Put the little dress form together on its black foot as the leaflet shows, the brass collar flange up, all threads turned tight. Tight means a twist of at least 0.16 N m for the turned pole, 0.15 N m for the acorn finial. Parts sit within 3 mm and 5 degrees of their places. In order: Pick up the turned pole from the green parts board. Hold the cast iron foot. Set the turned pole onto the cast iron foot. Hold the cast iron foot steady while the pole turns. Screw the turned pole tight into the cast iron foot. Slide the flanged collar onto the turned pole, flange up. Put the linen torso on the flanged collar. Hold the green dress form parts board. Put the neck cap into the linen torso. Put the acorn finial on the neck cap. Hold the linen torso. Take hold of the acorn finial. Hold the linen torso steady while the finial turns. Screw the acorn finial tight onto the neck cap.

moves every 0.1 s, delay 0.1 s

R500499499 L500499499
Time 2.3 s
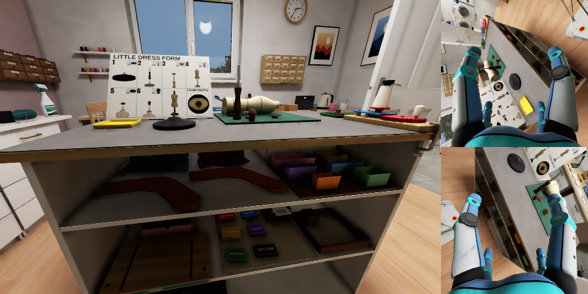C519 R566467304446566552575510565126t500427623i572500623m500572623r428500623e643486265 L430458288570562535510540409126t500573623i573500623m500427623r427500623e366480233

R500497499 L500497499
R500494499e498498505 L500493499e501496501
R501489499e497495508 L501488499e502492501
R501484499e497490507 L501484499e502487500
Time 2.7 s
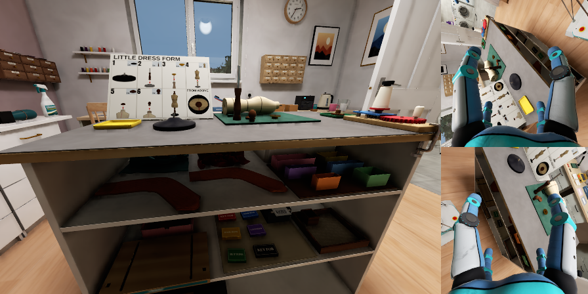C519 R566467304446566552575510565126t500427623i572500623m500572623r428500623e643486266 L430457288570562535510540409126t500573623i573500623m500427623r427500623e366481233

R500480499e498485506 L501480499e502483499
R500476499e498481506 L500476499e502479499
R500473500e498477506 L500472499e502475499
R500469500e498474506 L500469500e503473501
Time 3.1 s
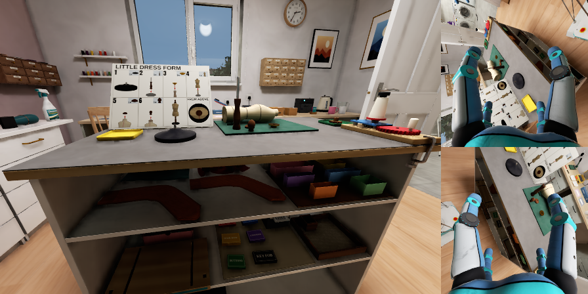C519 R566467304446566553575510565126t500427623i572500623m500572623r428500623e641489270 L430458288570562535510540409126t500573623i573500623m500427623r427500623e367483233

R500471499e498475505 L500471500e503475501
R500475499e499479503 L500476499e502478500
R500476499e499480502 L500476499e501478499
R500476500e499479502 L501475499e501477499
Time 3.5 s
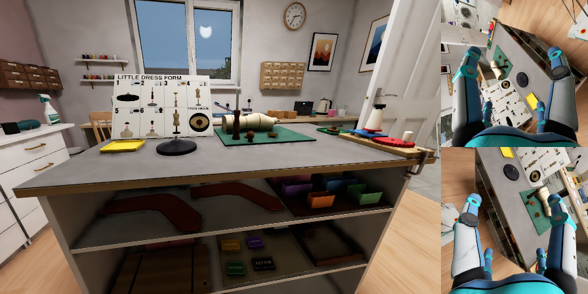C519 R566466304447566553576509565126t500427623i572500623m500572623r428500623e640489272 L430457288570562535510540409126t500573623i573500623m500427623r427500623e368482234

R500476500e499480502 L501476500e501478499
R500476499e499480503 L500477500e501479499
R500476499e499480502 L500477500e501478499
R500477500e499480502 L500476499e501478499
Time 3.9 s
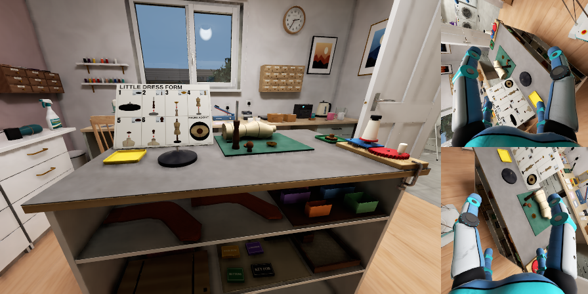C519 R566466304447566553576509565126t500427623i572500623m500572623r428500623e640489273 L430457288570562535510540409126t500573623i573500623m500427623r427500623e369482234

R500477500e499481502 L500476499e501479499
R500475499e498479503 L500475500e501477500
R500476499e498480503 L500477500e501478500
R500476499e498480503 L500476499e501478499
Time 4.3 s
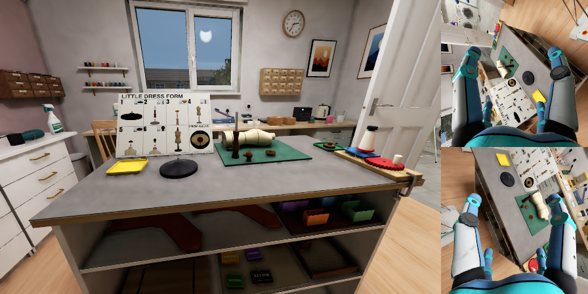C519 R566466304447566553576509565126t500427623i572500623m500572623r428500623e639490274 L430457288570562535510540409126t500573623i573500623m500427623r427500623e369483234

R500477500e498480503 L501476499e500478499
R500476500e498480503 L501476499e501478500
R500476499e498480504 L500476500e501478500
R500476499e498480504 L500476500e501478500
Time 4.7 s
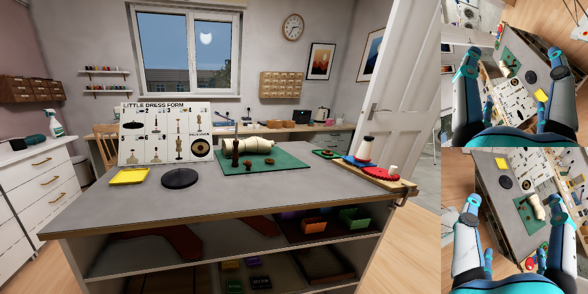C519 R566467304447566553576509565126t500427623i572500623m500572623r428500623e638491276 L430458288570562535510540409126t500573623i573500623m500427623r427500623e370483234

R500478500e497482504 L500478499e500479499
R500482500e497486505 L500482499e499482498
R500486499e497491505 L500487499e499487499
R500491499e497497506 L500492500
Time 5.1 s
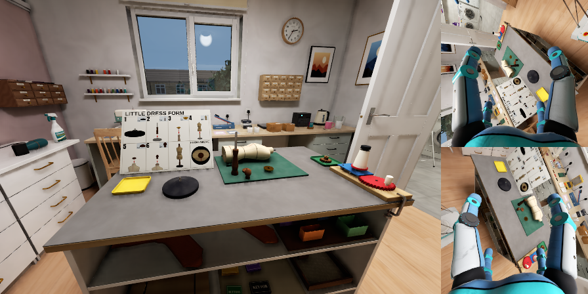C519 R566468305447566553576509565126t500427623i572500623m500572623r428500623e637492278 L430459289570562535510540409126t500573623i573500623m500427623r427500623e370483233

hold
L501498499
hold
hold
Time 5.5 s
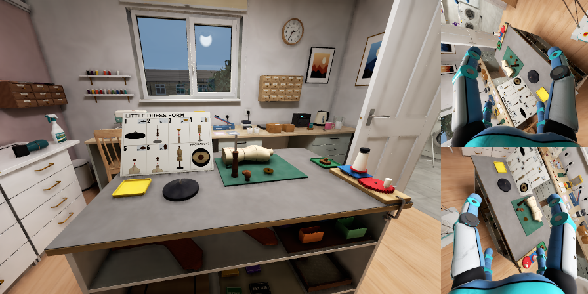C519 R566469304447566553576509565126t500427623i572500623m500572623r428500623e636493279 L430460289570562535510540409126t500573623i573500623m500427623r427500623e370484233

hold
L500498500 B502500501
B511500506
B525500515
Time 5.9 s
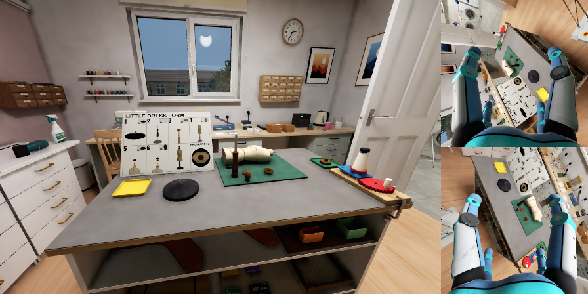C519 R566468304447566553576509565126t500427623i572500623m500572623r428500623e636493279 L430459289570562535510540409126t500573623i573500623m500427623r427500623e370483233

B539501526
R496500507499499500500 B549501533
B555501536
L501498498 B556501537
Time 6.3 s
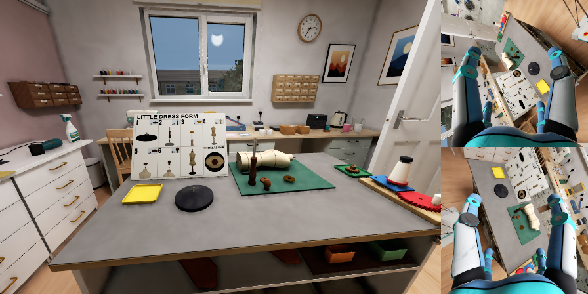C519 R565468305446566552575510565126t500427623i572500623m500572623r428500623e638493274 L430460289570562535510540409126t500573623i573500623m500427623r427500623e371483232

B551502530
B541503521
B527504512
B513505498
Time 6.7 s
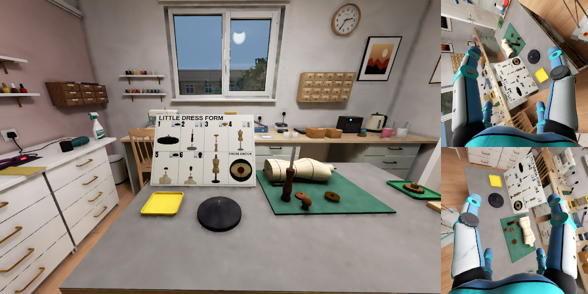C519 R565469305446567552575510565126t500427623i572500623m500572623r428500623e638493275 L430460289570562535510540409126t500573623i573500623m500427623r427500623e371483232

hold
L503497495
R500499500
hold
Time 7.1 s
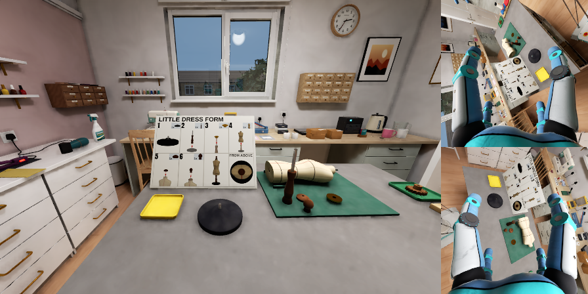C519 R566468304446566552575510565126t500427623i572500623m500572623r428500623e636493280 L430459288570562535510540409126t500573623i573500623m500427623r427500623e369483233

hold
hold
hold
hold
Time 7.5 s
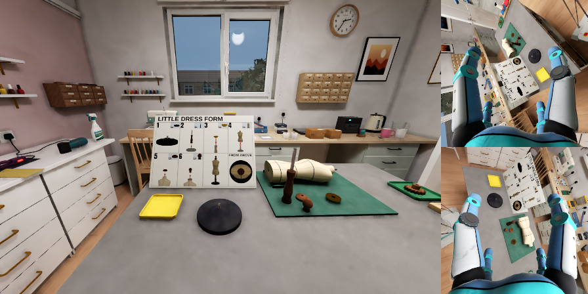C519 R566468305446566552575510565126t500427623i572500623m500572623r428500623e636493280 L430459289570562535510540409126t500573623i573500623m500427623r427500623e370483234

hold
R499502504499500499500t500505500i495500500m500495500r505500500 L502502501t500495500i495500500m500505500r505500500 B500500500
R499505508498500498500t500512500i488500500m500488500r512500500e504497493 L505507502t500488500i488500500m500512500r512500500
R497511516497499496500e507495489 L509514504501499500500t500488500i488500500m500512500r512500500
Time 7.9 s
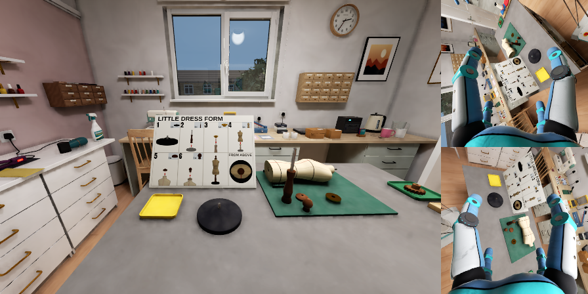C519 R565469306447567551575510565126t500430623i569500624m500569624r431500624e636493279 L431460289570562535510540409126t500570623i570500623m500430623r430500623e370484233

R495517525496498493500t500510499i490500499m500490499r510500499e504492494 L512521509502498500500t500490500i489500500m500511500r511500500
R493524535495498492500t500506500i490500500m500490500r510500500e501489498 L516530513502498501500t500494500i489500500m500511500r511500500
R491528540495498492500t500505500i489500500m500489500r511500500 L519535515502498501500t500495500i489500500m500511500r511500500
R491533540497498493500t500505500i488500500m500488500r512500500 L521537515502498501500t500495500i489500500m500511500r511500500
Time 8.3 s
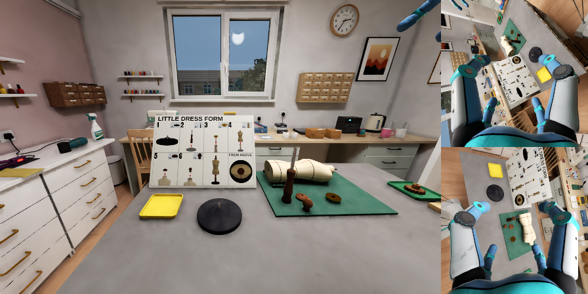C519 R563478318453576545575507566100t500443623i556500623m500556623r444500623e638489276 L436471293569562538511542410099t500557624i555500624m500445624r445500624e371490234

R492535539499498495500t500506500i489500500m500489500r511500500 L521539515502497501500t500494500i489500500m500511500r511500500
R492538537502498498500t500507500i489500500m500489500r511500500 L521540515503497500500t500493500i490500500m500510500r510500500
R492540536505498501500t500508500i488500500m500488500r512500500 L521540515503498500500t500492500i495500500m500505500r505500500
R492541533506498503500t500509500i488500500m500488500r512500500 L521539514502498501500t500491500i496500500m500504500r504500500
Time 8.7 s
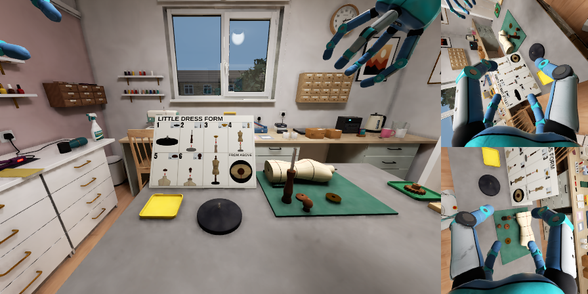C519 R560495335457579544573502568079t500450623i543500623m500543623r457500623e637487278 L445489301567561543515546412079t500550624i543500623m500457623r457500624e374500235

R492543531505498502500t500509500i495500500m500495500r505500500 L521540515502497501500t500502500
R492544528501497498500t500511500i495500500m500495500r505500500 L521540515502497501500t500493499i483500497m500517497r517500497
R491543526496497494500t500509500i499500500m500499500r501500500 L520541514502498501500t500497500i499500500m500501500r501500500
R491540523489497488500t500508498i484500496m500484496r516500496e477509531 L519541514503498501500t500490499i490500498m500510498r510500498
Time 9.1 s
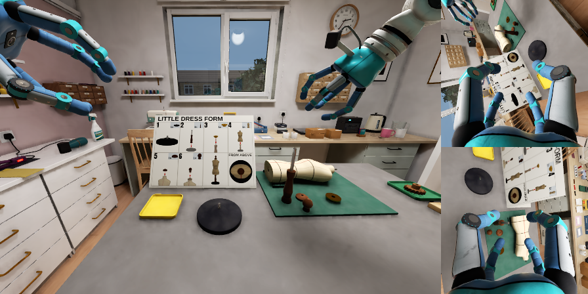C519 R557514348456578544570499571059t500462623i534500623m500534623r466500623e634497281 L454506307564561547517548414065t500544623i535500623m500465623r465500623e378510237

R492539520484497483500t500503500i498500500m500498500r502500500e468509539 L519542514503497500500t500498500i507500501m500493501r493500501
R492535517481497480500t500507498i490500497m500490497r510500497e461506542 L519541515502497500500
R493532513480498478500t500501501i505500501m500505501r495500501e456504541 L519541514502498501500t500502500
R494525510481498480500e456504535 L519541514502498501500i504500500m500496500r496500500
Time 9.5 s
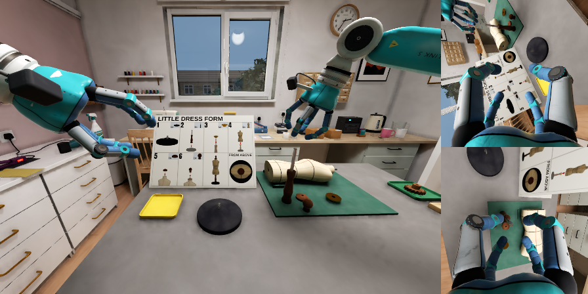C519 R554531357477595522568500574044t500469622i526500622m500526622r474500622e622500296 L462525314562560551519551416064t500540623i538500623m500462623r462500623e385521237

R496520507484498483500 L518542513502497501500
R497513504489499488500 L518541513502497501500e522523499
R499507502494500493500e485496510 L519541513502498501500e523523499
R500502500498500497500 L519541513502498500500
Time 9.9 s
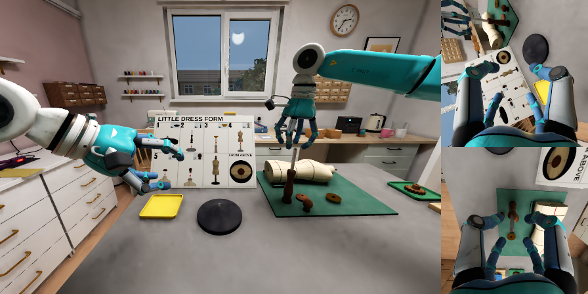C519 R553539359498600501566500575050t500468623i531500623m500531623r469500623e605501308 L470544320559559555522554418068t500541623i541500623m500459623r459500623e394530237

L518541513502498501500
R500499499 L518541512502498501500
L517539512502498501500
L514533510502498500500
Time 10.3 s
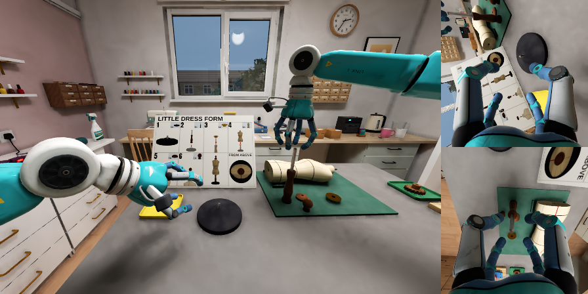C519 R553540359500600500566500575050t500468623i531500623m500531623r469500623e604500309 L478562326557558558523556420068t500541623i541500623m500459623r459500623e403537238

L511526507502498500500
L508517504
L505510503
hold
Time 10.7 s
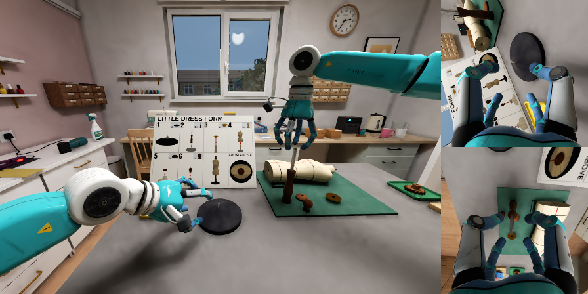C519 R553540359500600500566500575050t500468623i531500623m500531623r469500623e604500309 L482573329556557560525558422068t500541623i541500623m500459623r459500623e411541238

hold
hold
hold
hold
R501497499 L500497499
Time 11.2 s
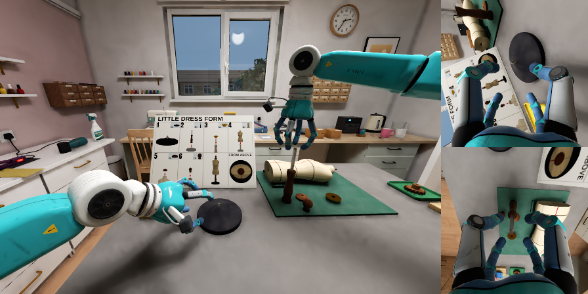C519 R553540359500600500566500575050t500468623i531500623m500531623r469500623e604500309 L482573330556557560525558422068t500541623i541500623m500459623r459500623e411541239

hold
hold
hold
R502501497t500504500i497500500m500497500r503500500
R505505496t500504499i496500499m500496499r504500499
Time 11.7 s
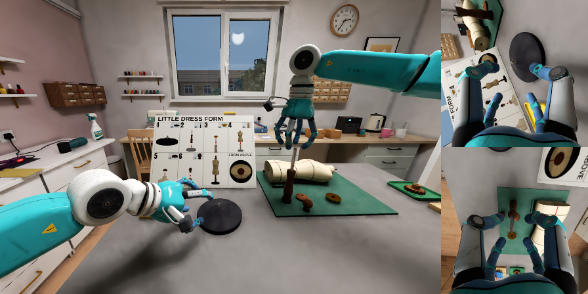C519 R553539359500600500566500575050t500468623i531500623m500531623r469500623e604500309 L482573329556557560525558422068t500541623i541500623m500459623r459500623e411541239

R507511496t500503500i498500500m500498500r502500500
R507517496501500500500t500503499i496500499m500496499r504500499
R505524496t500507498i490500497m500490497r510500497
R502527498t500502500i498500500m500498500r502500500
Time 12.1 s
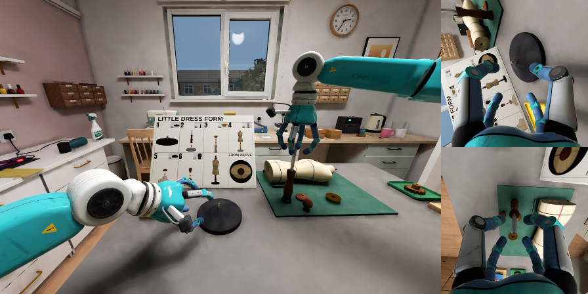C519 R556544358500600500566500575043t500472623i528500622m500528622r472500622e607502307 L482573329556557560525558422068t500541623i541500623m500459623r459500623e411541239

R500528499t500498501i502500501m500502501r498500501
R500526499i505500502m500505502r495500502
R500521498
R500515499
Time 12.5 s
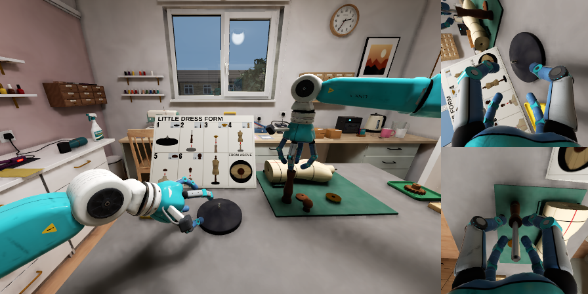C519 R556557358500600501566499575040t500473623i526500622m500526622r474500622e607507306 L482573329556557560525558422068t500541623i541500623m500459623r459500623e411541238

R500509499
R500504499
hold
hold
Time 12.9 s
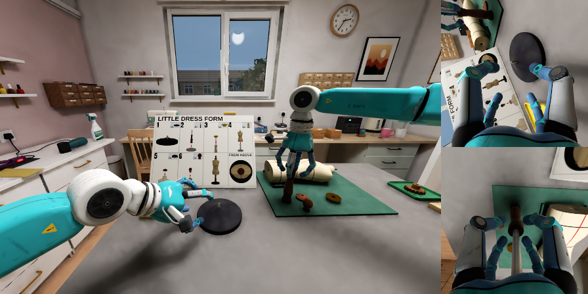C519 R556562358500600501566499575042t500472623i528500623m500528623r472500623e607509305 L482573329556557560525558422068t500541623i541500623m500459623r459500623e411541238

hold
R499500500
R499501501
R499500501
hold
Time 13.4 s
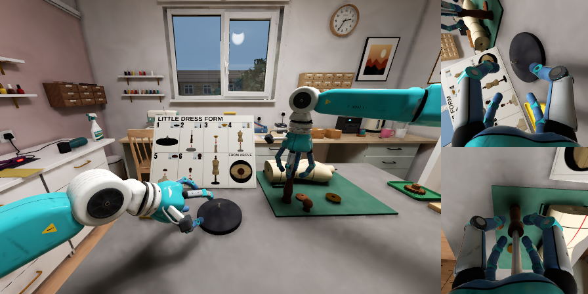C519 R556562358500600501566499575043t500472623i528500623m500528623r472500623e606509305 L482573329556557560525558422068t500541623i541500623m500459623r459500623e411541239

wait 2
Rt500508500i492500500m500492500r508500500
Rt500512500i489500500m500489500r511500500
Rt500512500i488500500m500488500r512500500
Rt500504498i494500498m500494498r506500498
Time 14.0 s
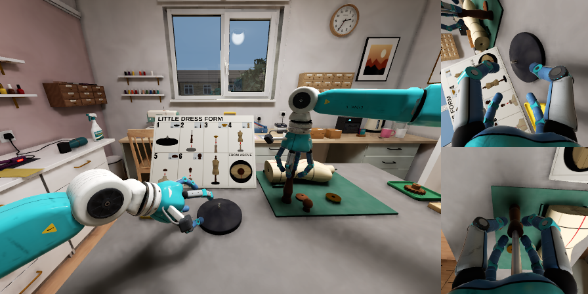C519 R556562358500600501566499575032t500478623i523500623m500523623r477500623e606509305 L482573329556557560525558422068t500541623i541500623m500459623r459500623e411541239

Rt500514492i479500489m500480489r520500489
Rt500522485i468500477m500469478r530500478
Rt500520489i471500481m500472482r526500483
Rt500521487i470500478m500471479r527500481
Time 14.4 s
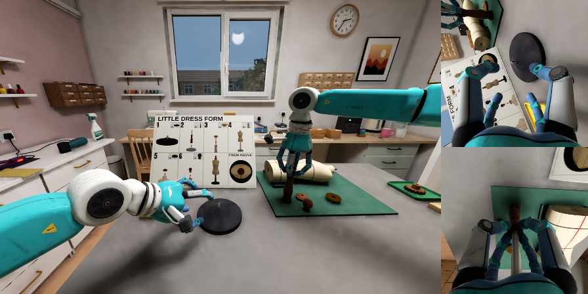C519 R556562358500600501566499575019t500484622i517500622m500516622r485500621e606509305 L482573329556557560525558422068t500541623i541500623m500459623r459500623e411541238

Ri469500478m500471479r528500481
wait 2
R500497499
R500495499
R501489500
R500483500
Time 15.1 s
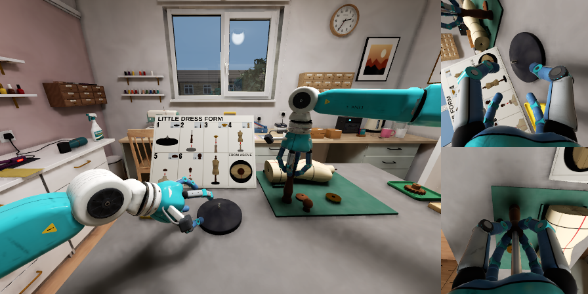C519 R556562358500600501566499575018t500485622i517500622m500516622r485500621e606509305 L482573329556557560525558422068t500541623i541500623m500459623r459500623e411541238

R498478498500498500500
R494474497500494500500
R486474496500488500500
R477477494500481500500t500522486i468500476m500469478r529500479
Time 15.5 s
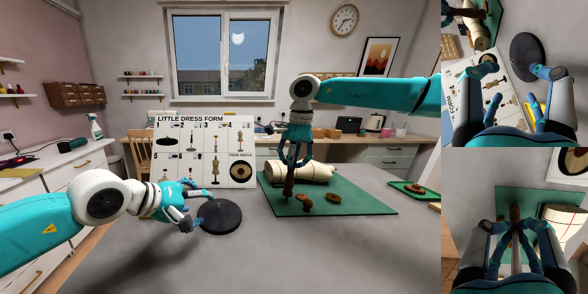C519 R555554358500600501563499577018t500485622i517500622m500516622r485500621e606505307 L482573329556557560525558422068t500541623i541500623m500459623r459500623e411541238

R468484490500473500500t500524483i465500471m500466473r532500474
R461489488501466500500t500527480i462500467m500463468r535500470
R455493487501462501500t500528479i461500465m500462466r536500468e471504512
R453495486500461500500
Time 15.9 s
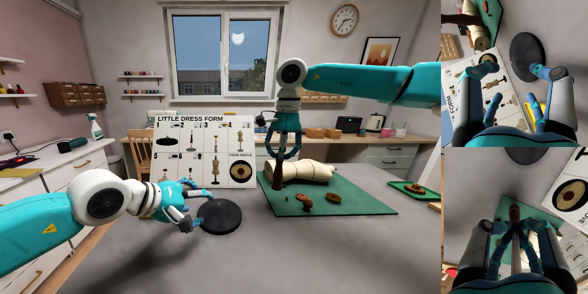C519 R542547355500600501530499595018t500485622i517500622m500516622r486500621e599503311 L482573329556557560525558422068t500541623i541500623m500459623r459500623e411541238

R454497486500462500500
R454497486501464501500
R456499486501470501500
R459500487500477500500
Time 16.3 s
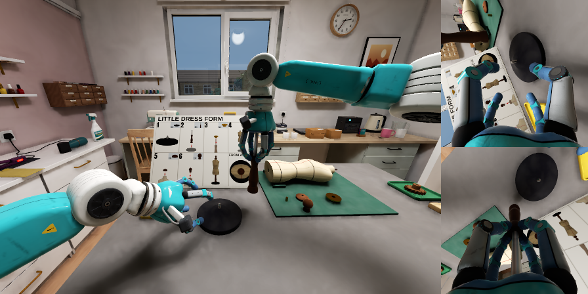C519 R522546349500600501475499597018t500485621i517500622m500516622r486500621e585504316 L482573329556557560525558422068t500541623i541500623m500459623r459500623e411541238

R463502489500486500500
R468502490500492500500
R476502492
R482501494
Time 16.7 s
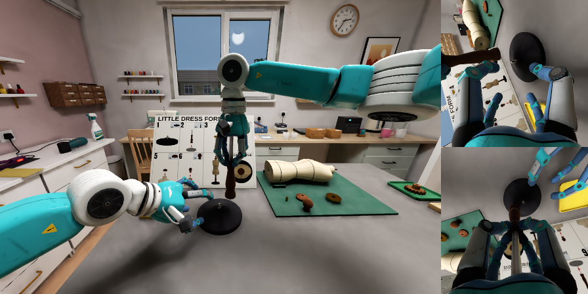C519 R506548345500600501452500588018t500485621i517500622m500516622r486500621e572504318 L482573329556557560525558422068t500541623i541500623m500459623r459500623e411541238

R489501496e490504499
R494500497e493504499
R498499498
hold
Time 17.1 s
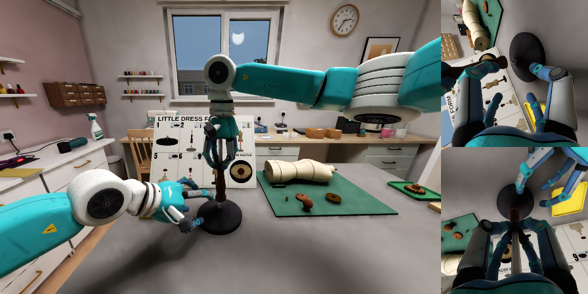C519 R500549343500600501451499587018t500485621i517500622m500516622r486500621e567505318 L482573329556557560525558422068t500541623i541500623m500459623r459500623e411541238

hold
R501499499 L503500500e506503499
R500500500 L506502503e509503501
R500503500501500501500 L510506506500499501500
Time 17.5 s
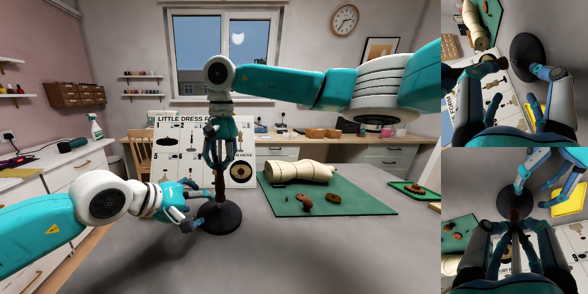C519 R500549343500600501452499587018t500485621i517500622m500516622r486500621e567505318 L483574330556557560524558422068t500541623i541500623m500459623r459500623e412541238

R500505500 L514509508
R500505500 L516510510
R500505500t500527480m501463467r535499469 L515509510
R499506500501500500500 L511508507
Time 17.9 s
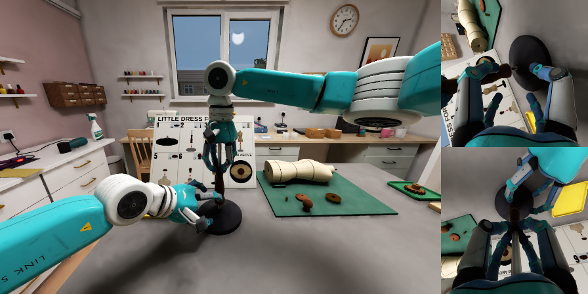C519 R499552344499600502451498587018t500485621i517500622m500516622r486500621e567506317 L488578334555558560525558422068t500541623i541500623m500459623r459500623e418541241

R500505500 L507507503
R500504500 L503506501
R500504500 L501505500
R500506500 L500504500
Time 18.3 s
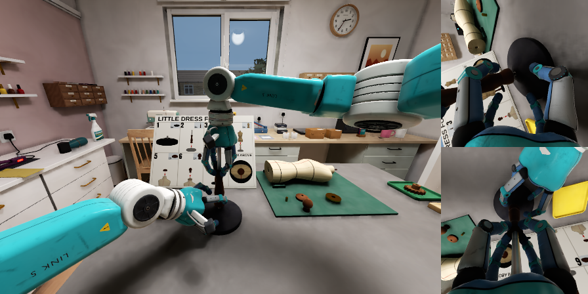C519 R499554344499600502451498587018t500485622i517500622m500516622r486500621e567507317 L491581336555558560525558422068t500541623i541500623m500459623r459500623e423540244

R500505500 L500504500
R500503499 L500503499
hold
R500501499 L500502499
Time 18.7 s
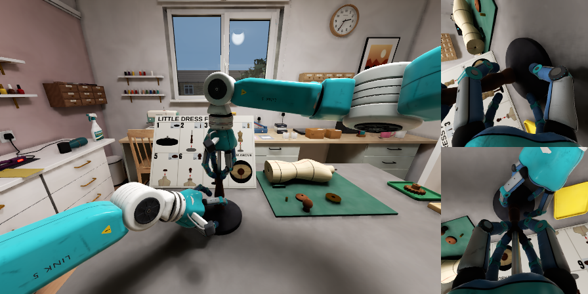C519 R499556344499600502452498587018t500485621i517500622m500516622r486500621e566508317 L491583336555557560525558422067t500540623i541500623m500459623r459500623e423540244

hold
Lt500502501
hold
R500501499501504500500
R500501499501523500500
R499501499500543499500e496510496
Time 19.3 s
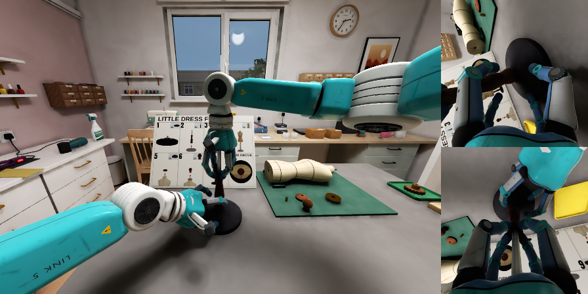C519 R499556345499600501453498588018t500485621i517500622m500516622r486500621e566508317 L491583336555558560525558422066t500539623i541500623m500459623r460500623e423540244

R499501499500554499500 Lt500503500
R499501499500557499500
R499501500499557498500i461499464m501462467r536499469 Lt500504500
R499502501499556498500 Lt500504501
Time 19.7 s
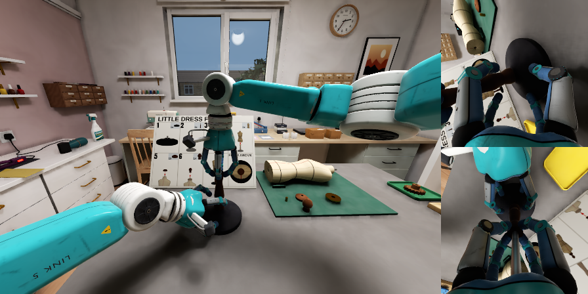C519 R499556344500600502522498597018t500485621i516500622m500516622r486500621e565512316 L491583336555558560525558422066t500539623i541500623m500459623r460500623e423540244

R499502501499556498500e494503499
R499502501498557498500 Lt500505501
R499502502497557497500e494498500 Lr499500501
R499502502497557497500
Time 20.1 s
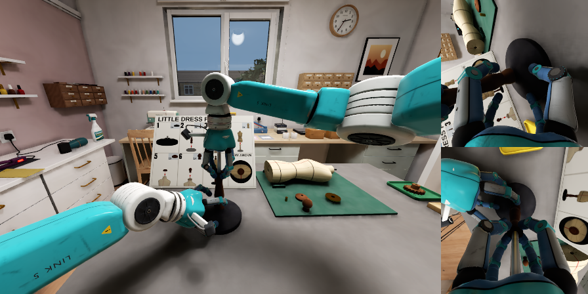C519 R499556345501600501587499550018t500485621i516500622m500516622r486500621e563514315 L491583336555557561525558423066t500539623i541500623m500459623r460500623e423540244

R499502502497557498500 Lt500506501
R500502502497557498500e498500500 Lr499500500
R501502502497557498500i461499464m501462466r536499469 L500503500
R501502502497557499500i461499464m501462466r536499469 Lt500506500
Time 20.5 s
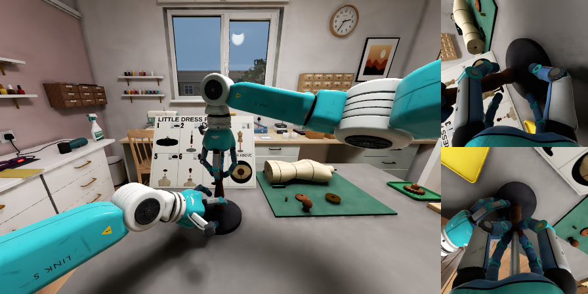C519 R499556345501600499596499470018t500485621i516500622m500516622r485500621e562514315 L491583336555557561525558423067t500539623i541500623m500459623r460500624e423540244

R501502502496556499500e500500500
R502502502496557499500 Lt500507500
R503502502496557499500
R503502501496557500500e503505498
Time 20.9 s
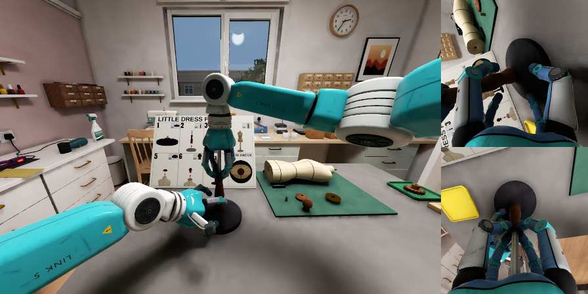C519 R499556345500600499543499410018t500485621i516500622m500516622r485500621e563514315 L491583336555557561525558423067t500540623i541500623m500459623r460500623e423540244

R503502501496557500500
R504501501496557500500
R504501500497557500500e504503499 Lt500507501
R503501499497557500500i461499465m501462466r536499468e505502499 Lr498500500
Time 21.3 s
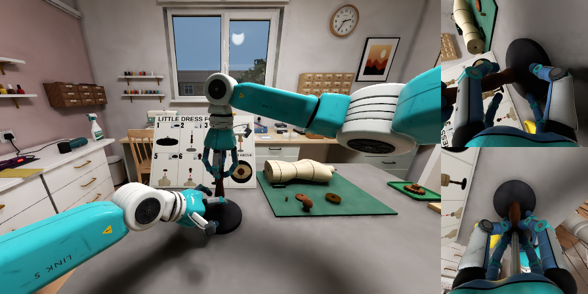C519 R499556345498600499463498407018t500485621i516500622m500516622r485500621e564517313 L491583336555557561525558423067t500540623i541500623m500459623r460500623e424540244

R503501499497557500500
R503501499497553500500i461499464m501462465r536499468
R503501499497534500500
R503501499498514501500
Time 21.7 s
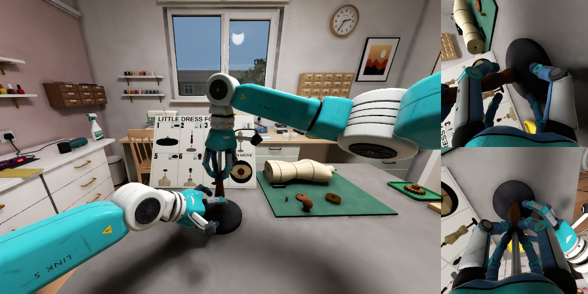C519 R499557345497600501408498462018t500485621i516500622m500516622r485500621e564519312 L491583336555557561525558422067t500540623i541500623m500459623r459500623e424540244

Ri461499464m501462465r537499467
Ri461499464m501462465r537499467 Lt500507500
Rt500521486i468499475m501468476r530499477
Rt500508496i487500494m500487494r512500494
Rt500499500i501500500m500501500r499500500
Rt500498500i502500500m500502500r498500500 Lt500507501
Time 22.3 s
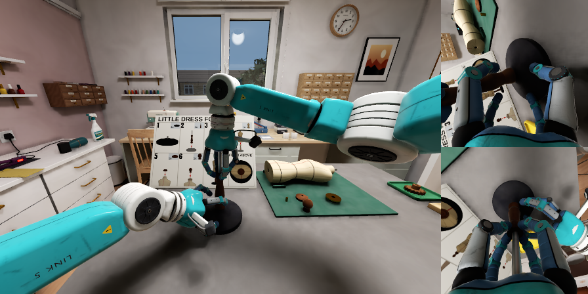C519 R499557345497600501404497473018t500485621i517500622m500516622r485500622e564519312 L491583336555557561525558422068t500541623i541500623m500459623r459500623e424540244

Rt500497500i503500500m500502500r497500500
Rt500496500i503500500m500503500r497500500
Rt500494501i505500501m500505500r494500501
Ri505500501m500505500r494500501
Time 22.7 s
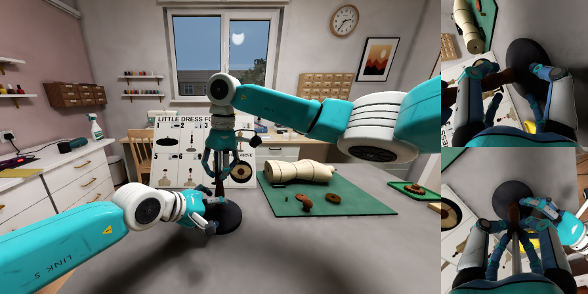C519 R499556345496600501404497473025t500481622i520500622m500520623r481500622e564519312 L491583336555557561525558423068t500541623i541500623m500459623r459500623e424540244

Rt500496501
hold
R502502499499496500500 Lt500508501
R501502499500476500500i501500500r499500500
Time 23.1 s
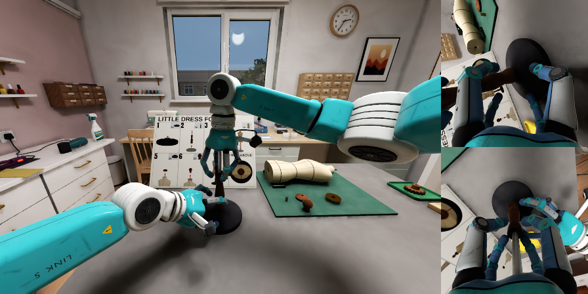C519 R499556345496600500404497473035t500476623i524500623m500524623r476500623e564519312 L491583336555557561525558422068t500540623i541500623m500459623r459500623e424540244

R501502500502455501500t500499500
R501501499503444501500 Lr499500500
R501501499503441501500 Lr501500500
R501501499502440501500
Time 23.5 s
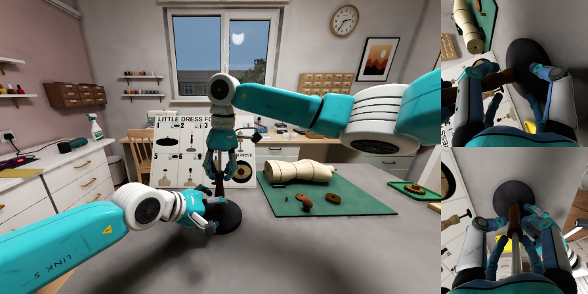C519 R499556345497600500432498427036t500475623i525500623m500525623r475500623e565516314 L491583336555557561525558422068t500541623i541500623m500459623r459500623e423540244

R501501499502440500500e502493503 Lt500508500
R500501498502441500500
R500500498502441501500m500501500 Lt500507500
R500500498502441501500
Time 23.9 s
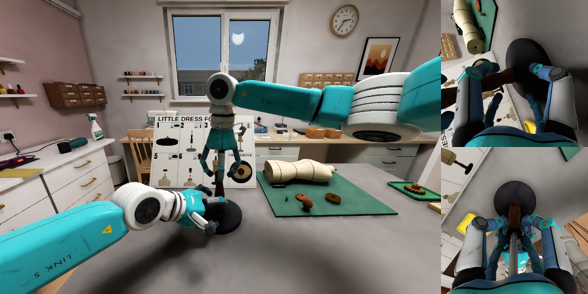C519 R499556345498600499511500401037t500475623i525500623m500525623r475500623e566511316 L491583336555557561525558422068t500541623i541500623m500459623r459500623e423540244

R500500498503441501500
R500500499503440501500
R500500499502441501500 Lt500507501
R500500499502441501500
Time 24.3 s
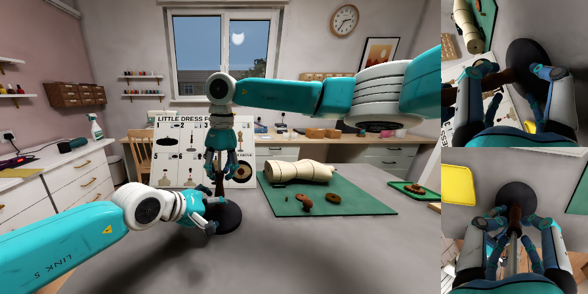C519 R499556345498600500583502444037t500475623i525500623m500525623r475500623e567507317 L491583336555557561525558422068t500541623i541500623m500459623r460500623e423540244

R500500499502441501500e500497501
R500499499502441501500
R500499498501442501500 Lt500506501
R500499499501441501500
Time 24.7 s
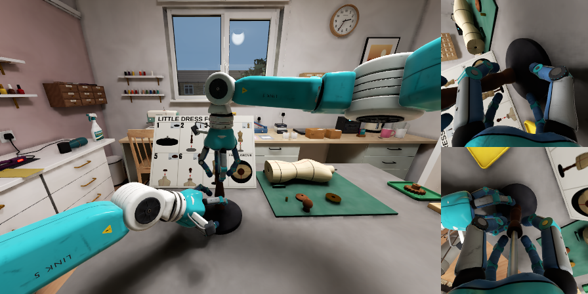C519 R499556345498600500596502527037t500475623i525500623m500525623r475500623e567504318 L491583336555557561525558422068t500541623i541500623m500459623r460500623e423540244

R501499499502441501500
R500499499502441501500
R500499499502441501500
R500499500501442501500 Lr499500500
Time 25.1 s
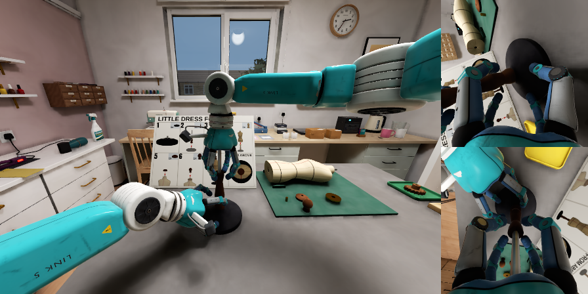C519 R499556345499600499541501591037t500475623i525500623m500525623r475500623e567501319 L491583336555557561525558422067t500540623i541500623m500459623r460500623e423540244

R500498500501442501500
R500498500501441501500
R500498499501445501500e500499500
R500499500501466500500
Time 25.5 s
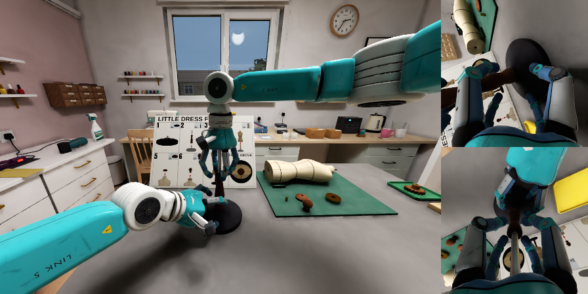C519 R499556345499600499458500591037t500475623i525500623m500525623r475500623e567498320 L491583336555557560525558422067t500540623i541500623m500459623r460500623e423540244

R500499499500487500500
hold
hold
R500499500t500503500i496500500m500497500r504500500
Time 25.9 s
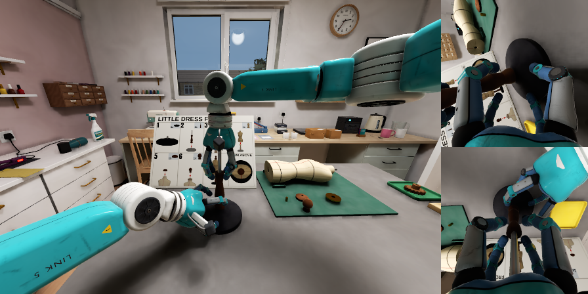C519 R499555345499600499432500573037t500475623i525500623m500525623r475500623e567498320 L491583336555557560525558422067t500540623i541500623m500459623r460500623e423540244

Rt500511500i489500500m500489500r511500500
hold
Rt500508497i487500495m500488495r513500495 Lt500506500
Rt500515490i475500484m500476484r526500483
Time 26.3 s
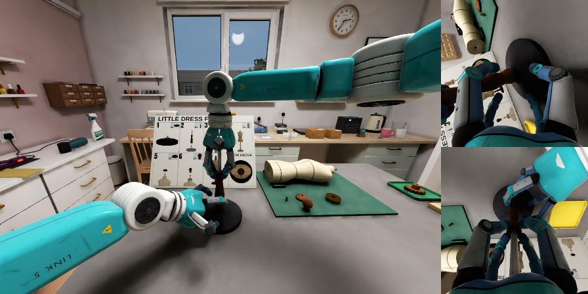C519 R499555345500600499432500574022t500483623i517500623m500518623r481500624e566498320 L491583336555557560525558422067t500540623i541500623m500459623r460500623e423540244

Rt500518488i474500481m500473481r529500479
R500498499500504500500t500517489i476500483m500475483r528500481
R500498499501524500500t500518489i474500481m500473481r530500479 Lt500505501
R500498499501545500500t500518488m500472480r531500478
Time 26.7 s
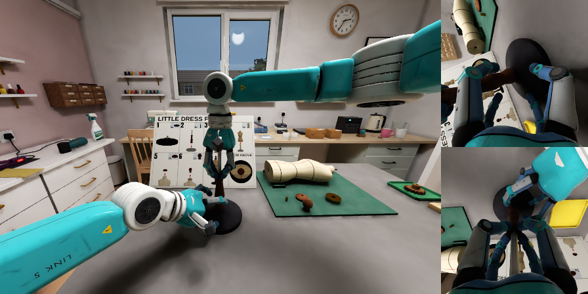C519 R499556345500600499437500578019t500485621i515500621m500517621r483500622e566498320 L491583336555557561525558422068t500540623i541500623m500459623r460500623e423540244

R500498499500556500500i473500481
R501498499500559500500 Lr498500501
R501498499500559499500
R501498499500559499500t500519487i471500478m500470478r532500475
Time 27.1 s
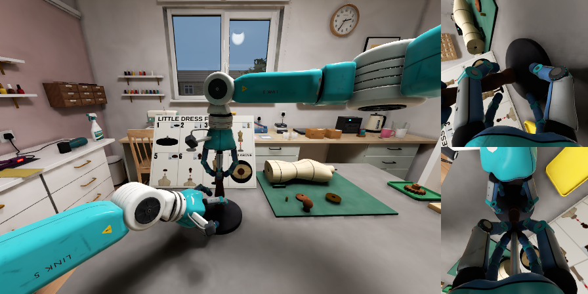C519 R499556345499600501513499599019t500485621i515500621m500517621r483500622e567500319 L491583336555557560525558422067t500540623i541500623m500459623r460500623e423540244

R501498499500559499500t500522485i468500474m500466474r535500471
R501498499500559499500t500524482i465500469m500464469r538500466e498508498
R501498498500558499500t500525480i464500467m500462466r539500464
R501497498500558499500t500525481m500463467 Lr498500500
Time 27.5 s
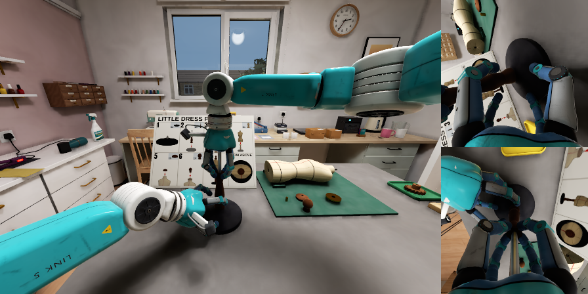C519 R499556345500600503584499554018t500485621i514500621m500517621r483500622e567502318 L491583336555557561525558422067t500540623i541500623m500459623r460500623e423540244

R501497498500559499500
R501497498500559499500
R501497498499559499500e494510497 Lt500505501
R501497498499559499500
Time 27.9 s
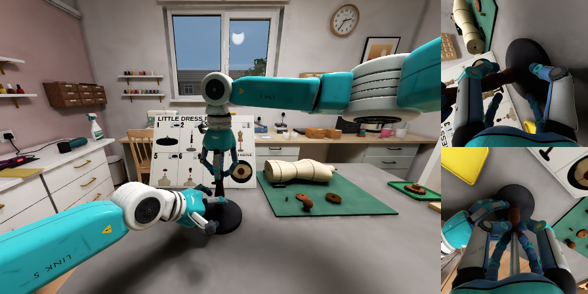C519 R499556345502600504596499471018t500485621i514500621m500516621r483500622e566505318 L491583336555557560525558422067t500540623i541500623m500459623r460500623e423540244

R500497498499559499500 Lr497500500
R500497498499559499500
R500497498499558499500
R500497498499559499500
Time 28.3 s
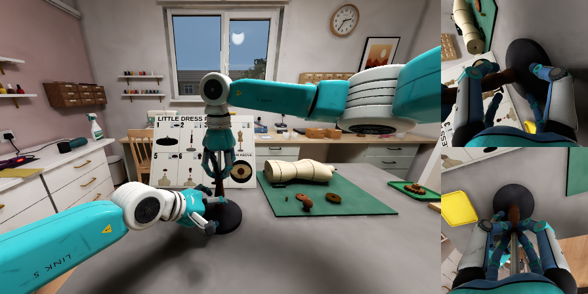C519 R499556345503600502540500409018t500485621i514500621m500516621r483500622e564509316 L491582336555557560525558422067t500540623i541500623m500459623r459500623e423540244

R500497498499559499500
R499497498499559500500e497504498
R499497499499559500500
R499497499499558500500e499501500
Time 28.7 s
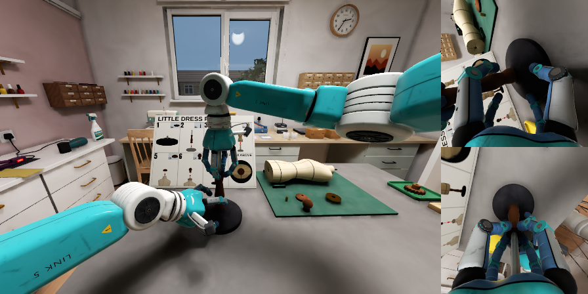C519 R499556345503600500456501410018t500485621i514500621m500516621r483500622e563512315 L491583336555557560525558422067t500540623i541500623m500459623r459500623e423540244

R499497499499558500500 Lr498500501
R499497500499555500500e499502499
R499497500499535500500
R499497500500513500500
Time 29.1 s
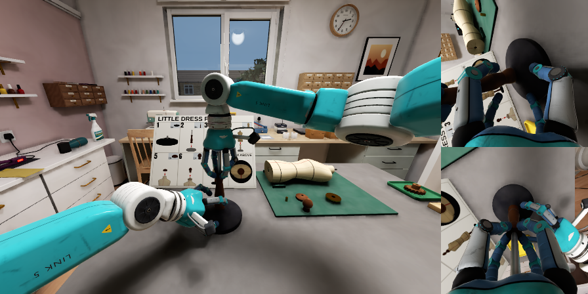C519 R499557345502600499405502469018t500485621i514500621m500516621r483500622e563514315 L491583336555557560525558422067t500540623i541500623m500459623r459500623e423540244

hold
Ri465500468m499463467
R499497500499500501500t500520487i471500478m499469477r533500475
Rt500507496i489500494m500488494r513500494
Rt500499500i501500500m500501500r499500500
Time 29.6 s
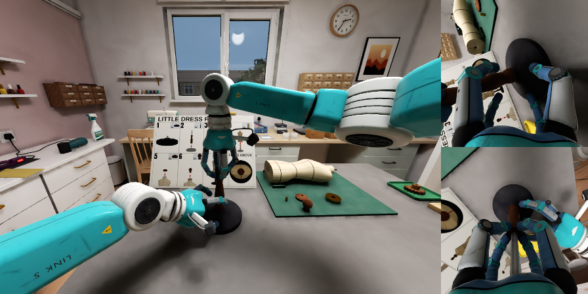C519 R499557345502600499404502474018t500485621i514500621m500516621r483500622e563514314 L491583336555557561525558422067t500540623i541500623m500459623r459500623e423540244

Rt500498500i502500500m500502500r498500500 Lt500505500
Rt500498500i502500500m500503500r498500500
Rt500497500i503500500m500503500r497500500 Lr498500500
Rt500494501i508500501m500506501r494500500
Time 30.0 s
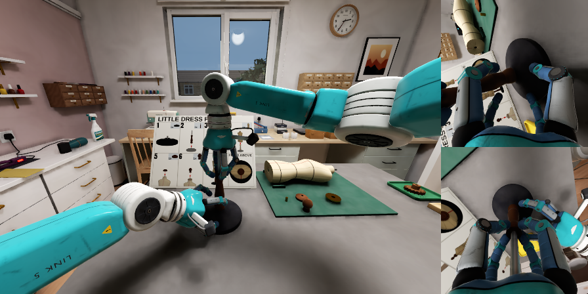C519 R499556345502600498404501474024t500482621i517500622m500519622r480500623e563514315 L491583336555557561525558422067t500540623i541500623m500459623r459500623e423540244

Rt500492501i508500501
R501499500t500495501m500505501
hold
R501499500500496500500
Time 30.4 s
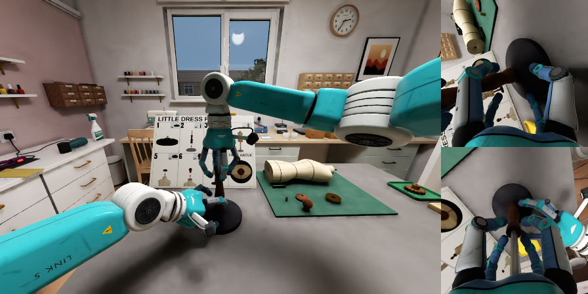C519 R499556345501600498404501473037t500474622i525500623m500524623r475500623e563514315 L491583336555557561525558422067t500540623i541500623m500459623r459500623e423540244

R501499500500476500500
R500499500500454501500
R500499500500444502500
R500499499500442502500 Lt500505501
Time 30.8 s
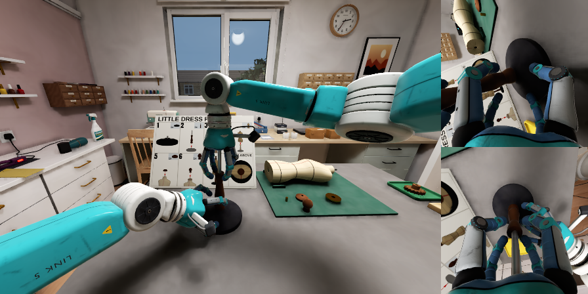C519 R499556345502600498418501442038t500474623i526500623m500526623r474500623e563512315 L491583336555557561525558422067t500540623i541500623m500459623r459500623e423540244

R500499499500441502500
R500499499500441502500
R500499500500441502500
R501499500500441502500e502495502
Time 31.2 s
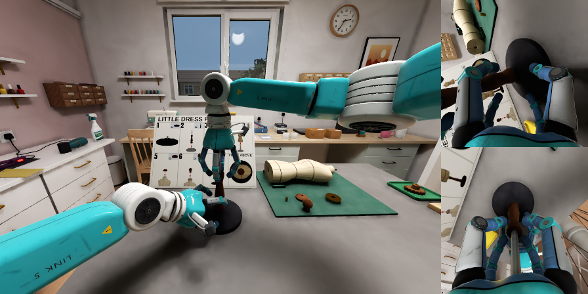C519 R499556345502600499490499400038t500474623i526500623m500526623r474500623e564507317 L491583336555557561525558422067t500540623i541500623m500459623r459500623e423540244

R501499500500442502500
R500499499500442502500
R500498499500441501500
R501499500500441501500
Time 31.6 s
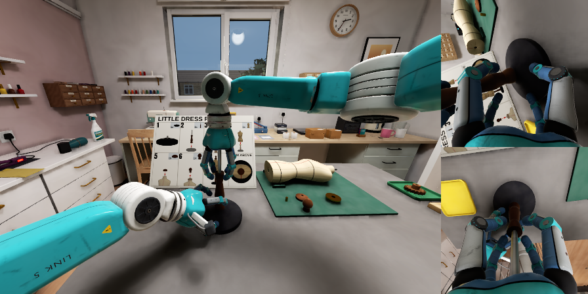C519 R499556345501600499569498428038t500474623i526500623m500526623r474500623e565504318 L491583336555557561525558422067t500540623i541500623m500459623r459500623e423540244

R500499500500442502500
R500499500500442502500
R500499499500441501500
R500499500500441501500
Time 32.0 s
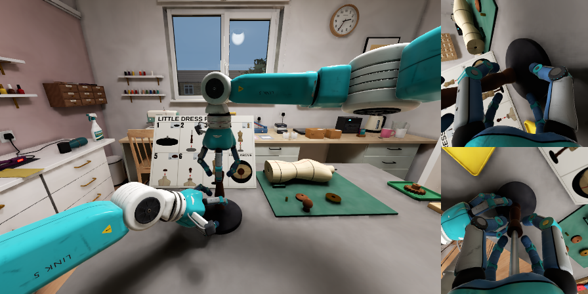C519 R499556345502600499600498506038t500474623i526500623m500526623r474500623e565501319 L491583336555557561525558422067t500540623i541500623m500459623r459500623e423540244

R501499500500441501500e502498500
R501499500500441501500
R501499500500441501500
R500499500500442501500
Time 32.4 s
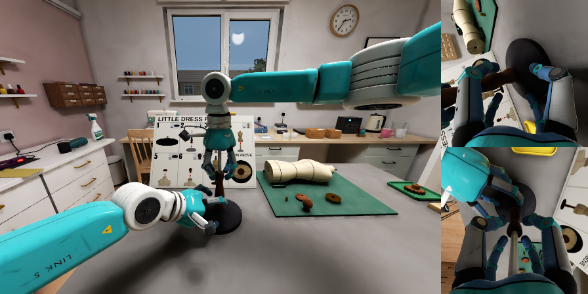C519 R499556345502600500560499580038t500474623i526500623m500526623r474500623e565499319 L491583336555557561525558422067t500540623i541500623m500459623r459500623e423540244

R500498500500442501500
R500499499500441501500
R500499499500441501500
R500499500500445501500
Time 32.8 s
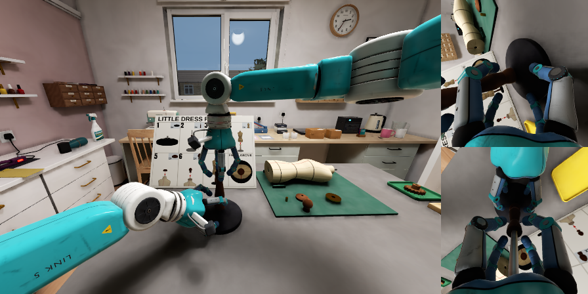C519 R499556345502600501478500598038t500474623i526500623m500526623r474500623e566497320 L491583336555557561525558422067t500540623i541500623m500459623r459500623e423540244

R500498500500465500500
hold
hold
hold
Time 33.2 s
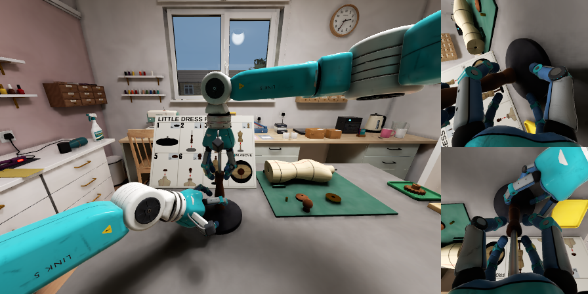C519 R499556345502600501432500573038t500474623i526500623m500526623r474500623e566495320 L491583336555557561525558422067t500540623i541500623m500459623r459500623e423540244

Rt500507500i492500500m500492500r507500500
Rt500511500i489500500m500489500r511500500
Rt500511500i489500500m500489500r511500500
Rt500507497i488500495m500488495r512500495
Rt500517489i475500483m500475483r525500484
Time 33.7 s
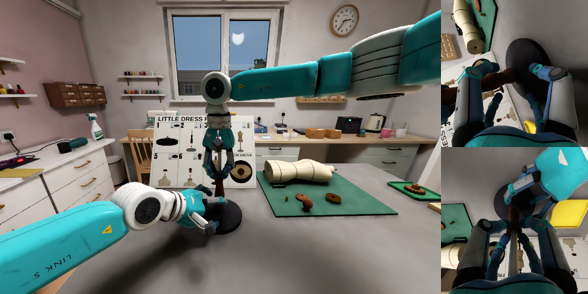C519 R499556345502600501432501574022t500482623i518500623m500518623r482500623e566495320 L491583336555557561525558422067t500540623i541500623m500459623r459500623e423540244

Rt500526480i464500469m500464469r536500470 Lt500505500
R501498500500512500500t500525482i465500471m500466471r534500472
R501498500500535500500t500527480i463500468m500463468r537500468
R500498500500553500500t500527479i463500466m500463466r537500467
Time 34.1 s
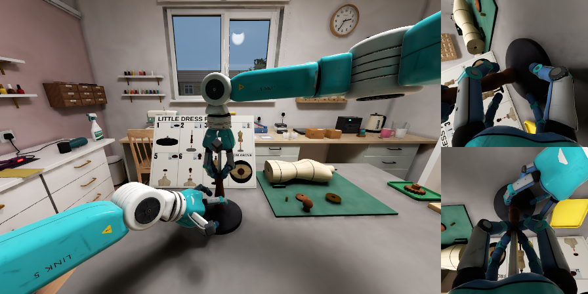C519 R499556345502600501437501578018t500484621i516500622m500515622r484500621e566496320 L491583336555557561525558422067t500540623i541500623m500459623r459500623e423540244

R500498500500558500500i462500466e502508498
R501498500501559500500m500462466
R501498500501559500500
R500498500500559500500
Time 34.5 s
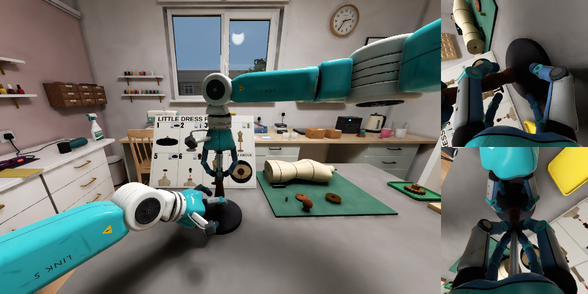C519 R499556345501600501513499599018t500484621i515500621m500515621r484500621e566499320 L491583336555557561525558422068t500540623i541500623m500459623r459500623e423540244

R500498500500559500500 Lt500504501
R500498500501558500500
R500498500501558500500
R500498500500559500500
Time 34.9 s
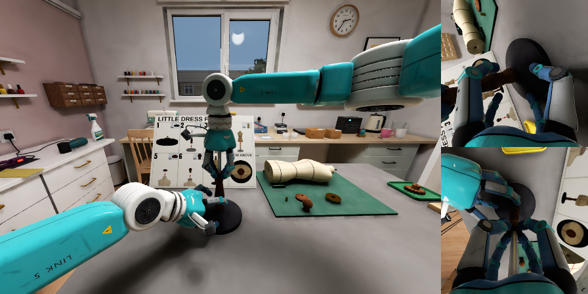C519 R499556345501600502584499554018t500484621i515500621m500515621r484500621e566500319 L491583336555557561525558422067t500540623i541500623m500459623r459500623e423540244

R500497500500559500500
R500497500500559499500e498510497
R500498500500559499500
R500497500500559500500
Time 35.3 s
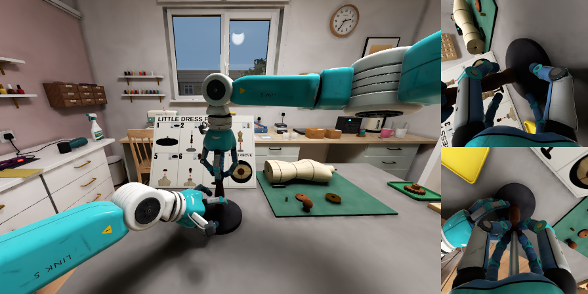C519 R499556345501600502596500471018t500484621i515500621m500515621r484500621e566504318 L491583336555557561525558422067t500540623i541500623m500459623r459500623e423540244

R500497500501559500500
R500497501500558499500
R501497501500559499500
R501497501500559500500
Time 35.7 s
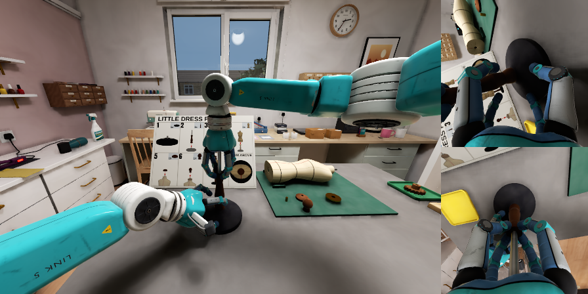C519 R499556345502600502541501409018t500484621i515500621m500515621r484500621e565507317 L491583336555557561525558422067t500540623i541500623m500459623r459500623e423540244

R501497501500559500500 Lt500505501
R501497501500559500500
R501497501500559499500
R501497501500559500500e495512495
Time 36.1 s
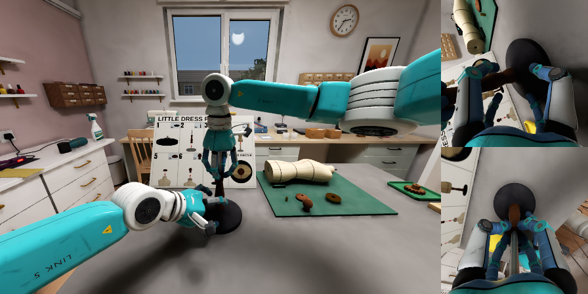C519 R499557345502600502457502410018t500484621i515500621m500515621r484500621e565510316 L491583336555557561525558422067t500540623i541500623m500459623r459500623e423540244

R501497501500559500500
R501497501500546500500 Lt500505500
R501497501500523500500
hold
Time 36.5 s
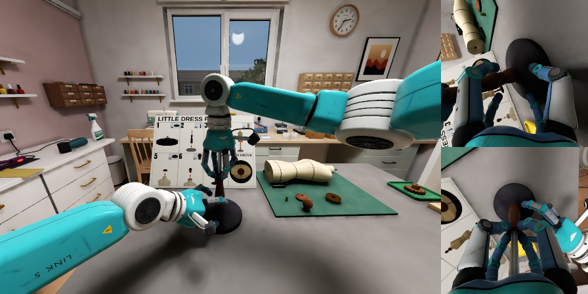C519 R499557345502600501405503468018t500484621i515500621m500515621r484500621e563515314 L491583336555557561525558423067t500540623i541500623m500459623r459500623e424540244

hold
Rt500522486i469500477m500469477r531500477
Rt500508496i488500494m500488494r512500494
Rt500499500i501500500m500501500r499500500
Rt500498500i502500500m500502500r498500500
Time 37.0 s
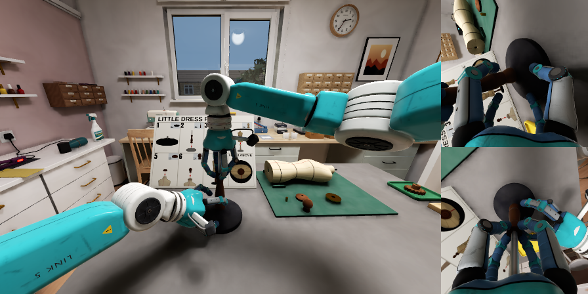C519 R499557345502600501404502473020t500483622i516500622m500516622r484500622e563515314 L491583336555557561525558423067t500540623i541500623m500459623r459500623e424540244

R501498500t500497500i502500500m500502500r497500500
Rt500497500i503500500m500503500r497500500
Rt500494501i506500500m500506500r494500501 Lt500506500
Ri507500500m500507500r494500501
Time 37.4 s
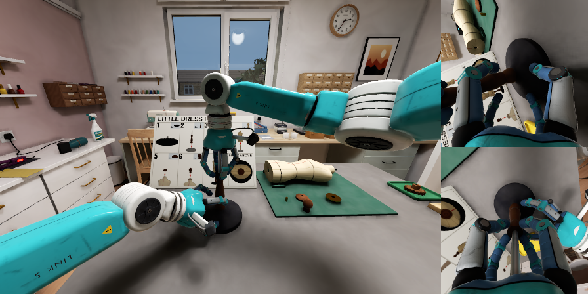C519 R499556345502600501404502473027t500480622i520500622m500520622r480500622e563515314 L491583336555557561525558423067t500540623i541500623m500459623r459500623e424540244

Rt500496501i505500501m500505501
Lt500505501
R500499499500496500500
R500499499499476500500t500499500r499500500
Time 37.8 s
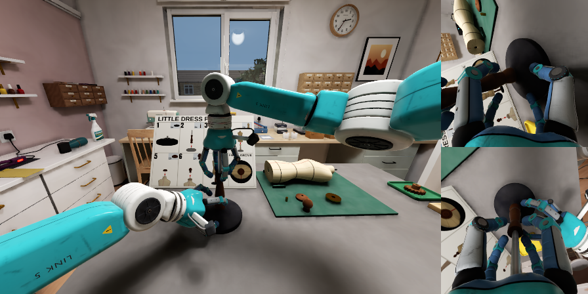C519 R499556345502600501404502472037t500475623i526500623m500526623r475500623e563515314 L491583336555557561525558423068t500541623i541500623m500459623r459500623e424540244

R500499499499455500500
R501499499500444500500
R500498499500442501500
R500499499500441501500
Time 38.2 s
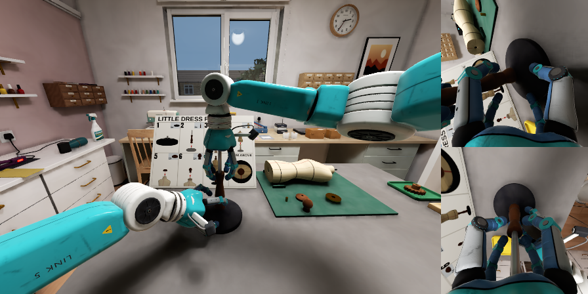C519 R500556345502600501440502420038t500474623i526500623m500526623r475500623e564512315 L491583336555557561525558423067t500540623i541500623m500459623r459500623e424540244

R500499500500441500500
R500499499500441500500e501494502
R500498499499441500500
R501499499499441500500
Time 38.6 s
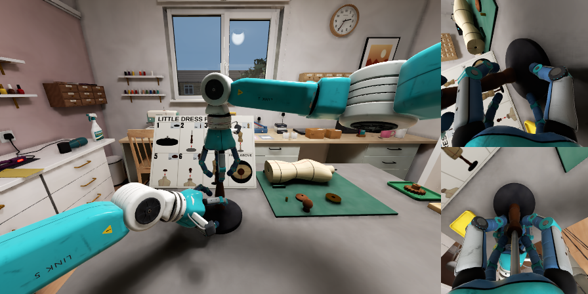C519 R499556345502600501523501403038t500474623i526500623m500526623r475500623e565508317 L491583336555557561525558423067t500540623i541500623m500459623r459500623e424540244

R501498500500442501500
R500499499500442501500
R500499499500441500500
R500499499500441500500
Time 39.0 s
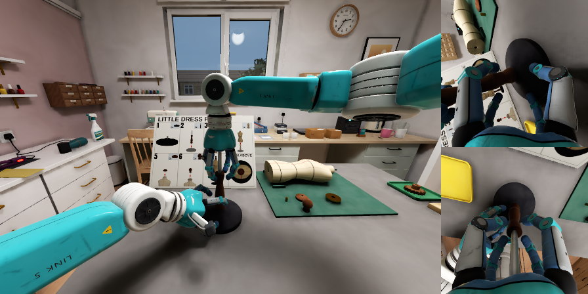C519 R499556345502600501589499454038t500474623i526500623m500526623r475500623e566504318 L491583336555557561525558423067t500540623i541500623m500459623r459500623e423540244

R500498499499441501500
R501499499499442500500
R501499500500442500500e500497501
R500498500500441501500
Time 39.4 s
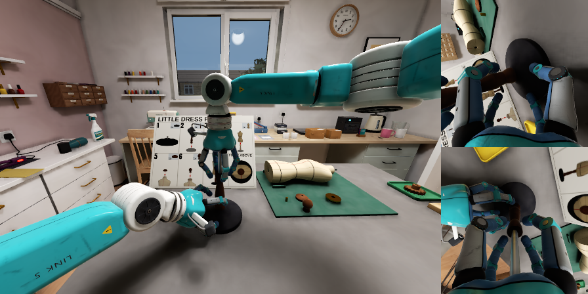C519 R500556345502600501593498537038t500474623i526500623m500526623r475500623e566501319 L491583336555557561525558423067t500540623i541500623m500459623r459500623e424540244

R500498499500441501500
R500499499500442500500
R500499499500441500500
R500498500499441500500
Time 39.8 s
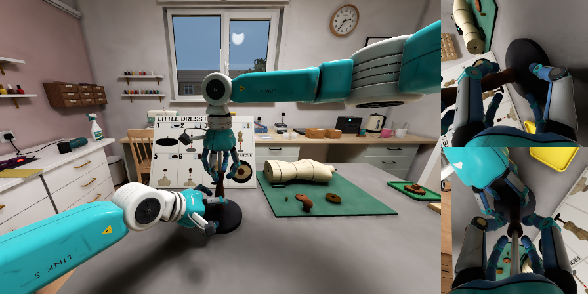C519 R500556345502600502532498595038t500474623i526500623m500526623r475500623e566499320 L491583336555557561525558423067t500540623i541500623m500459623r459500623e423540244

R501499499500441500500
R500499499500441500500
R501499499500445500500
R500498500500466500500
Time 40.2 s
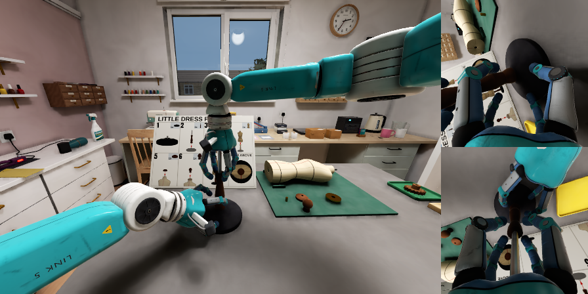C519 R500556345502600502448499586038t500474623i526500623m500526623r475500623e566496320 L491583336555557561525558423067t500540623i541500623m500459623r459500623e423540244

R500499500500488500500
R500499499
hold
R501499499500500500500t500503501i495500500m500495500r503500501
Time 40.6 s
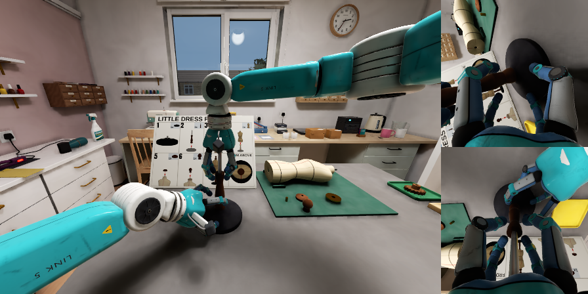C519 R500556345502600502432500574038t500474623i526500623m500526623r475500623e566495320 L491583336555557561525558423067t500540623i541500623m500459623r459500623e424540244

Rt500511501i488500500m500488500r511500501
Rt500510500i491500500m500491500r509500500
Rt500510496i485500494m500485494r515500494
Rt500518489i472500482m500471482r528500482
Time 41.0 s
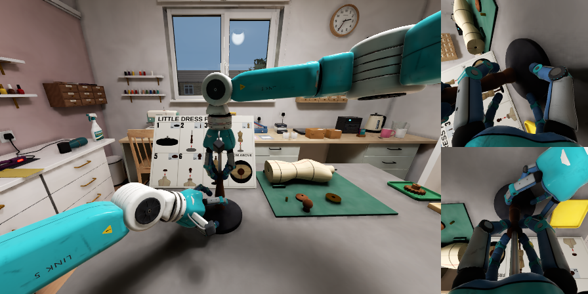C519 R500556345502600502432500574022t500483624i518500624m500519624r482500624e566495320 L491583336555557561525558423067t500540623i541500623m500459623r459500623e424540244

Rt500515490i476500485m500474484r524500485
R500497500500504500500t500519488i471500480m500469479r529500480
R500497500500524500500t500522485i467500475m500465473r533500475
R500498500500546500500t500523484i466500473m500463471r535500473e499507499
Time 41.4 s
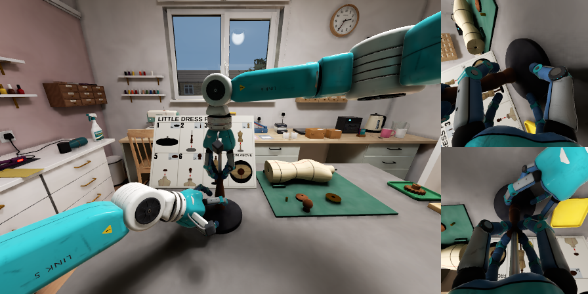C519 R500556345502600501437500578019t500485622i515500622m500517623r483500622e566496320 L491583336555557561525558423067t500540623i541500623m500459623r459500623e423540244

R501498500500556500500
R501497500500558500500r535500472
R501498500500559499500
R501498500500559499500
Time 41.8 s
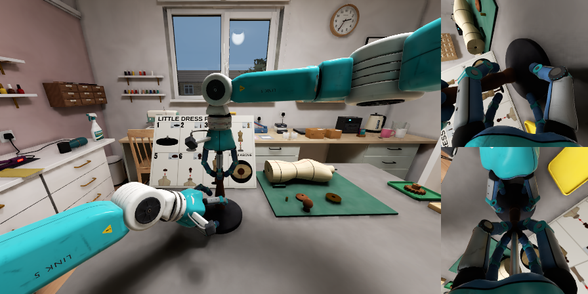C519 R499556345501600501513499599018t500485621i515500622m500517623r484500622e566498320 L491583336555557561525558423067t500540623i541500623m500459623r459500623e424540244

R502497500500559500500
R502497500500559500500 Lt500505500
R502497499500559499500
R502497499500559499500e500508498
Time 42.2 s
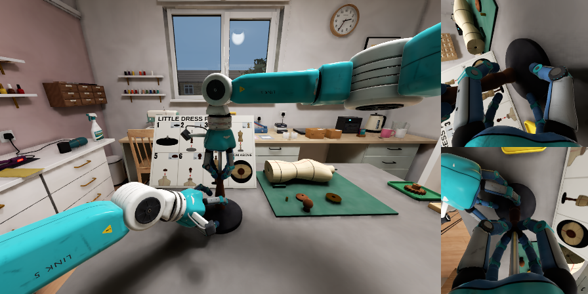C519 R499556345501600501584499554018t500485621i515500622m500517623r484500622e566500319 L491583336555557561525558422067t500540623i541500623m500459623r459500623e424540244

R502497499500559500500
R502497499500559500500
R502497499500559500500
R502497499500558500500
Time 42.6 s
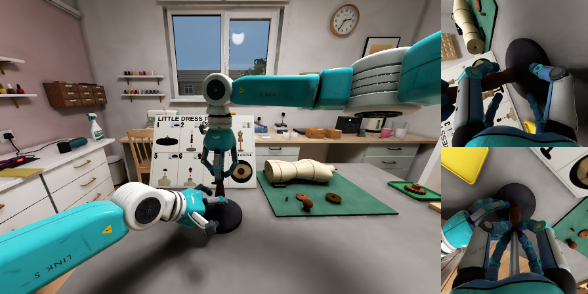C519 R499556345501600501596500471018t500485621i515500622m500517623r484500622e566503318 L491582336555557561525558423068t500541623i541500623m500459623r459500623e424540244

R502497498499558500500
R502497498499559500500 Lt500505501
R501497498500559500500e498510497
R501497499500559499500
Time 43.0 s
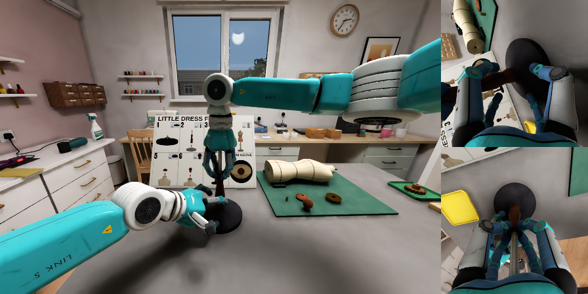C519 R500557345501600501540501408018t500485621i515500622m500517623r484500622e566506317 L491582336555557561525558423068t500540623i541500623m500459623r459500623e424540244

R501497499499559500500m500464470
R501497499500559500500
R501497499500559500500
R501497499500559500500
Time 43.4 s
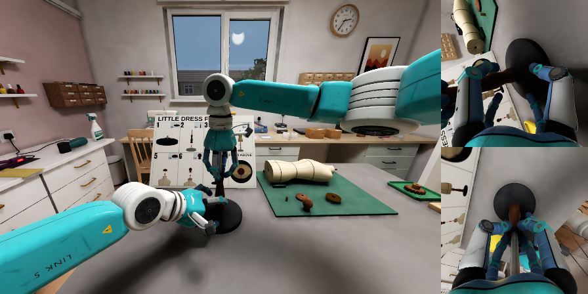C519 R500557345501600502456502410018t500485621i515500622m500517623r484500622e565510316 L491583336555557561525558422067t500540623i541500623m500459623r459500623e423540244

R500497500500559500500
R501497500500554500500e496512495
R501497500500535500500
hold
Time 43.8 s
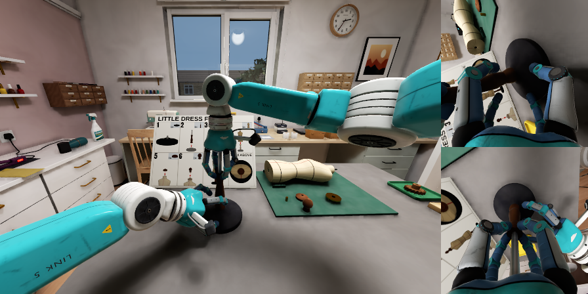C519 R500557345501600502405502468018t500485621i515500622m500517623r484500622e564514314 L491582336555557561525558423067t500540623i541500623m500459623r459500623e423540244

hold
Rt500522485m499463469
Rt500517490i473500481m499470479r528500481
Rt500506497i490500495m500488495r511500495
Rt500499500i501500500m500501500r499500500
Rt500498500i502500500m500502500r498500500
Rt500497500i502500500m500503500r497500500
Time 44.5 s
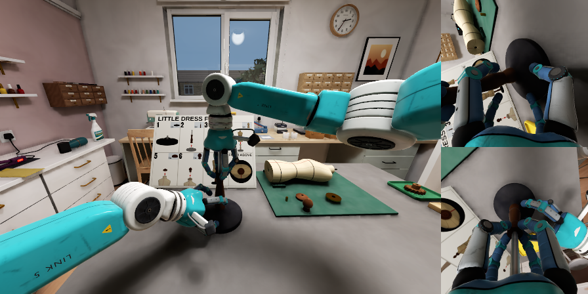C519 R500556345501600502404502473022t500484622i517500623m500519624r482500623e564515314 L491582336555557561525558423067t500540623i541500623m500459623r459500623e423540244

Rt500496499i503500499m500503499r496500499
Rt500495500i506500499m500504499r495500500
Rt500495501i506500500
R500499499500496500500i504500501r497500501
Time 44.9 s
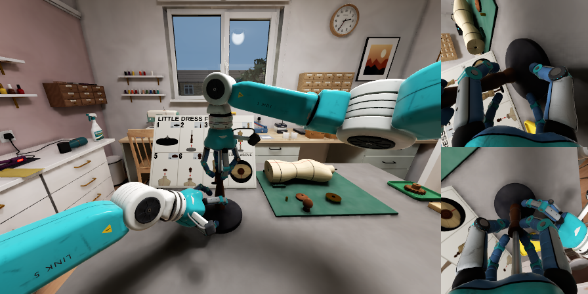C519 R500556345501600502404502473030t500479622i521500622m500523623r478500622e564515314 L491582336555557561525558423067t500540623i541500623m500459623r459500623e423540244

R500499499500476500500t500498501
R500499499500455500500
R500499500500444500500t500499500
R500498499500442500500
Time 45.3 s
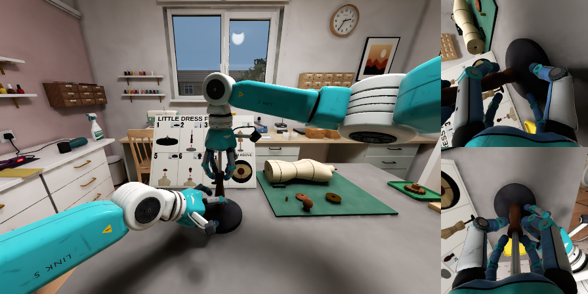C519 R500556345501600502425502434035t500476623i524500623m500524623r476500623e564513315 L491582336555557561525558423067t500540623i541500623m500459623r459500623e423540244

R500499499500441500500
R500499499500441500500
R500499500500441500500
R500498499500441501500
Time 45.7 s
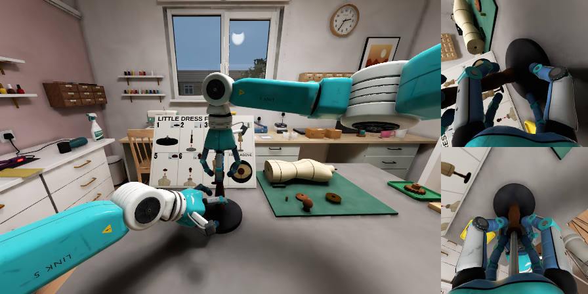C519 R500556345502600502501502400035t500476623i524500623m500524623r476500623e565508317 L491582336555557561525558423067t500540623i541500623m500459623r459500623e423540244

R500498499500441500500e501495501
R500498500500442500500
R500499500500442500500
R500499500500441500500
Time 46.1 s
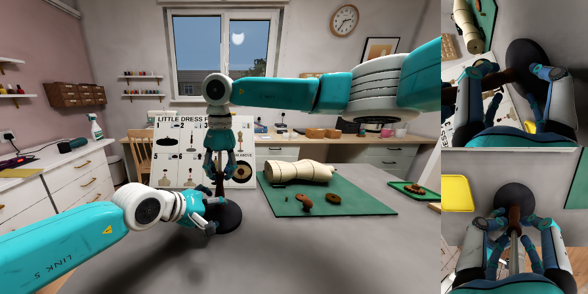C519 R500556346501600501577500436035t500476623i524500623m500524623r476500623e566505318 L491583336555557561525558423067t500540623i541500623m500459623r459500623e423540244

R500499499500441500500
R500498499500441501500
R500499499500441501500
R501499499500442500500
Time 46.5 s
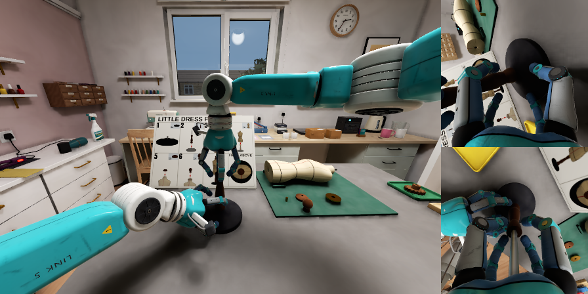C519 R500556346501600502598499517035t500476623i524500623m500524623r476500623e566502319 L491583336555557561525558423067t500540623i541500623m500459623r459500623e424540244

R501498499500442500500
R500498500500441500500
R500499500500441500500e498498501
R500499500500441500500
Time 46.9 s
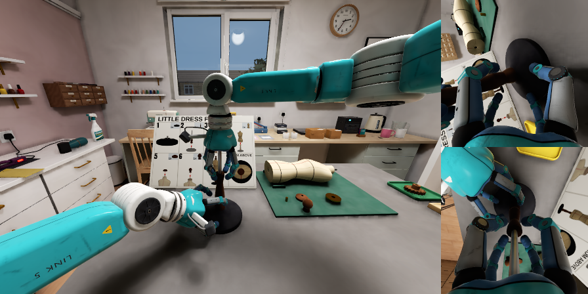C519 R500556346501600501551498586035t500476623i524500623m500524623r476500623e566499320 L491583336555557561525558423067t500540623i541500623m500459623r459500623e423540244

R500499499500441500500 Lt500505500
R500498499500442500500
R500499499499442500500 Lr499500500
R501499500500445500500
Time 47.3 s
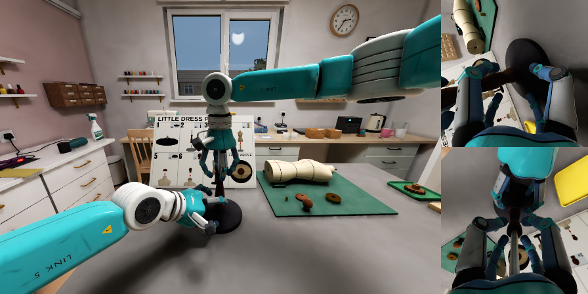C519 R500556346501600501468499595035t500476623i524500623m500524623r476500623e566497320 L491583336555557561525558423067t500540623i541500623m500459623r459500623e423540244

R500498500500465501500
R500498499500487500500
hold
R500499499500500500500
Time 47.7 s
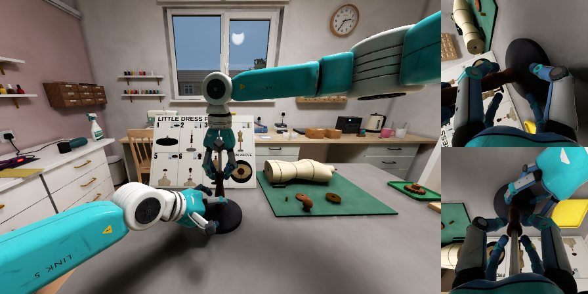C519 R500556346501600501432500573035t500476623i524500623m500524623r476500623e566495320 L491583336555557561525558423068t500540623i541500623m500459623r459500623e423540244

Rt500503500i496500500m500497500r504500500
Rt500510500i490500500m500490500r510500500
R501499500t500508497i488500495m500489496r513500495 Lt500505501
Rt500501500i498500500m500499500r503500500
Rt500501500i497500499m500498500r504500499
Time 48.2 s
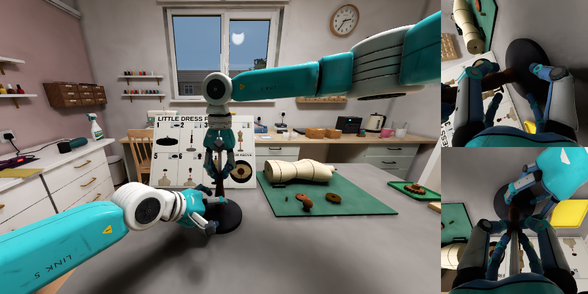C519 R500556346501600501432500573022t500482622i518500622m500518622r483500622e566495320 L491583336555557561525558423067t500540623i541500623m500459623r459500623e423540244

Rt500515494i478500489m500480490r521500489
Rt500527483i463500473m500464474r536500472 Lt500505501
Rt500530477i459500462m500460464r541500462
R500498499500504500500t500528478i460500464m500462466r539500464
R500498499500524500500t500527480i461500466m500463468r538500466
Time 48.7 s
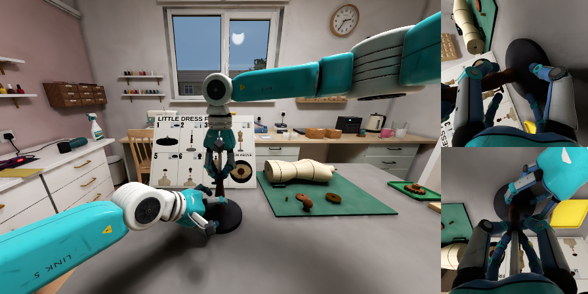C519 R500556346501600501432500574018t500484622i516500622m500516622r485500622e566496320 L491583336555557561525558422067t500540623i541500623m500459623r459500623e423540244

R500498500500546500500i462500467r537500467
R500498500500556500500 Lr498500501
R500498500500558499500
R500498500500559499500e499508498
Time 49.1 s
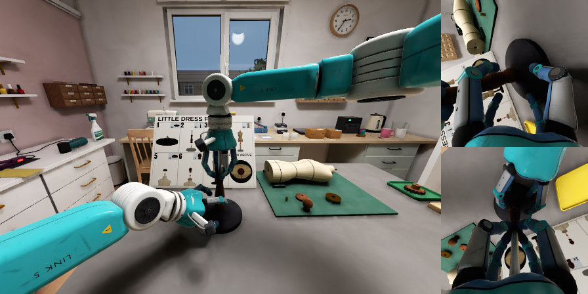C519 R500556346501600501481499598018t500484622i516500622m500516622r485500622e566497320 L491583336555557561525558422067t500540623i541500623m500459623r459500623e423540244

R500498500500559499500
R500498500500559500500
R500498500501559499500 Lt500505500
R501498501500559499500 Lr498500500
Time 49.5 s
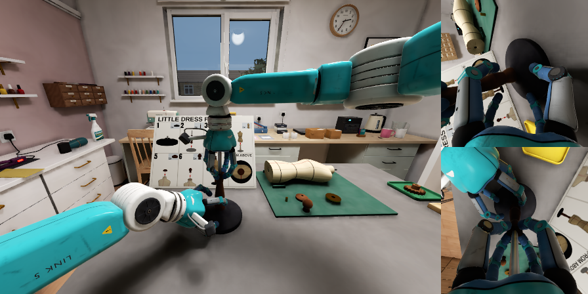C519 R500557346501600501562499578018t500484622i516500622m500516622r485500622e566500319 L491583336555557561525558423067t500540623i541500623m500459623r459500623e423540244

R501498501500559500500
R501498501500559500500
R501498501500559499500
R501498501500559499500
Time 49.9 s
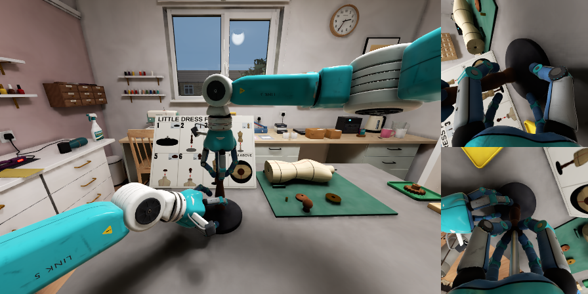C519 R500557345501600501600499503018t500484622i516500622m500516622r485500622e566502319 L491583336555557561525558423067t500540623i541500623m500459623r459500623e424540244

R501498501500559499500e499508498
R501498501500559499500
R502498501500559499500
R502498501500559500500
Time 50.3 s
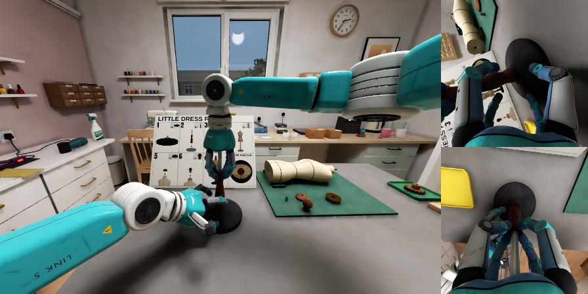C519 R499557345501600500567499426018t500485622i516500622m500516622r485500622e565505318 L491583336555557561525558423067t500540623i541500623m500459623r459500623e423540244

R502498501500558500500
R502498501500559499500e498510496
R502498501500559499500
R502498501500559499500
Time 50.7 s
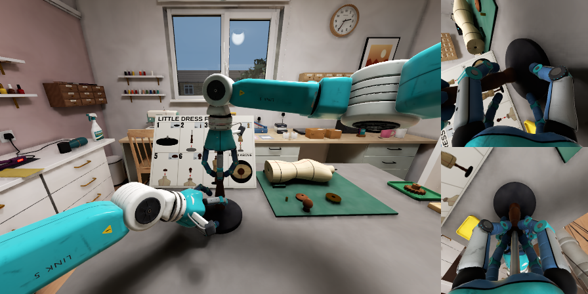C519 R499557345501600501488501401018t500485622i516500622m500516622r485500622e565508317 L491583336555557561525558423067t500540623i541500623m500459623r459500623e424540244

R502498501500559500500
R502498501499559500500
R502498501499556499500
R501497500500536499500t500525482i462500468r536500468
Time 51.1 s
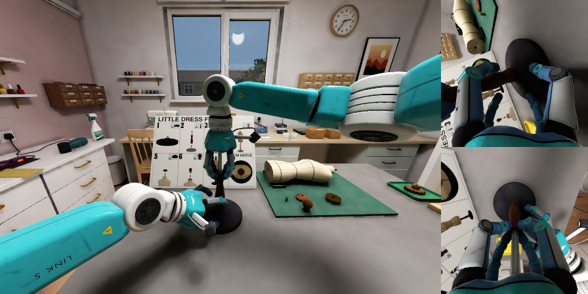C519 R500557346501600501417501444018t500485621i517500622m500517622r486500622e565512315 L491583336555557561525558423067t500540623i541500623m500459623r460500623e424540244

R501497500500515500500
hold
Rt500523483r535501469 Lr497500500
hold
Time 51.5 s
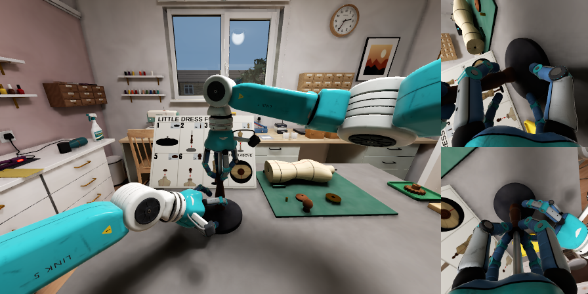C519 R500557346501600500404501472018t500487621i517500622m500518622r486500621e564514314 L491583336555557561525558422067t500540623i541500623m500459623r460500623e423540244

Rt500523484i462501468r535501470
R500496499i462501468r535501470 Lt500505501
Ri462501468r535501470
R500495499t500522484i462501468r535502470
Ri462502468r535502470
Ri462502468r535502470
Ri462502468r535502470
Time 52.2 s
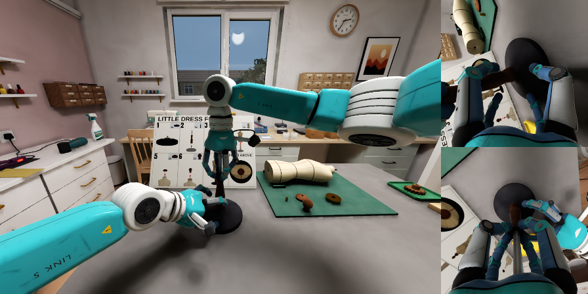C519 R500557346501600500404501472018t500486621i517500622m500518622r486500622e564514314 L491583336555558560525558422067t500540623i541500623m500459623r459500623e423540244

Rt500512493i477501487m500477487r520501488
Rt500501500i499500500m500499500r501500500
Rt500499500i501500500m500501500r499500500
Rt500497500i502500500m500502500r498500500 Lt500506501
Rt500497499i502500499m500502499r497500499
R500499499t500495500i503500499m500504499r493500500
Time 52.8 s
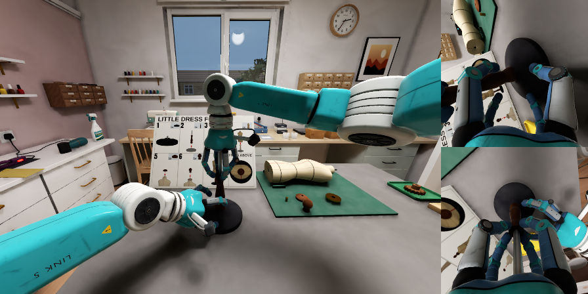C519 R500556346501600501404501473024t500483622i520500623m500520623r484500623e564513315 L491583336555558560525558422067t500540623i541500623m500459623r459500623e423540244

Rt500493501i504500499m500504500r493500500
Ri503500500r494500501 Lr498500500
hold
Rt500499501
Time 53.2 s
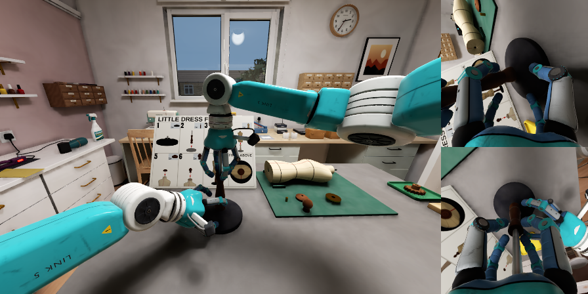C519 R500556346501600501404501473034t500477622i524500622m500524623r477500622e564513315 L491583336555557560525558422067t500540623i541500623m500459623r459500623e423540244

hold
Lr499500500
hold
Lt500506500
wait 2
Rr499500500 Lr499500501
R500500500
Lt500506501
hold
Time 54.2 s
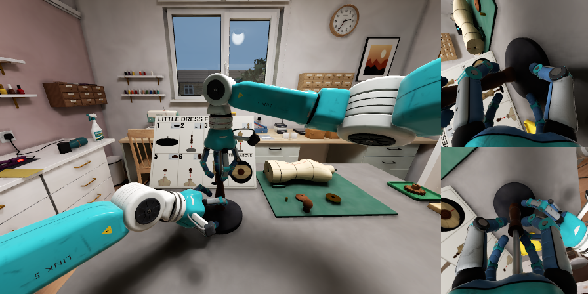C519 R500557346501600501404501473035t500476623i524500623m500524623r475500623e564514315 L491583336555557561525558422067t500540623i541500623m500459623r459500623e423540244

hold
R501495499t500491500i509500500m500509500r492500500 L500501498t500515500i509500500m500491500r490500500
R501488500t500486500i514500500m500514500r487500500 L499498497t500526499i517500500m500483500r479500499
R501478500t500488500m500512500 L496495495t500538496i524500500m500476500r467500497
R501470500501500500500 L493492492t500543491i525500500m500475500r461500493
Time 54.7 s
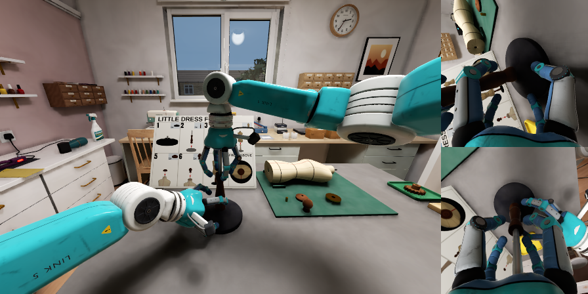C519 R500555346501600500404501473048t500469623i530500623m500530623r470500623e564513315 L491582336555557561525558422081t500547623i547500624m500453624r453500624e423540244

R502463500501500501500i503500500e506475509 L489487488t500523494r465500490
R504460501502499503500e513467511 L487481485t500500501i509500499m500491499r492500498
R511466503505499508500e527478506 L483480480t500489506r508500504
R518476505508498514500 L481478477t500490505r512500506
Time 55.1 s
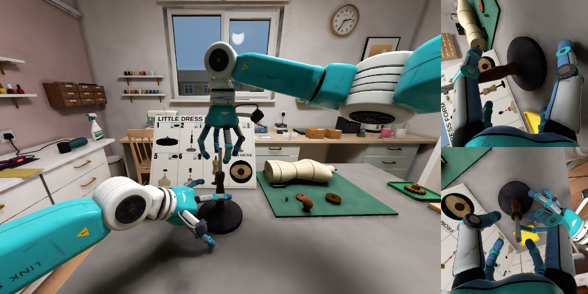C519 R500540346499600502404499473062t500462623i538500623m500537623r462500623e567503318 L487577331555558560525558422126t500583618i572500623m500428623r415500617e417542240

R527489508511498521500 L479478476
R533500511514497525500e567527477 L479477476r504500502e476502481
R539508512517497526500 L481476478
R542511512519497525500 L484473481
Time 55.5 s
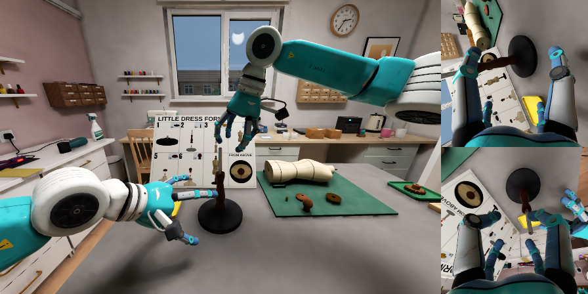C519 R510535350471594517408478467062t500462623i538500623m500537623r462500623e589506314 L478568322555558560525558422126t500573623i572500623m500428623r426500623e406543232

R545514512520498522500 L488469486
R547516511521499518500 L492465490
R550519510521499512500 L495462494
R551521509519500506500e538502455 L497461496e494488510
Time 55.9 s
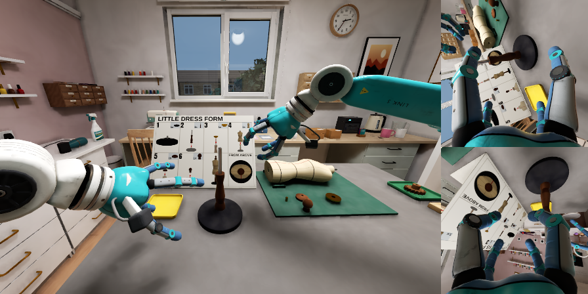C519 R528541356443572539420461454062t500462623i538500623m500538623r462500623e617516294 L472555315555558560525558422126t500573623i573500623m500427623r427500623e398540230

R551522508515501500500e530494464 L498459497e496487512
R551522507511501495500e523490473 L498459497e496486514
R550523505506501489500e518485482 L498461498
R549524503501501484500e513481491 L499464498
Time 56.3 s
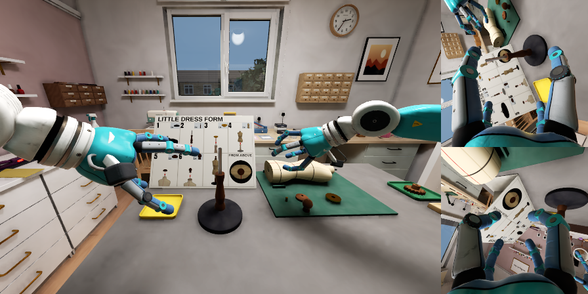C519 R549551360441560554421472446062t500462623i538500623m500538623r462500623e631514278 L471539314555558560525558422126t500573623i573500623m500427623r427500623e395535234

R547524502496500481500e508479500 L499468498
R545525501490499479500 L499475498
R542524500485498478500 L499483499
R540523499481497478500 L500489499
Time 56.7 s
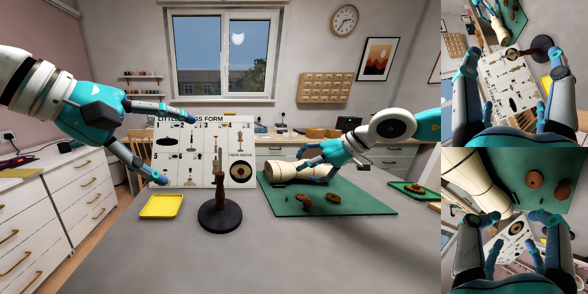C519 R570561361460576551416491446062t500462623i538500623m500538623r462500623e635505277 L470525314555558560525558422126t500573623i573500623m500427623r427500623e394528240

R538522498478497478500
R535521497476496480500 L500497499
R529518498477497483500
R522513498481498486500
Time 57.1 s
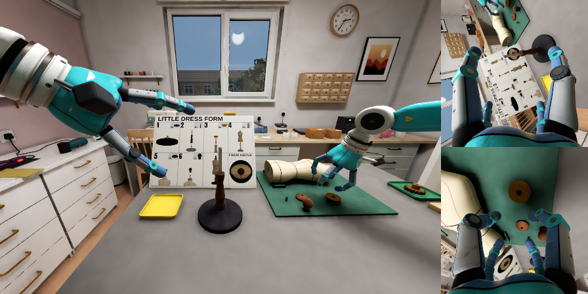C519 R588572360485596522417500444062t500462623i538500623m500538623r462500623e630503286 L470523313555558560525558422126t500573623i573500623m500427623r427500623e394527241

R515508498488498490500
R510505498493499494500
R505502499497500497500
hold
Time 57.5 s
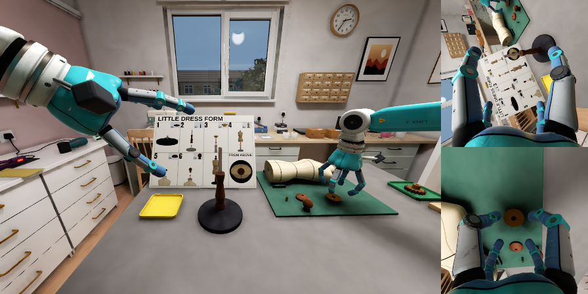C519 R596576359500600502418501442062t500462623i538500623m500538623r462500623e623506293 L470523313555558560525558422126t500573623i573500623m500427623r427500623e394527241

hold
hold
R500502500500500500500t500502500i498500500m500498500r502500500
R501507500499500499500t500506499i492500499m500492499r508500499
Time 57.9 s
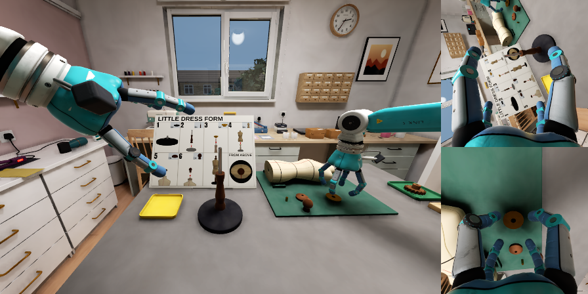C519 R596576359501600501418501442062t500462623i538500623m500538623r462500623e623506293 L470523314555558560525558422126t500573623i573500623m500427623r427500623e394527241

R501513500t500502500i498500500m500498500r502500500
R501518500499500499500t500506499i492500499m500492499r508500499
R501517500t500500501i501500500m500501500r499500500
R500513500
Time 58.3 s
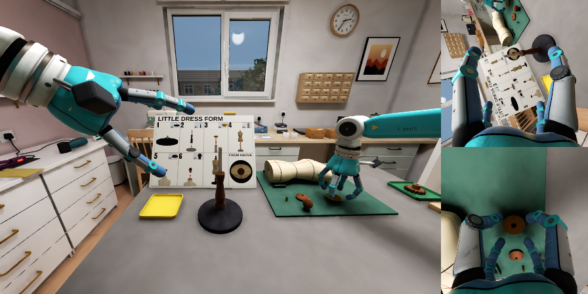C519 R597582359502600499419502442054t500466623i533500622m500533623r467500623e621509294 L470523314555558560525558422126t500573623i573500623m500427623r427500623e394527241

R500508499i503500501r497500501
R500504499t500499500
hold
hold
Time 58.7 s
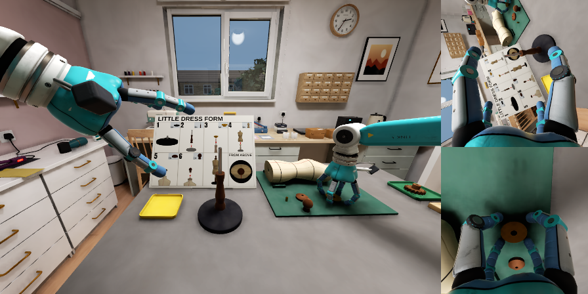C519 R597586359503600499419502442054t500466624i534500623m500534623r466500623e619511294 L470523314555558560525558422126t500573623i573500623m500427623r427500623e394527241

hold
Rt500506500i495500500m500496501r505500500
hold
Rt500506500i495500500m500495500r506500500
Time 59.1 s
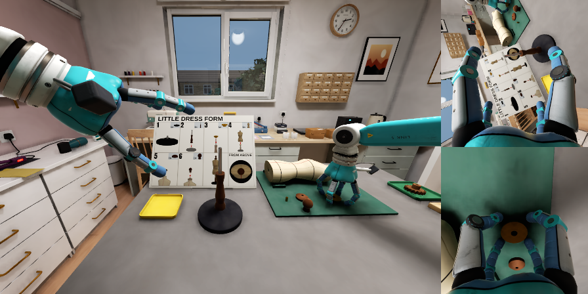C519 R597587359503600499419502442054t500467623i534500623m500534623r466500623e619511294 L470523314555558560525558422126t500573623i573500623m500427623r427500623e394527241

Rt500504500i495500500m500494500r506500500
Rt500503499i497500499m500496499r504500499
Rt500506498i492500497m500491497r508500497
Rt500506498r508500497
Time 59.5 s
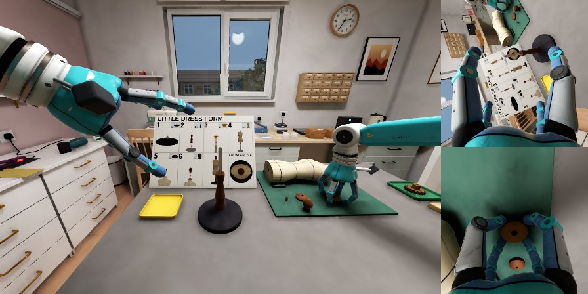C519 R597586359503600499419502442042t500473623i528500623m500528623r472500624e619511294 L470523314555558560525558422126t500573623i573500623m500427623r427500623e394527241

Rt500506498i493500498m500491497r508500497
hold
Rr507500498
hold
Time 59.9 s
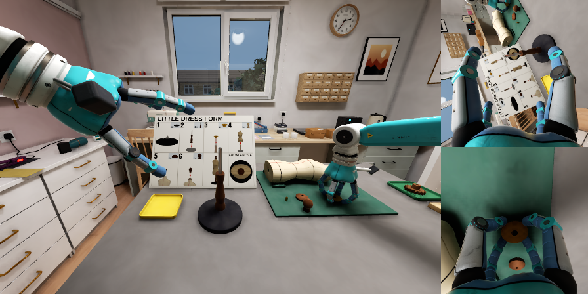C519 R597587359503600499419502442039t500475623i526500622m500527623r473500622e619511294 L470523314555558560525558422126t500573623i573500623m500427623r427500623e394527241

R500497499
R500496499
R500491499
R499485499
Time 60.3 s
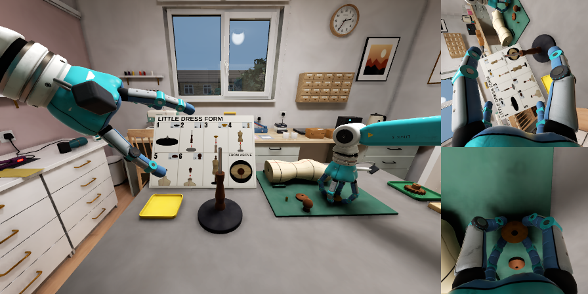C519 R597586359503600499419502442039t500475623i526500622m500527623r473500622e619511294 L470523314555558560525558422126t500573623i573500623m500427623r427500623e394527241

R494479499
R488473498 L500499499
R478469497
R469467495
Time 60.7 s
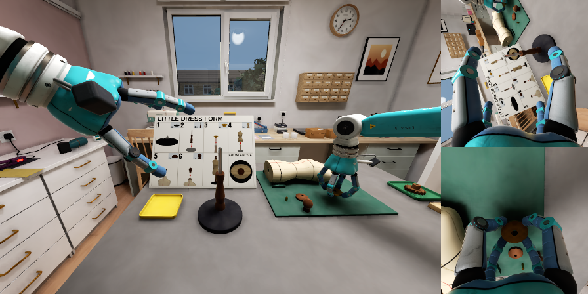C519 R594578359503600499419502442039t500475623i526500622m500527623r473500622e621507294 L470523314555558560525558422126t500573623i573500623m500427623r427500623e394527241

R461468493
R456468492
R453470492
R453470492
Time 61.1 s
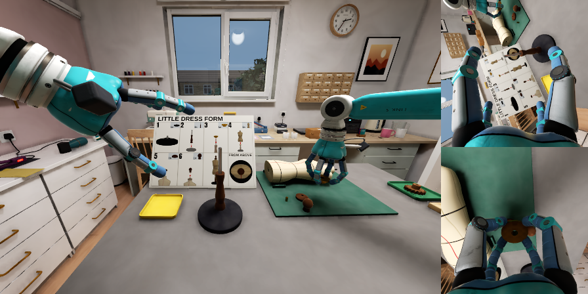C519 R578565356503600500418502442039t500475623i526500622m500527623r473500622e619504298 L470523314555558560525558422126t500573623i573500623m500427623r427500623e394527241

R453470492500499500500
R453470492
R452470492
R452470492
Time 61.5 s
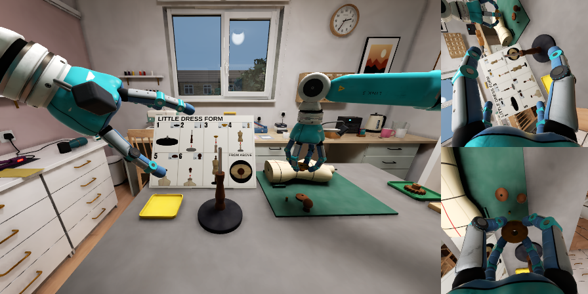C519 R558553353503600500419502442039t500475623i526500622m500527623r473500622e610503305 L470523314555558560525558422126t500573623i573500623m500427623r427500623e394527241

R452470491
R453470491e467486519
R453471491e467476519
R453471492e465471518
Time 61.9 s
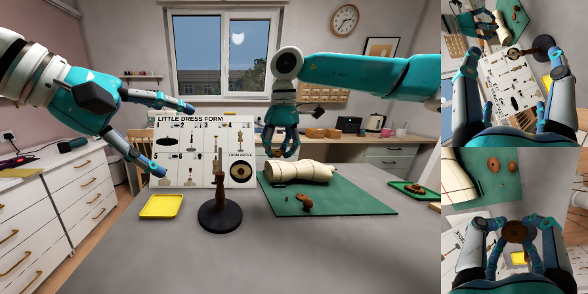C519 R537541350503600500419502442039t500475623i526500622m500527623r473500622e597500313 L470523314555558560525558422126t500573623i573500623m500427623r427500623e394527240

R454475492499500500500e462477515
R455479492e462484511
R458487491e465484508
R461493492e468489505
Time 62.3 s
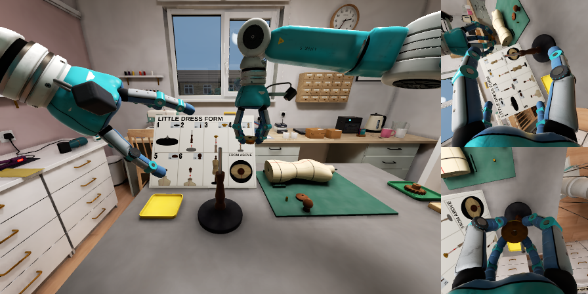C519 R517531347503600499418502442039t500475623i526500622m500527623r473500622e581490320 L470523314555558560525558422126t500573623i573500623m500427623r427500623e394527240

R467498493e470497503
R474501495e477501501
R483501497
R490501497
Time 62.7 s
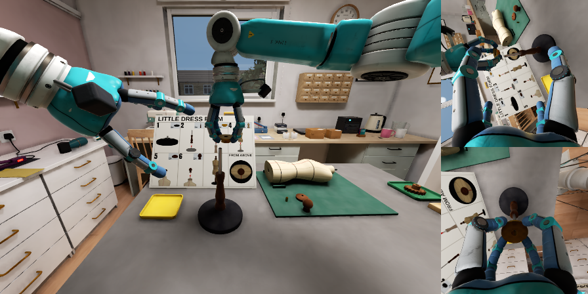C519 R502530345503600499418502442039t500475623i526500622m500527623r473500622e568487321 L470523314555558560525558422126t500573623i573500623m500427623r427500623e394527240

hold
R499498499
R500498499
hold
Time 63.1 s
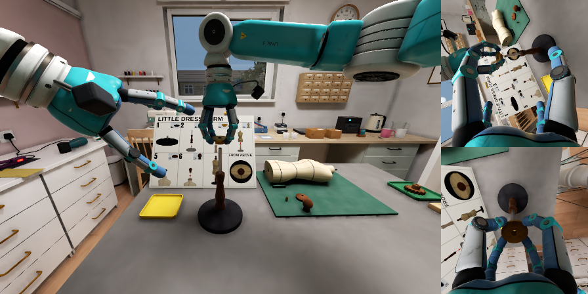C519 R500531344503600499418502442039t500475623i526500622m500527623r473500622e566487321 L470523314555558560525558422126t500573623i573500623m500427623r427500623e394527240

hold
hold
R501500499
R501501500500500499500
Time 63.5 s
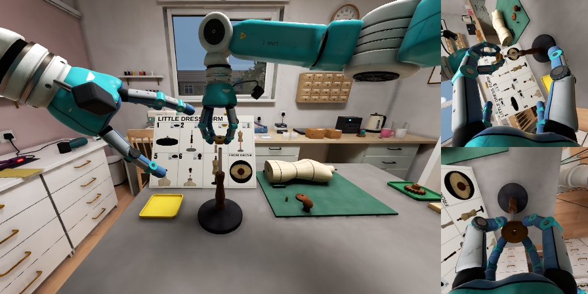C519 R499531344502600499418502442039t500475623i526500622m500527623r473500622e565487321 L470523314555558560525558422126t500573623i573500623m500427623r427500623e394527240

R501503501
R500505500499499499500
R500506500
R501506500
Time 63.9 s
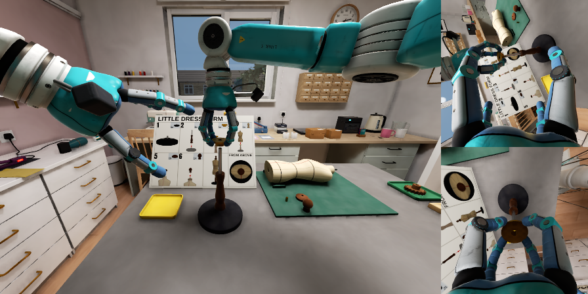C519 R500533345504600499419502442039t500475623i526500622m500527623r473500622e565488321 L470523314555558560525558422126t500573623i573500623m500427623r427500623e394527240

R501508499
R501512498
R500517499
R500522499
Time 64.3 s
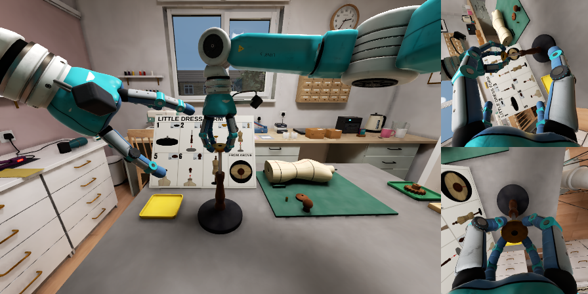C519 R500537345504600498419502442039t500475623i526500622m500527623r473500622e565490321 L470523314555558560525558422126t500573623i573500623m500427623r427500623e394527240

R500525498500501500500
R500524498
R500520498
R500516498t500506498i493500498m499493498r506500499
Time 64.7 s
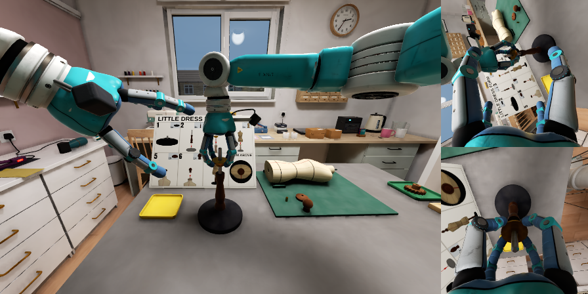C519 R500548345504600498418502442039t500475623i526500622m500527623r473500622e565496320 L470523313555558560525558422126t500573623i573500623m500427623r427500623e394527240

R500509498
R500504498
hold
hold
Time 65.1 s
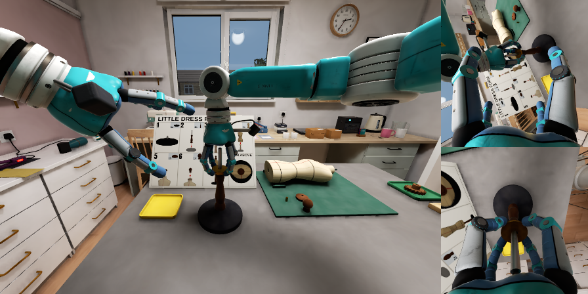C519 R500553345504600498419503442039t500475623i525500622m500527623r473500623e565498319 L470523313555558560525558422126t500573623i573500623m500427623r427500623e394527240

hold
Rt500502500i499500500m499497500r503500500
Rt500479504i521500505m499519505r481500504
Rt500452500i554500498m500550499r448500497
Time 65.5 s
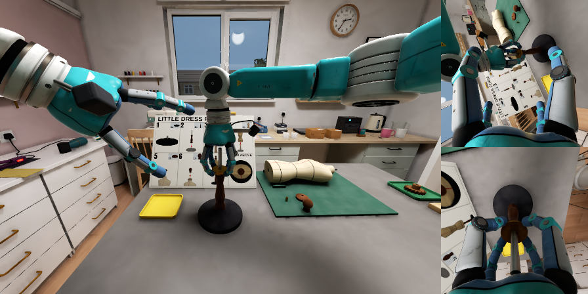C519 R500553345504600498419502442039t500474623i525500622m500527623r473500623e565498319 L470523314555558560525558422126t500573623i573500623m500427623r427500623e394527240

Rt500429481i572500481m500569483r429500480
Rt500442473i561500472m500557477r440500472
Rt500470480i533500478m500533479r468500478
Rt500487487i515500486m500517484r486500486
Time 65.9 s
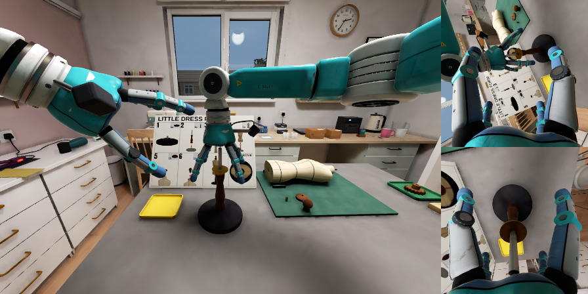C519 R500553345504600498419502442126t500408612i590500613m500588615r409500613e565498319 L470523314555558560525558422126t500573623i573500623m500427623r427500623e394527240

Rm500509490r493500492
hold
Ri501500499m500501499r498500497
R500496500t500508507i489500510m500491508r507500506
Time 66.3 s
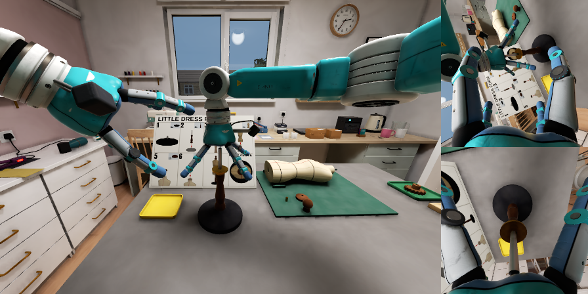C519 R500553345504600498419502442126t500395599i604500600m500603601r398500602e565498319 L470523314555558560525558422126t500573623i573500623m500427623r427500623e394527240

R500492500t500511509i488500510m500489509r510500508
R501484499i487500510m500488510r507500506
R501475499t500500498i495500503m500495503r502500500
R504470501502499503500i496500503m500495503r499500498
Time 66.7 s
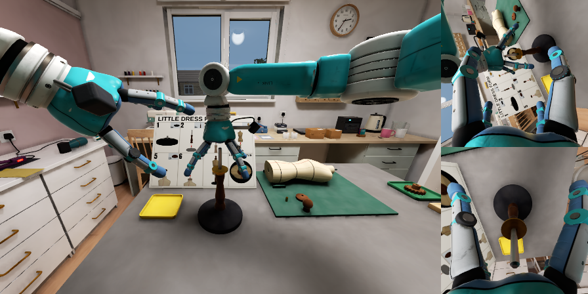C519 R500550345504600498419502442126t500411615i593500610m500593610r408500612e565497320 L470523314555558560525558422126t500573623i573500623m500427623r427500623e394527240

R509468503505499507500t500497495r491500491
R517473506507499512500t500497497i498500501m500499501r487500488
R523480508510498516500t500506504i484500508m500485508r502500501
R530489511513497520500t500504503i499500500m500499500r493500493
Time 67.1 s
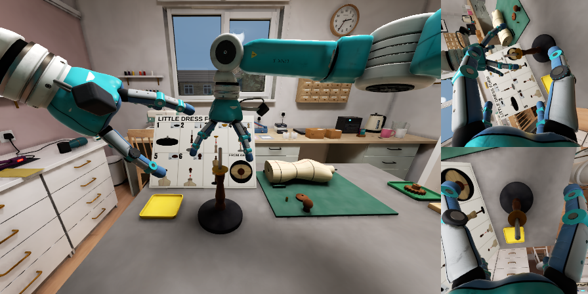C519 R503538347494600505419498441126t500407609i589500613m500589613r405500610e574492320 L470523314555558560525558422126t500573623i573500623m500427623r427500623e394527240

R535495513516497523500t500501500i502500499m500502499r504500502
R540499514517497522500t500501501i507500496r500500499
R543501516517496520500r503500501
R545503518517496515500m500501499r499500498
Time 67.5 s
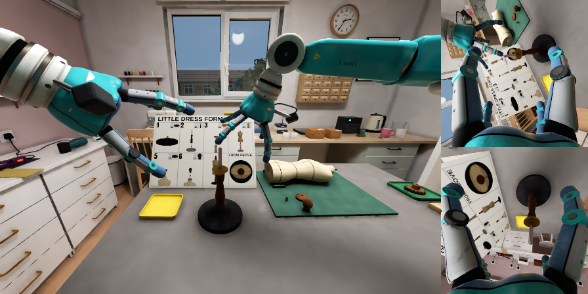C519 R517536352464590525425488435126t500410611i587500614m500588614r407500612e602494312 L470523314555558560525558422126t500573623i573500623m500427623r427500623e394527240

R547506519516497510500
R548508520514498504500
R549510520512499499500e525489477
R548512520509500494500t500501501i499500501m500498501r493500494e517487484
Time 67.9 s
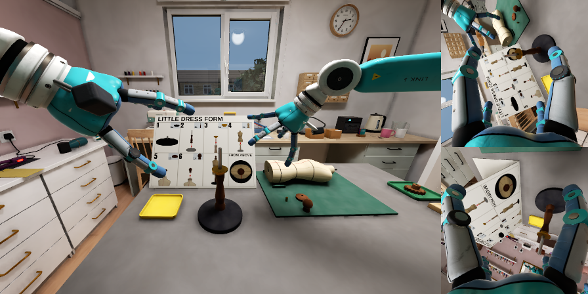C519 R536538361450576542430493429126t500411613i588500613m500589613r410500614e622494297 L470523314555558560525558422126t500573623i573500623m500427623r427500623e394527241

R546515520506501490500t500512506i482500509m500481509r499500500
R545516521503502486500t500500499i501500500m500501500r489500490
R545518520500503482500t500497498i503500498m500504498r500500498
R544519519498505481500r504500501
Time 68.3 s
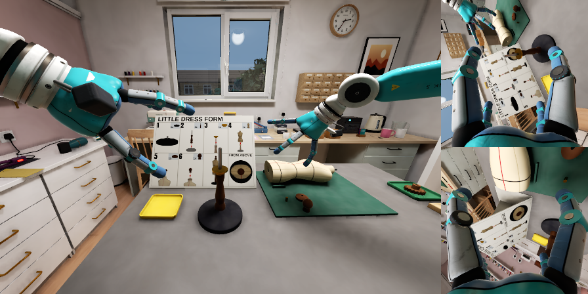C519 R557545370460577549430509429126t500418616i580500618m500580618r407500611e627490293 L470523314555558560525558422126t500573623i573500623m500427623r427500623e394527240

R542520519498506480500i504500497r506500503
R537518517498505481500r504500501
R530516513497504484500r501500500
R522511509498504489500
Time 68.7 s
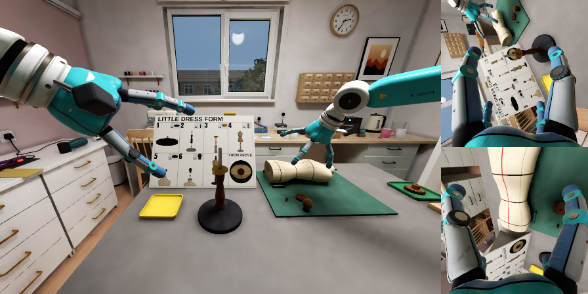C519 R575553378487586549430527434126t500411613i588500613m500588613r410500612e624492296 L470523313555558560525558422126t500573623i573500623m500427623r427500623e394527240

R513507505499503493500
R507502503499502496500
Rr501500500
hold
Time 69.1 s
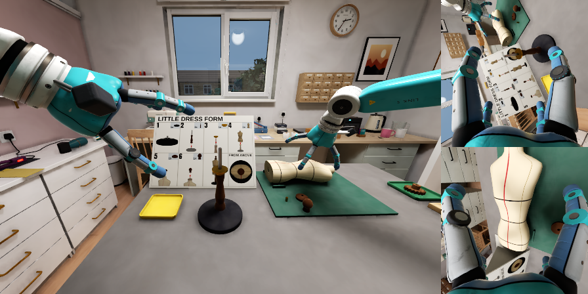C519 R583557381500589546431534436126t500411613i589500613m500588613r411500613e622493298 L470523314555558560525558422126t500573623i573500623m500427623r427500623e394527240

hold
R500504501
R500510505
R501520510500501500500
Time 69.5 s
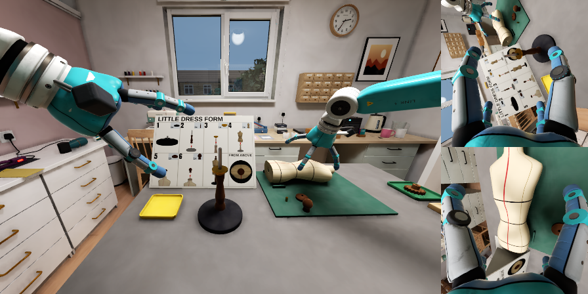C519 R583559382500589546431534436126t500411613i589500613m500588613r412500613e621494298 L470523314555558560525558422126t500573623i573500623m500427623r427500623e394527241

R501527515500502499500
R501530516
R499529515
R500526513
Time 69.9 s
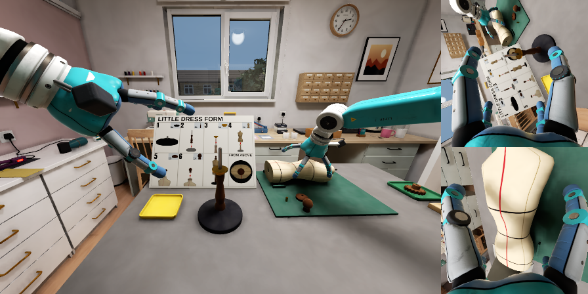C519 R583570388502589546430534437126t500411613i589500613m500589613r412500613e615502302 L470523313555558560525558422126t500573623i573500623m500427623r427500623e394527240

R500523511501501500500
R500517508
R500512505
R501507503500500500500
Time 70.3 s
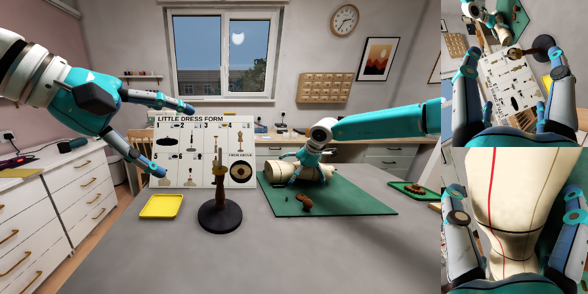C519 R583579393502589546430534438126t500411613i589500613m500589613r412500613e608508305 L470523313555558560525558422126t500573623i573500623m500427623r427500623e394527240

R500504501
R500500501
hold
hold
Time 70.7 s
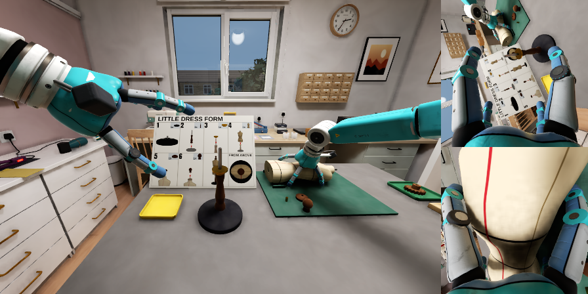C519 R583581394502589546430534437126t500411613i589500613m500589613r412500613e605510305 L470523314555558560525558422126t500573623i573500623m500427623r427500623e394527240

hold
Rt500509506i492500506m500492506r508500506
Rt500513508i488500508m500488508r512500508
Rt500513508i488500508m500487508r512500508
Rt500498498i495500503m500486506r511500506
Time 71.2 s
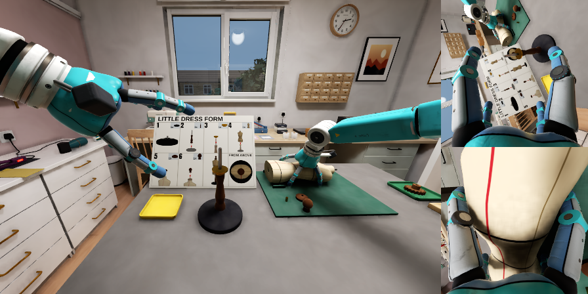C519 R583581394502589546430535438126t500417617i582500617m500581618r419500618e605510305 L470523314555558560525558422126t500573623i573500623m500427623r427500623e394527240

Rt500497498i501500499m500487504r511500504
Rm500490502r511500502
Rm500487501r510500502
Rm500488501r516500502
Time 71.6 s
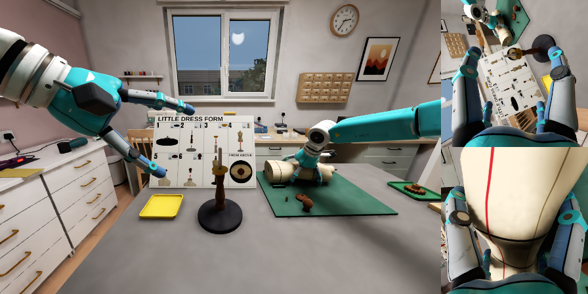C519 R583581394502589546430534438126t500414615i583500617m500567623r427500621e605510305 L470523314555558560525558422126t500573623i573500623m500427623r427500623e394527240

Rt500509505i490500505m500489503r515500505
Rt500524510i467500510m500468503r539500505
Rt500538511i446500508m500446494r561500497
Rt500541509i443500503m500440488r567500491
Rt500547509i443500502m500443484r568500486
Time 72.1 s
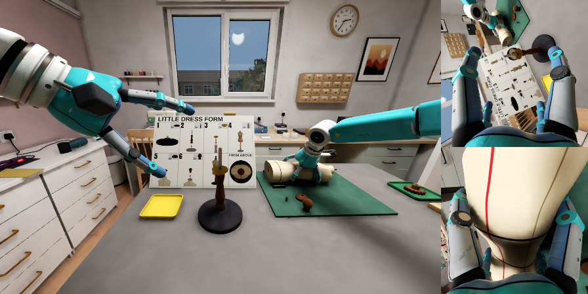C519 R583581394502588547430535438126t500418618i573500620m500558624r431500623e606510306 L470523314555558560525558422126t500573623i573500623m500427623r427500623e394527241

Rm499446485r567500485
Rm499448485
R500502498m498448486
Ri446499502m498447486r565499485
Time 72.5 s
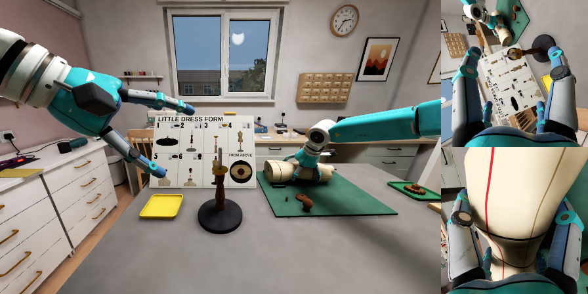C519 R583580395503588547430536438121t500420619i570500621m500554623r434500623e606510306 L470523314555558560525558422126t500573623i573500623m500427623r427500623e394527241

R500501498t499545507i446499502m498447486r565499485
R500500498t499545507i446499502m497447486r565499485
R500496498t499545507i446499502m497447486r565499485
R500489498t499545508i446498502m497447486r565499485
R500479499t499545508i446498502m496447486r564499485
R499468500501499501500t499544507i446498502m496446486r564498485
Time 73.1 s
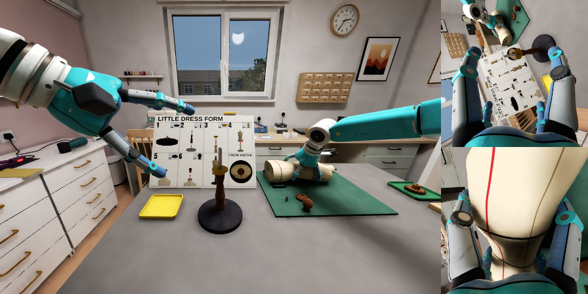C519 R583580394503589546430535437121t500420619i571500621m500554623r435500623e606509305 L470523313555558560525558422126t500573623i573500623m500427623r427500623e394527240

R499464499502496500500t499544507i447498502m496446486r564498485
R499463498504493500500t499544507i447498502m496446486r564498485
R498466495506488500500t499544507i447498502m496446486r564498485
R497471493508483500500t499544508i448498503m495446486r564498485
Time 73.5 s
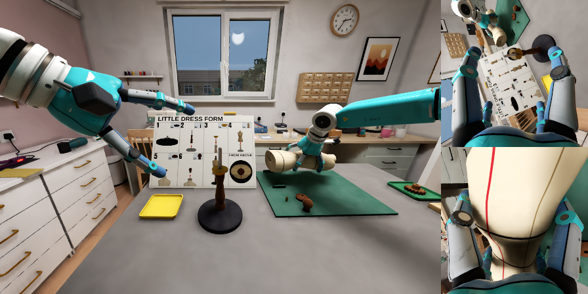C519 R583567394500587549434537435121t500420619i571500621m500554623r435500623e612502304 L470523314555558560525558422126t500573623i573500623m500427623r427500623e394527240

R496475492510480499500t499544508i448498503m495446486r564498485e521483487
R495478491512478499500t499543508i448497503m495446486r564498485
R495479491512476499500t499543508i448497503m495446486r565498485
R495479491512476499500t499543508i449497503m495446486r565498485
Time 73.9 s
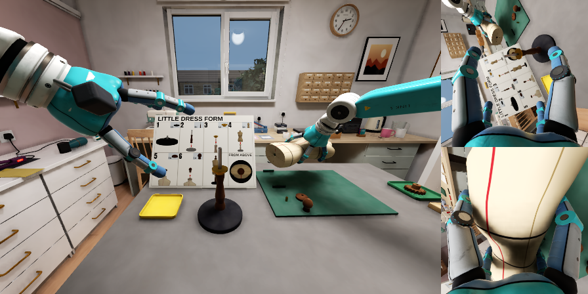C519 R580556391486580558455547424121t500420619i571500621m500554623r435500623e621495298 L470523313555558560525558422126t500573623i573500623m500427623r427500623e394527240

R495479492513476500500t499543508i449497503m495446486r565498485
R494479491513476500500t498543508i450497503m495446486r565498485
R491479490514478501500t498543507i450497503m494446486r565498484
R488478490516480502500t498542507i450497503m494446486r565497484
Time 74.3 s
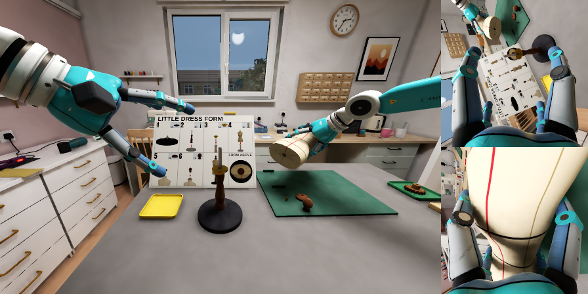C519 R577548388465570563484562423121t500420619i571500621m500555623r435500623e627490292 L470523314555558560525558422126t500573623i573500623m500427623r427500623e394527240

R485478488517481504500t498542507i451497503m494446486r565497484
R483476488519482506500t498542507i451497503m494446486r565497484
R480476487521484507500t498542507i451497503m494446486r565497484
R479475487522487507500t498542507i452497503m494446486r565497484
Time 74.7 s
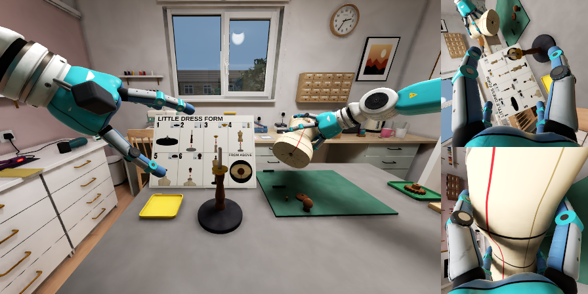C519 R570539383444551565501579438121t500420619i571500621m500555623r435500623e632493286 L470523314555558560525558422126t500573623i573500623m500427623r427500623e394527240

R476474486523489507500t498542507i452496503m494446486r565497484
R473475486524492506500t498541507i452496503m494446486r565497484
R470475486525494505500t498541507i453496504m493446486r565497484
R468475486526496504500t498541507i453496504m493446486r565497484
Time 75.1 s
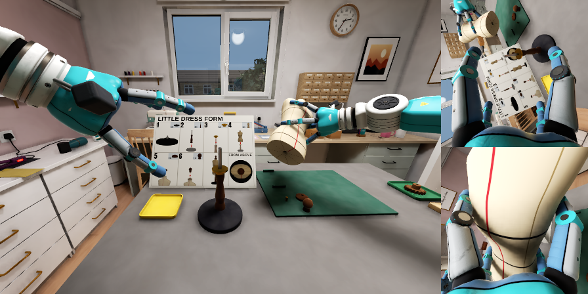C519 R558530378428524566501594467121t500420619i571500621m500555623r436500623e631511279 L470523314555558560525558422126t500573623i573500623m500427623r427500623e394527241

R467476485526498503500t498541507i453496504m493446486r565497484
R466476484526498500500t498541507i454496504m493446486r565497484
R467475484526497497500t498541507i454496504m493446486r565497484
R468475485525496494500t498540507i455496504m493446486r565497484
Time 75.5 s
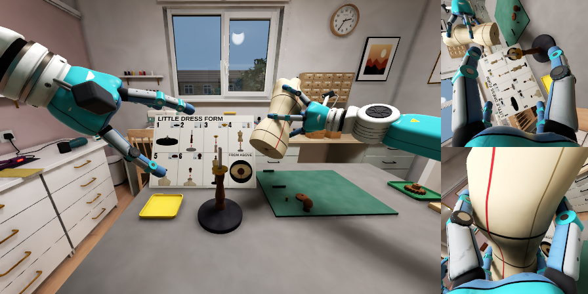C519 R543520372424496565499600505121t500420619i571500621m500555623r436500623e622530275 L470523314555558560525558422126t500573623i573500623m500427623r427500623e394527241

R471476486523494492500t498540507i455496504m493446486r565497484
R475477486520491490500t498539507i456496504m493447487r562497484
R479478487518489488500t498539507i456496504m493447487r562497484
R482478488517487486500t498539507i456496504m493447487r562497484
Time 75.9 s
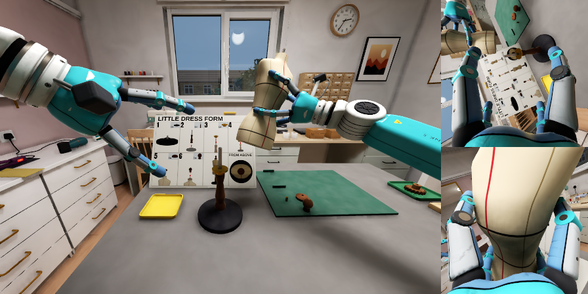C519 R530510365417484554508592538118t500422620i570500622m500553623r439500624e612539277 L470523314555558560525558422126t500573623i573500623m500427623r427500623e394527240

R484479489515485485500t498538507i457496504m493447487r562496484
R485480489513485485500t498538507i457496504m493447487r562496484
R483483488511487487500t498538507i457495504m493447487r562496484
R480487486509490490500t498538507i457495504m493447487r562496484
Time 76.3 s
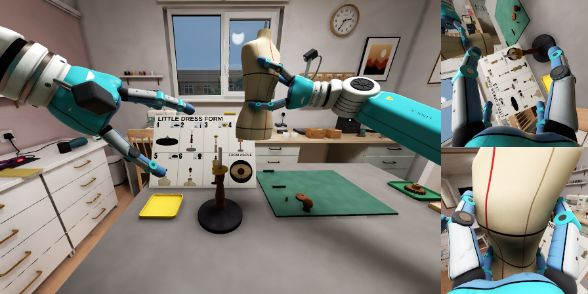C519 R523502360406494533516578561118t500422620i570500622m500553623r439500624e610533286 L470523314555558560525558422126t500573623i573500623m500427623r427500623e394527240

R476492485506493493500t498538506i457495503m493447487r562496483
R473495483503496497500t498538506i457495503m494447487r562496483
R472498482501498499500t498538506i458495503m494447487r562496483
R472501482t498538506i458495503m494447487r562496483
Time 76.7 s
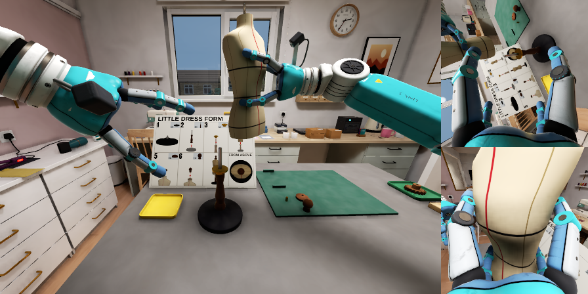C519 R513499354402502522517570570118t500422620i570500622m500553623r439500624e609528292 L470523314555558560525558422126t500573623i573500623m500427623r427500623e394527240

R474501483t498537506i458495503m494447487r562496483
R478500485t497537506i458495503m494447487r562496483
R484500489t497537506i459495503m494447487r562496483
R490499493t497537507i459495504m495447487r562496483
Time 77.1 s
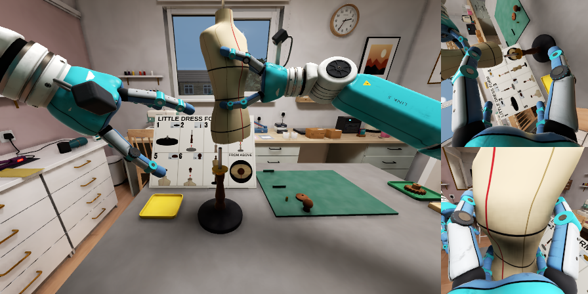C519 R502500347402502521517569570118t500422620i570500622m500553623r439500624e606528294 L470523314555558560525558422126t500573623i573500623m500427623r427500623e394527240

R495498496t497537507i459495504m495447488r563496483
Rt497537507i459495504m495447488r563496483
Rt497537507i459495504m495447488r563496483
Rt497537507i460494504m495447487r563496483
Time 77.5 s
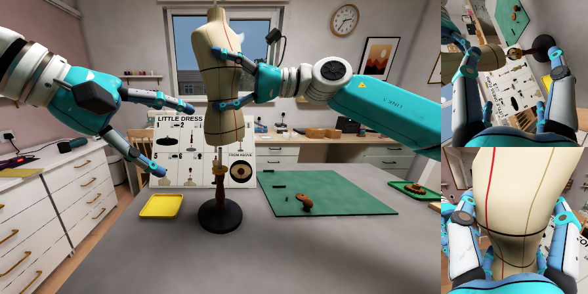C519 R499501346402502521517570570118t500422620i570500622m500553623r439500624e605528295 L470523314555558560525558422126t500573623i573500623m500427623r427500623e394527240

Rt497537507i460494504m495447487r563496483
R500499498t497537507i460494504m495447488r563496483
R500500498500500501500t497537507i460494504m496447488r563495483
R499501498500500502500t497537507i460494504m496447488r563495483
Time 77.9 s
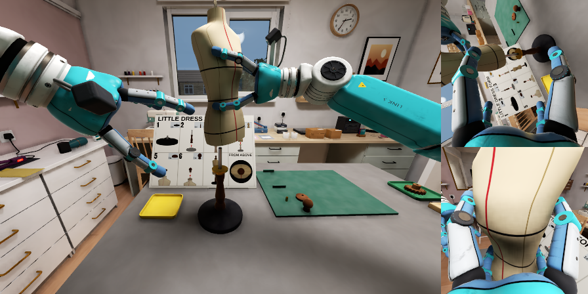C519 R499501346402502521517570570118t500422620i570500622m500553623r439500624e605528294 L470523314555558560525558422126t500573623i573500623m500427623r427500623e394527240

R499503498500501504500t497537507i460494504m496447488r563495483
R499505497499501505500t497537507i461494504m496447488r563495483
R499506497499500505500t497537507i461494504m496447488r563495483
R499505498499500504500t497537507i461494504m496447488r563495483
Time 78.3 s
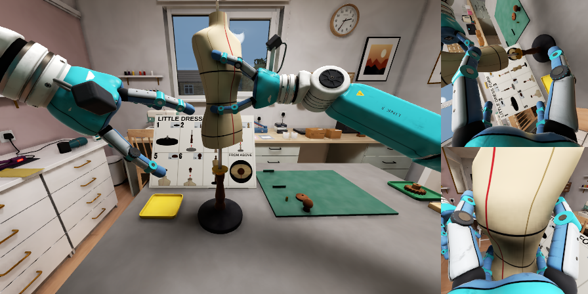C519 R498503345402497522514571569118t500422620i570500622m500553623r439500624e604532292 L470523314555558560525558422126t500573623i573500623m500427623r427500623e394527240

R499505498t497537507i461494504m496447488r563495483
R500505498500500501500t497537507i461494504m496447488r563495483
R500506498t497536507i461494504m496447488r563495483
R500510499t497536507i461494504m496447488r563495483
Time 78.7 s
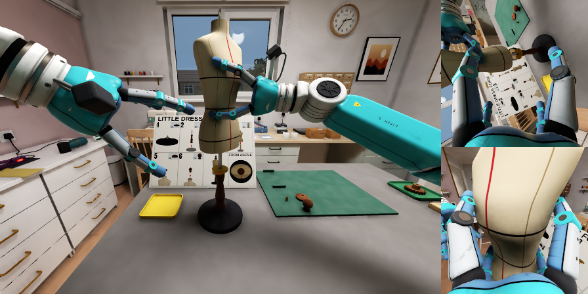C519 R498506345403494522511572569118t500422620i570500622m500553623r439500624e602536289 L470523314555558560525558422126t500573623i573500623m500427623r427500623e394527240

R500517499t497536507i461494504m496447488r563495483
R501521500t497536507i461494504m496447488r563495483
R501521499t497536507i460494504m496447488r563495483
R501519499t497536507i460494504m496448488r563494483
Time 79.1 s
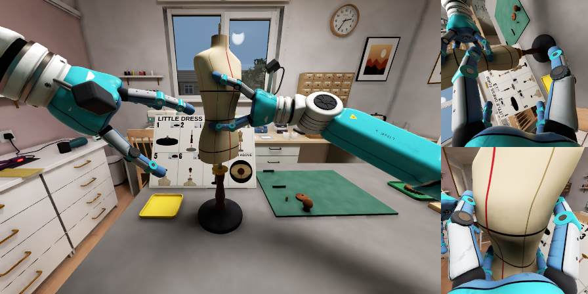C519 R498513345403494522510572568118t500422620i570500622m500553623r439500624e600540286 L470523314555558560525558422126t500573623i573500623m500427623r427500623e394527240

R500516499t497536507i460494504m496447488r563494483
R500510500t497536507i460495504m496447488r563494483
R500505500t497536507i460495504m496447488r563494483
Rt497536507i460495504m496448488r563494483
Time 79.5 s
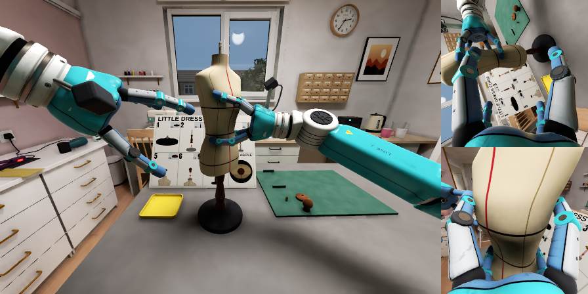C519 R498521345403494522510572568118t500422620i570500622m500553623r439500624e598544282 L470523314555558560525558422126t500573623i573500623m500427623r427500623e394527241

Rt497536507i460495504m496448488r564494483
Rt497536507i460495504m496448488r564494483
Rt497536507i460495504m496448488r564494483
Rt497536507i460495504m497448488r564494482
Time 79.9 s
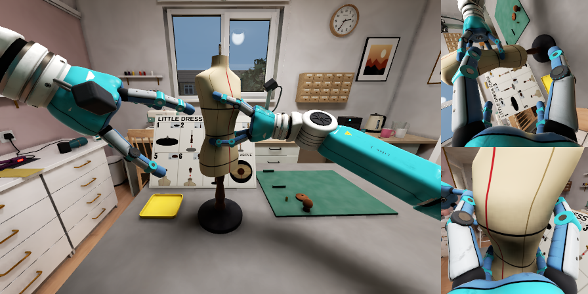C519 R498521345403494522510572568118t500422620i570500622m500553623r439500624e598545282 L470523314555558560525558422126t500573623i573500623m500427623r427500623e394527241

R501500500t498516505i480497505m498472499r529497500
Rt500499500i500500501m500500501r500500501
Rt500499500i501500501m500501501r499500501
Rt500498500i502500501m500501501r499500501
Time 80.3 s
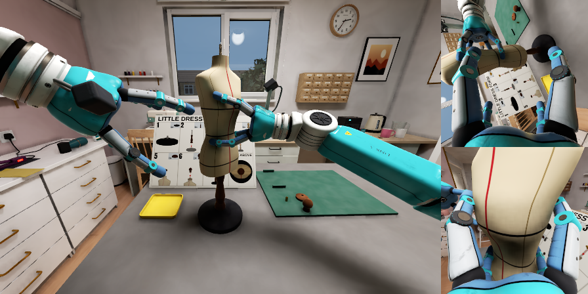C519 R498521345403494522510572569121t500421619i571500622m500555623r437500624e598545282 L470523314555558560525558422126t500573623i573500623m500427623r427500623e394527241

Rt500499500i502500500m500501500r499500500
Rt500498499i505500498m500510500r493500499
Rt500493494i513500491m500525493r482500492
Rt500485487i523500484m500534485r471500483
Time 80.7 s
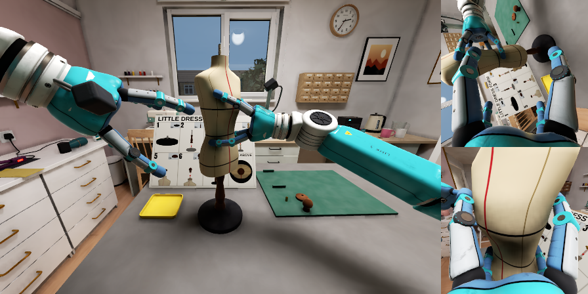C519 R498521345403493522510572568126t500417618i575500621m500559624r433500624e598545282 L470523314555558560525558422126t500573623i573500623m500427623r427500623e394527241

Rt500481483i526500479m500539474r465500473
Rt500484486i521500483m500529478r475500479
R502499498i510500490m500515486r488500488
R505499497m500504495
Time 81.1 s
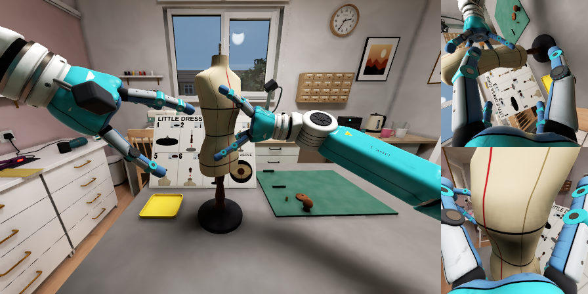C519 R498521345403494522511572569126t500400604i602500602m500601603r397500602e598545282 L470523314555558560525558422126t500573623i573500623m500427623r427500623e394527241

R512498496
R520498495
R527498494500500498500
R532497493499500495500m500502498
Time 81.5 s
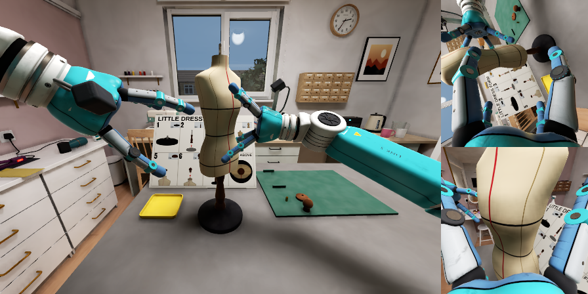C519 R503521344403494522511572569126t500396600i604500600m500603601r398500602e601545279 L470523314555558560525558422126t500573623i573500623m500427623r427500623e394527241

R534495494498500491500
R534494495497500487500
R531493496497500485500
R527494497497500485500
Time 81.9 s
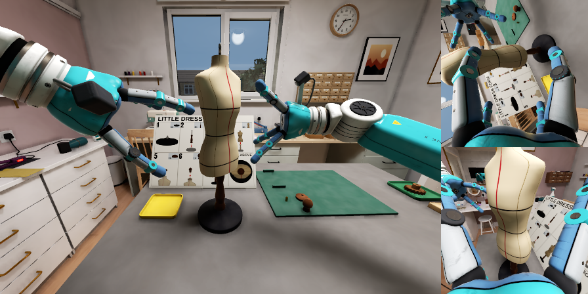C519 R517521342403507522520572566126t500396600i604500600m500604601r398500603e615536277 L470523314555558560525558422126t500573623i573500623m500427623r427500623e394527241

R520495498497499488500
R513496498498499492500
R507497499499500496500
R503498499
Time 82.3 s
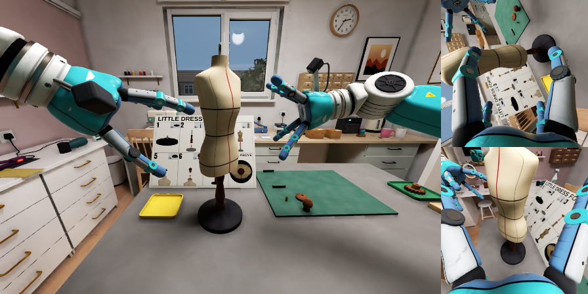C519 R526519341405525521533570564126t500396600i604500600m500604600r398500603e625524278 L470523314555558560525558422126t500573623i573500623m500427623r427500623e394527241

hold
hold
hold
Rt500503504i500500499m500497503r498500498
Rt500513513i497500503m500487512r501500501
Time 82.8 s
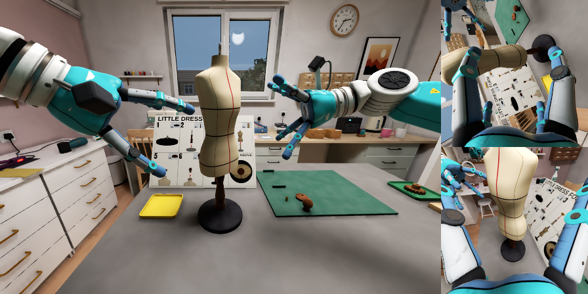C519 R527519341406526521534570563126t500395600i604500600m500604600r398500603e626523278 L470523314555558560525558422126t500573623i573500623m500427623r427500623e394527241

Rt500522519i494500506m500477519r504500504
Rt500523517i494500506m500474517r506500506
Rt500520512m500482510
Rm500491503
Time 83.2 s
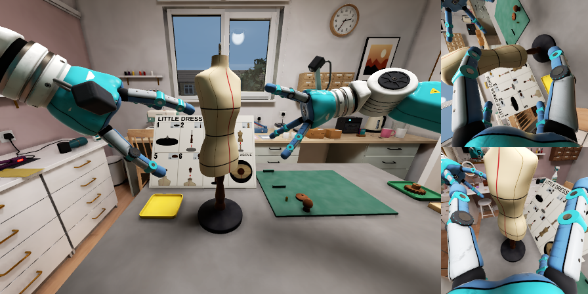C519 R527519341406526521534570563126t500415617i596500608m500582620r401500606e626523278 L470523314555558560525558422126t500573623i573500623m500427623r427500623e394527241

hold
Rt500503501i502500498m500501498
R501499499t500505500m500498498
R504501499498501498500t500512500m500489500
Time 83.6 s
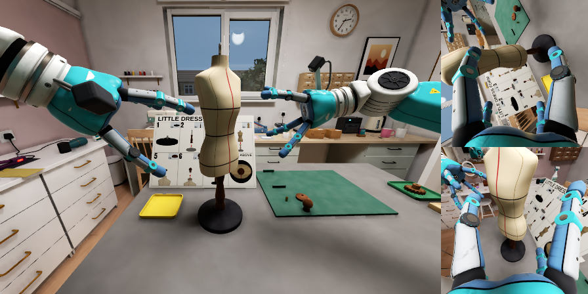C519 R527519341406526521534570563126t500427623i593500611m500571624r403500608e626523278 L470523314555558560525558422126t500573623i573500623m500427623r427500623e394527241

R509503499496502497500t500512500i503500497m500488500
R516507499492503494500t500510500m500488500
R522511499487505492500t500507500m500489500
R526516501485509490500t500505500m500489500
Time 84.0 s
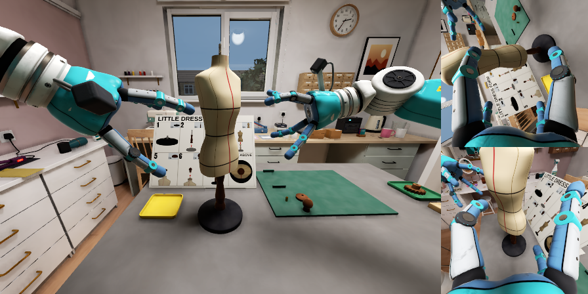C519 R531521341408532522539572558106t500440623i593500611m500560623r404500608e629520277 L470523314555558560525558422126t500573623i573500623m500427623r427500623e394527241

R527520502485514490500t500505500m500489500
R523523504487520490500t500506500m500489499
R519524506489523492500t500507500m500489496
R516526509492525495500t500508499m500488492e506484497
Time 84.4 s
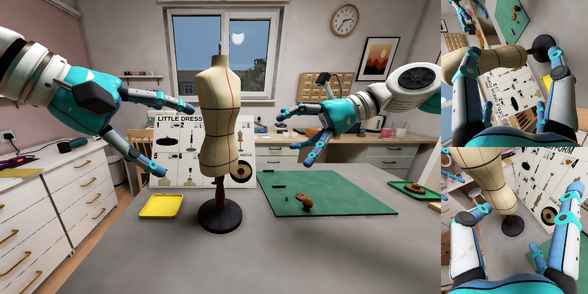C519 R542530342419550532559575532087t500447624i593500612m500547623r404500608e636507274 L470523314555558560525558422126t500573623i573500623m500427623r427500623e394527241

R515528512494525497500t500508499m500488489e500506496
R517530514493524499500t500508498m500495495e496522494
R520532516491522499500t500508495m500496495
R523535516487519498500t500510492
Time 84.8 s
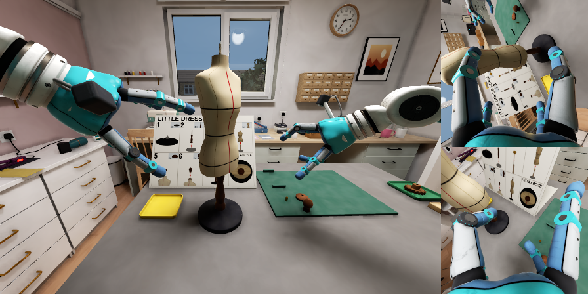C519 R549543348437558551568573501063t500457622i593500612m500533614r404500608e637507272 L470523314555558560525558422126t500573623i573500623m500427623r427500623e394527241

R524537516484517495500t500510492m500499500
R523536514480515491500t500511497i502500498m500490496r502500502
R520534512478514488500t500498502i504500497m500500499r500500501
R517531511476513485500t500499499m500501499
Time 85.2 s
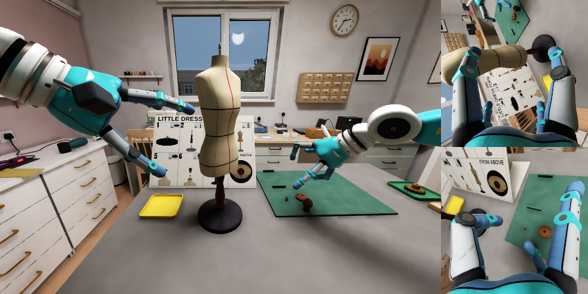C519 R560559355455574550569564467048t500469614i593500612m500530612r404500608e633514274 L470523314555558560525558422126t500573623i573500623m500427623r427500623e394527241

R515529510475512484500t500499497i502500498
R513525510476511483500i503500497
R511523508477510484500i503500497m500501501r499500499
R508518507480508486500t500500499i502500498r498500498
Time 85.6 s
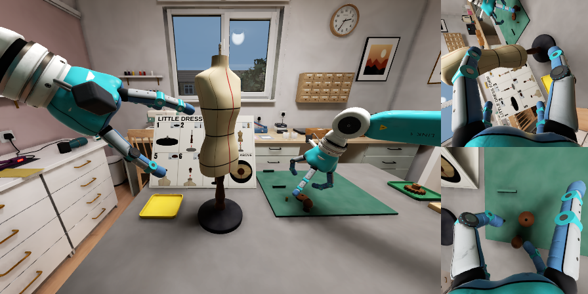C519 R568573359483595526570531436049t500469613i593500611m500531611r405500610e622516288 L470523314555558560525558422126t500573623i573500623m500427623r427500623e394527241

R507514505484506489500
R505509503489504492500i502500498
R503505501494502495500i502500498
R501501500498501498500i504500496
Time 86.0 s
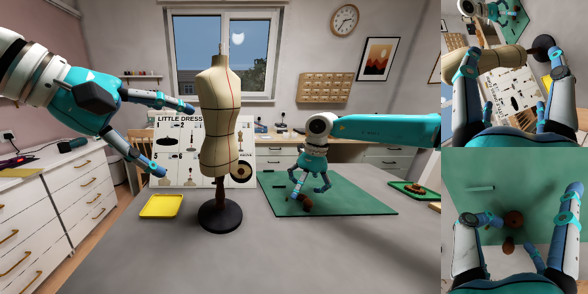C519 R572579361500600503566502425049t500469612i592500612m500531612r405500610e610517299 L470523313555558560525558422126t500573623i573500623m500427623r427500623e394527240

hold
hold
R500503500500500500500
R500509500499500499500
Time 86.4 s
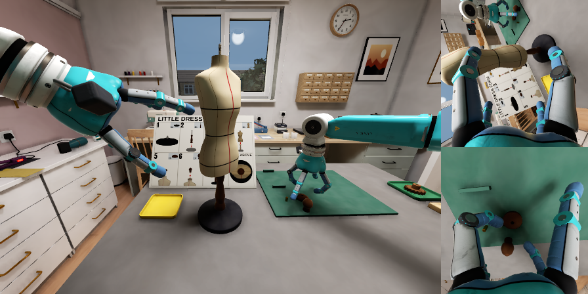C519 R572580361502600501565499424049t500469612i592500612m500531612r405500610e609517300 L470523314555558560525558422126t500573623i573500623m500427623r427500623e394527241

R499516500498500499500
R498520500498500499500
R499520500
R500516500
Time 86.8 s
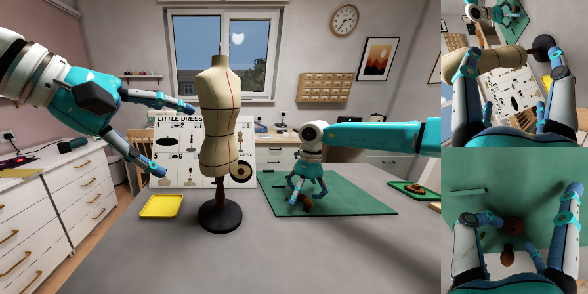C519 R571586362504600498565497424049t500469612i592500612m500531612r405500610e605520300 L470523314555558560525558422126t500573623i573500623m500427623r427500623e394527241

R501510499
R500504498
Ri504500496
R501503498i505500496
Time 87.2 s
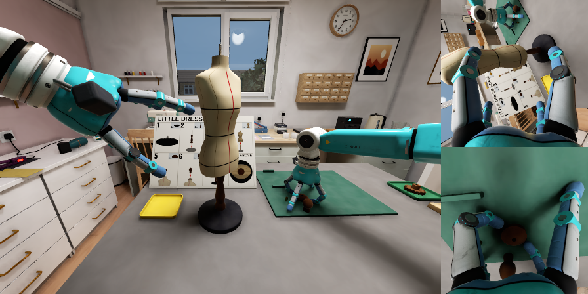C519 R571591362504600499565497424048t500469611i592500612m500531612r405500610e603522301 L470523314555558560525558422126t500573623i573500623m500427623r427500623e394527241

Ri505500495
Rt500499502i503500497
Rt500503501i502500498m500496500
Rt500507501m500492500
Rt500502501i502500498m500496499r499500499
Rt500504499i499500500m500493497r502500502
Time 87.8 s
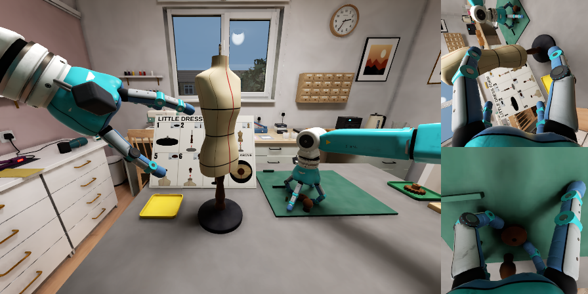C519 R571591363503600500565497424045t500471611i593500611m500529611r405500610e603522301 L470523314555558560525558422126t500573623i573500623m500427623r427500623e394527241

Rt500506498i496500503m500492496r505500504
Ri495500504r507500505
Ri494500504m500495499r507500505
Rr505500504
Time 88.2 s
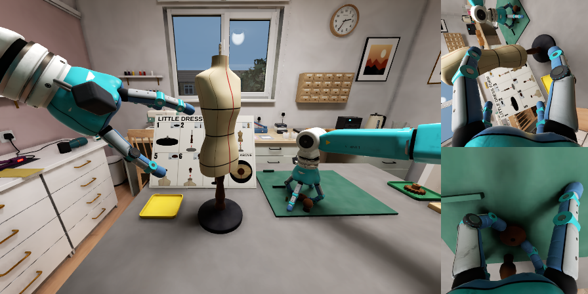C519 R571591363504600500565497424035t500475610i592500612m500523609r407500611e603522301 L470523314555558560525558422126t500573623i573500623m500427623r427500623e394527241

Ri494500505r505500504
R501502497t500504499m500494498
R501501497
R501498497
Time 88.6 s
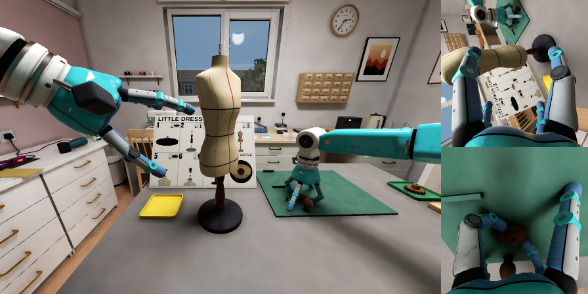C519 R571591363504600499565497424035t500475610i591500613m500523610r408500612e603522301 L470523314555558560525558422126t500573623i573500623m500427623r427500623e394527241

R501491497
R500483498i494500504r505500504
R496471499t500504498m500493497r506500504
R492462498e505489503
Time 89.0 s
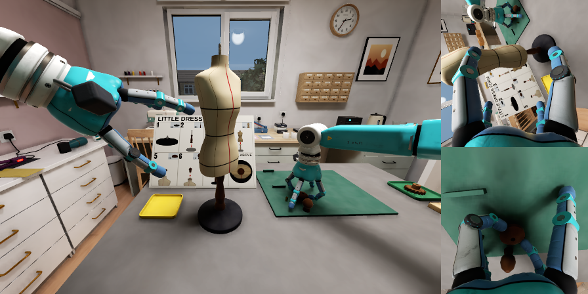C519 R571586362504600499565496424034t500476611i585500617m500523610r412500616e605520301 L470523314555558560525558422126t500573623i573500623m500427623r427500623e394527240

R487454497i497500502r503500502e503488505
R484450496t500504499i496500502r503500501
R481448496
R479447495
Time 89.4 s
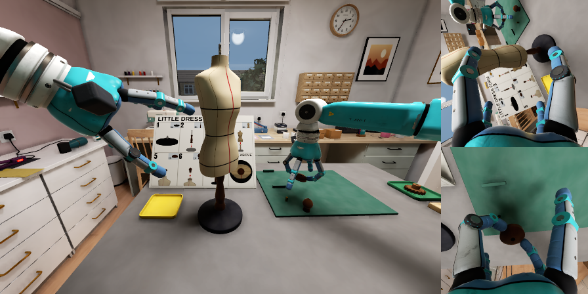C519 R565567360504600499565497424034t500476611i581500619m500523611r418500619e607515303 L470523314555558560525558422126t500573623i573500623m500427623r427500623e394527240

R478447495i498500501r505500502
R477447494i497500501r506500503e492472515
R477447494500499499500e493462516
R478447494e493456515
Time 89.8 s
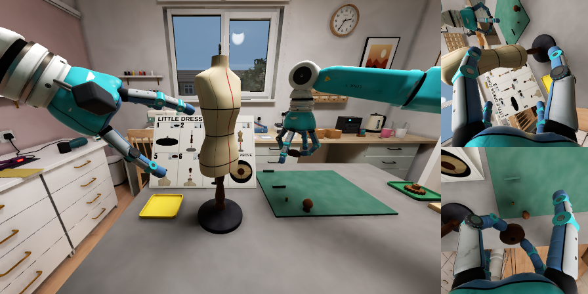C519 R555545358504600499565497424034t500476611i578500621m500523611r423500621e604505308 L470523314555558560525558422126t500573623i573500623m500427623r427500623e394527240

R478447494i498500501e489456514
R478447495e488456511
R477447495e485455509 Le500500500
R478447494e482454508
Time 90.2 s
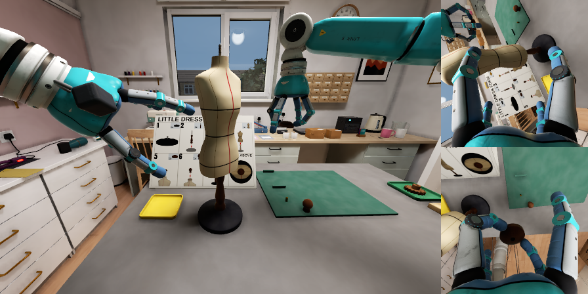C519 R545523356504600499565497424034t500476611i576500622m500523611r425500622e600487314 L470523314555558560525558422126t500573623i573500623m500427623r427500623e394527240

R478447494e481456505
R478447494500499500500e478455503
R477448494e476454500
R477448494500500499500e474455497
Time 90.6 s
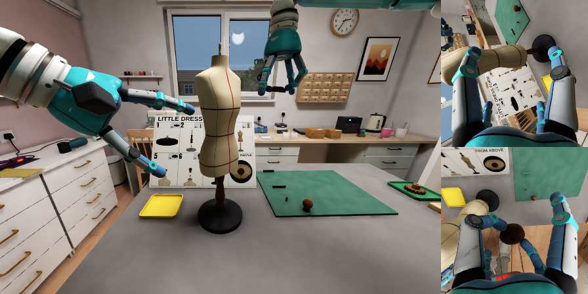C519 R536500354504600499565497424034t500476611i576500622m500523611r425500622e592467316 L470523314555558560525558422126t500573623i573500623m500427623r427500623e394527240

R477450494e473457494
R476454493e472460492
R473463493e470466492
R471473492e469477495
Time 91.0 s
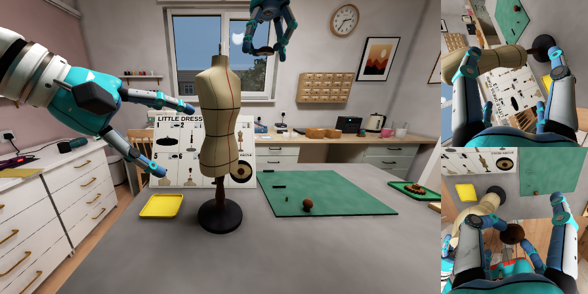C519 R525480352504600499565496424034t500476611i576500622m500523611r425500622e581448313 L470523314555558560525558422126t500573623i573500623m500427623r427500623e394527240

R467485491e470489498
R465495491e470496500
R466500491
R468502491
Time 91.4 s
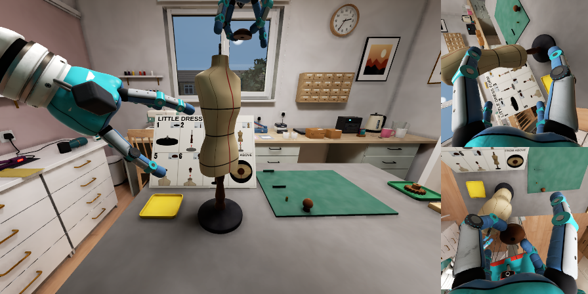C519 R511475349504600499565496424034t500476611i576500622m500523611r425500622e568442312 L470523314555558560525558422126t500573623i573500623m500427623r427500623e394527240

R473502492
R480501494
R488500496
R495500498
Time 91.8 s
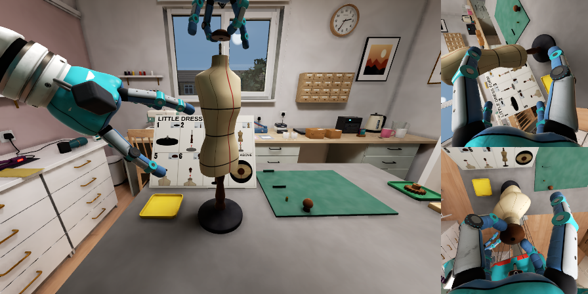C519 R500476346504600499565497424034t500476611i576500622m500523611r425500622e558442312 L470523314555558560525558422126t500573623i573500623m500427623r427500623e394527241

R499499499
hold
hold
R500499498499500499500
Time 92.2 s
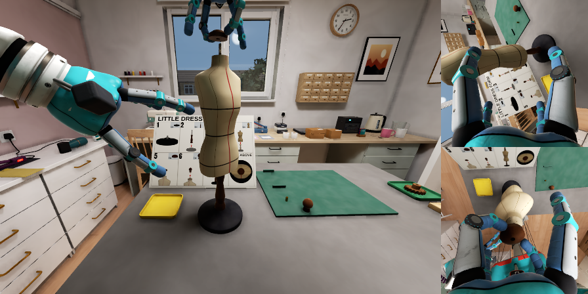C519 R500476346504600499565497424034t500476611i576500622m500523611r425500622e557442311 L470523314555558560525558422126t500573623i573500623m500427623r427500623e394527241

R501500498498500498500
R501502498498499496500
R502503497497499495500e492499498
R501504497
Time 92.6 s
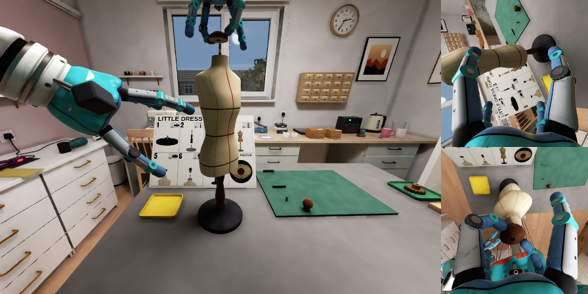C519 R500477346508600496565492424034t500476611i576500622m500523611r425500622e555443311 L470523314555558560525558422126t500573623i573500623m500427623r427500623e394527241

R501504498499500498500e499498498
R501506499
R501506499
R500507499
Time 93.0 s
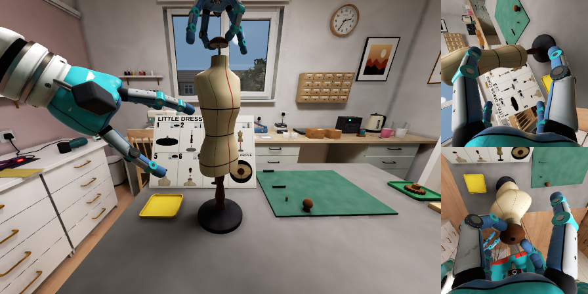C519 R500480345510599494565489425034t500476611i576500622m500523611r425500622e553442311 L470523314555558560525558422126t500573623i573500623m500427623r427500623e394527241

R501506499
R501506499
R501506499
R500504499
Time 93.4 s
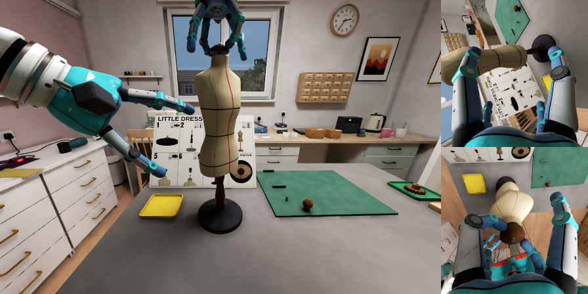C519 R500483345511599494565489425034t500476611i576500622m500523611r425500622e555444312 L470523314555558560525558422126t500573623i573500623m500427623r427500623e394527241

R500502499
hold
hold
hold
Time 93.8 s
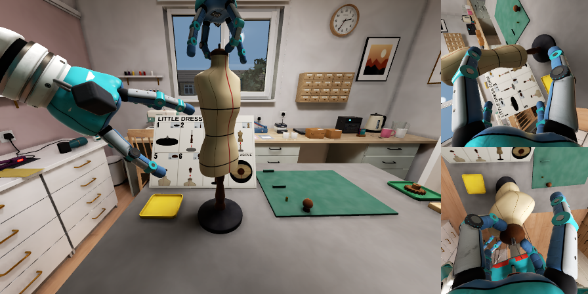C519 R500485345511599494565489425034t500476611i576500622m500523611r425500622e555444312 L470523314555558560525558422126t500573623i573500623m500427623r427500623e394527241

Rt500503500m500496499
Rt500492508i499500500m500507508r501500500
Rt500472514i498500501m500527515r502500501
Rt500459511i498500501m500540513r502500501
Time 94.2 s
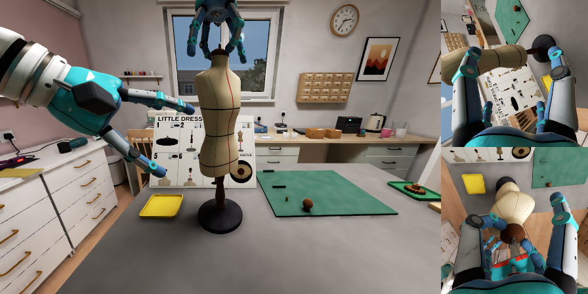C519 R500484345511599494565489425040t500472616i575500622m500526615r425500622e555444312 L470523314555558560525558422126t500573623i573500623m500427623r427500623e394527241

Rt500461504i498500501m500539505r502500501
hold
Rt500489498m500515497
hold
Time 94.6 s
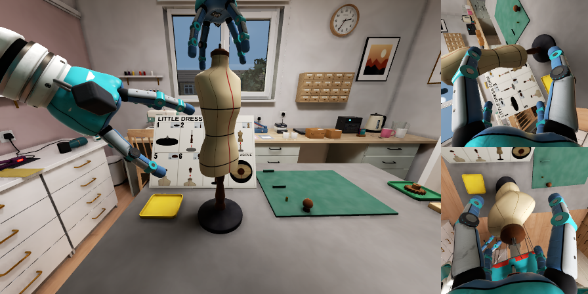C519 R500485345511599494565489425124t500430624i573500623m500567624r427500623e555444312 L470523314555558560525558422126t500573623i573500623m500427623r427500623e394527240

hold
Rm500502500 Lt500502499i502500499m500498499r498500499
Lt500511495i511500495m500489495r489500495
Lt500522486i523500486m500477486r478500486
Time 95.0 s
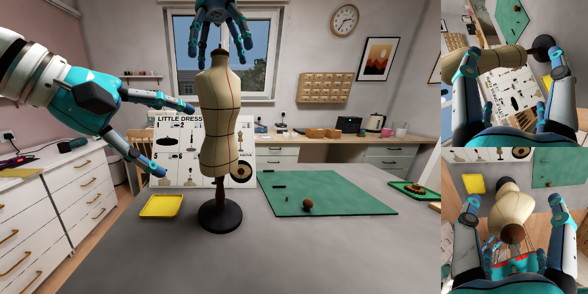C519 R500485345511599494565489425126t500427623i573500623m500573623r427500623e555444312 L470523314555558560525558422126t500574623i573500623m500427623r426500623e394527240

Lt500527480i528500479m500472479r473500479
Lt500521481i523500480m500477480r478500480
hold
hold
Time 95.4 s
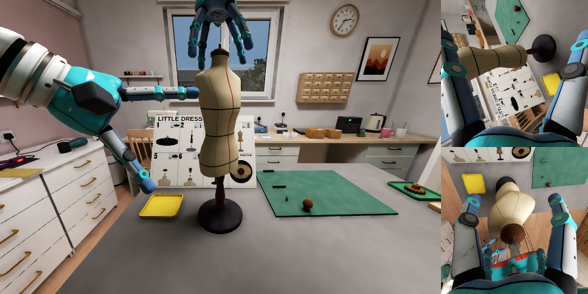C519 R500485345511599494565489425126t500427623i573500623m500573623r427500623e555444312 L470523314555558560525558422126t500602603i602500603m500398603r401500606e394527240

hold
hold
R501495499t500509500i491500500m500491500r509500500 L501499500501500499500
R501490499t500512500i487500500m500488500r512500500 L503501502502500498500
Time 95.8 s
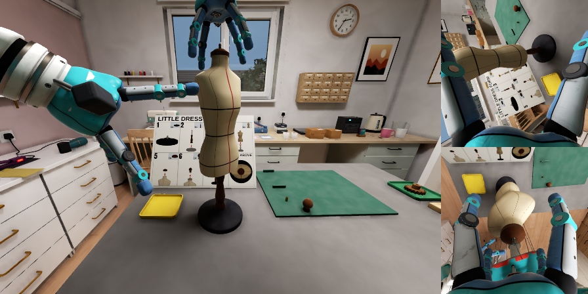C519 R500485345511599494565489425126t500427623i573500623m500573623r427500623e555444312 L470523314555558560525558422126t500603601i604500600m500396600r396500600e394527240

R504483499t500511500i488500500m500489500r512500500 L505503504504500496500
R509478499t500509499i489500499m500490499r511500499 L507505506506500495500
R519477500t500506500i489500500m500489500r511500500 L509507508509500493500
R529480501t500505500i488500500m500489500r512500500e523487495 L511509510510500491500
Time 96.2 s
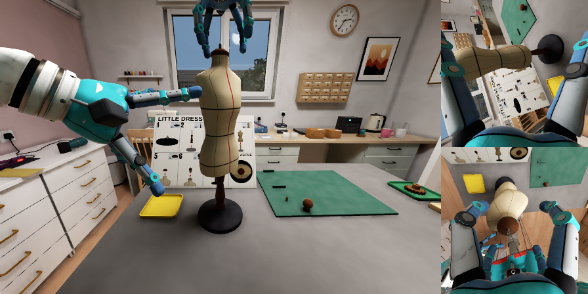C519 R503478345511599494565489425103t500442623i557500623m500558623r443500623e555442311 L473525316558550564528562426126t500603601i604500600m500396600r396500600e395530239

R540488501502499501500t500505500i487500500m500488500r512500500e539485494 L512509512511500490500
R546499501504498503500t500506500i488500500m500489500r512500500e552491494 L512508512511500490500
R548511500507495505500t500508500i488500500m500489500r512500500 L513507512509500492500
R546522501510492507500t500509500i488500500m500488500r512500500 L513506513507500494500
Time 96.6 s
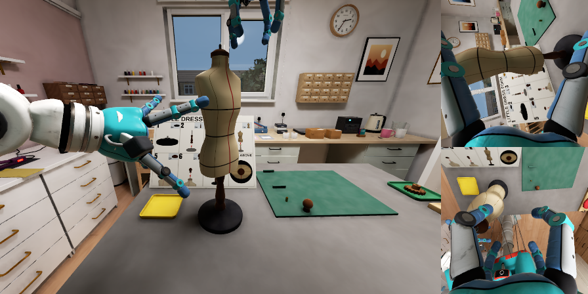C519 R520475346507600499567494426083t500448623i543500623m500545623r457500623e571437309 L478529322564531570538567436126t500603601i604500600m500396600r396500600e401539234

R542532501513490510500t500509500i488500500m500488500r512500500 L513503513505500495500
R537538500515488512500t500508500i495500500m500493500r505500500 L513500512504500496500
R532542497516486511500t500512500i495500500m500494500r505500500 L512499511503500498500
R526543494516484508500t500512500m500496500r503500500 L512499511502500499500
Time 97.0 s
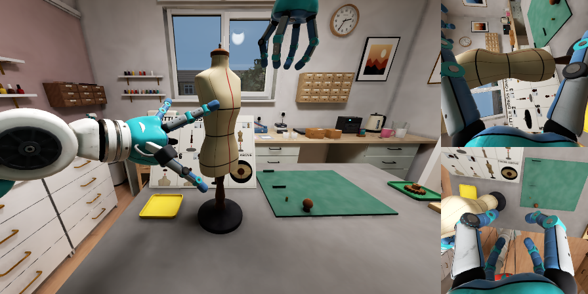C519 R537490347492598519577518439061t500459623i532500623m500533624r467500623e600443304 L483530328566521572542569441126t500603601i604500600m500396600r396500600e406541235

R516544490516482503500t500504499i492500498m500492498r508500498 L512499512501500499500
R506546485516481499500t500513495i478500491m500477491r523500491 L511499512501500499500
R496547481514480493500t500504499i495500499m500494499r505500499 L511498511501500499500
R490547478513479487500t500512497i489500496m500488496r511500496 L510499510501500499500e513499507
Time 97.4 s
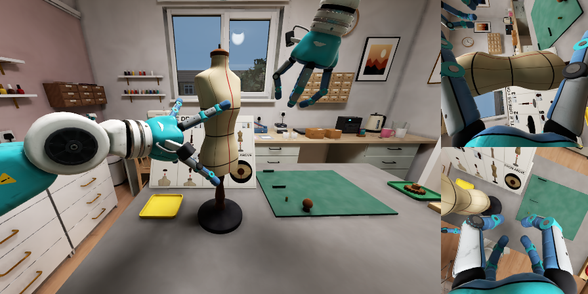C519 R542510343483591538589531467034t500472621i519500619m500520620r481500619e616452296 L488531333566519573543570443126t500603601i604500600m500396600r396500600e410540239

R489546478511479483500t500497502i512500504m500512504r488500504 L510499510501500499500
R492546479508480481500t500496502 L509499509
R499546484503482479500 L509498508
R507546489499484479500e474515521 L508498508
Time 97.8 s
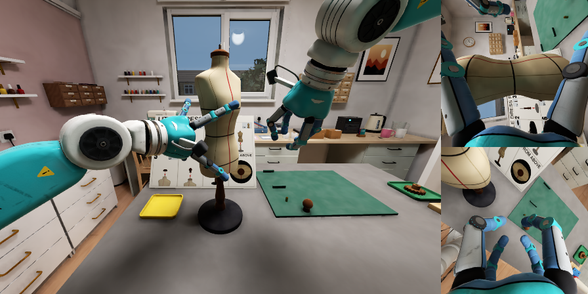C519 R538531335494588546600508500041t500472622i526500622m500526622r474500622e610458304 L492531337566518573544570443126t500603601i604500600m500396600r396500600e415539242

R515545497495486482500 L507498507
R522542504491488487500 L506499505
R529540511486491492500 L505499503
R534537517484493497500
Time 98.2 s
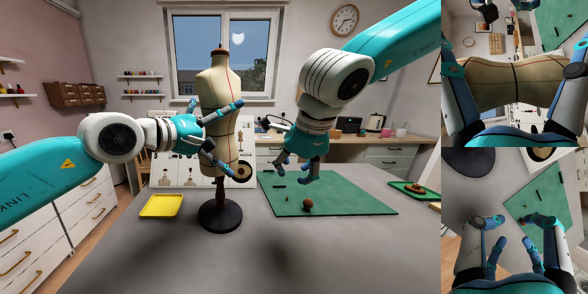C519 R546551335507593537597485520046t500470623i529500623m500529623r471500623e603464310 L495530341566518573544570443126t500603601i604500600m500396600r396500600e418537245

R536534521483493501500 L501499500
R535531523483494504500
R531526521485495505500
R525520517488496504500
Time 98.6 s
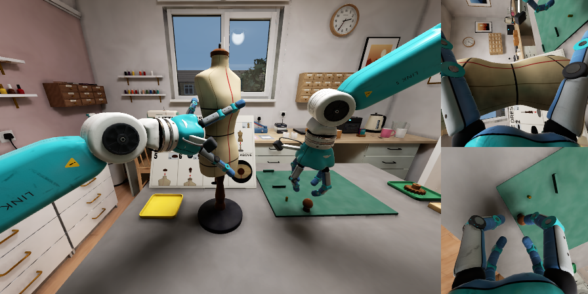C519 R561566343503599513595493531046t500470623i529500623m500529623r471500623e609470308 L495530341566518573544570443126t500603601i604500600m500396600r396500600e419537246

R517513511491497503500 L500498499
R509507506495498502500e498505502
R504502503498499501500e497500502
R501500500
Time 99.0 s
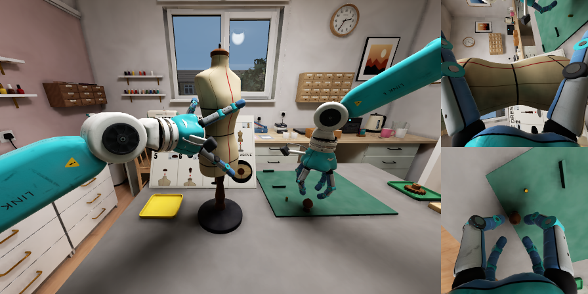C519 R567571348498600502594501535046t500470623i529500623m500529623r471500623e610474308 L495530341566518573544570443126t500603601i604500600m500396600r396500600e419537246

hold
hold
R500503500499500498500t500502500i498500500m500498500r501500500
R500508500498500497500t500503499i496500499m500495499r504500499
R499516500498500497500t500502500i499500500m500499500r501500500
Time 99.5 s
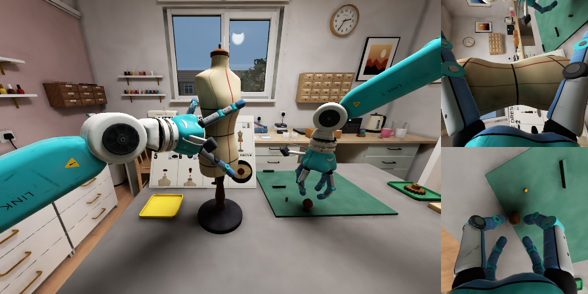C519 R568572348499600501594500535045t500471623i529500623m500529623r471500623e609474309 L495530341566518573544570443126t500603601i604500600m500396600r396500600e419537246

R499521500498500497500t500503499i496500499m500495499r505500499
R500521499t500499501i501500501m500501501r499500501
R500516499500500499500t500499501r499500501
R500509499
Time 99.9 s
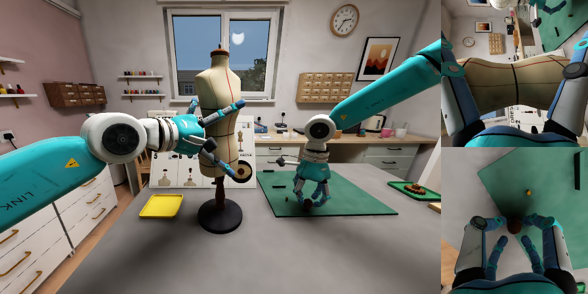C519 R567580348504600498594497535039t500473622i526500622m500525623r474500622e604480312 L495531341566518573544570443126t500603601i604500600m500396600r396500600e419537246

R500504499
Rm500501500
hold
hold
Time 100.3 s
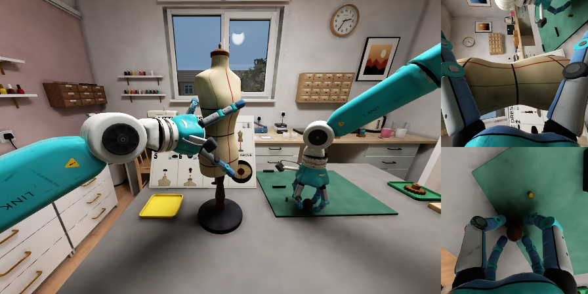C519 R567583348504600499594497535042t500472624i528500623m500527623r473500623e603482312 L495530341566518573544570443126t500603601i604500600m500396600r396500600e419537246

Rt500509500i492500500m500492500r508500500
Rt500504499i496500499m500495499r504500499
Rt500510496i486500495m500485495r514500495
Rt500506500i495500500m500494500r505500500
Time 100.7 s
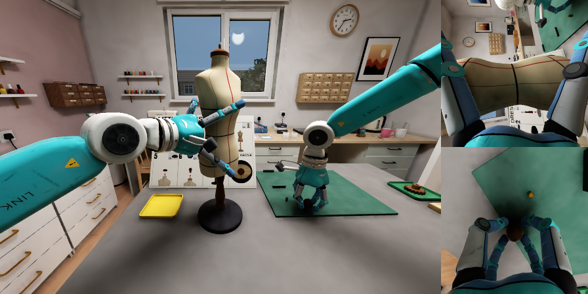C519 R567583348504600499594497535032t500477623i523500623m500523623r477500623e603482312 L495530341566518573544570443126t500604601i604500600m500396600r396500600e419537246

Rt500503501i498500501m500497501
Rt500502499i497500499m500496498r504500499
Rt500509494i485500491m500483490r516500491
Rt500516490i476500485m500475484r525500484
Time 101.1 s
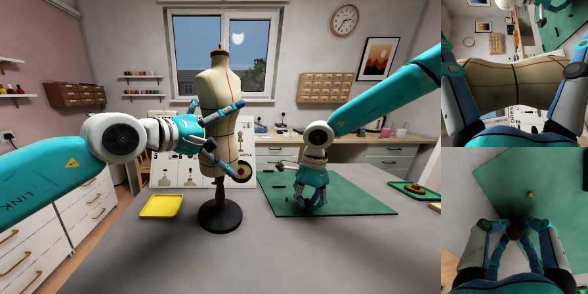C519 R567583348504600499594497535025t500480623i519500622m500519623r481500623e603482312 L495530341566518573544570443126t500604601i604500600m500396600r396500600e419537246

hold
hold
R500497499 Lt500495504i492500508m500508508r508500508
R500494500 Lt500490508i488500511m500512511r512500511
R500488500 Lt500492506i490500509m500510509r510500509
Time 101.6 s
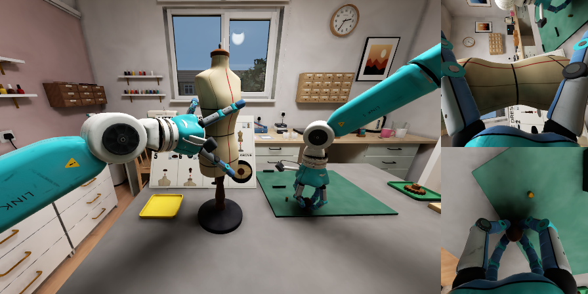C519 R567583348504600499593497535022t500482621i518500621m500517621r483500621e603482312 L495530341566518573544570443126t500602603i603500602m500397602r397500602e419537246

R499481499500499500500 Lt500499499i496500502m500504502r504500502
R497471499500496500500 Li501500498m500499498r499500498
R494463500500492500500 Lt500503496i508500493m500492493r492500493
R489456500500488500500 Lt500495502i515500485m500485485r485500485
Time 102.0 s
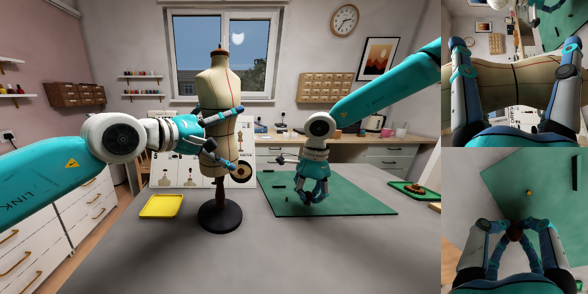C519 R567576348504600499593497538022t500482621i518500621m500517621r483500621e605477311 L495530341566518573544570443126t500592612i590500614m500410614r410500614e419537246

R485451499499484500500 Lt500492506i514500486m500486486r486500486
R483447498499481500500e499474496 Lt500486510
R481447498499479500500 Lt500488508
R480447499499478500500 Lt500487507
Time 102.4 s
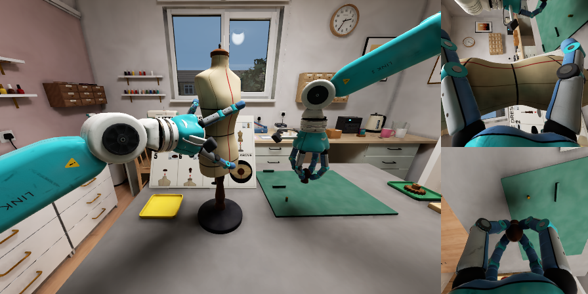C519 R560556348504600499582497557022t500482621i518500621m500517621r483500621e606467309 L495530341566518573544570443126t500585616i602500602m500398602r398500602e419537246

R480447499499478500500 Lt500489504
R481447499499478500500 Lt500491503
R480446498499478500500 Lt500494501
R479446498499479500500
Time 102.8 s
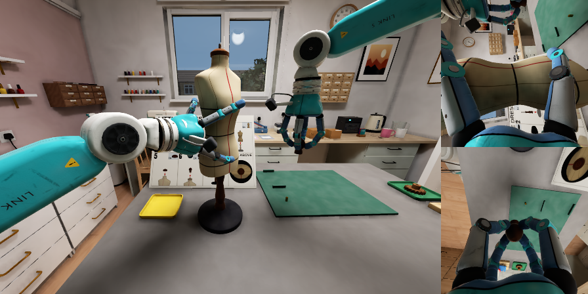C519 R552533348504600499559498581022t500482621i518500621m500517621r483500621e604459308 L495530341566518573544570443126t500570623i604500601m500396601r396500601e419537246

R479447498499479500500e487480500
R480448499499478500500e485480500 Lt500501500
R480447499499478501500e484482500
R480447498499478500500 Lt500502500
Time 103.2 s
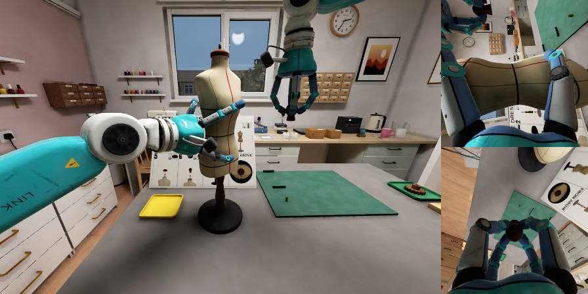C519 R543511347504600499531500595022t500482621i518500621m500517621r483500621e599451308 L495531341566518573544570443126t500567623i604500601m500396601r396500601e419537246

R480447498499479500500 Lt500509497i497500503m500503503r503500503
R479447498499479500500 Lt500509497
R479448499499479500500 Lt500499500i489500509m500511509r511500509
R479451498499479500500 Li493500506m500507506r507500506
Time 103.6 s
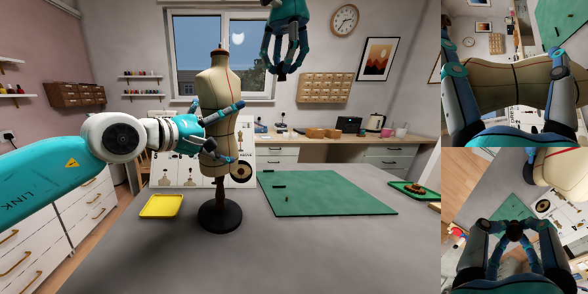C519 R534488347504600499499501600022t500482621i518500621m500517621r483500621e591444308 L495530341566518573544570443126t500575622i600500604m500400604r400500604e419537246

R477455498499481501500e470483499 Li496500503m500504503r504500503
R474464498499485500500 Li500500499m500500499r500500499
R471475497500489500500 Li502500497m500498497r498500497
R467487497500493500500 Lt500509497i512500488m500488488r488500488
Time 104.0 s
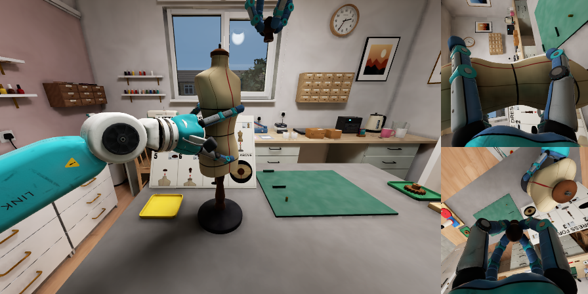C519 R524470346504600498472503596022t500482621i518500621m500517621r483500621e578437308 L495530341566518573544570443126t500570623i590500614m500410614r410500614e419537246

R465495497500497500500 Lt500505498i508500493m500492493r492500493
R466501497500499500500 Lt500498501i502500499m500498499r498500499
R468503496 Lt500493503i497500503m500503503r503500503
R473503497 Lt500493503i496500504m500504504r504500504
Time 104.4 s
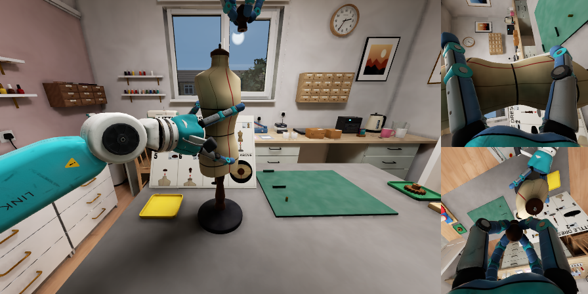C519 R509467345504600499465503594022t500482621i518500621m500517621r483500621e564437309 L495530341566518573544570443126t500574622i595500609m500405609r405500609e419537246

R480501498 Lt500506498i506500495m500494495r494500495
R489500498 Lt500500499i497500500m500503500r502500500
R495499498 Lt500499499i496500501m500504501r504500501
Li492500505m500509505r508500505
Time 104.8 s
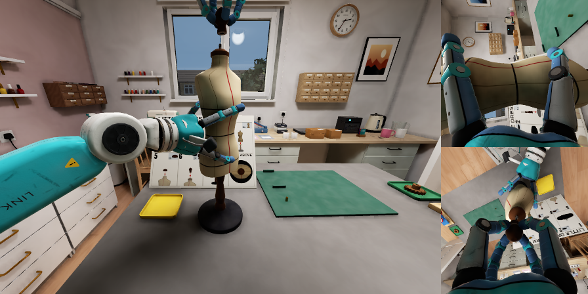C519 R500468345504600499465503594022t500482621i518500621m500517621r483500621e555438308 L495530341566518573544570443126t500572623i594500610m500406610r405500610e419537246

Lt500498500i490500507m500510507r510500506
Li488500508m500512508r510500506
Lt500510497i486500509m500512508r513500509
Lt500513496i486500506m500513506r511500507
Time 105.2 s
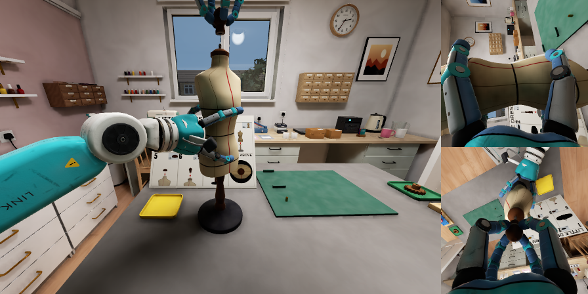C519 R500468345504600499465502594022t500482621i518500621m500517621r483500621e554438308 L495530341566518573544570443126t500568623i583500617m500417617r416500616e419537246

R500499499 Lt500511496i487500504m500513504r512500505
Li488500501m500512502r516500502
Li488500500m500512501
Li489500500m500512500r511500500
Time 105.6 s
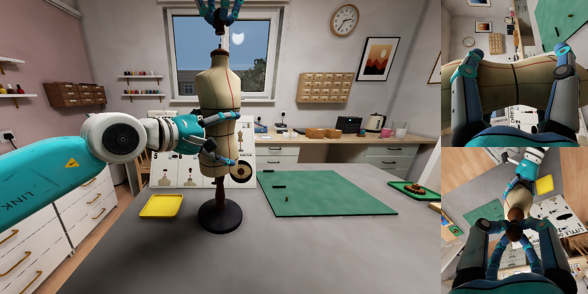C519 R499468345504600499465502594022t500482621i518500621m500517621r483500621e554438308 L495530341566518573544570443126t500580619i567500624m500432623r431500624e419537246

Li489500500m500511500r503500500
Li488500500m500511500r497500500
Li488500500m500511500
Li488500500m500505500
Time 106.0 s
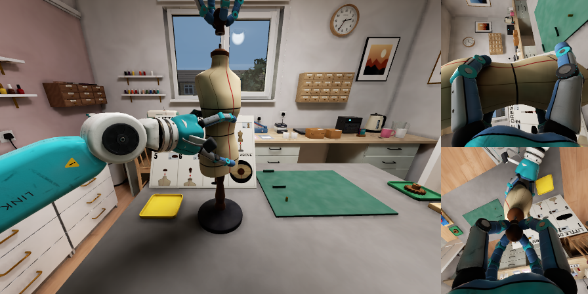C519 R499468345504600499465502594022t500482621i518500621m500517621r483500621e554438308 L495530341566518573544570443122t500581619i554500623m500446623r437500623e419537246

Li488500500m500498500
Li488500500
Li488500500
Li488500500
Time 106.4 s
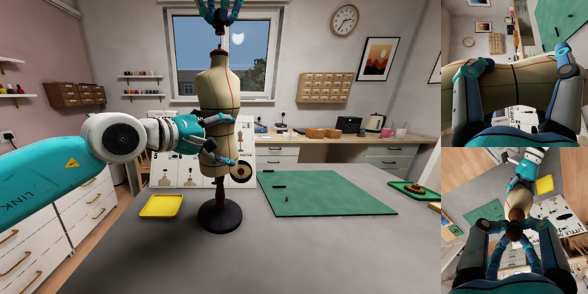C519 R499468345504600499465502594022t500482621i518500621m500517621r483500621e554438308 L495531341566518573544570443122t500581619i549500623m500445623r435500623e419537246

hold
Lt500496502i496500500m500501500r502500501
Lt500483506i492500499m500509500r509500502
Lt500478507i485500498m500516500r517500502
Lt500479505i480500497m500520499r521500502
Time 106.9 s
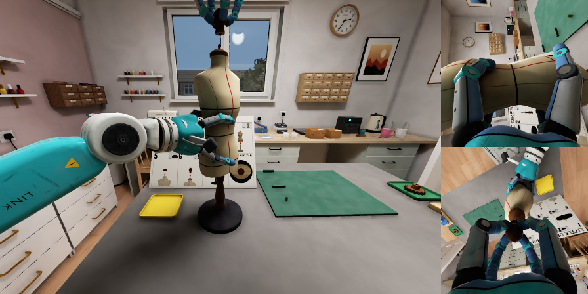C519 R499468345504600499465502594022t500482621i518500621m500517621r483500621e554438309 L495531341566518573544570443117t500576621i548500624m500445623r436500624e419537246

hold
Ri478501488m501478487r523501485 Lt500494501i481500497
hold
hold
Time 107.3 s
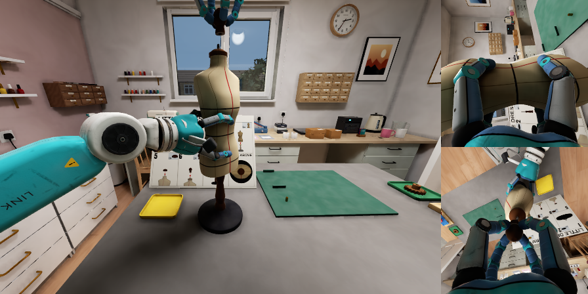C519 R499468345504600499465502594022t500482621i518500621m500517621r483500621e554438308 L495531341566518573543570444095t500556626i548500623m500448623r441500624e419537246

R501500499500500501500
R500502499501500502500
R500504498502500503500
R500505498502500504500
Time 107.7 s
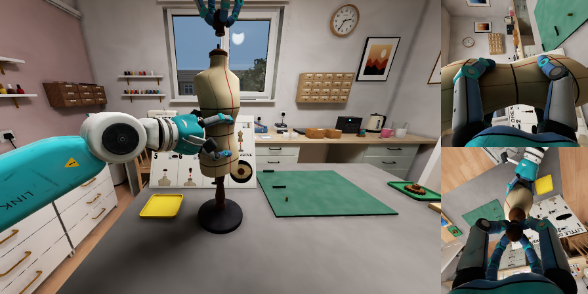C519 R499469345503600499465502594022t500482621i518500621m500517621r483500621e555438309 L495531341566518573543570443094t500556626i548500623m500448623r441500624e419537246

R501505499501500503500
R501505499501500502500
R500505499
R500504498
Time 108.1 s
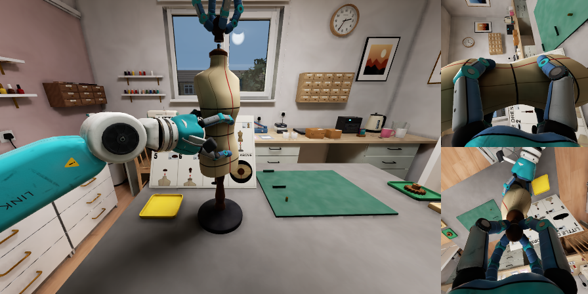C519 R499472345499600502465498594022t500482621i518500621m500517621r483500621e559439310 L495531341566518573543570444094t500556626i548500623m500448623r441500624e419537246

R501504498
R501503499
R501502499
hold
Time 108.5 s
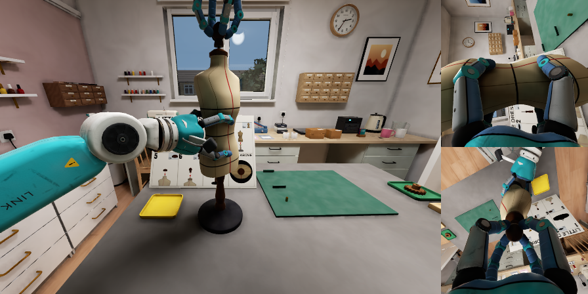C519 R499474345499600502465498594022t500482621i518500621m500517621r483500621e560440310 L495531341566518573543570444094t500556626i548500623m500448623r441500624e419537246

R500499498
hold
hold
Ri478501487m501478487r523501486
R501499499501513501500i478501487m501478487r523501486e502496498
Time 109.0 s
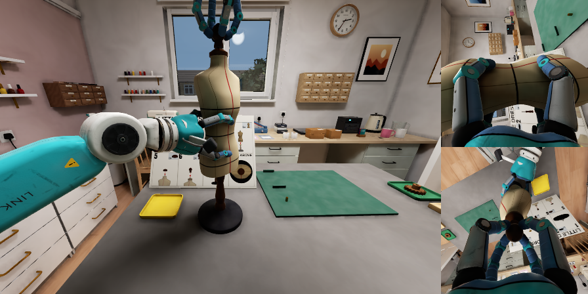C519 R499475345499600502465498594022t500482621i518500621m500517621r483500621e560440311 L495531341566518573543571444094t500556626i548500623m500448623r441500624e419537246

R501499499501535501500i478501487m501478487r523501486
R502499499500551500500i478501487m501478487r523501486
R501499499500556500500i478501487m501478487r523501486
R501500498500557500500i478501487m501478487r523501486e500491495
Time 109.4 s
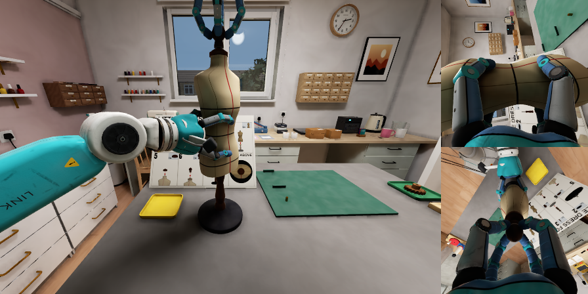C519 R499474345499600502518498598022t500482621i518500621m500517621r483500621e560438309 L495530341566518573543571444094t500556626i548500623m500448623r441500624e419537246

R501500498500557500500i478501487m501478487r523501486
R501500498501557500500i478501487m501478487r523501486 Lr516499501
R501500499501557500500i478501487m502478487r523501486 Lr516499501
R501500499500557500500i478501487m502478487r523501486e498491493 Li481499498r516499501
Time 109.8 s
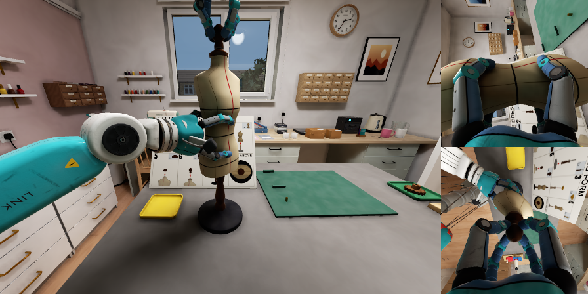C519 R499475345500600503585499552022t500482621i518500621m500517621r483500621e560435307 L495531341566518573543571444094t500556626i548500623m500448623r441500624e419537246

R501500498500558501500i478501487m502478487r523501486 Li481499498r516499501
R501500498500557500500i478501487m502478487r523501486 Li481499498r516499501
R501500499500557500500i478501487m502478487r523501486 Li481499498
R501501499500557500500i478501487m502478487r523501486 Li481499498
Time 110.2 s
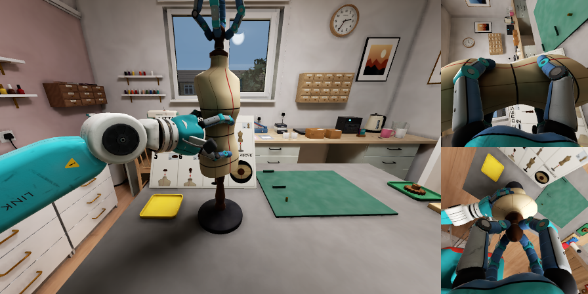C519 R499475345500600502596501471022t500482621i518500621m500517621r483500621e559431305 L495531341566518573543571444094t500556626i548500623m500448623r441500624e419537246

R501501498500557500500i478501487m502478487r523501486e495491492 Li481499498
R501501498500557500500i478501487m502478487r523501486 Lr516499501
R500501499500558499500i478501487m502478487r523501486 Li481499498
R500501499500558500500i478501487m502478487r523501485 Li480499498
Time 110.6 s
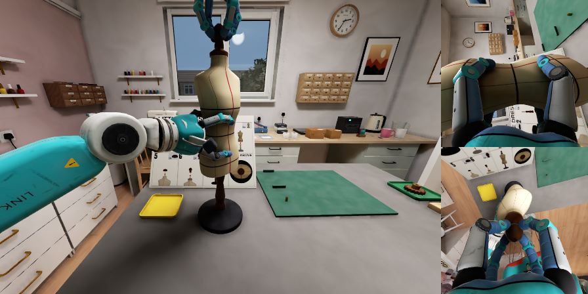C519 R499474345500600502542502409022t500482621i518500621m500517621r483500621e557428302 L495531341566518573543571444094t500556626i548500623m500448623r441500624e419537246

R501501499500557500500i478501487m502478487r523501485 Li481499498r516499502
R501501498500557500500i478501487m502478487r523501485 Li481499498r515499502
R500501499500557500500i478501488m502478488r523501486 Lt500499500r516499501
R500502499500557500500i478501488m502478488r523501486 Li480499498r516499501
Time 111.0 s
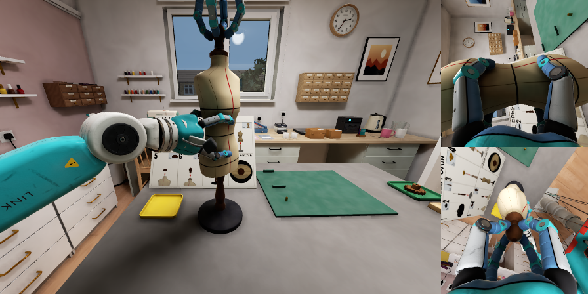C519 R499474345500600501460501408022t500482621i518500621m500517621r483500621e554425299 L495531341566518573543571444094t500556626i548500623m500448623r441500625e419537246

R501502499500557500500i478501488m502478488r523501486 Li480499498r516499501
R501501499500557500500i478501487m502478487r523501485e500500500 Li480499498r515499501
R501502499500557500500i478501488m502478487r523501486 Li480499498r516499501
R501502500500545500500i478501488m502478487r523501486 Li481499498r516499501
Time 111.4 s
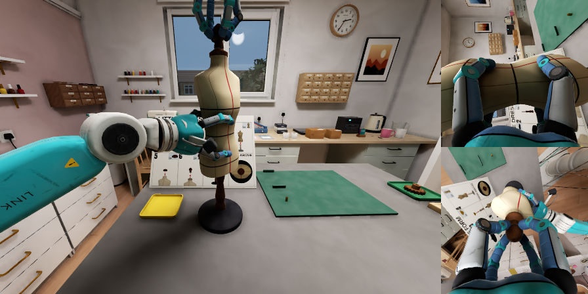C519 R499474345499600501405499469022t500482621i518500621m500517621r483500621e553423297 L495530341566518573543571444094t500556626i548500623m500448623r441500624e419537246

R500502498499523500500i478501488m502478487r523501486 Li480499498r516499501
Ri478501488m502478487r523501486 Li480499498r516499501
Ri478501488m502478487r523501486 Li480499498r516499501
Ri478502488m502478487r523501486 Li480499498r516499501
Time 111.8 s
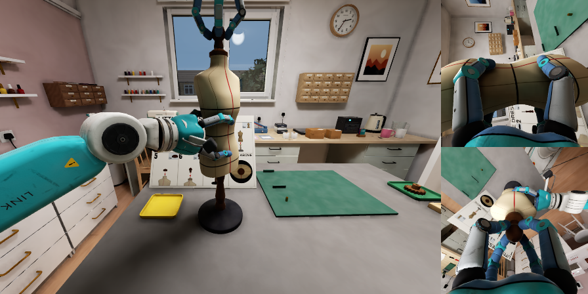C519 R499474345498600501400498499022t500482621i518500621m500517621r483500621e552423296 L495530341566518573543571444094t500556626i548500623m500448623r441500624e419537246

R501502499t500507497i488501495m501488495r512501494 Li481499498r516499501
Rt500500499i499500500m500499500r501500500 Li481499498r516499501
Rt500499500i501500500m500501500r499500500 Li480499498m501517500r515499501
R501502499t500498500i503500500m500502500r498500500 Li480499498m501517500r515499501
Rt500497500i504500500m500503500r497500500 Li480499498m501517500r515499501
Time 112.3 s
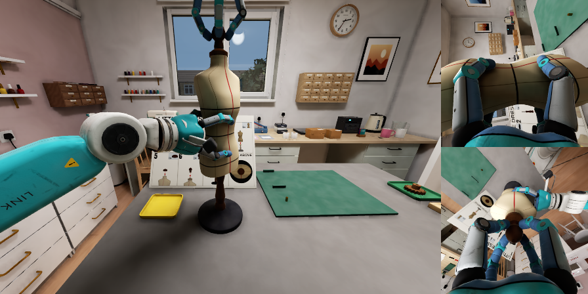C519 R499475345499600501400499499025t500480621i519500621m500519622r481500621e552423296 L495530341566518573543571444094t500556626i548500623m500448623r441500624e419537246

Rt500494501i506500501m500507501r494500501 Li481499498m501517499r515499501
Rt500494501i506500501m500508501r492500501 Li481499498m501517499r515499501
Rt500495501i506500501 Li481499498m501517499r515499501
Rt500496501i504500501m500504501r496500501 Li481499498m501517499r515499501
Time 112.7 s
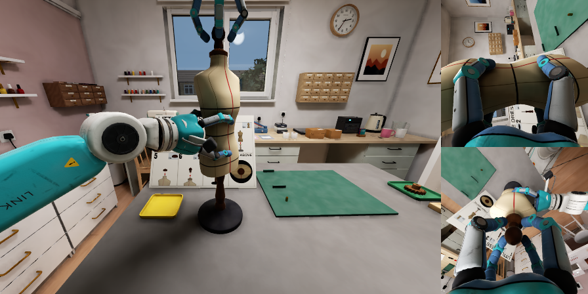C519 R499475345499600500400499499037t500475622i525500622m500525622r474500622e552423296 L495530341566518573543570444094t500556626i548500623m500448624r441500624e419537246

Ri503500501 Li481499498m501517499r515499501
R501498499501487500500 Li481499498m501517499r515499501
R501498499501465500500m500501500 Li481499498m501517499r515499501
R501498499500450500500 Li481499498m501517499r515499501
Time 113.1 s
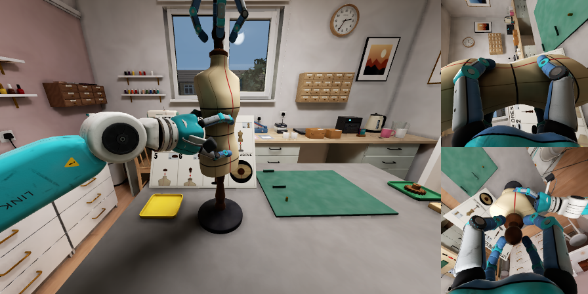C519 R499475345499600501401499485043t500472623i528500623m500528623r471500623e553423296 L495530341566518573543570444094t500556626i548500623m500448624r441500624e419537246

R501497499500445501500 Li481499498m501517499r515499501
R501497499500443501500 Li481499498m501517499r515499501
R501498498500443500500 Li480499498m501517499r515498501
R500498498501443500500 Li481499498m501517499r515498501
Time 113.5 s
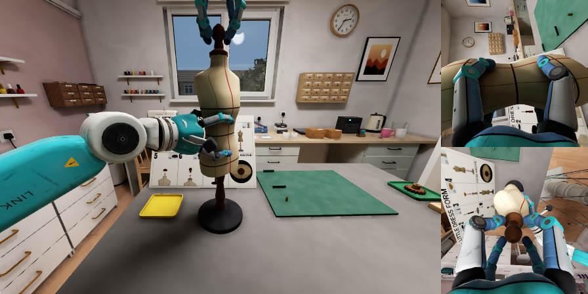C519 R499475345499600501443500418044t500472623i528500623m500529623r471500623e556426300 L495530341566518573543570444094t500556626i548500623m500448624r441500624e419537246

R500498499500443501500e504506505 Li481499498m501517499r515498501
R501497499500444501500 Li481499498m501517499r515498501
R501497498500444500500 Li481498498m501517499r515498501
R501498498501443500500 Li481498498m501517499r515498501
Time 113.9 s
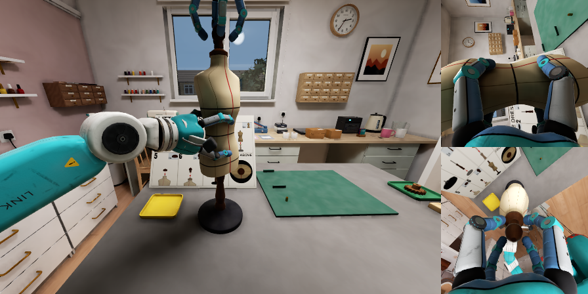C519 R499474345499600501523501403044t500472623i528500623m500529623r471500623e557429303 L495530341566518573543570444094t500556626i548500623m500448624r441500624e419537246

R501498499500443501500 Li481498498m501517499r515498501
R501498499500443500500 Li480498498m501517499r515498501
R501498499500444500500e502506504 Li480498498m501517499r515498501
R501498498500444500500 Li481498498m501517499r515498501
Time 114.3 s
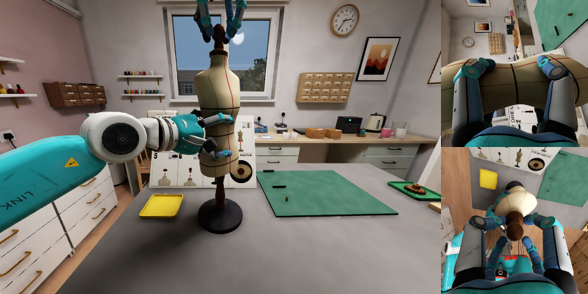C519 R499474345499600501588501452044t500472623i528500623m500529623r471500623e559433306 L495530341566518573543570444094t500556626i548500623m500448624r441500624e419537246

R501497498500443501500 Li481498498m501517499r515498501
R501498499500443501500 Li481498498m501517499r515498501
R501498499501443500500 Li480498498m501517499r515498501
R500498499501444500500e500505503 Li480498498m501517499r515498501
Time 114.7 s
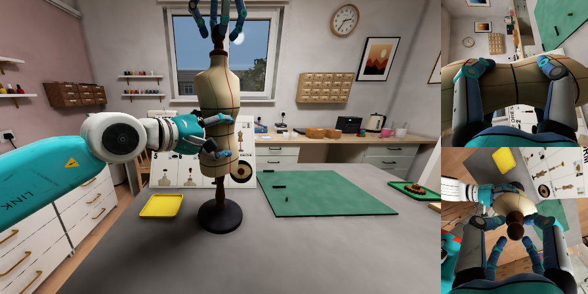C519 R499474345499600501594501533044t500472623i528500623m500529623r471500623e560436308 L495531341566518573543570444094t500556626i548500623m500448624r441500624e419537246

R500497498500444500500 Li480498498m501517499r515498501
R501498498500443500500 Li480498498m501517499r515498501
R501498499500443500500 Li481498498m501517499r515498501
R501498499500444500500 Li480498498m501517499r515498501
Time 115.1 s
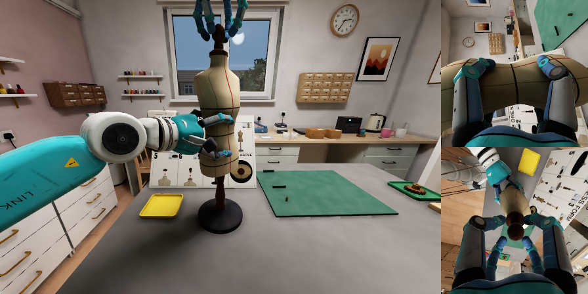C519 R499474345499600502539499592044t500472623i528500623m500529623r471500623e560439310 L495530341566518573543570444094t500556626i548500623m500448624r441500624e419537246

R500498499500444500500e500504502 Li480498498m501517499r515498501
R501498499501443500500 Li480498498m501517499r515498501
R501498499501443500500 Li480498498m501517499r515498501
R501498499500456500500 Li480498498m501517499r515498501
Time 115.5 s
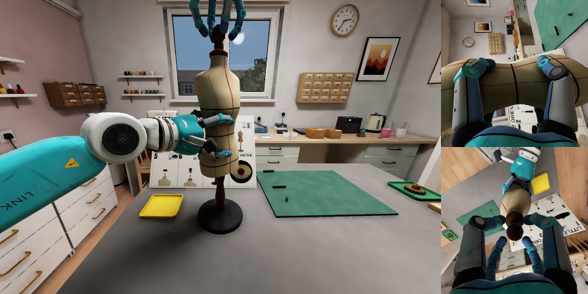C519 R499474345499600502458498591044t500472623i528500623m500529623r471500623e560441311 L495531341566518573543570444094t500556626i548500623m500448624r441500624e419537246

R501498499500478500500 Li481498498m501517499r515498501
Li480498498m501517499r515498501
Li480498498m501517499r515498501
Li480498498m501517499r515498501
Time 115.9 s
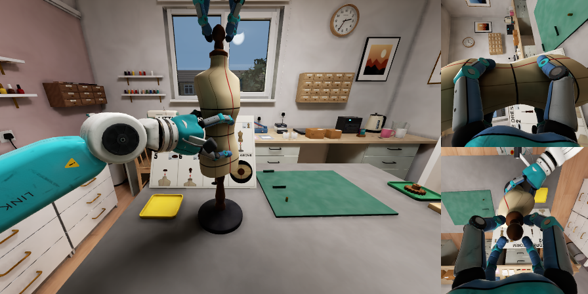C519 R499474345499600502433498574044t500472623i528500623m500529623r471500623e560443312 L495531341566518573543570444094t500556626i548500623m500448624r441500624e419537246

Li480498498m501517499r515498501
Li480498498m502517499r515498501
R501498498 Li480498498m502517499r515498501
Li480498497m502517499r515498501
R501498498 Li480498497m502517499r515498501
Li480498498m502517499r515498501
Li481498498m502517499r515498501
Rt500503500i497500500m500496500r504500500 Li481498498m502517499r515498501
Rt500511500i489500500m500488500r512500500 Li480498498m502517499r515498501
Li480498498m502517499r515498501
Rt500504499i493500498m500493498r507500498 Li480498498m502517499r515497501
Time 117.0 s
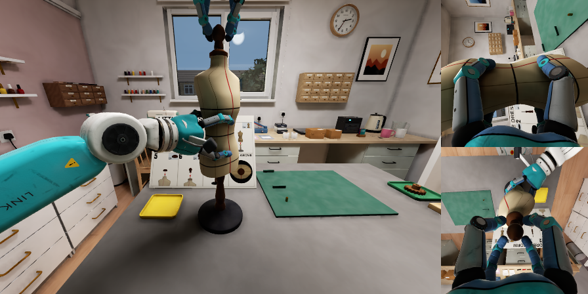C519 R499474345499600502433498574037t500475623i525500623m500525623r475500623e560443312 L495531341566518573543570444094t500556626i548500623m500448624r441500624e419537246

Rt500509495i484500492m500484491r515500492 Li480498497m502517499r515497501
Rt500515491i476500486m500475485r524500485 Li480498497m502517499r515497501
R501498498500503500500t500516491i475500485m500474484r526500484 Li480498498m502517499r515497501
R501497498500523500500r525500485 Li480498498m502517499r515497501
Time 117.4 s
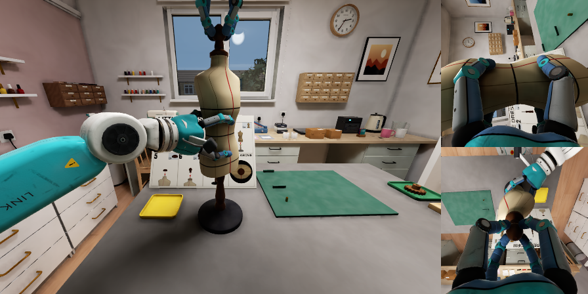C519 R499474345499600502433498575023t500482621i518500622m500519622r482500622e560443312 L495531341566518573543571444094t500556626i548500623m500448624r441500624e419537245

R501497498500544500500t500509496i484500492m500482491r517500491 Li480498498m502517499r515497501
R501498498500554500500 Li480498498m502517499r515497501
R501498498500556500500e500491495 Li480498498m502517499r515497501
R501498498501557500500 Li480498497m502517499r515497501
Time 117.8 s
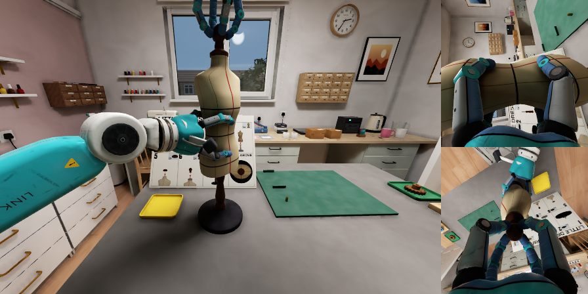C519 R499474345499600502480498598023t500482621i518500622m500519622r482500622e560442311 L495531341566518573543571444094t500556626i548500624m500448624r441500624e419537245

R501498498501557500500 Li480498497m502517499r515497501
R501498498500557500500t500510495i482500491r518500491 Li480498498m502517499r515497501
R501498499500557501500t500509495i483500491m500483491r517500491 Li480498498m502517499r515497501
R500498498500557500500t500510495i482500491m500481491r518500491 Li480498498m502517499r515497501
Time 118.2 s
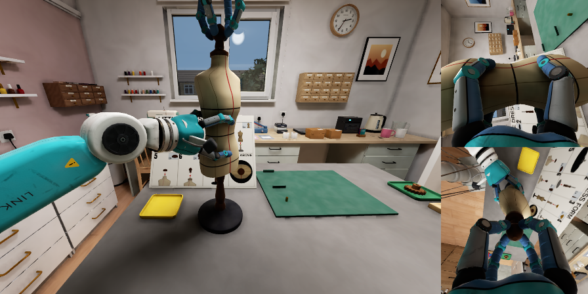C519 R499474345500600502560498580023t500482621i518500622m500519622r482500622e560438309 L495531341566518573543571444094t500556626i548500623m500448624r441500624e419537246

R501498498500556500500t500509495i483500491m500483491r517500491e498491494 Li480498498m502517499r515497501
R500498498500556500500 Li480498497m502517499r515497501
R501499498501557500500t500511494i481500489m500480489r519500489 Li480498497m502517499r515497501
R501499499501557500500t500510495i483500491m500483491r517500491 Li480498498m502517499r515497501
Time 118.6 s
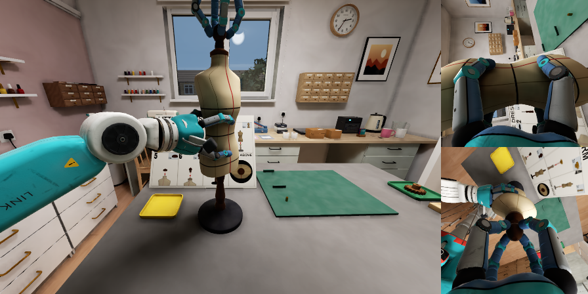C519 R499474345500600502600500510023t500482621i518500622m500519622r482500622e559435307 L495530341566518573543571444094t500556626i548500624m500448624r441500624e419537246

R501499498500557500500i482500491m500482491r518500491 Li480498498m502517499r515497501
R501499498500557500500t500509496i484500492m500483492r517500492e498491494 Li480498498m502517499r515497501
R501499498501556500500t500510495i482500491m500482491r518500491 Li480498498m502517499r515497501
R501499498501556500500t500512494i480500489m500479489r521500489 Li480498498m502517499r515497501
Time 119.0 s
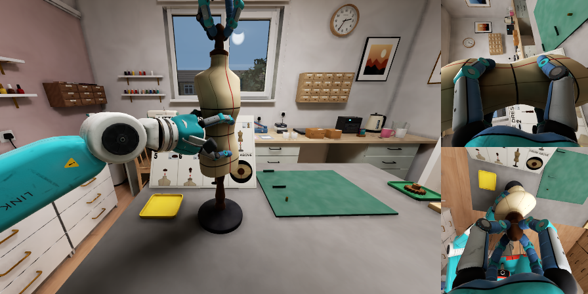C519 R499474345500600502574501432023t500482621i518500621m500519622r482500622e558432305 L495531341566518573543571444094t500556626i548500623m500448623r441500624e419537245

R501499499500557501500t500514493i477500487m500477487r523500487 Li480498498m502517499r515497501
R501499499500557500500t500515492i476500485m500476486r524500485 Lt501500500i480498498m502517499r515497501
R501499499500557500500t500512494i480500488m500479489r521500488e495491492 Li480498498m502517499r515497501
R500499498501556500500t500510495i483500491m500482491r518500491 Li480498498m502517499r515497501
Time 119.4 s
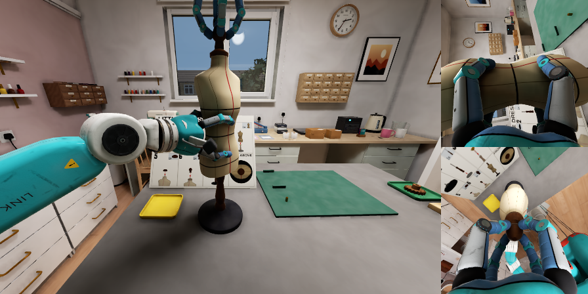C519 R499474345500600501499501400023t500483621i518500621m500518622r482500622e557429303 L495531341566518573543571444094t500556626i548500623m500448623r441500624e418537245

R500500498501557500500t500512494i480500489m500480489r521500489 Li480498498m502517499r515497501
R501500499500557500500t500510495i483500491m500482491r518500491 Li480498498m502517499r515497501
R501500499500557500500r518500490 Li480498498m502517499r515497501
R501500499500556500500t500512494i480500489m500480489r521500488 Li480498497m502517499r515497501
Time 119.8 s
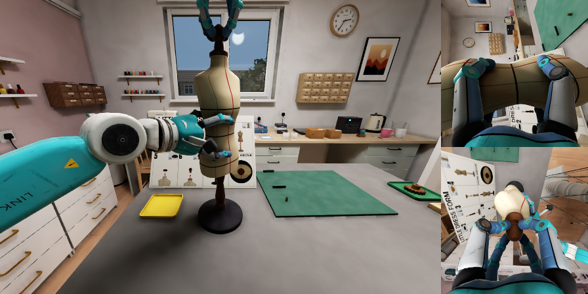C519 R499474345499600502425500434023t500482621i518500621m500519622r482500622e555425300 L495531341566518573543571444094t500556626i548500624m500448623r441500624e418537246

R501500498500553500500t500514493i478500487m500477487r523500486 Li480498498m502517499r515498501
R501500499500534500500t500515492i477500486m500476486r525500485 Li480498498m502517499r515498501
Li480498498m502517499r515498501
Li480498498m502517499r515498501
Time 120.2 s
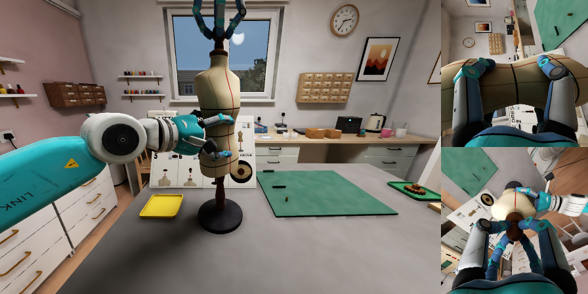C519 R499474345499600502400499497023t500483621i518500621m500518622r482500622e553423297 L495531341566518573543571444094t500556626i548500623m500448623r441500624e419537246

Li480498498m502517499r515498501
Rt500511494i482500490m500481490r519500490 Li480498498m502517499r515498501
Rt500504498i493500497m500493497r507500497 Li480498498m502517499r515498501
Rt500499500i501500500m500501500r499500500 Li480498498m502517499r515498501
Rt500498500i502500500m500502500r498500500 Li480498498m503517499r515498501
Rt500497500i503500500m500503500r497500500 Li480498498m503517499r515498501
Rt500496500i504500500m500503500r497500500 Li480498498m503517499r515498501
Rt500494501i506500501m500506501r494500501 Li480498498m503517499r515498501
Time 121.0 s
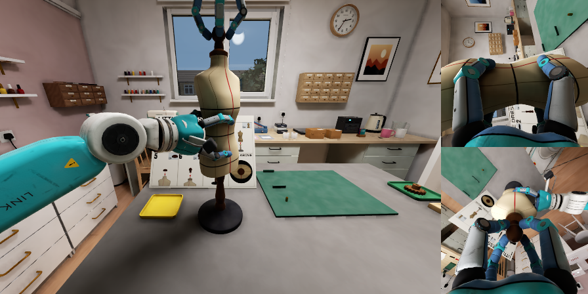C519 R499474345499600501400499499028t500480621i520500621m500521622r479500622e553423297 L495531341566518573543571444094t500556626i548500624m500448623r441500624e419537246

Rt500494502i506500502r494500501 Li480498498m503517499r514498501
Li480498498m503517499r514498501
Rt500497501i503500501 Lt501500500i480498498m503517499r514498501
R501498499500496500500i502500500m500502500 Lt501500500i480498498m503517499r515498501
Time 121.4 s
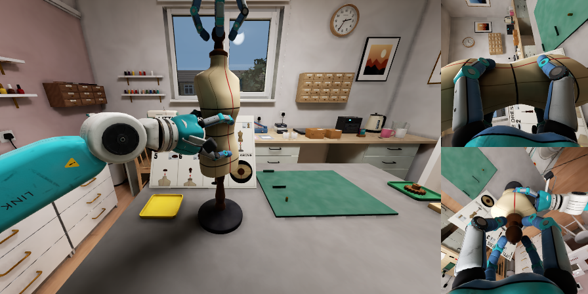C519 R499474345499600501400499499039t500474623i526500623m500526623r473500623e553423297 L495531341566518573543570444094t500556626i548500624m500448623r441500624e419537246

R501498499500477500500m500501500e501501501 Li480498497m503517499r514498501
R501498499500456500500 Lt501499500i480498497m503517499r514498501
R501498498500446500500 Lt501499500i480498498m503517499r514498501
R500498499500444500500 Lt501499500i480498498m503516499r514498501
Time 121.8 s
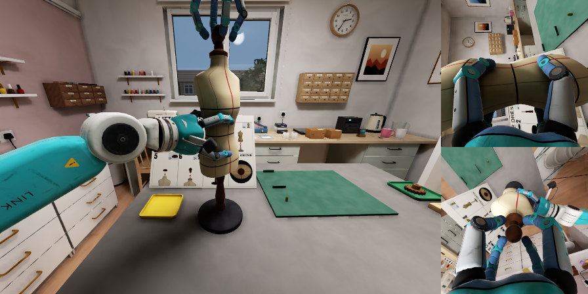C519 R499474345499600501406500466042t500472623i528500623m500528623r472500623e554424298 L495531341566518573543570444094t500556626i548500623m500448623r441500624e419537246

R501498499500444500500 Lt501500500i480498498m503516499r515498501
R501499499500443500500 Lt501500500i480498498m503516499r515498501
R501498498500443501500 Lt501500500i480498498m503517499r515498501
R500498499500444501500e504506505 Lt501500500i480498497m503517499r514498501
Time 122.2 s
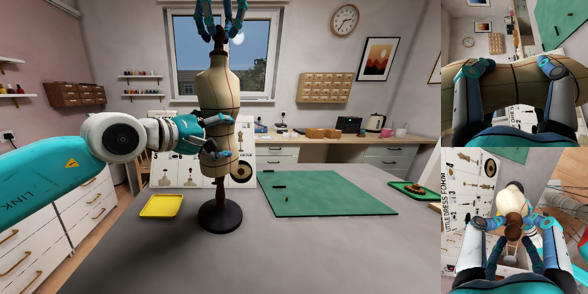C519 R499474345500600502462501408042t500472623i528500623m500528623r472500623e557428302 L495531341566518573543570444094t500556626i548500623m500448623r441500624e419537246

R500498499500444500500 Lt501500500i480498497m503517499r514498501
R500498498500443500500 Lt501500500i480498497m503517499r514498501
R501498499500443500500 Lt501499500i480498498m503516499r515498501
R502498499500443500500 Lt501499500i480498498m503516499r514498501
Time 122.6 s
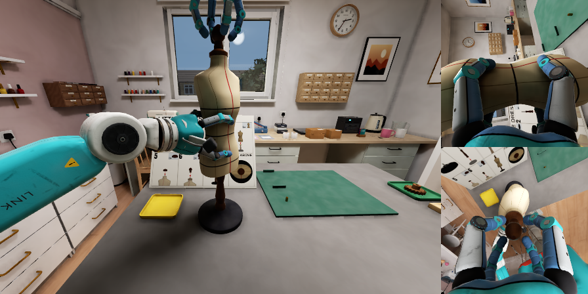C519 R499474345499600502543502410042t500472623i528500623m500528623r472500623e558431304 L495530341566518573543570444094t500556626i548500623m500448623r441500624e419537246

R501498499500444500500 Lt501500500i480498498m503516499r515498501
R500498498500444500500e501506504 Lt501500500i480498498m503516499r515498501
R500498499500444500500 Lt501500500i480498497m503516499r515498501
R501498499500443500500 Lt501500500i480498497m503517499r514498501
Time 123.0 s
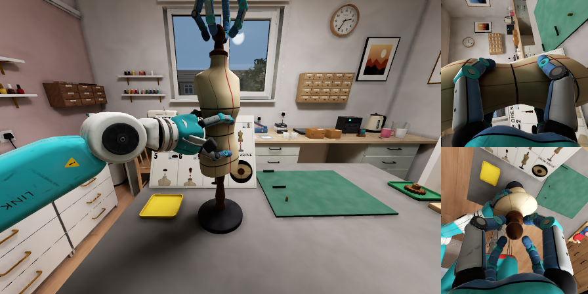C519 R499474345499600502596501471042t500472623i528500623m500528623r472500623e559434307 L495530341566518573543570444094t500556626i548500623m500448623r441500624e419537246

R501499499500443500500 Lt501500500i480498497m503517499r514498501
R501498499500443500500 Lt501499500i480498498m503516499r514498501
R501498498500444500500e500505504 Lt501499500i480498498m503516499r514498501
R500498498500444500500 Lt501499500i480498498m503516499r514498501
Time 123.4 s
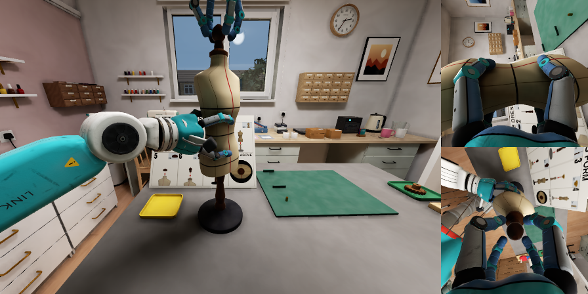C519 R499474345500600502585499552042t500472623i528500623m500528623r472500623e560438309 L495530341566518573543570444094t500556626i548500623m500448623r441500624e419537246

R501498499500443500500 Lt501500500i480498497m503516499r515498501
R501498499500443500500 Lt501500500i480498497m503516499r515498501
R501499499500444500500 Lt501500500i480498497m503517499r514498501
R501499499500443499500e499504502 Lt501500500i480498498m503517499r514498501
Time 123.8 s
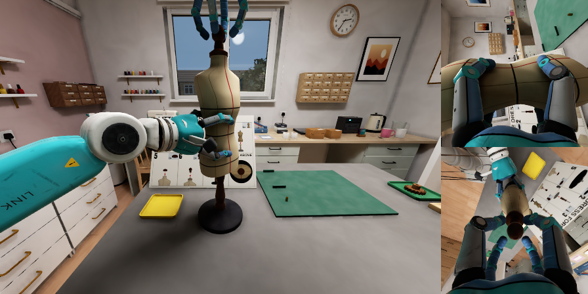C519 R499474345499600502519498598042t500472623i528500623m500528623r472500623e560440311 L495530341566518573543570444094t500556626i548500623m500448623r441500624e419537246

R500498499500443500500 Lt501500500i480498498m503516499r514498501
R500497499500447500500 Lt501500500i480498498m503516499r514498501
R501498498500467500500 Lt501499500i480498497m503516499r514498501
R501499498500488500500 Lt501499500i480498497m503516499r514498501
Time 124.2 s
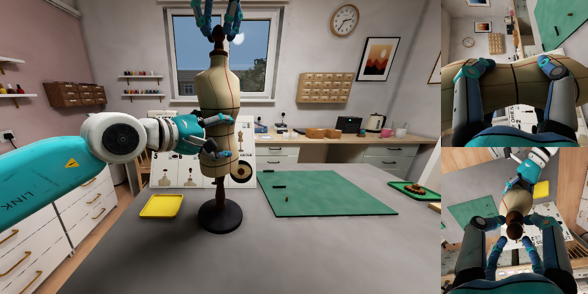C519 R499474345499600502442498581042t500472623i528500623m500528623r472500623e559443312 L495531341566518573543570444094t500556626i548500623m500448623r441500624e419537246

Lt501499500i480498497m503517499r514498501
Lt501500500i480498498m503516499r514498501
Rt500504500i496500500m500496500r504500500 Lt501500500i481498498m503516499r515498501
Rt500511500i489500500m500489500r511500500 Lt501500500i481498498m503516499r514498501
Rt500505498i492500498m500493498r508500498 Lt501500500i480498497m503517499r514498501
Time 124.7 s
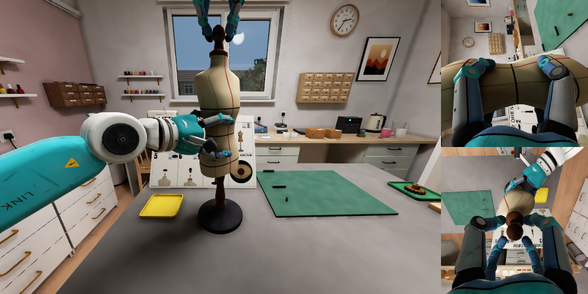C519 R499474345499600501433499574041t500473623i527500623m500527623r473500623e559443312 L495531341566518573543570444094t500556626i548500623m500448623r441500624e419537246

Rt500502500i498500500m500498500r502500500 Lt501500500i480498497m503517499r514498501
Rt500501499i498500499m500498499r502500499 Lt501500500i480498498m503517499r514498501
Rt500510497i487500495m500487495r513500495 Lt501499500i480498498m503516499r514498501
Rt500517492i477500488m500476488r523500488 Lt501499500i480498498m503516499r514498501
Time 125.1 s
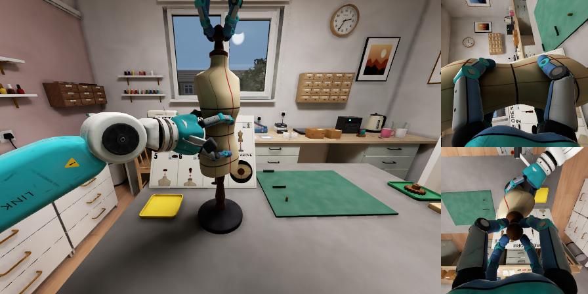C519 R499474345500600501433499575028t500480622i520500622m500521623r479500622e559443312 L495531341566518573543570444094t500556626i548500623m500448623r441500624e419537246

Rt500519490i473500484m500472484r527500484 Lt501499500i480498497m503517499r514498501
R501498499501503500500 Lt501500500i480498497m503517499r514498501
R501498499501523500500t500517491 Lt501500500i480498497m503517499r514498501
R501498498500544500500 Lt501500500i480498498m503516499r514498501
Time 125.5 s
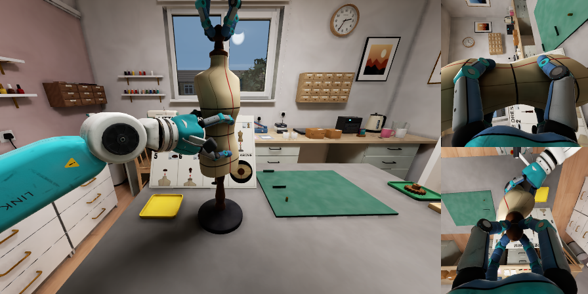C519 R499474345500600502437498578023t500483622i518500622m500519622r482500622e559443312 L495531341566518573543570444094t500556626i548500623m500448623r441500624e419537245

R501498498500554500500 Lt501500500i480498498m503516499r514498501
R501498498500556500500e500492495 Lt501500500i480498498m503517499r514498501
R501498499501557501500 Lt501499500i480498497m503517499r514498501
R501498499501557501500 Lt501499500i480498497m503517499r514498501
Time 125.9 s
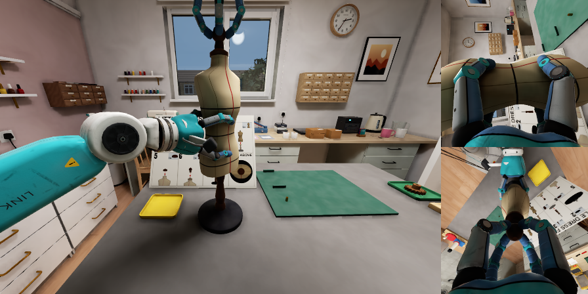C519 R499474345500600502511498599023t500483622i518500622m500519622r482500622e559441311 L495530341566518573543570444094t500556626i548500623m500448623r441500624e419537246

R501499498500557500500 Lt501499500i480498497m503516499r514498501
R500499498500557500500 Lt501500500i480498498m503517499r514498501
R500499498500556500500e499491495 Lt501500500i480498498m503517499r514498501
R501499498500556500500 Lt501500500i480498497m503516499r514498501
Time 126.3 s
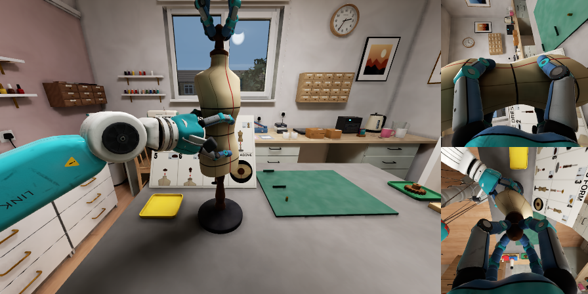C519 R499474345500600502581499558023t500483622i518500622m500519622r482500622e559438309 L495530341566518573543571444094t500556626i548500623m500448623r441500624e419537246

R501499498501557500500 Lt501500501i480498498m503517499r514498502
R501499499501557500500 Lt501499501i480498498m503517499r514498502
R501499499501557500500 L501498499i481500497r516500501
R501499499500557500500 Lt500498500
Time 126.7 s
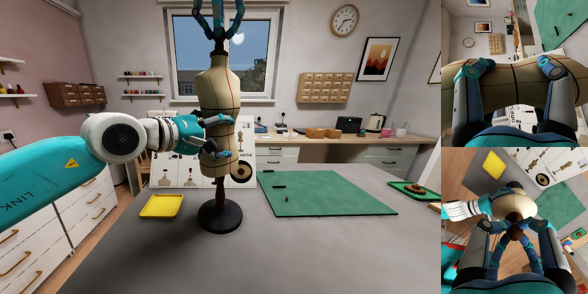C519 R499474345500600502598500479023t500483622i518500622m500519622r482500622e559435307 L495531341566518573543571444094t500556626i548500623m500448623r441500625e419537246

R501499498500557500500e498491493
R500499498501557500500 Lr515500501
R500499498501556500500
R501500499501556500500
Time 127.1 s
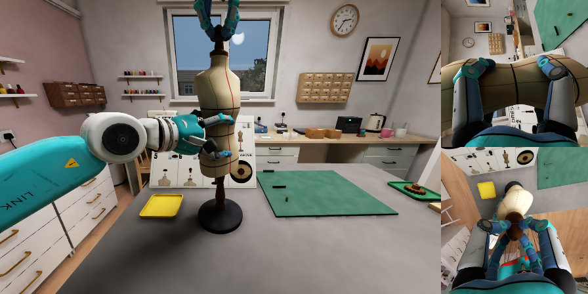C519 R499474345500600502549501413023t500483622i518500622m500519622r482500622e558431305 L495531341566518573543571444094t500556626i548500623m500448623r441500624e419537246

R501500499501557500500
R501500498500557500500
R501500498500556500500e496491492
R501500499501556500500
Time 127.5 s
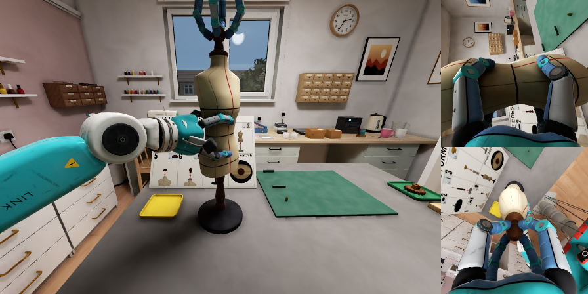C519 R499474345500600501468501405023t500483622i518500622m500519622r482500622e557429303 L495531341566518573543571444094t500556626i548500623m500448623r441500624e419537246

R501500499501557500500
R501501498500557500500
R501501499500556500500
R501501499500553500500
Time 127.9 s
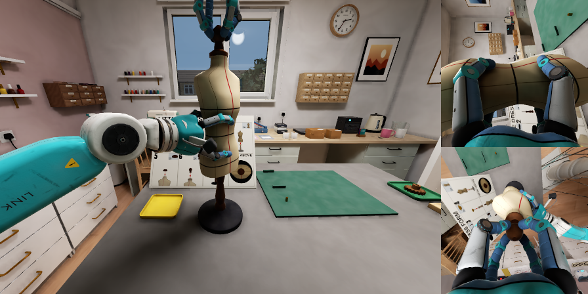C519 R499474345499600501409500460023t500483622i518500622m500519622r482500622e555425299 L495531341566518573543571444094t500556626i548500623m500448623r441500624e419537246

R500501499501534500500
hold
hold
hold
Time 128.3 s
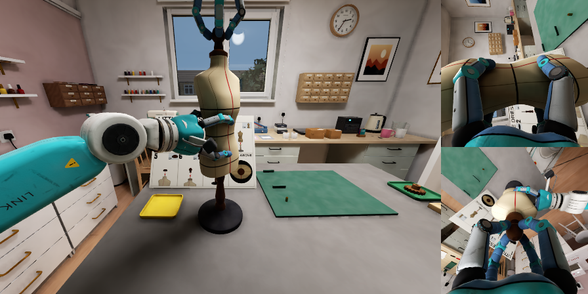C519 R499474345499600502400499499023t500483622i518500622m500519622r482500622e553423297 L495531341566518573543571444094t500556626i548500623m500448623r441500624e419537246

Rt500509496i487501494m500486494r514501494 Lr515499501
Rt500501500i499500500m500499500r501500500 Li481499498r515499501
R501501499t500498500i501500500m500501500r499500500 Li481499498r515499501
Rt500497500i502500500m500502500r498500500 Li481499498r515499501
Rt500496500i503500500m500503500r497500500 Li481499498r515499501
R501498499500500500500t500495500i506500500m500505500r495500500 Li481499498r515499501
Rt500495500r494500500 Li481499498r515499501
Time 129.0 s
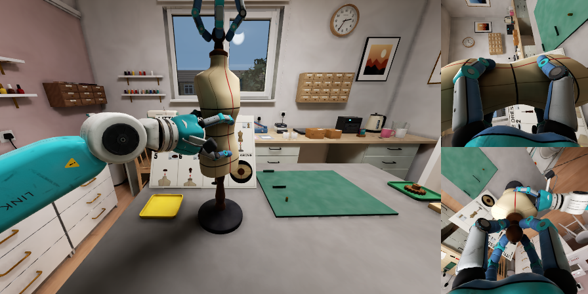C519 R499475345499600502400499499029t500479622i520500622m500521622r479500622e553423297 L495531341566518573543570444094t500556626i548500623m500448623r441500624e419537246

Rt500496501i505500501m500504501 Li481499498r515499501
Rt500497501r497500501 Li481499498r515499501
Li481499498r515499501
R501499498500487500500m500501500 Li481499498r515499501
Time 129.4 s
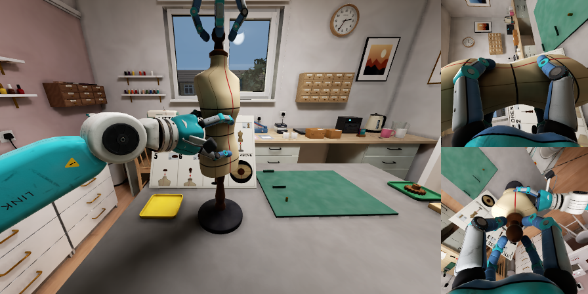C519 R499474345499600502400499499039t500474623i526500623m500526623r474500623e553423297 L495531341566518573543570444094t500556626i548500623m500448623r441500624e419537246

R501499498500465500500i501500500 Li481499498r515499501
R501498499499450500500e504506506 Li481499498r515499501
R501498499499445500500 Li481499498m501516499r515499501
R500498499500443500500 Li481499498m501517499r515499501
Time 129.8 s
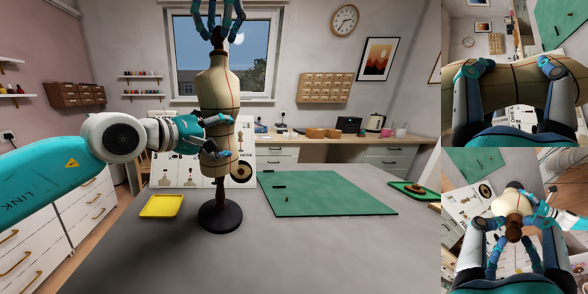C519 R499475345500600501410500457040t500473623i527500623m500527623r473500623e554425299 L495531341566518573543570444094t500556626i548500623m500448623r441500624e419537246

R501498498500443500500 Li481499498m501516499r515499501
R501498499500443500500 Li481499498m501516499r515499501
R501498499500443500500 Li481499498m501517499r515499501
R501498499500444501500e505506505 Li481499498m501516499r515499501
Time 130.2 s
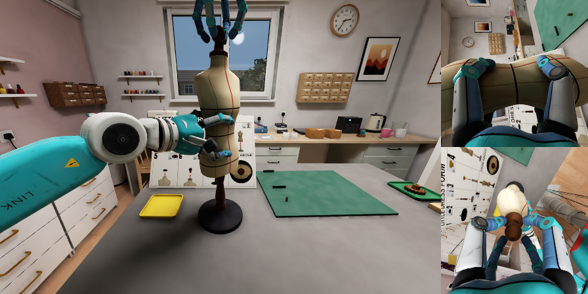C519 R499474345500600502472502404040t500473623i527500623m500527623r473500623e557428302 L495531341566518573543570443094t500556626i548500623m500448623r441500624e419537246

R501498498499444500500 Li481499498m501517499r515499501
R500498498500443500500 Li481499498m501517499r515499501
R500499499500443500500 Li481499498m501516499r515499501
R501499499500444500500 Li481499498m501516499r515498501
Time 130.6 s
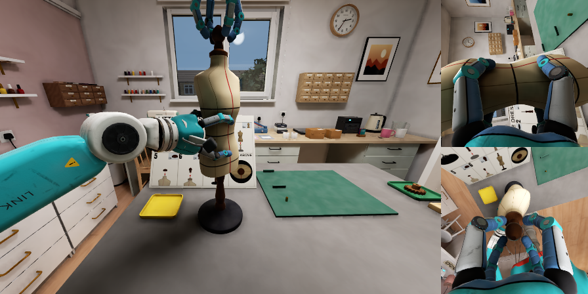C519 R499474345500600502552502415040t500473623i527500623m500527623r473500623e558431305 L495531341566518573543570444094t500556626i548500623m500448623r441500624e419537246

R501498499500444500500 Li481499498m501516499r515498501
R501498498500443500500e502506504 Li481499498m501516499r515498501
R501498498499443500500 Li481498498m501516499r515498501
R501498499499444500500 Li481498498m501517499r515498501
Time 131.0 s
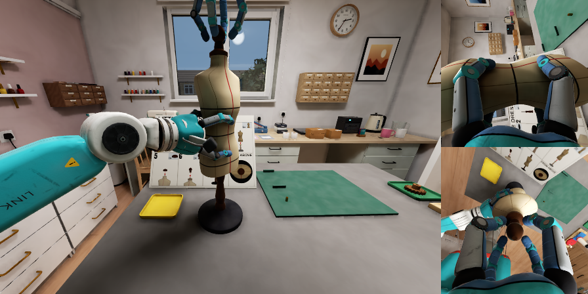C519 R499474345500600502598501481040t500473623i527500623m500527623r473500623e559435307 L495530341566518573543570443094t500556626i548500623m500448623r441500624e419537246

R501498499500444500500 Li481498498m501516499r515498501
R501499499500443500500 Li481498498m501516499r515498501
R501498498500443500500e501504503 Li481498498m501517499r515498501
R501498499500443500500 Li481498498m501516499r515498501
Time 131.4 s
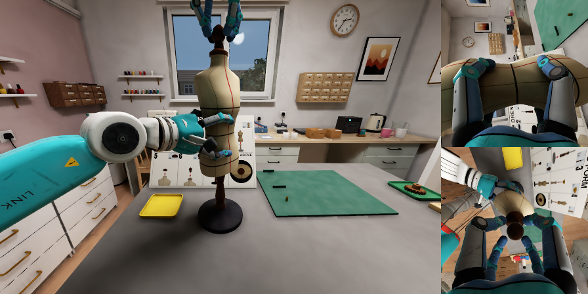C519 R499474345500600502580499560040t500473623i527500623m500527623r473500623e559438309 L495530341566518573543570443094t500556626i548500623m500448623r441500624e419537246

R501498498500443500500 Li481498498m501516499r515498501
R501499499500444500500 Li481498498m501516499r515498501
R501498499500444500500 Li481498498m501516499r515498501
R500498499500443500500 Li481498498m501517499r515498501
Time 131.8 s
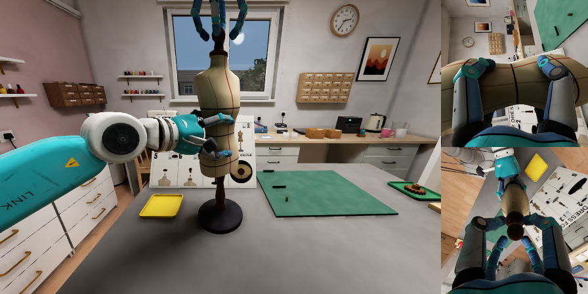C519 R499474345500600502509498600040t500473623i527500623m500527623r473500623e560441311 L495531341566518573543570443094t500556626i548500623m500448623r441500624e419537246

R500499498500443500500e499504502 Li481498498m501516499r515498501
R501499498500456499500 Li481498498m501516499r515498501
R502498499500478500500 Li481498498m501517499r515498501
R501498499 Li481498498m501516499r515498501
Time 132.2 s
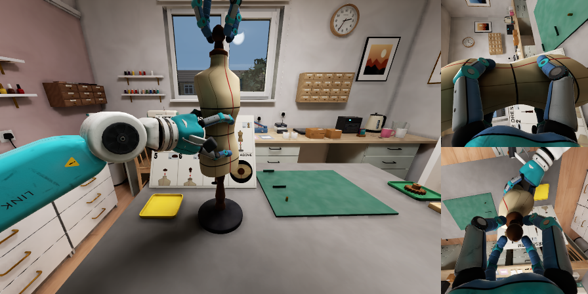C519 R499474345500600502437498578040t500473623i527500623m500527623r473500623e560443312 L495530341566518573543570443094t500556626i548500623m500448623r441500624e419537246

Li481498498m501516499r515498501
Li481498498m501516499r515498501
Rt500505500i492500500m500492500r506500500 Li481498498m501516499r515498501
Ri490500500m500490500 Li481498498m501516499r515498501
Rt500505500i495500500m500495500r506500500 Li481498498m501516499r515498501
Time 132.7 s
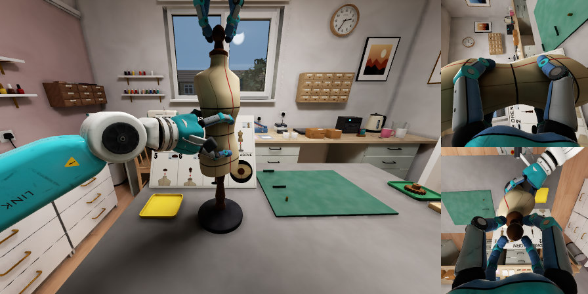C519 R499474345499600502433498574038t500474623i526500623m500526623r474500623e560443312 L495530341566518573543570443094t500556626i548500623m500448623r441500624e419537246

Rt500505500i495500500m500495500r506500500 Li481498498m501516499r515498501
Rt500505500m500499500r505500500 Li480498498m501517499r515497501
Rt500504498i492500497m500491497r507500497 Li480498498m501517499r515497501
Rt500509495i484500492m500483491r515500492 Li481498498m501516499r515497501
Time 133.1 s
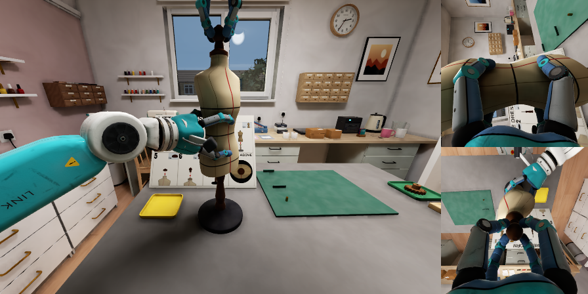C519 R499474345499600502433498574026t500481624i519500624m500520624r480500624e560443312 L495530341566518573543570444094t500556626i548500623m500448623r441500624e419537246

Rt500510494i482500490m500480489r517500490 Li481498498m501516499r515497501
R501498498500512500500i483500491m500482491 Li480497498m501517499r515497501
R501498498500535500500t500511494i480500489m500480489r518500490 Li480497498m501517499r515497501
R501498498500551500500t500512494i479500489m500479489r519500490 Li480497498m501517499r515497501
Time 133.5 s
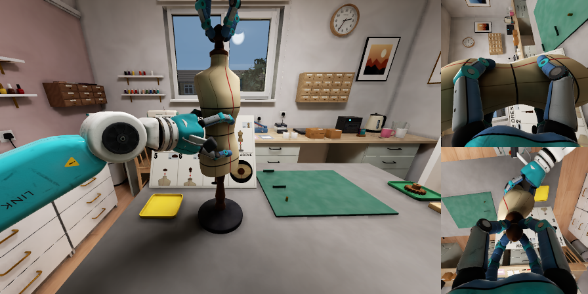C519 R499474345500600502444498583023t500482622i518500622m500518623r482500622e560443312 L495530341566518573543570444094t500556626i548500623m500448623r441500624e419537246

R501498498500556500500t500513493i479500488m500478488r520500489 Li480497498m501516499r515497501
R501498498501556500500 Li480497498m501517499r515497501
R501498498501557500500i478500487m500477487r521500488e500491496 Li480497498m501517499r515497501
R501498498500557500500t500513493i477500487 Li480497498m501517499r515497501
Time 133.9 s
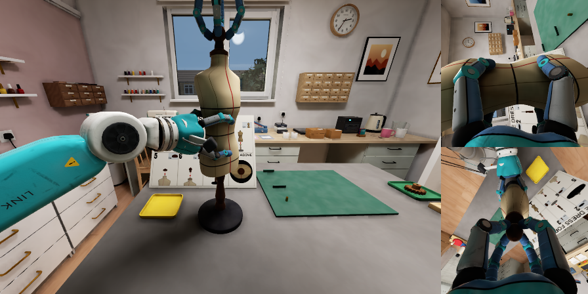C519 R499475345500600502521498598023t500482622i518500622m500518623r482500622e560441311 L495530341566518573543571444094t500556626i548500623m500448623r441500624e419537246

R501498498500557500500t500514492m500476486r522500487 Lt500499500i480497498m501517499r515497501
R500498499500556500500t500515492i475500485m500475485r523500486 Li480497498m501517499r515497501
R501498499501557500500m500474485r524500486 Li480497498m501517499r515497501
R501498498501557500500t500516491i474500484m500474484e500491494 Li480497498m501516499r515497501
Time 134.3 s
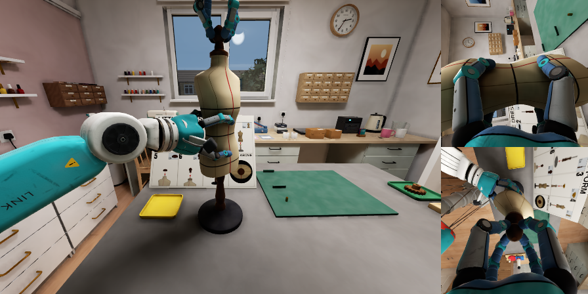C519 R499475345500600501587499549022t500482622i517500622m500518622r482500622e559438309 L495531341566518573543571444094t500556626i548500623m500448623r441500624e419537246

R501499498501557500500r524500485 Li480497498m501517499r515497501
R501499498500556500500 Li480497498m501517499r515497501
R500499498500557501500 Li480497497m502517499r515497501
R501499498501557500500 Li480497498m502517499r515497501
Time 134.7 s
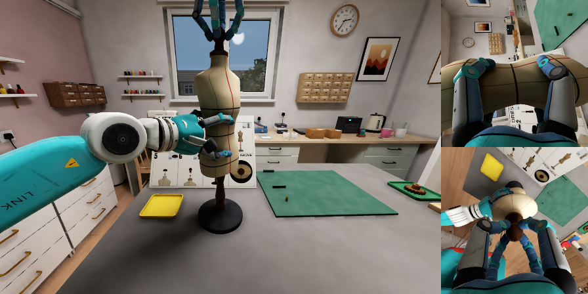C519 R499475345500600501595500469022t500482622i517500622m500518622r482500622e559435307 L495531341566518573543571444094t500556626i548500623m500448623r441500624e419537246

R501499498501556500500e498490493 Li480497498m502517499r515497501
R501499498501556500500 Li480497498m502517499r515497501
R501499499500557500500 Li481497498m502517499r515497501
R501499499500557500500 Li480497498m502517499r515497501
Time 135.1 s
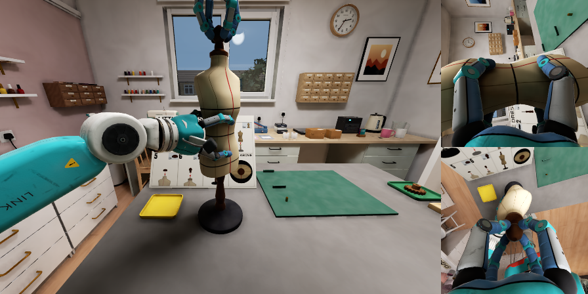C519 R499475345500600502540501409022t500482622i517500622m500518622r482500622e558431305 L495531341566518573543571444094t500556626i548500623m500448623r441500624e419537246

R501499499501557500500 Li480497498m502517499r515497501
R500499498501557500500 Li480497498m502517499r515497501
R500499498501557500500e495491491 Li480497498m502517499r515497501
R501500499501557500500 Li480497497m502516499r515497501
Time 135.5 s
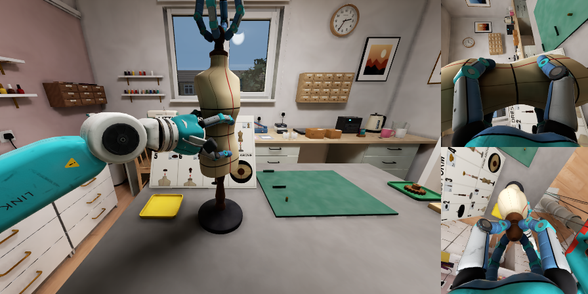C519 R499475345500600501459501409022t500482622i517500622m500518622r482500622e557429302 L495531341566518573543571444094t500556626i548500623m500448623r441500624e419537246

R501500499501556500500 Li480497498m502517499r515497501
R501500499501556500500 Li480497498m502517499r515497501
R501500499501557500500 Li480497498m502517499r515497501
R501500498500544500500 Li480497497m502516499r515497501
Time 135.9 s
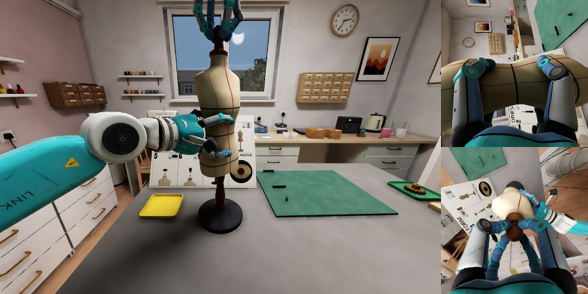C519 R499474345500600502405500469022t500482622i517500622m500518622r482500622e554425299 L495530341566518573543571444094t500556626i548500623m500448623r441500624e419537246

R501500499500522500500 Li480497498m502517499r515497501
R501500499 Li480497498m502517499r515497501
Li481497498m502516499r515497501
Li480497498m502517499r515497501
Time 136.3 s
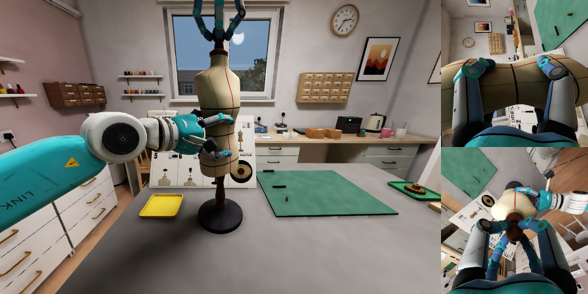C519 R499474345500600502400500499022t500482622i517500622m500518622r482500622e553424297 L495530341566518573543571444094t500556626i548500623m500448623r441500624e419537246

Rt500508496i486500493m500486493r513500494 Li480497498m502516499r515497501
Rt500499500i499500500m500499500r501500500 Li480497498m502517499r515497501
Rt500498500i501500500m500501500r499500500 Li480497498m502516499r515497501
Rt500498500i502500500m500502500r498500500 Li480497497m502516499r515497501
Rt500497500i503500500m500503500r497500500 Li480497498m502517499r515497501
Rt500495500i507500500m500506500r495500500 Li480497498m502517499r515497501
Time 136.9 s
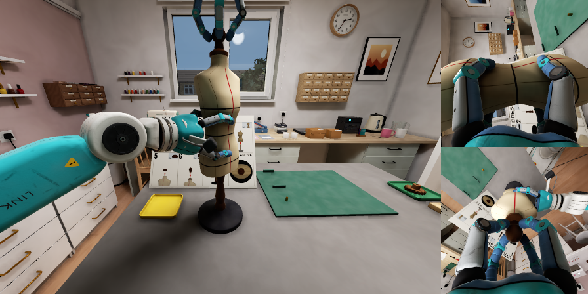C519 R499475345500600502400500499027t500480622i519500622m500520623r479500622e553424297 L495530341566518573543571444094t500556626i548500623m500448623r441500624e419537246

Rm500506500r494500500 Li480497498m502516499r515497501
Rt500496501r496500500 Li480497497m502516499r514497501
Li481497497m502516499r514497501
Rt500498501i502500501r499500501 Li481497497m502516499r514497501
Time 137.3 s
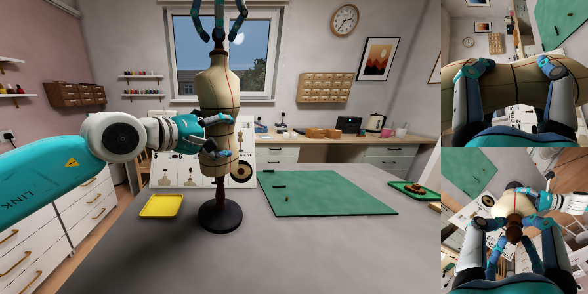C519 R499475345500600502400500499038t500475622i525500623m500526623r474500623e553424297 L495530341566518573543570444094t500556626i548500623m500448623r441500624e419537246

R501498499500488500500 Li481497498m502516499r515497501
R501498499500465500500e502502503 Li481497498m502516499r515497501
R501498499500449500500 Li481497498m502516499r515496501
R500498498499444500500 Li481497498m502516499r514496501
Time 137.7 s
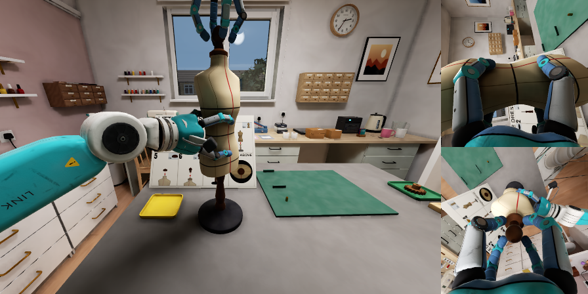C519 R499475345500600502406501466040t500473623i527500623m500526623r473500623e554424298 L495530341566518573543570443094t500556626i548500623m500448623r441500624e419537246

R500498499499444500500 Li481497498m502516499r514496501
R501498499500444501500 Li481497498m502516499r514496501
R501497498500443501500 Li481497498m502516499r514496501
R501497498500443500500 Lt501500500i481497498m502516499r514496501
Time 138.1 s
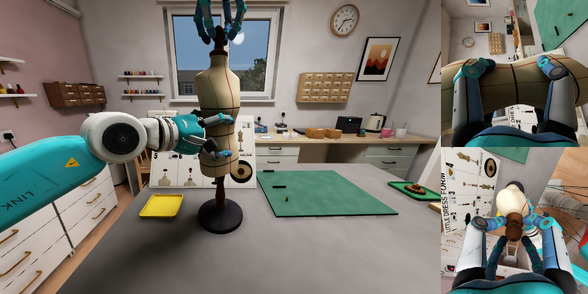C519 R499475345500600502461501408040t500473623i527500623m500526623r473500623e556428302 L495530341566518573543570443094t500556626i548500623m500448623r441500624e419537246

R501498499500443500500e502507506 Li481497498m502516499r515496501
R501498499500443500500 Li481497498m502516499r515496501
R501498499500443500500 Li481497498m502516499r514496501
R501498499499444500500 Li481497498m502516499r514496501
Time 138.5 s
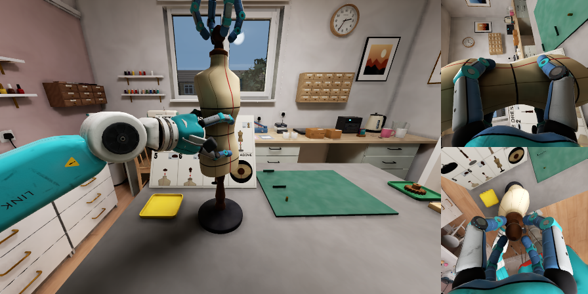C519 R499474345500600502543502410040t500473623i527500623m500526623r473500623e558431304 L495530341566518573543570444094t500556626i548500623m500448623r441500624e419537246

R501498499499444500500 Li481497498m502516499r514496501
R501498498500444500500e502505504 Li481497498m502516499r514496501
R500498498500443500500 Li481497498m502516499r514496501
R500498498500443500500 Li481497498m502516499r514496501
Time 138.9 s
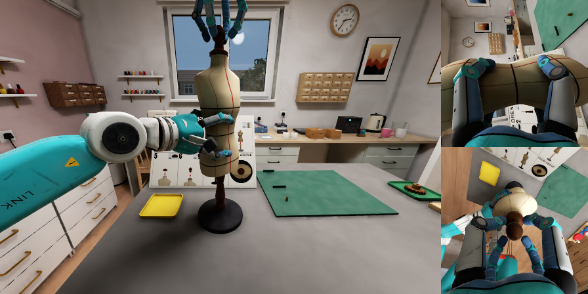C519 R499474345500600502596500471040t500473623i527500623m500526623r473500623e559434307 L495530341566518573543570444094t500556626i548500623m500448623r441500624e419537246

R501498499499443500500 Li481497498m502516499r514496501
R501498499499443500500 Li481497498m502516499r514496501
R501498499500444500500e501505504 Li481497498m502516499r514496501
R501498499500444500500 Li481497498m502516499r514496501
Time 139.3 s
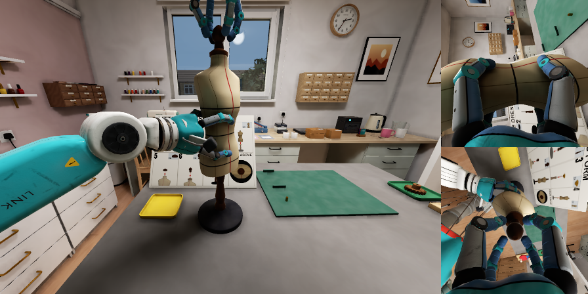C519 R499474345500600501586499552040t500473623i527500623m500526623r473500623e559438309 L495530341566518573543570444094t500556626i548500623m500448623r441500624e419537246

R501498499500443500500 Li481497498m502516499r514496501
R501499498499443500500 Li481497498m502516499r514496501
R501498498499444500500 Li481497498m502516499r514496501
R501498499500444500500e500504502 Li481497498m502516499r514496501
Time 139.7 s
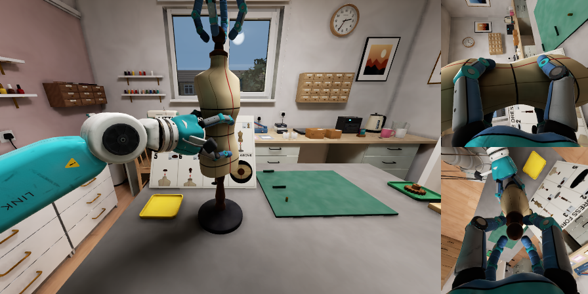C519 R499475345500600501519499598040t500473623i527500623m500526623r473500623e559441311 L495531341566518573543570444094t500556626i548500623m500448623r441500624e419537246

R500498499500443500500 Li481497498m502516499r514496501
R501498499500443500500 Li481497498m502516499r514496501
R501498499500456500500 Li481497498m502516499r514496501
R501498498500478500500 Li481496498m502516499r514496501
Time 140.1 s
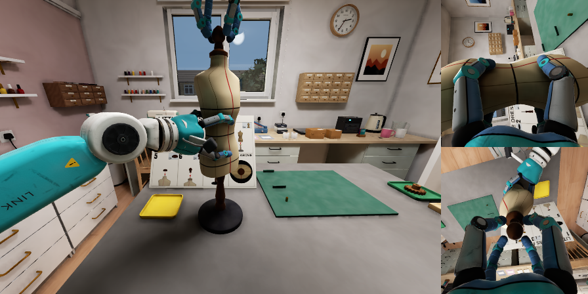C519 R499474345500600502441499581040t500473623i527500623m500526623r473500623e559443312 L495531341566518573543570444094t500556626i548500623m500448623r441500624e419537246

Li480496498m502516499r514496501
Li481496498m502516499r514496501
Li481496498m502516499r514496501
Rt500508500i494500500m500493501r506500500 Li480496498m502516499r514496501
Rt500510500m500490501 Li480496498m502516499r514496501
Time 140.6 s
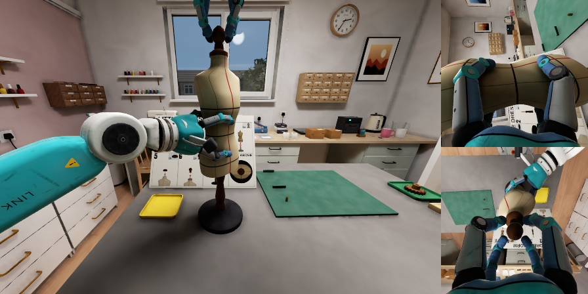C519 R499474345500600502433499574039t500473623i527500623m500526623r473500623e559444312 L495531341566518573543570444094t500556626i548500623m500448623r441500624e419537246

Rt500505500i494500500m500495500r506500500 Li480496498m502516499r514496501
Rt500504500i494500500m500495500r506500500 Li481496498m502516499r514496501
Rt500504498i495500498m500493497r505500498 Li480496498m502516499r514496501
Rt500512495i485500493m500482492r515500493 Li480496498m502516499r514496501
Rt500518491i477500486m500473485r524500486 Li480496498m502516499r514496501
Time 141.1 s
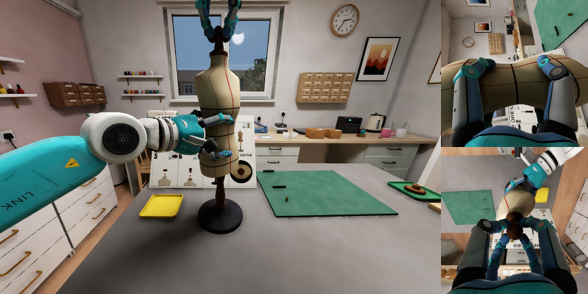C519 R499474345500600502433499574026t500481623i520500624m500520624r480500624e559444312 L495531341566518573543570444094t500556626i548500623m500448623r441500624e419537246

R501498499t500517491m500474485 Li480496498m502516499r514496501
R501498499500512500500t500516491i479500488m500476486r521500488 Li480496498m502516499r514496501
R501498498500535500500t500515492i481500490m500477487r520500489 Li480496498m502516499r514496501
R500498498501551500500t500514492r519500489 Li480496497m502516499r514496501
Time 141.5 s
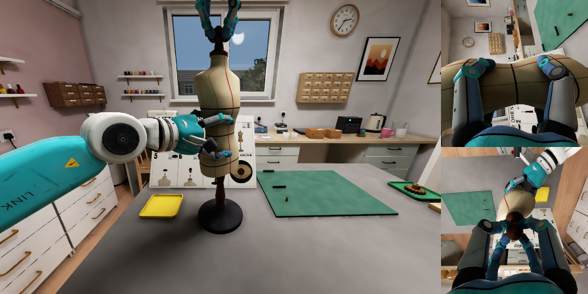C519 R499475345500600501438499579022t500483623i518500622m500518623r482500622e559444312 L495531341566518573543570444094t500556626i548500623m500448623r441500624e419537246

R501499498501556500500e501492496 Li480496498m502516499r514496501
R501499498501556501500 Li481496498m502516499r514496501
R501498499501556501500 Li481496498m502517499r514496501
R501499499500557500500t500516491i479500488m500475485r521500488 Li481496498m502516499r514496501
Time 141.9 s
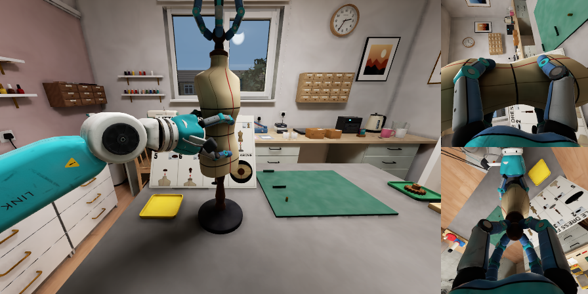C519 R499475345500600502511498599023t500483622i518500622m500518623r482500622e559441311 L495531341566518573543570444094t500556626i548500623m500448623r441500624e419537246

R501499499500557500500 Li481496498m502516499r514496501
R501499498501557500500t500517490i478500487m500474484r522500487e499492495 Li480496498m502516499r514496501
R501499498501557500500 Li480496498m502516499r514496501
R501499498501557500500t500518490i477500487r523500487 Li480496498m502516499r514496501
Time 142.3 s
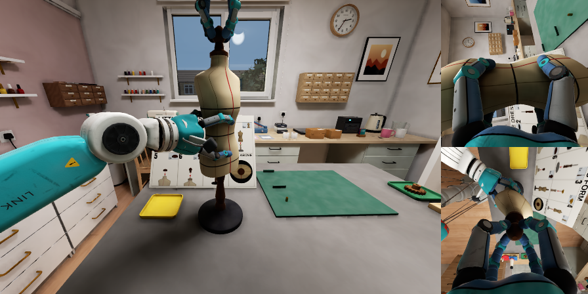C519 R499474345501600502581498558022t500483622i518500622m500518623r482500622e559438309 L495530341566518573543570444094t500556626i548500623m500448623r441500624e419537246

R500499499501557500500m500473483r523500486 Li480496498m502516499r514496501
R501499499501556500500i476500486m500472483r524500486 Li480496497m502516499r514496501
R501499498500556501500e499491495 Li481496497m502516499r514496501
R501499499501557501500 Li480496498m502516499r514496501
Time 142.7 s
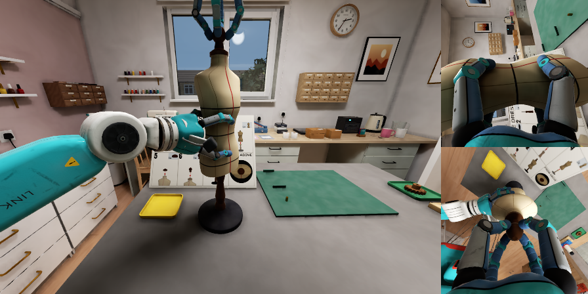C519 R499474345501600502598499479022t500483622i518500622m500518623r482500622e558435307 L495530341566518573543570444094t500556626i548500623m500448623r441500624e419537246

R501499499501557500500 Li481496498m502516499r514496501
R500499498501557500500 Li481496498m502516499r514496501
R501499498501557500500 Li481496498m502516499r514496501
R501499498501556500500 Li480496498m502517499r514496501
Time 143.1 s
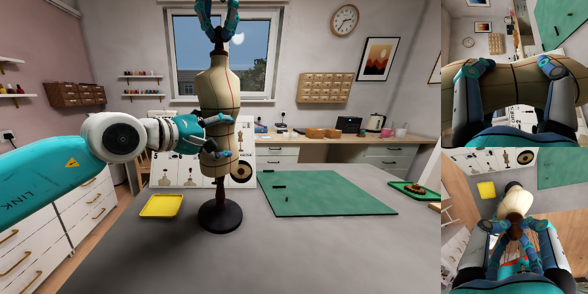C519 R499474345500600501549501413022t500483622i518500622m500518623r482500622e558432305 L495531341566518573543571444094t500556626i548500623m500448623r441500624e419537246

R501500499501556500500e496491493 Li480496498m502517499r514496501
R500500499500557500500 Li481496498m502516499r514496501
R500500499500557500500 Li481496498m502516499r514496501
R501500499501557500500i477500487m500473483r523500487 Li481496498m502516499r514496501
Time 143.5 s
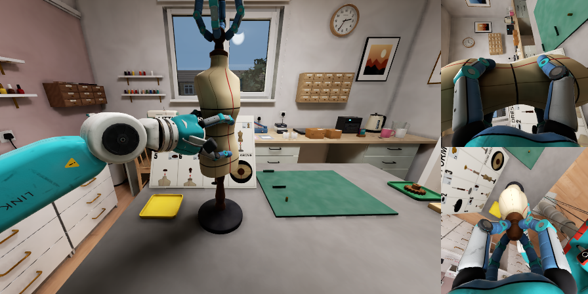C519 R499474345500600501469501405022t500483622i518500622m500518623r482500622e556429302 L495531341566518573543571444094t500556626i548500623m500448623r441500624e419537246

R501500499501557500500 Li480496498m502516499r514496501
R501500498501557499500 Li480496498m502516499r514496501
R501500498501557499500e492491490 Li481496498m502516499r514496501
R501501499501545500500 Li481496498m502516499r514496501
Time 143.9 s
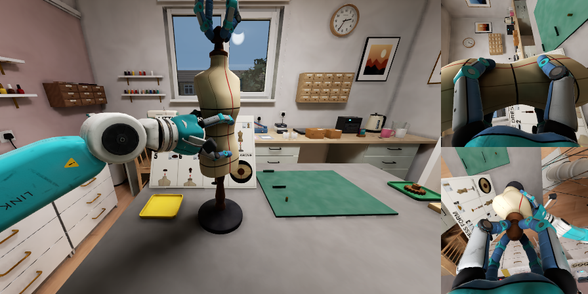C519 R499474345500600501409501459022t500483622i518500622m500518623r482500622e554426300 L495531341566518573543571444094t500556626i548500623m500448623r441500624e418537246

R501501499500523500500 Li481496498m502516499r514496501
R501500499500507500500 Li481496498m502516499r514496501
Li481496498m502516499r514496501
Li481496498m502516499r514496501
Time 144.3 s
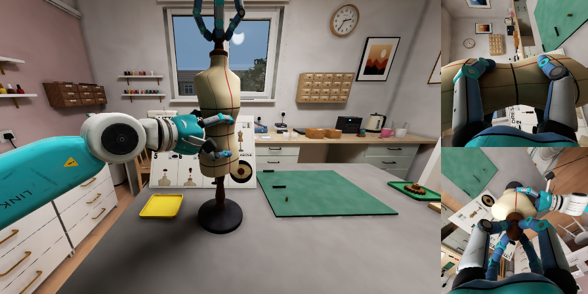C519 R499474345500600501400500498022t500483622i518500622m500518623r482500622e553424297 L495530341567518572542571443094t500556626i548500623m500448624r441500624e418536246

Rt500510495i488500494m500485493r513500494 Li481496498m502516499r514496501
Rt500500499i499500500m500499500r501500500 Li481496498m502516499r514496501
Rt500499500i501500500m500501500r499500500 Li481496498m502516499r514496501
Rt500498500i502500500m500502500r497500500 Li481496498m502516499r514496501
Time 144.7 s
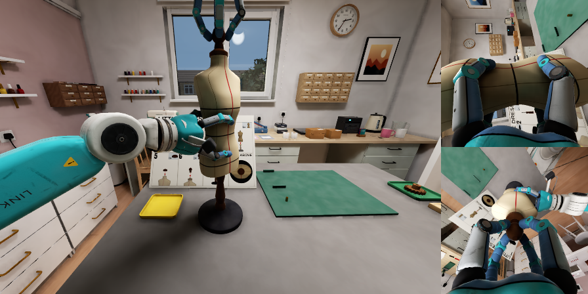C519 R499474345500600502400500498025t500481622i520500623m500519623r481500622e553424297 L495530341567518572542571443094t500556626i548500623m500448623r441500624e418536246

Rt500497500i503500500m500503500r496500500 Li481496498m502516499r514496501
Rt500494500i505500500m500506500r494500500 Li481496498m502516499r514496501
Li481496498m502516499r514496501
Li481496498m502516499r514496501
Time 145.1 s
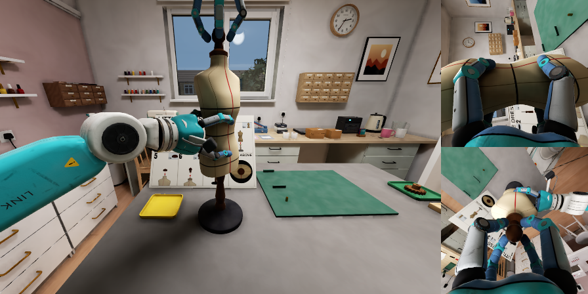C519 R499475345500600502400500499033t500477623i523500623m500523623r477500623e553424297 L495530341566518573543570444094t500556626i548500623m500448623r441500624e419537246

Li481496498m502516499r514496501
Ri501500501 Li481496498m502516499r514496501
Li481496498m502516499r514496501
Rr499500501 Li481496498m502516499r514496501
Li481496498m502516499r514496501
Li481496498m502516499r514496501
Rt500499501 Li481496498m502516499r514496501
Lt500501501i490498500m501508500r507498501
Lt500501500i500500501m500500501r500500501
Lt500501500i501500500m500498500r498500500
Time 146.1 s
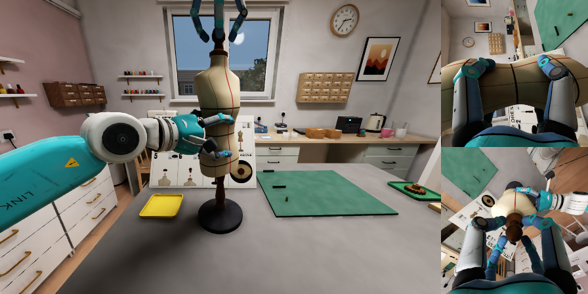C519 R499475345500600502400500499039t500474623i526500624m500526623r473500624e553424297 L495531341566518573543570444095t500557626i549500623m500448623r441500624e419537246

Lt500502499i502500500m500498500r497500500
Lt500504500i503500500m500497500r497500500
Lt500507499i513500500m500489500r492500500
Lt500515497i524500499m500482499r482500495
Lt500520493i532500492m500475494r473500487
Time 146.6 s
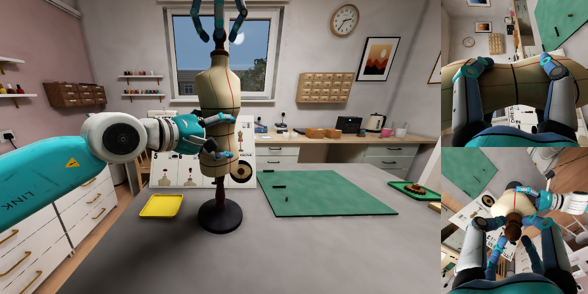C519 R499475345500600502400500499039t500473624i526500624m500526623r473500624e553424297 L495530341566518573544570443105t500561626i553500624m500443624r435500624e419537246

Lt500526486i531500486m500472487r472500483
Lt500524484i528500482m500472482r473500479
R501497499t500493500i508500500m500508500r493500500 L499499498t500524480i524500480m500476481
R501495499t500484500i516500500m500516500r484500500 L497499496t500515488r490500490
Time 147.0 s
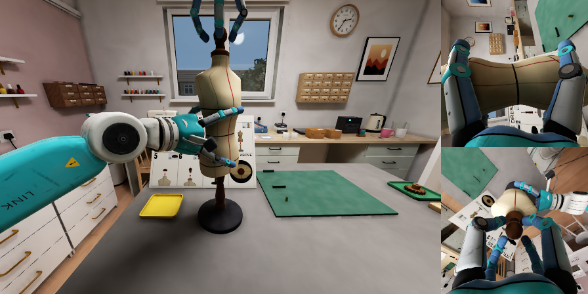C519 R499475345500600502400500499039t500473624i526500624m500526623r473500624e553424297 L495530341566518573544570443126t500588614i590500613m500412614r405500609e419537246

R501490499t500481500i520500500m500519500r481500500 L494498493t500509492m500491491
R501486499500500501500 L490498489
R505483498501500503500 L486497484499500501500
R510482497503500505500 L484497481t500502497
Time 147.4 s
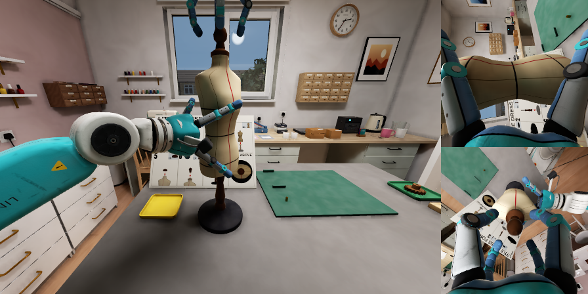C519 R499471345499600501400499499074t500456624i543500624m500543624r457500624e553423297 L493530338566518573544570443126t500603601i602500602m500397601r396500601e416538243

R518485497505500508500 L483497480499500502500
R525490496506500511500m500501500 L482498479498500502500
R530495496507500513500 L482500479496500503500
R533499495508500515500 L483505479494500505500t500501499
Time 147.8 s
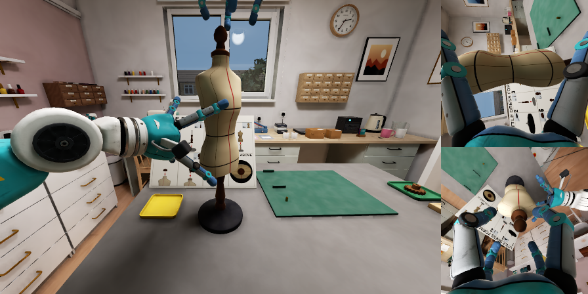C519 R506466344488599508401488498079t500453624i546500624m500546623r454500624e566419294 L485530330566521572542569442126t500604600i603500602m500396600r396500600e409541237

R534502495509500516500 L482508480493500507500
R534505494510500516500 L482511480491500509500e484497491
R533508495510500515500e564522487 L482513480490500510500
R531511495511500514500e562532490 L482513480489500510500
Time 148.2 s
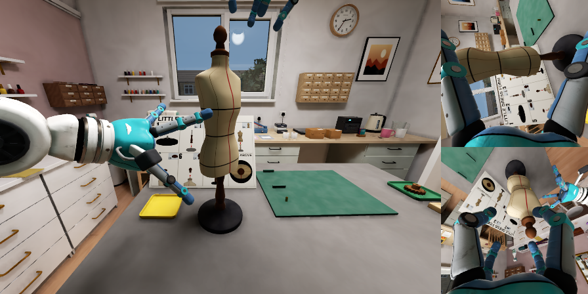C519 R519468343466592520406467495079t500453624i547500624m500546623r454500624e593420288 L477534321563535569535567434126t500604600i603500602m500396600r396500600e401540233

R530514496512501514500e558538488 L484513482490500509500
R529515496513501514500e553542485 L487510485491500508500
R528516495513501513500e548545482 L490508488493500506500
R527516495512501512500 L493504492496500504500
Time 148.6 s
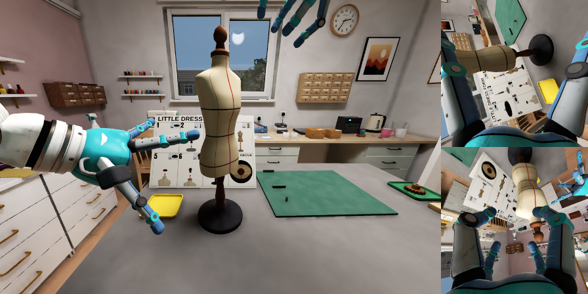C519 R531474342448578536415449488079t500453624i547500624m500546623r454500624e618436282 L470540314557553563527560425126t500604600i603500602m500396600r396500600e395537230

R524514496511501511500 L497502495498500502500
R519511497509501510500 L499500498
R514508497507500507500
R509505498504500504500
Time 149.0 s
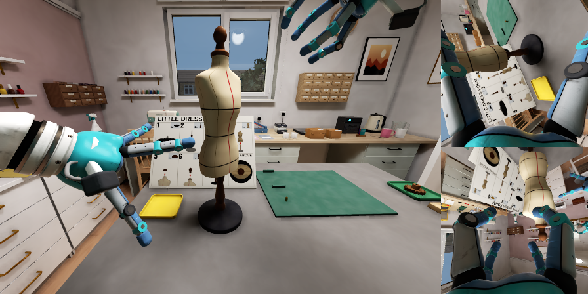C519 R541480340437561548424438480079t500453624i547500624m500546623r454500624e633453274 L468542311555557561525558423126t500604600i603500602m500396600r396500600e393536230

R505502499502500502500
hold
hold
hold
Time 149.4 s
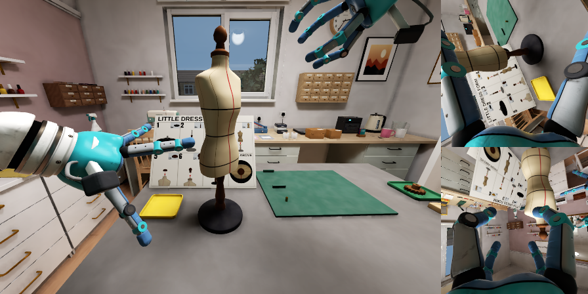C519 R544482340435557551427436477079t500453624i547500624m500546623r454500624e636457270 L468542312555557561525558423126t500604600i603500601m500396600r396500600e393536230

hold
hold
R500499500
hold
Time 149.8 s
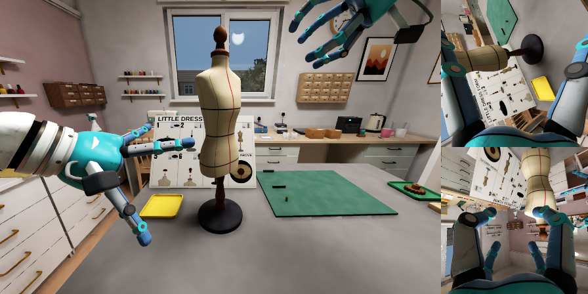C519 R544482340435557551426436477079t500453624i547500624m500546623r454500624e636457270 L468542312555557561525558423126t500605600i603500601m500396600r396500600e393536230

hold
hold
hold
hold
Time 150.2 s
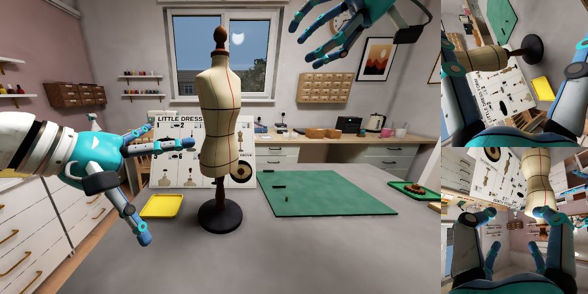C519 R543482340435557551426436477079t500453624i547500624m500546623r454500624e636457271 L468542312555557561525558423126t500605599i603500601m500396600r396500600e393536230

done
